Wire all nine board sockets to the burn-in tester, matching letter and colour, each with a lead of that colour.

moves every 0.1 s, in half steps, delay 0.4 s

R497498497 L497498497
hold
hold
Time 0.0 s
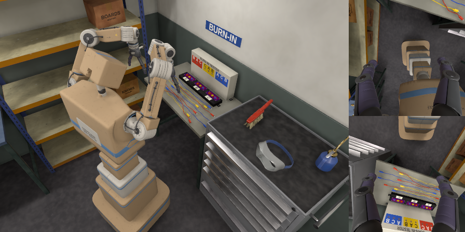C545 R484712529500600500423500563126t500426646i500574647e478645471 L431706570500600500577500437126t500575646i500426647e378642548

R500498497
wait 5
Rt500501500i500499500
Rt500512500i500488500
R497496497
Rt500511500i500489500
Rt500507499i500490499
Rt500506500i500489500
Rt500505500i500489500
Rt500506500i500488500
Rt500507500i500489496
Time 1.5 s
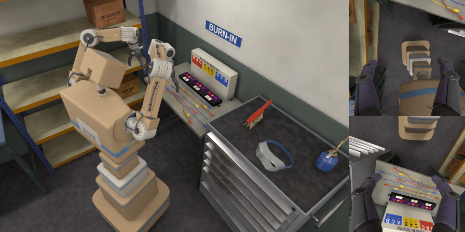C545 R484712529500600500423500563108t500437646i500562647e477645471 L431706570500600500577500437126t500575646i500426647e378642548

Rt500508500i500489492
Rt500508500i500488486
Rt500508498i500488487
Rt500508495i500489491
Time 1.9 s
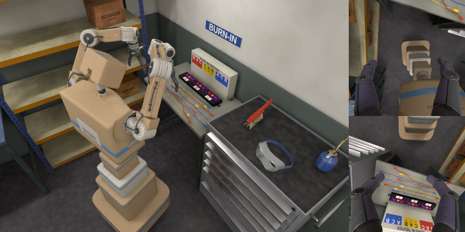C545 R484712529500600500423500563088t500444646i500550647e477645471 L431706570500600500577500437126t500575646i500426647e378642548

Rt500508491i500489496
Rt500509488i500491499
Rt500511488i500495499
Rt500509492i500495500
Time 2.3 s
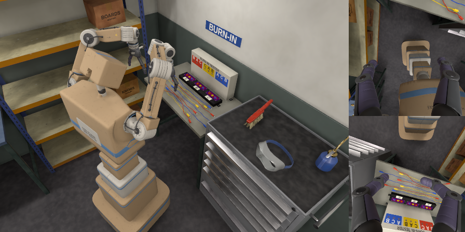C545 R484712529500600500423500563063t500454646i500534635e477645471 L431706570500600500577500437126t500575646i500426647e378642548

Rt500507496
Rt500506499
Rt500505500
Rt500504500
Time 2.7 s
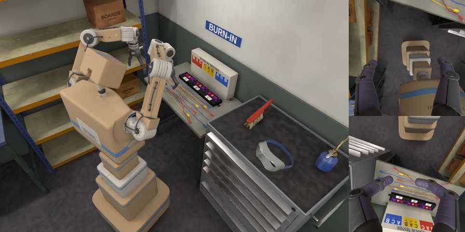C545 R484712529500600500423500563040t500466634i500523631e477645471 L431706570500600500577500437126t500575646i500426647e378642548

Rt500504499i500496498
Rt500504500i500500499
Rt500502499i500496498
Rt500499501i500501501
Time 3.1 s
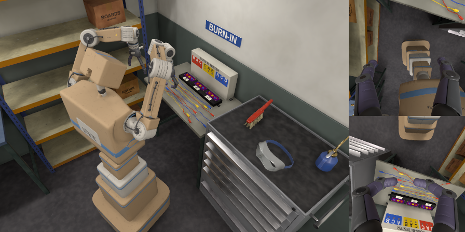C545 R484712529500600500423500563029t500475630i500520631e477645471 L431706570500600500577500437126t500575646i500426647e378642548

Rt500501500i500502501
Rt500501501
hold
R497496494
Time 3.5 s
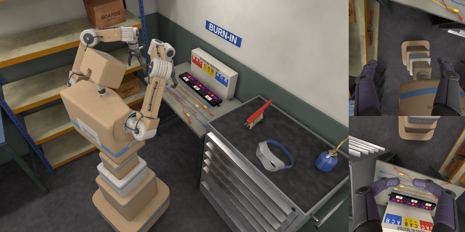C545 R484712529500600500423500563022t500479629i500518629e477645471 L431706570500600500577500437126t500575646i500426647e378642548

hold
hold
R499498499
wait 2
R497490497e501498507 L499490499e503492497
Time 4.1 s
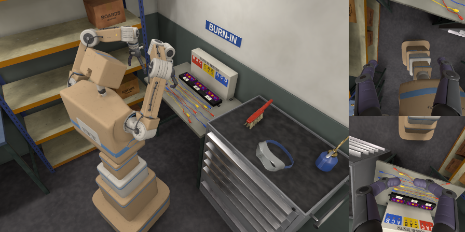C545 R484712529500600500423500563024t500480630i500520630e478645471 L431706570500600500577500437126t500575646i500426647e378642548

R497478497e503488508 L497478497e500478494
R497464497e503476511 L497464497e496464493
R497454497e500468511 L499454496e499456490
R499446499e493462513 L499446499e503452486
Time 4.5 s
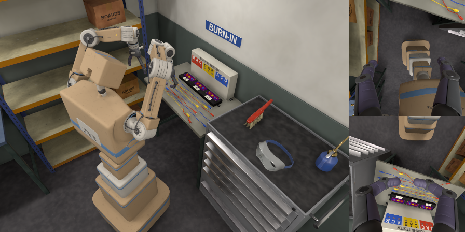C545 R484712529500600500423500563024t500480630i500520630e477645471 L431706570500600500577500437126t500575646i500426647e378642548

R500444497e490462513 L499444499e503452486
R500450497e494462511 L499448499e501454493
R497452497e496460507 L497450497e501454496
R497454497e496460507 L497452497e500456497
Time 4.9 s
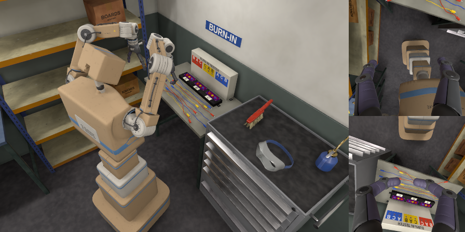C545 R484704529500600500423500563024t500480630i500520630e478640472 L431698570500600500577500437126t500575646i500426647e377635546

R499454496e496460504 L497454497e500456497
R500456497e496460504 L499456499e501458499
R499456499e499460504 L499456499e503458500
R497454497e499460504 L500454497e503456500
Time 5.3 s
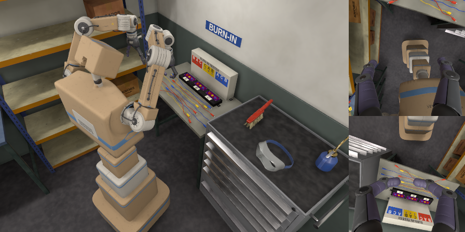C545 R484693529500600500423500563024t500480630i500520630e476631474 L431687570500600500577500437126t500575646i500426647e376625544

R497456497e499460504 L499456496e500458500
R499454496e499460504 L497454497e501456499
R499456496e497460506 L497454497e501458499
R497460497e501460504 L499458499e500458500
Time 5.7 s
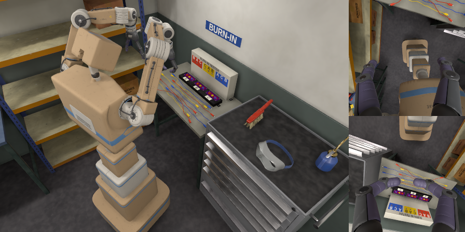C545 R484684529500600500423500563024t500480630i500520630e476622474 L431678570500600500577500437126t500575646i500426647e375615543

R499468499e511462503 L499468499e499458507
R499482499e511478503 L499482499e499474507
Re506494503
hold
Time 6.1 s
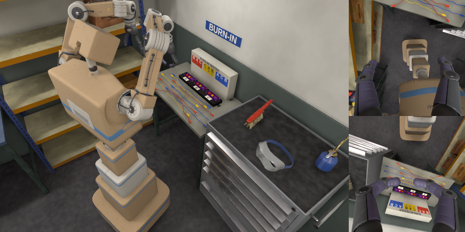C545 R484675529500600500423500563024t500480630i500520630e476613474 L431669570500600500577500437126t500575646i500426647e375606542

hold
R497496494
hold
B501501500
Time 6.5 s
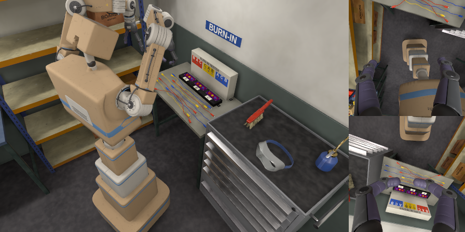C545 R484672529500600500423500563024t500480630i500520630e478608474 L431666570500600500577500437126t500575646i500426647e374599543

B504502499
B509504498
B515507497
B520510497
B523512496
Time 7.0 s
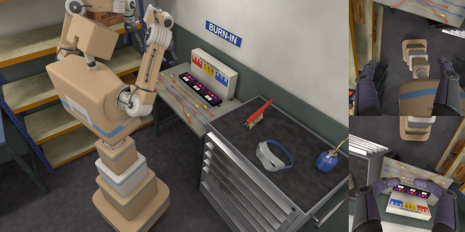C545 R484672529500600500423500563024t500480630i500520630e478608474 L431666570500600500577500437126t500575646i500426647e374599543

B528515495
B532517494
B535518494
B539519494
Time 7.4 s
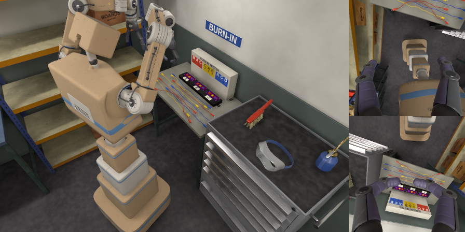C545 R486672534500600500423500564024t500480630i500520630e479608479 L433666576500600500577500436126t500575646i500426647e376600549

B542521493
B544522492
B545522492
L496496496 B546523492
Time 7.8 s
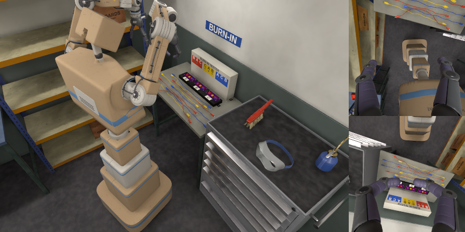C545 R489672547500600500424500565024t500480630i500520630e482608492 L438666590500600500576500435126t500575646i500426647e380600563

B547524492
B547524492
B546523492
B544522492
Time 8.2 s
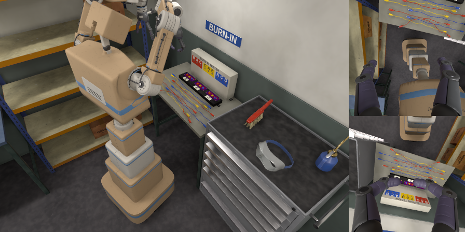C545 R496672565500600500425500567024t500480630i500520630e487608510 L445666609500600500574500433126t500575646i500426647e387600583

B543521493
B540520493
B537519493
B535518494
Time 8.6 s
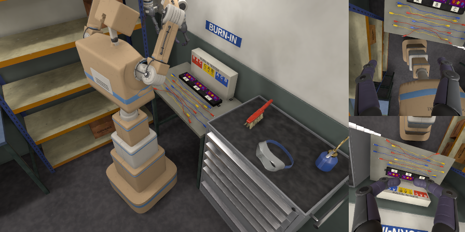C545 R503672584500600499427500568024t500480630i500520630e493608529 L453666629500600500573500431126t500575646i500426647e394599605

B530515495
B526513496
B522511496
B518509497
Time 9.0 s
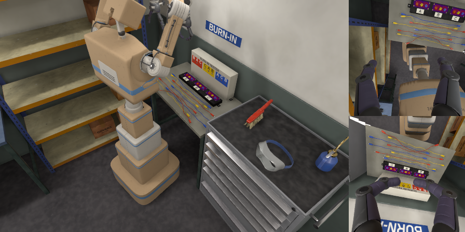C545 R509672600500600500429500570024t500480630i500520630e498608545 L460666646500600500571500430126t500575646i500426647e401599623

B512507498
B507504499
hold
hold
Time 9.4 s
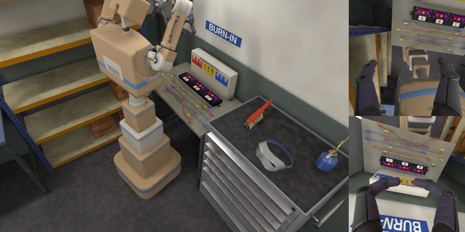C545 R514672611500600499429501571024t500480630i500520630e502607556 L465666658500600500570500429126t500575646i500426647e405599636

hold
hold
hold
hold
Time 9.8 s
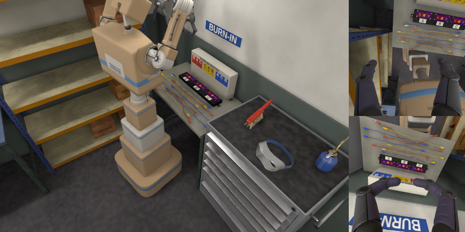C545 R515672614500600499430501571024t500480630i500520630e503607560 L467666661500600500570500429126t500575646i500426647e407599640

hold
hold
hold
R497500498500498500500
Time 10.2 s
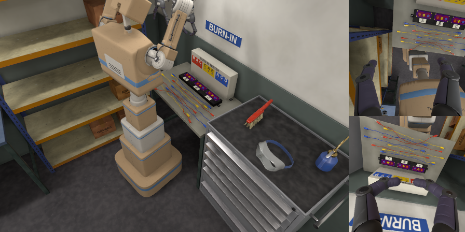C545 R515672614500600500430500571024t500480630i500520630e503608560 L467666661500600500570500429126t500575646i500426647e407599639

R496506502502490501500
R494516508502480504500
R490526513504466508500
R484536520508452512500
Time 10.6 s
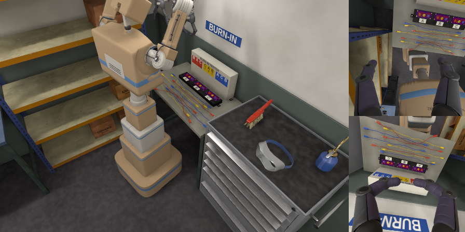C545 R515672614500600500430500571024t500480630i500520630e503608560 L467666661500600500570500429126t500575646i500426647e407599639

R478542528514440514500
R467546535520430516500e554538502
R456548542531420519500e564548500
R443542552542414521500e573558495
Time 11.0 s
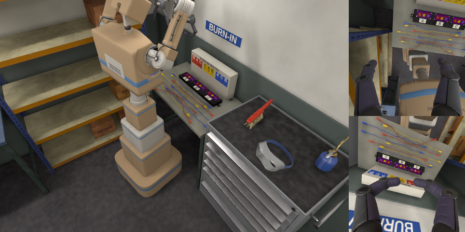C545 R514675616497600500420497561024t500480630i500520630e506609560 L467666661500600500570500429126t500575646i500426647e407599639

R431528558557410522500e576566489
R420508562572410525500e580576480
R417480562587418523500e579586471
R423442558605428520500e578596463
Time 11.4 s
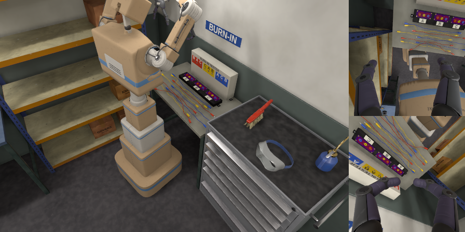C545 R507685624483598509403482514024t500480630i500520630e516616560 L467666661500600500570500429126t500575646i500426647e407599639

R439406554620442516500e575610455
R469382542621466515500e564616449
R501388531603492518500e552616447
R526426526570518531500e534622461
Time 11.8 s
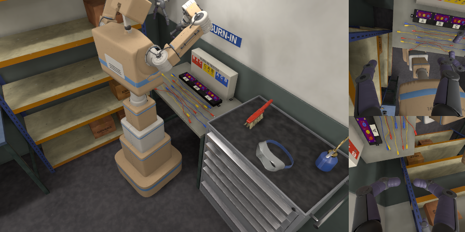C545 R491688637455583534419478445024t500480630i500520630e531630556 L467666661500600500570500429126t500575646i500426647e407599639

R539480528531532545500e516622477
R545516531506536556500e502626488
R552534531496538563500e489630491
R556538529496538566500e476630491
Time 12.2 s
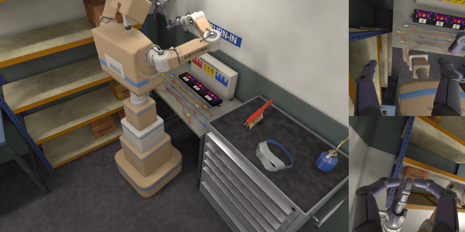C545 R483666648435535567438527426024t500480630i500520630e544652547 L467666661500600500570500429126t500575646i500426647e407599640

R550526527502540565500e461630497
R542494524512544566500e441628509
R549474516516550569500e421628522
R574478503513558577500e401626521
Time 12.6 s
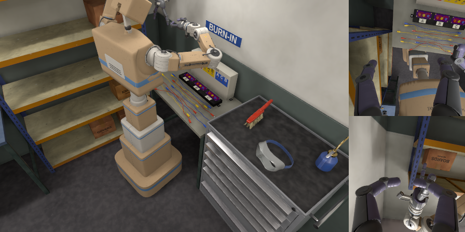C545 R493665654447505585416508447024t500480630i500520630e546676543 L467666661500600500570500429126t500575646i500426647e407600639

R605512481503562582500e385620516
R626558457493564589500e371610504
R629612434482562593500e362596497
R618660410473560598500e355580489
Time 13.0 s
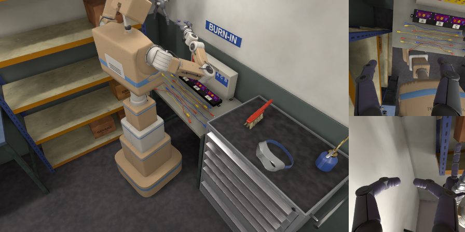C545 R506665660479482596410466474024t500480630i500520630e535703544 L467666661500600500570500429126t500575646i500426647e407599640

R602708382463558601500e358562482
R592748343451558597500e380542468
R585758307439554582500e418526455
R572742278433548572500e460516448
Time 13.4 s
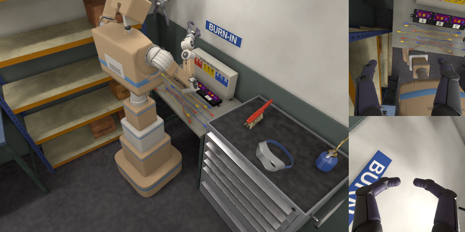C545 R532677652532490594443418511024t500480630i500520630e511725544 L467666661500600500570500429126t500575646i500426647e407599640

R551702269436542561500e495510442
R526662275444538555500e514506434
R500624288452532551500e518504433
R480592307461530548500e516502438
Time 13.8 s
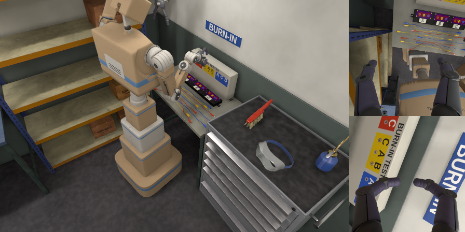C545 R552727621554549569514414550024t500480630i500520630e485735537 L467666661500600500570500429126t500575646i500426647e407600640

R467568330468526543500
R462548355474524538500
R461534376480520535500
R463520402485518529500
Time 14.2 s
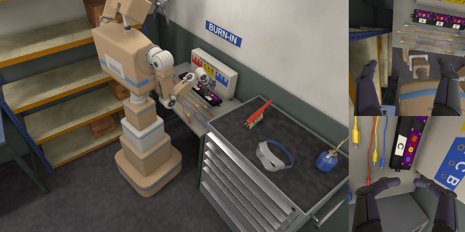C545 R557765573537588528558454567024t500480630i500520630e481737526 L467666661500600500570500429126t500575646i500426647e407600640

R469510427488514521500
R476504447492510517500
R482502465494506511500
R491498485
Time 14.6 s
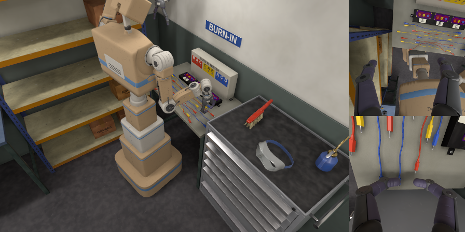C545 R549777541513599507578486561024t500480630i500520630e480737517 L467666661500600500570500429126t500575646i500426647e407600640

hold
R497496500500500500500
hold
hold
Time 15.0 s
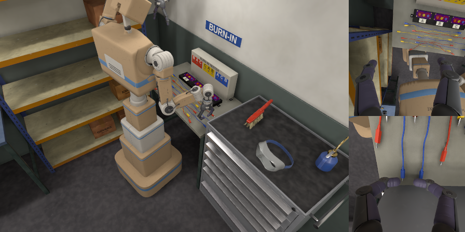C545 R543780528501600500584499555024t500480630i500520630e480737512 L467666661500600500570500429126t500575646i500426647e408600640

hold
hold
R499496502
hold
R499496502
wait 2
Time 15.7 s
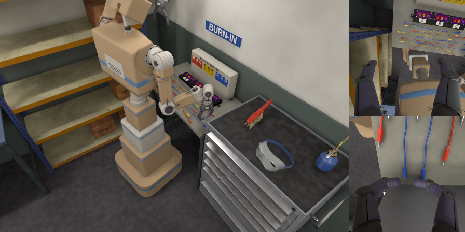C545 R543780528500600500584500555024t500480630i500520630e480737512 L467666661500600500570500429126t500575646i500426647e408600640

R496510499t500501500i500499500
R494524495t500503498i500496498
R493542489t500503500i500497500
R493556487t500504498i500495498
R495556491500498500500t500506497i500490495
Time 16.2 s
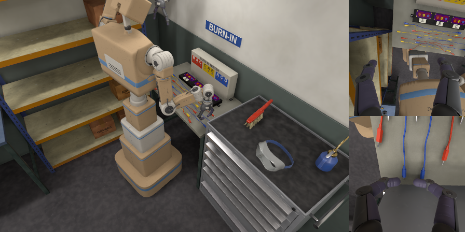C545 R543779528500600500584500555024t500480630i500520630e480737512 L467666661500600500570500429126t500575646i500426647e408600640

R495548496t500500499i500498500
R497534500t500502500i500495499
R497520500t500497503i500505504
R498508499t500498502
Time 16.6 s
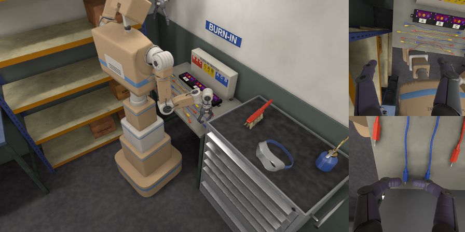C545 R543788526500600500584500555018t500483629i500517630e477737515 L467666661500600500570500429126t500575646i500426647e407600640

hold
hold
R497496500t500506500i500495500
Ri500495500
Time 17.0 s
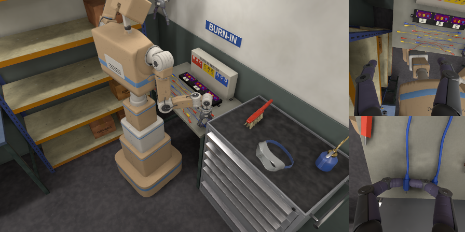C545 R542796526500600500583500555010t500485629i500512628e476737518 L467666661500600500570500429126t500575646i500426647e408600640

Ri500495500
Rt500499500i500499500
Rt500502498i500494497
hold
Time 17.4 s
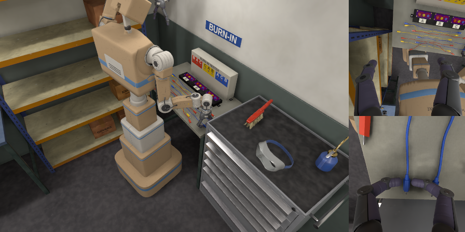C545 R542797526500600500583500555015t500484630i500516631e476737518 L467666661500600500570500429126t500575646i500426647e408600640

Rt500503498
Rt500503499
hold
R497494500
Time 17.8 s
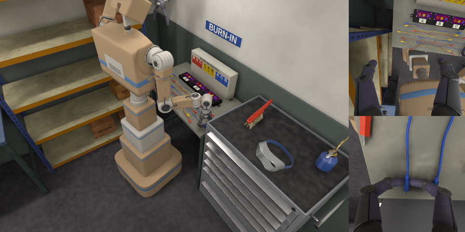C545 R542797526500600500583500555008t500487630i500512631e476737518 L467666661500600500570500429126t500575646i500426647e408600640

R497480500
R497460500501502498500
R498432509499512494500t500504498i500494497
R498414524500522487500t500505498i500493497
R499422556503534480500t500505497
R501446585511540473500t500506497i500491496
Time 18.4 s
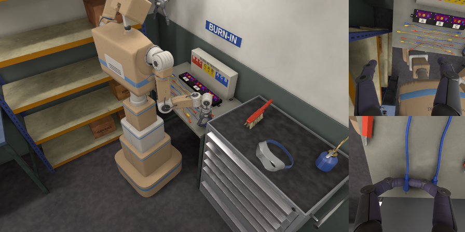C545 R542794526500600500583500555007t500488630i500511630e476737518 L467666661500600500570500429126t500575646i500426647e408600640

R501466601521542468500i500490495
R500480600529540464500t500507496i500489494
R501486595536538462500
R500486592542534460500t500508495i500488493
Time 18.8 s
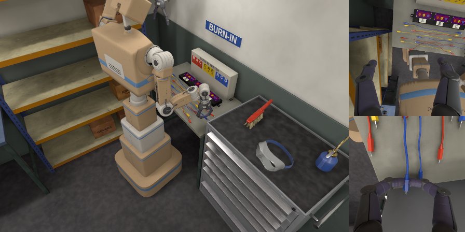C545 R543779534511599500591490539006t500488630i500511631e476736510 L467666660500600500570500429126t500575646i500426647e408600640

R499486591548528462500e531482448
R497488584552522464500t500509495i500486492e505494484
R498488586554518464500e468504505
R498488583555514467500t500510494i500485491e460504509
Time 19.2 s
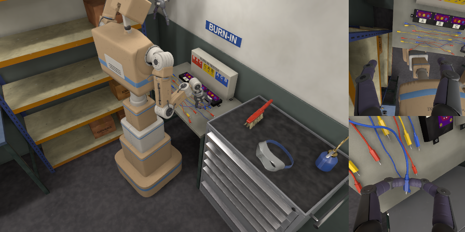C545 R544776554537592513592461508006t500488630i500511631e476735501 L467666661500600500570500429126t500575646i500426647e408600640

R499488584559508471500i500484490
R501490582563502476500
R503490582565496483500t500511493i500482489
R503490579564490490500
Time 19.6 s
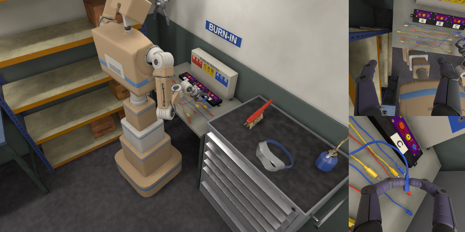C545 R546774572561571534579443477006t500489630i500511631e479733495 L467666661500600500570500429126t500575646i500426647e408600640

R503490579562484499500t500512492i500481488
R505490581562480506500
R506490579560478515500t500513491i500480486
R506490579558474521500
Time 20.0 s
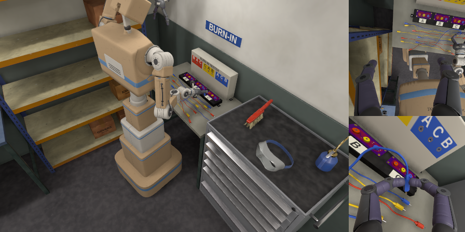C545 R547771590570542557570448452006t500489630i500511631e475733498 L467666661500600500570500429126t500575646i500426647e408600640

R504494578550474524500t500514491i500479485
R501500575540476524500t500514490i500478484
R498508570525484517500
R496516556t500515489i500477483
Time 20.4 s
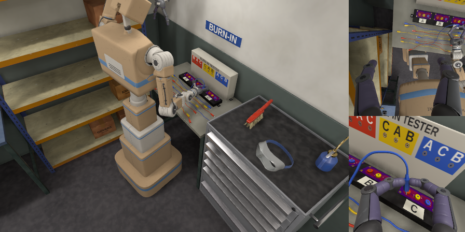C545 R548769607560516579580476445005t500489630i500511631e481735504 L467666661500600500570500429126t500575646i500426647e408600640

R494524533
R496524512t500516489i500475482
R497514500
R498504499
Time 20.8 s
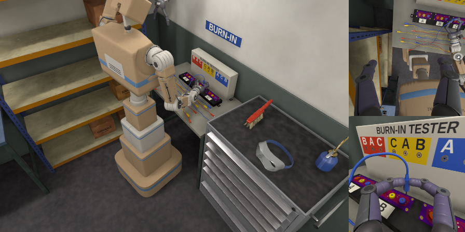C545 R548770622547503588588500453005t500489630i500511631e489736517 L467666661500600500570500429126t500575646i500426647e407600640

hold
hold
hold
hold
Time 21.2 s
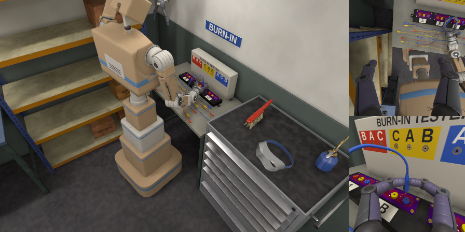C545 R547774625547503588588500453005t500489630i500511631e490736524 L467666661500600500570500429126t500575646i500426647e407600640

hold
hold
hold
hold
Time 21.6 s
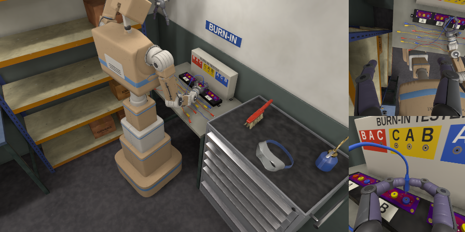C545 R547775625547503588588500453005t500489630i500511631e490736524 L467666661500600500570500429126t500575646i500426647e407600640

hold
hold
hold
hold
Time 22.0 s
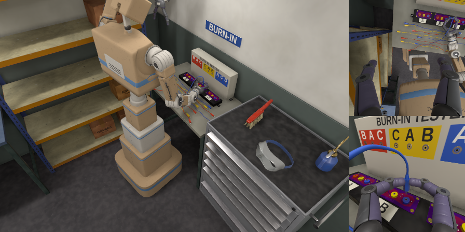C545 R547775625547503588588500453005t500489630i500511631e490736524 L467666661500600500570500429126t500575646i500426647e407600640

hold
hold
hold
Rt500516488i500475480
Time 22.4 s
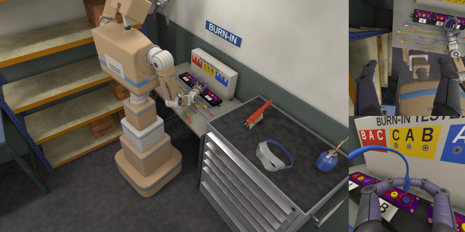C545 R547775625547503588588500453005t500489630i500511631e490736524 L467666661500600500570500429126t500575646i500426647e407600640

hold
hold
hold
hold
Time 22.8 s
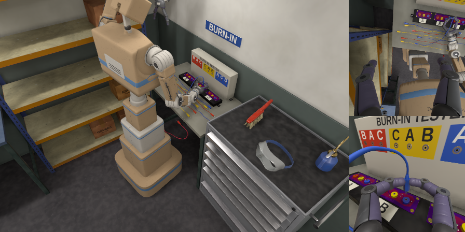C545 R547775625547503588588500453005t500489630i500511631e490736524 L467666661500600500570500429126t500575646i500426647e407600640

hold
hold
hold
hold
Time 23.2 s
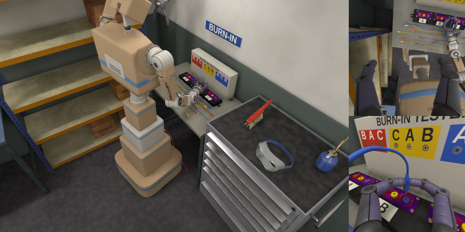C545 R547775625547503588588500453005t500489630i500511631e490736524 L467666661500600500570500429126t500575646i500426647e407600640

hold
hold
hold
hold
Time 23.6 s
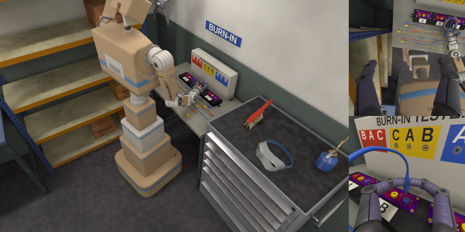C545 R547775625547503588588500453005t500489630i500511631e490736524 L467666661500600500570500429126t500575646i500426647e407600640

hold
hold
R498502499
R498508499
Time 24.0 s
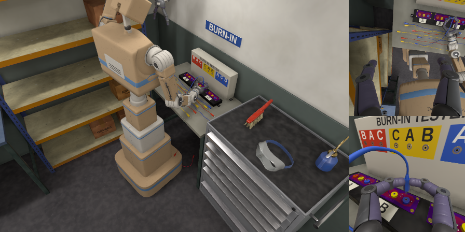C545 R547775625547503588588500453005t500489630i500511631e490736524 L467666661500600500570500429126t500575646i500426647e407600640

R498510499
R498510499
R498512499
R497512500
R497510500
R497508498
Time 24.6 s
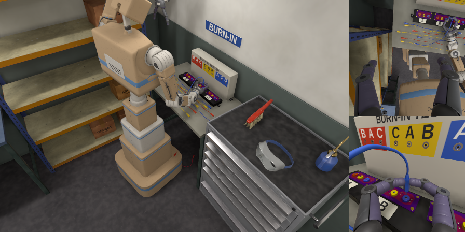C545 R547777625547503588588500453005t500489630i500511631e491736525 L467666661500600500570500429126t500575646i500426647e407600640

R497506498
R498506499
R498504499
hold
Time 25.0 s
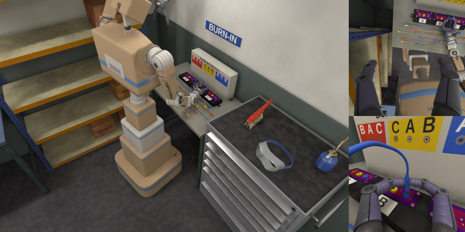C545 R547780625547503588588500453005t500489630i500511631e491736527 L467666661500600500570500429126t500575646i500426647e407600640

hold
hold
hold
hold
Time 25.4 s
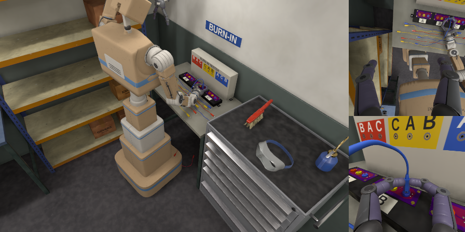C545 R547781625547503588588500453005t500489630i500511631e492736529 L467666661500600500570500429126t500575646i500426647e407600640

R497502498
R498506499
R498510499
R497514498
R497512498
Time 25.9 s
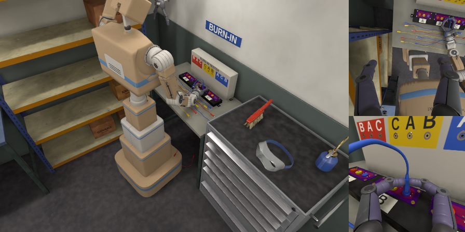C545 R547781625547503588588500453005t500489630i500511631e492736529 L467666661500600500570500429126t500575646i500426647e407600640

hold
hold
E500502
E497519
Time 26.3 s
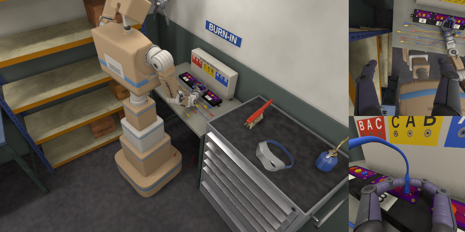C545 R547782625547503588588500453005t500489630i500511631e492735531 L467666661500600500570500429126t500575646i500426647e407600640

E493548
E489580
E486598
E487595
E490568
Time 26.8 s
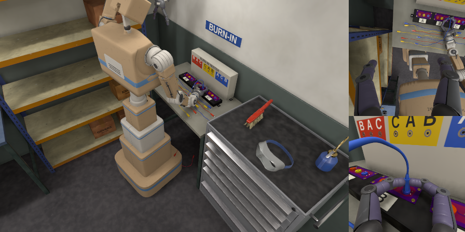C545 R547782625547503588588500453005t500489630i500511631e492735531 L467666661500600500570500429126t500575646i500426647e408600640

hold
hold
hold
hold
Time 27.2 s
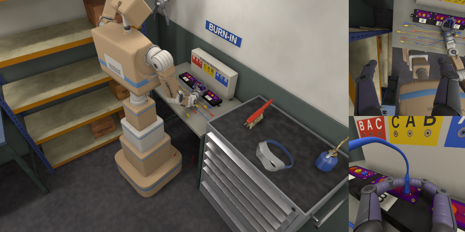C545 R547782625547503588588500453005t500489630i500511631e492735531 L467666661500600500570500429126t500575646i500426647e408600640

hold
hold
R497502498t500514490i500476482
R497498498t500507496i500488493
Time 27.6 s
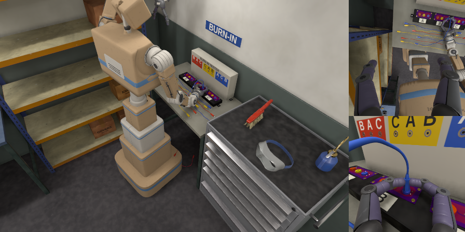C545 R547782625547503588588500453005t500489630i500511631e492735531 L467666661500600500570500429126t500575646i500426647e408600640

R498496499t500499500i500500501
Rt500497500i500502500
R497496498t500495500i500505500
R495496497t500491500i500509499
R489492485t500493500
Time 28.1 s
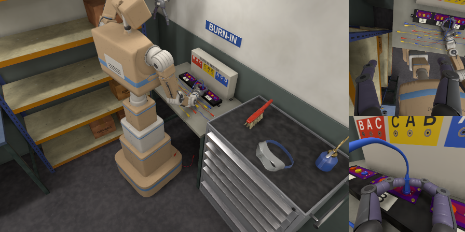C545 R547782625547503588588500453005t500489630i500511631e492735530 L467666661500600500570500429126t500575646i500426647e408600640

R485490465498500499500t500496500i500505500
R491484438484498499500i500501500
R501478421467496499500i500501500e505492377
R505476416452498499500
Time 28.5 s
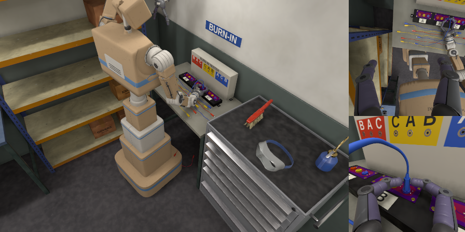C545 R547782624547503588588500453018t500482630i500516631e492736529 L467666661500600500570500429126t500575646i500426647e407600640

R501476418443504498500
R488476429441512498500
R476478433440520502500
R469480432444526510500
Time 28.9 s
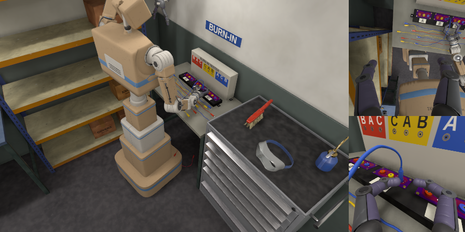C545 R546780611545518587589492455023t500480630i500520631e490736512 L467666661500600500570500429126t500575646i500426647e407600640

R466480430447530517500
R464482429449528528500e473512525
R462484428454522539500e503510534
R464484432460514548500e486516541
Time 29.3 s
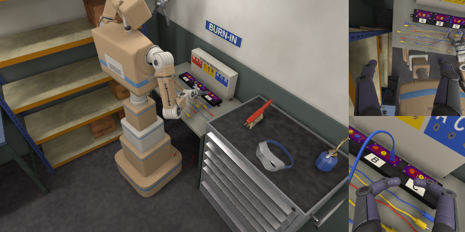C545 R544777595552552568585474454024t500480630i500520631e488732495 L467666661500600500570500429126t500575646i500426647e408600640

R468486434468506551500e456520560
R475488444478502539500e458516554
R481492460487500525500e478508536
R490496479494500513500e496504517
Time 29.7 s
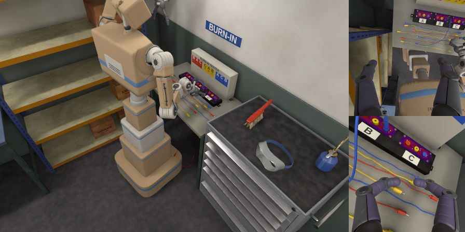C545 R536774579546581536583475450024t500480630i500520631e482733497 L467666661500600500570500429126t500575646i500426647e408600640

Re504502508
hold
R499498502500500500500
hold
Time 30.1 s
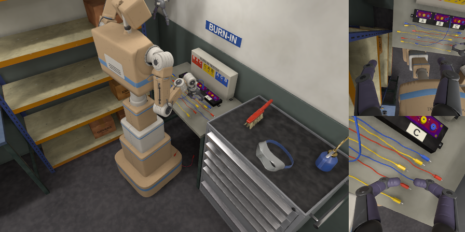C545 R531773569525594525587489452024t500480630i500520631e473736506 L467666661500600500570500429126t500575646i500426647e408600640

hold
hold
B495500500
B486500500
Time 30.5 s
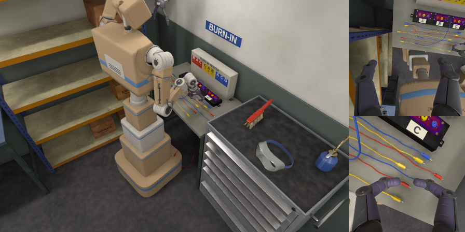C545 R531773568524594524587490452024t500480630i500520631e474736507 L467666661500600500570500429126t500575646i500426647e408600640

B475500500
B465500500
B456500500
B448500500
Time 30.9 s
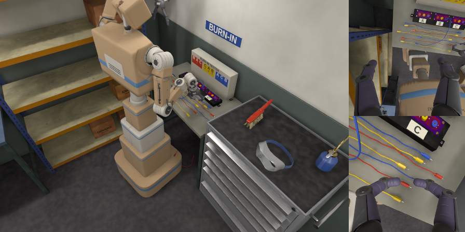C545 R531773568524594524587490452024t500480630i500520631e473736507 L467666660500600500570500429126t500575646i500426647e407600639

B441500500
B435500500
B431500500
B430500500
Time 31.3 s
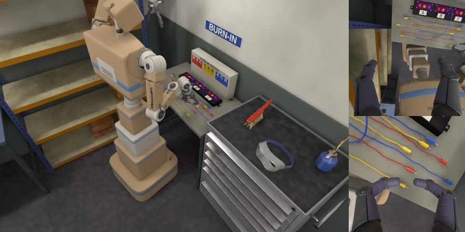C545 R519773556524594524587490452024t500480630i500520631e463736497 L455666649500600500570500429126t500575646i500426647e397599630

B429500500
B429500500
B431500500
B438500500
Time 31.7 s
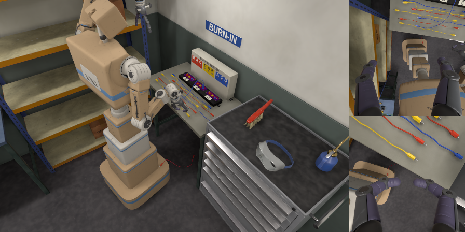C545 R500773537524594524587490452024t500480630i500520631e445736479 L436666630500600500570500429126t500575646i500426647e378599611

B442500500
B450500500
B458500500
B468500500
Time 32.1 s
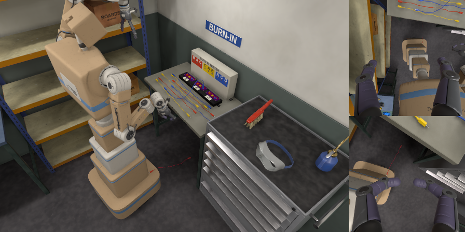C545 R479773517524594524587490452024t500480630i500520631e424736459 L415666609500600500570500429126t500575646i500426647e358600591

B477500500
B488500500
hold
hold
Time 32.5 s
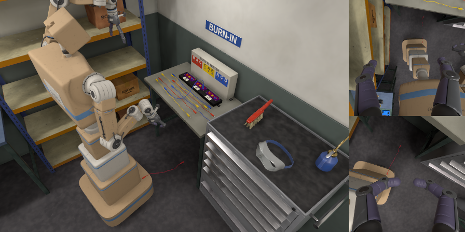C545 R465773503524594524587490452024t500480630i500520631e409736444 L401666595500600500570500429126t500575646i500426647e343600576

hold
hold
hold
L495498497
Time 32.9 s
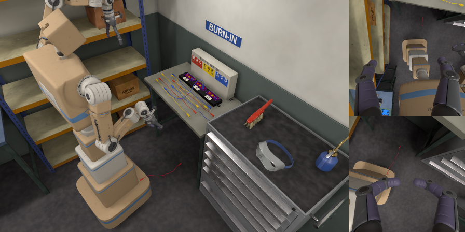C545 R462773500524594524587490452024t500480630i500520631e404736439 L398666592500600500570500429126t500575646i500426647e339600571

R497502501 L497502501
R499508502e502512504 L499508502e503512499
R500514500e503520502 L497516501e501520498
R498522499e503528502 L497522498e501526496
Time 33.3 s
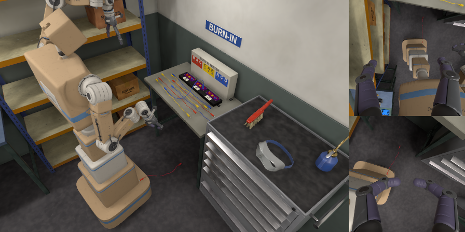C545 R462773500524594524587490452024t500480630i500520631e404736439 L398666593500600500570500429126t500575646i500426647e338600571

R498526499e502532501 L497526498e501530498
R498534499e502538501 L496534499e501538498
R498540499e501542503 L496542499e502542501
R497548501e497544505 L496548499e501544503
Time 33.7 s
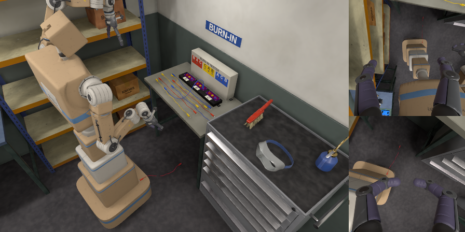C545 R462776500524594524587490452024t500480630i500520631e404738439 L398669593500600500570500429126t500575646i500426647e339602572

R497552501e490544508 L497554498e500546507
R498548499e494544505 L497548501e501544506
R497544498e499544502 L497544501e503546502
R498540499e502544501 L498540499e503544499
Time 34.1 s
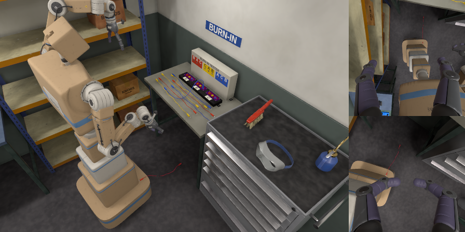C545 R462784500524594524587490452024t500480630i500520631e404745440 L398677593500600500570500429126t500575646i500426647e338609571

R498542499e502544501 L497542498e503544499
R498540499e502544501 L496540499e502542501
R498538499e504544501 L497538501e503544499
R497540501e502544501 L498542499e503546499
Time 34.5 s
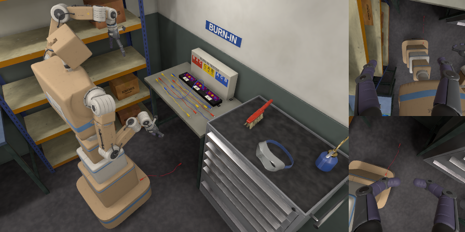C545 R462794500524594524587490452024t500480630i500520631e403755440 L398687593500600500570500429126t500575646i500426647e338618572

R497542501e501544503 L498544499e503544502
R498540499e501544503 L497542498e502544501
R498542499e501544503 L496542499e502544501
R498540499e502544501 L496540499e502544501
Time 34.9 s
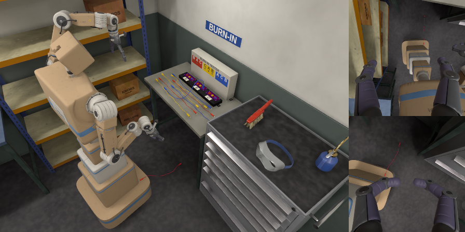C545 R462803500524594524587490452024t500480630i500520631e403764440 L398696593500600500570500429126t500575646i500426647e338627572

R497544501e501544503 L497544501e503546502
R498540499e503544502 L498542499e503544502
R498538499e504542501 L498540499e503544502
R498538499e504542501 L497538498e504542501
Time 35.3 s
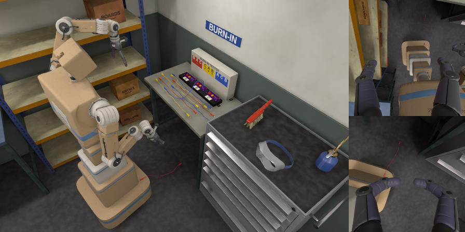C545 R462813500524594524587490452024t500480630i500520631e402773440 L398706593500600500570500429126t500575646i500426647e337636572

R497542501e501544503 L496542499e503544502
R497542501e501544503 L497542501e503544502
R498542499e501544503 L497544501e503544502
R498540499e503544502 L498542499e503544502
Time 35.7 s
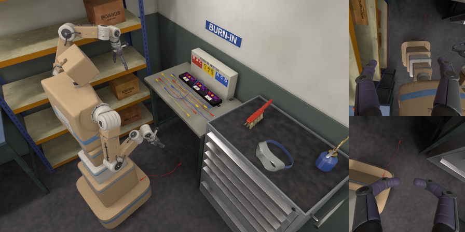C545 R462822500524594524587490452024t500480630i500520631e402782440 L398715593500600500570500429126t500575646i500426647e337645573

R498542499e501544503 L498542499e503544502
R498540499e503544502 L497540501e503544502
R498542499e503544502 L496542499e503544502
R500542500e503544502 L497542498e502544504
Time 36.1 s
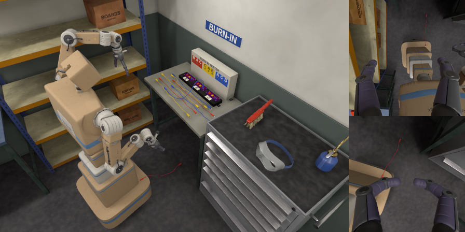C545 R462831500524594524587490452024t500480630i500520631e402791440 L398725593500600500570500429126t500575646i500426647e337654573

R497544501e501544503 L497544498e504546505
R497540501e502544501 L497540501e503544502
R498542499e501544503 L498542499e503544502
R498542499e503546502 L498542499e503546502
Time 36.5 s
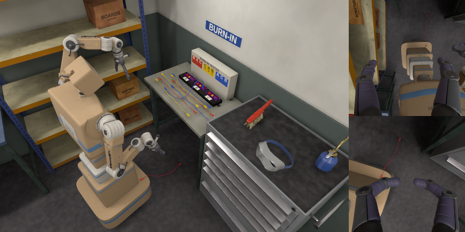C545 R462840500524594524587490452024t500480630i500520631e402800440 L398734593500600500570500429126t500575646i500426647e337663574

R498544499e502546504 L498544499e504546505
R498542499e503544502 L497542501e504544505
R498542499e501544503 L496544499e504544505
R500540500e501542503 L498540499e503544507
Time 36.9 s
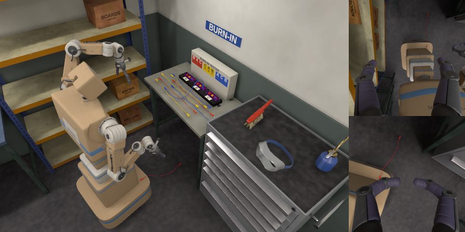C545 R462850500524594524587490452024t500480630i500520631e402809440 L398743593500600500570500429126t500575646i500426647e337672575

R500540500e501542503 L498540499e506546509
R497540501e504544501 L498540499e508548513
R497534501e507544497 L497536498e508548510
R500528500e511542498 L497528498e508544506
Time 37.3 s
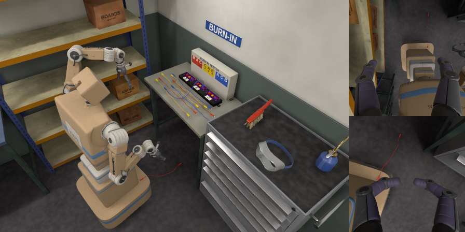C545 R462859500524594524587490452024t500480630i500520631e402818440 L398752593500600500570500429126t500575646i500426647e337681575

R500520500e507532500 L496520499e508534506
R500514500e503520502 L498514499e507522505
Re499510504 L498508499e507512505
hold
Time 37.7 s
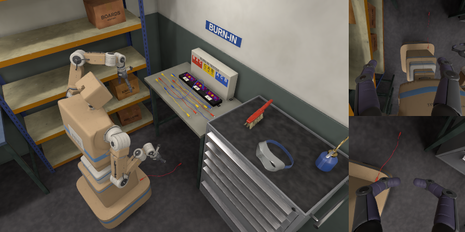C545 R462867500524594524587490452024t500480630i500520631e403827440 L398761593500600500570500429126t500575646i500426647e337691578

hold
hold
hold
hold
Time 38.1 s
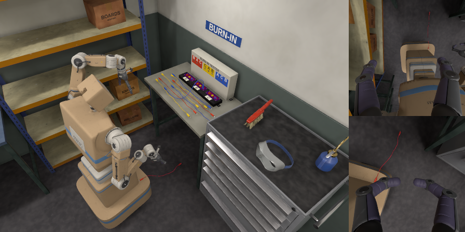C545 R462870500524594524587490452024t500480630i500520631e403832439 L398763593500600500570500429126t500575646i500426647e338696578

R497504501 L497504501
R498514499e501514503 L497514501e505516506
R498524499e501526503 L498526499e509530508
R498534499e502538501 L498536499e511544512
R498544499500500500500e498542503 L500544500e512550518
R498554499e493544507 L499554502499500502500e512556528
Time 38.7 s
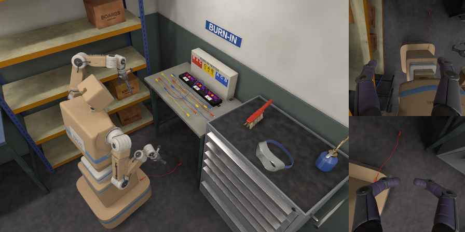C545 R462871500524594524587490452024t500480630i500520631e403832439 L398764593500600500570500429126t500575646i500426647e338696579

R498554499e489542509 L497556501e513556531
R498546499e494540505 L498546499e512552525
R497542498e499540502 L498542499e511550522
R498538499500500500500e502540501 L498538499e510548517
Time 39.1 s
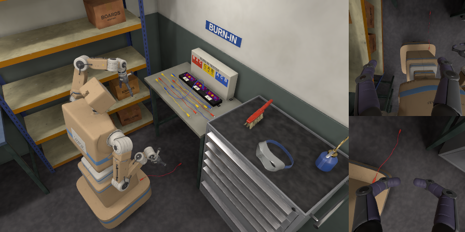C545 R462878500524594524587490452024t500480630i500520631e402839440 L398771593500600500570500429126t500575646i500426647e339704582

R498538499e501540503 L498540499e511550520
R500538500e501540503 L498538499e512550518
R500538500e501540503 L498540499e512550521
R498538499e501540503 L498542499e512550518
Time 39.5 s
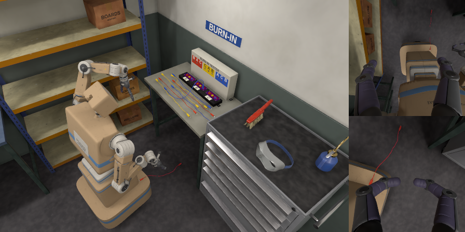C545 R462889500524594524587490452024t500480630i500520631e401847441 L398782593499600499570500429126t500575646i500426647e341715587

R498540499e499540502 L499546502499500502500e514552519
R498540499e501540503 L502552504496500502500e518552517
R498540499e501542503 L505556506495500504500e520554516
R500540500e499540504 L505558506497500505500e523554516
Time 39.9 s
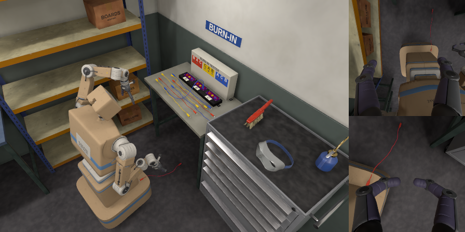C545 R462898500524594524587490452024t500480630i500520631e400855441 L398791593499600499570500429126t500575646i500426647e343725592

R500542500e498540506 L505560506497500505500e524556519
R500538500e499540504 L505558506495500504500e520554516
R500540500e497542505 L505562506494500505500e522558518
R499538502e499540504 L505560506494500505500e521556515
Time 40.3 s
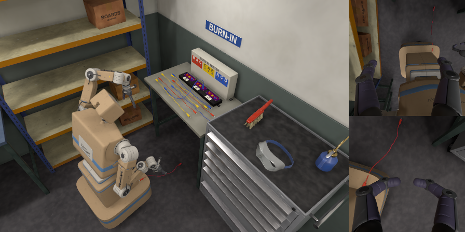C545 R462906500524594524587490452024t500480630i500520631e400864441 L399802594498600497570500429126t500575646i500426647e345736595

R501530503e503540499 L504550505e520550509
R502520501e504532501 L502534504498500503500e515538503
R500506500501500498500e501518503 L500514500e510520500
R500500500e498504503
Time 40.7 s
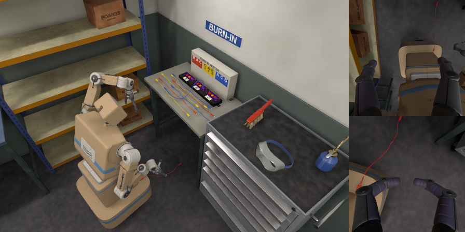C545 R462915500524594524587490452024t500480630i500520631e399872442 L401815595494600494570500429126t500575646i500426647e349747599

Re499500504
hold
hold
R493502500498498506500
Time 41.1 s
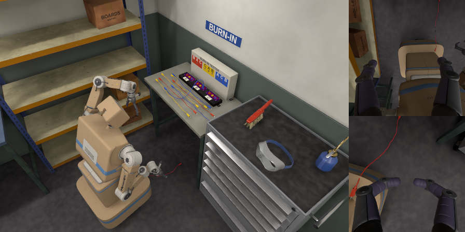C545 R462920500524594524587490452024t500480630i500520631e399878442 L401823596491599492570500429126t500575646i500426647e352755600

R486504500496496512500
R481506504494494520500
R478508504491494528500
R472512505489494534500
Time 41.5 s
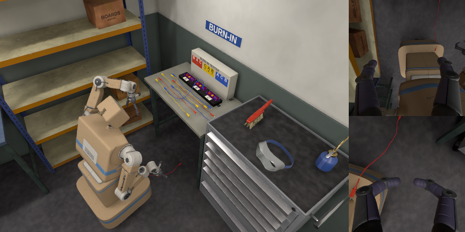C545 R462920500524594524587490452024t500480630i500520631e399878442 L401823596491599492570500429126t500575646i500426647e352754600

R468514505488496535500
R459516506486502534500
R451520508486510531500
R446522509486522520500
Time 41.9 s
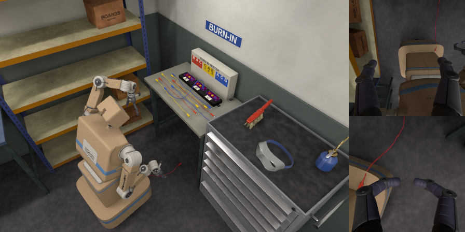C545 R458922501511597521589500455024t500480630i500520631e402881447 L401823596491599492570500429126t500575646i500426647e352755600

R442522511486530510500
R443522512483532503500
R446520511482532502500
R447518514478528504500
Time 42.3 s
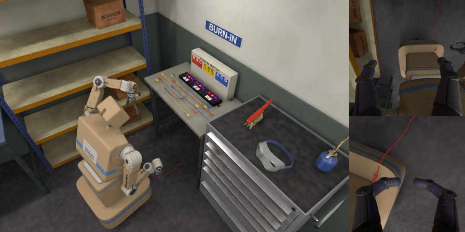C545 R449926502487598512587517453024t500480630i500520631e407884453 L401823596491599492570500429126t500575646i500426647e352755600

R447516517474524506500
R451516518475516507500
R456514518481508506500
R461512517489504505500
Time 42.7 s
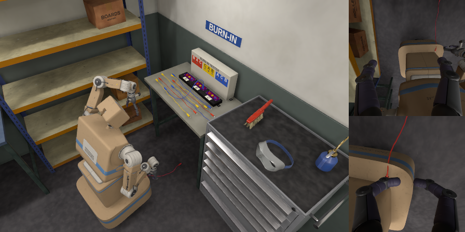C545 R438931504485599503573513433024t500480630i500520631e408883448 L401823596491599492570500429126t500575646i500426647e352755600

R467508513
R481504506
R492500502
hold
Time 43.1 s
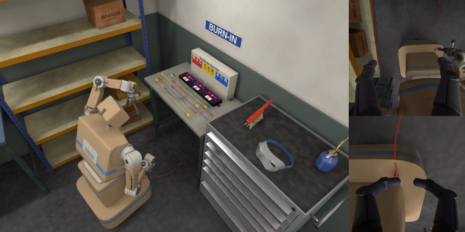C545 R427935507480597488565504424024t500480630i500520631e414885452 L401823596491599492570500429126t500575646i500426647e352755600

hold
hold
hold
hold
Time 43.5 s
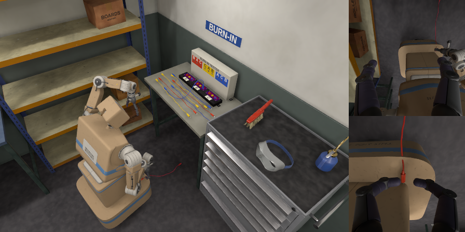C545 R423936509479597486564503423024t500480630i500520631e413885453 L401823596491599492570500429126t500575646i500426647e352755600

R501500498
hold
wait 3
R488506499496500502500t500501499i500498499
R480518498494500505500t500504498i500494497
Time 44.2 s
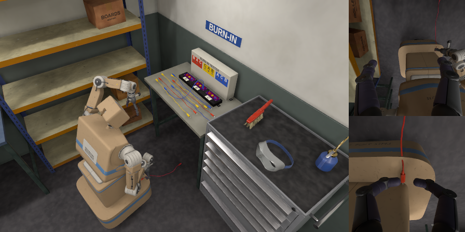C545 R423937509479597487564503423024t500480630i500520631e413885453 L401823596491599492570500429126t500575646i500426647e352755600

R475526497491500506500t500502499i500497499
R476530496491500506500t500504499i500494498
R483530496492500504500t500498501i500502501
R489524495495500504500t500501500i500497500
R495514497496500502500t500499501i500502502
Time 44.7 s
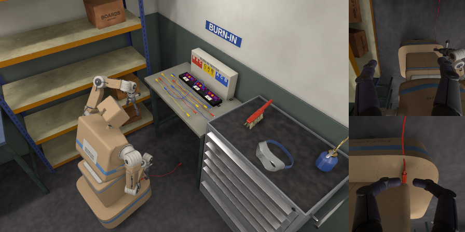C545 R420939509477596484564502423019t500482629i500517629e412885454 L401823596491599492570500429126t500575646i500426647e352755600

R497508498t500504501i500497502
R498504499t500504501i500496501
R498502499t500505500
Rt500504500i500495500
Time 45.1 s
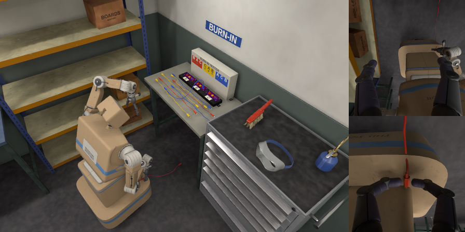C545 R417945508474594479564500423017t500482629i500516629e411885457 L401823596491599492570500429126t500575646i500426647e352755600

Rt500504500i500495500
Rt500499500i500499500
Rt500505496i500490493
Rt500511491i500481486
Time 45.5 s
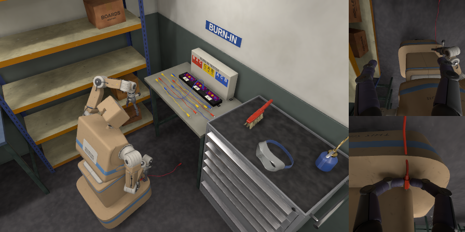C545 R417946508473594478564500423009t500487630i500512631e410885457 L401823596491599492570500429126t500575646i500426647e352755600

Rt500516488i500476481
hold
R500496500t500517488i500475481
R505490503
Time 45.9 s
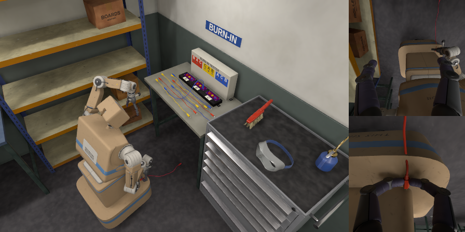C545 R417946508473594478564500423008t500487630i500511631e410885457 L401823596491599492570500429126t500575646i500426647e352755600

R513480509501500498500
R521472519507496493500i500475482
R526466530512492486500
R532460546516488480500
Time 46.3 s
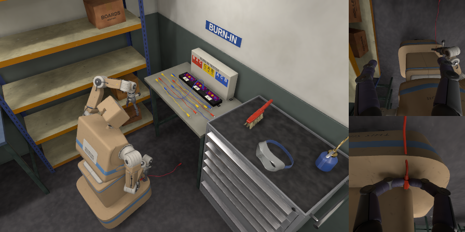C545 R417946508473594478564500423007t500487630i500511630e410885457 L401823596491599492570500429126t500575646i500426647e352755600

R536458557519484476500
R537460562521480476500
R535462558521476476500
R532462556523474477500
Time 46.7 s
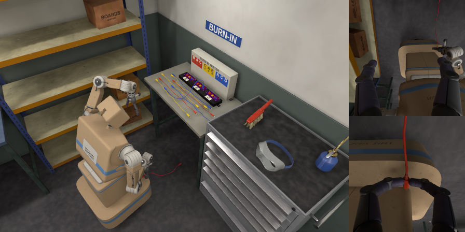C545 R422941513481597483567500425007t500487631i500511630e414886458 L401823596491599492570500429126t500575646i500426647e352755600

R529462554522472479500
R524464550521470480500
R520464548520470482500
R516464547521470483500
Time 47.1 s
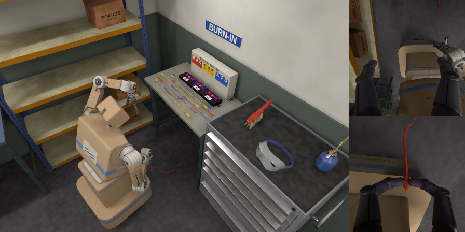C545 R430933525500600496577497436007t500487631i500511630e424886461 L401823596491599492570500429126t500575646i500426647e352755600

R513464545522468486500
R508464545522468486500
R507464543522468486500
R505462545523468487500
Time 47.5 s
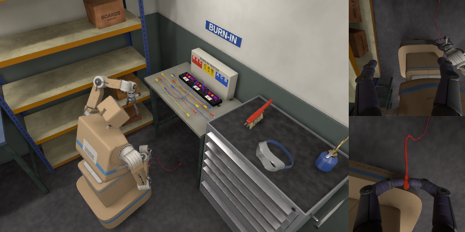C545 R435926536513598512588494454007t500487631i500511630e433886464 L401823596491599492570500429126t500575646i500426647e352755600

R502464543525470488500
R500462542525470488500
R497464539527470489500
R496464541528470490500
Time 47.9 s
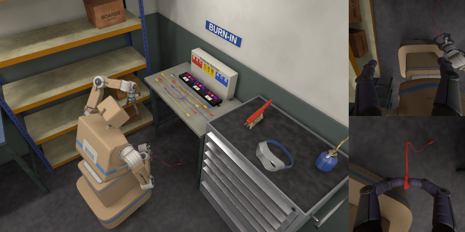C545 R437918546518593530596490474007t500487631i500511630e438885465 L401823596491599492570500429126t500575646i500426647e352755600

R497464539528472490500
R499464540530474489500
R496464541531474490500
R496466541531476490500
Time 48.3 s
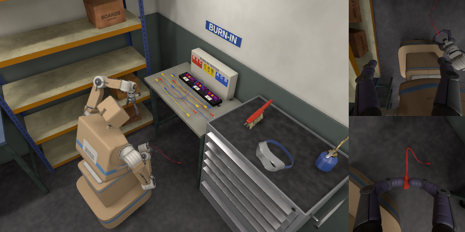C545 R437911556517585551599485493007t500487631i500511630e441884464 L401823596491599492570500429126t500575646i500426647e352755600

R497466539534478489500
R499464540535480488500t500518486i500475483
R497462539535480488500
R497458537535482488500
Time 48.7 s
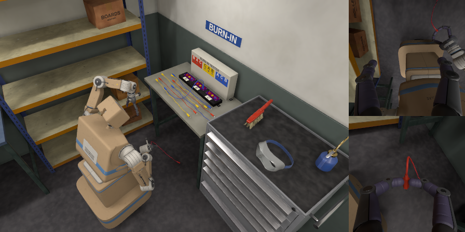C545 R437904565511571570597478508007t500487631i500511630e439885461 L401823596491599492570500429126t500575646i500426647e352755600

R498456535536484486500
R498454530536488486500
R497450529539490486500
R497446525539492486500t500517487i500474480
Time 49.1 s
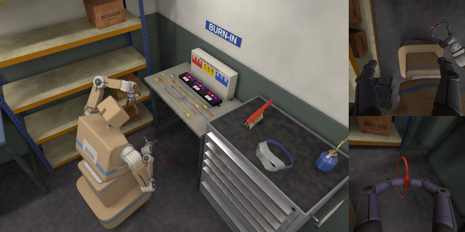C545 R437896574504551586593467515007t500487631i500511631e440884459 L401823596491599492570500429126t500575646i500426647e352755600

R498442520537492484500
R499438516533496484500
R499434512526498487500
R499426509516498491500
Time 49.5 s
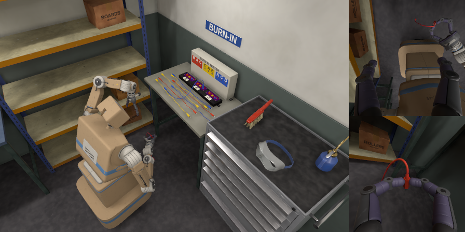C545 R436886581501527596588454513007t500488630i500512632e441884458 L401823596491599492570500429126t500575646i500426647e352755600

R501424506
R498434503
R499450502
R499470502
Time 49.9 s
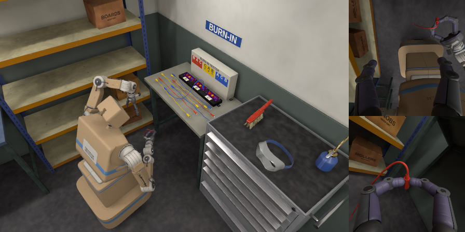C545 R436873584499507600582443504007t500488630i500511632e440884459 L401823596491599492570500429126t500575646i500426647e352755600

hold
hold
hold
hold
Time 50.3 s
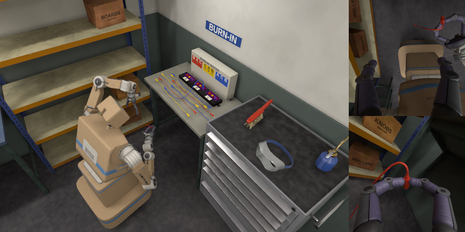C545 R436861585499506600582443504007t500488630i500511632e443884464 L401823596491599492570500429126t500575646i500426647e352755600

hold
hold
hold
hold
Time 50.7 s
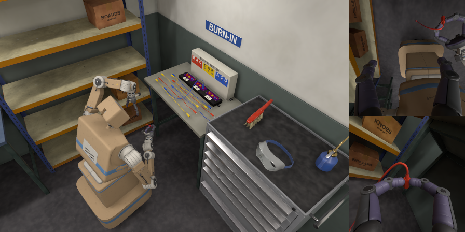C545 R436860585499505600582443504007t500488630i500511632e443884465 L401823596491599492570500429126t500575646i500426647e352755600

hold
Rt500516488i500474478
hold
hold
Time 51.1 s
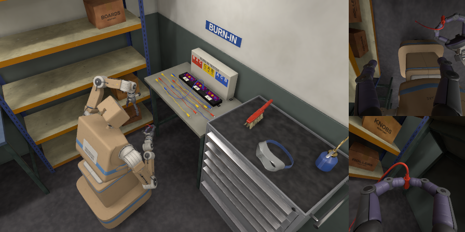C545 R436860585499506600582443504007t500488630i500511632e443884465 L401823596491599492570500429126t500575646i500426647e352755600

hold
hold
hold
hold
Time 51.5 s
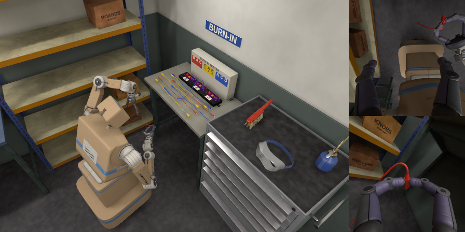C545 R436860585499506600582443504007t500488630i500511632e443884465 L401823596491599492570500429126t500575646i500426647e352755600

hold
hold
hold
R498492499 L498492499
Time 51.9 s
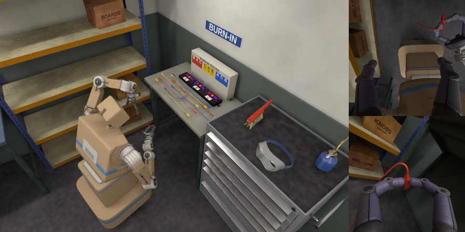C545 R436860585499506600582443504007t500488630i500511632e443884465 L401823596491599492570500429126t500575646i500426647e352755600

R498482499e499488502 L498484499e502490497
R500474500e494478501 L497476498501500498500e501480496
R500466500e494468501 L497468498e501472496
R498464499500500500500e496464499 L498464499e504468491
R498454499e497458501 L498456499e503460485
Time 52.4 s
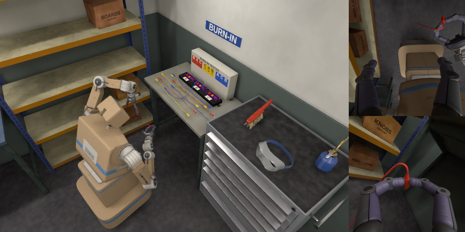C545 R436860585499506600582443504007t500488630i500511632e443884465 L401822596491599492570500429126t500575646i500426647e352754600

R498446499e499454502 L497448498e504456481
R498442499501500498500e499452504 L497442498e505452475
R498446499e501452503 L498446499e506454477
R498452499e499452502 L498452499e504456483
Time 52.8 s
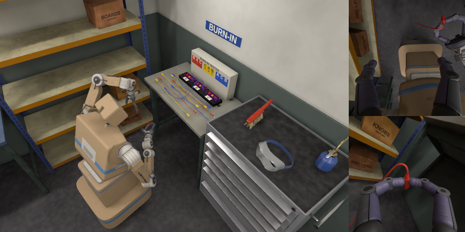C545 R436853585499505600582442504007t500488630i500511632e442878465 L401815596492599492570500429126t500575646i500426647e351748598

R500452500e499452502 L498452499e505458486
R500452500e499452502 L498452499e505458486
R498450499e499452502 L499452497e503456485
R498454499e498454499 L498456499e503458485
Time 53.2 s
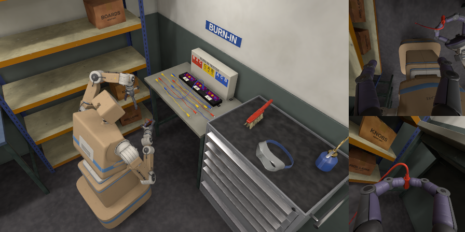C545 R436841585499505600581442504007t500488630i500511632e441868465 L401804596492599492570500429126t500575646i500426647e351738594

R498456499e498454499 L498456499e502460489
R498454499t500516489i500473477e498452499 L498454499e504458488
R498452499e499452502 L498452499e505458486
R498452499e499452502 L498454499e504458488
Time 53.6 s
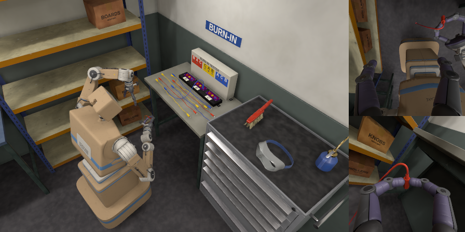C545 R436832585499505600581442504007t500488630i500511632e441858465 L401795596492599492570500429126t500575646i500426647e351729590

R497456501e497452501 L498456499e503460492
R497456501e497454501 L497456501e504460491
R498450499e499452502 L498450499e503456485
R498452499i500475479e499452502 L498452499e504458488
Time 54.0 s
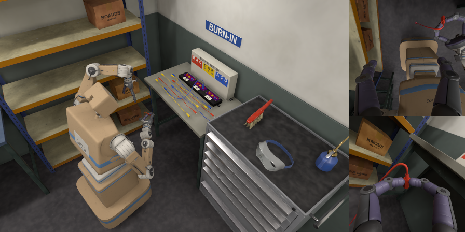C545 R436822585499505600581442503007t500487630i500511632e440849465 L401785596492599492570500429126t500575646i500426647e351720587

R500452500t500518486i500476481e499452502 L498452499e504458488
R500454500e497454501 L498456499e503460492
R498454499e497454501 L498456499e503460492
R498454499e497454501 L497456501e503460492
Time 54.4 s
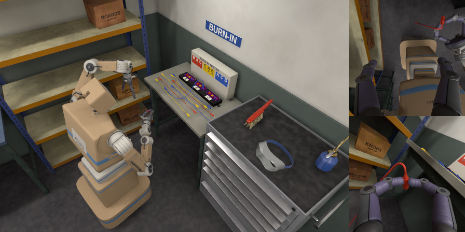C545 R436813585499505600581442504007t500486632i500510630e439839464 L401776596492599492570500429126t500575646i500426647e351710585

R498452499i500479486e499452502 L497452501e502458489
R498454499499500502500t500516489i500484492e497454501 L498454499e501458491
R498454499e496454502 L498454499e502458489
R498454499t500515489i500483491e496454502 L498456499e503458492
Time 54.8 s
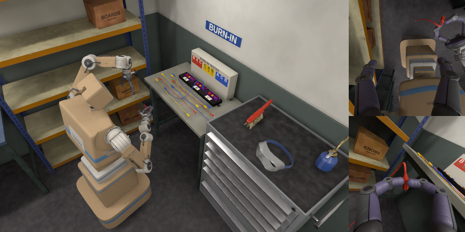C545 R436804585499505600581442504004t500486632i500507626e438829464 L401767596492599492570500429126t500575646i500426647e351701583

R498456499t500516488i500481489e497454501 L498456499e502460494
R498456499i500481488e497454501 L498454499e502460494
R498508499t500517488e496494495 L498508499e503500517
Ri500481487e503528502 Le505532506
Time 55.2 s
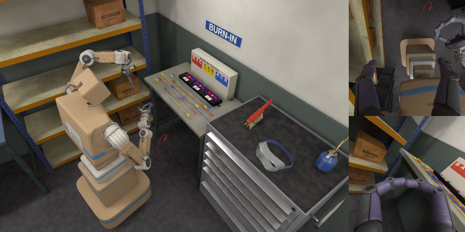C545 R436795585499505600582443504000t500491630i500503626e437819464 L401758596492599492570500429126t500575646i500426647e351692580

hold
Rt500516487i500481486 L497490498
hold
Rt500515487i500482487
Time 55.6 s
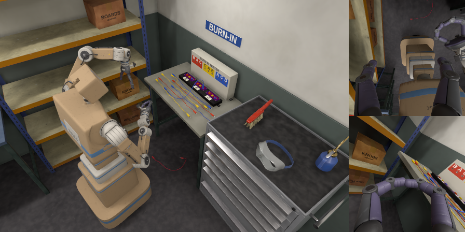C545 R436794585499506600582443504000t500491630i500503627e436812463 L401756596491599492570500429126t500575646i500426647e351685581

Rt500511490i500487491
Rt500508494i500492496
R498496499t500504496i500498499
Rt500501498i500503502
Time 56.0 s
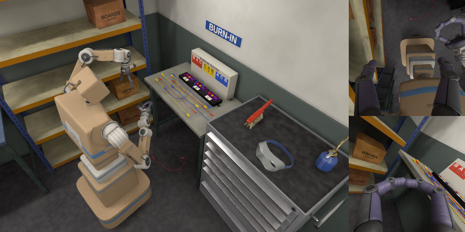C545 R436793585499505600582443504000t500491631i500503627e437816464 L401756596492599492570500429126t500575646i500426647e350688580

hold
Rt500501498
hold
Rt500503498i500497499
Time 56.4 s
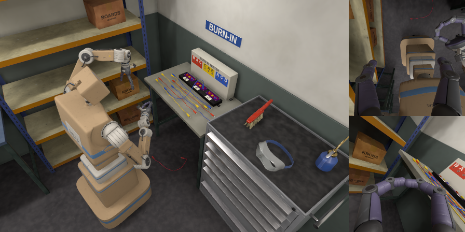C545 R436793585499505600582443504000t500490631i500503627e437816464 L401756596492599492570500429126t500575646i500426647e351689580

Rt500509494i500488493
Rt500515489i500480485
Rt500512491i500484488
Rt500507495i500489493
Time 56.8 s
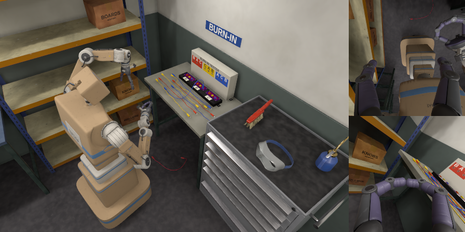C545 R436793585499505600582443504000t500490630i500505628e437816464 L401756596492599492570500429126t500575646i500426647e351689580

R499500497501500498500t500504497i500492494
R504508488502502494500t500498499i500499498
R508522474505504486500t500489502i500512501
R515540454507508468500t500484502i500520503
R522556440508510452500
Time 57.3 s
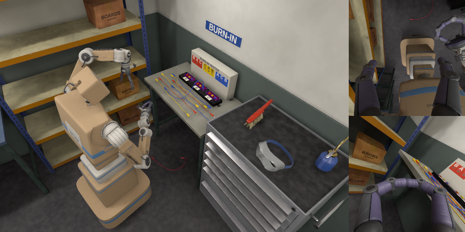C545 R436793585499505600582443504000t500493628i500504628e437816464 L401756596492599492570500429126t500575646i500426647e351689580

R525564432505512443500t500493501i500511502
R526568430499512441500i500503501
R525566432492512441500t500501500
R524564434485510441500i500499500
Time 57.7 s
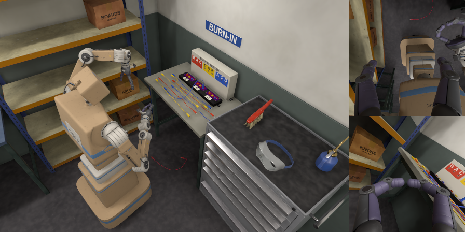C545 R438798580502502600575434500011t500484629i500512628e435817457 L401756596492599492570500429126t500575646i500426647e351689580

R523558438479510446500
R523558438472510449500t500501500i500499500
R522556440465510452500t500501500i500499500
R521556442461508454500
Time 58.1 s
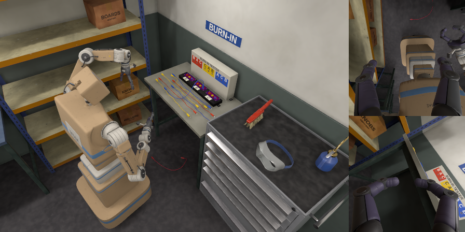C545 R444812566510500599542409496029t500477630i500522631e432816440 L401756596492599492570500429126t500575646i500426647e351689580

R520554443456506458500t500501500i500499500
R517554446454506461500t500501500i500499500
R516556445449504465500
R514556449448504469500
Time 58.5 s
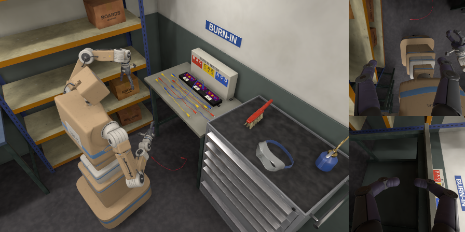C545 R450825553519514597506401513027t500478630i500521631e431812428 L401756596492599492570500429126t500575646i500426647e351689580

R514558451446502473500
R513558453444500476500
R510560454442498479500
R509562455442494482500
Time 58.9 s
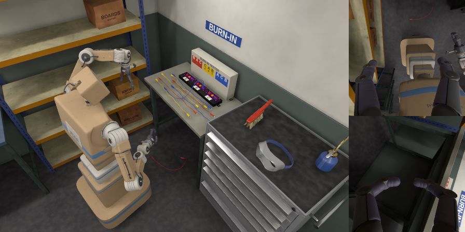C545 R454838541530537588480412544025t500479630i500520630e431809422 L401756596492599492570500429126t500575646i500426647e351689580

R509566455440492485500
R511568456439490490500e511518544
R506572456440486495500e524514543
R509576455442482496500e522512539
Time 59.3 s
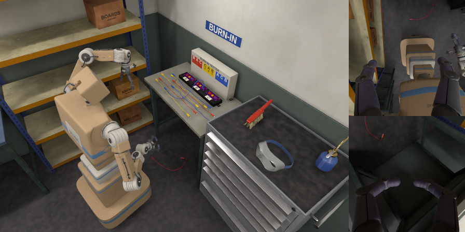C545 R457852530538562568466441573024t500479630i500520630e428810423 L401756596492599492570500429126t500575646i500426647e351689580

R507580454446478501500
R506584453447474507500
R508588450451470515500
R509590448458466519500
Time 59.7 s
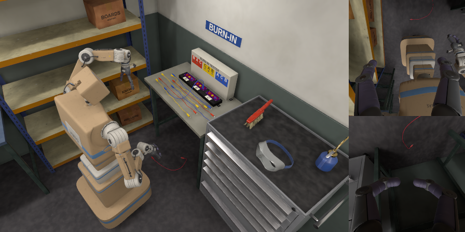C545 R459867520540583540456479587024t500479630i500520630e429813431 L401756596492599492570500429126t500575646i500426647e351689580

R507592444467464523500
R509592445476464527500
R506590446484464530500
R505582450492468529500
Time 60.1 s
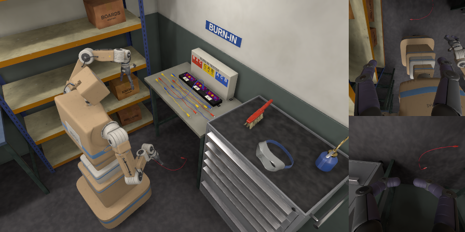C545 R461886510531594513440509579024t500479630i500520630e426816437 L401756596492599492570500429126t500575646i500426647e351689580

R503560463498478520500
R501536477499488512500
R501516488
R501502496
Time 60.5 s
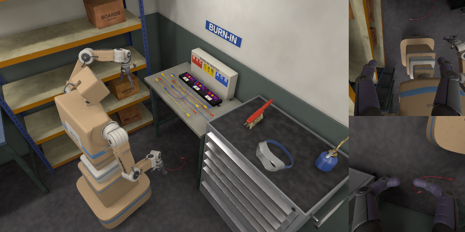C545 R463906498511599501420509559024t500479630i500520630e422819446 L401756596492599492570500429126t500575646i500426647e351689580

R499496497500500500500
hold
hold
hold
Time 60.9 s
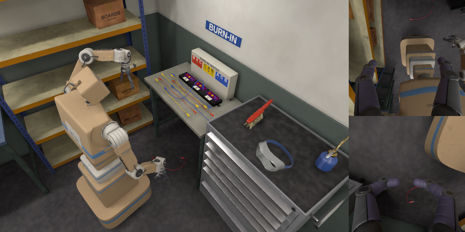C545 R463916492500600500413500550024t500479630i500520630e427819450 L401756596492599492570500429126t500575646i500426647e351689580

B500499505
B500498512
B500496521
B500495529
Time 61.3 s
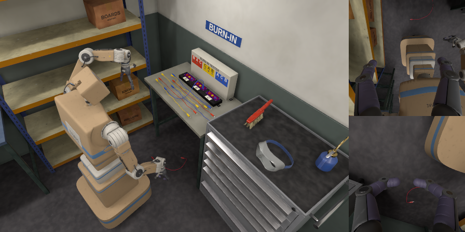C545 R463915492500600500413500550024t500479630i500520630e427819450 L401756596492599492570500429126t500575646i500426647e351689580

B501493538
B501492545
B501491552
B501490558
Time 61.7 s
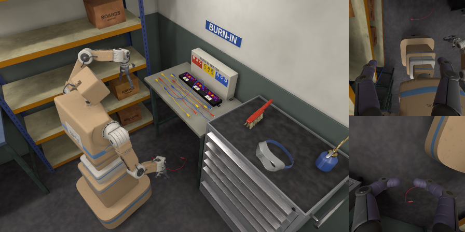C545 R464915495500600500412500547024t500479630i500520630e429819452 L399756597492599492572500431126t500575646i500426647e349689579

B501489565
B501488572
B502487575
B502486578
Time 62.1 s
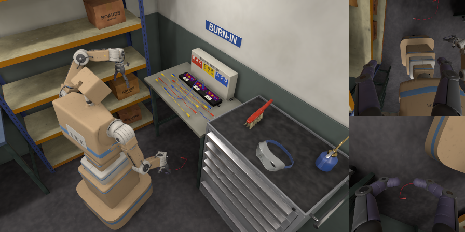C545 R466916507500600500407500535024t500479630i500520630e437819459 L389756600493599491581500441126t500575646i500426647e341689576

B502486582
B502485586
B502485587
B502485587
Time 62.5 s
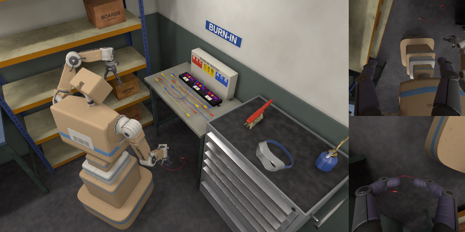C545 R466915526500600500401500516024t500479630i500520630e448819474 L372756601495599490591500458126t500575646i500426647e330689569

B502485588
B501485585
B501485583
B502486581
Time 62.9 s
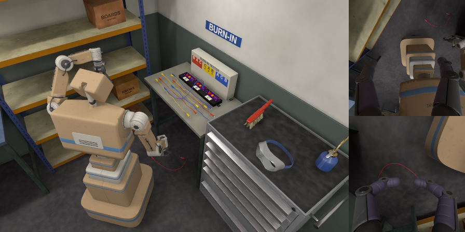C545 R462915548500600500400500492024t500479630i500520630e456819493 L352756599498599489598500481126t500575646i500426647e319689558

B502487576
B502487573
B501488568
B501489561
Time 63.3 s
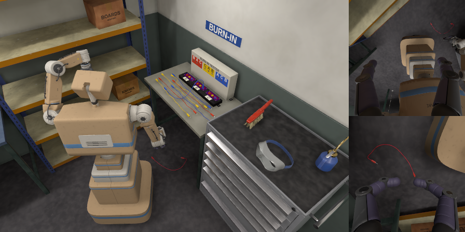C545 R452915570500600500405500467024t500479630i500520630e460819515 L333756591501599489600500506126t500575646i500426647e311689543

B501491556
B501492547
B501493540
B500494531
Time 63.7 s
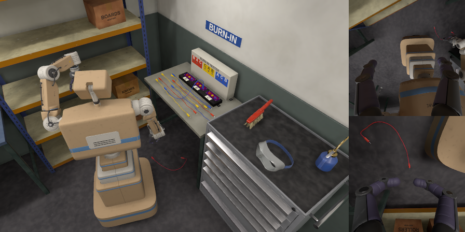C545 R439916585500600500414500448024t500479630i500520630e459819533 L318756582503599489596500527126t500575646i500426647e307689530

B500496524
B500497516
hold
hold
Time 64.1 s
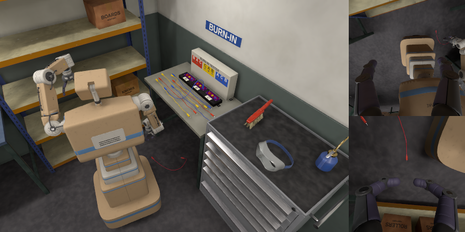C545 R429915594500600500423500437024t500479630i500520630e455819546 L310756574505599490592500540126t500575646i500426647e306689521

hold
hold
R501498498 L499500498
R501504498e502506507 L499506498e499508502
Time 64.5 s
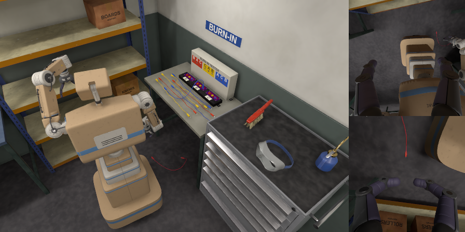C545 R425915597500600500426500433024t500479630i500520630e454819550 L307756570505599490589500545126t500575646i500426647e307689517

R501514498e505514512 L499516498e498514499
R501524498e507524512 L499526498e499524498
R501532498e507534512 L499534498e499532498
R501540498500500500500e506540514 L499542496e494538500
R501548498e503542518 L499550496e489544501
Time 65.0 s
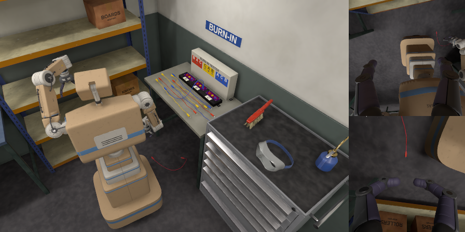C545 R425916597500600500426500433024t500479630i500520630e454819550 L307757571505599490589500545126t500575646i500426647e306689517

R499552498e499542516 L499554498e487544502
R501548498e500542513 L501548498e493542504
R501540498500500500500e502542509 L501540498e497542503
R501538498e504542507 L499538498e497542503
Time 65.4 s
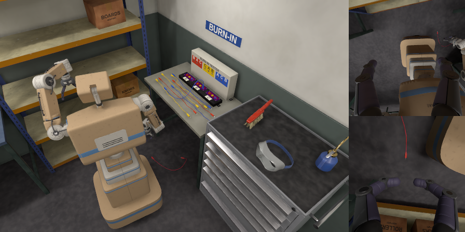C545 R426923596500600500426500433024t500479630i500520630e456825552 L307764571505599489589500545126t500575646i500426647e305695516

R501540498e502542509 L499542498499500498500e494544505
R501542498e502542509 L499544498e494544505
R500538500500500500500e502542507 L499540496500500500500e494540505
R500540500e502542509 L499542496e494542505
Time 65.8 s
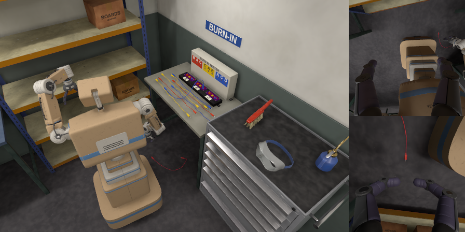C545 R426934596500600500426500433024t500479630i500520630e457834555 L307775571505599490589500545126t500575646i500426647e303703516

R501540498e504544507 L501540498e496544505
R501540498e504544507 L501542498e494544507
R501542498e502544509 L501544496e492544506
R500540500e502542509 L499542498e491544508
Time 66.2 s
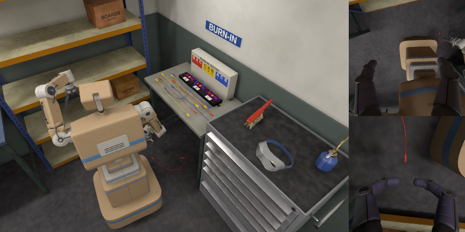C545 R426943596500600500426500433024t500479630i500520630e458843556 L307784571506599489589500545126t500575646i500426647e301712516

R500538500e502542507 L499538498e493544510
R500538500e502542507 L501540498e488548513
R501542498e502542509 L501544498e484552518
R498538499e503542509 L499540498e484552518
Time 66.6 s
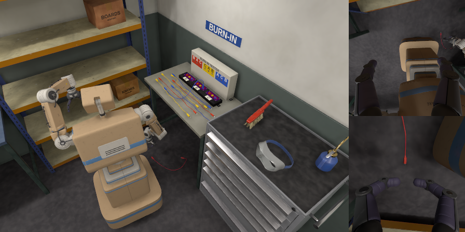C545 R426952596500600499426500433024t500479630i500520630e459852557 L307793571505599489589500545126t500575646i500426647e299720516

R498536499e504542507 L499538498e486552519
R500538500e502542509 L501540496e484554520
R502542501e502542509 L501542496e481556522
R500540500e503542509 L499540496e484554520
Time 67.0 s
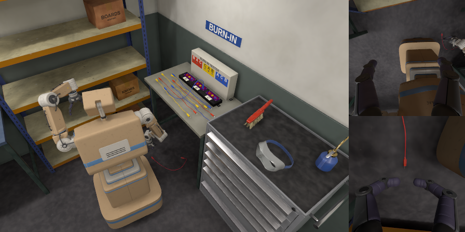C545 R426961596501600499426500433024t500479630i500520630e460861558 L307802571505599489589500545126t500575646i500426647e297730518

R498538499e503542509 L499540498e484554520
R498538501e503540511 L501540498e484554520
R499536502e505540512 L498546499498500499500e487554521
R499532502e507540511 L498548501494500498500e496552522
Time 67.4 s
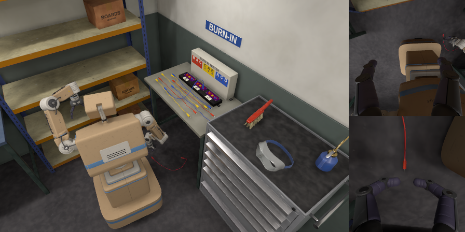C545 R426970596501600499426500433024t500479630i500520630e461869560 L307811571505599489589500545126t500575646i500426647e292741521

R499522504e510536509 L497538503e503542518
R499512504502500501500e508520509 L499522502498500499500e503528511
R499504504e503508509
L499502498
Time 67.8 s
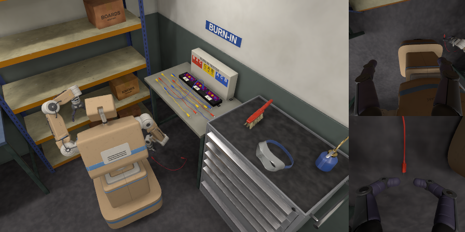C545 R426979596500600500426500433024t500479630i500520630e462878562 L307820571506599489589500545126t500575646i500426647e288752525

L499502498
R501498498
hold
R501500498t500503500i500497500
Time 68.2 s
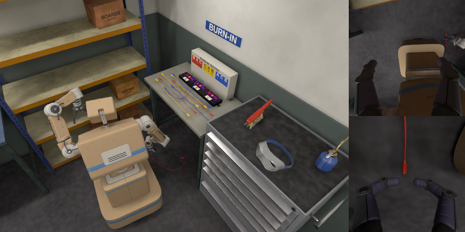C545 R425982597500600500426501433024t500479630i500520630e464882563 L307826572506599487589500545126t500575646i500426647e289757526

R505508497t500502499i500496498
R510518495t500503500i500497500
R516534494500502500500t500502499i500495498
R519546493t500501500i500500501
R514546494t500502499i500496499
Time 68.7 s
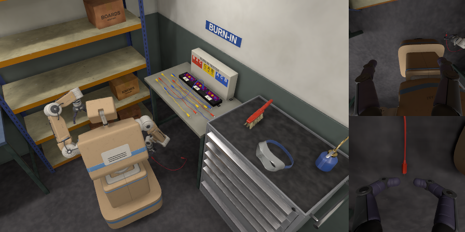C545 R425982597500600500426500433023t500480630i500520630e464882563 L307826572506599487589500545126t500575646i500426647e289757526

R507538496t500500501i500502502
R501526498i500501501
R498516499i500502501
R500508500
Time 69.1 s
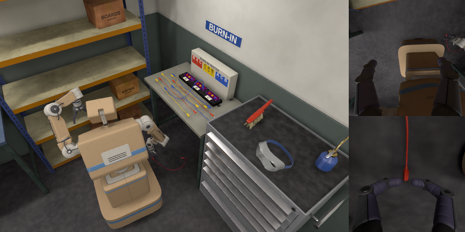C545 R428990596500600500425500434016t500483629i500515629e462883564 L307826572506599487589500545126t500575646i500426647e289758527

hold
hold
Rt500505500i500495500
hold
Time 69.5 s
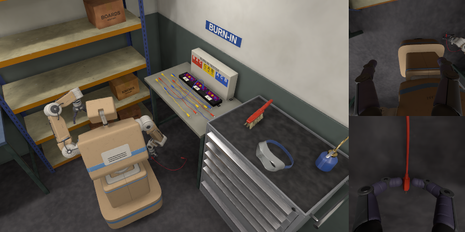C545 R429996595500600500425500434017t500483630i500516631e457884566 L307826572506599487589500545126t500575646i500426647e288758527

Rt500505500i500495500
Rt500504500i500495500
Rt500502498i500495497
hold
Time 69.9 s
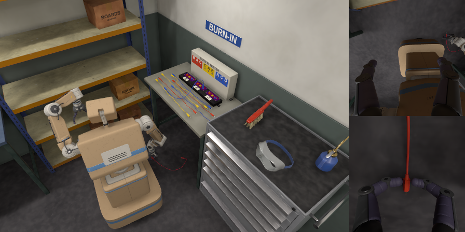C545 R429997595500600500425500434013t500485630i500515631e457884566 L307826572506599487589500545126t500575646i500426647e288758527

Rt500503497i500493496
Ri500495498
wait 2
R500480500
R500462500500502500500
R498446501504508501500
R492434506510514501500t500504498i500494497
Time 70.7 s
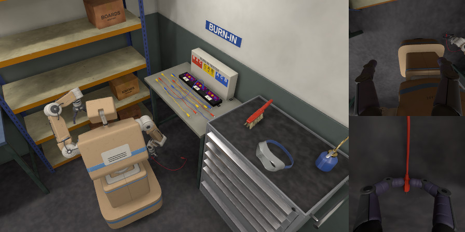C545 R429997595500600500425500434007t500487630i500511630e457884566 L306826572506599487589500545126t500575646i500426647e288758527

R481426515516522501500
R467424526520528502500t500505498i500493496
R459422532522532504500i500492496
R456424535522534509500t500506497i500491495
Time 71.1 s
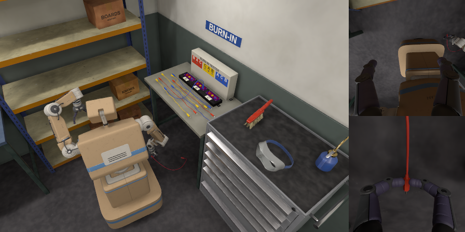C545 R428991596500600501424501435007t500488629i500511630e462883564 L307826572506599487589500545126t500575646i500426647e288758527

R456428535524532511500i500490495
R454426534523532515500t500507496i500489494
R455428532522530519500
R454428530521530521500t500508496i500487493
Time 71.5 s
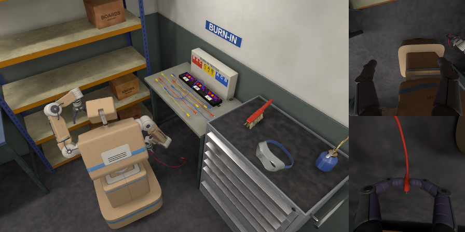C545 R423975601500599514413507451006t500488630i500511630e468881558 L307826572506599487589500545126t500575646i500426647e289758527

R455430526518528522500e501498502
R451430523517524526500t500509495i500486492
R447430518516522530500
R444430513513522533500t500510493i500485490
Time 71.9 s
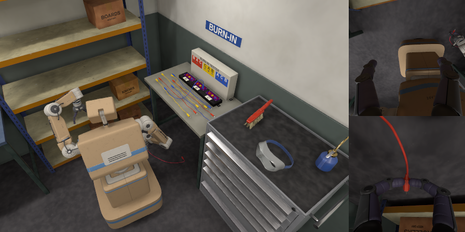C545 R413960608495595530404503473006t500488630i500511630e470880556 L307826572506599487589500545126t500575646i500426647e289758527

R444436506511518534500
R441438501508516536500t500511493i500483489
R440442497506514537500
R442446493503512538500t500512492i500482488
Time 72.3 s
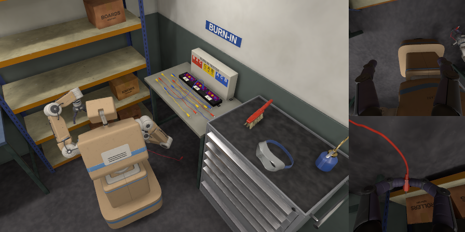C545 R403946614484589543401487491006t500488630i500511631e471880557 L306826572506599487589500545126t500575646i500426647e288758527

R443448489501512540500
R445450488499510539500i500480487
R444452485494508540500t500513491i500480486
R446456484492506539500
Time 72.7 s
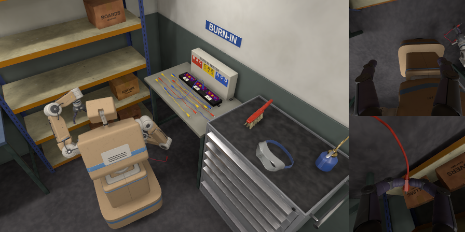C545 R391934615469581550407463501006t500488630i500511631e469881555 L306826572506599487589500545126t500575646i500426647e288758527

R448456485491504539500t500514490i500479485
R450458485489504538500
R450458487488504540500t500515490i500477484
R452460488487502538500
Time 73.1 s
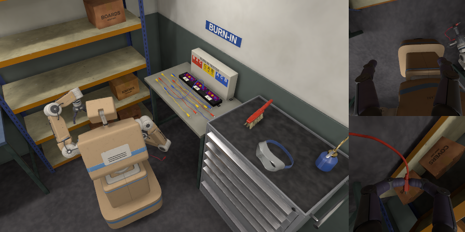C545 R378923612451570552422439509005t500488630i500511630e467882551 L306826572506599487589500545126t500575646i500426647e288758527

R453460488485502537500t500516489i500476483
R453460488483502537500t500516488i500476482
R453462488481502536500
R453462488479500535500
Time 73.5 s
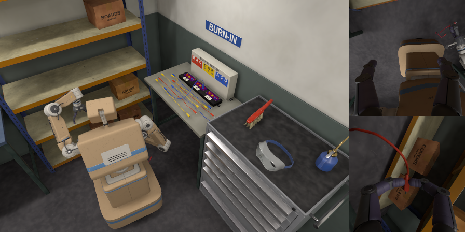C545 R367914610435558549442420517005t500488630i500511630e466882551 L306826572506599487589500545126t500575646i500426647e288758527

R455462489477500535500
R457460489477500535500
R460462488478502533500
R460458488476502532500
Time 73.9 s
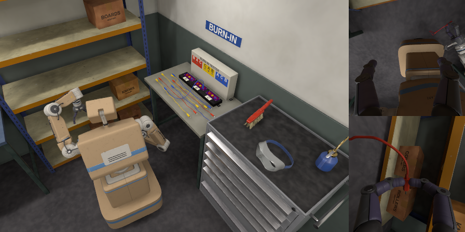C545 R357906607422545544465411529005t500489630i500511631e464883552 L306826572506599487589500545126t500575646i500426647e288758527

R461456491474500530500
R465454492474500530500
R467452490472500529500
R469448491471500529500
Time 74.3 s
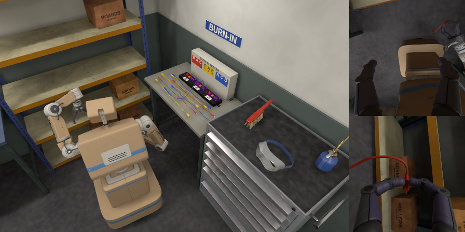C545 R348899605413532539487411544005t500489630i500511631e460885554 L306826572506599487589500545126t500575646i500426647e288758527

R471444491471498529500
R475444493471498527500
R479440494474500524500e478504512
R481434492477500520500
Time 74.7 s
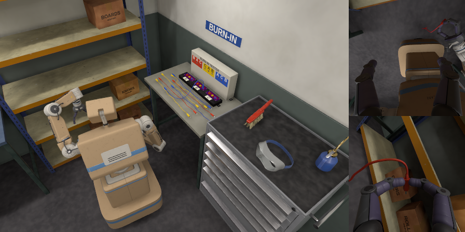C545 R340889603408519534506420560005t500489630i500511631e455886554 L306826572506599487589500545126t500575646i500426647e288758527

R481430492486500512500
R483426493
R487434494
R491450495
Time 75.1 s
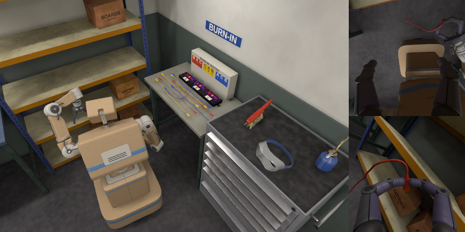C545 R335878602405508531519437575005t500489630i500511631e450888556 L306826572506599487589500545126t500575646i500426647e288758527

R495470496
hold
hold
hold
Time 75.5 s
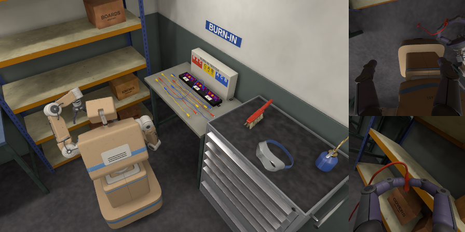C545 R331864601405505530522443579005t500489630i500511631e444888559 L306826572506599487589500545126t500575646i500426647e288757527

hold
hold
hold
hold
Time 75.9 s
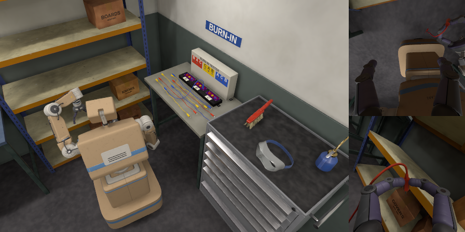C545 R330860600405505530522443579005t500489630i500511631e442888560 L306826572506599487589500545126t500575646i500426647e288758527

hold
hold
hold
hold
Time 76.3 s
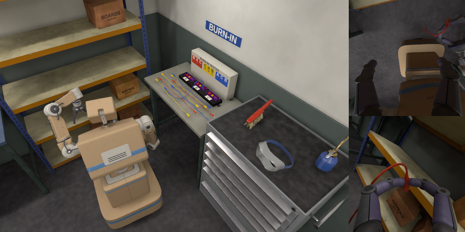C545 R330860600405505530522443579005t500489630i500511631e442888560 L306826572506599487589500545126t500575646i500426647e288758527

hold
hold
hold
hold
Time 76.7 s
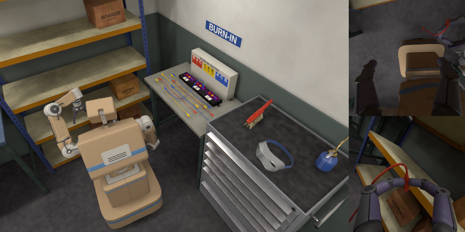C545 R331860600405505530522443579005t500489630i500511631e442888560 L306826572506599487589500545126t500575646i500426647e288758527

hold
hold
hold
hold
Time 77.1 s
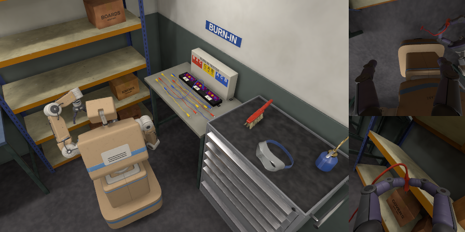C545 R331860600405505530522443579005t500489630i500511631e442888560 L306826572506599487589500545126t500575646i500426647e288758527

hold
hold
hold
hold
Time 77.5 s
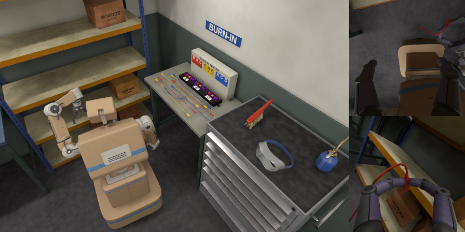C545 R331860600405505530522443579005t500489630i500511631e442888560 L306826572506599487589500545126t500575646i500426647e288758527

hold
R501494498 L501494498
R501486498502500501500e498490506 L501486498e506492502
R500478500e499480504 L501478496e506482500
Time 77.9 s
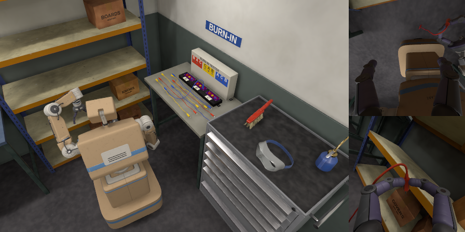C545 R331860600405505530522443579005t500489630i500511631e442888560 L306826572506599487589500545126t500575646i500426647e288758527

R500470500e499470504 L501472496e506476500
R501466498e499466504 L501468498e510470501
R501460498e501460504 L501460498e513464500
R501456498e499456504 L503454497e515460498
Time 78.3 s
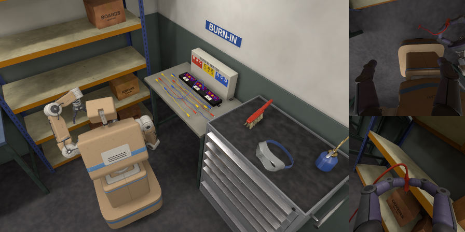C545 R331859600405505530522443579005t500489630i500511631e442888561 L306825572506599487589500545126t500575646i500426647e289757526

R501448498e498454506 L501448498e520456497
R501442498e495452509 L501444498e526452495
R501444498e498452508 L501446498e524452497
R500450500e498452506 L501450498502500501500e520456497
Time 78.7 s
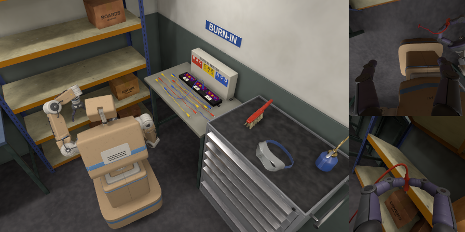C545 R330852600405505530522443579005t500489630i500511631e442881561 L306818571506599487589500545126t500575646i500426647e291750525

R500454500e501454504 L501454498e515460498
R501456498e501456504 L501456498e515462500
R501458498e502456501 L501460498e512462502
R501456498502500501500e500454500 L501456498e515460500
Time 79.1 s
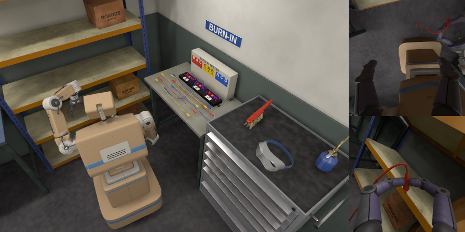C545 R331842600405504530522442579005t500489630i500511631e442871562 L307808571506599487589500545126t500575646i500426647e296740524

R501456498e500454500 L501458498e513460500
R501456498e499454502 L501456498e515460500
R501456498e499454502 L501456498e513460500
R501456498e499454502 L501456498e512460502
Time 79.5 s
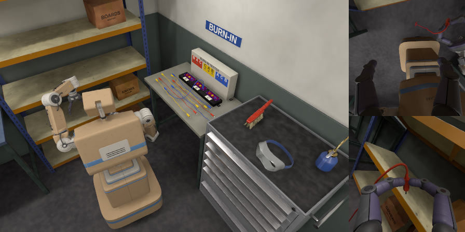C545 R331833600405505530522443579005t500489630i500511631e442862562 L307799571506599487589500545126t500575646i500426647e299731523

R499456498e499456504 L499456498e514462502
R500454500e497454503 L501454498e515460500
R501454498e498454501 L501456496e511460499
R501456498e500454500 L501458496e510462501
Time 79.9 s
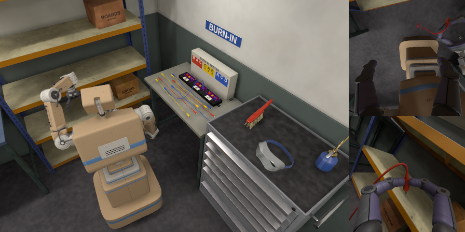C545 R331824600405504530523442578005t500489630i500511631e442852561 L307790571506599487589500545126t500575646i500426647e301722522

R499456498e499454502 L501458498e510462501
R501458498e499456502 L501458498e510462501
R501456498e499454502 L501456498e510460501
R501456498e498454499 L499456498e508460500
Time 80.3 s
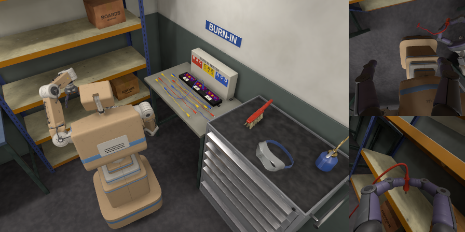C545 R331815600405504530523442578005t500489630i500511631e442843561 L307781571506599487589500545126t500575646i500426647e304714521

R501458498e498454499 L501458498e508462502
R501454498e498454501 L501456498500500500500e510460501
R501454498e498454501 L501456496e508460500
R501454498e498454501 L501454496e508460500
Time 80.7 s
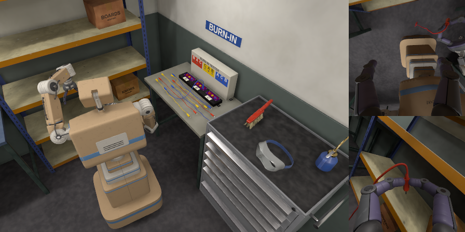C545 R330806600405504530523442578005t500489630i500511631e443834561 L307772571506599487589500545126t500575646i500426647e306705520

R501456498498500499500e498454501 L499456498e506460502
R501456498e498454501 L499456498e508460500
R501458498e498456499 L501458498e506462502
R501454498e498454499 L501456498e506462502
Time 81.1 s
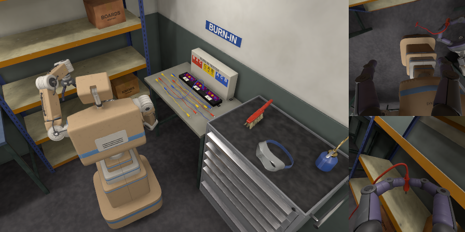C545 R330798600405504530522442578005t500489630i500511631e443825561 L307764571506599487589500545126t500575646i500426647e307696519

R501456498e498454499 L501458498e504462501
R501454498e498454501 L501454498e506460500
R501456498e498456501 L501456496e504462501
R501456498e498456501 L501456498e504462501
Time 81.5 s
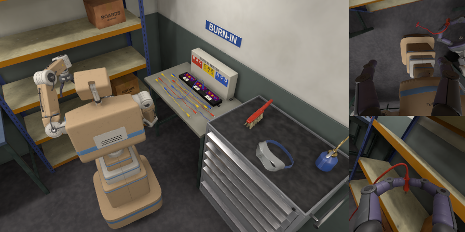C545 R330789600405505530522443579005t500489630i500511631e443815560 L306755571506599487589500545126t500575646i500426647e309688519

R499458498e498456501 L501458498e504462501
R499456498e498456501 L499458498e504462501
R501456498e496456499 L499456496e504462501
R501456498e496456499 L501456496e503462503
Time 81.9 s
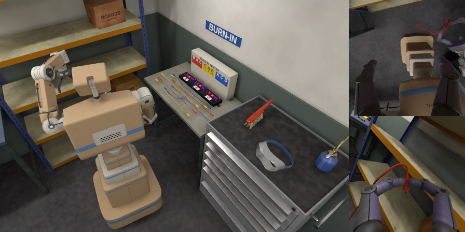C545 R331780600405505530522443579005t500489630i500511631e443806560 L307746571506599487589500545126t500575646i500426647e310679518

R501458498e499456498 L501460498e504466507
R501464498e499458496 L501466498498500499500e501470511
R501470498e500460494 L501470498e499470510
R501476498e499470496 L501476496e499480510
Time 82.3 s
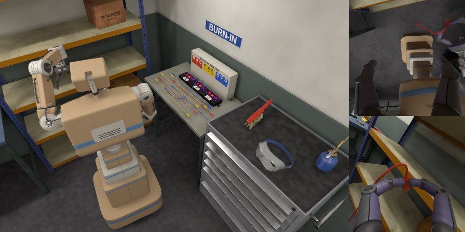C545 R330772600405505530522443579005t500489630i500511631e443797559 L306738572506599487589500545126t500575646i500426647e310670517

R501484498e496482499 L499484496e500490508
R501492498e495494503 L499490498
Re495498503
hold
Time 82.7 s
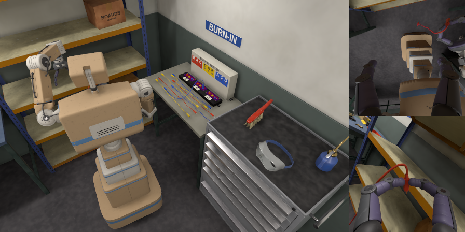C545 R330765600405505530522443579005t500489630i500511631e443788558 L307731572506599486589500545126t500575646i500426647e311663518

hold
L501498496
hold
hold
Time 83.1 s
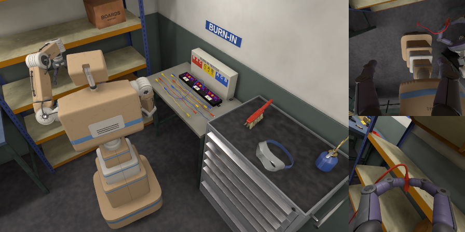C545 R330763600405505530522443579005t500489630i500511631e443786557 L306729572507599486589500545126t500575646i500426647e311661519

hold
hold
hold
hold
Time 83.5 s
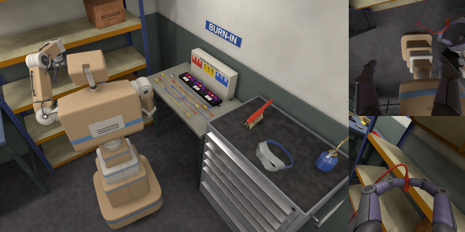C545 R330763600405505530522443579005t500489630i500511631e443786557 L306729572506599486589500545126t500575646i500426647e311661519

R501492498 L501492496
R501484498e495488503 L501486496e501494504
R501476498e496478501 L501478496e502486507
R499468498e496468499 L501470496e503480511
R499464498e496464501 L501464496e505476512
R501456498e496458501 L503458497e504468507
R501452496e496456501 L501450496502500501500e506462502
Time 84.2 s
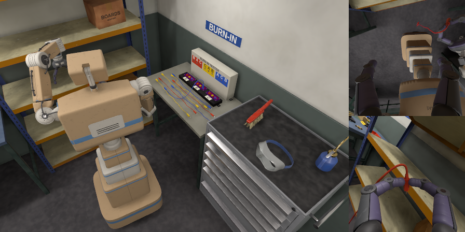C545 R330761600405505530522443579005t500489630i500511631e442786557 L306727572506599486589500545126t500575646i500426647e311661519

R501444496e494454505 L502440494e507456496
R501442498e494452507 L502436494502500501500e507452496
R501446498e494452505 L502442494e505454497
R499450498e495452503 L501446496e502454499
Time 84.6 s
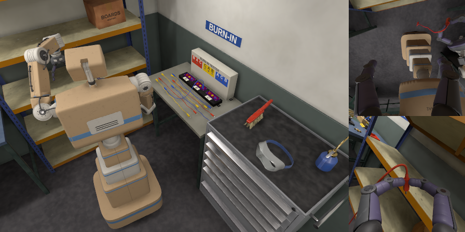C545 R330753601405505530522443579005t500489630i500511631e442778557 L307719572507599486589500545126t500575646i500426647e312654520

R499454498e498454501 L501450496500500500500e502456501
R501450498e497452503 L501446496e502456499
R501448496e498452501 L501444496502500501500e504454499
R501450496e498454501 L502446494e502456499
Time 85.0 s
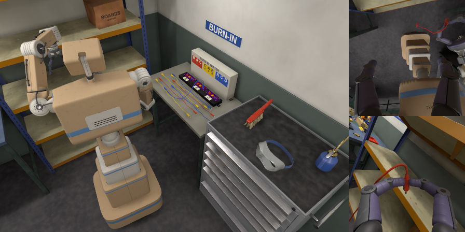C545 R330742600405505530522443579005t500489630i500511631e441769557 L307707571506599488589500545126t500575646i500426647e313644518

R501454498e498454501 L500452494e504458501
R501454498e497454503 L499452496e502458501
R501450498e495452503 L501448496e504456501
R501448498e495452503 L501446496e504454501
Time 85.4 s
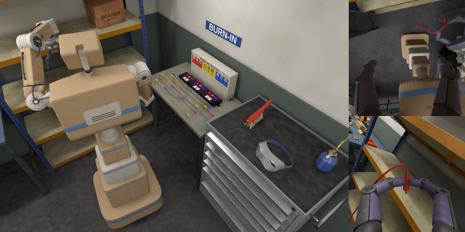C545 R330733600405505530522443579005t500489630i500511631e441759556 L307696571506599489589499545126t500575646i500426647e313634517

R501450496e495452503 L501448496499500502500e504456501
R501450496e497454503 L501448496e502456501
R501452498e498452501 L501450496e501456502
R501452498e498452501 L499452496500500500500e501458502
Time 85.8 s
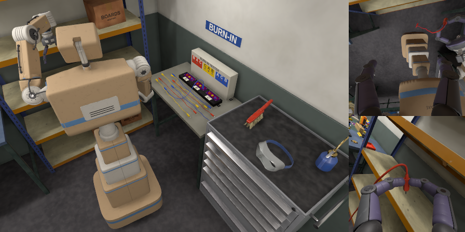C545 R330723600405505530522443579005t500489630i500511631e441749556 L307686571506599489589499545126t500575646i500426647e313624517

R501452498e495454503 L499450496e501458502
R501450498e495454503 L501448496e501456502
R501452496e497454503 L501450496e501456502
R501452496e497454503 L501452496e501458504
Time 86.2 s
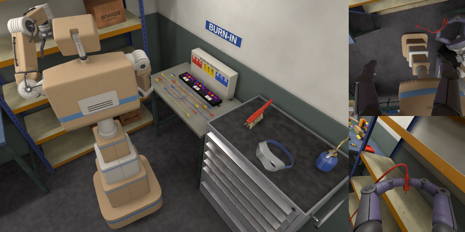C545 R330713600405505530522443579005t500489630i500511631e441739556 L307676570505599490589500545126t500575646i500426647e314613516

R499450498e495454503 L501450496e501458502
R499448498e494452505 L501448496e501456502
R501448498e497452503 L499450496e501456502
R501452496e497452503 L499452496e501458504
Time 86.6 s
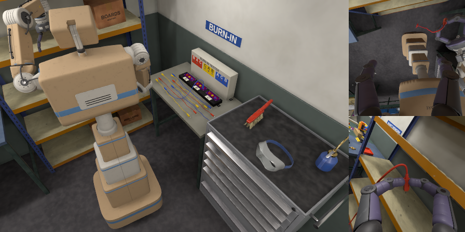C545 R331704600405505530522443579005t500489630i500511631e441729555 L307666570505599490589500545126t500575646i500426647e314604516

R501452496e496454501 L501452496e501458504
R501450498e495454503 L501450498e501458502
R501448498e494452505 L501448496e501456502
R501450498e497452503 L501450496e501456504
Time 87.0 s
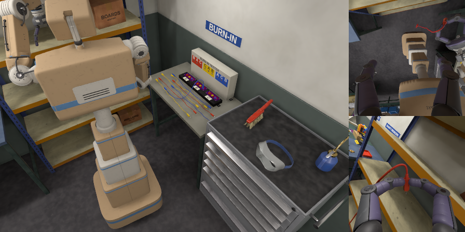C545 R330693600405505530522443579005t500489630i500511631e441719555 L307656570505599490589500545126t500575646i500426647e314594516

R501458496e498454499 L501458496e500460506
R501466496e499458498 L499466496e496464507
R499472496e496468499 L499472496e496474505
R499480498e496480501 L501482496e498486506
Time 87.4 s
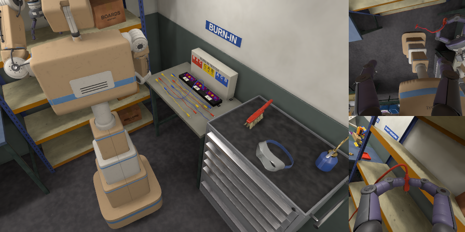C545 R330683601405505530522443579005t500489630i500511631e441709555 L307646570505599490589500545126t500575646i500426647e314584516

R499488498e495490503 L501490496e503496505
R501492498e496496505
R501494496e496498505
Re497498503
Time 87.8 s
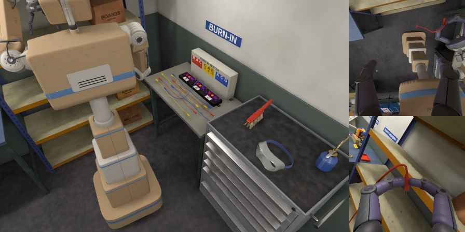C545 R330677600405505530522443579005t500489630i500511631e441701554 L307639570505599490589500545126t500575646i500426647e313575516

hold
hold
hold
hold
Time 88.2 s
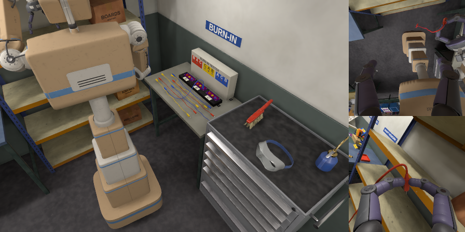C545 R330677600405505530522443579005t500489630i500511631e441700554 L307639570505599490589500545126t500575646i500426647e313574516

hold
B500499497
B502498489
B504496476
B505493462
B506491449
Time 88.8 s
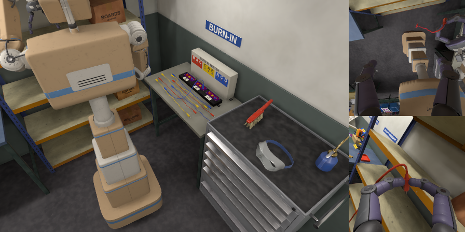C545 R330677600405505530522443579005t500489630i500511631e441700554 L307639570505599490589500545126t500575646i500426647e313574516

B508489440
B509487431
B509486426
B510485421
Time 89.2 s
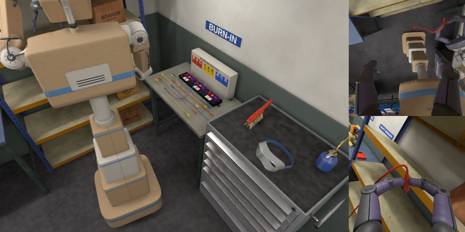C545 R337677605407505536527443577005t500489630i500511631e445700552 L312639577505599489592500539126t500575646i500426647e315574523

B510485420
B510485421
B509487425
B509488432
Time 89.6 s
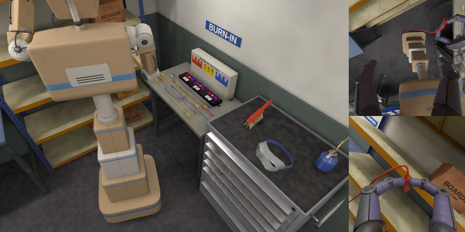C545 R362677618415505553541443571005t500489630i500511631e458700545 L333639594503599489598500521126t500575646i500426647e325574540

B508489440
B506491453
B504493464
B503496476
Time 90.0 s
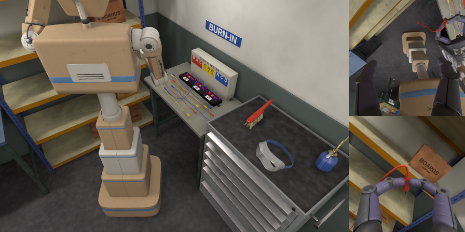C545 R394677626429505571556443560005t500489630i500511631e470700533 L360639610500599488600500498126t500575646i500426647e340574559

B502498489
B504500494
B508501489
B515501480
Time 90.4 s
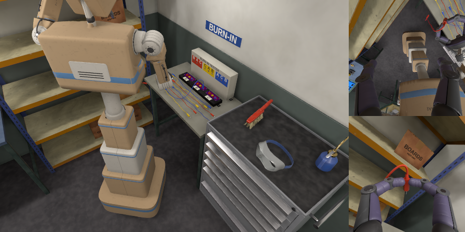C545 R416677627441505580564443551005t500489630i500511631e477700524 L379639616498599488599500484126t500575646i500426647e352574569

B521501472
B527501463
B532502456
B536502451
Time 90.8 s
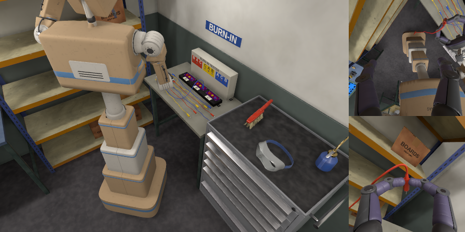C545 R419676627443505582566443548005t500489630i500511631e478700523 L383638618498599489598500480126t500575646i500426647e354574572

B540501445
B542501442
B544501439
B544501439
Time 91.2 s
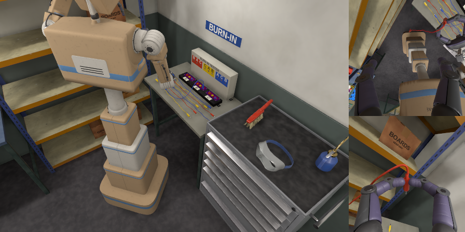C545 R433677636452505588571443542005t500489630i500511631e481700526 L396639630497599489596500471126t500575646i500426647e363575587

B544501440
R498496494500500500500 B543501441
B539501445
B537501448
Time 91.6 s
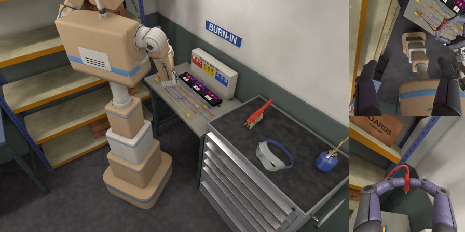C545 R456677645467505594576443530005t500489630i500511631e485700529 L418639646495599490589500455126t500575646i500426647e379574608

B534501454
B528501462
B522501469
B517501476
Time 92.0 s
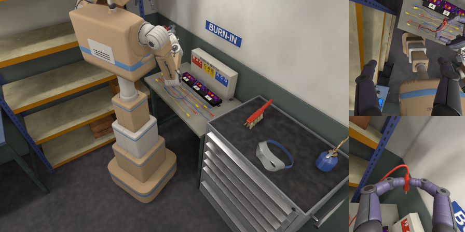C545 R481677651483505598580443516005t500489630i500511631e490700531 L444639658493599490581500441126t500575646i500426647e398574627

B511501485
hold
hold
hold
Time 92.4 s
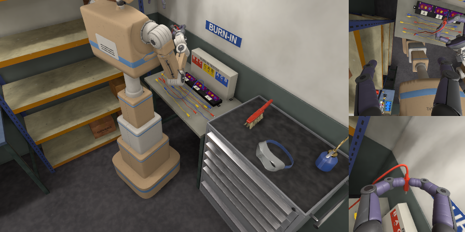C545 R499677652495505600582443507005t500489630i500511631e494700532 L463639663492599491573500432126t500575646i500426647e413574639

hold
hold
hold
hold
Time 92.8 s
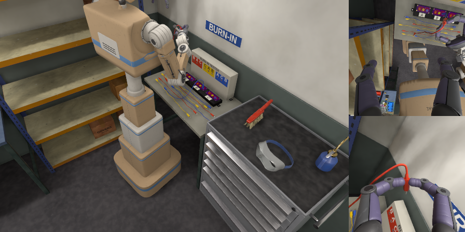C545 R503676652498505600582443505005t500489630i500511631e494700532 L467638664492599492571500430126t500575646i500426647e417574641

hold
hold
hold
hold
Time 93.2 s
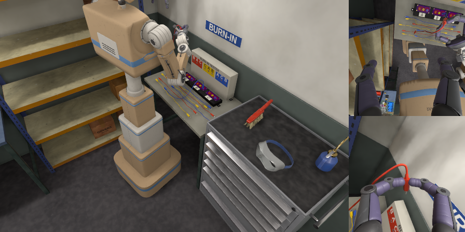C545 R503677652498505600582443505005t500489630i500511631e495700533 L467639664492599492571500430126t500575646i500426647e418574641

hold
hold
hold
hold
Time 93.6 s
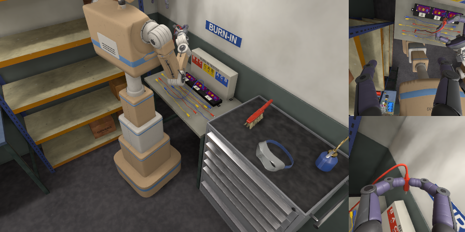C545 R503677652498505600582443505005t500489630i500511631e495700533 L467639664492599492571500430126t500575646i500426647e417574641

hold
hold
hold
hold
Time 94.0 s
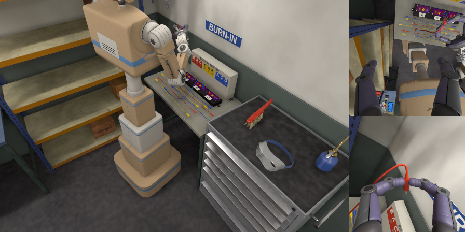C545 R503677652498505600582443505005t500489630i500511631e495700533 L467639664492599492571500430126t500575646i500426647e417574641

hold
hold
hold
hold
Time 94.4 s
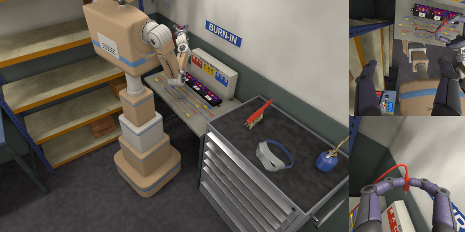C545 R503677652498505600582443505005t500489630i500511631e495700533 L467639664492599492571500430126t500575646i500426647e417574641

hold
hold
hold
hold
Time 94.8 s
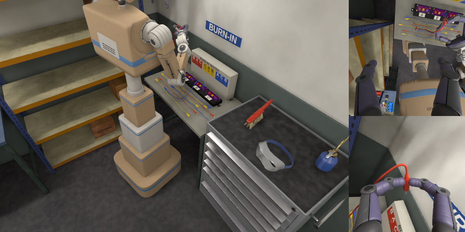C545 R503677652498505600582443505005t500489630i500511631e495700533 L467639664492599492571500430126t500575646i500426647e417574641

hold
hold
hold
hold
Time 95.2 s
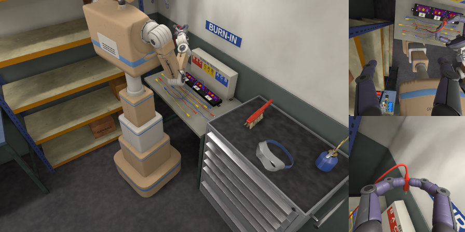C545 R503677652498505600582443505005t500489630i500511631e495700533 L467639664492599492571500430126t500575646i500426647e417574641

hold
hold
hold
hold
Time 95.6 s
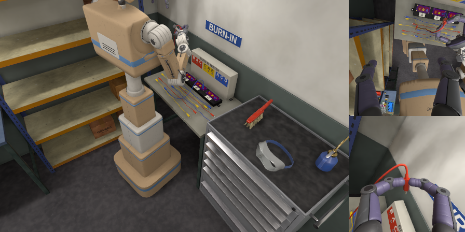C545 R503677652498505600582443505005t500489630i500511631e495700533 L467639664492599492571500430126t500575646i500426647e417574641

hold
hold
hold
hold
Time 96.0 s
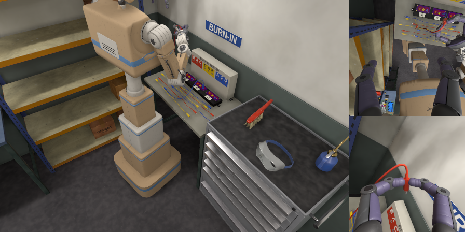C545 R503677652498505600582443505005t500489630i500511631e495700533 L467639664492599492571500430126t500575646i500426647e417574641

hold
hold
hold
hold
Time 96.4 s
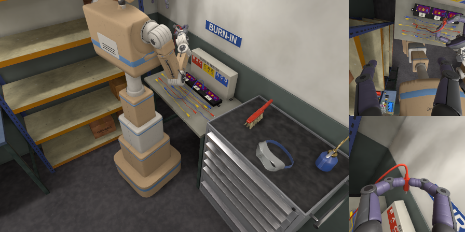C545 R503677652498505600582443505005t500489630i500511631e495700533 L467639664492599492571500430126t500575646i500426647e417574641

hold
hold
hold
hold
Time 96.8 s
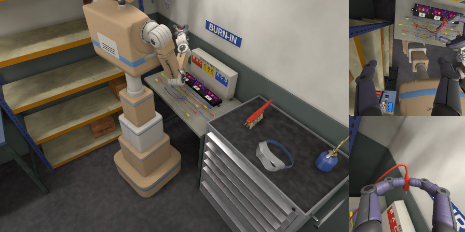C545 R503677652498505600582443505005t500489630i500511631e495700533 L467639664492599492571500430126t500575646i500426647e417574641

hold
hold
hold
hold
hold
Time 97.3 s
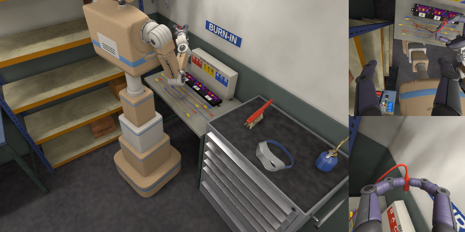C545 R503677652498505600582443505005t500489630i500511631e495700533 L467639664492599492571500430126t500575646i500426647e417574641

R492498501500498500500
R485500504
R478502506500496500500
R471504509500494500500
R470504511500492500500
R470504511500492500500
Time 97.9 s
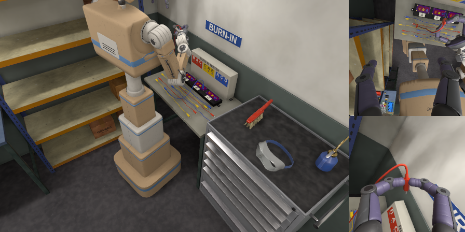C545 R502677652497505600582443505005t500489630i500511631e495700533 L467639664492599492571500430126t500575646i500426647e417574641

R469504510500492500500
R469506510500492500500
R469506510500492500500
R469504510500492500500
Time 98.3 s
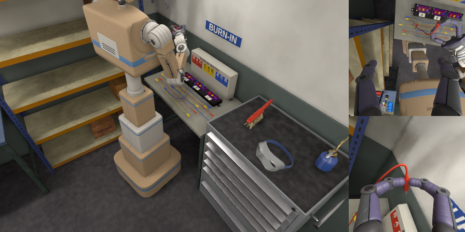C545 R497678655493505600582443509005t500489630i500511631e493700534 L467639664492599492571500430126t500575646i500426647e417574641

R469504510500494500500
R470506511500494500500
R469506510500492500500
R471508506500492500500
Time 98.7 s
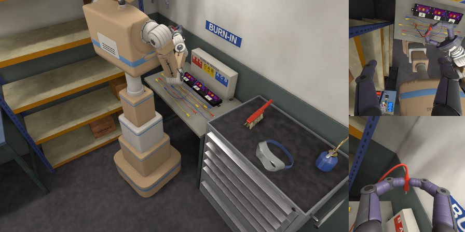C545 R491680657487505599581443513005t500489630i500511631e492700536 L467639664492599492571500430126t500575646i500426647e417574641

R483514496
R497522483500502500500
R510526473500506497500
R518526468501506498500
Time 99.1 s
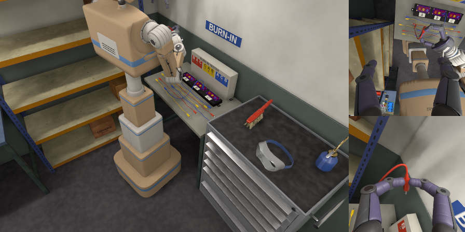C545 R484681659482505598580443518005t500489630i500511631e491700538 L467639664492599492571500430126t500575646i500426647e417574641

R523528467500506500500
R527532465500508500500
R535536461500510500500
R543540460500510500500
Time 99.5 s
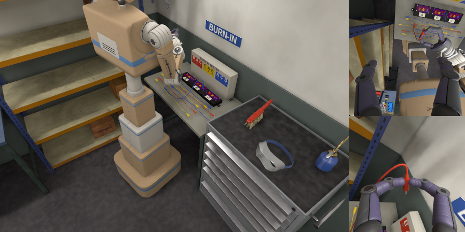C545 R485686656483505598580442516005t500489630i500511631e489701535 L467639664492599492571500430126t500575646i500426647e417574641

R552542458500512500500
R559546456500512500500
R561548455500512500500
R560546457500514500500
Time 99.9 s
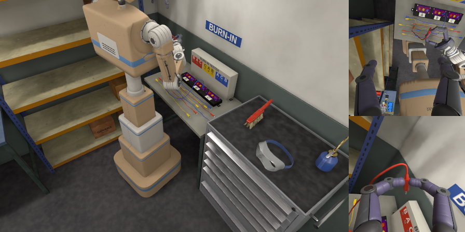C545 R492694649489505599581443512005t500489630i500511631e488702526 L467639664492599492571500430126t500575646i500426647e417574641

R560548457500514500500
R560546457500514500500
R559546459500514500500
R557544457500512500500
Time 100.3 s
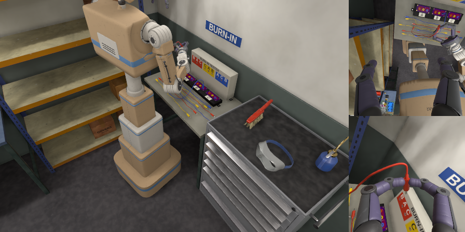C545 R505704640497505600582443505005t500489630i500511631e489702517 L467639664492599492571500430126t500575646i500426647e417574641

R544536465500510500500
R531522478500508500500
R513510489
R502502497
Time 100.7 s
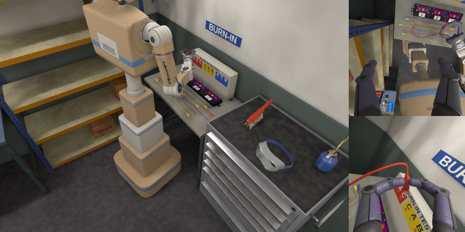C545 R518714631507505600582443497005t500489630i500511631e490701511 L467639664492599492571500430126t500575646i500426647e418574641

hold
hold
hold
hold
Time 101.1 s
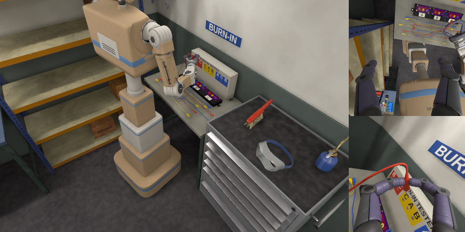C545 R524719627511505599582443493005t500489630i500511631e491700508 L467639664492599492571500430126t500575646i500426647e418574641

R496496499
R494496501
hold
hold
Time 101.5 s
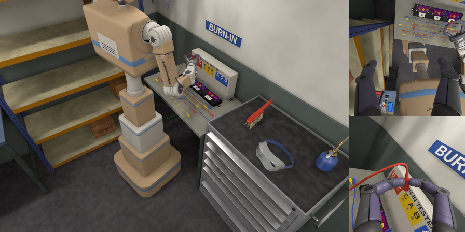C545 R524719627511505599582443493005t500489630i500511631e491700508 L467639664492599492571500430126t500575646i500426647e418574641

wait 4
R496500499 L496502499
R496508499e500514503 L496512499e507518500
R497524500e499530504 L496526499e507534500
R498538499e497544505 L496540499e506546499
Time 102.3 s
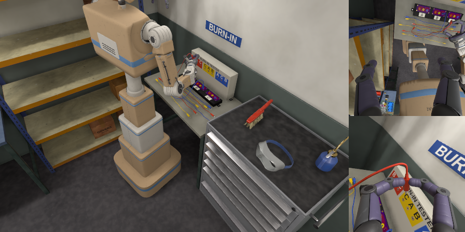C545 R524719627511505599582443493005t500489630i500511631e491700508 L467639664492599492571500430126t500575646i500426647e418574641

R498546499e497546508 L496548499e502548504
R496550499e497546508 L494552498e501548508
R497546500e498544506 L494546498e502546504
R497544500e498544506 L496544499e503546502
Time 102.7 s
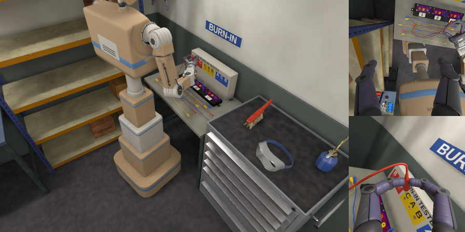C545 R524723627511505599582443493005t500489630i500511631e490703509 L467643664492599492571500430126t500575646i500426647e418577641

R497538500e499544504 L496540499e504544498
R496538499e499544504 L496542499e503546500
R497538498e500544503 L496540499e504546498
R498540499e499544504 L496540499e503546500
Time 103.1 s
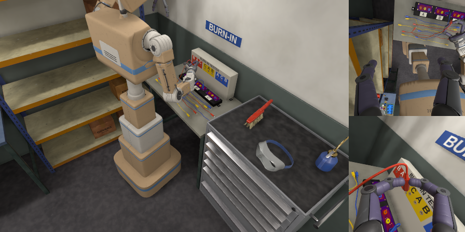C545 R524733627511505599582443493005t500489630i500511631e489713509 L467653664492599492571500430126t500575646i500426647e418587642

R498540499e499544504 L496540499e503544500
R497540500e499544504 L496540499e503544500
R497538500e499544504 L496540499e502544497
R497528500e498544503 L497530498e503542492
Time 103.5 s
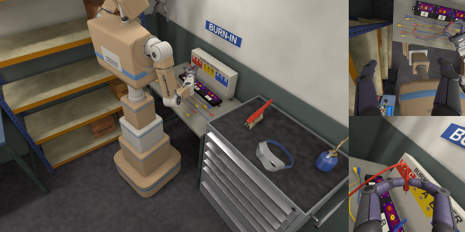C545 R524742627511505599582443493005t500489630i500511631e489722510 L467662664492599492571500430126t500575646i500426647e418596642

R497516498e497532500 L497518498e504530491
Rt500517488i500474481
L496498499
R497498500
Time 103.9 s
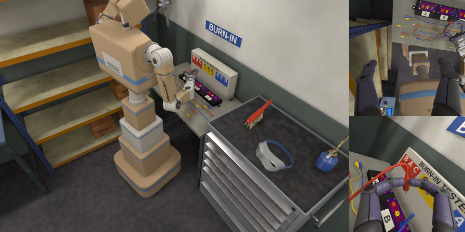C545 R524751627511505599582443493005t500489630i500511631e488731510 L467671664492599492571500430126t500575646i500426647e417604642

hold
hold
hold
hold
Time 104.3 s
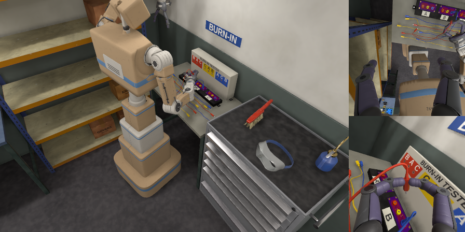C545 R524752627511505599582443493005t500489630i500510631e488735510 L467672664492599492571500430126t500575646i500426647e417608641

hold
hold
hold
hold
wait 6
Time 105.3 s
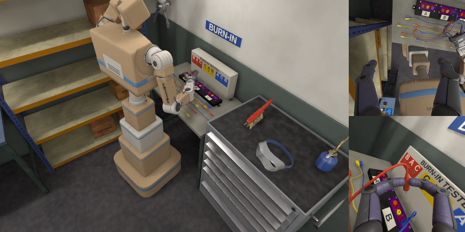C545 R524752627511505599582443493005t500489630i500511631e488735510 L467672664492599492571500430126t500575646i500426647e417608641

hold
hold
hold
hold
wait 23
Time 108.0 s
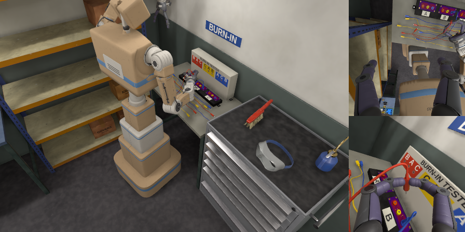C545 R524752627511505599582443493005t500489630i500511631e488735510 L467672664492599492571500430126t500575646i500426647e417608641

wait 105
R506496495493498503500
R514496488486496510500
R523496482472496519500
R527494480459498527500
R529492477453508528500
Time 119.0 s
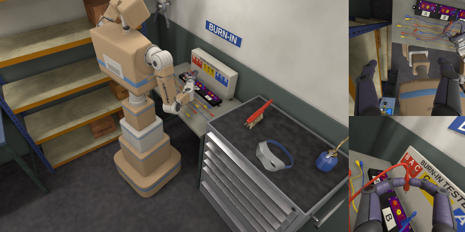C545 R523752627511505599582443493005t500489630i500511631e488735510 L467672664492599492571500430126t500575646i500426647e417608641

R531494473454522526500
R531494473463538520500
R533494474472550512500
R529496477488558503500
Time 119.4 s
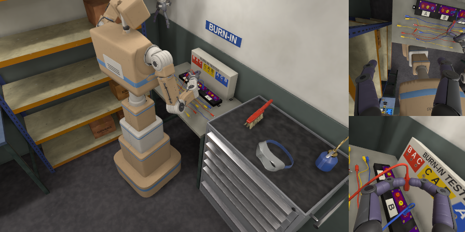C545 R528753624507524597588454505005t500489630i500511631e495733508 L467672664492599492571500430126t500575646i500426647e417608641

R527498475502560497500
R525504471516556494500
R529508467530552492500
R533508464543540491500
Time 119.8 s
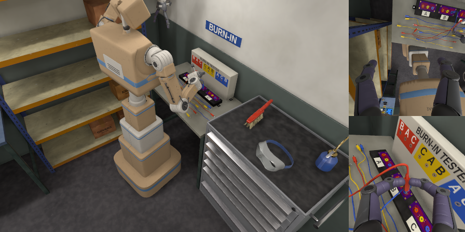C545 R536753618523551583594468493005t500489630i500511631e497733509 L467672664492599492571500430126t500575646i500426647e417608641

R536506464552526493500
R536506467557508499500
R537508470556494504500
R540520475544488504500
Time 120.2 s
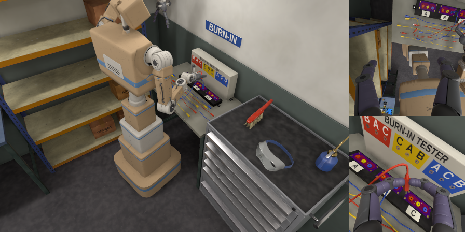C545 R542753613554542573584470455005t500489630i500511631e477736512 L467672664492599492571500430126t500575646i500426647e417608641

R544532480529488504500
R535548496514492500500
R522562511
R509562519500500500500
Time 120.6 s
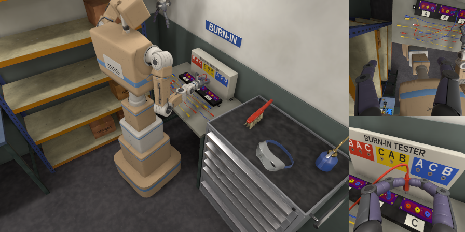C545 R550754607560513579580491440005t500489630i500511631e475735506 L467672664492599492571500430126t500575646i500426647e417608641

R504556518
R502544511
R499532504
R497516500
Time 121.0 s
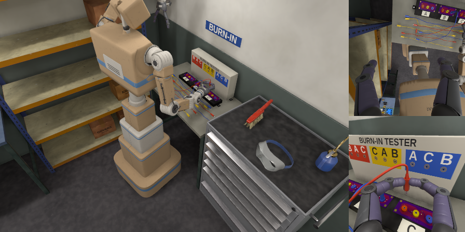C545 R558764605555502583583500445005t500489630i500511631e484735509 L467672664492599492571500430126t500575646i500426647e417608641

hold
hold
hold
hold
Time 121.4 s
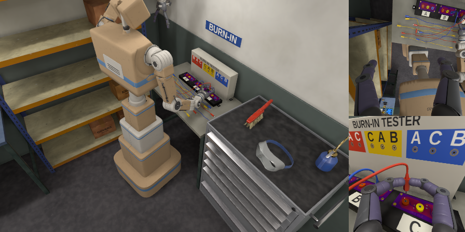C545 R559774608556502583583500444005t500489630i500511631e488736516 L467672664492599492571500430126t500575646i500426647e417608641

hold
R497508498
R495518497
R496518499
R497514500
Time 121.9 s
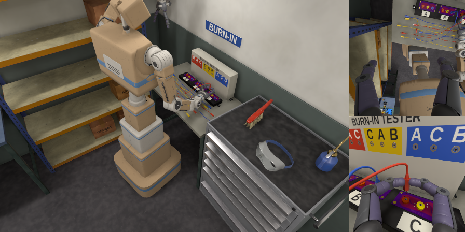C545 R559775608556503583583500444005t500489630i500511631e488736517 L467672664492599492571500430126t500575646i500426647e417608641

R497510498
R497508498
R497506498
R497506498
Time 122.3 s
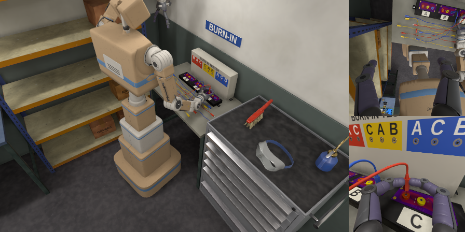C545 R559779608556503583583500444005t500489630i500511631e489736519 L467672664492599492571500430126t500575646i500426647e417608641

hold
hold
hold
hold
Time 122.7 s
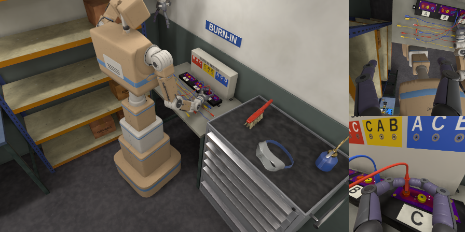C545 R559781608556502583583500444005t500489630i500511631e490736520 L467672664492599492571500430126t500575646i500426647e417608641

R498502499
R498506499
R497510498
R497514498
hold
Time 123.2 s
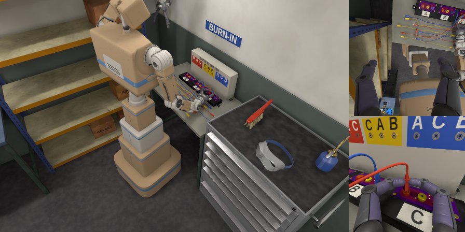C545 R559781608556503583583500444005t500489630i500511632e490736521 L467672664492599492571500430126t500575646i500426647e417608641

hold
hold
R497502498t500509494i500485491
R497498498t500500501i500499500
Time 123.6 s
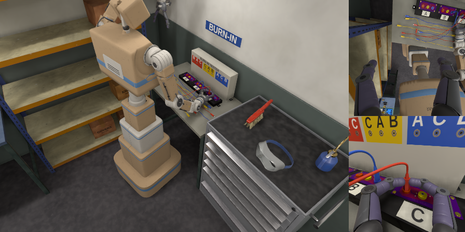C545 R559783608556502583583500444005t500489630i500511631e491735523 L467672664492599492571500430126t500575646i500426647e417608641

Rt500498500i500502500
Rt500496500i500504500
Rt500491499i500510499
R497492498i500508499
R488490486t500495499
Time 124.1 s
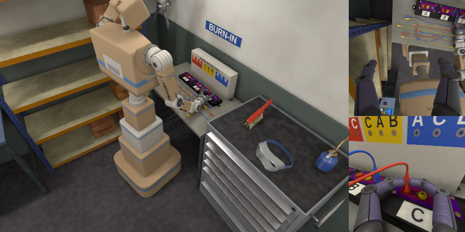C545 R559783608556503583583500444005t500489631i500511632e491736522 L467673664492599492571500430126t500575646i500426647e417608641

R479488470498500499500t500499500i500502500
R480488459486506492500t500501500
R487484453470510486500e463498439
R494484461457512481500i500499500e467494442
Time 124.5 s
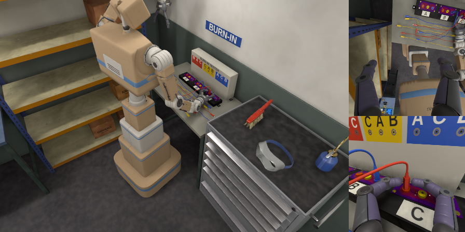C545 R559783607556503583583500444020t500481630i500518631e490736522 L467673664492599492571500430126t500575646i500426647e417608641

R499486470447514482500e474494457
R502490477441512483500
R501490478442508485500
R501492478439504489500
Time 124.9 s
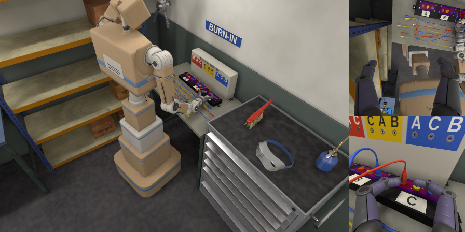C545 R556781600559509580581490442023t500480630i500520631e484736511 L467672664492599492571500430126t500575646i500426647e417608641

R500492476440500491500t500499500i500501500
R497494476437496495500
R496496478437494499500
R492496480438492505500
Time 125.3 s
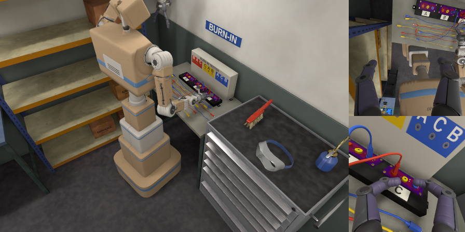C545 R556780594567531567573457447022t500481630i500519631e479735504 L467672664492599492571500430126t500575646i500426647e417608641

R491498479438490507500
R488500479439486513500
R487502481443482518500
R487504481447478523500
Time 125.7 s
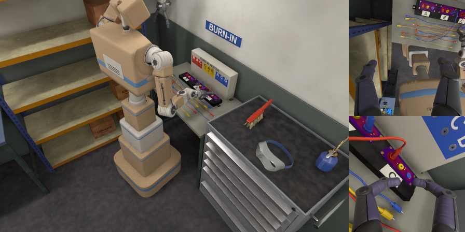C545 R556780588567555550572436473023t500480630i500520631e481735504 L467672664492599492571500430126t500575646i500426647e417608641

R487506481449476530500
R486506478456474537500
R486504478463472542500
R486506478471470543500
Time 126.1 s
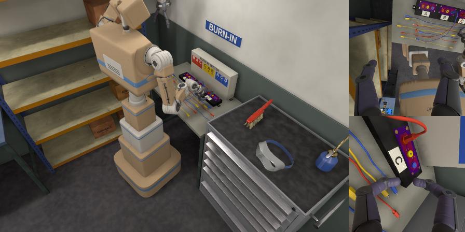C545 R554780584558577528578438508023t500480630i500520631e488735509 L467672664492599492571500430126t500575646i500426647e417608641

R485506480479472544500
R482506480488478538500
R484504481493484527500
R491502489497492515500
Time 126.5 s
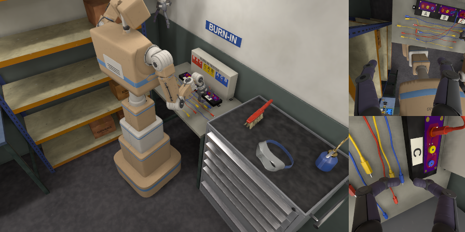C545 R551783579533594510585465540023t500480630i500520631e493735519 L467672664492599492571500430126t500575646i500426647e417608641

R495500497
hold
hold
R498496499
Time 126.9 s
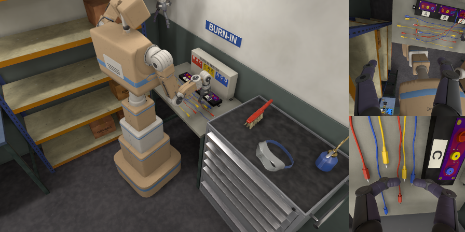C545 R548785575507600504582492556023t500480630i500520631e491735530 L467672664492599492571500430126t500575646i500426647e417608641

hold
R498504499
R497518500
R496534502
R496544502500500497500
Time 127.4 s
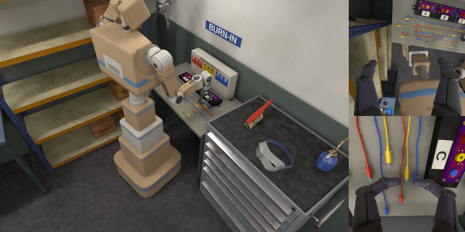C545 R547785574504600503582495557023t500480630i500520631e492735531 L467672664492599492571500430126t500575646i500426647e417608641

R497542500
R498530499
R498516499
hold
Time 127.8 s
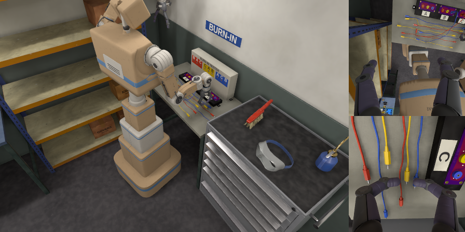C545 R547789574504600503582495557023t500480630i500520631e491735532 L467672664492599492571500430126t500575646i500426647e417608641

hold
Rt500505500i500495500
hold
Rt500505500i500495500
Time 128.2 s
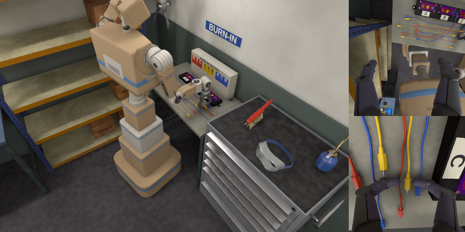C545 R547796574505600503582494557023t500480630i500520631e490735532 L467672664492599492571500430126t500575646i500426647e417608641

R497498500t500503500i500495500
Rt500503500i500495500
Ri500495500
Rt500503500i500495500
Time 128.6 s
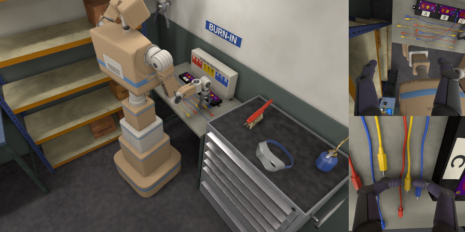C545 R547796574505600503582494557017t500483630i500517631e490735532 L467672664492599492571500430126t500575646i500426647e417608641

Rt500501500i500501500
Rt500503498i500494497
R498498499
hold
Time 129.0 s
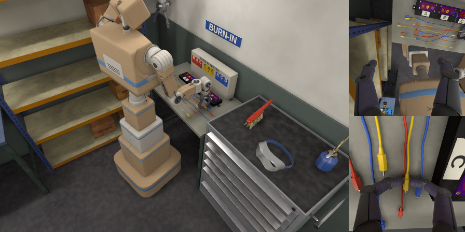C545 R547796574505600503582494557008t500487630i500511631e490735532 L467672664492599492571500430126t500575646i500426647e417608641

Ri500493497
Rt500504498i500493496
Ri500492496
Rt500505497i500491495
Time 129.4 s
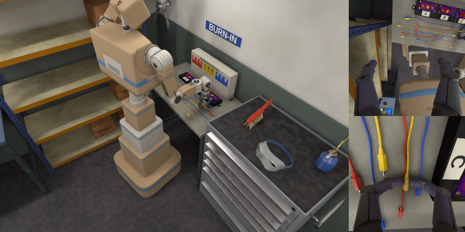C545 R547796574505600503582494557007t500487630i500511631e490735532 L467672664492599492571500430126t500575646i500426647e417608641

hold
Rt500506497i500490494
Rt500507497i500489494
R500498500t500507496i500488493
hold
Rt500508496i500486492
hold
Rt500509495i500485491
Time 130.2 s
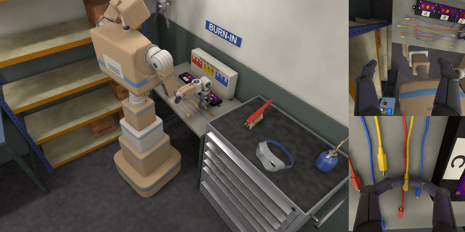C545 R547796574505600503582494557006t500487630i500510631e490735532 L467672664492599492571500430126t500575646i500426647e417608641

Rt500510494i500484490
hold
R497488498t500511494i500482489
R497472498
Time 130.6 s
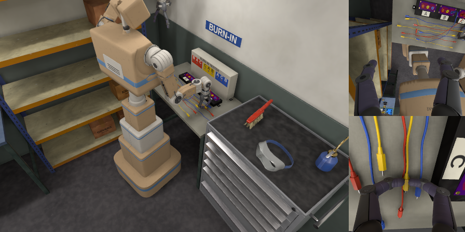C545 R547796575505600503582494557006t500488630i500510631e490735532 L467672664492599492571500430126t500575646i500426647e417608641

R498458499503508490500t500512493i500481487
R498452499507520473500
R496452499515530462500t500513492i500480486
R496458502525534459500t500513491i500479485
R500462507532536459500
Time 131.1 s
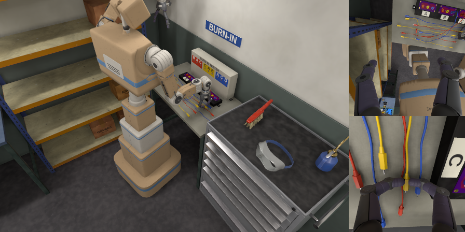C545 R547794574505600503582494557005t500488630i500510631e490735532 L467672664492599492571500430126t500575646i500426647e417608641

R504466508540534462500t500514491i500478484
R507470510546530467500t500514490i500477483
R509474511550528472500
R511476513552524476500t500515489i500476481e436502476
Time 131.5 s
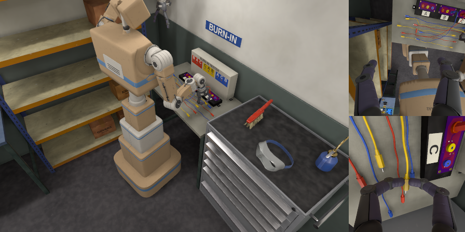C545 R548785575530595510587469539005t500488630i500510631e488736517 L467672664492599492571500430126t500575646i500426647e417608641

R514480515555522478500e445496473
R516484516560518481500t500516488i500475480e461494472
R517486517562516485500e473492476
R518488516561510490500e487494483
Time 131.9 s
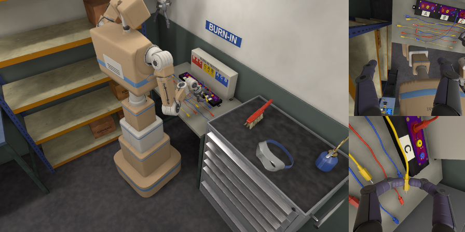C545 R550779577555579527581442505005t500488630i500510631e484735505 L467672664492599492571500430126t500575646i500426647e417608641

R520490517563508494500e497496490
R519490518564504499500
R520488520565500502500
R523486519564494507500
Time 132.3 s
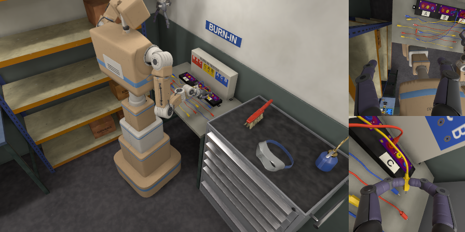C545 R554775581569556546572438469005t500488630i500510631e475734500 L467672664492599492571500430126t500575646i500426647e417608641

R525486523563490511500
R522488528558484515500
R519492536553480518500
R512500545538482515500
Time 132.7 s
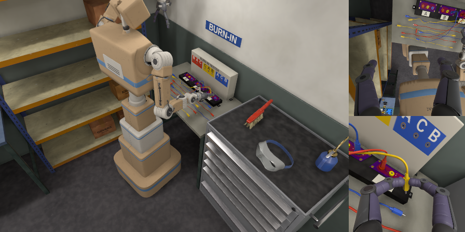C545 R559773585572530563569458441005t500488630i500510631e476733499 L467672664492599492571500430126t500575646i500426647e417608641

R504510552517490507500
R499518546
R495524524500500500500
R497520505
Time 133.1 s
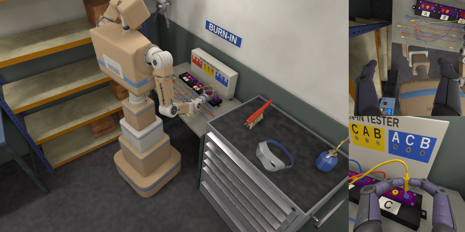C545 R564771592562507578578492438005t500488630i500510631e484734504 L467672664492599492571500430126t500575646i500426647e417608641

hold
hold
hold
hold
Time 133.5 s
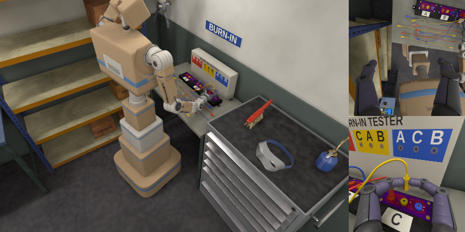C545 R565774600559503581581500441005t500488630i500510631e489735513 L467672664492599492571500430126t500575646i500426647e417608641

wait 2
R496502499
R494506501
R493508503
R493508503
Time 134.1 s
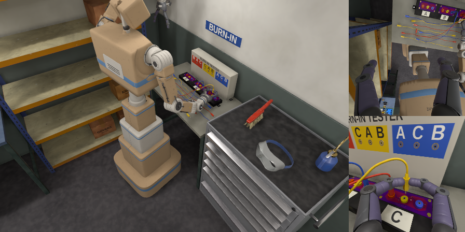C545 R565776600559503581581500441005t500488630i500510631e489735514 L467672664492599492571500430126t500575646i500426647e417608641

R494510501
R497510500
R498508499
R497506498
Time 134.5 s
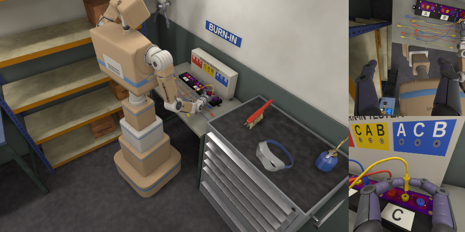C545 R564778600559503581581500441005t500488630i500510631e490735515 L467672664492599492571500430126t500575646i500426647e417608641

R497508498
R497514498
R498516499
R497518498
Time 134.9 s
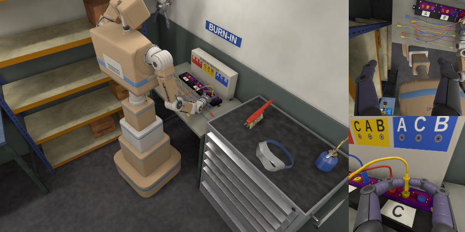C545 R564780600559503581581500441005t500488630i500510631e490735517 L467672664492599492571500430126t500575646i500426647e417608641

hold
hold
R497508498
hold
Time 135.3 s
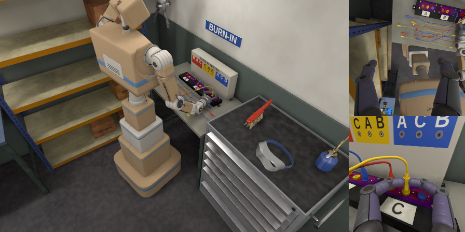C545 R564782601559502581581500441005t500488630i500510631e492735519 L467672664492599492571500430126t500575646i500426647e417608641

hold
R497504498t500508495i500485491
R497498498t500499500i500499500
Rt500498500i500502500
Rt500496500i500504500
Rt500491500i500510499
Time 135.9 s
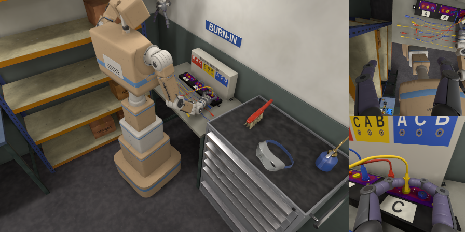C545 R564783600559502581581499441005t500488630i500510631e492735520 L466672664492599492571500430126t500575646i500426647e417608641

R495494497
R488492486t500496500i500506499
R480490473498502499500i500502500
R479486458489508492500t500502500
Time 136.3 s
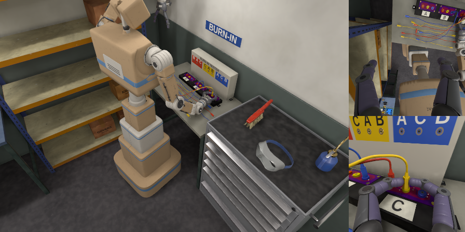C545 R564783600559503581581500441010t500485630i500512631e492735519 L467673664492599492571500430126t500575646i500426647e417608641

R484484447477514484500t500501500
R494484449465520477500
R500486458455524473500t500499500i500501500
R503488465450524474500
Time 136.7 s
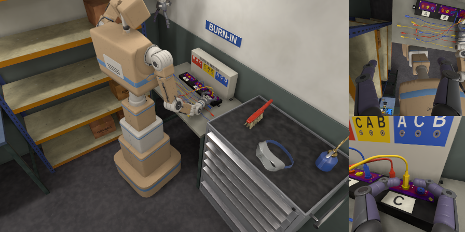C545 R561782597560504580580498440023t500479630i500519630e489736516 L467672664492599492571500430126t500575646i500426647e417608641

R503490465446522479500e472498485
R501492461444518482500
R497494459442516485500
R495496459440512491500
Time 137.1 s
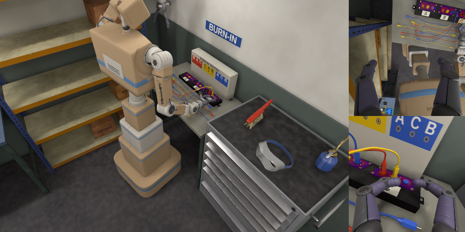C545 R561780586572513568568469434023t500480630i500520631e479735507 L467672664492599492571500430126t500575646i500426647e417608641

R494496461441510497500
R492498460440506501500
R493500458439502506500
R493500458440496511500
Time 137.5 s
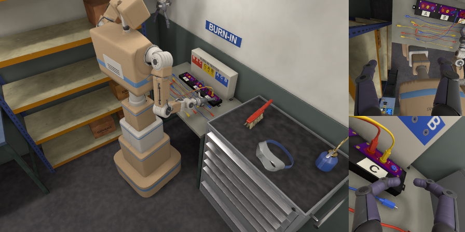C545 R562780578582529550555436446024t500479630i500520631e473735503 L467672664492599492571500430126t500575646i500426647e417608641

R491500457441492517500
R493500455444490524500
R494500454446488528500
R494500454450484533500
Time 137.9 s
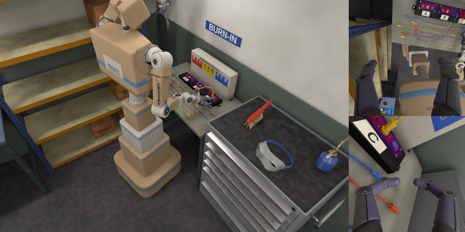C545 R561781569582548531556420477024t500479630i500520631e471734502 L467672664492599492571500430126t500575646i500426647e417608641

R495502452453480538500
R496502450458478541500
R497500446463478545500
R496500443472478549500
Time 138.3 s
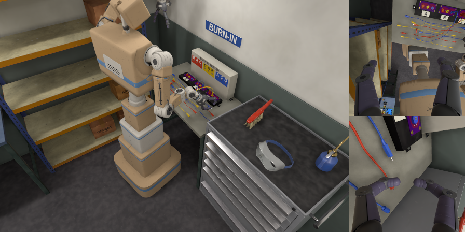C545 R559782559570570514569429513024t500479630i500520631e475734502 L467672664492599492571500430126t500575646i500426647e417608641

R496502440479478554500
R493504441489480556500
R495504442496482554500
R494504454501488540500
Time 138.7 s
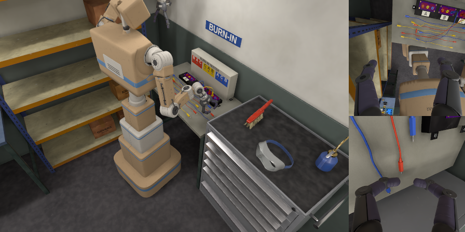C545 R558783548545590501581459541024t500479630i500520631e484734502 L467672664492599492571500430126t500575646i500426647e417608641

R494502464501494526500
hold
R497496493499500504500
hold
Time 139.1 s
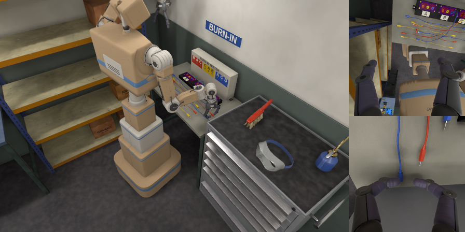C545 R556785536508600499583494555024t500479630i500520631e486736517 L467673664492599492571500430126t500575646i500426647e417608641

hold
R497512500t500501500i500499500
R497526500t500503499i500495498
R497540500t500503500i500497500
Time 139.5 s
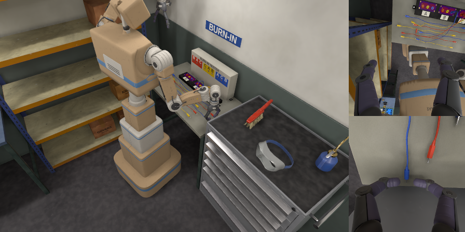C545 R555785533500600500583500556024t500479630i500520631e490736519 L467672664492599492571500430126t500575646i500426647e417608641

R497544500t500504498i500494497
R497538500t500501501i500500501
R497524500t500502499i500496498
R498510499t500498501i500502501
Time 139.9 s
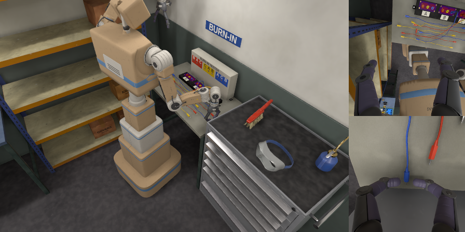C545 R555789533500600500583500556021t500481629i500518630e490736520 L467672664492599492571500430126t500575646i500426647e417608641

Rt500499501i500501501
R497496500t500499501
Rt500505500i500496501
hold
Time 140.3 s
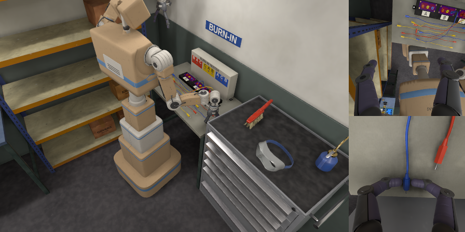C545 R555797533500600500583500556015t500483629i500515629e489736523 L467672664492599492571500430126t500575646i500426647e417608641

Rt500505500i500495500
Rt500503500i500495500
Rt500498500i500499500
Rt500501498i500495497
hold
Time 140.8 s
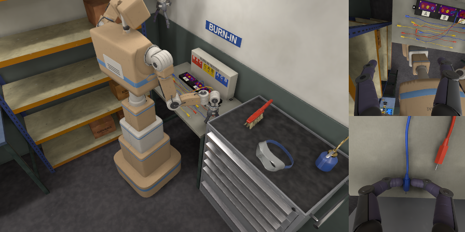C545 R555797533500600500583500556012t500486630i500514631e489736523 L467672664492599492571500430126t500575646i500426647e417608641

Rt500504499i500495498
hold
Rt500504499
Rt500504498i500494497
R497496500t500505498i500493497
R497482500t500505497i500492496
R498464499498502496500t500506497i500491496
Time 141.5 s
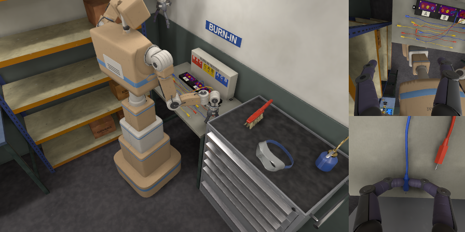C545 R555797533500600500583500556007t500487630i500511630e489736523 L467672664492599492571500430126t500575646i500426647e417608641

R497448500497512480500i500490495
R497440505497522466500t500507496i500489494
R497440515501530457500
R500444524507534453500t500508495i500487493
R503456537515534452500
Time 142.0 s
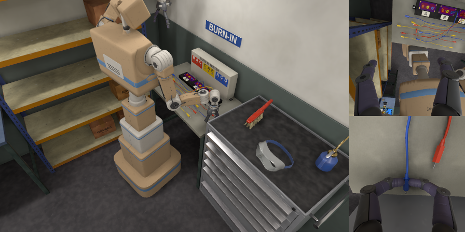C545 R555793533501600499583500556006t500488630i500511631e488736521 L467672664492599492571500430126t500575646i500426647e417608641

R506468546523530455500t500509495i500486492
R506478551530530458500e499486457
R507484549538528461500t500510494i500485490e470500498
R507486552544524463500e431510524
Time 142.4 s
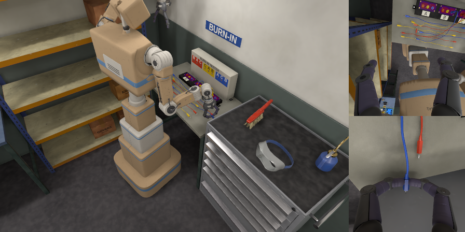C545 R556782536529596497589475538006t500488630i500510631e481736508 L467672664492599492571500430126t500575646i500426647e417608641

R508488550546520467500t500511493i500483489e423508526
R508490547550516472500e437500512
R509490546555512475500t500512492i500482488e457496499
R510492544557508479500i500481487e474494491
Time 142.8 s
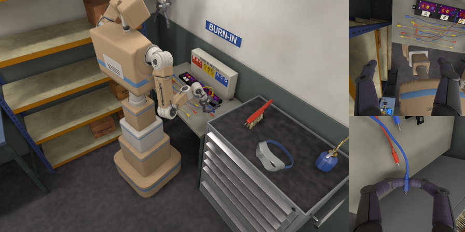C545 R559777546556583505582444511006t500488630i500510631e479733498 L467672664492599492571500430126t500575646i500426647e417608641

R510492544560506481500e487494491
R509492543561500487500t500513491i500480486
R509492543563496491500
R510492541562492495500t500514491i500478485
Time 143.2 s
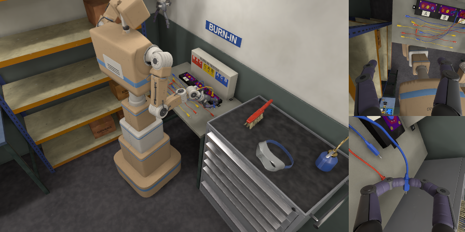C545 R562774556573565522568430479006t500488630i500510631e467734501 L467672664492599492571500430126t500575646i500426647e417608641

R513492541560490499500
R513492544559486503500t500515489i500477483
R513492544559484507500
R513492544556480511500t500516489i500476482
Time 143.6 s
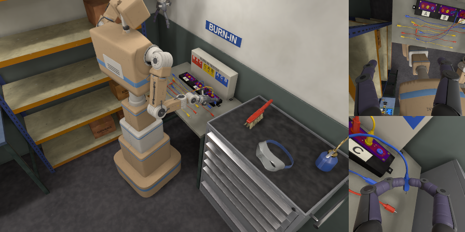C545 R564773566579542544561440449005t500488630i500510631e466733499 L467672664492599492571500430126t500575646i500426647e417608641

R512492545554476514500
R510494549548476515500t500516488i500475481
R504500552540478514500
R500508552521486508500
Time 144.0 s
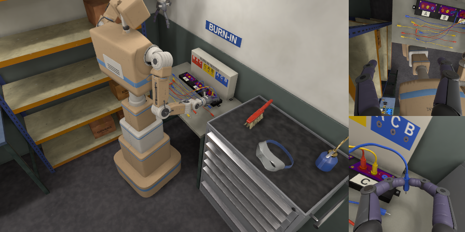C545 R567771576574521564567466434005t500488630i500510631e473734501 L467672664492599492571500430126t500575646i500426647e417608641

R498516548
R495522531500498500500
R496524512
R497514500
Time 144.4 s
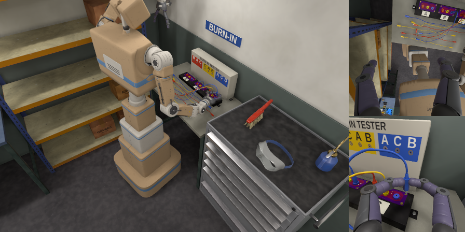C545 R569770586561502579579497439005t500488630i500510631e485735507 L467672664492599492571500430126t500575646i500426647e417608641

R498502499
hold
hold
hold
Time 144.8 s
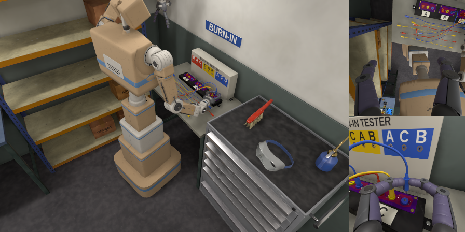C545 R569775593559500581581500441005t500488630i500510631e490735513 L467672664492599492571500430126t500575646i500426647e417608641

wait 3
R496504499
R494512501
R494514501
R496510502
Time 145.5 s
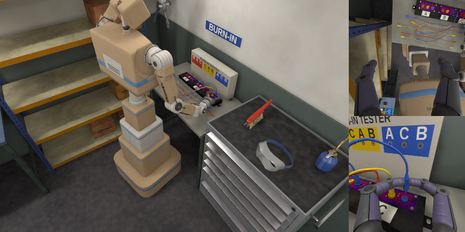C545 R569776593559501581581500441005t500488630i500510631e491735514 L467672664492599492571500430126t500575646i500426647e417608641

R497508500
R497508500
R497510500
R498512499
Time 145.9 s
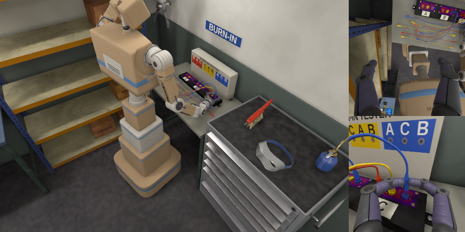C545 R569779593559501581581500441005t500488630i500510631e492735515 L467672664492599492571500430126t500575646i500426647e417608641

R498516499
R497518498
R497516498
hold
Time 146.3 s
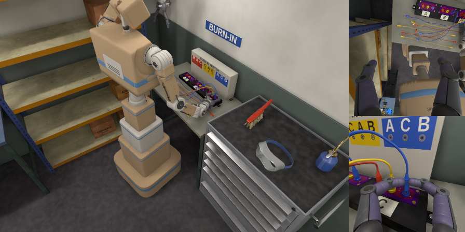C545 R569781593559500581581500441005t500488630i500510631e494735517 L467672664492599492571500430126t500575646i500426647e417608641

hold
hold
hold
hold
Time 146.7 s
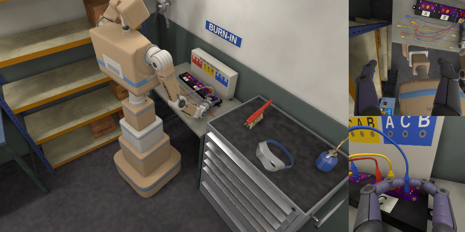C545 R569783593559500581581500441005t500488630i500510631e496734519 L466672664492599492571500430126t500575646i500426647e417608641

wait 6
R498502499t500513492i500480486 Lt500495500i500506500
R498498499t500504497i500492496 L498496499t500488500i500512500
Rt500499500i500501500 Lt500488500i500512500e507504497
Rt500497500i500503500 Lt500490500i500511500
R497498500t500495500i500506500 Lt500493500i500511500
R494496498t500491501i500510500 Lt500495500i500511500
R487492488t500492500i500507500 Lt500495500i500511500
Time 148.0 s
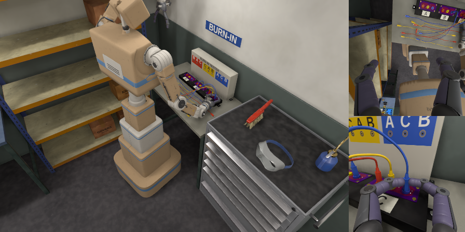C545 R569783593559501581581500441005t500488630i500510631e495734518 L467672664492599492571500430121t500569646i500432647e418608641

R481490472t500497500 Lt500494500i500511499
R485484442491494499500t500501500 Lt500493500i500511495
R487478419482486497500t500502500 Lt500492500i500512490
R473474417473478496500 Lt500492500i500513485
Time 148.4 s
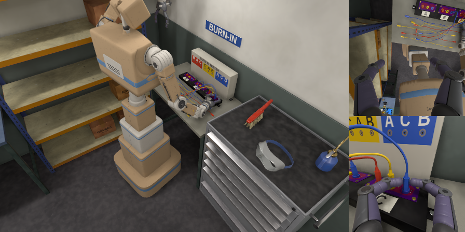C545 R569783593559501581581500441016t500483630i500515631e495734518 L467672664492599492571500430095t500558646i500446647e418608641

R454474427467476491500 Lt500492497i500511488
R425476454466478486500 Lt500492494i500510493
R403478477470482481500 Lt500492490i500510497
R391480488472488477500e433470440 Lt500489487i500506499
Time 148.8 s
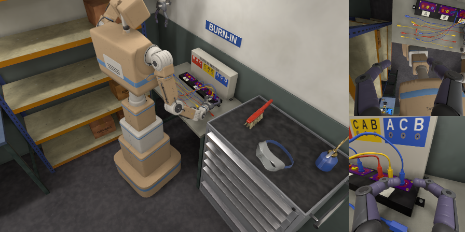C545 R566781582555506583583495445023t500480630i500519631e490734506 L467672664492599492571500430074t500550646i500460643e418608641

R389480490473492476500t500499500i500501500 Lt500489489i500505499
R392486489471496475500 Lt500491493i500504500
R392492489469496478500 Lt500494497i500504500
R392498489463494483500 Lt500495499
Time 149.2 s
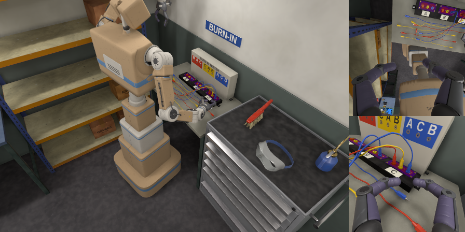C545 R552777571544522587589476461022t500480630i500519631e481727486 L467672664492599492571500430050t500540641i500473631e418608641

R391504488457490489500 Lt500495500
R397510490452484495500 Lt500496500
R405512491447480502500 Lt500494499i500505498
R419512493448476507500 Lt500500499i500502500
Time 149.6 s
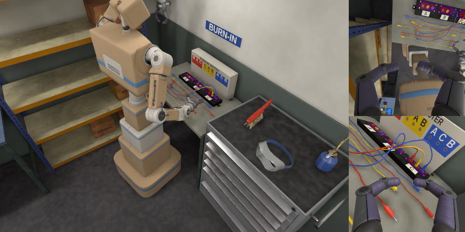C545 R530775569545533583585455472024t500479630i500520631e465720477 L467672664492599492571500430033t500528630i500479630e418608641

R427512495450474511500 Lt500497499i500506498
R433512494452472512500 Lt500500501i500497501
R439510496456474513500 Li500497501
R451506497467480511500 Lt500500501
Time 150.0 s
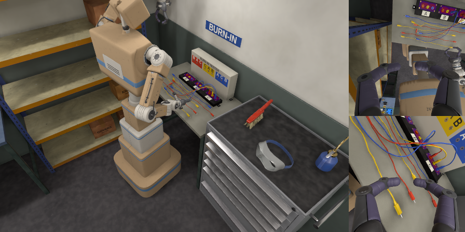C545 R508778566539558571584446499024t500479630i500520631e452713473 L467672664492599492571500430025t500522630i500481630e418608641

R465504497480488508500
R480502498
hold
hold
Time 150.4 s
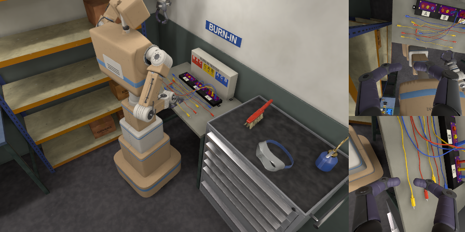C545 R494781565521582553585458531024t500479630i500520631e451715476 L467672664492599492571500430022t500521630i500482630e418608641

hold
hold
hold
L494496498
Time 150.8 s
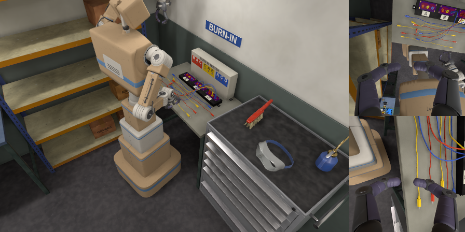C545 R489782564516587546584464540024t500479630i500520631e450716478 L467672664492599492571500430024t500521630i500480631e418608641

hold
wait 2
B500499499
B500495492
B500487479
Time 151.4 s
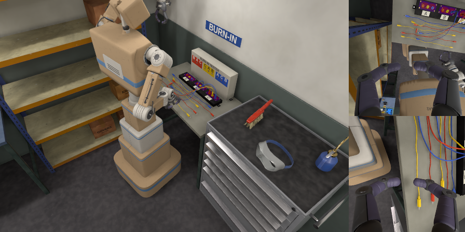C545 R490782564516587546584464539024t500479630i500520631e450716478 L466672664492599492571500430024t500521630i500480631e418608641

B499478463
B498469448
B497462437
B496458431
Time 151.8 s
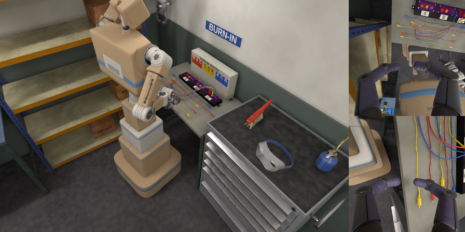C545 R490782563517587546585464538024t500479630i500520631e450716477 L468672663492599492570500429024t500521630i500480631e419608641

B496455426
B496455425
B496457429
B497463439
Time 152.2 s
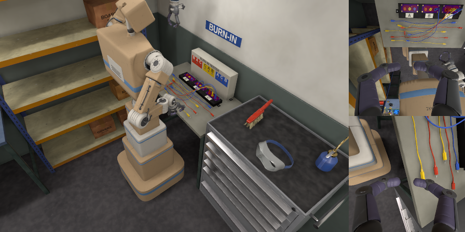C545 R498782542524587543590464525024t500479630i500520631e445716465 L492672644491599493559500419024t500521630i500480631e437608631

B498469449
B499477462
B499487478
hold
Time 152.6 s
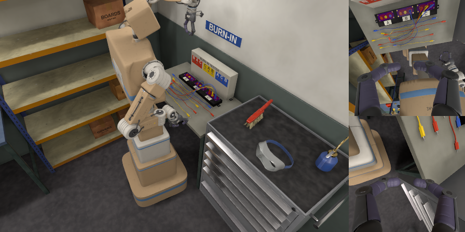C545 R502782512532587537593464505024t500479630i500520631e434716448 L517672613489599495541500409024t500521630i500480631e461608612

L495498505
hold
hold
hold
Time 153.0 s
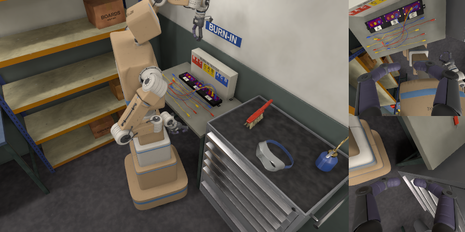C545 R502782498535587534593464496024t500479630i500520631e427716441 L527672598489599497532500405024t500521630i500480631e473608601

hold
hold
hold
hold
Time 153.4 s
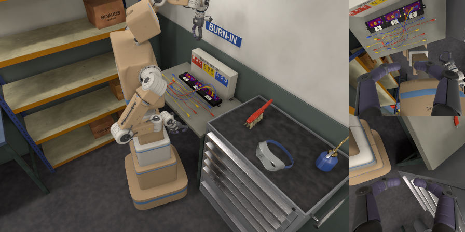C545 R502782499535587534593464497024t500479630i500520631e427716440 L526672598489599496532500405024t500521630i500480631e473608600

L498500500
L498504498498502500500
L501512494498506500500
L503520490496510501500
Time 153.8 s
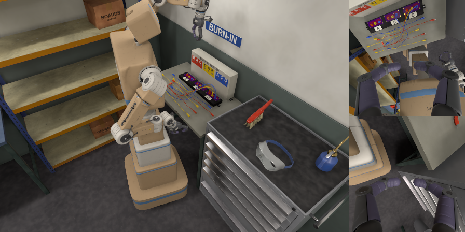C545 R502782499535587534593464497024t500479630i500520631e427716440 L526672598489599496532500405024t500521630i500480631e473608600

L504528484494514501500
L507534479490518499500
L508538475488520496500
L511542469486522496500
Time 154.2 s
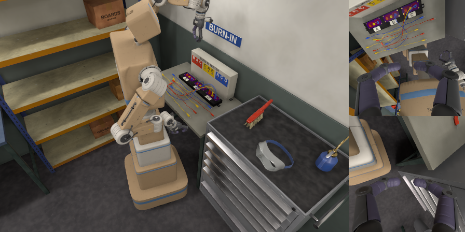C545 R502782499535587534593464497024t500479630i500520631e427716440 L527674597489599496529499404024t500521630i500480631e473608601

L512544461485524494500e526532532
L513544453481524491500e529538539
L516540448477524489500e526540544
L519536442474524486500e523542548
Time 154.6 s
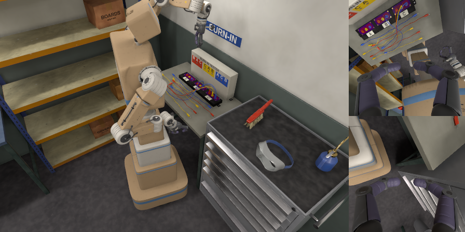C545 R502782499535587534593464497024t500479630i500520631e427716440 L529682592488599490516492402024t500521630i500480631e476611605

L521528438470522481500e523548552
L526518437467520475500e520556558
L532504438464516470500e517564561
L539490445464510468500e513568561
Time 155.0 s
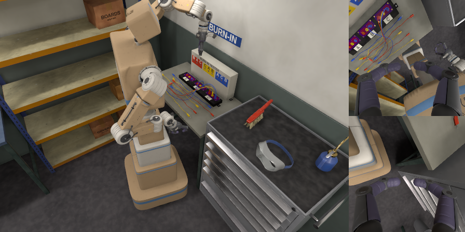C545 R502782499535587534593464497024t500479630i500520631e427716440 L533691582492597478498478402024t500521630i500480631e482618612

L545478454461502464500e511576564
L546478462458490467500e506594568
L543482472454478473500e500610567
L546480489451468476500e490620567
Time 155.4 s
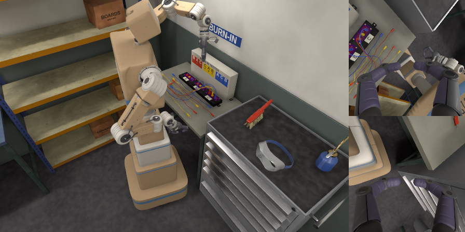C545 R502782499535587534593464497024t500479630i500520631e427716440 L539694568504590457479458411024t500521630i500480631e486629623

L554470518449456478500e478626564
L560464556451446478500e465624557
L564460586448434482500e452626551
L554440571430426494500e455620528
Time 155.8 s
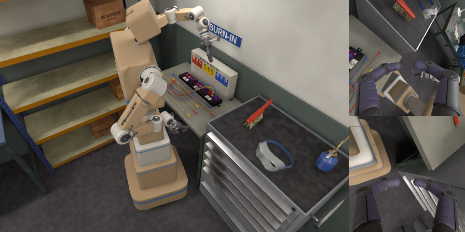C545 R502782499535587534593464497024t500479630i500520631e427716440 L550690560527570434476439425024t500521630i500480631e487647635

L535408521402426510500
L517386492376432518500
L510408501383438515500
L508444527403438510500
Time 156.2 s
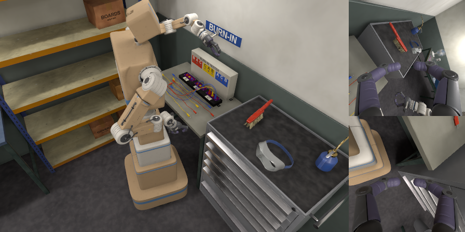C545 R501782499535587534593464497024t500479630i500520631e427716440 L564682573562540433494417445024t500521630i500480631e481672647

L501472545417436512500
L487498557414438523500e499574423
L471536560408442537500e494570418
L457580583397444551500e483566423
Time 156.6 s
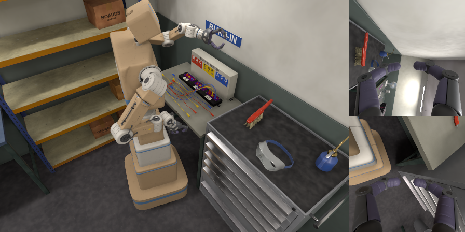C545 R501782499535587534593464497024t500479630i500520631e427716440 L569663576589502455514404523024t500521630i500480631e477693644

L447626636386436560500e467560449
L430664686373424562500e449556476
L402694683368420561500e439552491
L376698641368422557500e432544498
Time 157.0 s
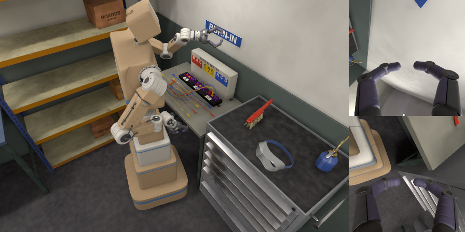C545 R502782499535587534593464497024t500479630i500520631e427716440 L567667590600508496508439579024t500521630i500480631e476709629

L359686588373428550500e427540499
L359660552387430540500e424538497
L365642549412430533500e419536488
L371634566442430534500e416532481
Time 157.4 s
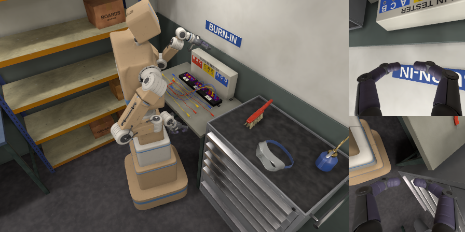C545 R502782499535587534593464497024t500479630i500520631e427716440 L549705626581557514469522593024t500521630i500480631e465723618

L365632575464432535500e412526477
L358622572477436535500e413520475
L358602560483442534500e420514478
L353592551487446532500e422510478
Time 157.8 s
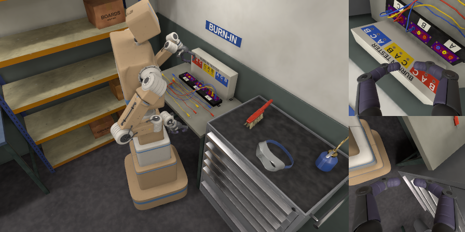C545 R501782499535587534593464497024t500479630i500520631e427716440 L520738639560580496425557534024t500521630i500480631e449732615

L361574538490452529500e430504479
L374558530494458525500e438500481
L387546524496464524500e448498484
L402536518497470520500
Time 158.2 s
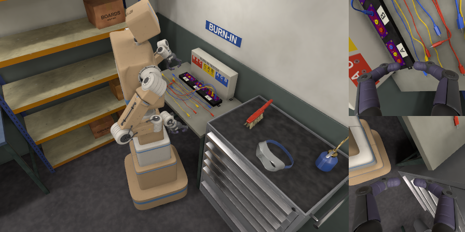C545 R501782499535587534593464497024t500479630i500520631e427716440 L489763653539592503409539487024t500521630i500480631e431736609

L417526512498476516500
L438516507500482512500
L461508504501488508500
L480504501
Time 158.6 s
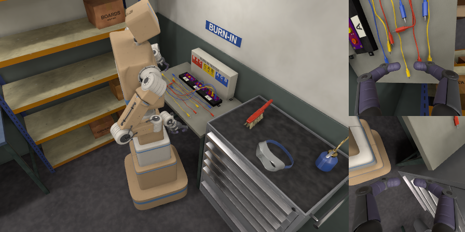C545 R501782499535587534593464497024t500479630i500520631e427716440 L463775659522597507412523459024t500521630i500480631e419737605

hold
L500498498500500502500
hold
hold
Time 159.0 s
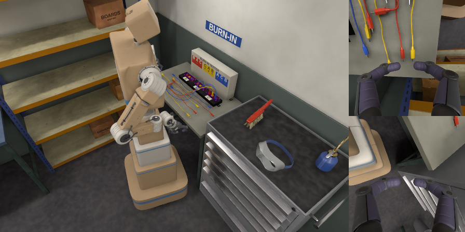C545 R501782499535587534593463497024t500479630i500520631e427716440 L451778661514599508416516449024t500521630i500480631e413736603

L500510498t500498499i500502499
L500526498t500495498i500506497
L503544496500502500500t500497499i500503499
L505558495t500495498i500507497
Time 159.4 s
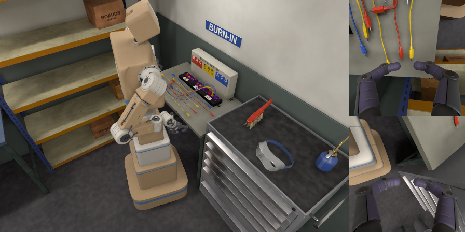C545 R501782499535587534593463497024t500479630i500520631e427716440 L451778661513599508416515449024t500521630i500480631e412736603

L503558494t500502501i500498501
L501548496t500499500i500503500
L500534498502502500500t500502502i500497503
L498522500t500500501
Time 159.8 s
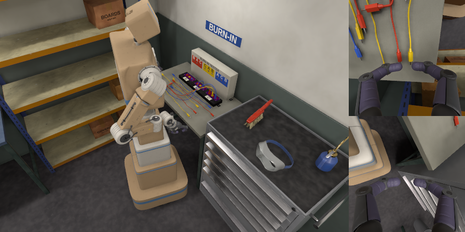C545 R501782499535587534593463497024t500479630i500520631e427716440 L451785660513599508415515450017t500517629i500484629e416736600

L498510498i500498501
hold
hold
Lt500495500i500505500
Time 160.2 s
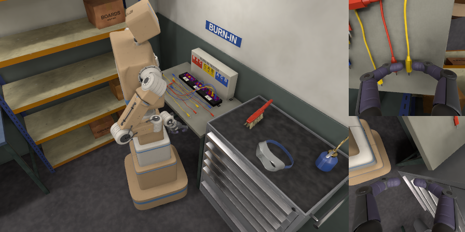C545 R501782499535587534593464497024t500479630i500520631e427716440 L451795660514599508415516450016t500517629i500485630e429737594

L500498500
L500500500t500495500
Lt500497500i500505500
Lt500497500i500505500
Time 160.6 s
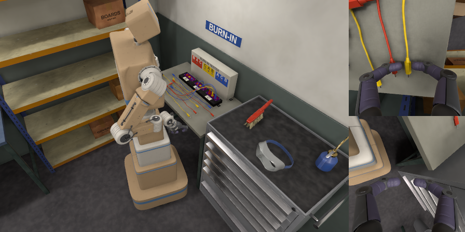C545 R501782499535587534593464497024t500479630i500520631e427716440 L451796660514599508415516450017t500517630i500483630e431736593

Lt500500499i500504498
Lt500499498i500505497
Lt500496498i500508496
Lt500495498
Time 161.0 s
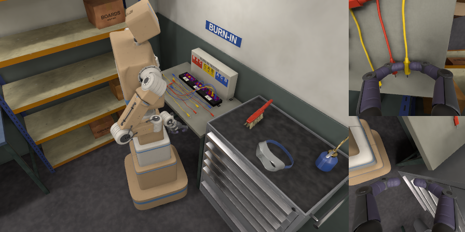C545 R501782499535587534593464497024t500479630i500520631e427716440 L451796660514599508415516450007t500512630i500488631e431736593

Li500508496
L500500500t500494497i500509496
Li500510495
Lt500493496i500511494
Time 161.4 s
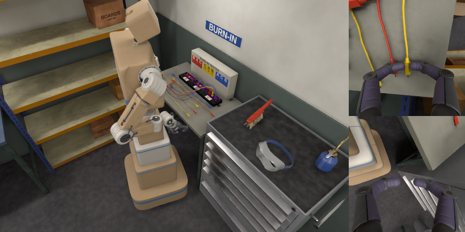C545 R501782499535587534593464497024t500479630i500520631e427716440 L451796660514599508415516450007t500513630i500489630e431736593

hold
Li500512493
hold
Lt500492495i500514492
hold
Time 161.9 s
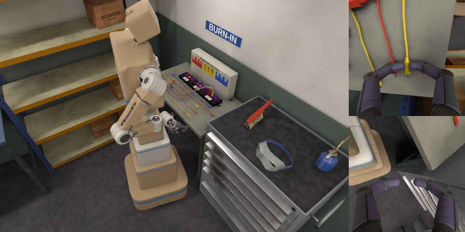C545 R501782499535587534593464497024t500479630i500520631e427716440 L451796660514599508415516450007t500512630i500489631e431736593

Lt500490494i500515491
L498498500
L498484500i500517490
L500462500502498500500
L510432501512488500500t500489493i500518489
L522414499524478500500
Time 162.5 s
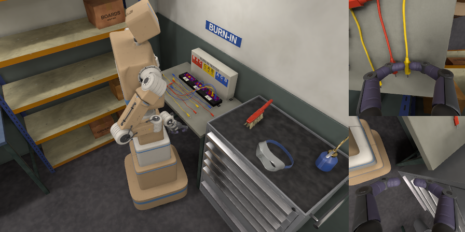C545 R501782499535587534593464497024t500479630i500520631e427716440 L451796660514599508415516450007t500512630i500489631e431736593

L550426491530472490500t500488492i500519487
L575446487531470480500
L589466487531468468500t500487491i500520486
L591480485531470458500t500486491i500521485
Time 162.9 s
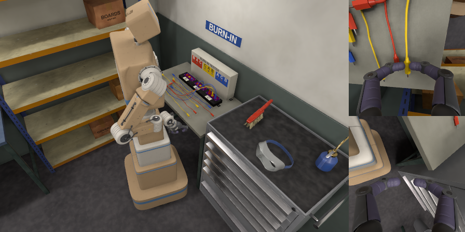C545 R501782499535587534593464497024t500479630i500520631e427716440 L452789660512598512416517448006t500512630i500489631e420737596

L589484487526472449500
L585484488522476445500t500485490i500522484e498506417
L578486489517482440500t500485489i500523483
L574486491514488435500
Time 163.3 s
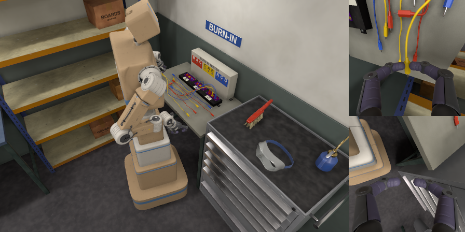C545 R501782499535587534593463497024t500479630i500520631e427716440 L464778659517592536431538438006t500512630i500489631e400732611

L574490493508494432500t500484488i500524481
L572490495502500434500
L572492495494504434500i500525480
L572492495487508435500
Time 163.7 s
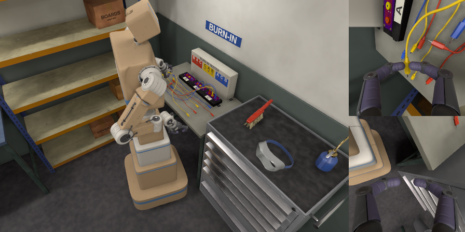C545 R501782499535587534593464497024t500479630i500520631e427716440 L482775658539574555462567437006t500512630i500489631e400732600

L569492496481512437500
L567490498476516442500
L567490500470518447500
L569490500463522450500
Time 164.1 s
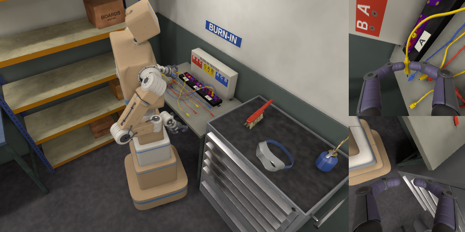C545 R501782499535587534593463497024t500479630i500520631e427716440 L497773656566549557498578437006t500512630i500489631e398731600

L565492498460524458500
L562492491455526463500
L557494482452526469500
L554496474449528474500
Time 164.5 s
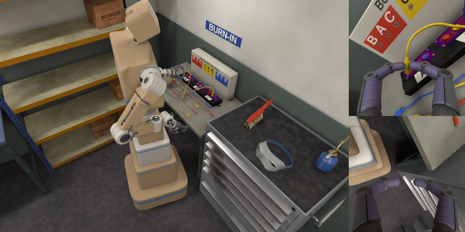C545 R501782499535587534593463497024t500479630i500520631e427716440 L512771655586525544521561424006t500512630i500489631e403733607

L548498463454526481500
L543500454464520486500
L542502446477512492500
L546502438490506499500
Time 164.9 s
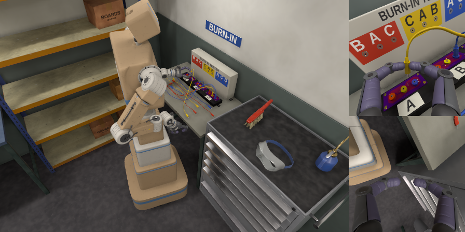C545 R501782499535587534593463497024t500479630i500520631e427716440 L526770653597510522519528406006t500512630i500489631e413734615

L544506438
L539510443
L526518461
L511524483
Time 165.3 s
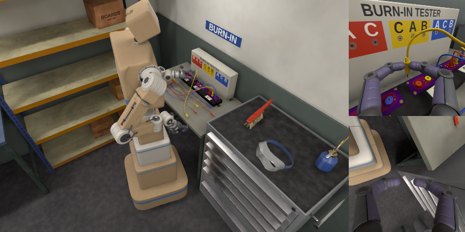C545 R501782499535587534593464497024t500479630i500520631e427716440 L535770643600503507507501400006t500512630i500489631e423735618

L501520496
L498508500
L498500500
hold
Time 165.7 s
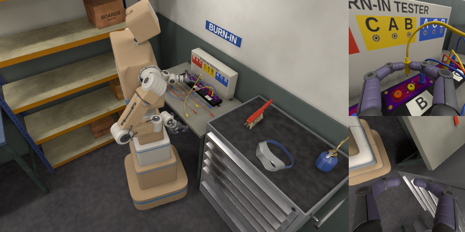C545 R501782499535587534593464497024t500479630i500520631e427716440 L544773632600503506506500400006t500512630i500489631e430736613

hold
hold
hold
L500498498
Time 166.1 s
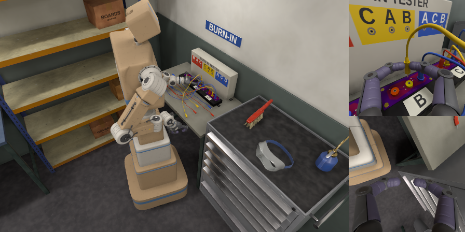C545 R501782499535587534593464497024t500479630i500520631e427716440 L544776632600503506506500400006t500512630i500489631e432735613

hold
L500496498
hold
hold
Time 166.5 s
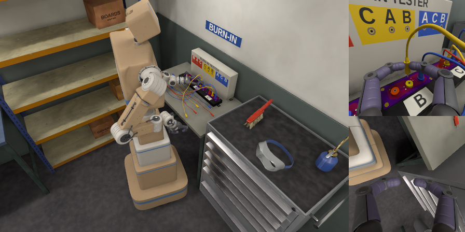C545 R501782499535587534593464497024t500479630i500520631e427716440 L544776632600503506506500400006t500512630i500489631e432735613

L496500497
L494502497
L492504497
L492504497
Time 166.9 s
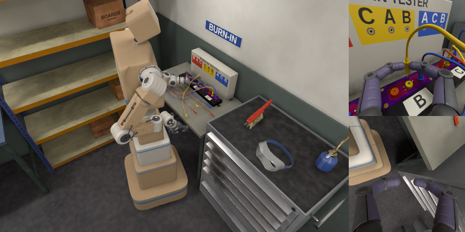C545 R501782499535587534593464497024t500479630i500520631e427716440 L544776632600503506506500400006t500512630i500489631e432735613

L492506497
L494506497
L496508497
L498510498
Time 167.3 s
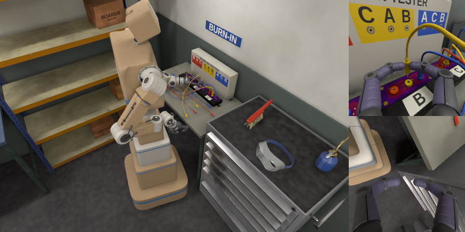C545 R501782499535587534593464497024t500479630i500520631e427716440 L543777632600503506506500400006t500512630i500489631e432736612

L498510500
L498508500
L496508499
L496506499
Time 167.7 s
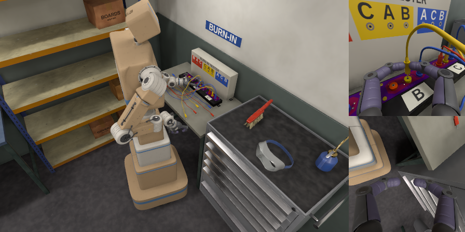C545 R501782499535587534593464497024t500479630i500520631e427716440 L542778631600503506506500400006t500512630i500489631e432736612

L498504500
hold
hold
hold
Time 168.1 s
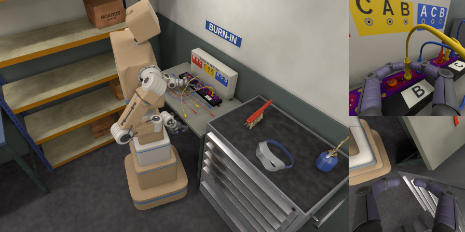C545 R501782499535587534593464497024t500479630i500520631e427716440 L542781631600503506506500400006t500512630i500489631e434735613

L500502500
L500506500
L498512500
L498516500
hold
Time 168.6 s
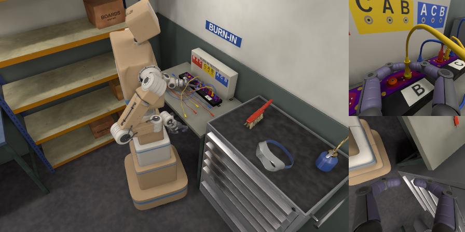C545 R501782499535587534593464497024t500479630i500520631e427716440 L542781631600503506506500400006t500512630i500489631e435735613

Lt500483487i500524483
hold
Lt500481485i500520488
L498498502t500483488i500517491
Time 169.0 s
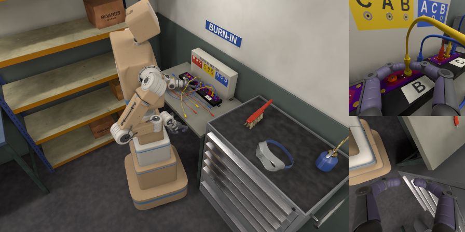C545 R501782499535587534593464497024t500479630i500520631e427716440 L542783631600503506506500400006t500512631i500490630e437735614

hold
Li500517490
Lt500482487i500518489
Li500518488
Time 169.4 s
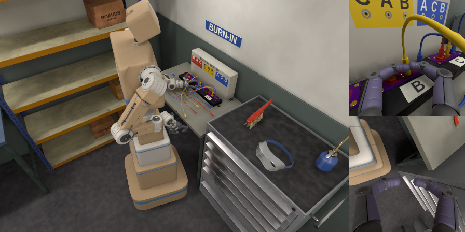C545 R501782499535587534593464497024t500479630i500520631e427716440 L542784631600503506506500400000t500510630i500498624e437735614

L500502500
L500506502t500481486i500519488
L500508502
L500508502
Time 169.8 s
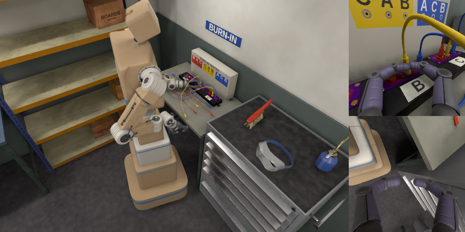C545 R501782499535587534593464497024t500479630i500520631e427716440 L542784631600503506506500400000t500510631i500498626e437735614

L500506502i500519487
Lt500481485
hold
hold
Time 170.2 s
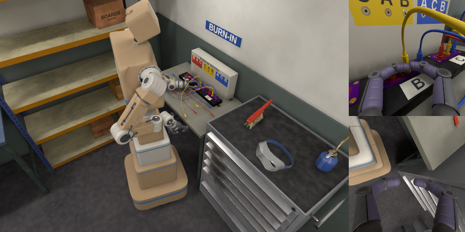C545 R501782499535587534593464497024t500479630i500520631e427716440 L542785631600503506506500400000t500510632i500498627e439734614

Lt500483487i500517489
L502498502t500491492i500506496
Lt500502497i500492502
Lt500505498i500487504
hold
Lt500504500i500489504
Li500491504
Li500496501
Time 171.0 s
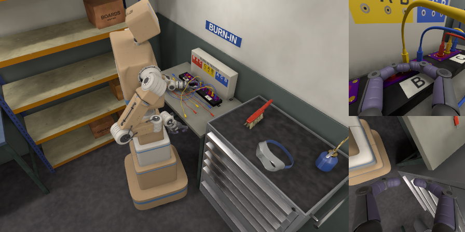C545 R501782499535587534593464497024t500479630i500520631e427716440 L542786631600503506506500400000t500511631i500498626e440734614

L498492498i500499500
L498480498i500502499
L500468500i500502500
L502462500
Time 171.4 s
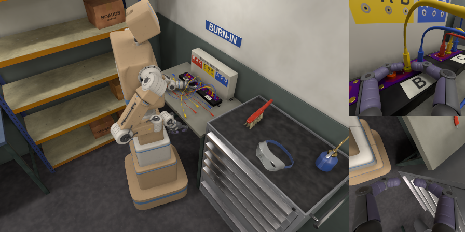C545 R501782499535587534593464497024t500479630i500520631e427716440 L542786631600503506506500400014t500515630i500485630e440734614

L506468501t500499500i500502499
L510484499t500493497i500510495
L508494499t500498499i500504498
Lt500493497i500511495
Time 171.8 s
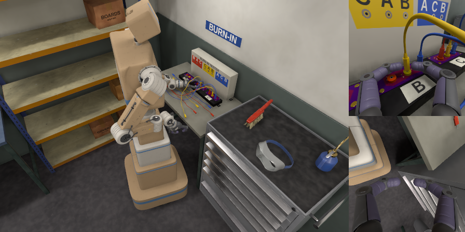C545 R501782499535587534593464497024t500479630i500520631e427716440 L542783631600503506506500400015t500516630i500484630e436735613

L500498500t500494497i500510495
Lt500496498i500507497
Lt500496498i500507496
Lt500495497i500510494
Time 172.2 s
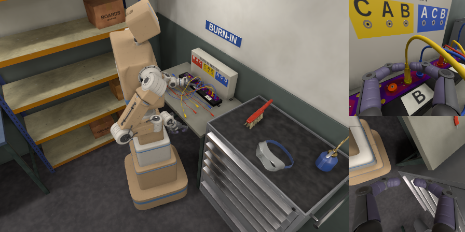C545 R501782499535587534593464497024t500479630i500520631e427716440 L544779631600503506506500400005t500512628i500490628e435735613

L498504500t500493496i500512492
L498510500t500491494i500515490
L498514500t500490493i500517488
L496516499t500489492i500519486
L496516499t500489493
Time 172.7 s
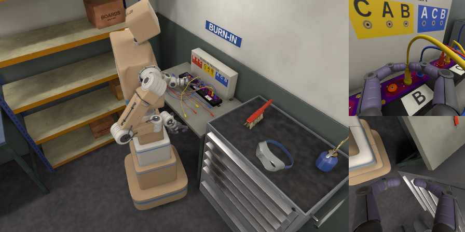C545 R501782499535587534593464497024t500479630i500520631e427716440 L544779631600503506506500400003t500511628i500492628e435735613

Lt500486492i500521485
hold
hold
hold
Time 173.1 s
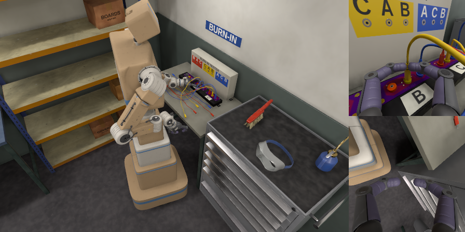C545 R501782499535587534593463497024t500479630i500520631e427716440 L544780631600503506506500400001t500510627i500492628e437735613

L498504502i500522485
L498500502t500492495i500515490
L498498502t500502501i500501498
Lt500510503i500490501
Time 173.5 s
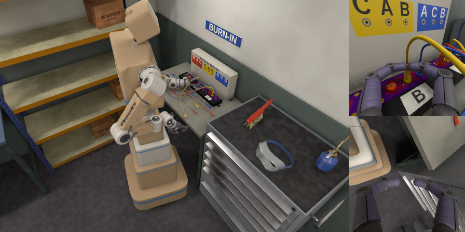C545 R501782499535587534593463497024t500479630i500520631e427716440 L544780631600502506506500400001t500509627i500492629e437735613

Lt500511504i500488502
L496498499t500511503i500487502
L482494497t500504500i500494501
L466490499502500500500t500500499
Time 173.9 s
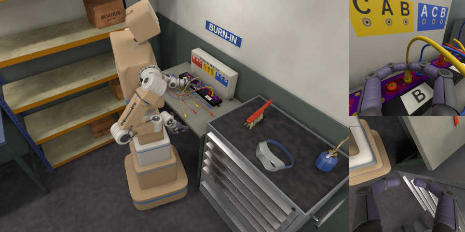C545 R501782499535587534593464497024t500479630i500520631e427716440 L544780631600503506506500400002t500510628i500492629e436735613

L455486503516496504500i500501500
L452486511531492511500
L459488514544490517500e438500493
L472490514551490522500
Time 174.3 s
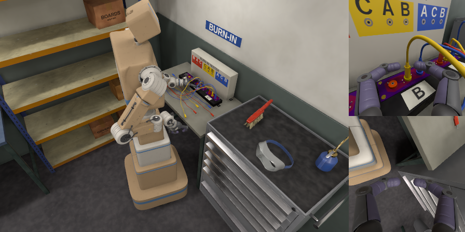C545 R502782499535587534593464497024t500479630i500520631e427716440 L542780631600504506506500400024t500521631i500480630e434735613

L478492513555490526500
L480492515554490528500
L478492515554492532500
L478492513552492534500t500506500i500494500
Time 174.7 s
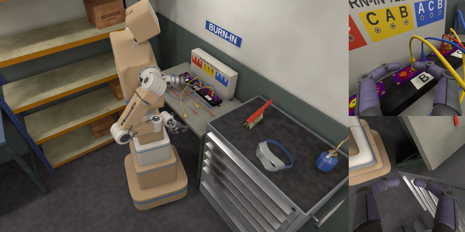C545 R501782499535587534593464497024t500479630i500520631e427716440 L533778634599511513510524403022t500520630i500481630e421736610

L478494513549494536500
L478494513549496538500
L478496515548498542500
L476498513546500543500
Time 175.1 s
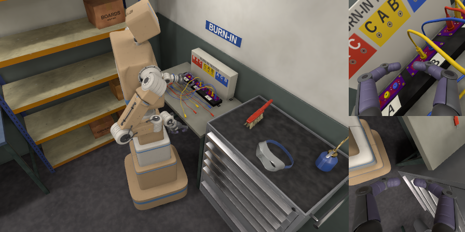C545 R501782499535587534593464497024t500479630i500520631e427716440 L529777637594524525506561421022t500520630i500481630e414735609

L476498511542502545500
L474498512542504547500
L474500512537506548500
L474502512535508552500
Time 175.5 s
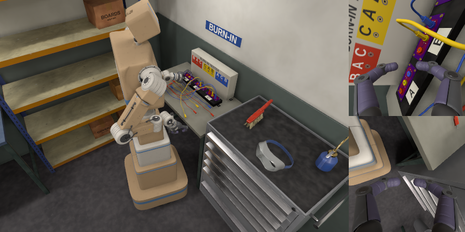C545 R501782499535587534593464497024t500479630i500520631e427716440 L524777640584538538487583446034t500526630i500475630e411735607

L472502512530512553500
L472502514526516554500
L470502514524520556500
L471502516520522556500e532500529
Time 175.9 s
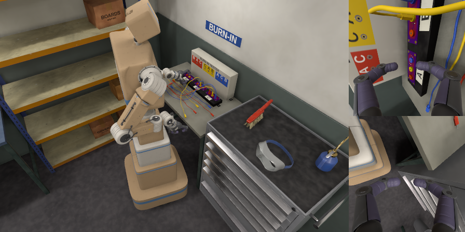C545 R501782499535587534593464497024t500479630i500520631e427716440 L518778643570552548456585472034t500526630i500475630e412735606

L469502518516528555500e532498541
L469502518510530554500e529494549
L467504517506534552500e522490556
L469504520503538549500e512486556
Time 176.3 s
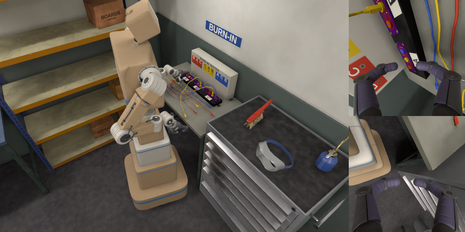C545 R501782499535587534593464497024t500479630i500520631e427716440 L511779646553567552424565494034t500526630i500475630e417736608

L469502520499542546500e498490538
L469500520495546544500e495498507
L469502518492548541500
L467504517488548537500
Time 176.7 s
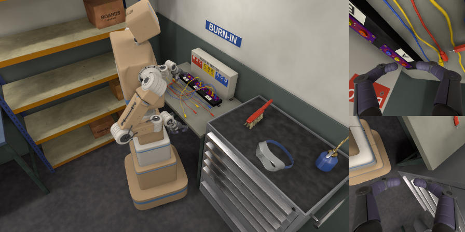C545 R501782499535587534593464497024t500479630i500520631e427716440 L504780649537580546407533517034t500526630i500475630e422735617

L465504517485550532500
L465504517483552530500
L467504519482550526500
L469504520483546522500
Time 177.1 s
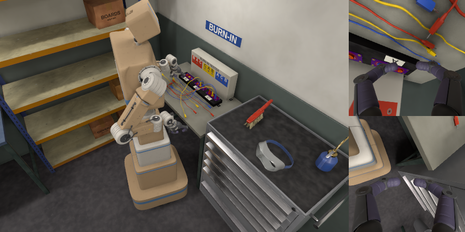C545 R501782499535587534593464497024t500479630i500520631e427716440 L498781653524591533412506548034t500526630i500475630e421734620

L471504516483536516500
L476502511489524508500
L485498506495512503500
hold
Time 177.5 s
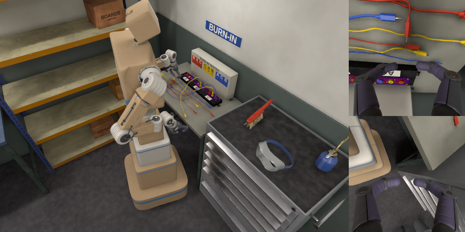C545 R501782499535587534593464497024t500479630i500520631e427716440 L491783656513598514435498576034t500526630i500475630e428736610

hold
hold
L498512498t500498500i500501500
L499528496500498500500
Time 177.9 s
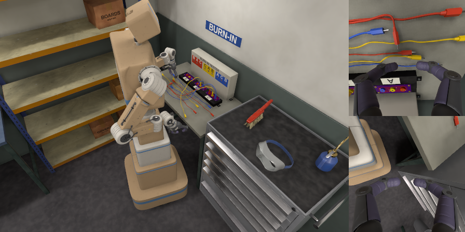C545 R501782499535587534593464497024t500479630i500520631e427716440 L487784658509599505447501585034t500526630i500475630e433736609

L499542496
L498546498i500501500
L498536498
L500522498
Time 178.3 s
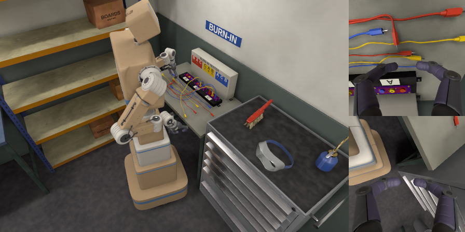C545 R501782499535587534593464497024t500479630i500520631e427716440 L486786657509599505447500585033t500525630i500475630e433736609

L500510500502500500500
hold
L498498500
Lt500496500i500505501
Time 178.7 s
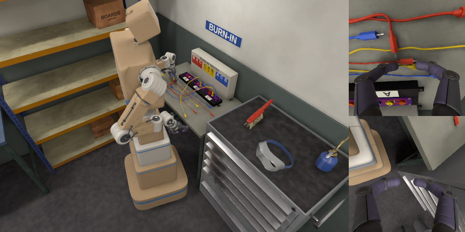C545 R501782499535587534593464497024t500479630i500520631e427716440 L486794657509599505447501585031t500524630i500476630e434736606

hold
Lt500496500
Lt500497500i500505500
Lt500502500i500501500
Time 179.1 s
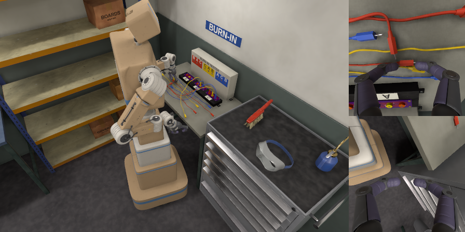C545 R501782499535587534593464497024t500479630i500520631e427716440 L486795657509599506447500585031t500524630i500476630e434736606

Lt500496497i500509496
hold
Lt500493497i500511495
Li500512495
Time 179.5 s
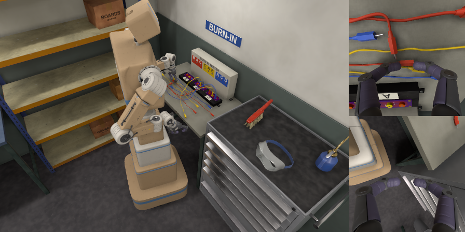C545 R501782499535587534593464497024t500479630i500520631e427716440 L486795657509599506447500585022t500520630i500482630e434736606

Lt500492496i500513494
Lt500491496
L498498500i500514493
L488492502t500490495i500515492
L473486504i500516492
L454488509t500489494i500517491
L442494512
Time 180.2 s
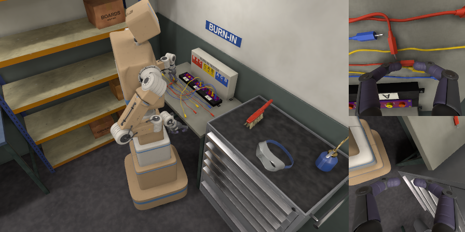C545 R501782499535587534593464497024t500479630i500520631e427716440 L486795657509599506447500585021t500520630i500482630e434736606

L433498514
L435498513i500516492
L448504510t500490495i500515492
L465510507
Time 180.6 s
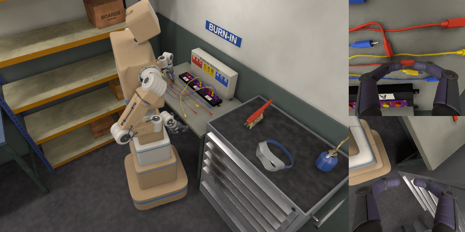C545 R501782499535587534593464497024t500479630i500520631e427716440 L480793659509599506447500585021t500520630i500483630e431737605

L481508503
Li500514493
hold
hold
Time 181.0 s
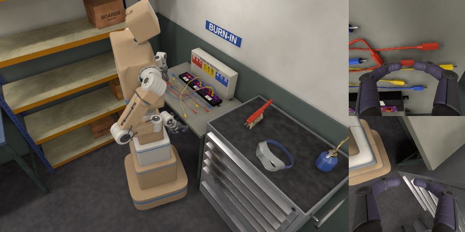C545 R501782499535587534593464497024t500479630i500520631e427716440 L468794661509599506447500585021t500520630i500483631e428737600

Lt500495498i500507497
Lt500501500i500501500
Lt500502500i500498500
Lt500505500i500495500
Lt500505500i500493500
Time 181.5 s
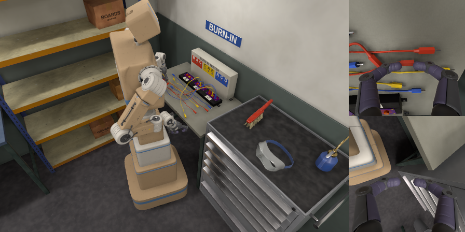C545 R501782499535587534593464497024t500479630i500520631e427716440 L467795661509599506447500585021t500520630i500482631e428737599

Lt500503500i500492501
hold
Li500495501
Lt500499500i500497500
L500496500
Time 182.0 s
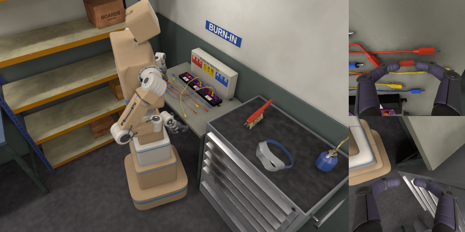C545 R501782499535587534593464497024t500479630i500520631e427716440 L466795661509599506447500585030t500525630i500478630e428737599

L500488500498498500500i500501500
L500478500496496497500i500502500
L498474502487488492500i500503500
L498476502474476484500
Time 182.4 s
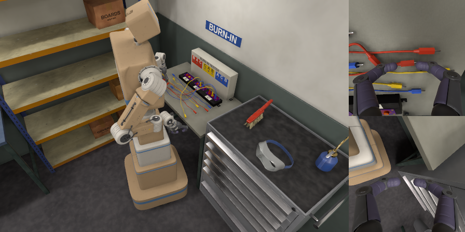C545 R501782499535587534593464497024t500479630i500520631e427716440 L467795661509599506447500585035t500525630i500473631e428737599

L500482500470462485500t500496500i500505500
L502484498478450497500t500498499i500503499
L500484498487444508500t500493497i500511495e479502519
L501488496496442514500t500500499i500503499e463504517
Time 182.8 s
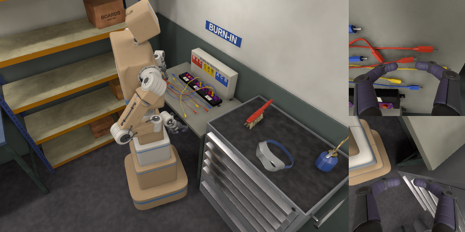C545 R501782499535587534593463497024t500479630i500520631e427716440 L466791662513599500441508581032t500524630i500475631e431737600

L501490496500438514500t500495498i500510496
L501492496500436512500t500501501i500500502
L503492496501438510500t500497499i500506499
L503494496501438510500t500502502i500494503
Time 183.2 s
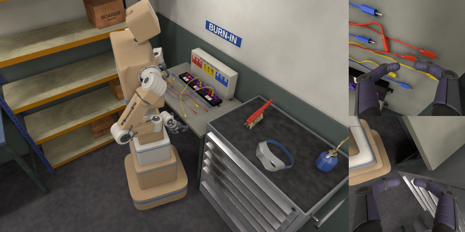C545 R501782499535587534593464497024t500479630i500520631e427716440 L467788661516598492417518553021t500520629i500482628e436736603

L502494498499436510500
L500494498499436510500
L500494498499438508500
L501494496499442508500
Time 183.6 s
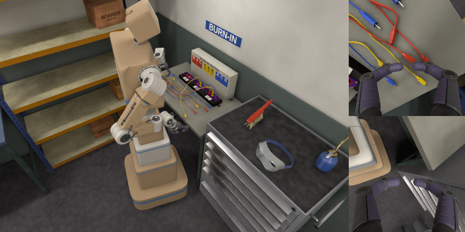C545 R501782499535587534593464497024t500479630i500520631e427716440 L467787661509600498401510511016t500518628i500486628e428737606

L503492496499454506500
L503490494499464504500
L503492494500478502500
L502494498500490500500
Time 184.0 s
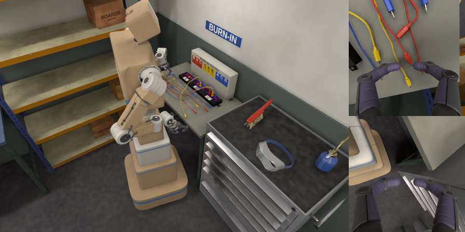C545 R501782499535587534593464497024t500479630i500520631e427716440 L467786660503600501406503467023t500520630i500480630e423736612

hold
hold
L498498498
L498504500500498500500t500497500i500501500
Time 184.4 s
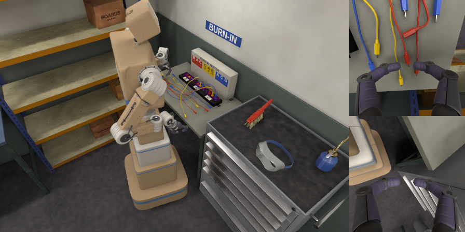C545 R501782499535587534593464497024t500479630i500520631e427716440 L468785660500600501415500447023t500520630i500480630e422735616

L500514500498492500500t500495498i500506498
L500526502498486500500t500497499i500502499
L500540502500482500500t500496498i500506497
L500542502502484500500t500502501i500499501
L500534500t500499500i500503500
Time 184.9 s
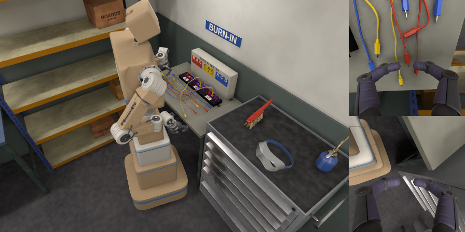C545 R501782499535587534593464497024t500479630i500520631e427716440 L468786660500600500416500446023t500520630i500480630e422735616

L498520498t500502501i500498502
Lt500501501
hold
hold
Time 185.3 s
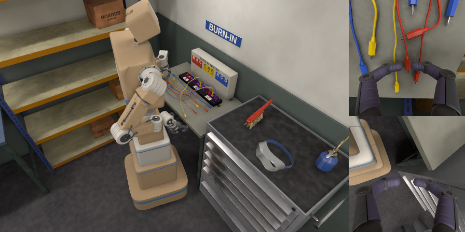C545 R501782499535587534593464497024t500479630i500520631e427716440 L468793660500600500423500437014t500515628i500485628e427736612

Lt500495500i500504500
hold
Lt500495500
Lt500497500i500504500
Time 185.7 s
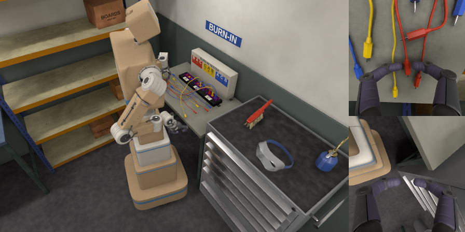C545 R501782499535587534593464497024t500479630i500520631e427716440 L468796660500600500423500436018t500517630i500483630e428736610

Lt500497500i500504500
Lt500502500i500500501
Lt500499498i500504497
hold
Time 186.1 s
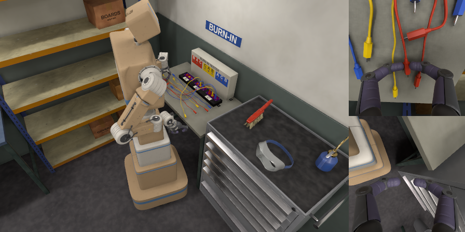C545 R501782499535587534593464497024t500479630i500520631e427716440 L468796660500600500423500436009t500512630i500487630e428736610

Lt500496498i500506497
hold
Lt500496498i500506498
Lt500495498i500507497
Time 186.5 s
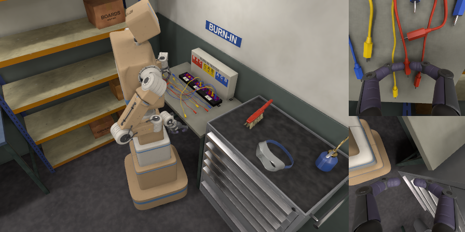C545 R501782499535587534593464497024t500479630i500520631e427716440 L468796660500600500423500436007t500512630i500488630e428736611

Li500508496
L498490500t500494497
L498474500i500510495
L502450500510496499500t500493496
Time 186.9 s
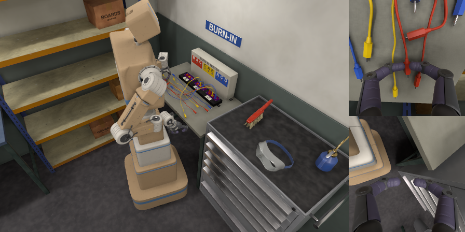C545 R501782499535587534593464497024t500479630i500520631e427716440 L468796660500600500423500436007t500512630i500489630e428736611

L508428499527488496500i500511494e428486550
L521424495540480488500t500492495i500512493
L540434492544474478500
L554452492539472469500t500491495i500514492
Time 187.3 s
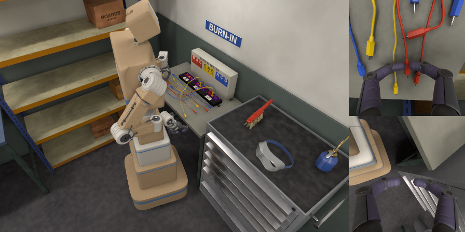C545 R501782499535587534593464497024t500479630i500520631e427716440 L468793660500600501423500436006t500512630i500489630e427736612

L561470495532472460500
L565480496527474453500t500490494i500515491
L563486495520476448500
L561486497516478444500t500489493i500517490e484530417
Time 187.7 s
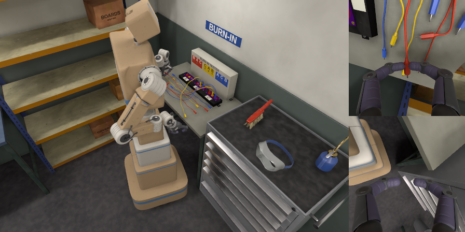C545 R501782499535587534593463497024t500479630i500520631e427716440 L474779661507595529435527429006t500511630i500489630e412732624

L555488498511482441500e469528398
L553488500507486438500t500489492i500518488e461512423
L551490499501490437500
L551490499497494439500t500488492i500520487
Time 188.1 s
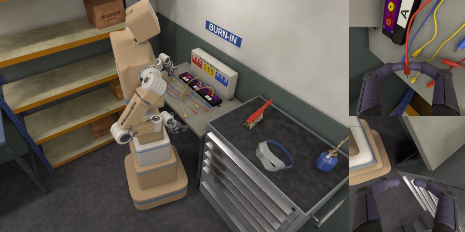C545 R501782499535587534593464497024t500479630i500520631e427716440 L488776661530582548463556426006t500511630i500489631e410729630

L551492499491500438500
L550492501487504439500t500487491i500521486
L548492503481508440500
L548492501476512444500t500486490i500522484
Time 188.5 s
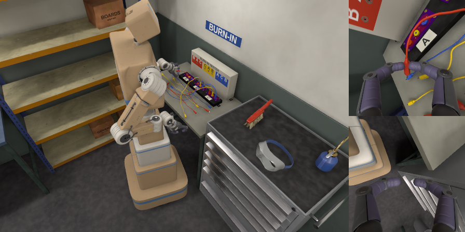C545 R501782499535587534593463497024t500479630i500520631e427716440 L500773661555563555497567426005t500511630i500489631e404732615

L548494501474516446500
L547496497469518449500t500485489i500523483
L544496490466522455500
L541496482463526460500t500484489i500524482
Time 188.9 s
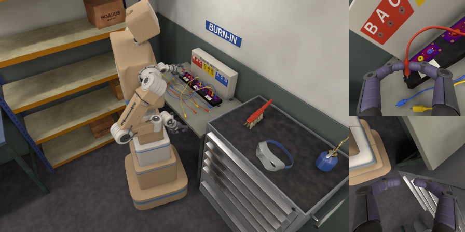C545 R501782499535587534593464497024t500479630i500520631e427716440 L511771661578540548522554419005t500511630i500489631e402732615

L538498475461528462500
L539500467464526468500
L539502457475518480500
L540502447485512490500
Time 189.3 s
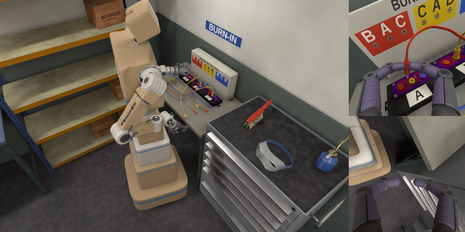C545 R501782499535587534593464497024t500479630i500520631e427716440 L521770659594518529524526407005t500511630i500489631e407732620

L543502440
L543504440
L536510447
L524516463
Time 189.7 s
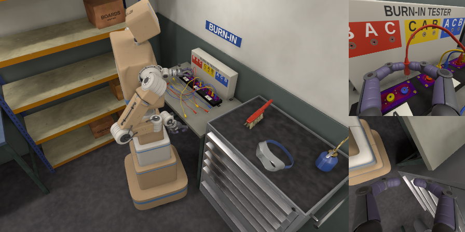C545 R501782499535587534593464497024t500479630i500520631e427716440 L529770651599504512512501401005t500511630i500489631e416733623

L511524483
L503520496
L498510500500500500500
hold
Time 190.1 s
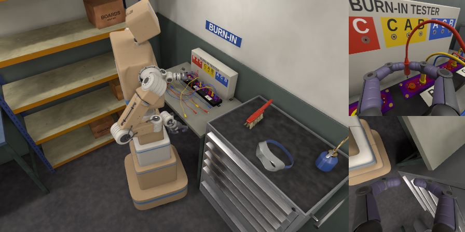C545 R501782499535587534593464497024t500479630i500520631e427716440 L538772640599503510510500401005t500511630i500489631e423735618

hold
hold
hold
L498506498
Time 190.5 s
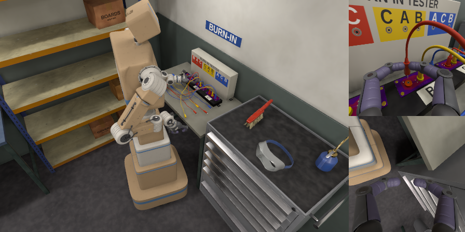C545 R501782499535587534593464497024t500479630i500520631e427716440 L538776639599503510510500401005t500511630i500489631e427735616

L497512495
L497514495
L496514499
L498510500
L498508500
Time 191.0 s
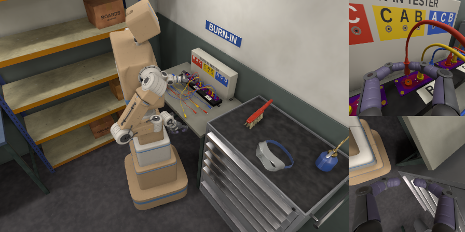C545 R501782499535587534593464497024t500479630i500520631e427716440 L538777639599503510510500401005t500511630i500489631e427735616

L496508499
L496508499
hold
hold
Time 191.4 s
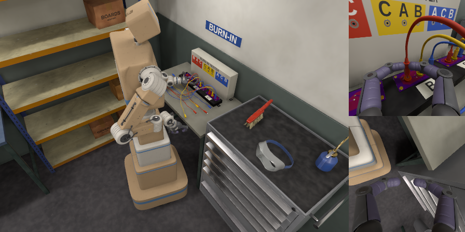C545 R501782499535587534593464497024t500479630i500520631e427716440 L538780638599503510510500401005t500511630i500489631e429735616

hold
hold
hold
hold
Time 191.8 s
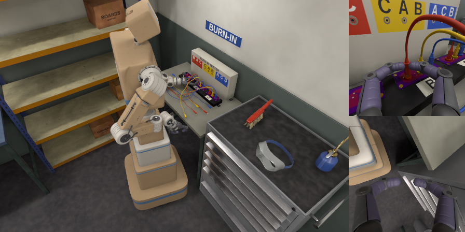C545 R501782499535587534593464497024t500479630i500520631e427716440 L538781638599503510510500401005t500511630i500489631e431735616

hold
L498502500
L498506500
L498512500
L496516499
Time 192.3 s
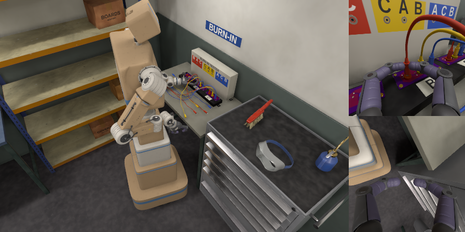C545 R501782499535587534593464497024t500479630i500520631e427716440 L538781638599503510510500401005t500511630i500489631e431735616

hold
L496512499
hold
hold
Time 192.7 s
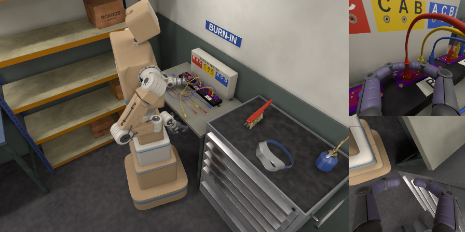C545 R501782499535587534593463497024t500479630i500520631e427716440 L538782639599502510510500401005t500511630i500489631e432735616

L496502499t500487491i500520487
L496498499t500495497i500507496
Lt500501500i500499500
Lt500503500i500497500
Lt500506500i500495500
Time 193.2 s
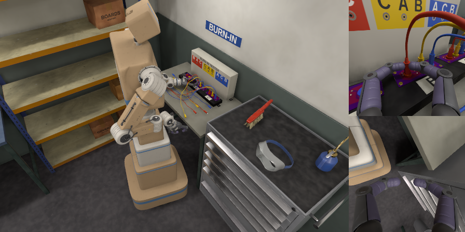C545 R501782499535587534593464497024t500479630i500520631e427716440 L538783638599503510510500401005t500511630i500489631e433735616

L496496499t500509500i500492500
L482492497t500507500i500494500
L466490497502500500500t500503500
L451486505513494508500
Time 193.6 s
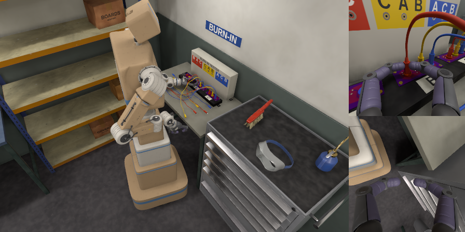C545 R501782499535587534593464497024t500479630i500520631e427716440 L538783638599504510510500401007t500512631i500488631e432735616

L443484516526488518500e416498494
L448484521534484527500
L458486522541482536500t500501500i500499500
L466488525542482541500
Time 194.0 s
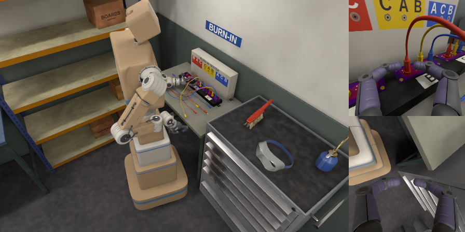C545 R501782499535587534593464497024t500479630i500520631e427716440 L534782638599504510510500401022t500520631i500481631e428735616

L468490526540484544500
L468492526535486548500
L470494528533488549500
L470498528530490553500
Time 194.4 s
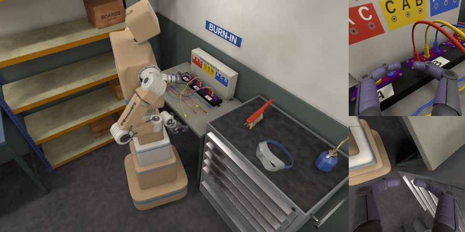C545 R501782499535587534593463497024t500479630i500520631e427716440 L524780643596519523518525405022t500520631i500481631e412734614

L472500528526492556500
L471502530522496558500
L471502532517498559500
L469502534511502560500e544502531
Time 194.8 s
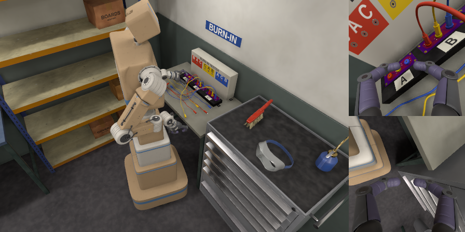C545 R501782499535587534593463497024t500479630i500520631e427716440 L517779649583540539513555417024t500521631i500480631e406733613

L468502536505506561500
L468504540499510563500
L465504543493514562500
L465502545485520556500
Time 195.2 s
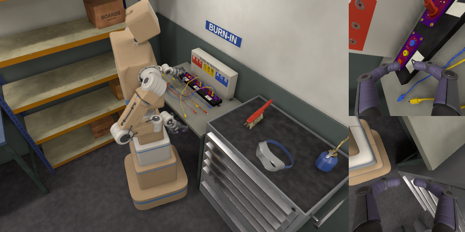C545 R501782499535587534593463497024t500479630i500520631e427716440 L510780655560562550489569428024t500521631i500480631e411734613

L463502547478524551500
L459504544469528546500
L459504542464532539500
L459504544459534532500
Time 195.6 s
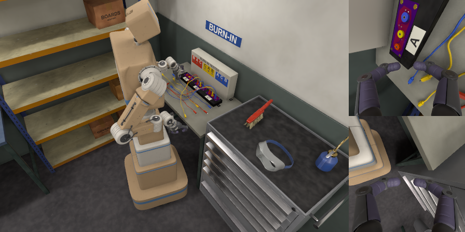C545 R501782499535587534593464497024t500479630i500520631e427716440 L503782663532582547456557431024t500521631i500480631e419733623

L461504543460532524500
L468504536467524515500
L476502525481514507500
L486498512491506503500
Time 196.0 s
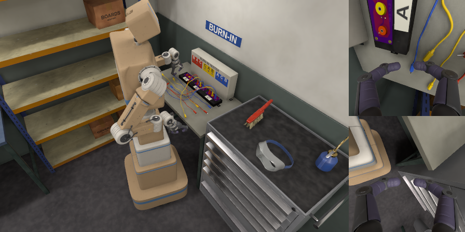C545 R501782499535587534593464497024t500479630i500520631e427716440 L494784672510596525428524435024t500521631i500480631e433734619

L493496503
hold
hold
L498512498t500499499i500501499
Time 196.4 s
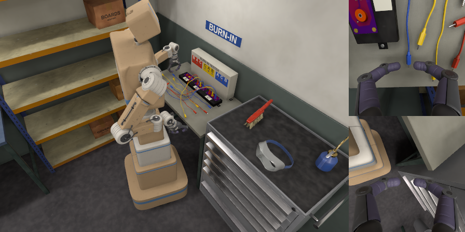C545 R502782499535587534593464497024t500479630i500520631e427716440 L488785679500600501416501446024t500521631i500480631e445730625

L496526497t500497498i500505498
L497540495502502500500t500497500i500503500
L499546496t500497499i500505498
L498538498t500494498i500509496
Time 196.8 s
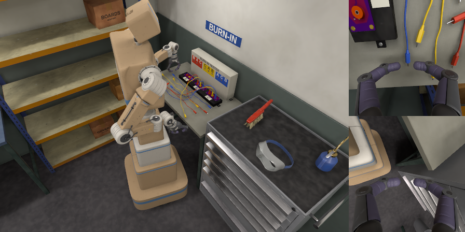C545 R501782499535587534593464497024t500479630i500520631e427716440 L487785679500600499415500447024t500521631i500480631e446729626

L498522500t500500499i500502499
L498510498t500501501i500497502
Li500495503
hold
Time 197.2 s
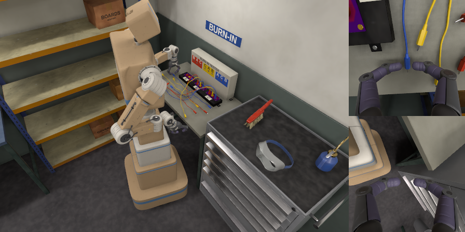C545 R501782499535587534593464497024t500479630i500520631e427716440 L487793679499600500415500447018t500518630i500483630e445730626

Lt500495501i500504501
Lt500494500
Li500505500
Lt500496500i500505500
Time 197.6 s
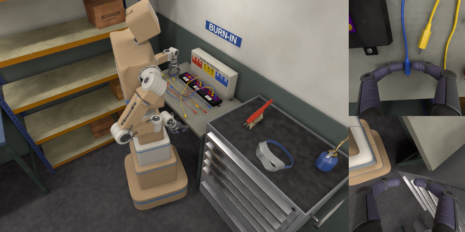C545 R501782499535587534593464497024t500479630i500520631e427716440 L487797679500600500415500447016t500517630i500484630e445730626

Lt500498498i500506497
hold
Lt500497497i500507496
hold
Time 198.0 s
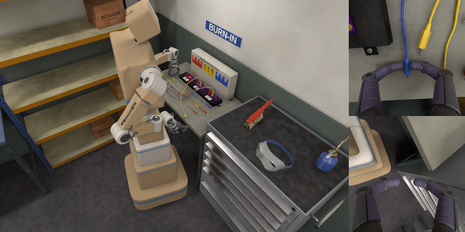C545 R501782499535587534593464497024t500479630i500520631e427716440 L487797679500600500415500447009t500513630i500487631e445730626

Lt500497499i500505498
hold
hold
L500480500t500496498i500506497
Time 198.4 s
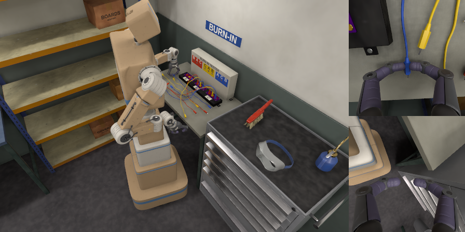C545 R501782499535587534593464497024t500479630i500520631e427716440 L487797679500600500415500447006t500512629i500489630e445730626

L500462500502498498500
L500448498517484496500
L499446494531468493500t500495497i500508496
L504448488539460484500
L510454485542460476500t500494497i500509495
L519460481539462467500
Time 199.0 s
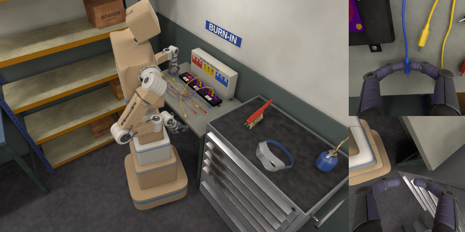C545 R501782499535587534593464497024t500479630i500520631e427716440 L487792679501600502416502446006t500512630i500489630e445730625

L524464477536464461500t500493496i500511494
L528472474529470454500
L532480472524476447500t500492496i500513493e442492508
L534484473517482440500e454504467
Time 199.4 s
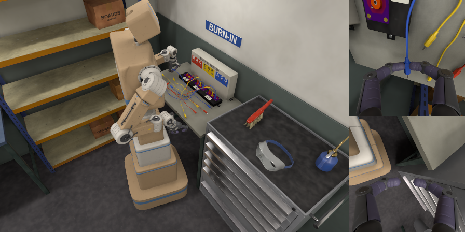C545 R501782499535587534593464497024t500479630i500520631e427716440 L489782678508595531435529429006t500512630i500489630e431734621

L532486474509488439500t500491495i500514492e459512437
L530488476503492438500t500490494i500515491e455508433
L530488478498496435500
L531488480491502436500t500489493i500517489
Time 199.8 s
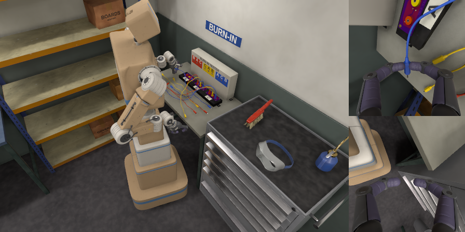C545 R501782499535587534593464497024t500479630i500520631e427716440 L496777674530580553467560428006t500512630i500489631e416732625

L530492478485506435500
L529494480479510438500i500518488
L529492480475512440500
L529492482470512443500t500488492i500519487
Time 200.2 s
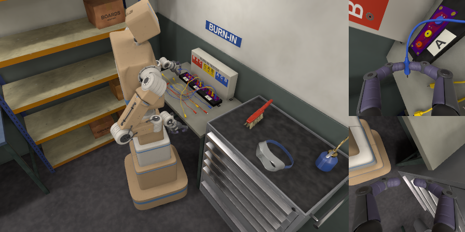C545 R501782499535587534593464497024t500479630i500520631e427716440 L503774669558559556500568427006t500512630i500489631e408734613

L529494484466514446500
L531492484463516448500t500487491i500521486
L533492483461518450500
L537496481460518456500t500486490i500522484
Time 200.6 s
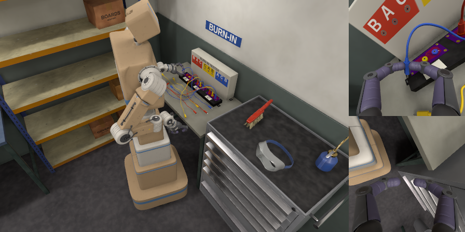C545 R501782499535587534593464497024t500479630i500520631e427716440 L510772665582536544522551417006t500512630i500489631e403732611

L539500480463516462500
L546508479475510476500t500485489i500523483
L548518477
L533524483t500484489i500524482
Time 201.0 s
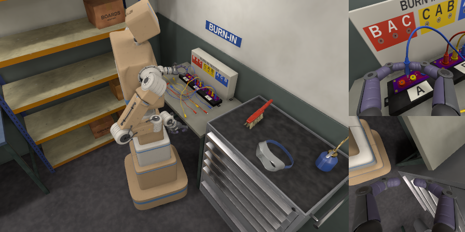C545 R501782499535587534593463497024t500479630i500520631e427716440 L517770661595513527525518405005t500512630i500489631e407733614

L511524492
L500514498
L498504500
hold
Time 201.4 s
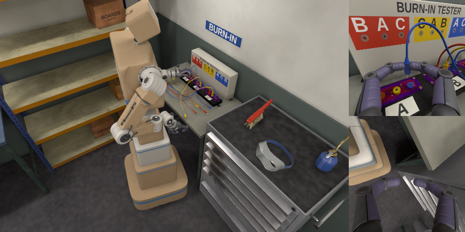C545 R501782499535587534593464497024t500479630i500520631e427716440 L526773656598502520521500402005t500511630i500489631e418735617

hold
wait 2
L500508498
L498516498
L498518498
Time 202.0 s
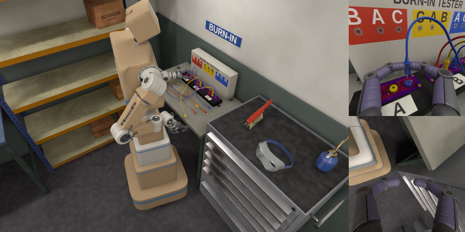C545 R501782499535587534593464497024t500479630i500520631e427716440 L527776656598503521521500402005t500511630i500489631e422735617

L498516498
L500512500
L498508500
L498510500
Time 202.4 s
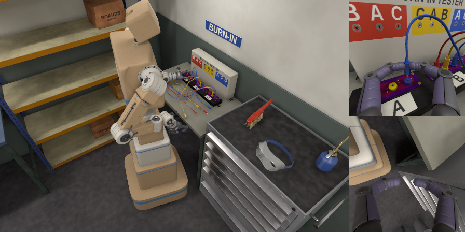C545 R501782499535587534593464497024t500479630i500520631e427716440 L527778656598503521521500402005t500511630i500489631e423735617

L498514500
L498518500
L498520500
L496518499
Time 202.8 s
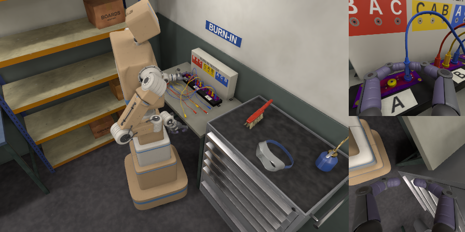C545 R501782499535587534593464497024t500479630i500520631e427716440 L527781656598503521521500402005t500511630i500489631e425735618

hold
hold
hold
hold
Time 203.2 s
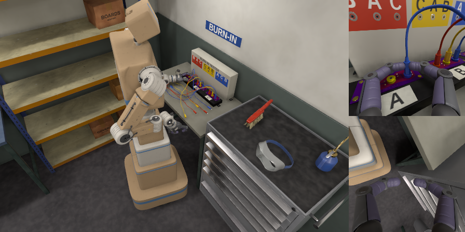C545 R501782499535587534593463497024t500479630i500520631e427716440 L527783656598502521521500402005t500511630i500489631e428734619

L498504500t500488492i500520487
L498500500t500496497i500508496
L498498500t500501500i500499500
Lt500503500i500497500
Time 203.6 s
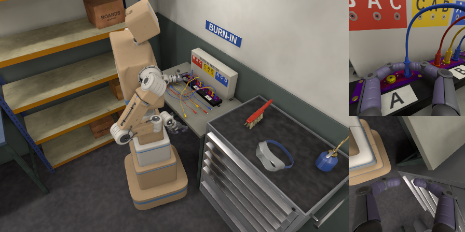C545 R501782499535587534593463497024t500479630i500520631e427716440 L527783656598502521521500402005t500511630i500489631e429734619

Lt500505500i500494500
L496498499t500509501i500491500
L482494495t500506500i500493500
L464490495502500502500t500503500i500496500
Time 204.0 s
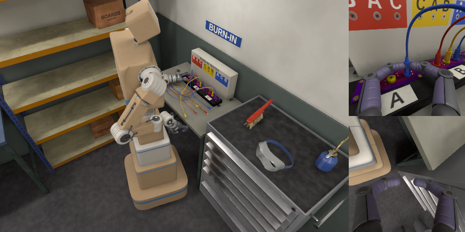C545 R501782499535587534593464497024t500479630i500520631e427716440 L527783656598503521521500402007t500512630i500489631e427735619

L451486501512496512500
L446484508525492524500
L453484515533488535500
L463486519538486542500t500501500i500499500e436490480
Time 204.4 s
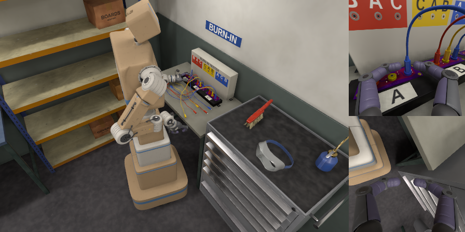C545 R501782499535587534593464497024t500479630i500520631e427716440 L524783655598503521521500402022t500520630i500481631e426735619

L469488520540486546500
L469490518537486548500
L467492517535488552500
L467494517532490553500
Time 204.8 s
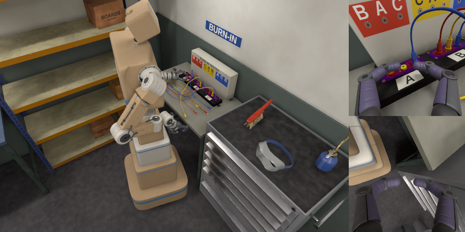C545 R501782499535587534593463497024t500479630i500520631e427716440 L514781658594518528524523406022t500520630i500481631e411734614

L465496517528492555500
L463498517526492558500
L461500516521496560500
L461502516517498561500
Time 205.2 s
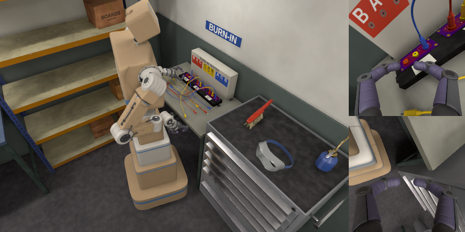C545 R501782499535587534593463497024t500479630i500520631e427716440 L507780662581540544518554418024t500521630i500480631e403733611

L457502518513502565500
L455502518505506563500e532502541
L452502523497512562500
L449504527491516561500
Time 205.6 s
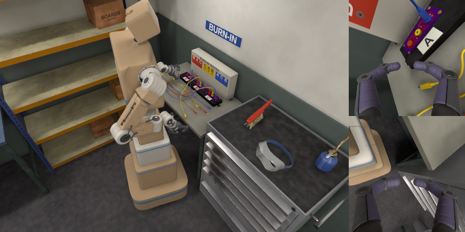C545 R501782499535587534593463497024t500479630i500520631e427716440 L499780666558560555494571429024t500521630i500480631e403733609

L447504530483520558500
L443504532474524553500
L439502531465526545500
L435504531458530538500
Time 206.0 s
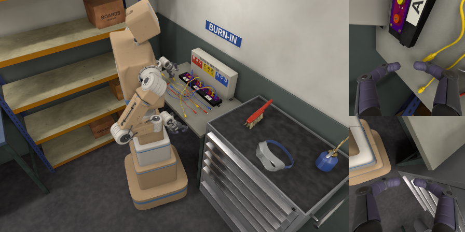C545 R501782499535587534593464497024t500479630i500520631e427716440 L488782670531579554459562433024t500521630i500480631e408733616

L435506531453530527500
L439506529453528519500
L450504523464520511500
L463502517477512505500
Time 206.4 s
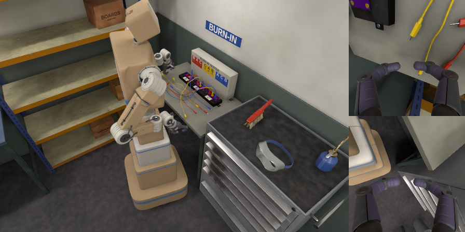C545 R501782499535587534593463497024t500479630i500520631e427716440 L476783676508594533431529434024t500521630i500480631e417735616

L478500509490504502500
hold
hold
hold
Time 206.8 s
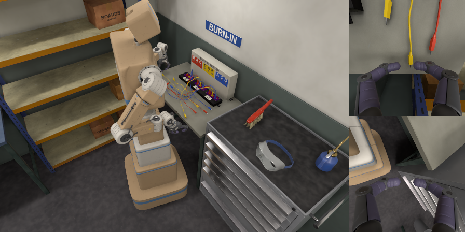C545 R501782499535587534593464497024t500479630i500520631e427716440 L464785680501600503418502443024t500521630i500480631e433735618

L500510498500500500500t500499500i500501500
L499526496t500496499i500505498
L499540494500502500500t500497500i500503500
L499546496t500496498i500506497
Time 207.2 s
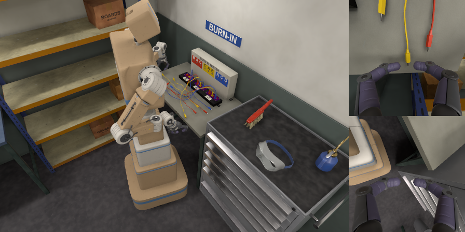C545 R501782499535587534593464497024t500479630i500520631e427716440 L462785681500600500417500444024t500521630i500480631e434734620

L500538498t500501500i500500501
L500524498t500498499i500504498
L498510498t500501501i500498501
Li500499501
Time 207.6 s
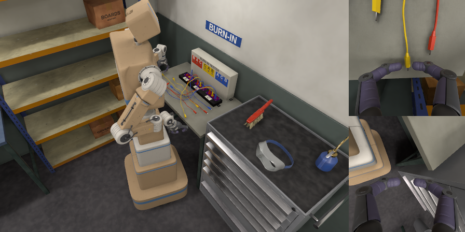C545 R501782499535587534593464497024t500479630i500520631e427716440 L462792681500600500417500445018t500518630i500483630e434734619

L498498498
Lt500495500i500504501
Lt500495500
Lt500495500i500505500
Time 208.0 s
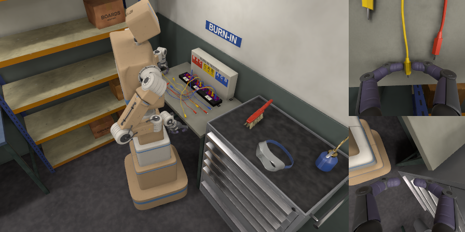C545 R501782499535587534593464497024t500479630i500520631e427716440 L462797681500600500417500445016t500517629i500485629e434734619

Lt500497500i500505500
Lt500502500i500501500
Lt500499498i500505497
hold
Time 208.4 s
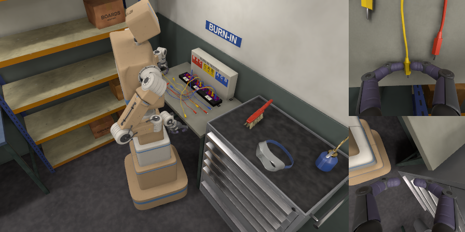C545 R501782499535587534593464497024t500479630i500520631e427716440 L462797681500600500417500445010t500513630i500487631e434734619

Lt500496498i500505497
hold
Lt500496499i500505498
Li500506498
L500494500t500495498i500507497
L500480500i500508496
L500464498504498501500t500494497i500509495
L501450496518488501500
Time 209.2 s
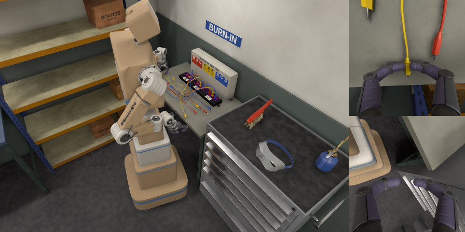C545 R501782499535587534593464497024t500479630i500520631e427716440 L462797680500600500417500445007t500513629i500489630e434734619

L503440494536478499500t500493496i500511494
L512440490548470493500
L524446487549470483500t500492495i500513493
L537456483547472473500
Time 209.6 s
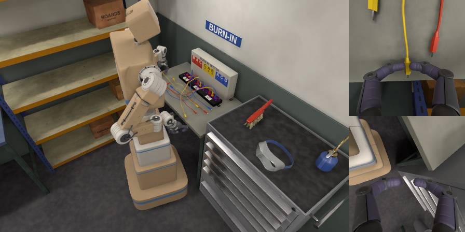C545 R501782499535587534593464497024t500479630i500520631e427716440 L462792681499600502417501444006t500512630i500489630e434734619

L547466481544476464500t500491495i500514492
L552478477535482453500t500490494i500515491e420464549
L552488479526490447500e454482509
L551490481519494442500t500489493i500516490e468502455
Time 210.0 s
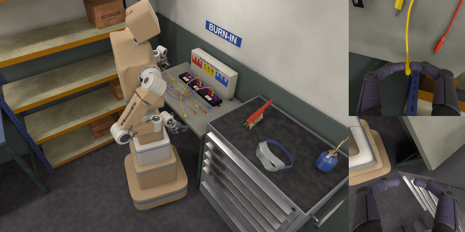C545 R501782499535587534593464497024t500479630i500520631e427716440 L466781680502594534431526433006t500512630i500490631e417735615

L549488483511498439500e467504434
L547488485503502438500t500488493i500518489e464498446
L544492486495506437500
L543494486489508438500t500488492i500519487
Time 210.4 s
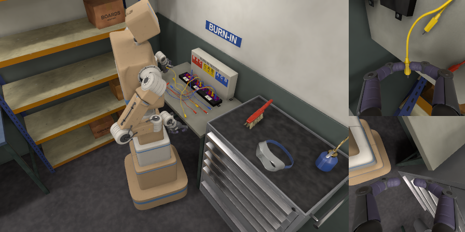C545 R501782499535587534593463497024t500479630i500520631e427716440 L477776677526578557454562436006t500512630i500490631e401729623

L540494488483510439500
L540494490478510442500t500487491i500521486
L538494489474510444500
L540492490472510445500t500486490i500522484
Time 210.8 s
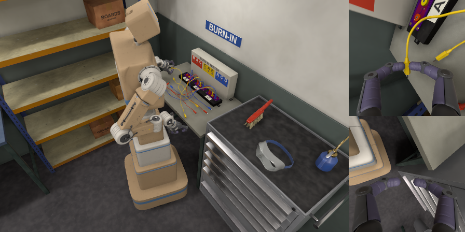C545 R501782499535587534593463497024t500479630i500520631e427716440 L488774674557559557485576436005t500512630i500490631e395729613

L540492492468510447500
L542492490463510448500t500485489i500523483
L544492490461510452500
L546492489458508455500t500484489i500524482
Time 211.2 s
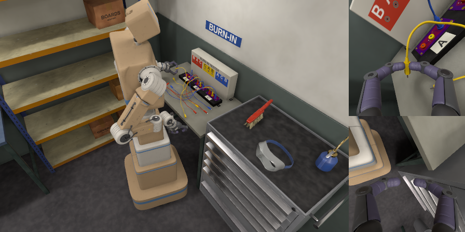C545 R501782499535587534593463497024t500479630i500520631e427716440 L497773671580539545510565425005t500512630i500490631e393728614

L546492487456508459500t500484488i500525481
L551494483455508465500
L554500480459506474500
L554510478474504484500
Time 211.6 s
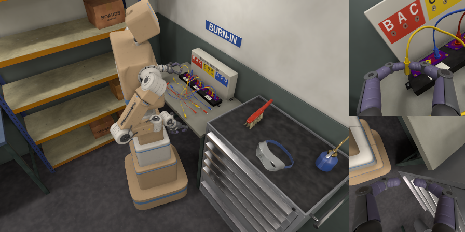C545 R501782499535587534593463497024t500479630i500520631e427716440 L506771669593518532524536410005t500512630i500490631e400730616

L548518479
L531524484
L511524494
L500516498
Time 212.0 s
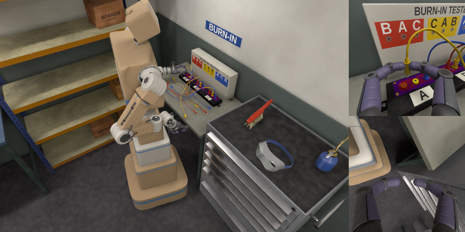C545 R501782499535587534593463497024t500479630i500520631e427716440 L517771666597504524524502403005t500512630i500490631e411733618

hold
hold
hold
hold
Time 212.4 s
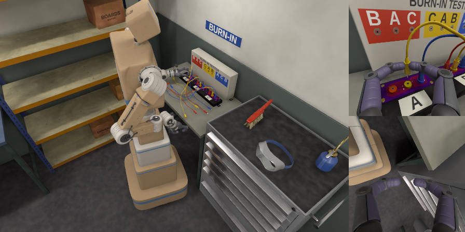C545 R501782499535587534593464497024t500479630i500520631e427716440 L522776663597503524524500403005t500512630i500490631e420734618

hold
hold
hold
hold
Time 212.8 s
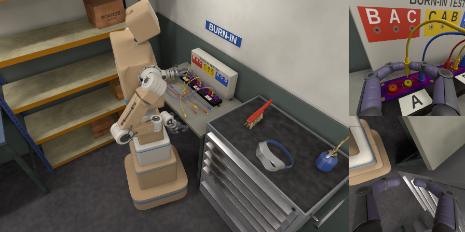C545 R501782499535587534593464497024t500479630i500520631e427716440 L522776663597503524524500403005t500512630i500490631e420734619

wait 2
L498506500
L496514497
L498516498
L498514498
L498510500
L498508500
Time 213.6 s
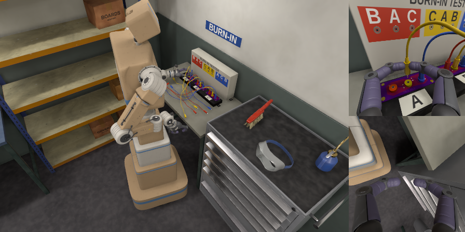C545 R501782499535587534593464497024t500479630i500520631e427716440 L522777663597503524524500403005t500512630i500490631e421734619

L498510500
L498512500
L498518500
L498520500
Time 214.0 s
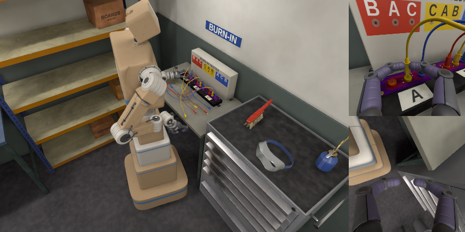C545 R501782499535587534593464497024t500479630i500520631e427716440 L522780663597503524524500403005t500512630i500490631e423734620

hold
hold
hold
hold
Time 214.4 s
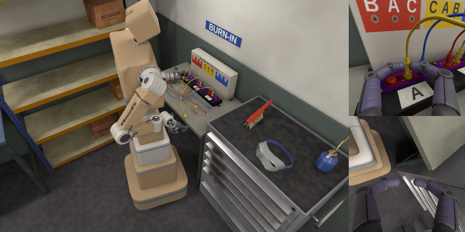C545 R501782499535587534593463497024t500479630i500520631e427716440 L522782663597502524524500403005t500512630i500490631e426734621

hold
hold
hold
hold
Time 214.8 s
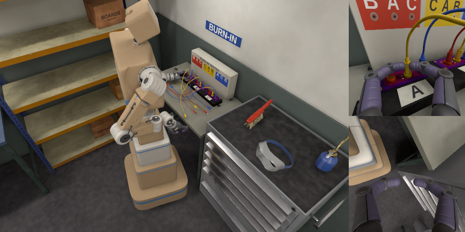C545 R501782499535587534593463497024t500479630i500520631e427716440 L522783663597502524524500403005t500512630i500490631e427734622

hold
hold
hold
L498504500t500488492i500519487
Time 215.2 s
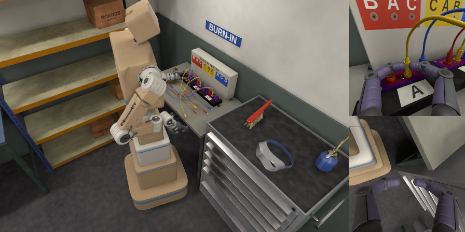C545 R501782499535587534593463497024t500479630i500520631e427716440 L522783663597502524524500403005t500512630i500490631e427734622

L498498500t500496498i500506497
Lt500501500i500499500
L498498500t500504500i500497500
L498498500t500506500i500494500
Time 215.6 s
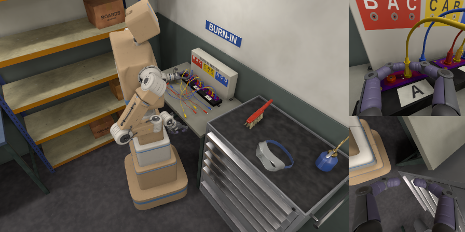C545 R501782499535587534593463497024t500479630i500520631e427716440 L522783663597502524524500403005t500512630i500490631e427734622

L496496499t500509501i500490500
L482492495t500505500i500493500
L467490491502498502500
L452488497513492510500
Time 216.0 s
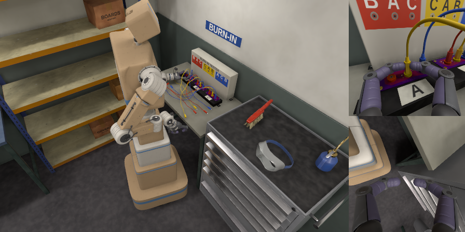C545 R501782499535587534593464497024t500479630i500520631e427716440 L521783663597503524524500403009t500514630i500488631e425734621

L444484508526486518500t500499500
L449484515534480527500
L461486518539478534500t500501500
L465488519542478541500t500501500
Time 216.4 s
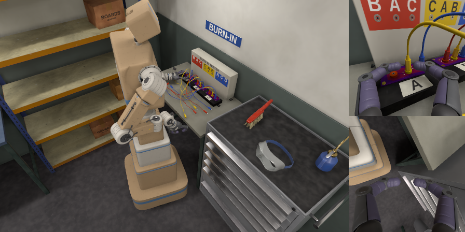C545 R501782499535587534593464497024t500479630i500520631e427716440 L517782662597505525525502403023t500520630i500481631e421734619

L466492513540480542500e467494467
L462494509538484546500
L463496505535486550500
L464498501530490553500
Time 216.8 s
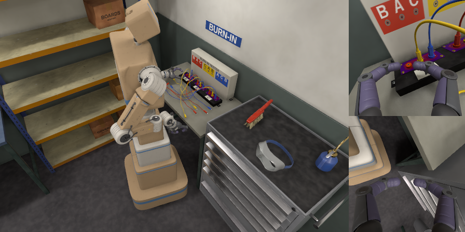C545 R501782499535587534593463497024t500479630i500520631e427716440 L507780666590516540534532411023t500520630i500481631e409734610

L462498496528492555500
L460500494524496558500
L460502494519498560500
L460502494515502561500
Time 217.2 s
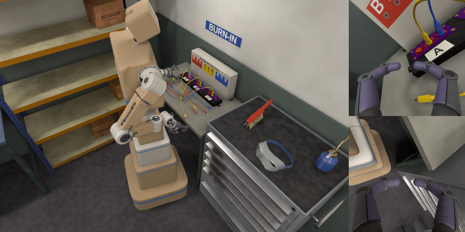C545 R501782499535587534593463497024t500479630i500520631e427716440 L499780669576532556526564428023t500521630i500481631e402733604

L458502494511506562500
L458502496503508561500
L458502498499510563500
L456502497491514559500
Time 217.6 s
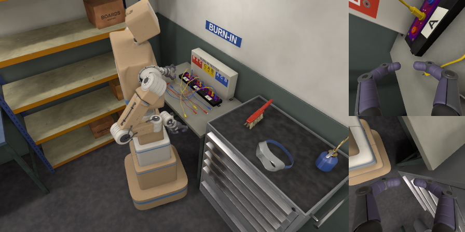C545 R501782499535587534593463497024t500479630i500520631e427716440 L490780668557551564496580440023t500521630i500481631e400732600

L456504497484518556500
L454502499474522553500
L451502501466524550500
L451502503459524542500
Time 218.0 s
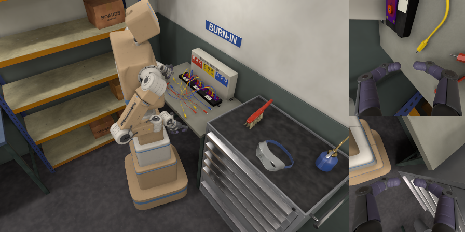C545 R501782499535587534593463497024t500479630i500520631e427716440 L480782667535570562458571443023t500521630i500481631e403733599

L451504505454524538500
L449504503451524529500e560512507
L453504501450520521500e558508521
L462502500459514514500e543502521
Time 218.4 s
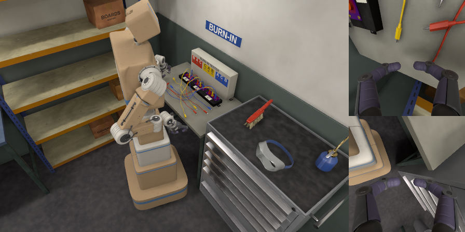C545 R501782499535587534593463497024t500479630i500520631e427716440 L470783665515589542428539442023t500521630i500481631e406734609

L469502502474510508500e522500515
L482500499
L492498499496500501500
hold
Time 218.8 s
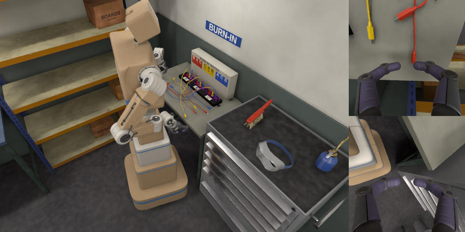C545 R501782499535587534593464497024t500479630i500520631e427716440 L460785665502600508415506447023t500521630i500481631e416736611

L500498500
L500500498t500499500i500501500
L500512498t500497499i500504498
L501526496t500497500i500502500
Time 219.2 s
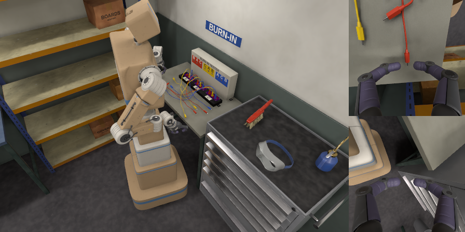C545 R501782499535587534593463497024t500479630i500520631e427716440 L457785664500600500414500450023t500521630i500481631e419736613

L502540498t500497499i500505498
L502548498t500501500i500500501
L500540498t500498499i500504498
L500524498t500500501i500499501
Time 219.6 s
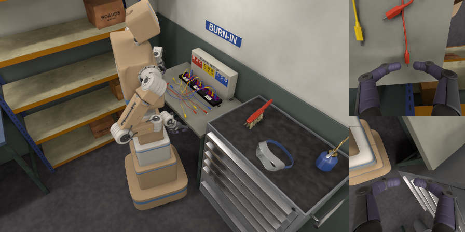C545 R501782499535587534593463497024t500479630i500520631e427716440 L457787664500600500414500449020t500519630i500482630e419736612

L500510498
Li500498501
L498498498
Lt500495500i500505500
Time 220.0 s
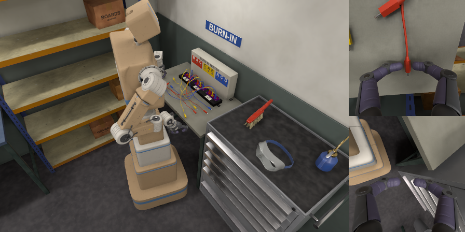C545 R501782499535587534593464497024t500479630i500520631e427716440 L457796664500600500414500449016t500517629i500485630e424737609

Lt500494499i500505500
Li500505500
Lt500496500i500505500
Lt500499498i500505497
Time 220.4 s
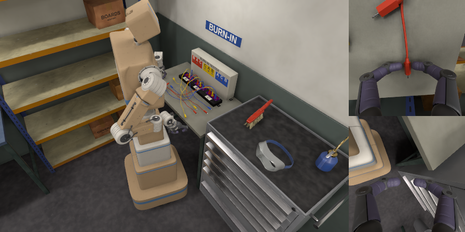C545 R501782499535587534593464497024t500479630i500520631e427716440 L457797664500600500414500449017t500517631i500483631e425737608

Lt500499498i500505497
Lt500497497i500507496
Lt500497499i500505498
hold
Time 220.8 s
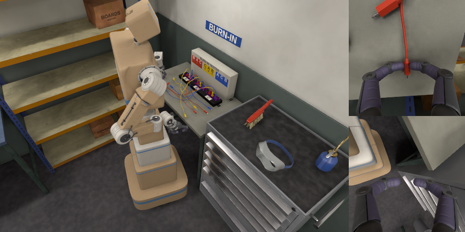C545 R501782499535587534593464497024t500479630i500520631e427716440 L457797664500600500414500449008t500512631i500488631e425737608

Lt500496499i500505498
L500498500
Lt500496498i500506497
hold
L500490500t500495497i500508496
L500472500
L502452500512494500500t500494497i500510495
L506434501531482498500
L514428498542472490500t500493496i500511494
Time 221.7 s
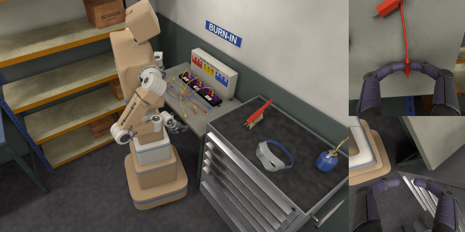C545 R501782499535587534593464497024t500479630i500520631e427716440 L457797664500600500414500449006t500512630i500489630e425737608

L527438498543468480500t500492496i500512493
L540454500541466470500t500491495i500513492
L548470503536466461500
L552480504533468454500i500515491
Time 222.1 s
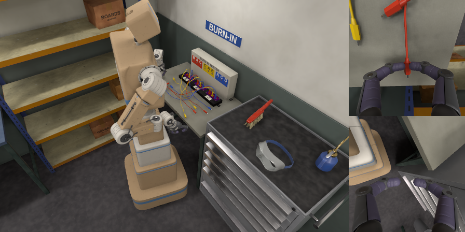C545 R501782499535587534593464497024t500479630i500520631e427716440 L458788665499599510417505445006t500512630i500489630e416736610

L548486505528472450500t500490494e490510442
L545488507522476445500i500516490e495520386
L544488505519478442500e485508395
L544490505515484440500t500489493i500518489e475494440
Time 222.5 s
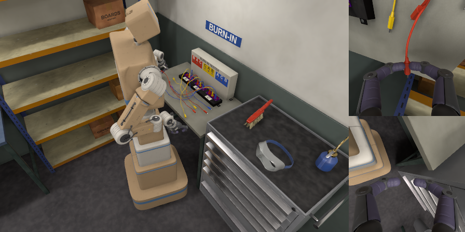C545 R501782499535587534593463497024t500479630i500520631e427716440 L466778666511591540436538433006t500512630i500489631e401730619

L542494506511488437500e474490468
L541496508505492436500t500488492i500519487e478490487
L541494508502496436500e484492500
L541494508496500435500t500487492i500521486
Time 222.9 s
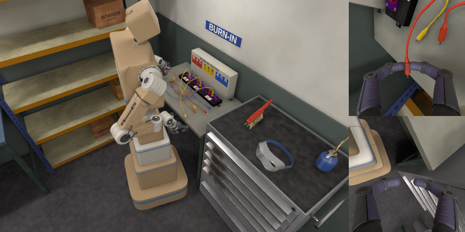C545 R501782499535587534593464497024t500479630i500520631e427716440 L476775668533574558469567433006t500512630i500489631e398732605

L541494508489504436500
L543494512485508437500t500486491i500522485
L543494512479512440500
L541492512474516446500t500485489i500523483
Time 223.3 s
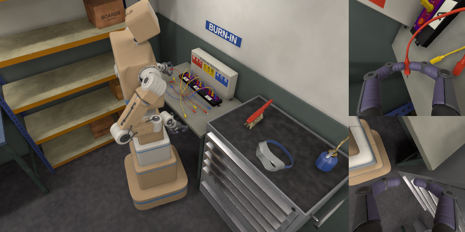C545 R501782499535587534593463497024t500479630i500520631e427716440 L486774670557551565506576435005t500512630i500490631e395730601

L541492512469520449500
L541492512465524452500t500484489i500524482
L541492510460526458500
L544494507459528462500t500483488i500525480
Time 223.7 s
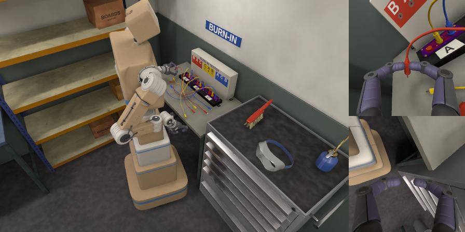C545 R501782499535587534593463497024t500479630i500520631e427716440 L495772672577527558534559427005t500512630i500490631e396731606

L545498499460528468500
L548504491469522479500
L551512483483512489500
L541520482
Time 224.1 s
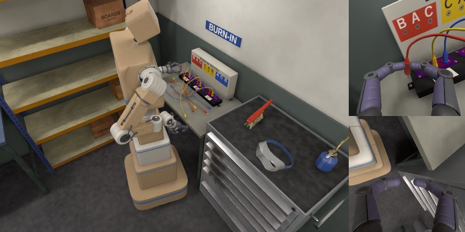C545 R501782499535587534593463497024t500479630i500520631e427716440 L504770673591510539536526410005t500512630i500490631e403732616

L522524489500502502500
L505520497
hold
L498502498
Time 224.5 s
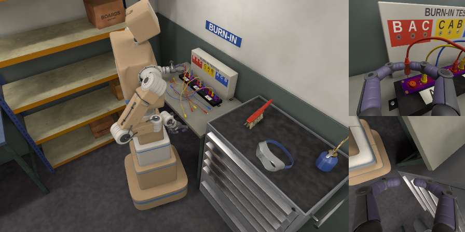C545 R501782499535587534593463497024t500479630i500520631e427716440 L514772672597500524524500403005t500511630i500490631e414732624

hold
hold
hold
hold
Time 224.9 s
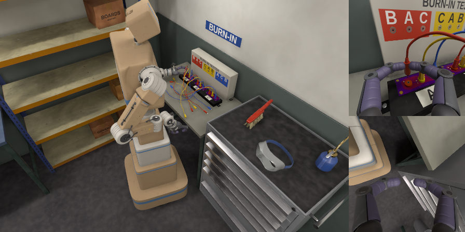C545 R501782499535587534593464497024t500479630i500520631e427716440 L517776671597501523523500403005t500511630i500490631e419732625

hold
L498504498
L498512498
L498514498
L498512498
L498510498
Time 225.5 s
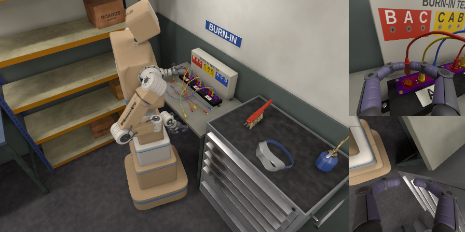C545 R501782499535587534593464497024t500479630i500520631e427716440 L517776671597501523523500403005t500511630i500490631e419732625

L500508500
L500510500
L498512498
L498516498
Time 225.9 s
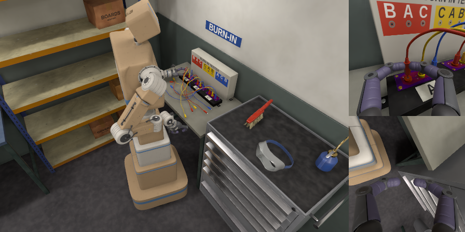C545 R501782499535587534593464497024t500479630i500520631e427716440 L517780670597501523523500403005t500511630i500490631e421732626

L498518500
L498516500
hold
hold
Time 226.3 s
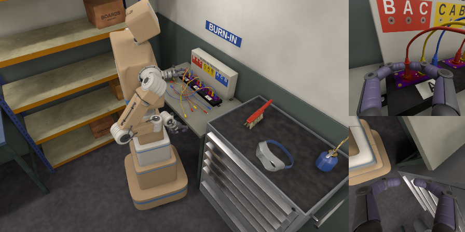C545 R501782499535587534593464497024t500479630i500520631e427716440 L517781670597501524524500403005t500511630i500490631e424732627

L498504500t500487492i500520486
L498500500t500496497i500508496
L498498500t500501500i500499500
Lt500503500i500497500
Lt500505500i500494500
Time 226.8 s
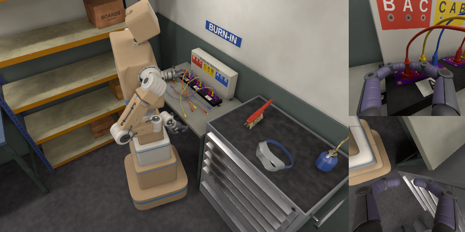C545 R501782499535587534593463497024t500479630i500520631e427716440 L517783670597500523523500403005t500511630i500490631e427732628

L496498497t500509501i500490500
L485494494t500507500i500493500
L469492491502498500500t500503500
L456490493513494508500
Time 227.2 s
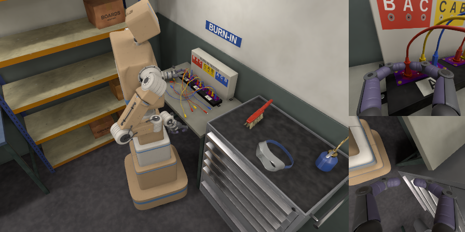C545 R501782499535587534593464497024t500479630i500520631e427716440 L516783670597501523523500403007t500513630i500489631e425732627

L455486501524490516500
L465486505535486525500
L477490507542484533500
L483492506545484537500
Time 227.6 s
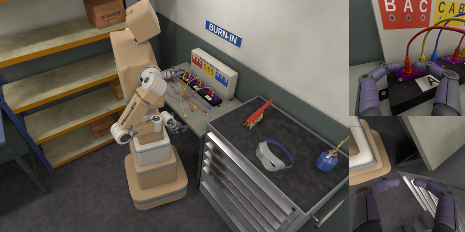C545 R501782499535587534593464497024t500479630i500520631e427716440 L514783670597502524524501403023t500521631i500481631e421732625

L487492506542484541500
L487492506538486542500e472494486
L487492506538488546500e477494493
L487492508535490550500e483496493
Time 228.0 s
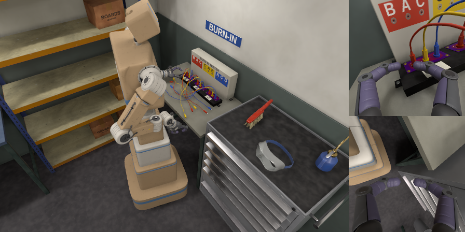C545 R501782499535587534593463497024t500479630i500520631e427716440 L506781671593511534530527408023t500520630i500481631e409733619

L485494506531492551500e491500491
L486494502527494552500
L484496500524496556500
L484498498520498558500
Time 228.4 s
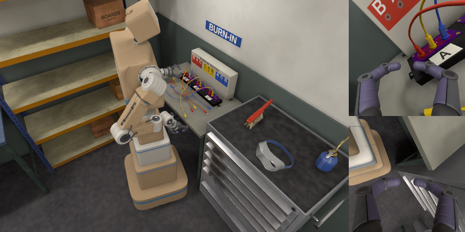C545 R501782499535587534593463497024t500479630i500520631e427716440 L503780673584527548524560424023t500520630i500481631e403732615

L484498496515500559500
L485498492511504560500
L485500490505508561500
L488502488499510559500
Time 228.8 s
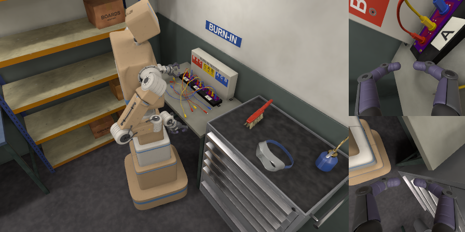C545 R501782499535587534593463497024t500479630i500520631e427716440 L499780674567545559500579439023t500520630i500481631e402732614

L490502488493514558500e548500544
L490504486486518556500
L490504488480522554500
L488504488475526549500
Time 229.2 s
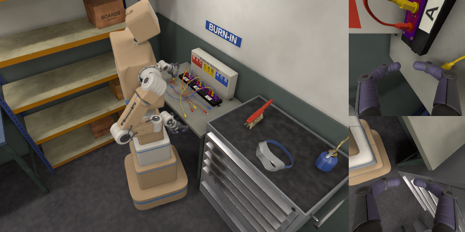C545 R501782499535587534593463497024t500479630i500520631e427716440 L495781673546564561464577447023t500520630i500481631e407733615

L487502490469528544500
L488502488464530537500
L488502488461532531500
L486504488460532524500
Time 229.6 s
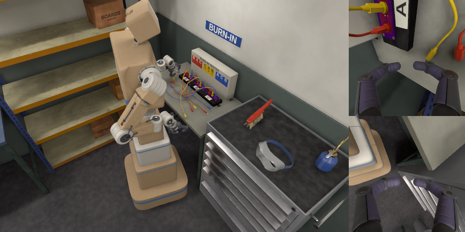C545 R501782499535587534593464497024t500479630i500520631e427716440 L493782669524583550432551448023t500520630i500481631e416733623

L488504486461530518500
L488504486470524512500
L488502488479516507500
L491500491489508504500
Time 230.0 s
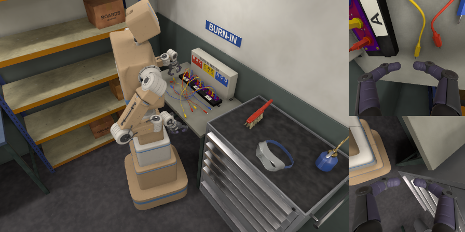C545 R501782499535587534593464497024t500479630i500520631e427716440 L490784667508596525411518457023t500520630i500481631e428735618

hold
hold
hold
L498512500500496500500
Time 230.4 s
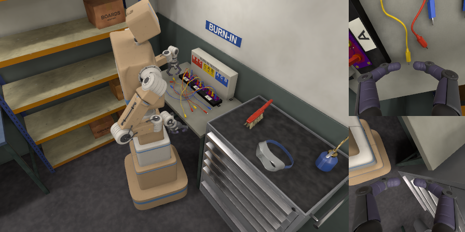C545 R501782499535587534593464497024t500479630i500520631e427716440 L487785663501600502404501472023t500520630i500481631e438734616

L498528498500492500500
L499540496500490500500
L498544498500492500500
L498538498
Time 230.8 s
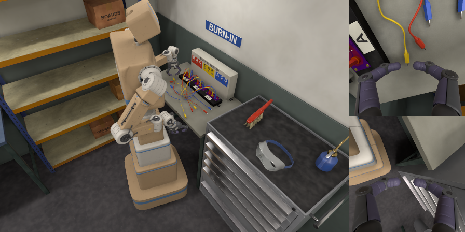C545 R501782499535587534593464497024t500479630i500520631e427716440 L487785663500600500404500473023t500520630i500481631e439734616

L498524498502498500500
L498510498
hold
hold
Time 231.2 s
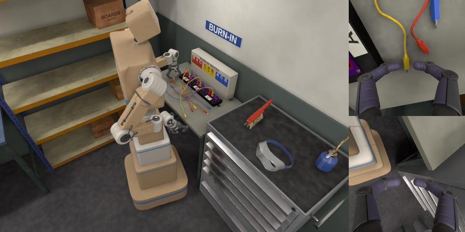C545 R501782499535587534593464497024t500479630i500520631e427716440 L487793663500600500405500467023t500520630i500481631e440734615

Lt500493500i500505500
hold
Li500505500
Lt500497500i500506500
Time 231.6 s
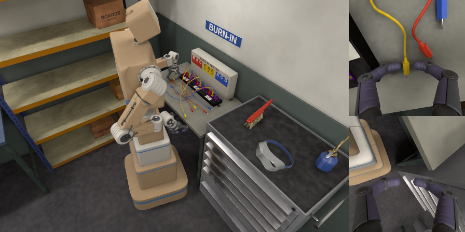C545 R501782499535587534593464497024t500479630i500520631e427716440 L487797663499600500406500467023t500520630i500481631e440734615

Lt500497500i500505500
Li500506500
Lt500499498i500505497
Lt500493493i500514490
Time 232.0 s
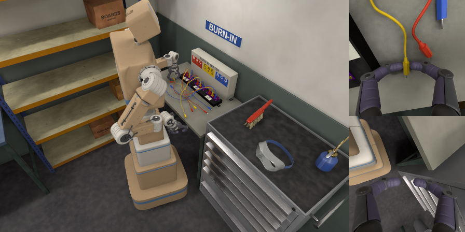C545 R501782499535587534593464497024t500479630i500520631e427716440 L487797663499600500406500467012t500513631i500485631e440734615

Lt500487489i500521484
Lt500489492i500517488
Lt500488493i500519488
Li500520487
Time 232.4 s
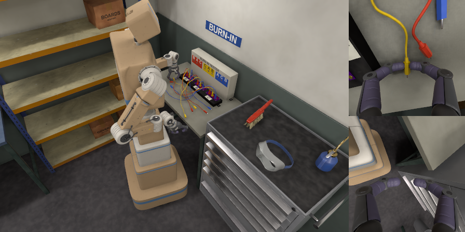C545 R501782499535587534593464497024t500479630i500520631e427716440 L487797663500600500406500467007t500513631i500489631e440734615

Lt500487492
Li500521485
hold
L498496500t500486491i500523484
L500484498
L503466496502502500500t500485490i500524482
L507442493511512506500
L510426489525526510500
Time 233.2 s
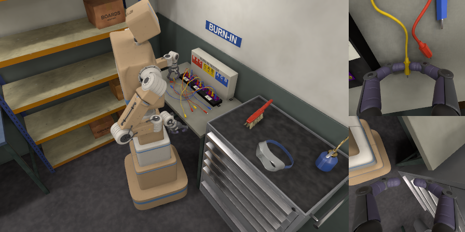C545 R501782499535587534593464497024t500479630i500520631e427716440 L487797663499600500406500467006t500512629i500489630e440734615

L515414484531536509500
L518408474532542503500
L528410464528546490500
L539416455522548477500
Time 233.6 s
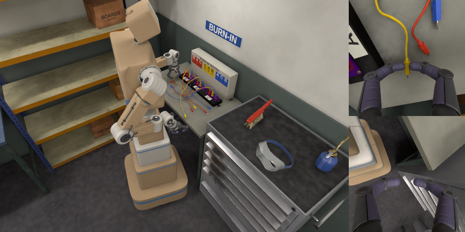C545 R501782499535587534593464497024t500479630i500520631e427716440 L488790662498600504405499470005t500512629i500489631e438734616

L550430449513546468500e477506480
L559444444507544465500
L568456437501548468500
L572464436497552477500
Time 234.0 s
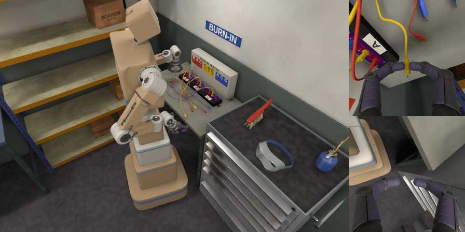C545 R501782499535587534593464497024t500479630i500520631e427716440 L492772658502596527400502498005t500512629i500489631e429733624

L572470438496554497500
L569474446496552516500
L567482459496550530500
L562490477495546536500
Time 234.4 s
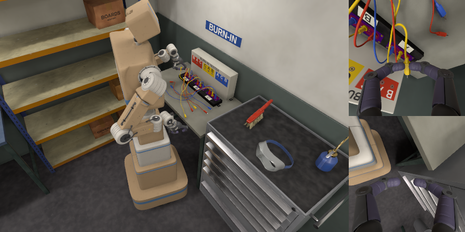C545 R501782499535587534593464497024t500479630i500520631e427716440 L505760647532591527408524531005t500512629i500489631e426735616

L557500496494542542500
L549508509494536542500
L548514519495528536500
L545520527496520526500
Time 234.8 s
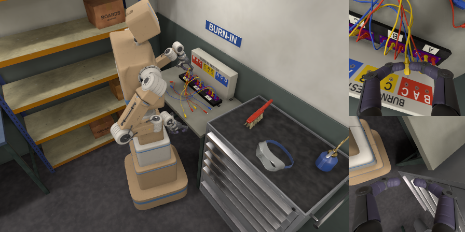C545 R501782499535587534593464497024t500479630i500520631e427716440 L519756635533594511424519562005t500512629i500489631e445734608

L540518530498512514500
L538512528
L533506523
L526502518
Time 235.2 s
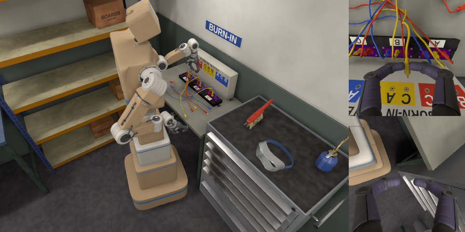C545 R502782499535587534593464497024t500479630i500520631e427716440 L531758636506600501440503580005t500512629i500489631e467722614

L512498512
hold
hold
hold
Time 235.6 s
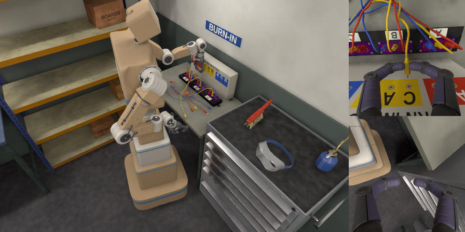C545 R501782499535587534593464497024t500479630i500520631e427716440 L539761642499600500445500583005t500512629i500489631e476713619

hold
L507498505
L515498510t500485491i500524481
L516496513
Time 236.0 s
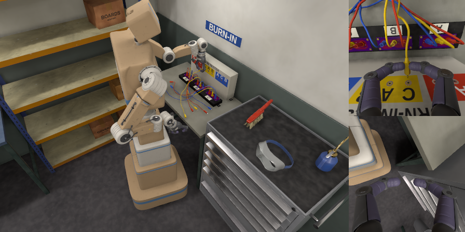C545 R501782499535587534593464497024t500479630i500520631e427716440 L541761643500600500444500583005t500512629i500489631e478711620

L513496510
L509496507
L507496505
L507496505
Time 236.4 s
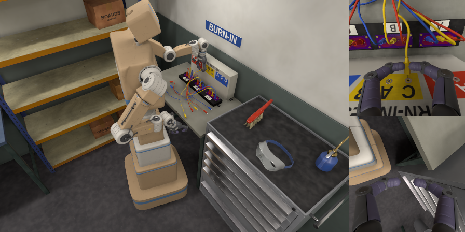C545 R502782499535587534593464497024t500479630i500520631e427716440 L543761645499600500444500583005t500512629i500489631e479709621

L511496508
L513498510
L515496510
L513496510
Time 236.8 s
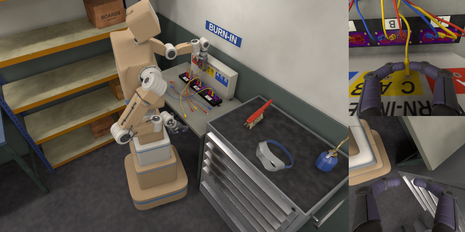C545 R501782499535587534593464497024t500479630i500520631e427716440 L545761646499600500444500583005t500512630i500490630e482705622

hold
hold
hold
L502496502t500489492i500519486
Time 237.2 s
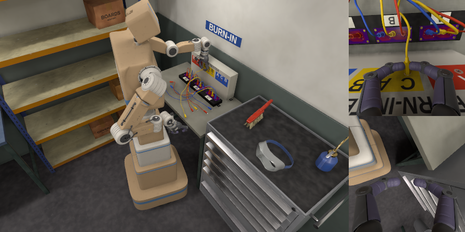C545 R501782499535587534593463497024t500479630i500520631e427716440 L547761647499600500444500583005t500512630i500490630e484701623

L498496500t500496498i500507496
L498496500t500501500i500499500
L498494500t500503500i500497500
L498492500t500505500i500495500
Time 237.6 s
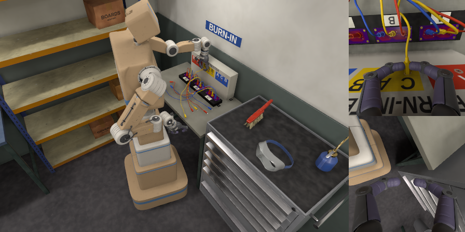C545 R501782499535587534593463497024t500479630i500520631e427716440 L547761647499600500444500583005t500512630i500490630e484700624

L496488497t500509501i500491500
L493476495t500506500i500493500
L487466492500498498500t500503500
L469466479499490492500i500499500
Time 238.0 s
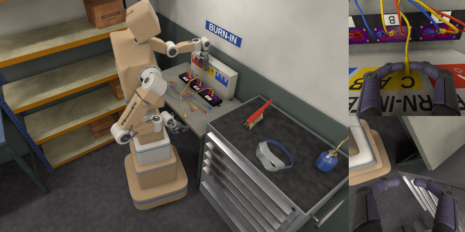C545 R502782499535587534593464497024t500479630i500520631e427716440 L547761648500600500444500583009t500514630i500488630e484702623

L448470466496482483500
L428480457494472475500
L412490451493460469500
L403500457489452468500
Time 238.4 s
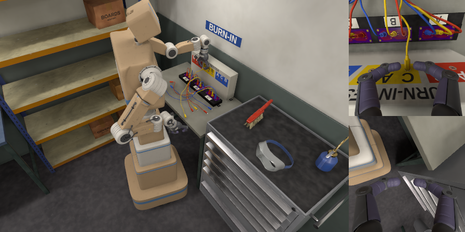C545 R502782499535587534593464497024t500479630i500520631e427716440 L546756647501600500443500582023t500520630i500481630e483704623

L395506474488446472500e386570449
L389510500487442476500e387552459
L388512522489440482500
L389514536487440490500
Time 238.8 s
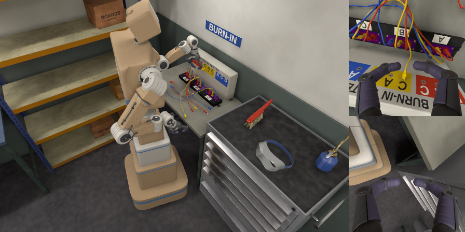C545 R501782499535587534593464497024t500479630i500520631e427716440 L531753637521598499428516567022t500520630i500481630e467723613

L391514542490438499500
L396514545493438505500
L398514545495438509500
L400514544496438512500
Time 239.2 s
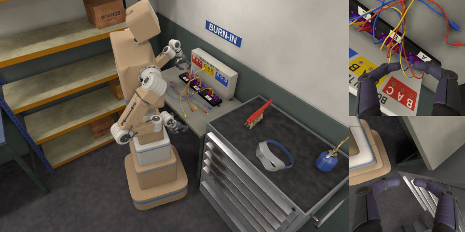C545 R501782499535587534593464497024t500479630i500520631e427716440 L509755639537593503411534531022t500520630i500481630e444735603

L401512542498436514500
L405512540498440516500
L403512542500438516500
L403512542500438514500
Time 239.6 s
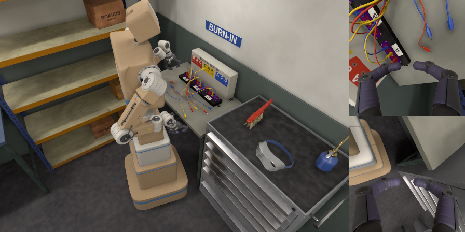C545 R501782499535587534593464497024t500479630i500520631e427716440 L487758648530594513406532488022t500520630i500481630e428737602

L403510542499438510500
L403512542495438507500
L400512546493438505500
L400520546490438502500
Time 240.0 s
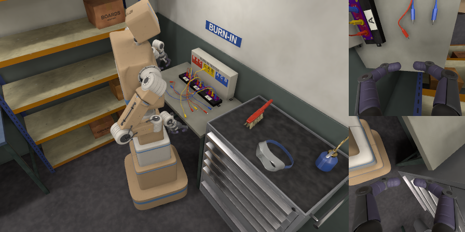C545 R501782499535587534593464497024t500479630i500520631e427716440 L466761657512597522418523448022t500520630i500481630e413736608

L402530544486440498500
L417550538482442495500t500501500i500499500
L441574528479446493500
L465582515479454493500
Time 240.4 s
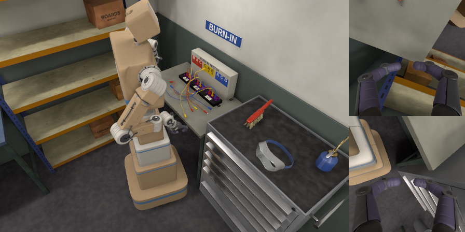C545 R501782499535587534593463497024t500479630i500520631e427716440 L445764666499598520448517416022t500520630i500481630e406734609

L487564504487472494500
L498538500494486497500
hold
hold
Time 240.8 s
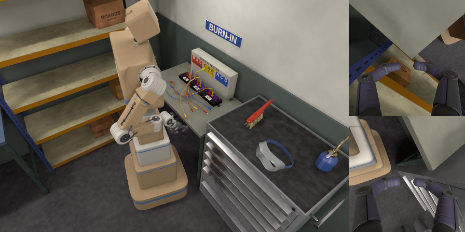C545 R501782499535587534593463497024t500479630i500520631e427716440 L430777673498600505487504401023t500521630i500481631e410735610

L502498498
hold
R500496498 L500494498
R500486498e503488496 L500484498e504488499
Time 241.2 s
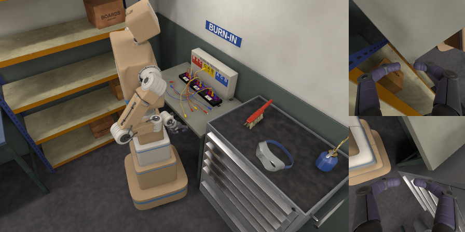C545 R501782499535587534593463497024t500479630i500520631e427716440 L429784674500600500496500400024t500521630i500480631e416736610

R500472498e505472495 L500470500e507472497
R500456498e505458495 L500456500e509460497
R500448498e503456494 L500448498e504456499
R500446498e503456494 L500444498e500456500
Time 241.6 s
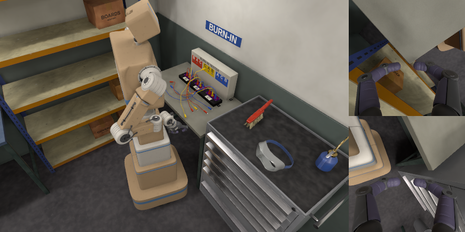C545 R501782499535587534593463497024t500479630i500520631e427716440 L429783673500600500496500400024t500521630i500480631e416736610

R500452498e503458496 L500450498e502458500
R500456500e502458498 L500454500e504458501
R500452500e502456498 L500452498e504456501
R500454500e502456498 L500454498e502456500
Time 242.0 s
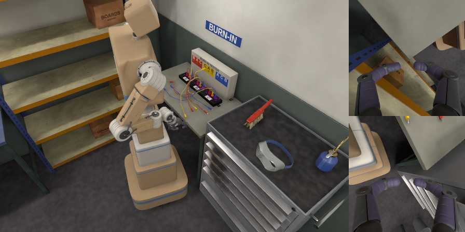C545 R501772499535587534593463497024t500479630i500520631e428709439 L429774674500600500496500400024t500521630i500480631e417729609

R500456498e502456498 L500456498e504456499
R500454498e502456498 L500454498e504456499
R500456498e502456498 L500454498e504456499
R500458498e502456498 L500456498e504456499
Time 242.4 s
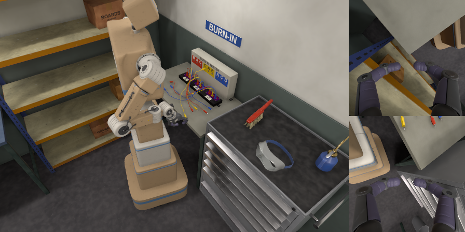C545 R501762499535587534593463497024t500479630i500520631e428700438 L429764674500600500496500400024t500521630i500480631e417720609

R500460498e503456496 L500458500e504456499
R500468498e505460497 L500468500e507458497
R500482500e504474499 L500480498e507474497
hold
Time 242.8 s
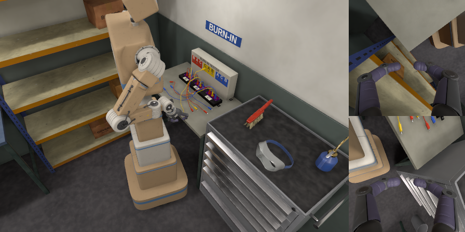C545 R501754499535587534593464497024t500479630i500520631e428691438 L429755674500600500496500400024t500521630i500480631e418710609

R500498498
R500496498
hold
hold
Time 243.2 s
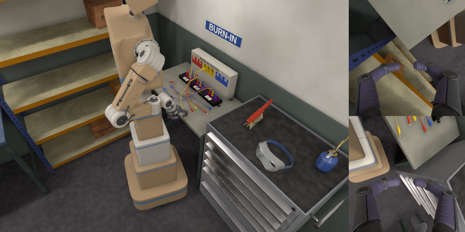C545 R501749499535587534593464497024t500479630i500520631e429683437 L429750673500600500496500400024t500521630i500480631e419702608

B501497495
B504491481
B507482463
B510474447
B512470438
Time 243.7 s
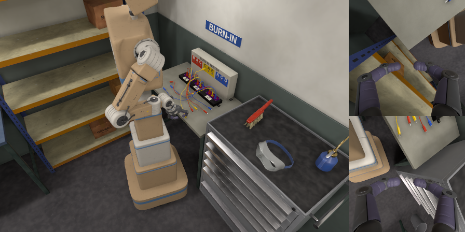C545 R501748499535587534593463497024t500479630i500520631e429683437 L429750674500600500496500400024t500521630i500480631e419703608

B512468435
B511469438
B510475448
B507483464
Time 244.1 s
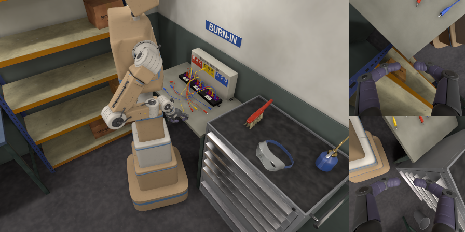C545 R502748489539587530592463488024t500479630i500520631e425683433 L446750669500600500487500401024t500521630i500480631e430703604

B504491482
hold
hold
hold
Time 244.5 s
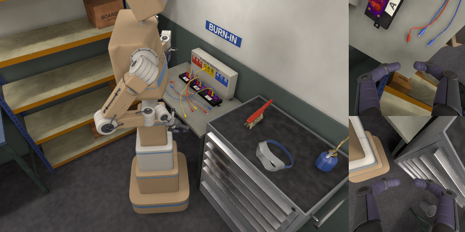C545 R502749468543587524589464472024t500479630i500520631e416683428 L479750655500600501470501405024t500521630i500480631e451702595

hold
hold
L502508498503504504500
L500522498507508509500
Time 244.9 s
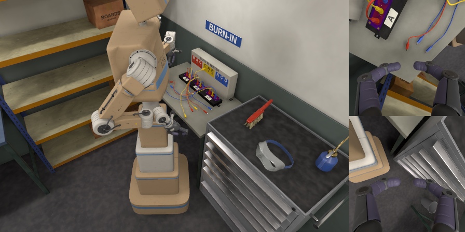C545 R501748465544587522588464469024t500479630i500520631e414683427 L484750653500600501467501406024t500521630i500480631e455702593

L500534498521516517500
L500544498533524519500
L499552496542528510500
L497560494546526495500
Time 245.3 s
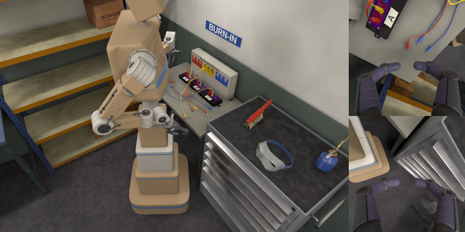C545 R502748465544587522588464469024t500479630i500520631e414683427 L484751653499600501466501406024t500521630i500480631e455702593

L497570494537516476500
L497578496521504466500e510506403
L498572498492490473500e550512446
L500556502466480487500e576516509
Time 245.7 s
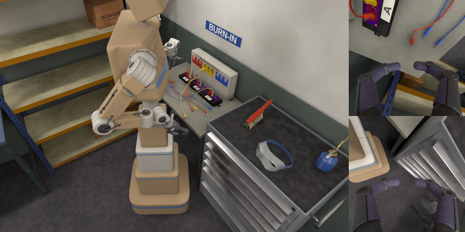C545 R502748465544587522588464469024t500479630i500520631e414683427 L484760653489597522452515414024t500521630i500480631e442701593

L501542504453478499500
L503534506452480505500
L503524504463484508500
L502518502475490506500
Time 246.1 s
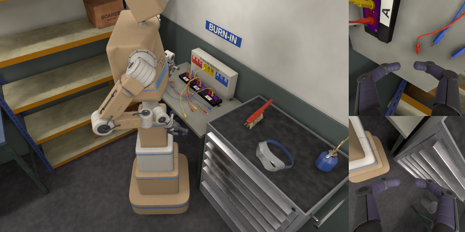C545 R501748464544587522588463469024t500479630i500520631e414683427 L483775654506593535453534419024t500521630i500480631e442701581

L500508498486496504500
hold
hold
hold
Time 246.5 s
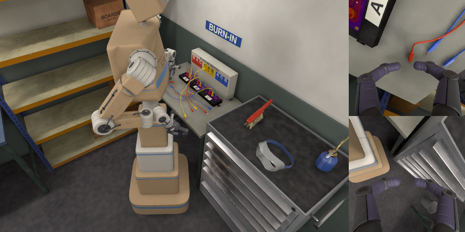C545 R502748465544587522588463469024t500479630i500520631e414683427 L484783654502600506465506406024t500521630i500480631e457703591

L498500498499502496500t500499500
L498504498497506490500t500496498i500504498
L495510495491514481500t500497500i500503500
L495512495488518475500t500496499i500505498
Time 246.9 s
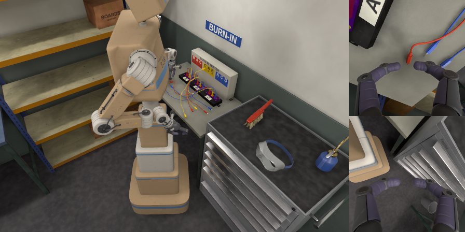C545 R501748465544587522588463469024t500479630i500520631e414683427 L484785654500600500467500406024t500521630i500480631e459702595

L495516493485522470500t500494498i500510496
L497518494485522470500t500500499i500502500
L499522496488518474500t500498499i500505499
L500522500491514481500t500503502i500495503
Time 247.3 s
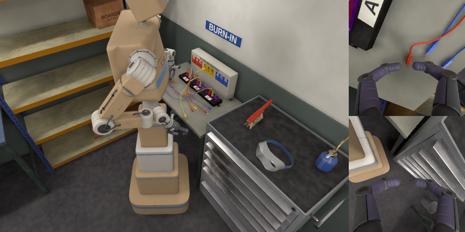C545 R502748465544587522588463469024t500479630i500520631e414683427 L483786653506600497462500407019t500518629i500482630e461702595

L500522500
L500520498i500495502
L497512496500500500500
L498502498
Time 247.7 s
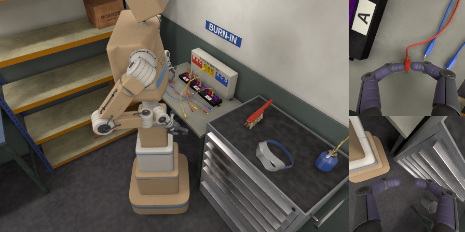C545 R501748465544587522588463469024t500479630i500520631e414683427 L483791652525596485449500414011t500516628i500488628e462700604

hold
L500498498t500494500i500505500
hold
Lt500494500
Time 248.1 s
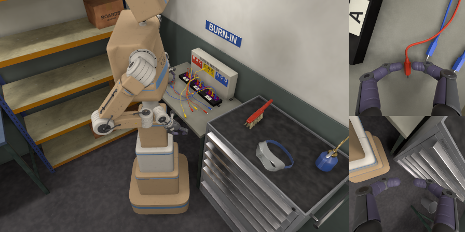C545 R501748465544587522588463469024t500479630i500520631e414683427 L483795652529594482446500416017t500517630i500484630e460698611

Lt500496500i500505500
Lt500502500i500501500
Lt500496496i500510494
Lt500490492i500519487
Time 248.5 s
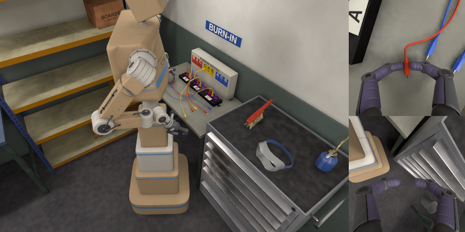C545 R501748465544587522588463469024t500479630i500520631e414683427 L483795652529594482446500416009t500512630i500487630e460698612

Lt500485489i500524482
Li500523483
Lt500484489i500524483
hold
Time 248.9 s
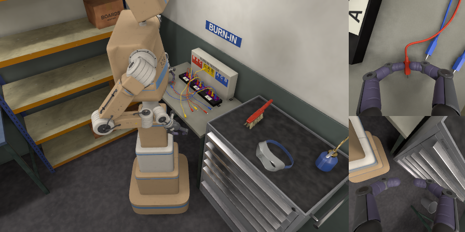C545 R501748465544587522588463469024t500479630i500520631e414683427 L483795652529594482446500416007t500512630i500489630e460698611

hold
hold
hold
L502498498
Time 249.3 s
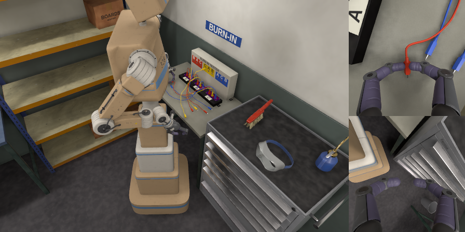C545 R501748465544587522588463469024t500479630i500520631e414683427 L483795652529594482446500416006t500512630i500489630e460698611

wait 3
L504482497
L505466495502502500500
L505458495514514502500
L503458495529526502500
L503462493537536505500
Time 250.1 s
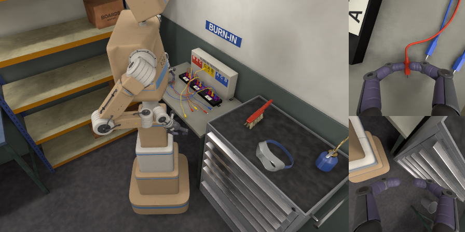C545 R501748465544587522588463469024t500479630i500520631e414683427 L483795652529594482446500416006t500512630i500489630e460698611

L503466493541540506500
L505466495544542508500
L505466495542542508500
L505468495540544510500
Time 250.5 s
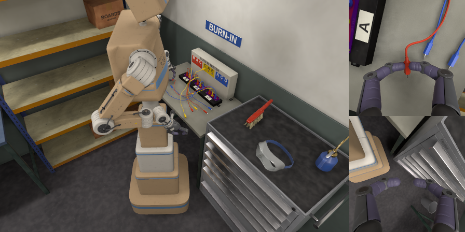C545 R502748465544587522588463469024t500479630i500520631e414683427 L484788652526596489439508421006t500512630i500489630e461701601

L507468495540544512500
L509466495539544514500e428486466
L511464494537544515500e432482480
L515462494535544519500
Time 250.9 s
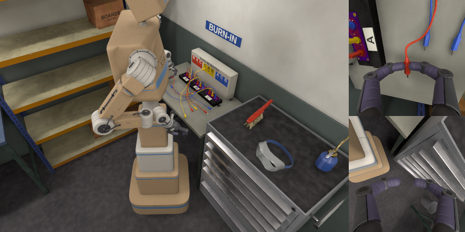C545 R501748465544587522588464469024t500479630i500520631e414683427 L485781651520597511418523448006t500512630i500489630e454703586

L519462493534544523500
L525462490528544526500
L531460489523546529500
L541460490515546532500
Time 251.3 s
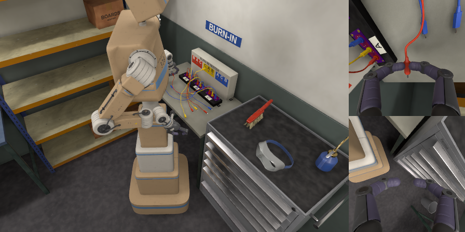C545 R501748465544587522588463469024t500479630i500520631e414683427 L486774651518593532404524483006t500512630i500489630e439700580

L551460490505546536500
L559464489491546536500
L565466490479544534500
L570468493470540529500
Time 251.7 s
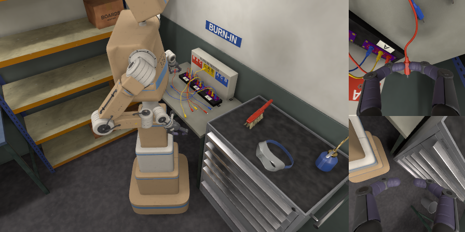C545 R501748465544587522588463469024t500479630i500520631e414683427 L491766650514588546402506519006t500512630i500489630e429697588

L572472495463540524500
L573486503460540518500
L573500515459538512500
L569512528467532507500
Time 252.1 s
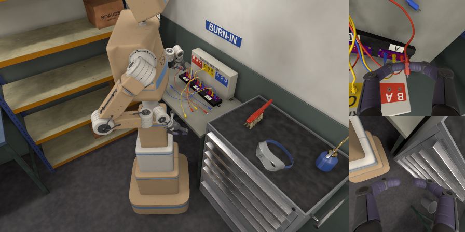C545 R501748465544587522588463469024t500479630i500520631e414683427 L503759648506592539415484551006t500512630i500489630e437698601

L562520533478524501500
L552518535490512500500
L543512530
L534504523
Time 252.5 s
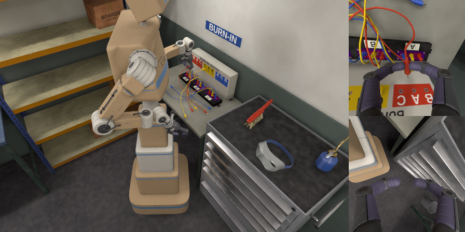C545 R502748465544587522588464469024t500479630i500520631e414683427 L518757648500599511435492576006t500512630i500489630e466701598

L525500516
L513496508
hold
L498496500
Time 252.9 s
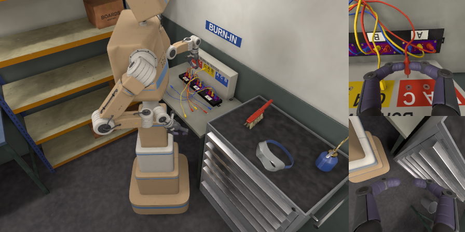C545 R502748465544587522588464469024t500479630i500520631e414683427 L529761654499600500444500583006t500512630i500489630e481695607

hold
hold
hold
hold
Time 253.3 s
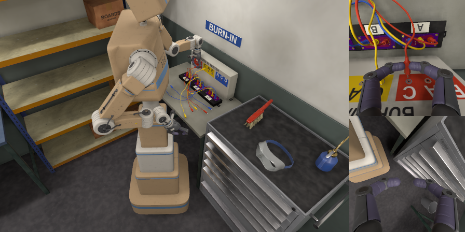C545 R502748465544587522588464469024t500479630i500520631e414683427 L533761657500600500444499583006t500512630i500489630e485693610

hold
L495496497
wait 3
L505496503
L509496507
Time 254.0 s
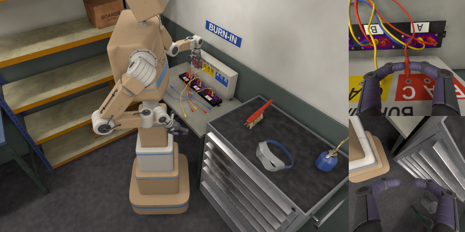C545 R502748465544587522588464469024t500479630i500520631e414683427 L533761657500600501444499583006t500512630i500489630e484693610

L511494508
L511496508
L509496507
L507496505
L509494505
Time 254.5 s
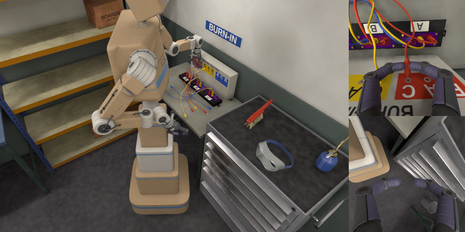C545 R502748465544587522588464469024t500479630i500520631e414683427 L534761658500600501444499583006t500512630i500489630e485692611

L511496506
L514496510
L516494510
L516494510
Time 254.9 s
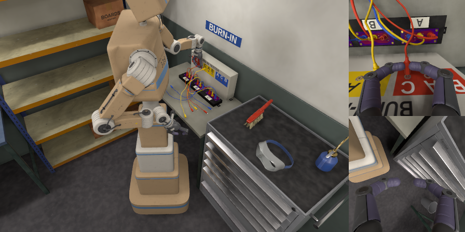C545 R502748465544587522588464469024t500479630i500520631e414683427 L536761659500600500444499583006t500512630i500489630e488690613

hold
hold
hold
hold
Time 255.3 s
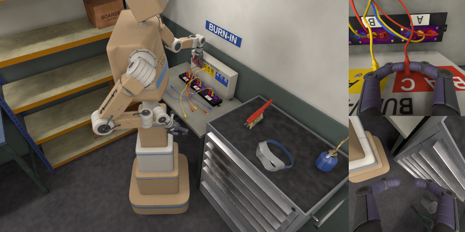C545 R501748465544587522588463469024t500479630i500520631e414683427 L538761661499600500444499583005t500512630i500489630e490688615

hold
hold
hold
hold
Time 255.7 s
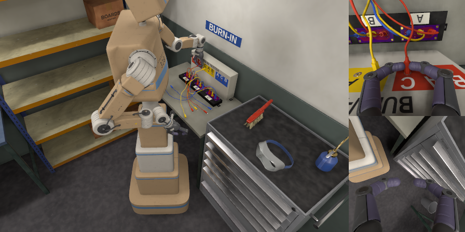C545 R501748465544587522588463469024t500479630i500520631e414683427 L538761661499600500444499583005t500512630i500489630e491687616

hold
Lt500484488i500523484
hold
hold
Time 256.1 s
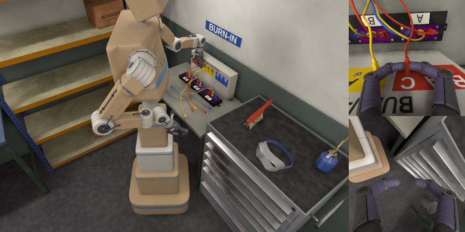C545 R501748465544587522588463469024t500479630i500520631e414683427 L538761661499600500444499583005t500512630i500489630e490688616

hold
hold
hold
hold
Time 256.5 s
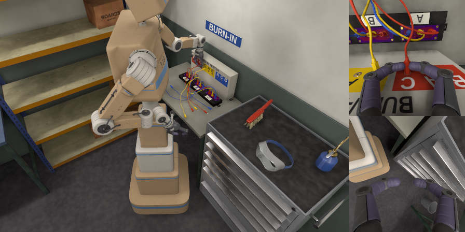C545 R501748465544587522588463469024t500479630i500520631e414683427 L538761661499600500444499583005t500511630i500489630e490688616

hold
hold
hold
L502494502t500486490i500520487
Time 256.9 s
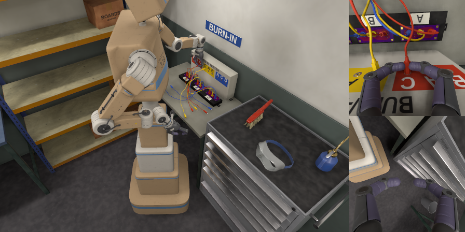C545 R501748465544587522588463469024t500479630i500520631e414683427 L538761661499600500444499583005t500511630i500489630e490688616

L500494498t500494496i500509495
Lt500501500i500499500
L500492498t500503500i500497500
L500490498t500505500i500495500
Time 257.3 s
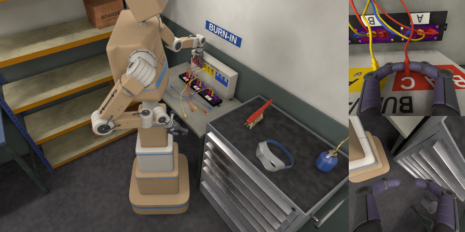C545 R501748465544587522588463469024t500479630i500520631e414683427 L538761661499600500444499583005t500511630i500489630e490688616

L497488496t500508501i500492500
L493478495t500506500
L484466490498498500500i500496500
L462462473494488499500
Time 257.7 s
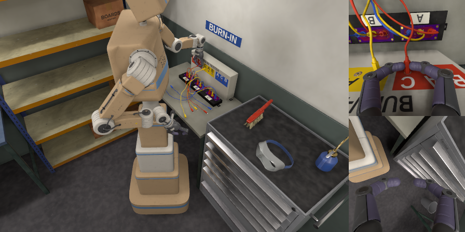C545 R502748465544587522588464469024t500479630i500520631e414683427 L538761661500600501444499583008t500513630i500489630e490688615

L435466457488474498500
L413478446483458496500
L402492442479446497500t500499500
L395504447479440495500e448532437
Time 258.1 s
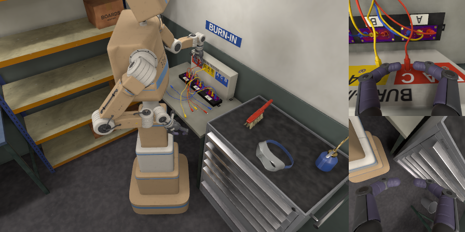C545 R502748465544587522588464469024t500479630i500520631e414683427 L537757660500600500443500582022t500520630i500481630e488690613

L392510458483440494500e451526441
L390514468487440494500
L387516475489440496500
L386516481491440495500
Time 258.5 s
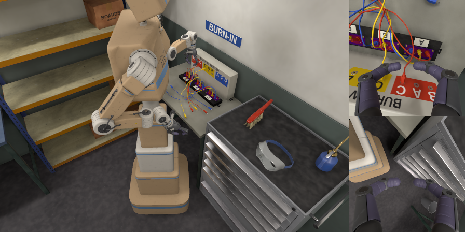C545 R502748465544587522588464469024t500479630i500520631e414683427 L522752650504599490424509564022t500520630i500481630e479698601

L386518483493440495500
L386520483495438495500
L388520483496440499500
L388518481496440503500
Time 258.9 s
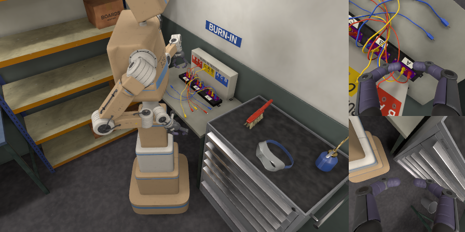C545 R502748465544587522588464469024t500479630i500520631e414683427 L499755643515598484405519525021t500519630i500481630e471702588

L386518481497440505500
L386520481497438509500
L392522484496440515500t500501500i500499500
L399534485495440521500
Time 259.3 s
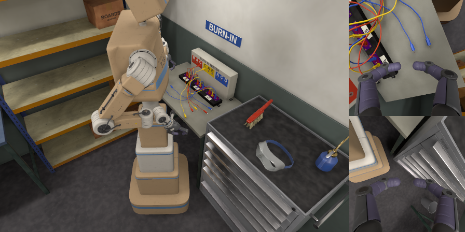C545 R502748465544587522588464469024t500479630i500520631e414683427 L476759640526596490405524482021t500519630i500481630e470702580

L413548487493444523500
L436568490494444527500
L460580492494450529500
L483570496497464523500
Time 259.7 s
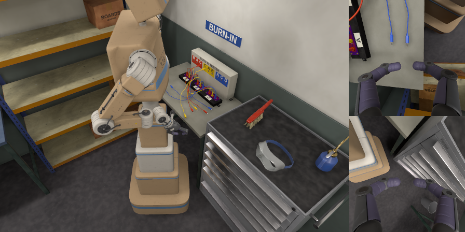C545 R501748465544587522588463469024t500479630i500520631e414683427 L453763637524597499420519443022t500519630i500481630e470702579

L496550499498480514500e524496523
L502524500499492508500
hold
hold
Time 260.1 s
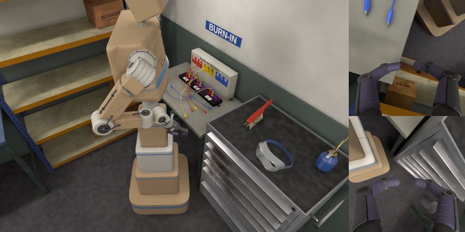C545 R501748465544587522588463469024t500479630i500520631e414683427 L439777635507600500446504416023t500520630i500480631e470702582

hold
hold
hold
L502500502
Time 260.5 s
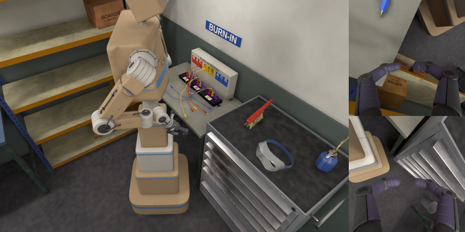C545 R502748465544587522588463469024t500479630i500520631e414683427 L438783634500600500454500411023t500520630i500480631e473702585

hold
hold
hold
B499500496
B496501487
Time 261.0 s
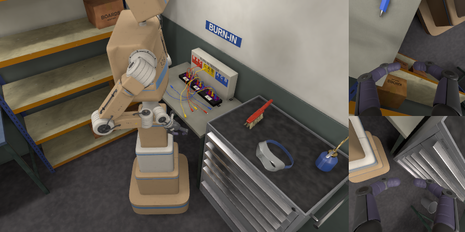C545 R501748465544587522588463469024t500479630i500520631e414683427 L438784634500600500454500411023t500520630i500480631e473702585

B492502473
B488503458
B485503445
B482504436
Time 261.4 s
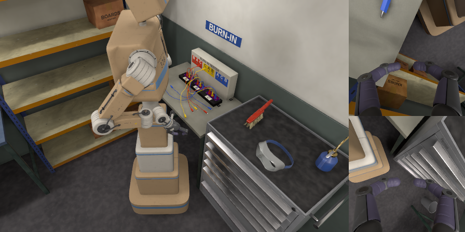C545 R501748464544587522588464469024t500479630i500520631e414683427 L439784635500600500453500412023t500520630i500480631e473702585

B479505427
B478506423
B478506424
B478506425
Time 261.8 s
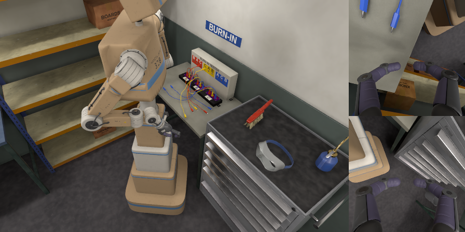C545 R489748460546587516583464458024t500479630i500520631e400683433 L449784637500600500442500418023t500520630i500480631e476702584

B480505429
B483504439
B486503449
B489503462
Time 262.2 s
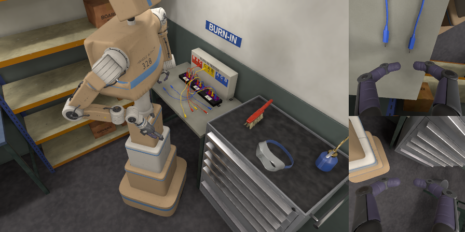C545 R467748457549587505572464441024t500479630i500520631e376683449 L467784638500600500426500433023t500520630i500480631e482702580

B493502477
hold
hold
hold
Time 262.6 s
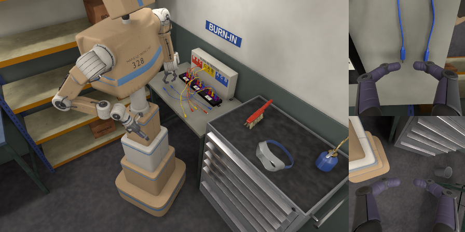C545 R451748457549587497561463430024t500479630i500520631e358683466 L481784636500600500416500446023t500520630i500480631e486702576

hold
hold
hold
E504499
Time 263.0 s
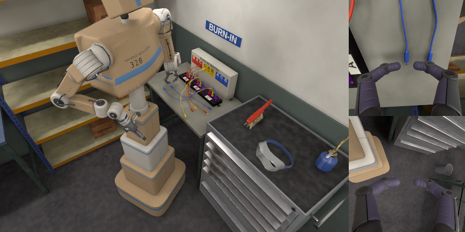C545 R448748458549587496559463428024t500479630i500520631e354683471 L483784636500600500414500449023t500520630i500480631e487702575

E524494
E555486
E585478
E601473
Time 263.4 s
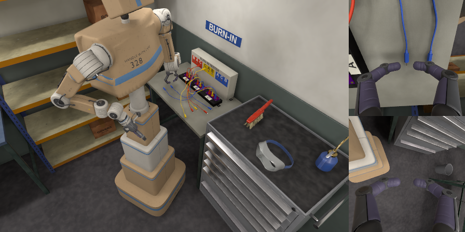C545 R448748458549587496559463428024t500479630i500520631e354683471 L483784636500600500414500449023t500520630i500480631e487702575

E596474
E569481
hold
hold
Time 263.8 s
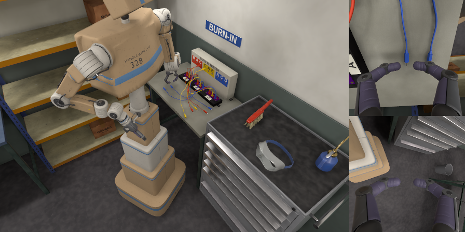C545 R448748458549587496559463428024t500479630i500520631e354683471 L483784635500600500414500449023t500520630i500480631e487702575

hold
hold
hold
hold
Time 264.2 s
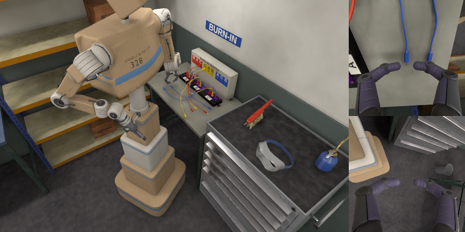C545 R448748458549587496559463428024t500479630i500520631e354683471 L483784636500600500414500449023t500520630i500480631e487702575

L500514500500502500500t500497500i500502500
L500532502500504500500t500498499i500503499
L500548502500506500500t500495498i500507497
L500552502t500499499i500502499
L500542500t500496499i500506498
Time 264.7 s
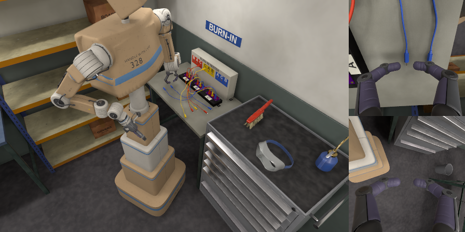C545 R448748458549587496559463428024t500479630i500520631e354683471 L483784636500600500414500449023t500520630i500480631e487702575

L500526500502502500500t500501501i500498502
L500512498
hold
hold
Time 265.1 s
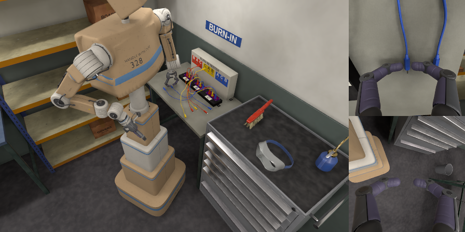C545 R448748458549587496559464428024t500479630i500520631e354683471 L483794636500600500413500451015t500517629i500485629e489702579

Lt500495500i500505500
Li500505500
Li500505500
Lt500497500i500505500
Lt500499499i500505498
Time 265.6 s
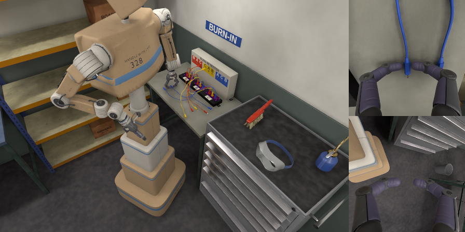C545 R448748458549587496559463428024t500479630i500520631e354683471 L483797636500600500412500452017t500517630i500483631e490701581

Li500505497
Lt500497498i500506497
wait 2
L502482498
L507464495500502498500
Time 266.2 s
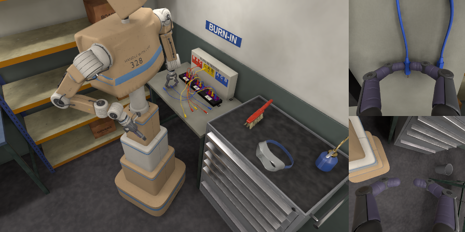C545 R448748458549587496559463428024t500479630i500520631e354683471 L483797636500600500412500452008t500513630i500489630e490701580

L512436490494512489500t500496498
L518412487488526478500i500506497
L525400481485538470500
L536402475485546470500t500495497i500508496
L551414467486548476500
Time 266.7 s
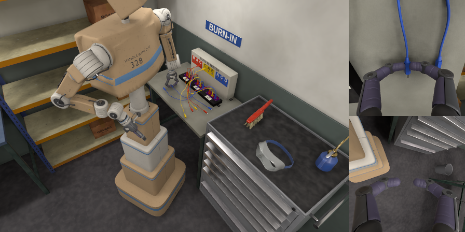C545 R448748458549587496559463428024t500479630i500520631e354683471 L484793636500600500412501453006t500513630i500489630e490701578

L566428458484548480500t500494497i500509495
L578444447485550486500t500493496i500510494
L585460444488550492500
L591472441493548497500t500492495i500512493
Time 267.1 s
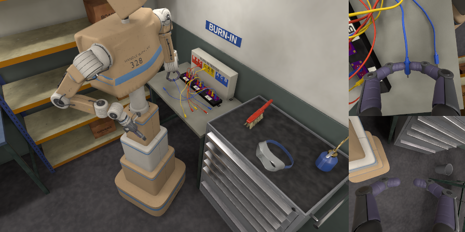C545 R448748458549587496559463428024t500479630i500520631e354683471 L490775632517598489404513474006t500512630i500489630e486702573

L593478439496548501500e489502498
L595480438500548502500t500491495i500514492e491502506
L595480438505548503500
L595480438509548503500t500490494i500515491
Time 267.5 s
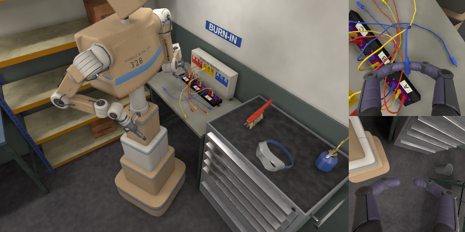C545 R448748458549587496559463428024t500479630i500520631e354683471 L506763621519595474403521507006t500512630i500489631e484702570

L595480438514546501500
L595480438520546498500t500489493i500517489
L593482441524544496500
L590492457526538495500
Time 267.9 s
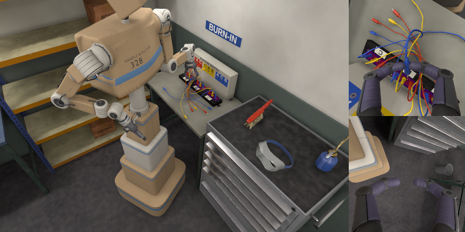C545 R448748458549587496559464428024t500479630i500520631e354683471 L525759609507595470410519540006t500512630i500489631e482702571

L584506483525532493500t500488492i500519488
L577518511521526492500
L566526529515518493500t500487492i500520487
L555522533509510494500t500487491i500521486
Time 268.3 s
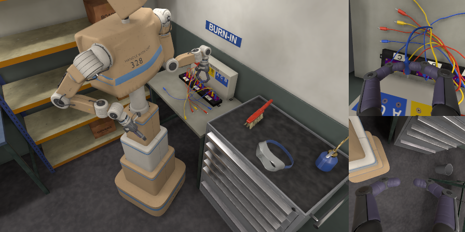C545 R448748458549587496559464428024t500479630i500520631e354683471 L544755596497599483429510569006t500512630i500489631e485702577

L544514531
L535506526t500486490i500522484
L526500520
L514496512t500485489i500523483
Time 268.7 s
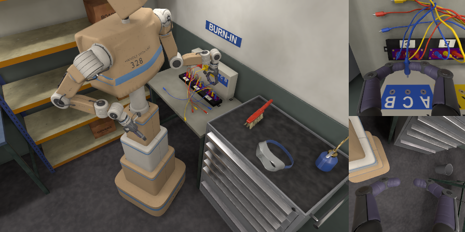C545 R448748457549587496559464428024t500479630i500520631e354683471 L560759597499600499443500582005t500512630i500489631e494700585

hold
Lt500484489i500524482
Lt500484488i500525481
hold
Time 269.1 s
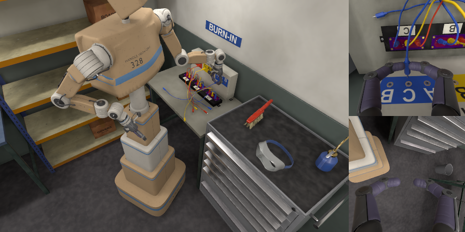C545 R449748458549587496559464428024t500479630i500520631e354683471 L568761602500600500444500583005t500512630i500489631e502697588

hold
L496496499
hold
hold
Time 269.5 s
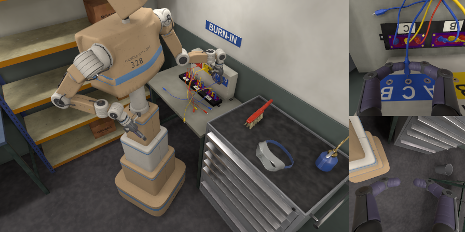C545 R449748458549587496559464428024t500479630i500520631e354683471 L569761603500600500444500583005t500511630i500489631e503697588

hold
hold
hold
hold
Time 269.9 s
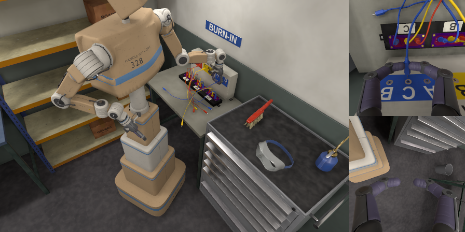C545 R449748458549587496559464428024t500479630i500520631e354683471 L569761603500600500444500583005t500511630i500489631e503697588

hold
hold
hold
hold
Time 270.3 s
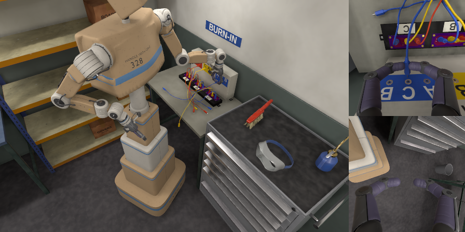C545 R449748458549587496559464428024t500479630i500520631e354683471 L569761603500600500444500583005t500511630i500489631e503697588

hold
hold
hold
hold
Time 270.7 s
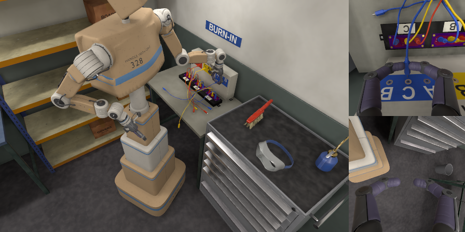C545 R449748458549587496559464428024t500479630i500520631e354683471 L569761603500600500444500583005t500511630i500489631e503697588

L503496504
L508494509
L510494510
L510496508
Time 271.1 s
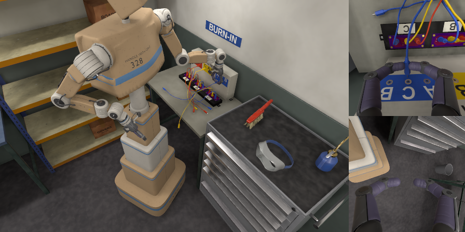C545 R449748458549587496559464428024t500479630i500520631e354683471 L569761603500600500444500583005t500511630i500489631e503697588

L509498506
L507496507
L507496507
L510494508
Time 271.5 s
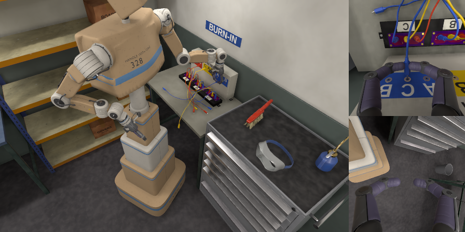C545 R449748458549587496559464428024t500479630i500520631e354683471 L570761604500600500444500583005t500511630i500489631e504696589

L514494510
L516496511
L514494510
hold
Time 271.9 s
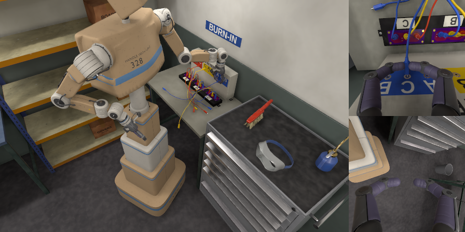C545 R448748457549587496559464428024t500479630i500520631e354683471 L572761606500600500444500583005t500511630i500489631e507695590

hold
hold
hold
hold
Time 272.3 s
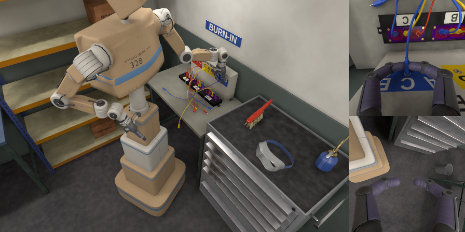C545 R448748457549587496559464428024t500479630i500520631e354683471 L574761607500600500444500583005t500511630i500489631e509694591

L500494502t500492495i500514492
L498494500t500500501i500501500
Lt500502500i500498500
L498492500t500504500i500496500
L498492498t500509500i500491499
L495488497t500507500
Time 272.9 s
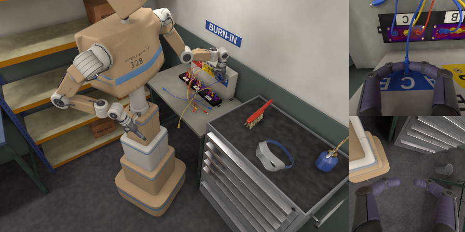C545 R448748457549587496559464428024t500479630i500520631e354683471 L574761607500600500444500583005t500511630i500489631e509694591

L493478495t500504500i500495500
L486466492i500498500
L461462476496498499500
L434466459491496497500
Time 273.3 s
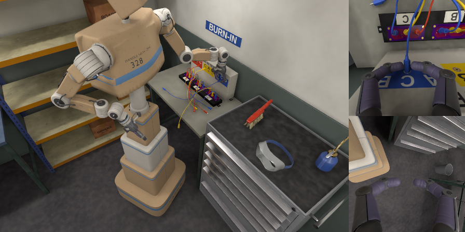C545 R449748458549587496559464428024t500479630i500520631e354683471 L574760607500600500444500583017t500518630i500484631e509694590

L412478451489492496500
L400492451487486496500
L394502474488480500500
L393506505489476504500
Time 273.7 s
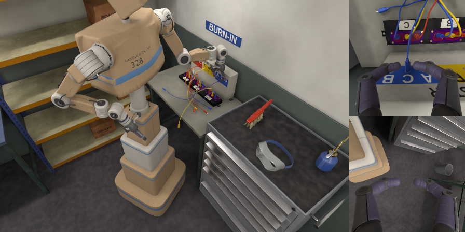C545 R449748458549587496559464428024t500479630i500520631e354683471 L570754604501600499444502583022t500520630i500481631e505696589

L395510535489470506500
L402512554489464508500
L408512563492458514500
L408512565495452517500
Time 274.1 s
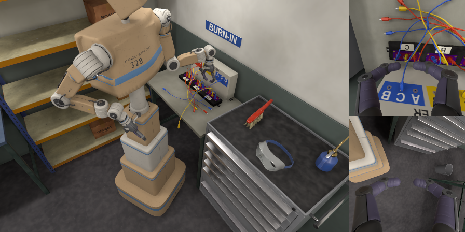C545 R448748457549587496559464428024t500479630i500520631e354683471 L550753596504599491435510575022t500520630i500481631e487702579

L408512567499448518500
L410512565501448518500
L410512565504446520500
L410512565506444521500
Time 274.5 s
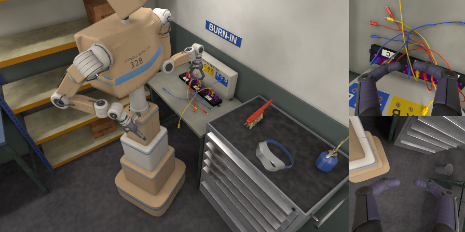C545 R448748457549587496559464428024t500479630i500520631e354683471 L529755607501599484417509554022t500520630i500481631e477703574

L410510565507444519500
L412510563509446517500
L410512565511450516500
L410512565513452514500
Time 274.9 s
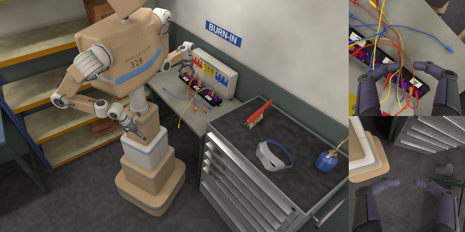C545 R448748458549587496559464428024t500479630i500520631e354683471 L510758621494599484402497518022t500520630i500481631e472703577

L410510563514458510500
L410510563513464506500
L408512563513470502500
L410514563512476500500t500501500i500499500
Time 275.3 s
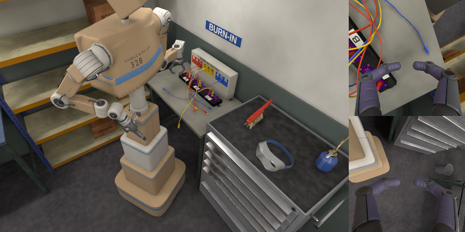C545 R448748458549587496559463428024t500479630i500520631e354683471 L491761634488598487403486480022t500520630i500481631e466703583

L415524560511482496500
L419540557511488492500
L440562539510496488500
L460580525508502488500
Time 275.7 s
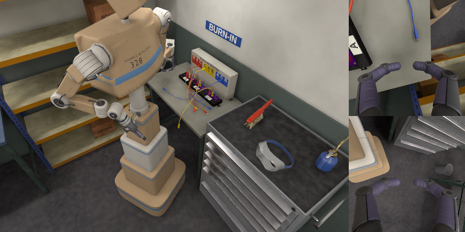C545 R448748458549587496559463428024t500479630i500520631e354683471 L472764648489599492412486455022t500520630i500481631e464702587

L483570509506504491500
L496550503
L504524497504502497500
hold
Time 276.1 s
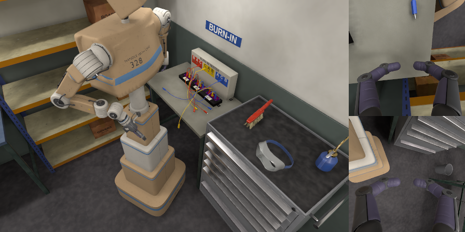C545 R448748458549587496559463428024t500479630i500520631e354683471 L458774658497600497415496448024t500521630i500480631e471702594

hold
hold
hold
hold
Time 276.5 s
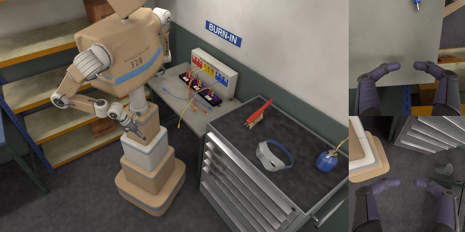C545 R448748458549587496559463428024t500479630i500520631e354683471 L456784659501600500414500449024t500521630i500480631e473701599

L504498497
hold
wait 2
B503497499
B510488496
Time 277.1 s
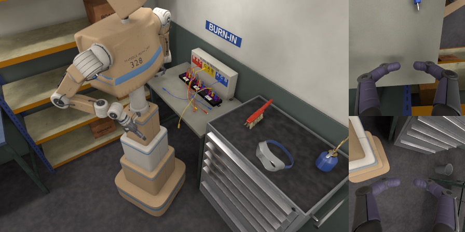C545 R448748458549587496559463428024t500479630i500520631e354683471 L457784659500600500414500449024t500521630i500480631e474701598

B521475493
B529465490
B534460488
B534461488
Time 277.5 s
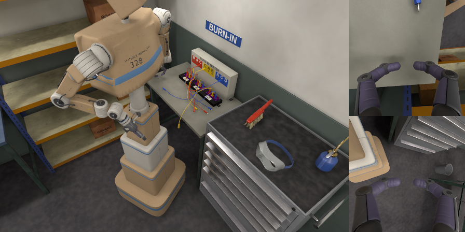C545 R448748458549587496559463428024t500479630i500520631e354683470 L457784659500600500414500449024t500521630i500480631e474701597

B529466490
B519477494
L498502509
hold
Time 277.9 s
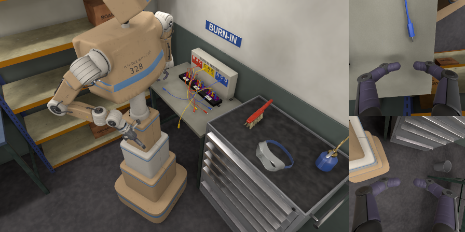C545 R449748440549587494557463426024t500479630i500520631e356683455 L463783641500600500413500451024t500521630i500480631e479702579

hold
hold
hold
hold
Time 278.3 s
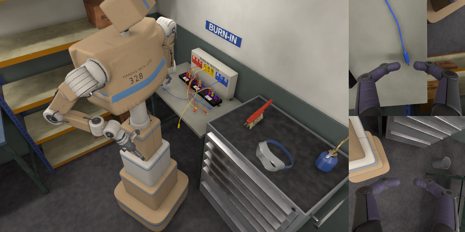C545 R450749426549587494556464425024t500479630i500520631e357683445 L468783627500600501412501453024t500521630i500480631e482701566

hold
hold
L500500500t500498500i500502500
L502504500500496500500t500498499i500503499
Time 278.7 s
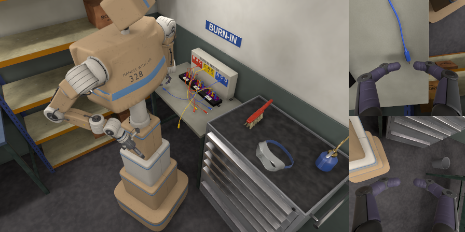C545 R450748428549587493555463425024t500479630i500520631e357683445 L468784629500600500412500453024t500521630i500480631e482701567

L502512498500490500500t500495498i500507497
L503526497500480500500t500498499i500503498
L504536499500474500500t500496498i500507497
L502540500500476502500t500501501i500501501
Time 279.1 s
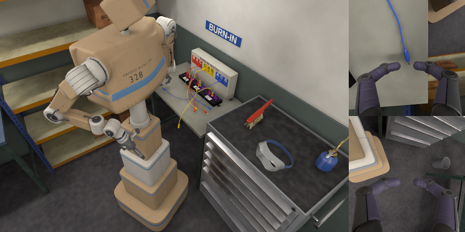C545 R450748428549587494556463425024t500479630i500520631e357683445 L468784628500600500412500453024t500520630i500480631e482701567

L500538500500484502500t500498499i500504499
L502530498t500502502i500496503
L502520500i500496502
hold
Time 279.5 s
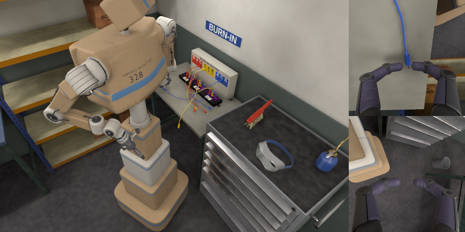C545 R450748428549587494555463425024t500479630i500520631e357683445 L469789628501600500418500443015t500517629i500485629e483701570

hold
hold
L502498498t500494500i500505500
hold
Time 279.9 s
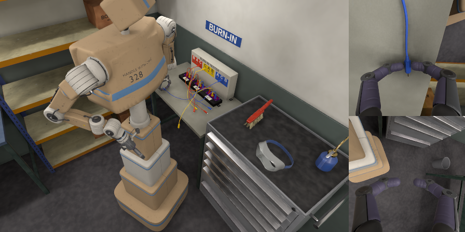C545 R450748428549587494556463425024t500479630i500520631e357683445 L469796628500600500422500437015t500517630i500485630e482699575

Li500505500
L500496498t500499500i500505500
Lt500498498i500505497
hold
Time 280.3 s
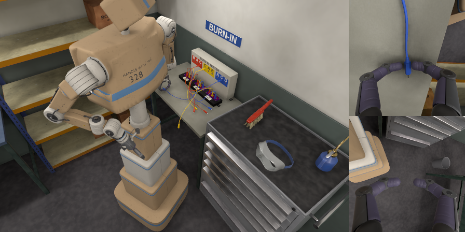C545 R450748428549587494555463425024t500479630i500520631e357683445 L469797628500600500422500437014t500515630i500485631e482699575

Lt500496497i500506496
Li500504498
Lt500497499
Li500505498
Lt500497499
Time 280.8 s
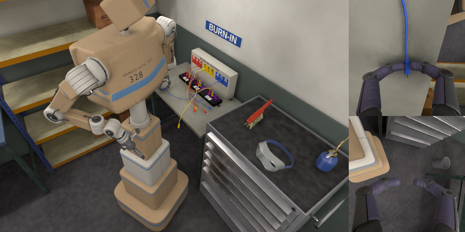C545 R450748428549587494555463425024t500479630i500520631e357683445 L469797628500600500422500437007t500512629i500489630e482699575

L502496498
L505482497
L509462494t500496498i500507497
L518432490493510506500
L527408486488520509500t500495497i500509496
L541400480484530510500t500494497i500510495
L553402473483536508500t500493496
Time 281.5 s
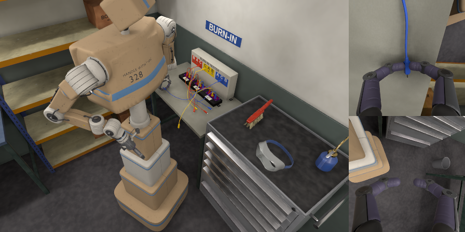C545 R450748428549587493555463425024t500479630i500520631e357683445 L469795628500600500422500437006t500512630i500489630e483699574

L568414466483540506500i500511494
L580430457486544503500t500492496i500512493
L589450451490546500500
L598466445493550497500t500491495i500514492
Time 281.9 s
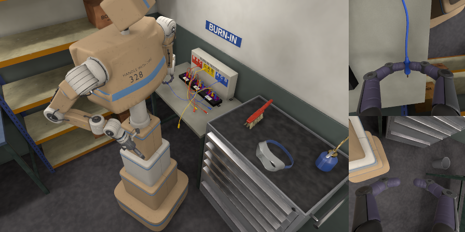C545 R450748427549587493555463425024t500479630i500520631e357683445 L476776625493599492414490451006t500512630i500489631e481702565

L602476444497552495500
L604480444501554494500t500490494i500516490
L602482444504556491500
L602482444506556490500t500489493i500517489
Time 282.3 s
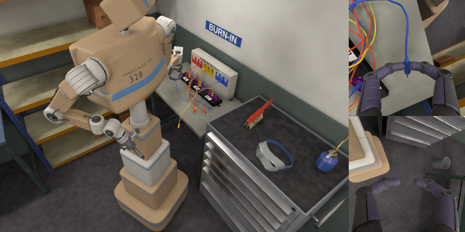C545 R450748428549587493555463425024t500479630i500520631e357683445 L493764616487598488403485480006t500512630i500489631e476702561

L604482444506556490500
L602484444506554492500t500488493i500519488
L603484446507552494500
L603484446507550494500t500487492i500520487
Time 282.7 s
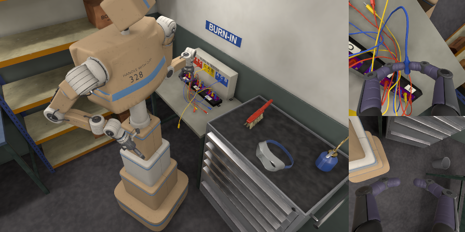C545 R450748427549587494555463425024t500479630i500520631e357683445 L514760605488599495402489519006t500511630i500489631e477703558

L601482446505548495500t500487491i500521485
L600484451503544497500
L599494465500538498500t500486490i500522484
L593504485498532498500
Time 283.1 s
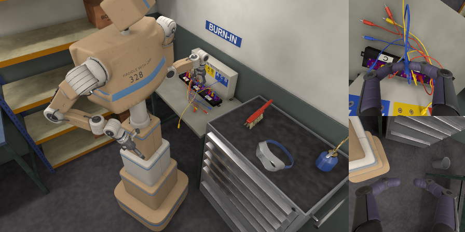C545 R450748427549587494556463425024t500479630i500520631e357683445 L536757594491600504416491554005t500511630i500489631e481703558

L580516510498524500500t500485490i500523483
L570524527498516500500t500485489i500524482
L555522535498508498500
L546516533t500484489i500525481
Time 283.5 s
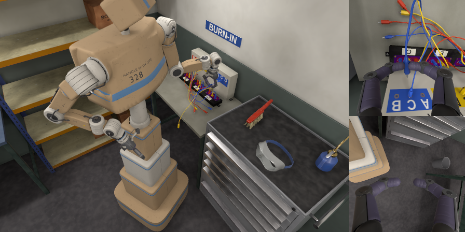C545 R450748427549587494556463425024t500479630i500520631e357683445 L556756585494600508436490576005t500511630i500489631e493701561

L535508527
L527500519
L515496511
hold
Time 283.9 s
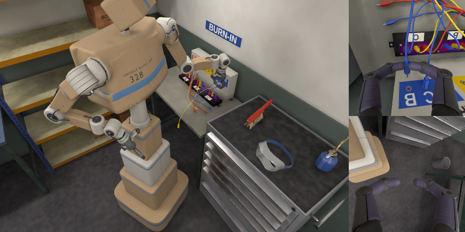C545 R450748427549587494556464425024t500479630i500520631e357683445 L570761591494600507444491583005t500511630i500489631e508697565

hold
L496496499
hold
hold
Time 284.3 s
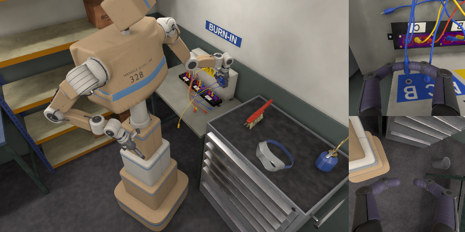C545 R450748427549587494556464425024t500479630i500520631e357683445 L576762594495600507444491583005t500511630i500489631e515692567

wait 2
L500496502
L501494504
L503492505
L503494505
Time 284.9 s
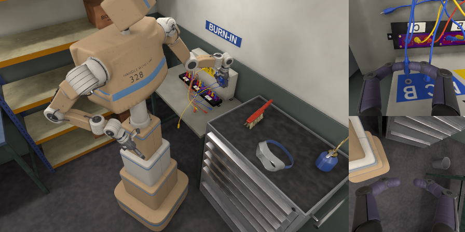C545 R450748427549587494556464425024t500479630i500520631e357683445 L576762594495600507444491583005t500511630i500489631e515693567

L505496505
L507496505
L510496506
L508496506
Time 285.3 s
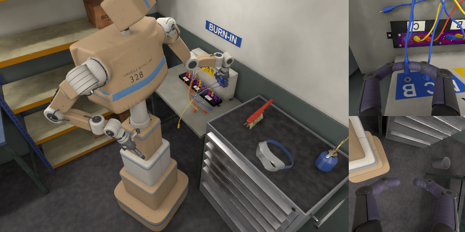C545 R450748427549587494556464425024t500479630i500520631e357683445 L576761595495600507444491583005t500511630i500489631e516692568

L508496506
L510496508
L515496511
L515494511
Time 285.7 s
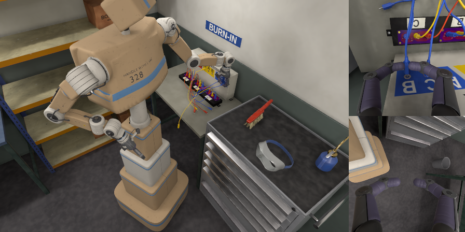C545 R450748427549587494556464425024t500479630i500520631e357683445 L578761596495600507444491583005t500511630i500489631e518690569

L512494509
Lt500484488i500526480
hold
hold
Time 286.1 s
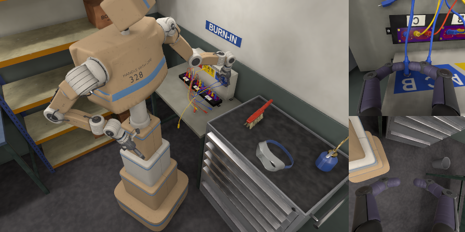C545 R450748427549587494555464425024t500479630i500520631e357683445 L580761598494600507444491583005t500511630i500489631e521688570

L502494502t500492494i500515491
L500494500t500500501i500501500
L498494498t500502500i500498500
L498492500t500504500i500496500
L498492498t500509500i500491499
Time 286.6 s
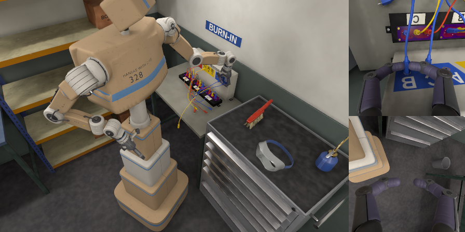C545 R450748427549587494556464425024t500479630i500520631e357683445 L580761598494600507444491583005t500511630i500489631e522687571

L498488498t500508499
L495478495t500505500i500495500
L488468491502500500500
L468464475511494502500
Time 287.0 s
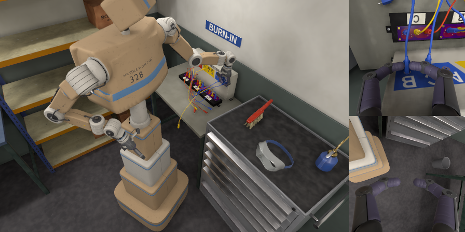C545 R450748427549587494556464425024t500479630i500520631e357683445 L581761598495600507444491583009t500513631i500487631e521688570

L446466459521486501500
L424478445533486491500
L416496439538490477500t500505500i500495500
L420522436534500461500
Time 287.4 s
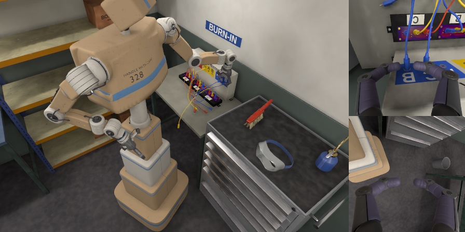C545 R450748427549587494556464425024t500479630i500520631e357683445 L580757597495600508444491582023t500520630i500480631e519690569

L433544439522510454500
L453566445504514456500e419482559
L470584449490512465500e439496510
L489584459477500487500e456524440
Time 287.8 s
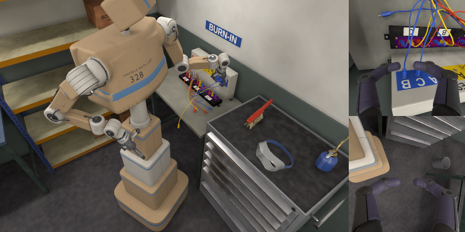C545 R450748427548587494556464425024t500479630i500520631e357683445 L567753588501596528436479574024t500521631i500480631e499698571

L496580464465488510500
L498566472461480525500
L499554476464478531500
L498538482477484526500
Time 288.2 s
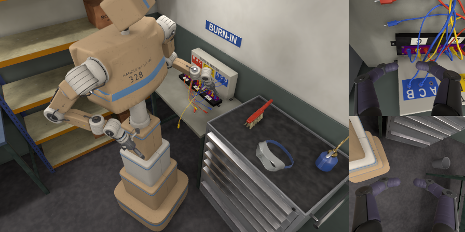C545 R450748428549587494555463425024t500479630i500520631e357683445 L558765577530589534437492577033t500525630i500476631e481696582

L499524486486490518500
L499510494
L500502498498498502500
hold
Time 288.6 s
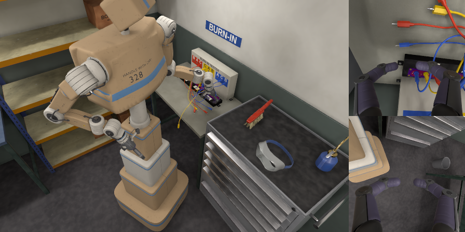C545 R450748427549587494555464425024t500479630i500520631e357683445 L557780570516598514428502570033t500525631i500475631e483702562

L498496500
L498500500t500499500i500501500
L498512500
L500524500500502500500
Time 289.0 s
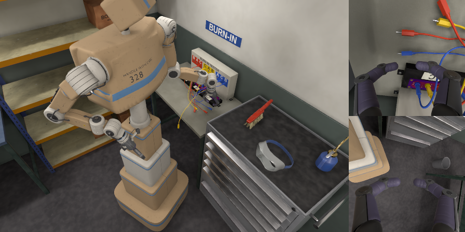C545 R450748427549587494556464425024t500479630i500520631e357683445 L557784568507599508425500566033t500525631i500475631e489702559

L500538500
L500544500
L498538498
L498522500
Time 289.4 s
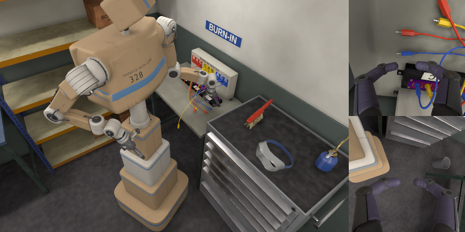C545 R450748427549587494556464425024t500479630i500520631e357683445 L557785569507599508425500566032t500525631i500476631e490702559

L498508500
hold
hold
Lt500496500i500505500
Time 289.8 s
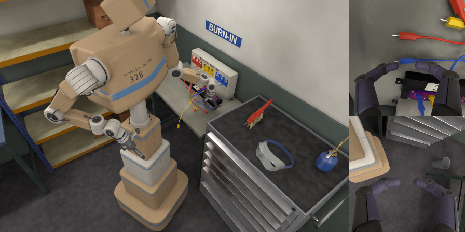C545 R450748427549587494556464425024t500479630i500520631e357683445 L557794568507599508426500567031t500524631i500476631e494701559

hold
Lt500496500i500505500
Lt500497500i500505500
Li500500499
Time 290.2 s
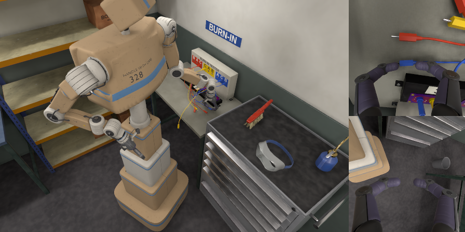C545 R450748427549587494556464425024t500479630i500520631e357683445 L557795569507599508426500567031t500524630i500476631e495701559

Lt500497500
Lt500499498i500506497
Lt500499498i500507497
Lt500498498i500509497
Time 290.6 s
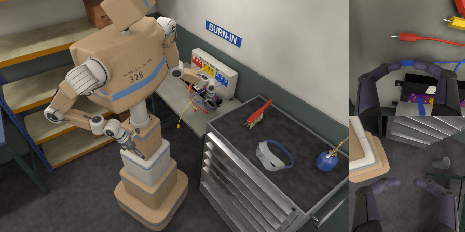C545 R450748427549587494556464425024t500479630i500520631e357683445 L557795569507599508426500567022t500520630i500481631e495701559

L500498500t500496498i500508497
Lt500495498i500509497
Lt500494497i500509496
Lt500493497i500510496
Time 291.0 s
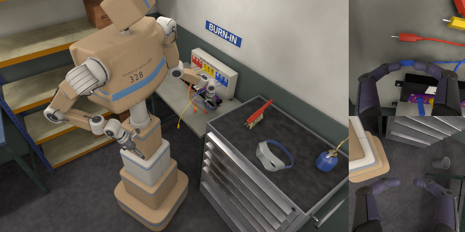C545 R450748427549587494556464425024t500479630i500520631e357683445 L557795569507599508426500567021t500520630i500482630e495701559

L494496501i500511495
L484488504t500492496i500512494
L471486509t500491496i500513494
L454490515i500514493
L450500515t500490495i500515492
L462508513i500516492
L479510505i500515492
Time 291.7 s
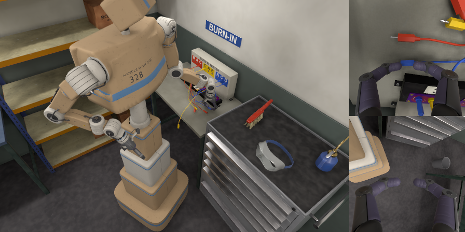C545 R450748427549587494556464425024t500479630i500520631e357683445 L556794569507599508426500567021t500520630i500482631e493702559

Lt500491495
Li500514493
Lt500492496
hold
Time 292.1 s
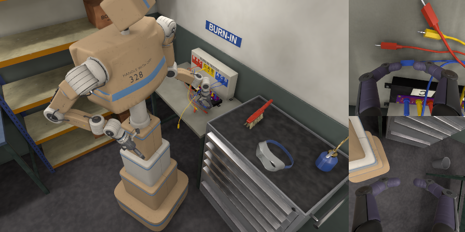C545 R450748427549587494555463425024t500479630i500520631e357683445 L547794572507599508426500567021t500520630i500482631e484702560

L498500500t500496498i500507497
Lt500500499i500501500
Lt500502500i500498500
Lt500505500i500495500
Lt500506501i500493500
Lt500506501
Li500497500
hold
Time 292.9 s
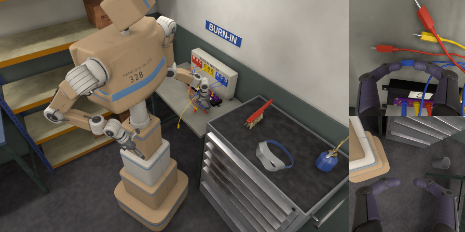C545 R450748427549587494556464425024t500479630i500520631e357683445 L546795572507599508426500567022t500521630i500482631e484702561

Lt500501500
L500494500
L500488500500502498500
L500480498501504496500t500498500
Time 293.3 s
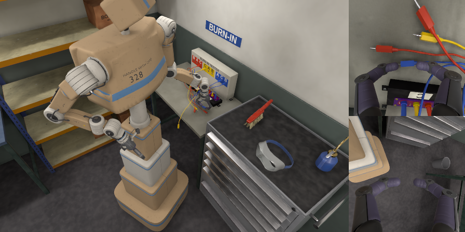C545 R450748427549587494556464425024t500479630i500520631e357683445 L546795572507599508426500567034t500527630i500476631e484702561

L498478498506512488500t500497500
L494486499513520477500
L494492499520530469500
L493494497525536468500e444488531
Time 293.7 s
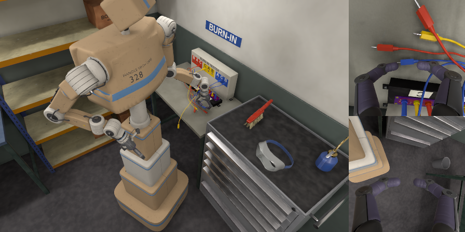C545 R450748427549587494556464425024t500479630i500520631e357683445 L546794572508599508426500568035t500527630i500476631e483702561

L495494497530540471500
L495494497535542472500
L497494497539542483500
L498494498545540500500
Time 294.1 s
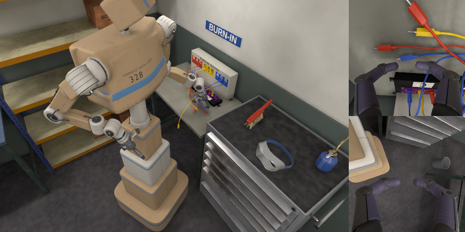C545 R450748427549587494556464425024t500479630i500520631e357683445 L546791572526595516439504579032t500525630i500476631e474701564

L502492498543534519500
L502492500539528534500
L504492499529522545500t500499499i500503499
L504492499520520553500t500494497i500511495
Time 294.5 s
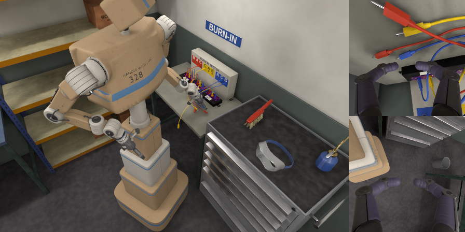C545 R450748427549587494555463425024t500479630i500520631e357683445 L546790572546585527465489593032t500525630i500476631e468699569

L504490501511520557500t500499499i500504498
L502490502503522557500t500493497i500511495
L502490502492526553500t500501501i500500502
L500490502480532548500t500496499i500507499
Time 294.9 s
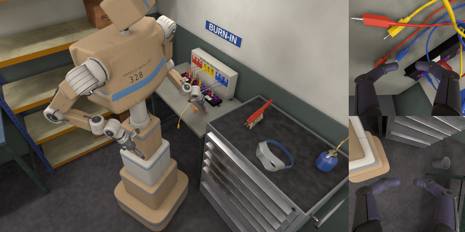C545 R450748427549587494556463425024t500479630i500520631e357683445 L546789572531586540491460591030t500524630i500477630e477701569

L499492504472538537500t500502503i500495504
L499492504466542524500
L497492505464542512500t500502502e483508469
L495492505464542504500e486508464
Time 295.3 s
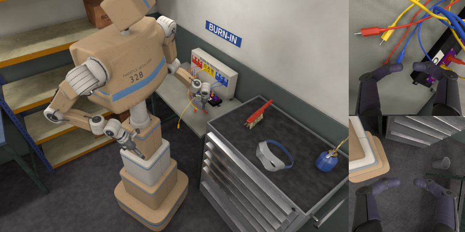C545 R450748427549587494556464425024t500479630i500520631e357683445 L546788572503593537523463590018t500520628i500485628e487701568

L495490505469536499500
L495488505478526495500i500499500
L493490506488514494500
L497494503495506497500
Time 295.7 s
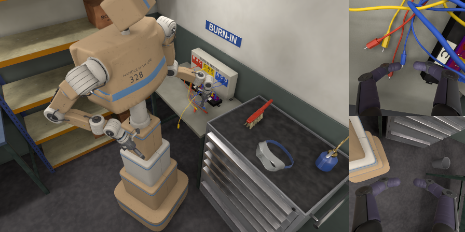C545 R450748427549587494556463425024t500479630i500520631e357683445 L545787573496599514554491584023t500521630i500481631e486702563

hold
hold
hold
L498512498
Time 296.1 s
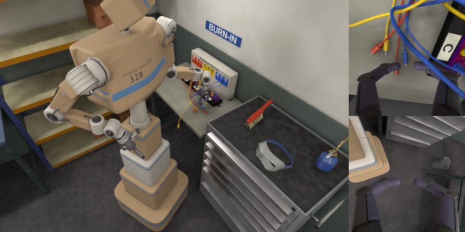C545 R450748427549587494556464425024t500479630i500520631e357683445 L544785573500600500567500574024t500521630i500480631e483703558

L498528498500498500500
L500542498
L500546498
L500538498
L498524500
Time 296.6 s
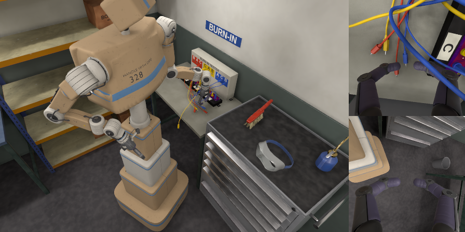C545 R450748427549587494556464425024t500479630i500520631e357683445 L544786573500600500567500574024t500521630i500480631e484703559

hold
hold
L500498498
Lt500494500i500505500
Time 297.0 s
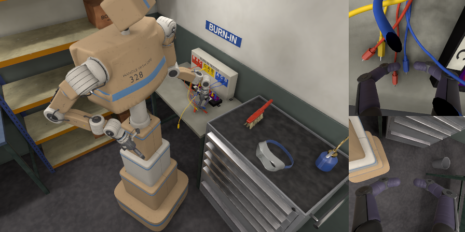C545 R450748427549587494556464425024t500479630i500520631e357683445 L544795573500600500567500575024t500521630i500480631e488702561

hold
Li500505500
Lt500497500i500505500
Lt500498500i500505500
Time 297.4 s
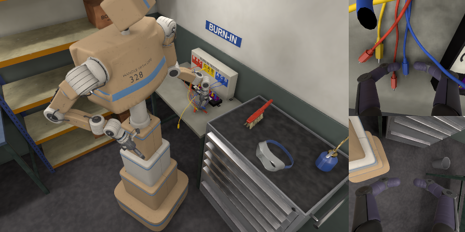C545 R450748427549587494556464425024t500479630i500520631e357683445 L544797573500600500566500575024t500521630i500480631e488702562

Lt500497500i500505500
Lt500496500i500505500
Lt500500499i500502499
Lt500497497i500507496
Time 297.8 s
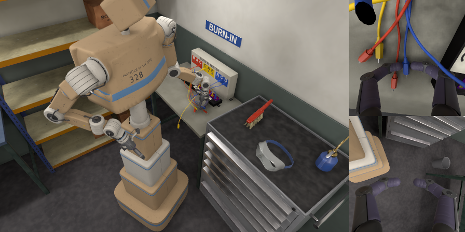C545 R450748427549587494556464425024t500479630i500520631e357683445 L544797573500600500566500575013t500515630i500485631e488702562

hold
hold
Lt500497499
Li500506497
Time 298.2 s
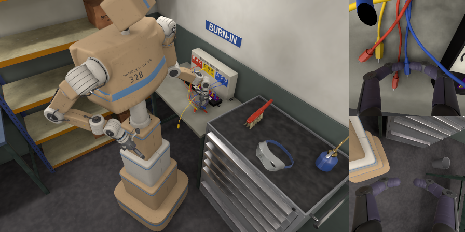C545 R450748427549587494556464425024t500479630i500520631e357683445 L544797573500600500566500575008t500513631i500488632e488702561

Lt500496498i500507497
L498496500t500497499i500505498
L498482502
L498466502500496500500t500496498i500507497
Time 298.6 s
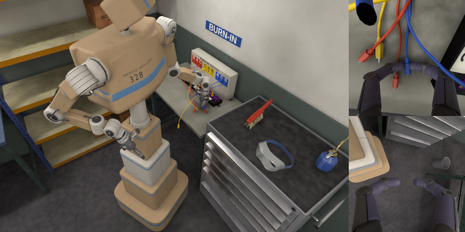C545 R450748427549587494556464425024t500479630i500520631e357683445 L544797573500600500566500575006t500513629i500490630e488702561

L501444504498480502500
L499424506499464504500t500495497i500509495
L500412508499450504500
L499408513499444504500t500493496i500510494
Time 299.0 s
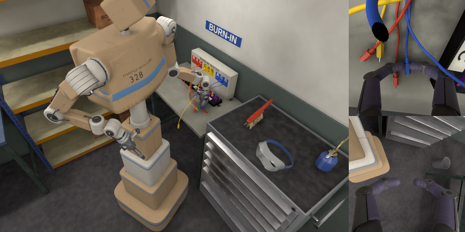C545 R450748427549587494556464425024t500479630i500520631e357683445 L544795573500600500566500575006t500513630i500490630e488702561

L499404525498440502500
L501406541500440502500t500492496i500512493
L502418563498440500500
L503434577498440498500t500491495i500514492
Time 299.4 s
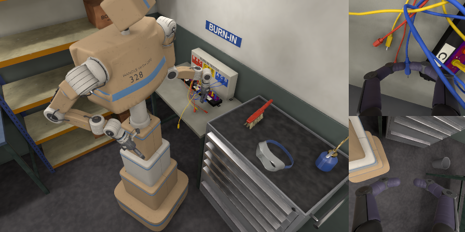C545 R450748427549587494555463425024t500479630i500520631e357683445 L544779575498600499544502590006t500513630i500490631e484703556

L506450581497442497500
L510462582497440497500t500490494i500515491
L523482573495440497500i500516490
L535500562494444499500
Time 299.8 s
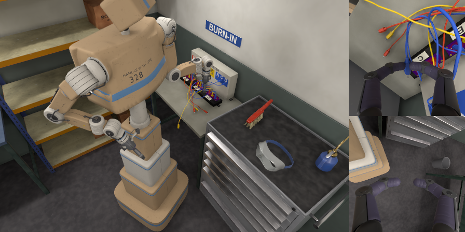C545 R450748427549587494555464425024t500479630i500520631e357683445 L544762585499600497503503600006t500512630i500490631e487703550

L545514551496454499500t500489493i500517489
L549520542498468498500i500518488
L548518532500484500500
L543512527t500488492i500519487
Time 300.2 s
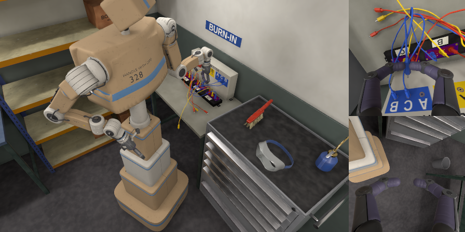C545 R450748427549587494556463425024t500479630i500520631e357683445 L548756600503600494461507592006t500512630i500490631e496702556

L534504521
L524498517t500487491i500521486
L512496509
Lt500486490i500522484
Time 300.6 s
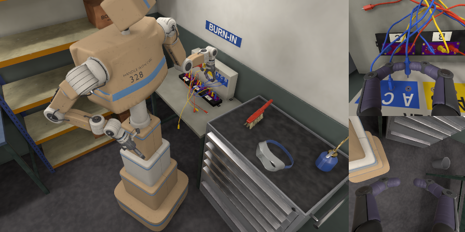C545 R450748428549587494556463425024t500479630i500520631e357683445 L558761609504600492444509582006t500512630i500490631e506697566

L500496498
Lt500485489i500523483
hold
Lt500484489i500524482
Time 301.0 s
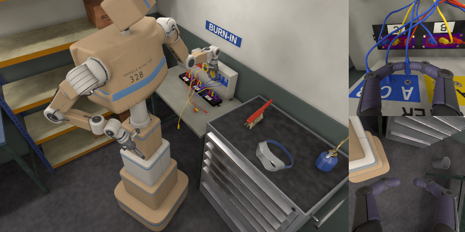C545 R450748428549587494556463425024t500479630i500520631e357683445 L563761612504600493444509583006t500512630i500490631e511694571

L498496498
L496496499t500483488i500525481
hold
hold
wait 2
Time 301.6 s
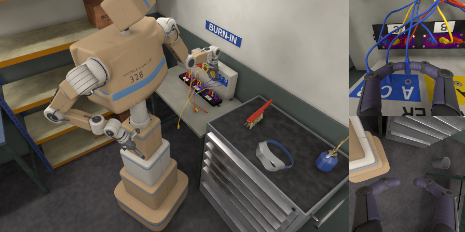C545 R450748428549587494556463425024t500479630i500520631e357683445 L563761612505600493444509583005t500512630i500490631e511694571

hold
L505496503
L512494506
L514494507
L512496508
L510496506
L507496505
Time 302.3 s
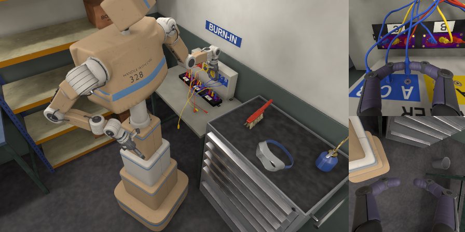C545 R450748427549587494556464425024t500479630i500520631e357683445 L563761613505600493444509583005t500512630i500490631e511694571

L508496506
L510496508
L514496509
L515494511
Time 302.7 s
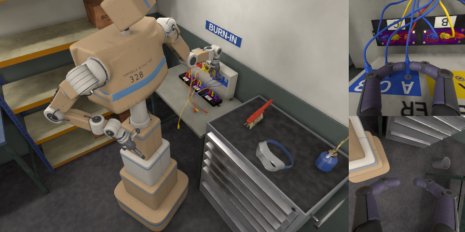C545 R450748428549587494556464425024t500479630i500520631e357683445 L566761614504600493444509583005t500512630i500490631e513692573

L512494509
hold
hold
L502494502t500487491i500520486
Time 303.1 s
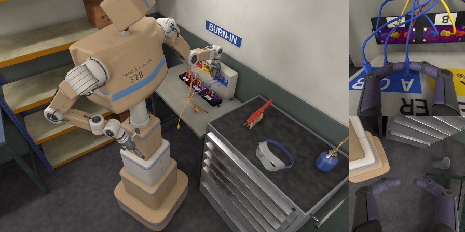C545 R450748427549587494555463425024t500479630i500520631e357683445 L568761615504600492444509583005t500512630i500490631e515690575

L500494500t500495497i500508496
L498494498t500501500i500499500
L498492498t500503500i500497500
L498490500t500506500i500495500
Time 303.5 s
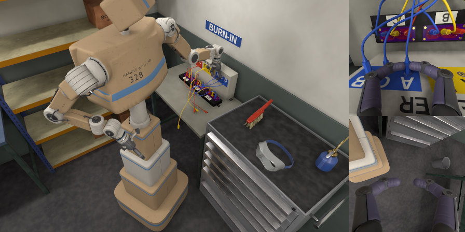C545 R450748427549587494555463425024t500479630i500520631e357683445 L568761616504600492444509583005t500512630i500490631e516689576

L498488498t500509500i500490500
L493478497t500505500i500493500
L486468493502502500500
L469462482507512494500
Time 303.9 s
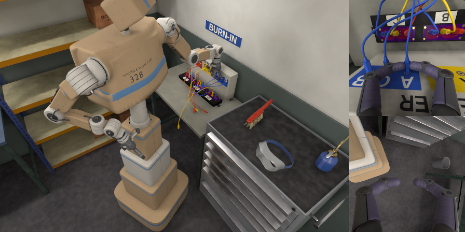C545 R450748428549587494556463425024t500479630i500520631e357683445 L568761616505600493444509583008t500514630i500489631e515690575

L452464470514524491500
L442478462522538489500
L442490460528546487500
L444498460530550489500
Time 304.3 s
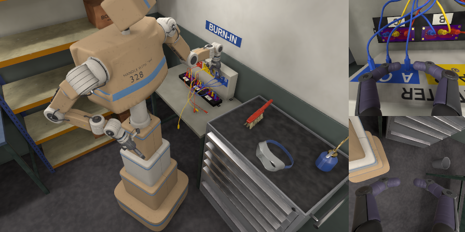C545 R450748428549587494556463425024t500479630i500520631e357683445 L567756615505600494446508584022t500520630i500481631e514691574

L445500457530552489500
L448502452531552491500
L454502449531552493500
L459502444530552497500e373488510
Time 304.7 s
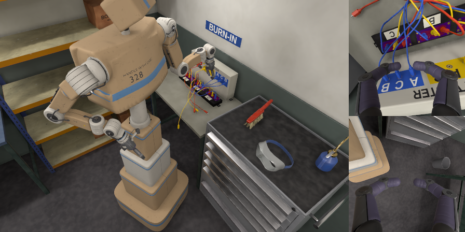C545 R450748427549587494556464425024t500479630i500520631e357683445 L556752608514599508471496595022t500520630i500481631e499700561

L466500440529552500500e374470559
L473502434525550502500e398452620
L478504431522548505500e449432672
L479508425518548508500
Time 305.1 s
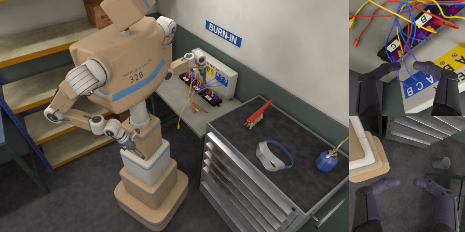C545 R450748427549587494556464425024t500479630i500520631e357683445 L546752599525594523507475596022t500520630i500481631e476703552

L477510417517550512500
L472510414517550519500
L471506408516552523500
L471502402510554526500
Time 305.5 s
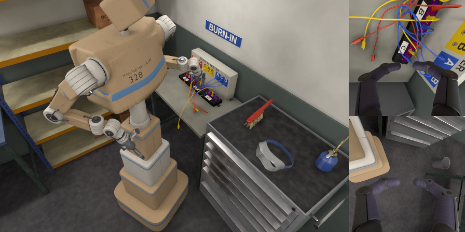C545 R450748427549587494555463425024t500479630i500520631e357683445 L540753585532590530540459582022t500520630i500481631e456693577

L473500398505552530500
L471502390499552531500
L471502392494548530500
L472504396490546529500
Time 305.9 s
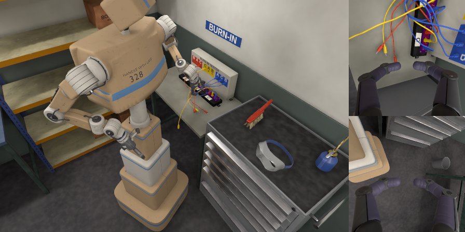C545 R450748428549587493556463425024t500479630i500520631e357683445 L534755568531591529571458556022t500520630i500481631e482679605

L472506394488546527500
L470514396487544525500t500501500i500499500
L472526402486542522500
L477548417488540517500
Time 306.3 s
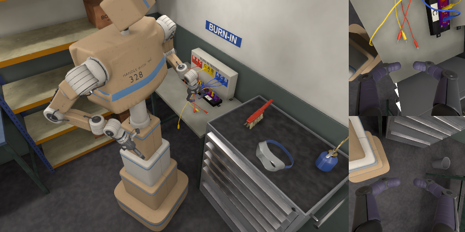C545 R450748427549587494555463425024t500479630i500520631e357683445 L528756546519596518594476526022t500520630i500481631e479690592

L485572442489538513500
L491574469492528508500
L495558489495518505500
L500534498
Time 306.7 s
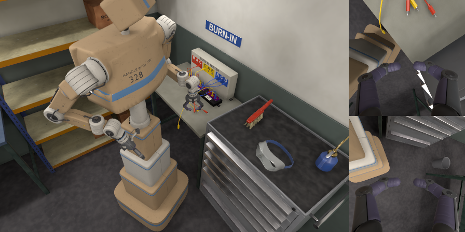C545 R450748427549587494555463425024t500479630i500520631e357683445 L521761524506600505600495496024t500521630i500480631e472699572

L500514502498504500500
hold
hold
hold
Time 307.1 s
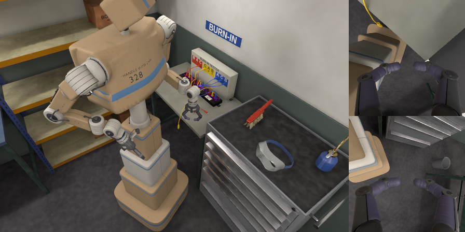C545 R450748427549587494555464425024t500479630i500520631e357683445 L520775518500600500598500479024t500521630i500480631e469701561

hold
hold
L502498502
L503498503
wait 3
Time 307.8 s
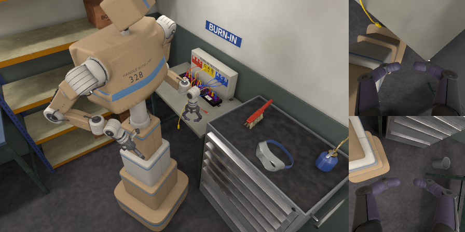C545 R450748427549587494556464425024t500479630i500520631e357683445 L520776518500600500597500478024t500521630i500480631e469701560

B498502500
B492507501
B484515502
B476523503
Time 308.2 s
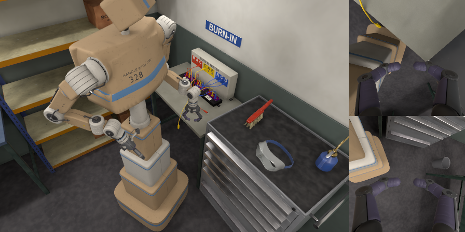C545 R450748427549587494556464425024t500479630i500520631e357683445 L520776519500600500597500478024t500521630i500480631e469701560

B470529504
B465534504
B462536505
B462536505
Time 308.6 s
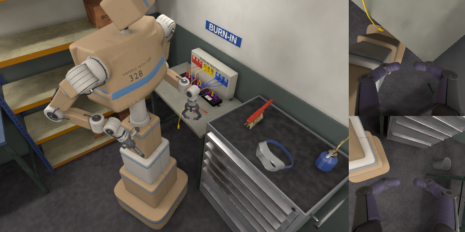C545 R449749432549587494556464425024t500479630i500520631e356683449 L519776524500600500598500478024t500521630i500480631e468701564

B464534504
B469530503
B475524503
B482517503
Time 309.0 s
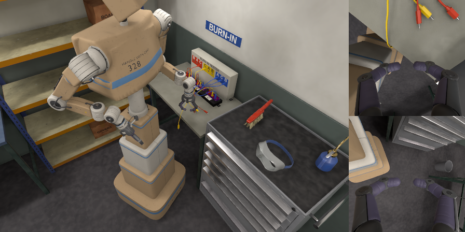C545 R445748453549587494557464426024t500479630i500520631e352683467 L513776546500600500598500479024t500521630i500480631e462701583

B491509501
hold
hold
hold
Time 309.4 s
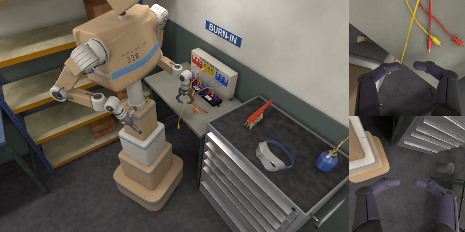C545 R441748470549587495557463427024t500479630i500520631e348683483 L509776563500600499598500480024t500521630i500480631e457701601

hold
hold
hold
hold
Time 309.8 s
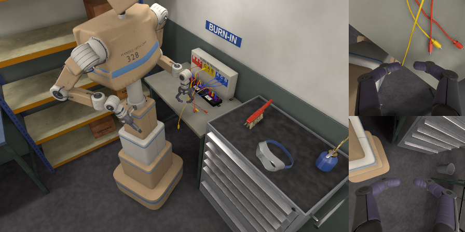C545 R441748471549587495558464427024t500479630i500520631e347683486 L509776564500600500598500480024t500521630i500480631e456701605

hold
L497510495500504500500t500499499i500502499
L492524489500508500500t500497499i500505498
L487538484500514500500t500496500i500504500
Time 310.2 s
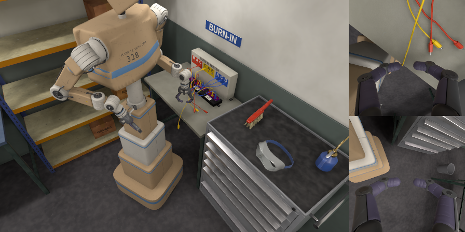C545 R441748471549587495558463427024t500479630i500520631e347683486 L508776565500600500598500480024t500521630i500480631e456701605

L486550482500516500500t500498499i500503498e527504505
L491550487500514500500t500498500i500501500e529504502
L495542495500510500500t500499499i500503499e520502496
L498534498t500499501i500500501
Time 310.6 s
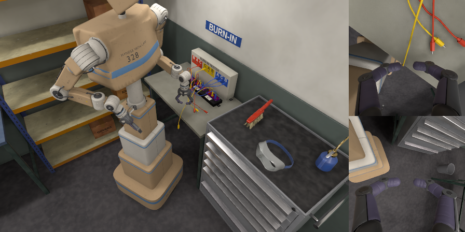C545 R441748471549587495558464427024t500479630i500520631e347683486 L507780563500600500597500477020t500519630i500483630e457702605

L498528500t500499499i500503499
L500514500t500500501i500499501
hold
Li500498501
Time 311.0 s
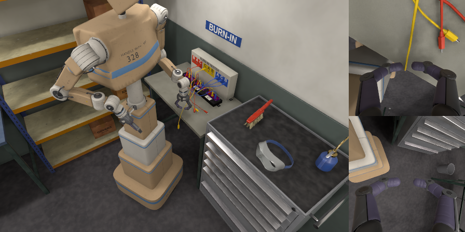C545 R441748471549587495558464427024t500479630i500520631e347683486 L506790561500600501595500468015t500517629i500485630e463702604

Lt500495500i500504500
Li500505500
Lt500495500
Lt500496500i500505500
Lt500497500i500505500
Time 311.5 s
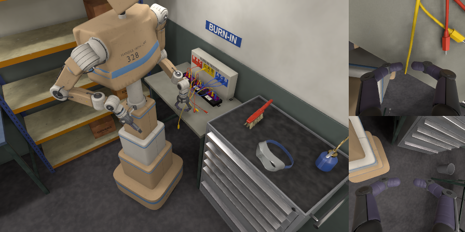C545 R441748471549587495558464427024t500479630i500520631e347683486 L506792561500600500595500468015t500517630i500485630e464702603

Lt500497500i500505500
Lt500496500i500505500
Lt500495500i500505500
Lt500495499i500506499
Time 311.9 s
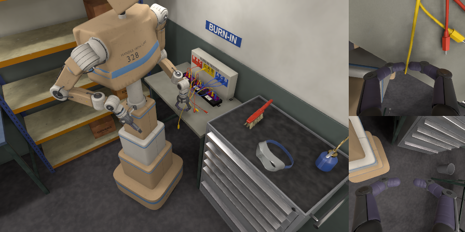C545 R441748471549587495558464427024t500479630i500520631e347683486 L506792561500600500595500468003t500510630i500490630e464702604

Lt500498498i500504498
Lt500495496i500508495
Lt500492494i500512492
Li500513492
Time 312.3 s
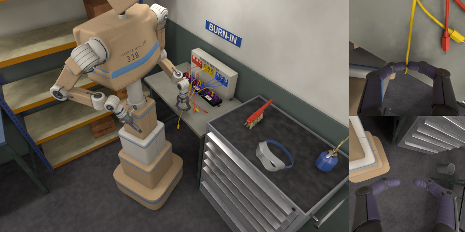C545 R441748471549587495558464427024t500479630i500520631e347683486 L506792561500600500595500468000t500508632i500492632e464702604

hold
hold
hold
hold
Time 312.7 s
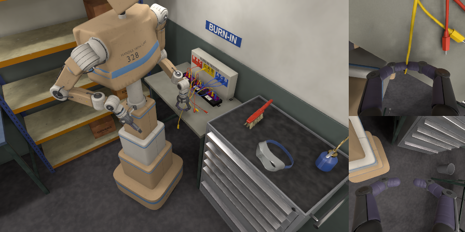C545 R441748471549587495558464427024t500479630i500520631e347683486 L506792561500600500595500468000t500507631i500494631e464702604

hold
L500482500
L502464500
L502442500500498500500
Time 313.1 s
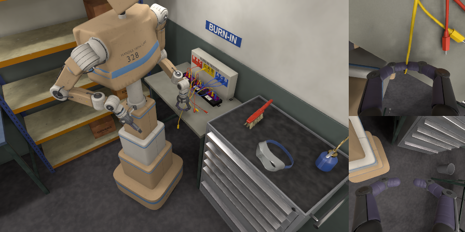C545 R441748471549587495558464427024t500479630i500520631e347683486 L506792561500600500595500468000t500507631i500494631e464702604

L502428498500494500500
L503418495500486500500
L504420497500478500500
L504418497500474500500
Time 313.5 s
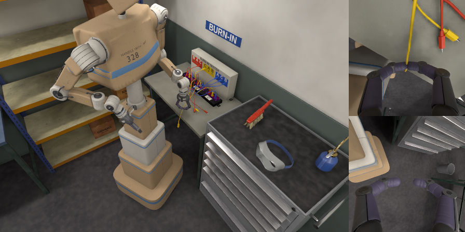C545 R441748471549587495558464427024t500479630i500520631e347683486 L506788561500600500595500468000t500507630i500494631e463702604

L507422496500474502500
L516432491500476502500
L530446486502478502500
L539464482502482500500e538508478
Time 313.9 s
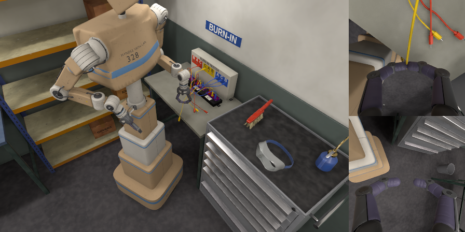C545 R441748471549587495558464427024t500479630i500520631e347683486 L507771560501600500598499479000t500507630i500494631e458701606

L543480481500484500500e540506476
L543492481500484500500
L543498481500484500500
L544502483500486500500
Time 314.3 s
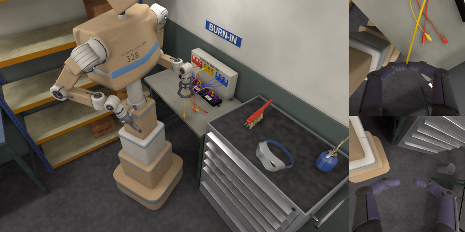C545 R441748471549587495557463427024t500479630i500520631e347683486 L511759558500600500600500495000t500507630i500494631e459702602

L544502483500486500500
L543502481500486500500
L541500482500486500500
L536500485500486498500
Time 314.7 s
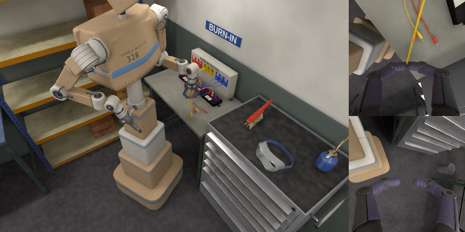C545 R441748471549587495558464427024t500479630i500520631e347683486 L520758554500600500600500507000t500507630i500494631e467703597

L528500488500488498500
L517498493
hold
hold
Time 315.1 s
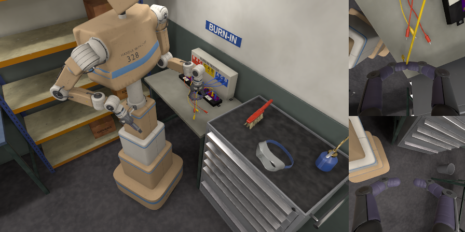C545 R441748471549587495558464427024t500479630i500520631e347683486 L529758550499600500599501517000t500507630i500494631e474703591

hold
L498498500
hold
hold
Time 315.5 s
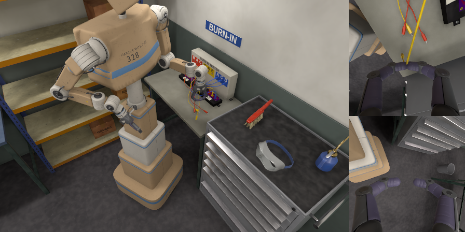C545 R441748471549587495558464427024t500479630i500520631e347683486 L532759549500600500598500521000t500507630i500494631e478702589

hold
hold
hold
hold
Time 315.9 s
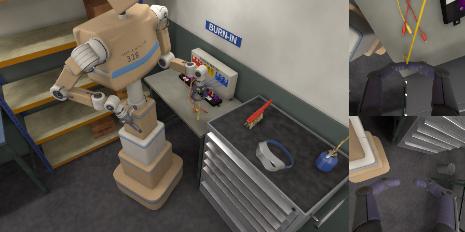C545 R441748471549587495558464427024t500479630i500520631e347683486 L532759549500600500598500520000t500507630i500494631e478702589

hold
hold
hold
hold
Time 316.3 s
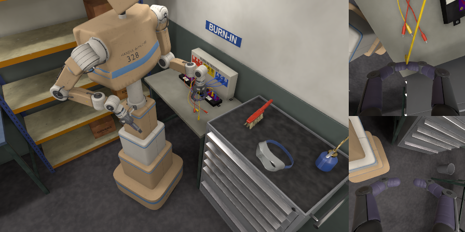C545 R441748471549587495558464427024t500479630i500520631e347683486 L532759549500600500598500520000t500507630i500494631e478702589

hold
L496508509500498500500
L493520516500496500500
L482530522500496500500
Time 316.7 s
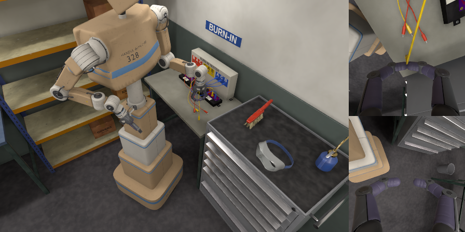C545 R441748471549587495558464427024t500479630i500520631e347683486 L532759549500600500598500520000t500507630i500494631e478702589

L472536522500494500500
L468540523500494500500
L466540523500494500500
L468538523500494498500
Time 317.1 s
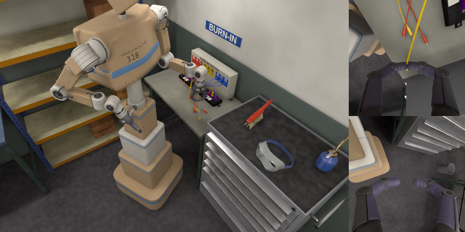C545 R441748471549587495558464427024t500479630i500520631e347683486 L531762551500600500598500522000t500507630i500494631e477702590

L467540521500494498500
L469542518500494500500
L469544516500494500500
L471544516500494500500
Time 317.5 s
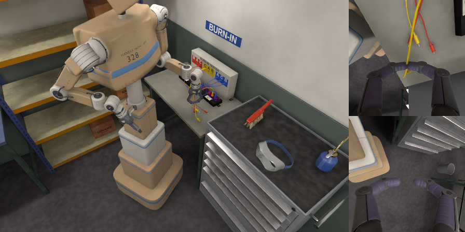C545 R441748471549587495558464427024t500479630i500520631e347683486 L525770555500600500597500526000t500507630i500494631e471703593

L472544514500494500500
L476540513500494500500
L480530510e485500497
L489516506500498500500
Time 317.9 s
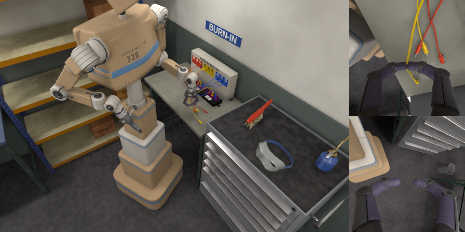C545 R441748471549587495558464427024t500479630i500520631e347683486 L518779559500600500595500530000t500507630i500494631e466703596

L495504503500498500500
hold
hold
hold
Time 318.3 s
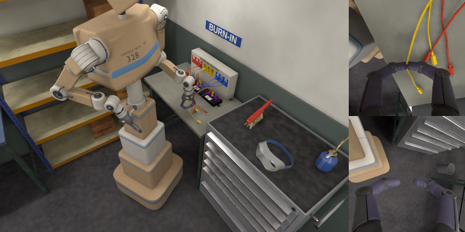C545 R441748471549587495558464427024t500479630i500520631e347683486 L514787561500600500594500533000t500507630i500494631e463703597

Li500511493
Lt500498497i500505495
Lt500506499i500494498
Lt500512500i500487500
Lt500513500i500485500
Lt500510501
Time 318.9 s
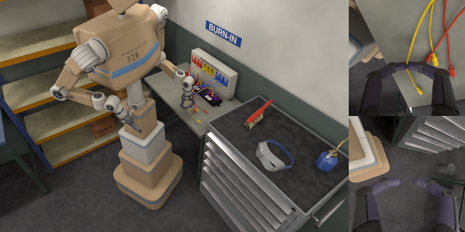C545 R441748471549587495558464427024t500479630i500520631e347683486 L514788561500600500594500534000t500507630i500494631e462703597

Lt500504500i500495500
hold
Lt500499500
hold
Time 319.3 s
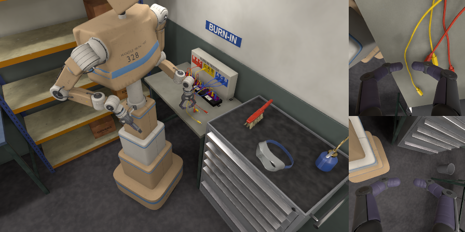C545 R441748471549587495558464427024t500479630i500520631e347683486 L514788561500600500594500534020t500519630i500483630e462703597

L500498500
L500496500
L500492500
L500482500
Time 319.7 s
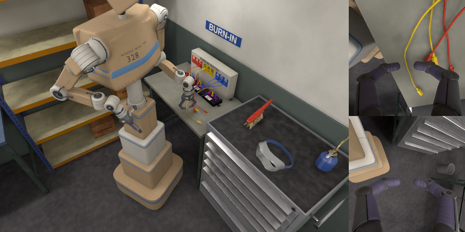C545 R441748471549587495558464427024t500479630i500520631e347683486 L514788561500600500594500534025t500521630i500480630e462703597

L502470498502500498500
L509460486507498486500
L517462472511494473500
L519480464505488462500
L523500461491482457500
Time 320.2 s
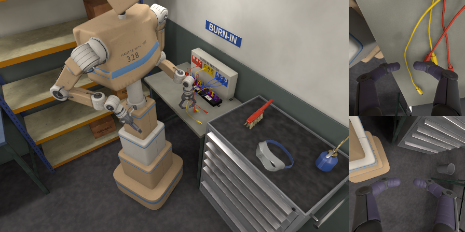C545 R441748471549587495558464427024t500479630i500520631e347683486 L514786561500600500594500534024t500521630i500480630e462703597

L523510461476480460500
L525510460463478467500
L528510458456476484500
L532512457458474504500
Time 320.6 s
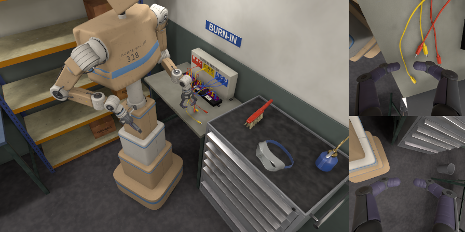C545 R441748471549587495558464427024t500479630i500520631e347683486 L517779556517598506591482538024t500521630i500480630e470702605

L534512455476474525500
L535508458498480541500
L529506464514488548500
L522504469521492545500
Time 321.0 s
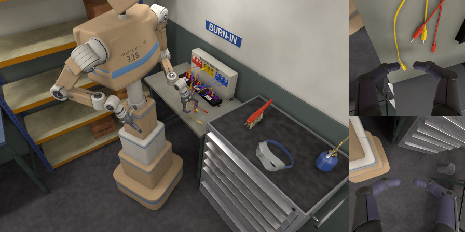C545 R441748471549587495558464427024t500479630i500520631e347683486 L524782548539592490578474557024t500521630i500480630e469702606

L515500475521496533500
L512498479514498522500
L506498489509500513500
hold
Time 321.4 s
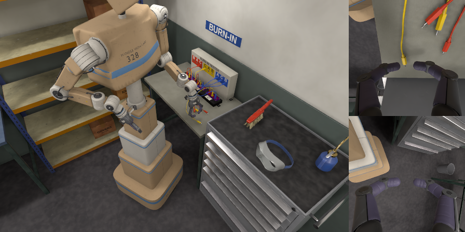C545 R441748471549587495557464427024t500479630i500520631e347683486 L530785539517598489571495570024t500521630i500480630e475703590

L500498502500500500500
L498498502
L498500502
L498512502500496500500t500498499i500504499
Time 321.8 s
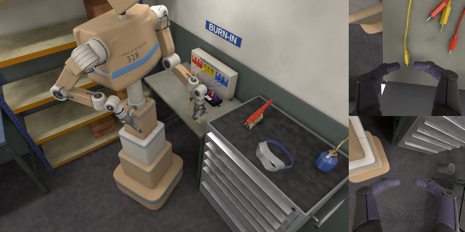C545 R441748471549587495558464427024t500479630i500520631e347683486 L533785535500600500570500571024t500521630i500480630e487699577

L500526500500494500500t500500499i500500501
L500540500500492500500t500497498i500504498
L500546500498492498500t500501500i500500501
L498538502t500498500i500504499
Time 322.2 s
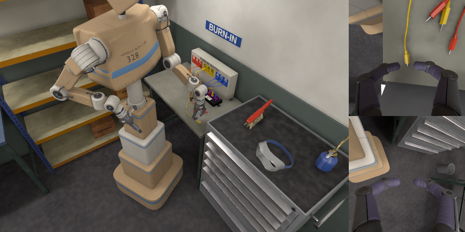C545 R441748471549587495558464427024t500479630i500520631e347683486 L533785535500600500570500571024t500521630i500480630e487699577

L498524502t500497499i500506498
L498510502500500500500t500500501i500499501
hold
Li500496502
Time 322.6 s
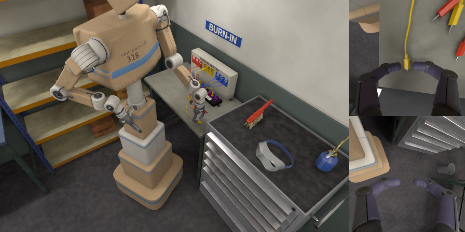C545 R441748471549587495558464427024t500479630i500520631e347683486 L533793535500600500566500575020t500519629i500482630e492696573

Lt500496500i500504500
Lt500495500i500505500
Lt500494500i500505500
Lt500496500i500505500
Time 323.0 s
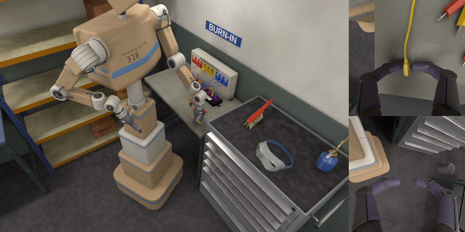C545 R441748471549587495558464427024t500479630i500520631e347683486 L533797535500600500566500575018t500518630i500483630e495694570

Lt500497500i500505500
Lt500502500i500501500
Lt500499498i500505497
Lt500497498i500506497
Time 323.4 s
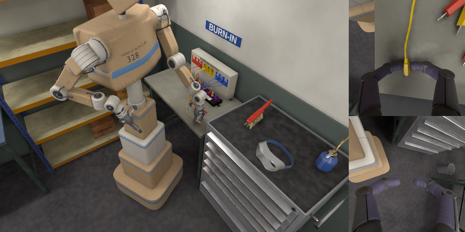C545 R441748471549587495558464427024t500479630i500520631e347683486 L533797535500600500566500575011t500514630i500486631e495694570

hold
hold
hold
hold
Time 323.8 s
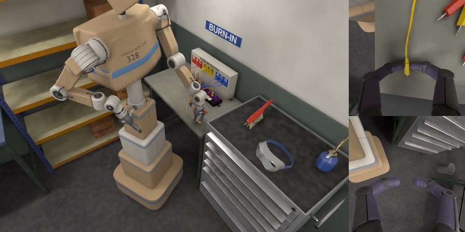C545 R441748471549587495558464427024t500479630i500520631e347683486 L533797535500600500566500575009t500514630i500488631e495694570

Lt500497498
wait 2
L497482505
L498464511498500502500
L500438518493496518500
L503414526487490535500t500496498i500506497
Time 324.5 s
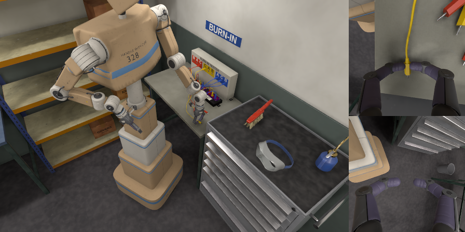C545 R441748471549587495558464427024t500479630i500520631e347683486 L533797535500600500566500575007t500513629i500490630e495694570

L508402539486486544500
L506404552488484543500t500495498i500507497
L505412566493480536500i500508496
L502422583499474527500t500494497i500509495
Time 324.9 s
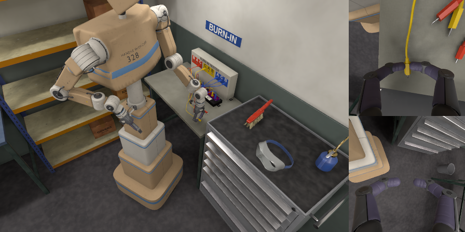C545 R441748471549587495558464427024t500479630i500520631e347683486 L532790536495600498565505576006t500513629i500490630e490697575

L501442596506470511500t500493496i500511494
L500458604512466500500
L499470610516460489500t500492495i500512493
L499476608516456480500e442520544
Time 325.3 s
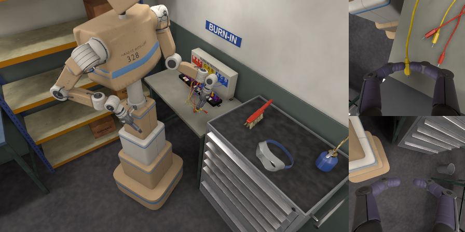C545 R441748471549587495558464427024t500479630i500520631e347683486 L533771546469594487551528581006t500512630i500490631e490697575

L499480606517454474500t500491495i500513492
L498480604517452472500
L499480606515448473500t500490494i500515491
L500482604514446477500
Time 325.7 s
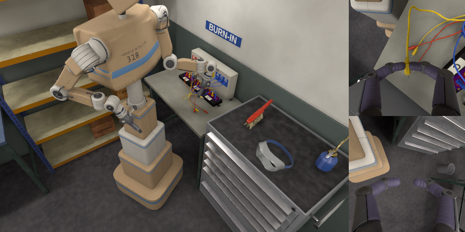C545 R441748471549587495558464427024t500479630i500520631e347683486 L534762567472595485529523593006t500512630i500490631e483700580

L503482606511444484500i500516490
L509484604509446492500t500489493i500517489
L521494596508450500500
L536508580507456505500t500488492i500518488
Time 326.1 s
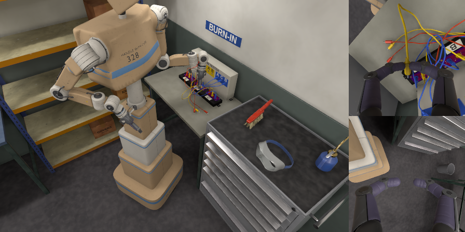C545 R441748471549587495558464427024t500479630i500520631e347683486 L535758589495599490498510600006t500512630i500490631e470703587

L549520564505466507500
L552524547504478507500t500487492i500520487
L553520538501488504500
L545514530t500486491i500521486
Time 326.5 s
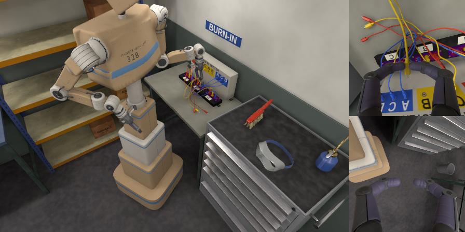C545 R441748471549587495558463427024t500479630i500520631e347683486 L537755610505600497461505592006t500512630i500490630e470703593

L535506524t500486490i500522485
L526500517502500500500
L512496508t500485489i500523483
hold
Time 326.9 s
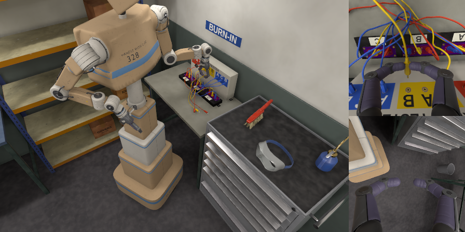C545 R441748471549587495558464427024t500479630i500520631e347683486 L547760622500600499444500583005t500512630i500490631e483702600

Lt500484489i500524482
hold
hold
L498498500
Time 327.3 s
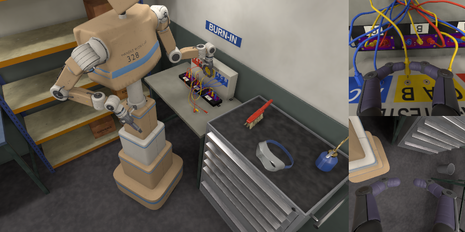C545 R441748471549587495558464427024t500479630i500520631e347683486 L553761626500600500444500583005t500512630i500490631e490700602

L502496502
L509496504
L514496507
L514496509
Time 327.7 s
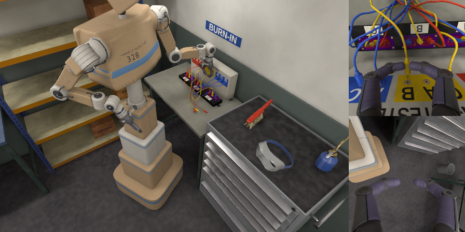C545 R441748471549587495558464427024t500479630i500520631e347683486 L553761625500600500444500583005t500512630i500490631e490700602

L510496508
L507496505
L507496505
L509496506
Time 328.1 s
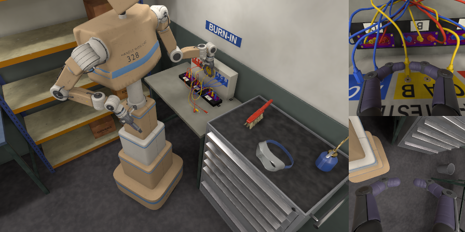C545 R441748471549587495558464427024t500479630i500520631e347683486 L556761627500600500444500583005t500512630i500490631e492699603

L512496510
L516496511
L516496511
hold
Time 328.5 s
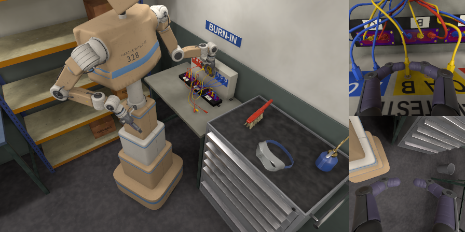C545 R441748471549587495558464427024t500479630i500520631e347683486 L557761628500600500444500583005t500512630i500490631e494698604

hold
hold
L503496504t500491495i500514492
L500496500t500500501i500501500
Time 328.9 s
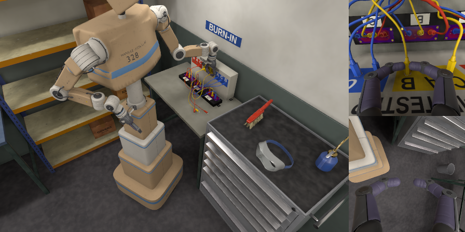C545 R441748471549587495558464427024t500479630i500520631e347683486 L559761629499600500444500583005t500512630i500490631e497697605

L498496500t500502500i500498500
L498494500t500504500i500496500
L500494500t500509499i500491499
L498490498t500507500
L493478497
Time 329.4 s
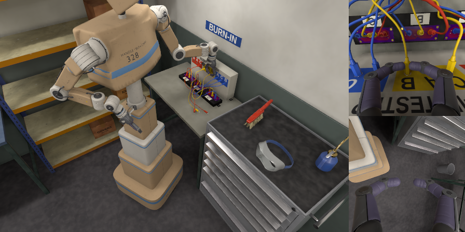C545 R441748471549587495558464427024t500479630i500520631e347683486 L559761629500600500444500583005t500512630i500490631e496697605

L486466491500502500500t500501500i500498500
L464462474502512500500t500499500
L438464457504524501500
L419478443503538504500
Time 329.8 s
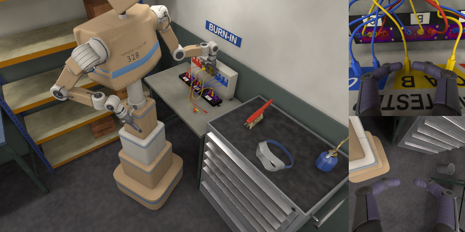C545 R441748471549587495558464427024t500479630i500520631e347683486 L559760629500600500444500583020t500519630i500483630e496697605

L415494431499548504500
L433508420493554505500
L455514407489556506500
L484522399485558505500
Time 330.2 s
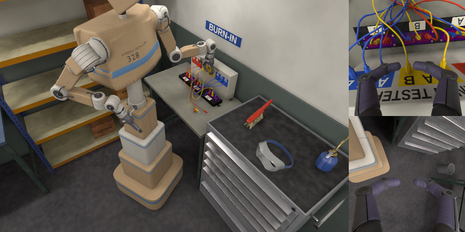C545 R441748471549587495558464427024t500479630i500520631e347683486 L553754625500600502451499587022t500520630i500481630e488700603

L506526399480556502500
L518526396480554500500
L520526398481552496500
L519528398484552493500
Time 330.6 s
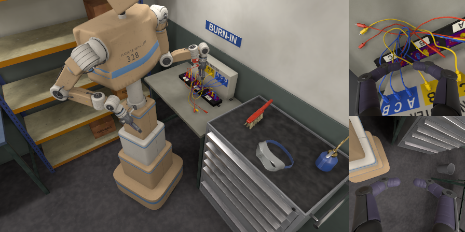C545 R441748471549587495558463427024t500479630i500520631e347683486 L539754608497600499486501599022t500519630i500481630e475703594

L519530398490550492500t500501500i500499501
L517540403498548490500
L515554413506546489500i500499500
L511574435514544487500
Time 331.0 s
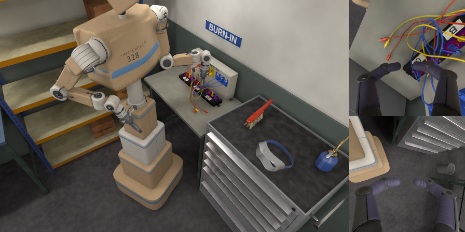C545 R441748471549587495558464427024t500479630i500520631e347683486 L542760587494599487525514596022t500519630i500481630e478702585

L506584458520538488500e540494527
L501572484516526491500e533492514
L498548498511514494500
L498522502
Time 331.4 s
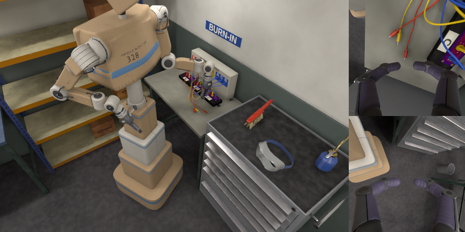C545 R441748471549587495558464427024t500479630i500520631e347683486 L545769566495599487558513580023t500520630i500480631e483701585

hold
L498498502
hold
L498500502t500499500i500501500
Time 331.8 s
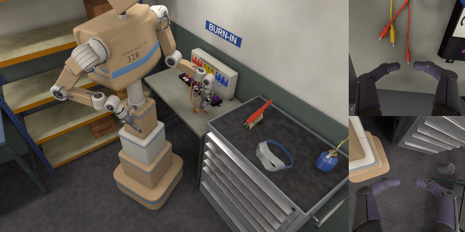C545 R441748471549587495558464427024t500479630i500520631e347683486 L546784561499600500574501567024t500520630i500480631e490700588

L498510502t500497498i500504498
L500524502t500497500i500503500
L500538500t500497498i500505498
L498546500t500494497i500509496
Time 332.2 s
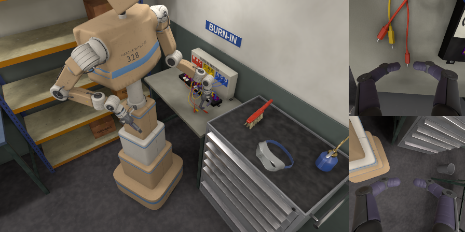C545 R441748471549587495558464427024t500479630i500520631e347683486 L546785561500600500574500567024t500520630i500480631e490700588

L498538502t500500499i500502500
L500524502t500498500i500505499
L500510502t500503503i500495503
Lt500502502
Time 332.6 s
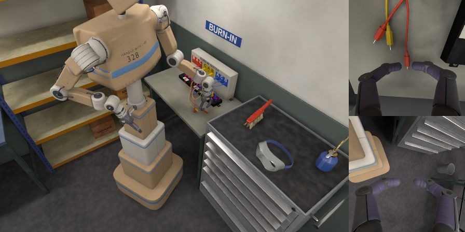C545 R441748471549587495558464427024t500479630i500520631e347683486 L547790561500600500574500567018t500517630i500483630e493698587

hold
Lt500495500i500504501
Lt500494500i500504500
Li500505500
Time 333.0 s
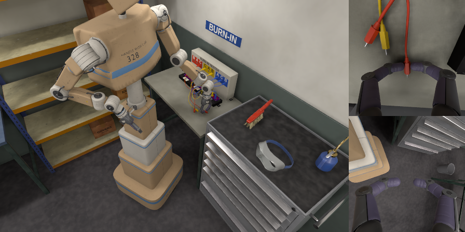C545 R441748471549587495558464427024t500479630i500520631e347683486 L547797561500600500574500567011t500515629i500488628e498696585

Lt500496500i500505500
Lt500499499i500505498
Lt500499498i500505497
Lt500497498i500506497
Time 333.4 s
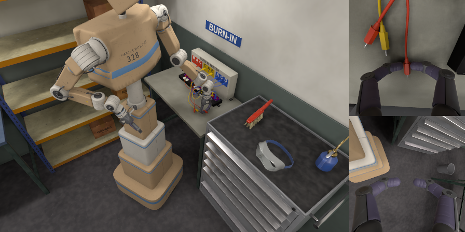C545 R441748471549587495558464427024t500479630i500520631e347683486 L547797561500600500574500567010t500513630i500486631e498696585

L498498500
hold
Lt500496498i500506497
Li500507496
L496496501t500495497i500508496
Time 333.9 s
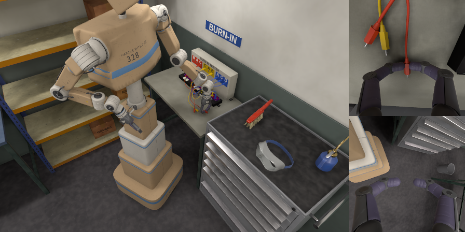C545 R441748471549587495558464427024t500479630i500520631e347683486 L547797561500600500574500567006t500512630i500489630e498696585

L495482505
L494464511t500494496i500509495
L490436520497500507500t500493496i500510494
L488412531493502516500
L484400544494500520500i500512494
L478402555496496521500t500492495i500513493
L471414569500492518500
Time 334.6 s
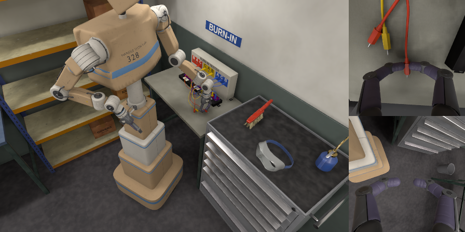C545 R441748471549587495558464427024t500479630i500520631e347683486 L546793562500600500574500567006t500512630i500489630e494698587

L463430583501486516500t500491494i500514491
L459450592505480513500
L453464601508474511500t500490494i500516490
L453476601511468504500e460508522
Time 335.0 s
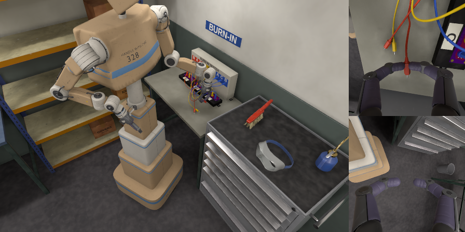C545 R441748471549587495558464427024t500479630i500520631e347683486 L543775570489599496573511568006t500511630i500489631e486701589

L452482605512462500500t500489493i500517489e454508527
L453484603514456497500e454504525
L451486603513452493500t500488492i500519488
L453486603515450491500
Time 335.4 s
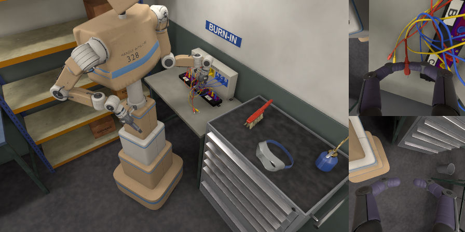C545 R441748471549587495558464427024t500479630i500520631e347683486 L535764589481598496562515577006t500511630i500489631e480702588

L451486604514448489500t500487492i500520487
L452484605512446487500
L453484603510446488500t500486490i500521485
L453484603508446488500
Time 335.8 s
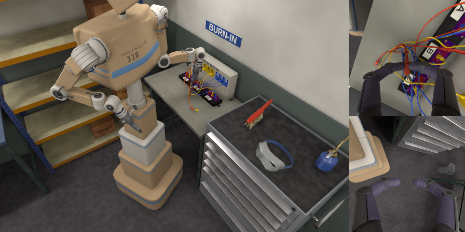C545 R441748471549587495558464427024t500479630i500520631e347683486 L525760610485599498535507593006t500511630i500489631e470703592

L454484605506446489500t500485489i500522484
L454486605502450491500
L459488602501454494500i500524483
L479496598499460496500
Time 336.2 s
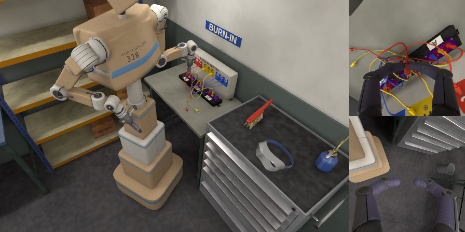C545 R441748471549587495558463427024t500479630i500520631e347683486 L516758632493600502498498600005t500511630i500489631e464703593

L501506589500466498500t500484488i500525482
L529518572498474500500
L545524552498484500500
L553522538500492500500
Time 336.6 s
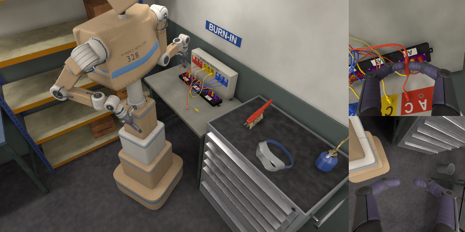C545 R441748471549587495558463427024t500479630i500520631e347683486 L506755654500600502462498593005t500511630i500489631e470703596

L547514531
L540506525
L530500517
L516498507
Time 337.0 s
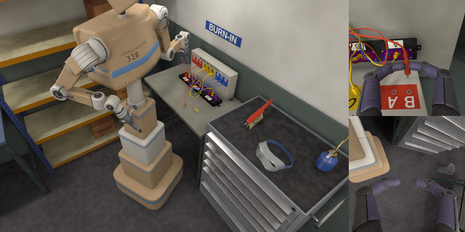C545 R441748472549587495558463427024t500479630i500520631e347683486 L511759669500600499445501584005t500511630i500489631e478701610

hold
hold
L498496498
hold
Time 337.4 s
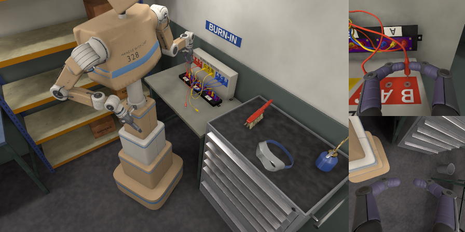C545 R441748472549587495558463427024t500479630i500520631e347683486 L519762675500600499444501583005t500511630i500489631e483698618

hold
hold
L499496496
hold
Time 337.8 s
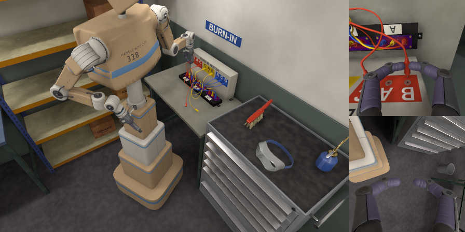C545 R441748472549587495558463427024t500479630i500520631e347683486 L520761676500600500444500583005t500511630i500489631e484698618

hold
hold
hold
hold
L505496503
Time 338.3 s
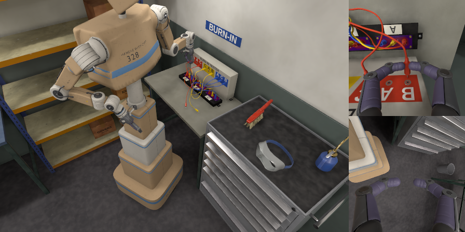C545 R441748472549587495558463427024t500479630i500520631e347683486 L520761675500600500444500583005t500511630i500489631e484698618

L511494506
L514494509
L514496507
L511498504
L509496504
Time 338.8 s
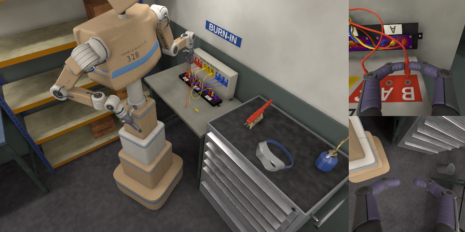C545 R441748472549587495558463427024t500479630i500520631e347683486 L520761676500600500444500583005t500511630i500489631e484698618

L509496506
L512496508
L516496509
L516496511
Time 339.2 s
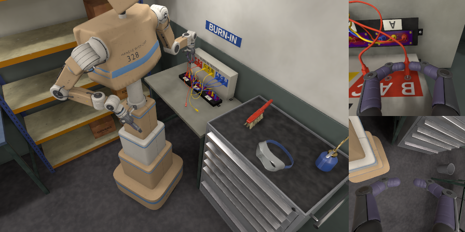C545 R441748472549587495558463427024t500479630i500520631e347683486 L523761677500600500444500583005t500511630i500489631e486696621

L514494509
L511496506
hold
hold
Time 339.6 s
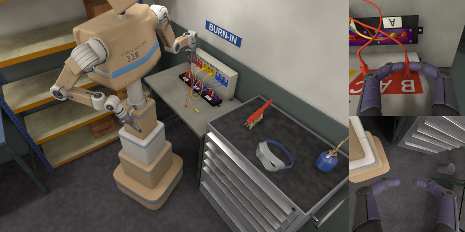C545 R441748471549587495558463427024t500479630i500520631e347683486 L524761678500600499444501583005t500511630i500489631e488695623

L502496502t500487491i500519487
L500496498t500495497i500507496
L500494498t500501500i500499500
Lt500503500i500497500
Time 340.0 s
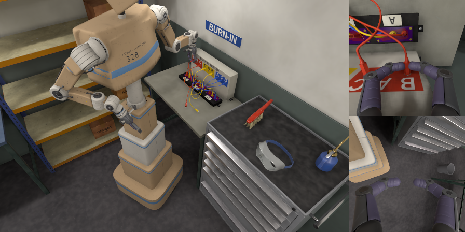C545 R441748471549587495557463427024t500479630i500520631e347683486 L525761679500600499444501583005t500511630i500489631e488694623

L500492498t500505500i500495500
L497488496t500509500i500491500
L495476495t500506500i500494500
L488468490502502502500
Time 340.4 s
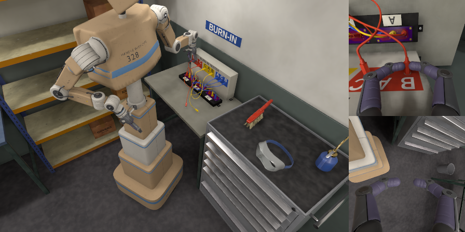C545 R441748472549587495558463427024t500479630i500520631e347683486 L525761679500600500444500583007t500512630i500489631e488695623

L464462474508508509500
L440464457515516515500
L423478440521528524500
L420492428522538530500
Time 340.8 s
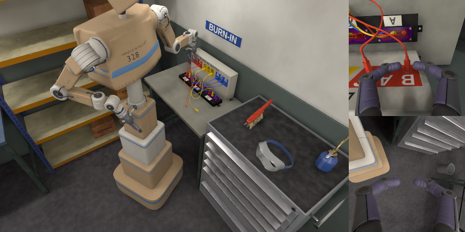C545 R441748472549587495558463427024t500479630i500520631e347683486 L525758679500600500444500583022t500520630i500481631e488695622

L440504412519546533500
L466510399512548530500
L493514391505552527500e450490514
L515516391499554525500
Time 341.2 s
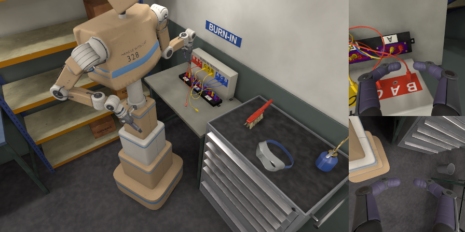C545 R441748471549587495558463427024t500479630i500520631e347683486 L512752670489598513458483589022t500520630i500481631e474700615

L525516391490554522500
L530514392484554520500
L530514394478554514500
L530514392473554509500
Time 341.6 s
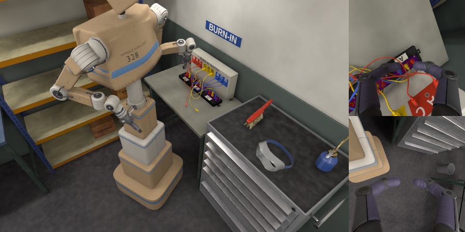C545 R441748471549587495557463427024t500479630i500520631e347683486 L507754649476593529497470595022t500520630i500481631e456699615

L530514392471552506500
L528514395468548502500
L526514397469542498500
L527512399470538494500
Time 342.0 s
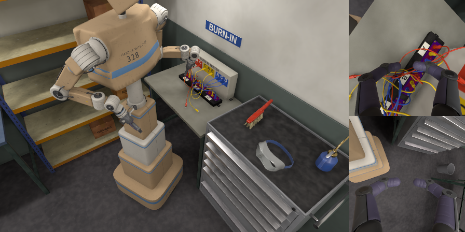C545 R441748471549587495558463427024t500479630i500520631e347683486 L513758628476593528537482591022t500520630i500481631e459700612

L528514396472534491500
L528514396475530489500
L528514396479522488500
L526516397483514487500t500501500i500499500
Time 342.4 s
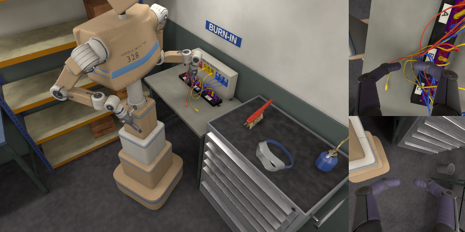C545 R441748471549587495558464427024t500479630i500520631e347683486 L519761605482597515565501576022t500520630i500481631e462703601

L527528401489508488500
L523544412494502489500
L517566433498498490500
L510580457502494491500
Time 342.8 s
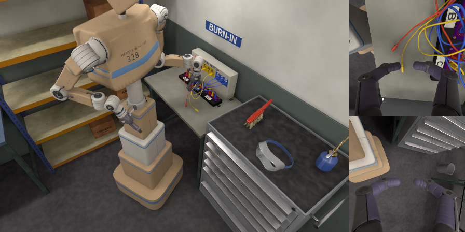C545 R441748471549587495558464427024t500479630i500520631e347683486 L525765583491600501579507561022t500520630i500481631e464703592

L503568485503492495500
L500548498502494498500
L498524502500496498500
hold
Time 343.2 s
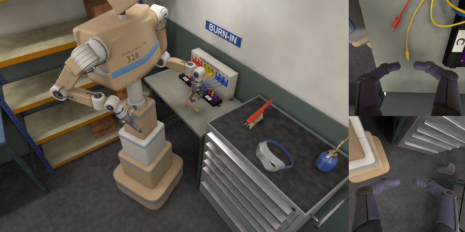C545 R441748471549587495558464427024t500479630i500520631e347683486 L530776566498600499581502559024t500521630i500480631e470703594

hold
hold
hold
hold
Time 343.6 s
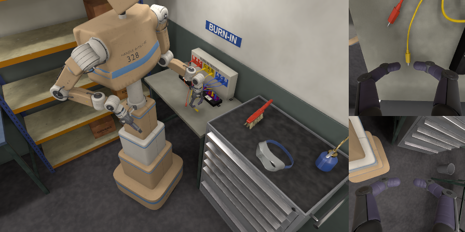C545 R441748471549587495558464427024t500479630i500520631e347683486 L530785565500600500579500562024t500521630i500480631e475703596

L500500502
hold
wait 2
L498512502t500498499i500503499
L500526502t500495498i500507497
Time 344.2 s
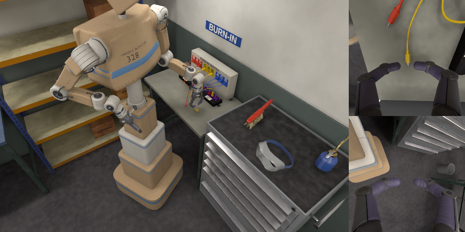C545 R441748471549587495558464427024t500479630i500520631e347683486 L530785565500600500578500562024t500521630i500480631e475703596

L500540502t500497499i500503499
L500546500t500495498i500507497e520496486
L498538500t500501500i500501500
L498526500t500498499i500505498
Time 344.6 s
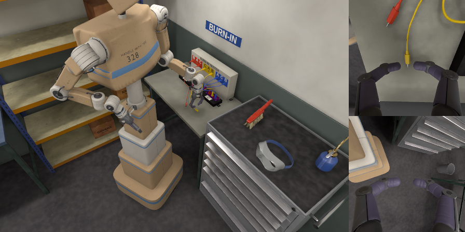C545 R441748471549587495558464427024t500479630i500520631e347683486 L530787565500600500578500562022t500520630i500481630e475703596

Lt500502502i500496503
L498502500i500496502
hold
Lt500495501i500504501
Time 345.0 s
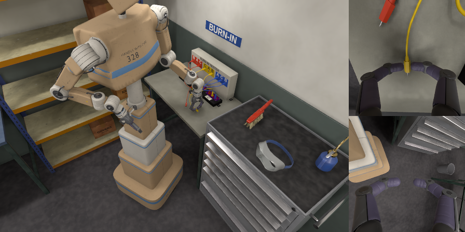C545 R441748471549587495558464427024t500479630i500520631e347683486 L530796565500600500578500562013t500516628i500487628e479702594

Lt500494500i500504500
Li500505500
Lt500496500i500505500
Lt500499498i500504498
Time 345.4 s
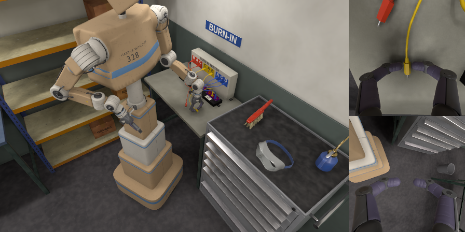C545 R441748471549587495558464427024t500479630i500520631e347683486 L530797565500600500578500562017t500518630i500484630e480702594

Lt500498498i500505497
Lt500497498i500506497
hold
Lt500496498
Li500507497
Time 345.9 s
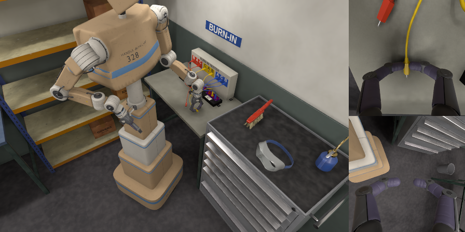C545 R441748471549587495558464427024t500479630i500520631e347683486 L530797565500600500578500562007t500512630i500488631e480702594

Lt500495497i500508496
L498496502
L499482504t500494497i500509495
L499462506500496502500i500510495
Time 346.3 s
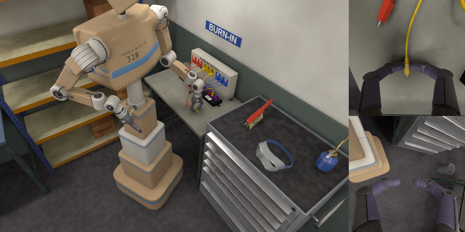C545 R441748471549587495558464427024t500479630i500520631e347683486 L530797565500600500578500562006t500512630i500489630e480702594

L502436510494482511500t500493496i500511494
L504414518490466522500
L502402532491454526500t500492495i500513492
L501402545495448525500
L498410562502446520500t500491495i500514492
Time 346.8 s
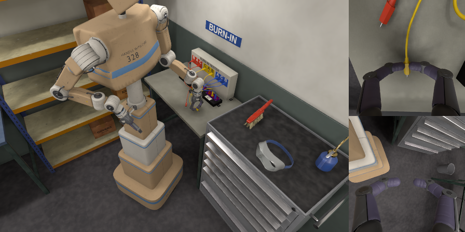C545 R441748471549587495558464427024t500479630i500520631e347683486 L530793566500600500578500563006t500512630i500489630e478702595

L498418580506442511500i500515491
L494438595513444502500
L494454605515444493500t500490494i500516490
L495466609518444486500t500489493i500517489
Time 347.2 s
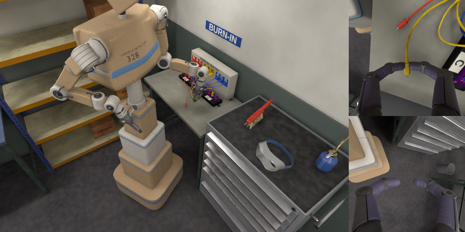C545 R441748471549587495558464427024t500479630i500520631e347683486 L531775572486599491555515582006t500512630i500489630e474702587

L496470611517442484500
L497474609513442485500t500488492i500518488
L500476604510442488500e491502528
L513488595507444493500t500487492i500520487
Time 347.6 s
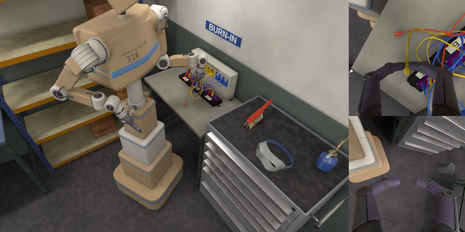C545 R441748471549587495558464427024t500479630i500520631e347683486 L530761590487599492518511598006t500512630i500489630e471703587

L530500588505446497500
L547514570502454502500t500486491i500521486
L553524553501468504500
L553524540500482502500t500486490i500522484
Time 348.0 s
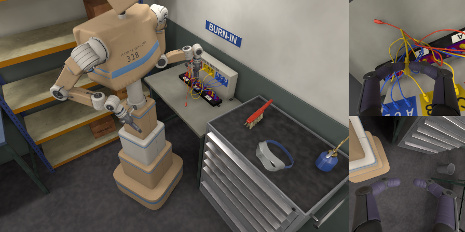C545 R441748471549587495558464427024t500479630i500520631e347683486 L530756613500600498476502597006t500511630i500489630e467703592

L547516531
L538506525t500485489i500523483
L526500517i500524482
L514496509t500484488
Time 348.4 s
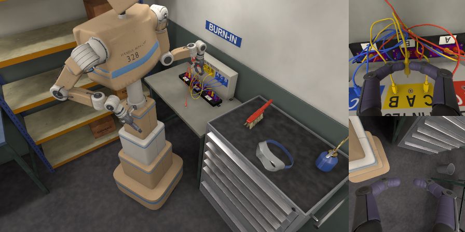C545 R441748471549587495558463427024t500479630i500520631e347683486 L538759628500600499446500584005t500511630i500489631e478702599

hold
hold
hold
hold
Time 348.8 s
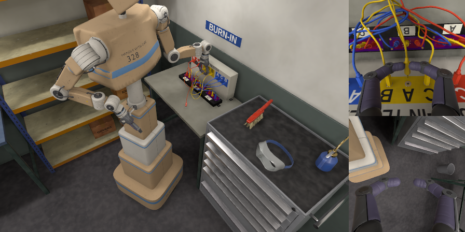C545 R441748471549587495558464427024t500479630i500520631e347683486 L547761634500600500444500583005t500511630i500489630e487700604

hold
hold
L495498497
hold
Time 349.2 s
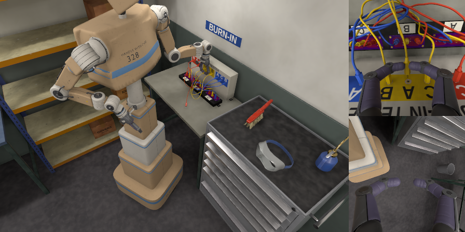C545 R441748471549587495558464427024t500479630i500520631e347683486 L548761635500600500444500583005t500511630i500489630e487700604

L498496498
hold
hold
hold
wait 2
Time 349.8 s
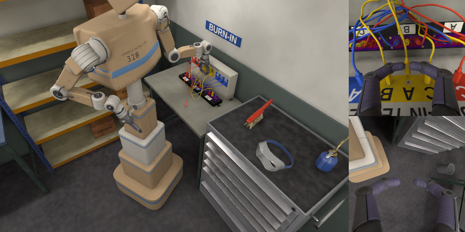C545 R441748471549587495558464427024t500479630i500520631e347683486 L547761634500600500444500583005t500511630i500489630e487700604

L503496504
L510496508
L512496510
L512496510
L510496508
L507498507
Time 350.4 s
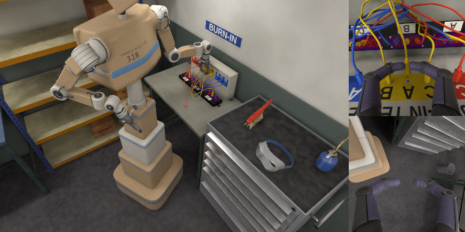C545 R441748471549587495558464427024t500479630i500520631e347683486 L548761635500600500444500583005t500511630i500489630e487700604

L507496507
L512496508
L514496509
L515496511
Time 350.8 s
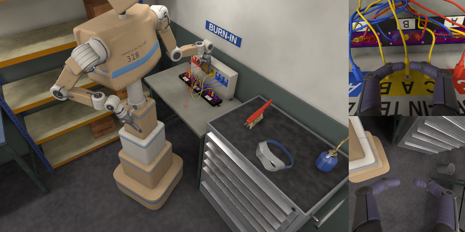C545 R441748471549587495558464427024t500479630i500520631e347683486 L551761637500600500444500583005t500511630i500489630e490699606

L514496509
L509496506
hold
hold
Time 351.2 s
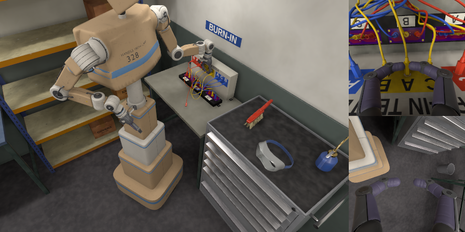C545 R441748471549587495558464427024t500479630i500520631e347683486 L552761638500600500444500583005t500511630i500489630e493698607

L502496502t500491494i500514492
L500496500t500500501i500501500
L498494500t500502500i500498500
Lt500504500i500496500
L500492498t500509500i500492499
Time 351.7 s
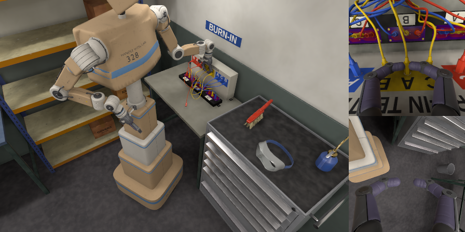C545 R441748471549587495558464427024t500479630i500520631e347683486 L553761638500600500444500583005t500511630i500489630e494698607

L498488498t500507500
L493474495i500495500
L486464491502502500500t500501499
L469462480514512497500
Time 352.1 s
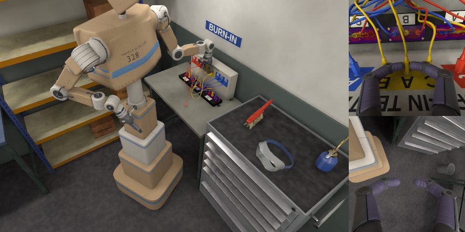C545 R441748471549587495558464427024t500479630i500520631e347683486 L553761639500600500444500583010t500514631i500487631e493698607

L451468467528524496500
L445480460538534497500
L445492458541542500500
L445500458538550505500
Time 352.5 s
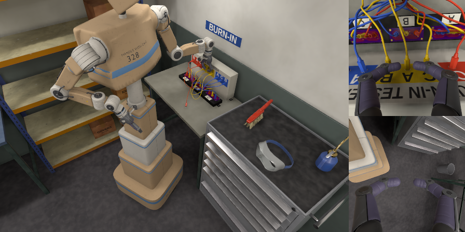C545 R441748471549587495558464427024t500479630i500520631e347683486 L552755637501600502445499584022t500520630i500481630e491699607

L449504457533554512500
L450506455528556517500
L455508456523556522500
L460510453516556527500
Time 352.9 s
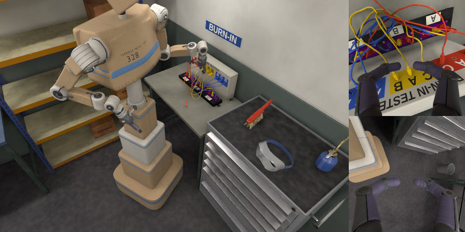C545 R441748471549587495558464427024t500479630i500520631e347683486 L541752630506596528468476591022t500520630i500481630e472701613

L466510452508556531500
L470510453502554532500
L474512452498556533500
L477514454493556534500
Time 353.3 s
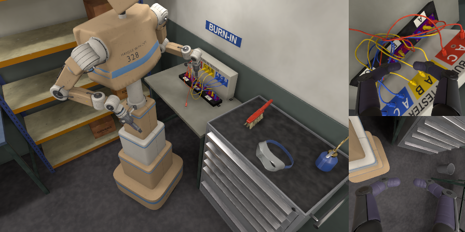C545 R441748472549587495558463427024t500479630i500520631e347683486 L531754622509590543509456589022t500520630i500481630e467695628

L478514453488554533500
L480514453484554532500
L480514453482554530500
L480516453477554529500
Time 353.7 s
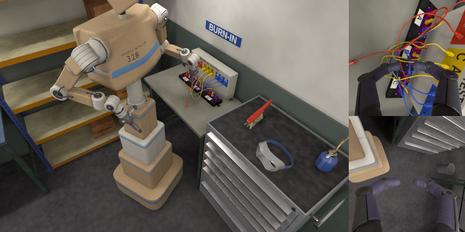C545 R441748471549587495558463427024t500479630i500520631e347683486 L526756612505591542552462576022t500520630i500481630e467696626

L478516451474554525500
L478518449474554522500
L477520447473554518500t500501500i500499500
L475532446472554514500
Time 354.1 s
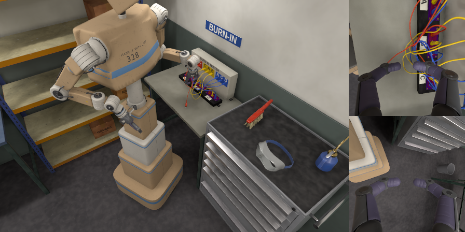C545 R441748471549587495558464427024t500479630i500520631e347683486 L521760602498595530584485552022t500520630i500481630e463700615

L475546444471556508500
L478570451477552496500
L483584465483544487500
L488576482489530486500e506494572
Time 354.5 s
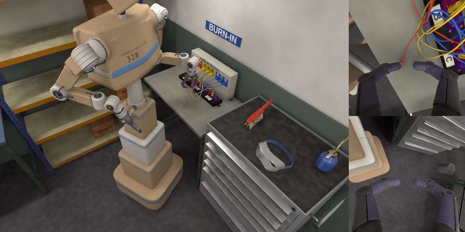C545 R441748471549587495558464427024t500479630i500520631e347683486 L517765591492599513598506517023t500520630i500481630e458702601

L493554495494516491500
L498528500499506494500
hold
hold
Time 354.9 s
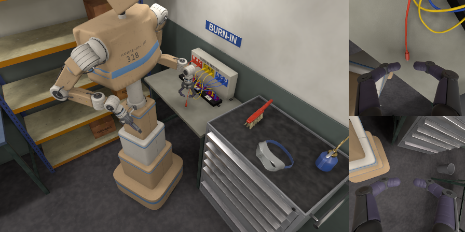C545 R441748471549587495558464427024t500479630i500520631e347683486 L512780581497600501598504481024t500521630i500480631e456702603

hold
L498498500
hold
L500500500502500500500t500498499i500502499
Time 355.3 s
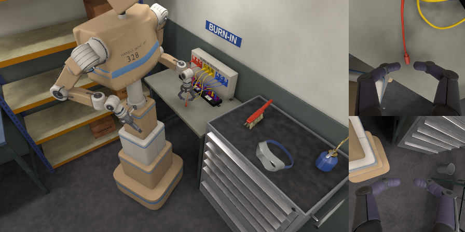C545 R441748471549587495558464427024t500479630i500520631e347683486 L512785581500600500597500477024t500521630i500480631e458701610

L500502500508498498500t500495498i500507497
L500506498516496497500t500498499i500503499
L497512496524494495500t500495498i500507497
L497516495529492494500t500501501i500500501
L495518497534490495500t500497499i500505498
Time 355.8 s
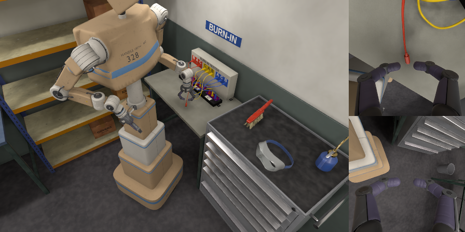C545 R441748471549587495558464427024t500479630i500520631e347683486 L512785581500600500597500477023t500521630i500480630e458701610

L498520498532490496500t500502502i500497503
L500524500524494495500i500497502
L500524500514496497500
L498520498506498499500
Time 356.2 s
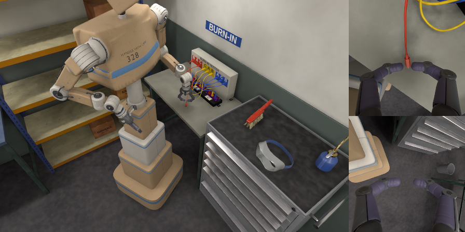C545 R441748471549587495558463427024t500479630i500520631e347683486 L512788581503599516598500481013t500516628i500486628e467701614

L498514498
hold
L500500500
hold
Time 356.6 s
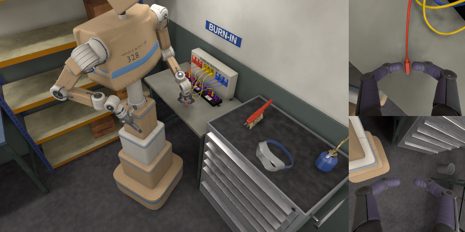C545 R441748471549587495558464427024t500479630i500520631e347683486 L512793581504594533599500486017t500518630i500484630e477701609

Lt500494500i500505500
hold
hold
Lt500497500i500505500
Lt500502500i500502500
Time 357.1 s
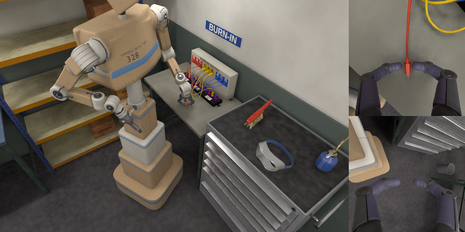C545 R441748471549587495558464427024t500479630i500520631e347683486 L512795581504594534599500487018t500518630i500483630e478701608

Lt500499498i500505497
hold
Lt500496498i500505497
Li500506498
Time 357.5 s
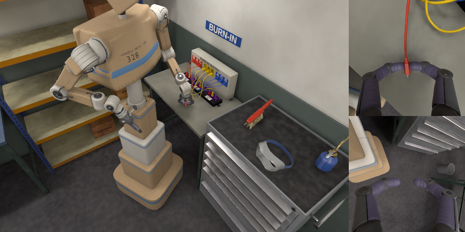C545 R441748471549587495558464427024t500479630i500520631e347683486 L512795581504594534599500487008t500512630i500488631e478701608

Lt500495498i500506497
Li500507497
Lt500494497i500508495
Li500509495
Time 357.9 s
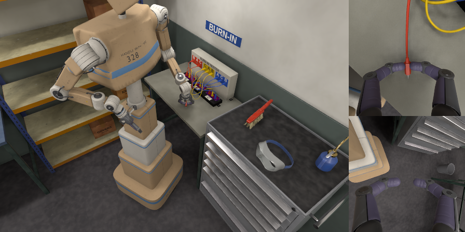C545 R441748471549587495558464427024t500479630i500520631e347683486 L512795581504594534599500487007t500513629i500489630e478701608

L500500502t500493497i500510495
Lt500493496i500511494
hold
Lt500492496i500513493
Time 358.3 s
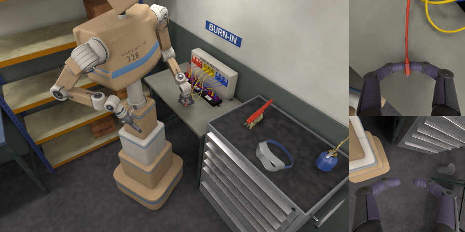C545 R441748471549587495558464427024t500479630i500520631e347683486 L512795581504594534599500487006t500513630i500489630e478701608

hold
L500496502t500491495i500514492
L501482504t500491494i500515491
L500464508498498500500
L496444513484484501500t500490493i500516489
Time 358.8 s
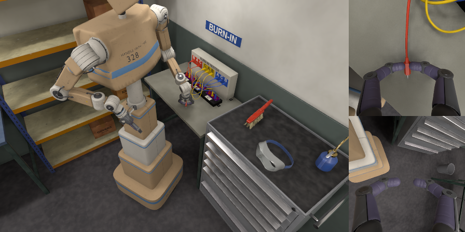C545 R441748471549587495558464427024t500479630i500520631e347683486 L512795581504594534599500487006t500512630i500489630e478701608

L498426519470468502500
L501414535467454500500t500489492i500518488
L500408551471446500500
L496414572487444498500t500488492i500519487
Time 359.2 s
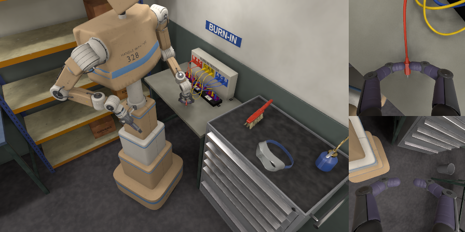C545 R441748471549587495558464427024t500479630i500520631e347683486 L512791582504594533599500487006t500512630i500489631e477701610

L492424585501444496500
L494440593518444488500t500487491i500520486e474482546
L495460597529448484500e496472605
L495474597535450479500i500522485e515458636
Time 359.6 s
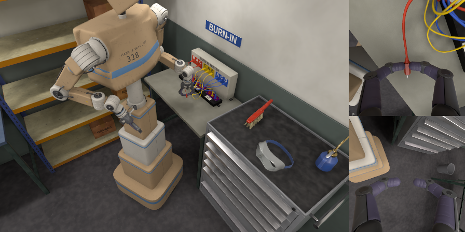C545 R441748471549587495558463427024t500479630i500520631e347683486 L512775588497599512599501516006t500512630i500489631e455700610

L494482591531454473500t500486490i500522484e528448633
L493484589529452470500e534440622
L494484585520450467500t500485489i500523483e532440598
L498484580510446469500i500524482e503454558
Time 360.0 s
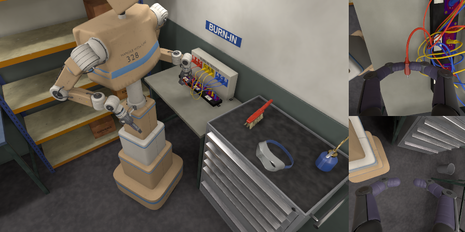C545 R441748471549587495558464427024t500479630i500520631e347683486 L511762606499598520585490552006t500512630i500489631e448697616

L497484576502444471500e467474517
L498482570493444473500t500484488i500525481
L501482569485444476500
L502482571482442479500
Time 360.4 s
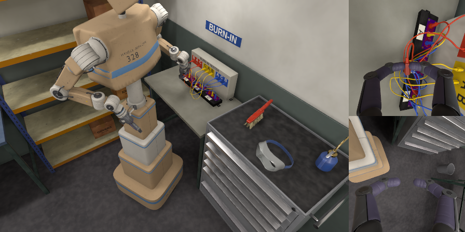C545 R441748472549587495558463427024t500479630i500520631e347683486 L510759626508591540558463573006t500512630i500489631e454685641

L501486565479444486500
L503494558474446491500
L510504551470446494500
L522510547469446496500
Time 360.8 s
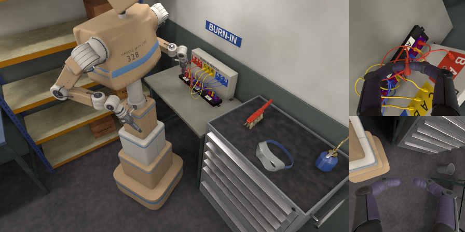C545 R441748472549587495557463427024t500479630i500520631e347683486 L510756641509592539517460590005t500512630i500490630e440687630

L529512541467448498500
L536516536469456500500
L541518531476466501500
L547516529486480503500
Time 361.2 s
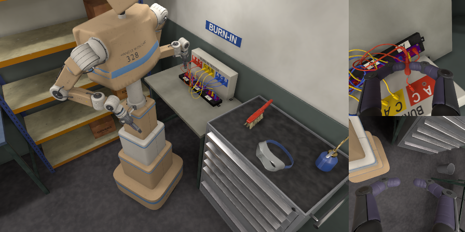C545 R441748471549587495557464427024t500479630i500520631e347683486 L510755653504597524477478595005t500512630i500490630e454701599

L546512528494492501500
L540506525
L528500519
L516496509
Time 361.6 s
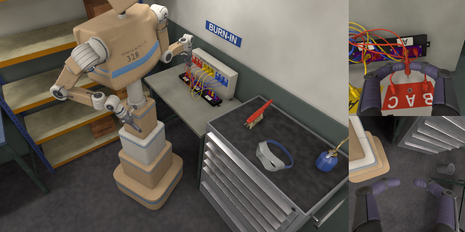C545 R441748472549587495558463427024t500479630i500520631e347683486 L517759661500600502447498585005t500512630i500490630e475702606

hold
hold
L498498498502500500500
hold
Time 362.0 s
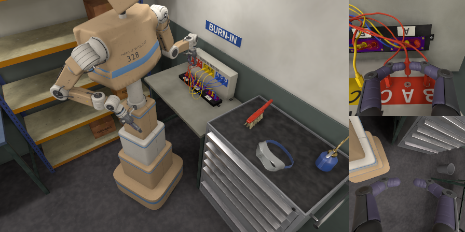C545 R441748472549587495558464427024t500479630i500520631e347683486 L525761666500600499444500583005t500512630i500490630e484699613

hold
hold
Li500524482
L499494496
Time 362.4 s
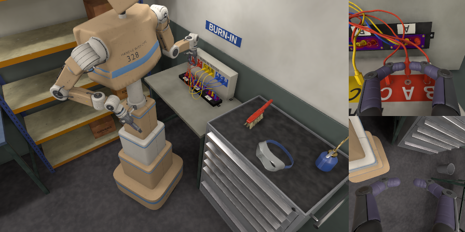C545 R441748471549587495558463427024t500479630i500520631e347683486 L526761666500600500444500583005t500512630i500490630e485699613

hold
hold
hold
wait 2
L502496502
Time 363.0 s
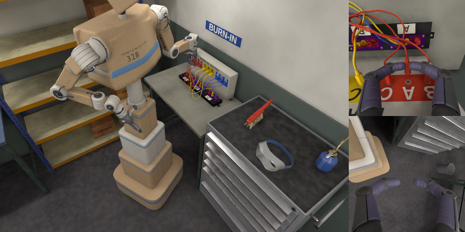C545 R441748472549587495558463427024t500479630i500520631e347683486 L526761666500600500444500583005t500512630i500490630e484699613

L509496506
L512496508
L512496508
L509496506
L509496504
L509496504
L509496506
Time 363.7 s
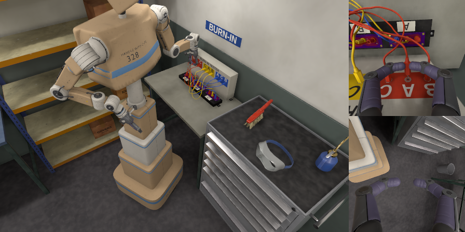C545 R441748472549587495558463427024t500479630i500520631e347683486 L528761667500600500444500583005t500512630i500490630e486698615

L514496509
L516496511
hold
L509496506
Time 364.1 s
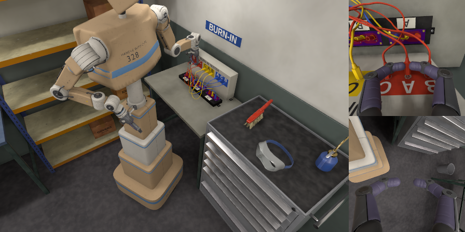C545 R441748471549587495558463427024t500479630i500520631e347683486 L530761669500600500444500583005t500512630i500490630e488697616

hold
hold
L502496502t500491494i500513492
L500496500t500500499i500501500
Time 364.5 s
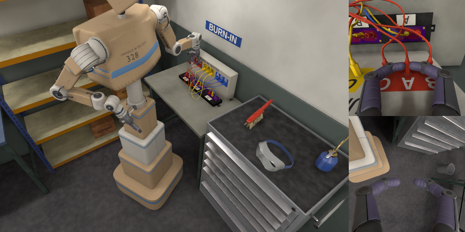C545 R441748471549587495558463427024t500479630i500520631e347683486 L532761670500600500444500583005t500512630i500490630e490696618

L498494498t500502500i500498500
Lt500505500i500496500
L498492498t500508500i500491500
L498488498t500506500
L495478495
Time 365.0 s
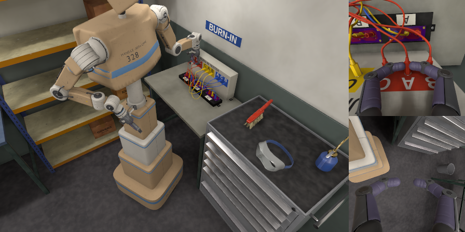C545 R441748471549587495558463427024t500479630i500520631e347683486 L532761670500600500444500583006t500512630i500490631e489696618

L493466493500500498500i500498500
L485454489506496489500
L476448484512490477500
L471452479515484462500
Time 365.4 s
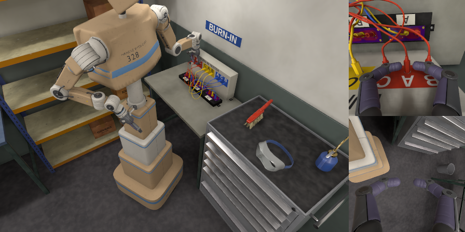C545 R441748472549587495558463427024t500479630i500520631e347683486 L532760670500600500444500583021t500520630i500482631e489696617

L469458480517482454500t500505500i500495500
L459464480515480450500t500514503i500483506
L447470478509480453500t500517508i500482508e618460397
L426484466491486467500t500513507e602460459
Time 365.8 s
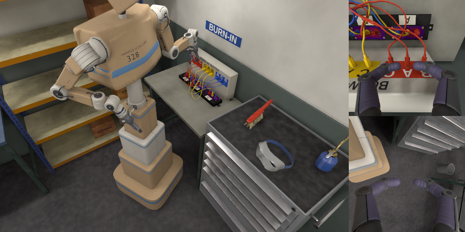C545 R441748472549587495558463427024t500479630i500520631e347683486 L529750668511599506440502580022t500520630i500481631e484699612

L411492461476498482500i500493503e536486517
L401492454478512502500e469516516
L406492449492522522500
L425498441514522528500
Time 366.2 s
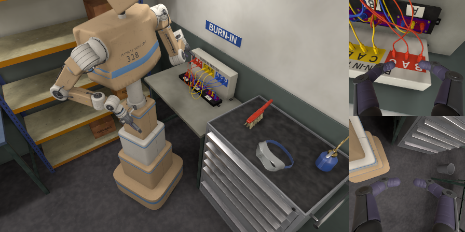C545 R441748471549587495557463427024t500479630i500520631e347683486 L520743663543589517434519572051t500534635i500466637e496697588

L445500440533518524500
L463494458538512515500t500501500e557456419
L478496470524508509500e615434473
L491504477e596444503
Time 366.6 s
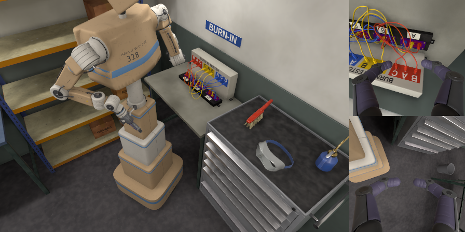C545 R441748472549587495558463427024t500479630i500520631e347683486 L501742654539592505439522576058t500537638i500462639e496698587

Le544472504
L497502496
hold
L498498498
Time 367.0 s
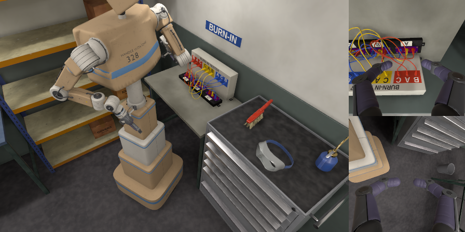C545 R441748471549587495558464427024t500479630i500520631e347683486 L494742645532592521444500583059t500538638i500462639e505690574

hold
hold
hold
hold
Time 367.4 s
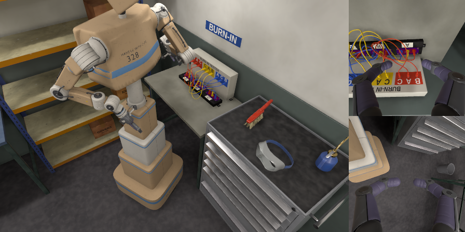C545 R441748471549587495558463427024t500479630i500520631e347683486 L494743644531593521444500583060t500538638i500462639e511686575

hold
hold
hold
hold
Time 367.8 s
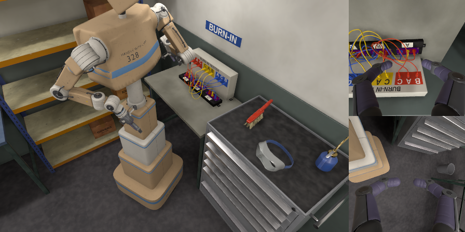C545 R441748471549587495558464427024t500479630i500520631e347683486 L494743644531593521444500583060t500538638i500462639e510686574

hold
hold
hold
hold
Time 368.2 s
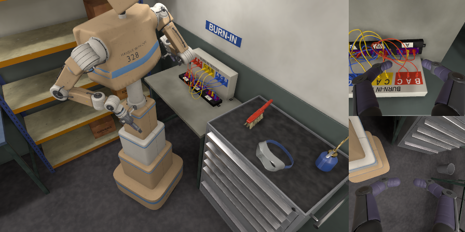C545 R441748471549587495558464427024t500479630i500520631e347683486 L494743644531593521444500583060t500538638i500462639e510686574

done
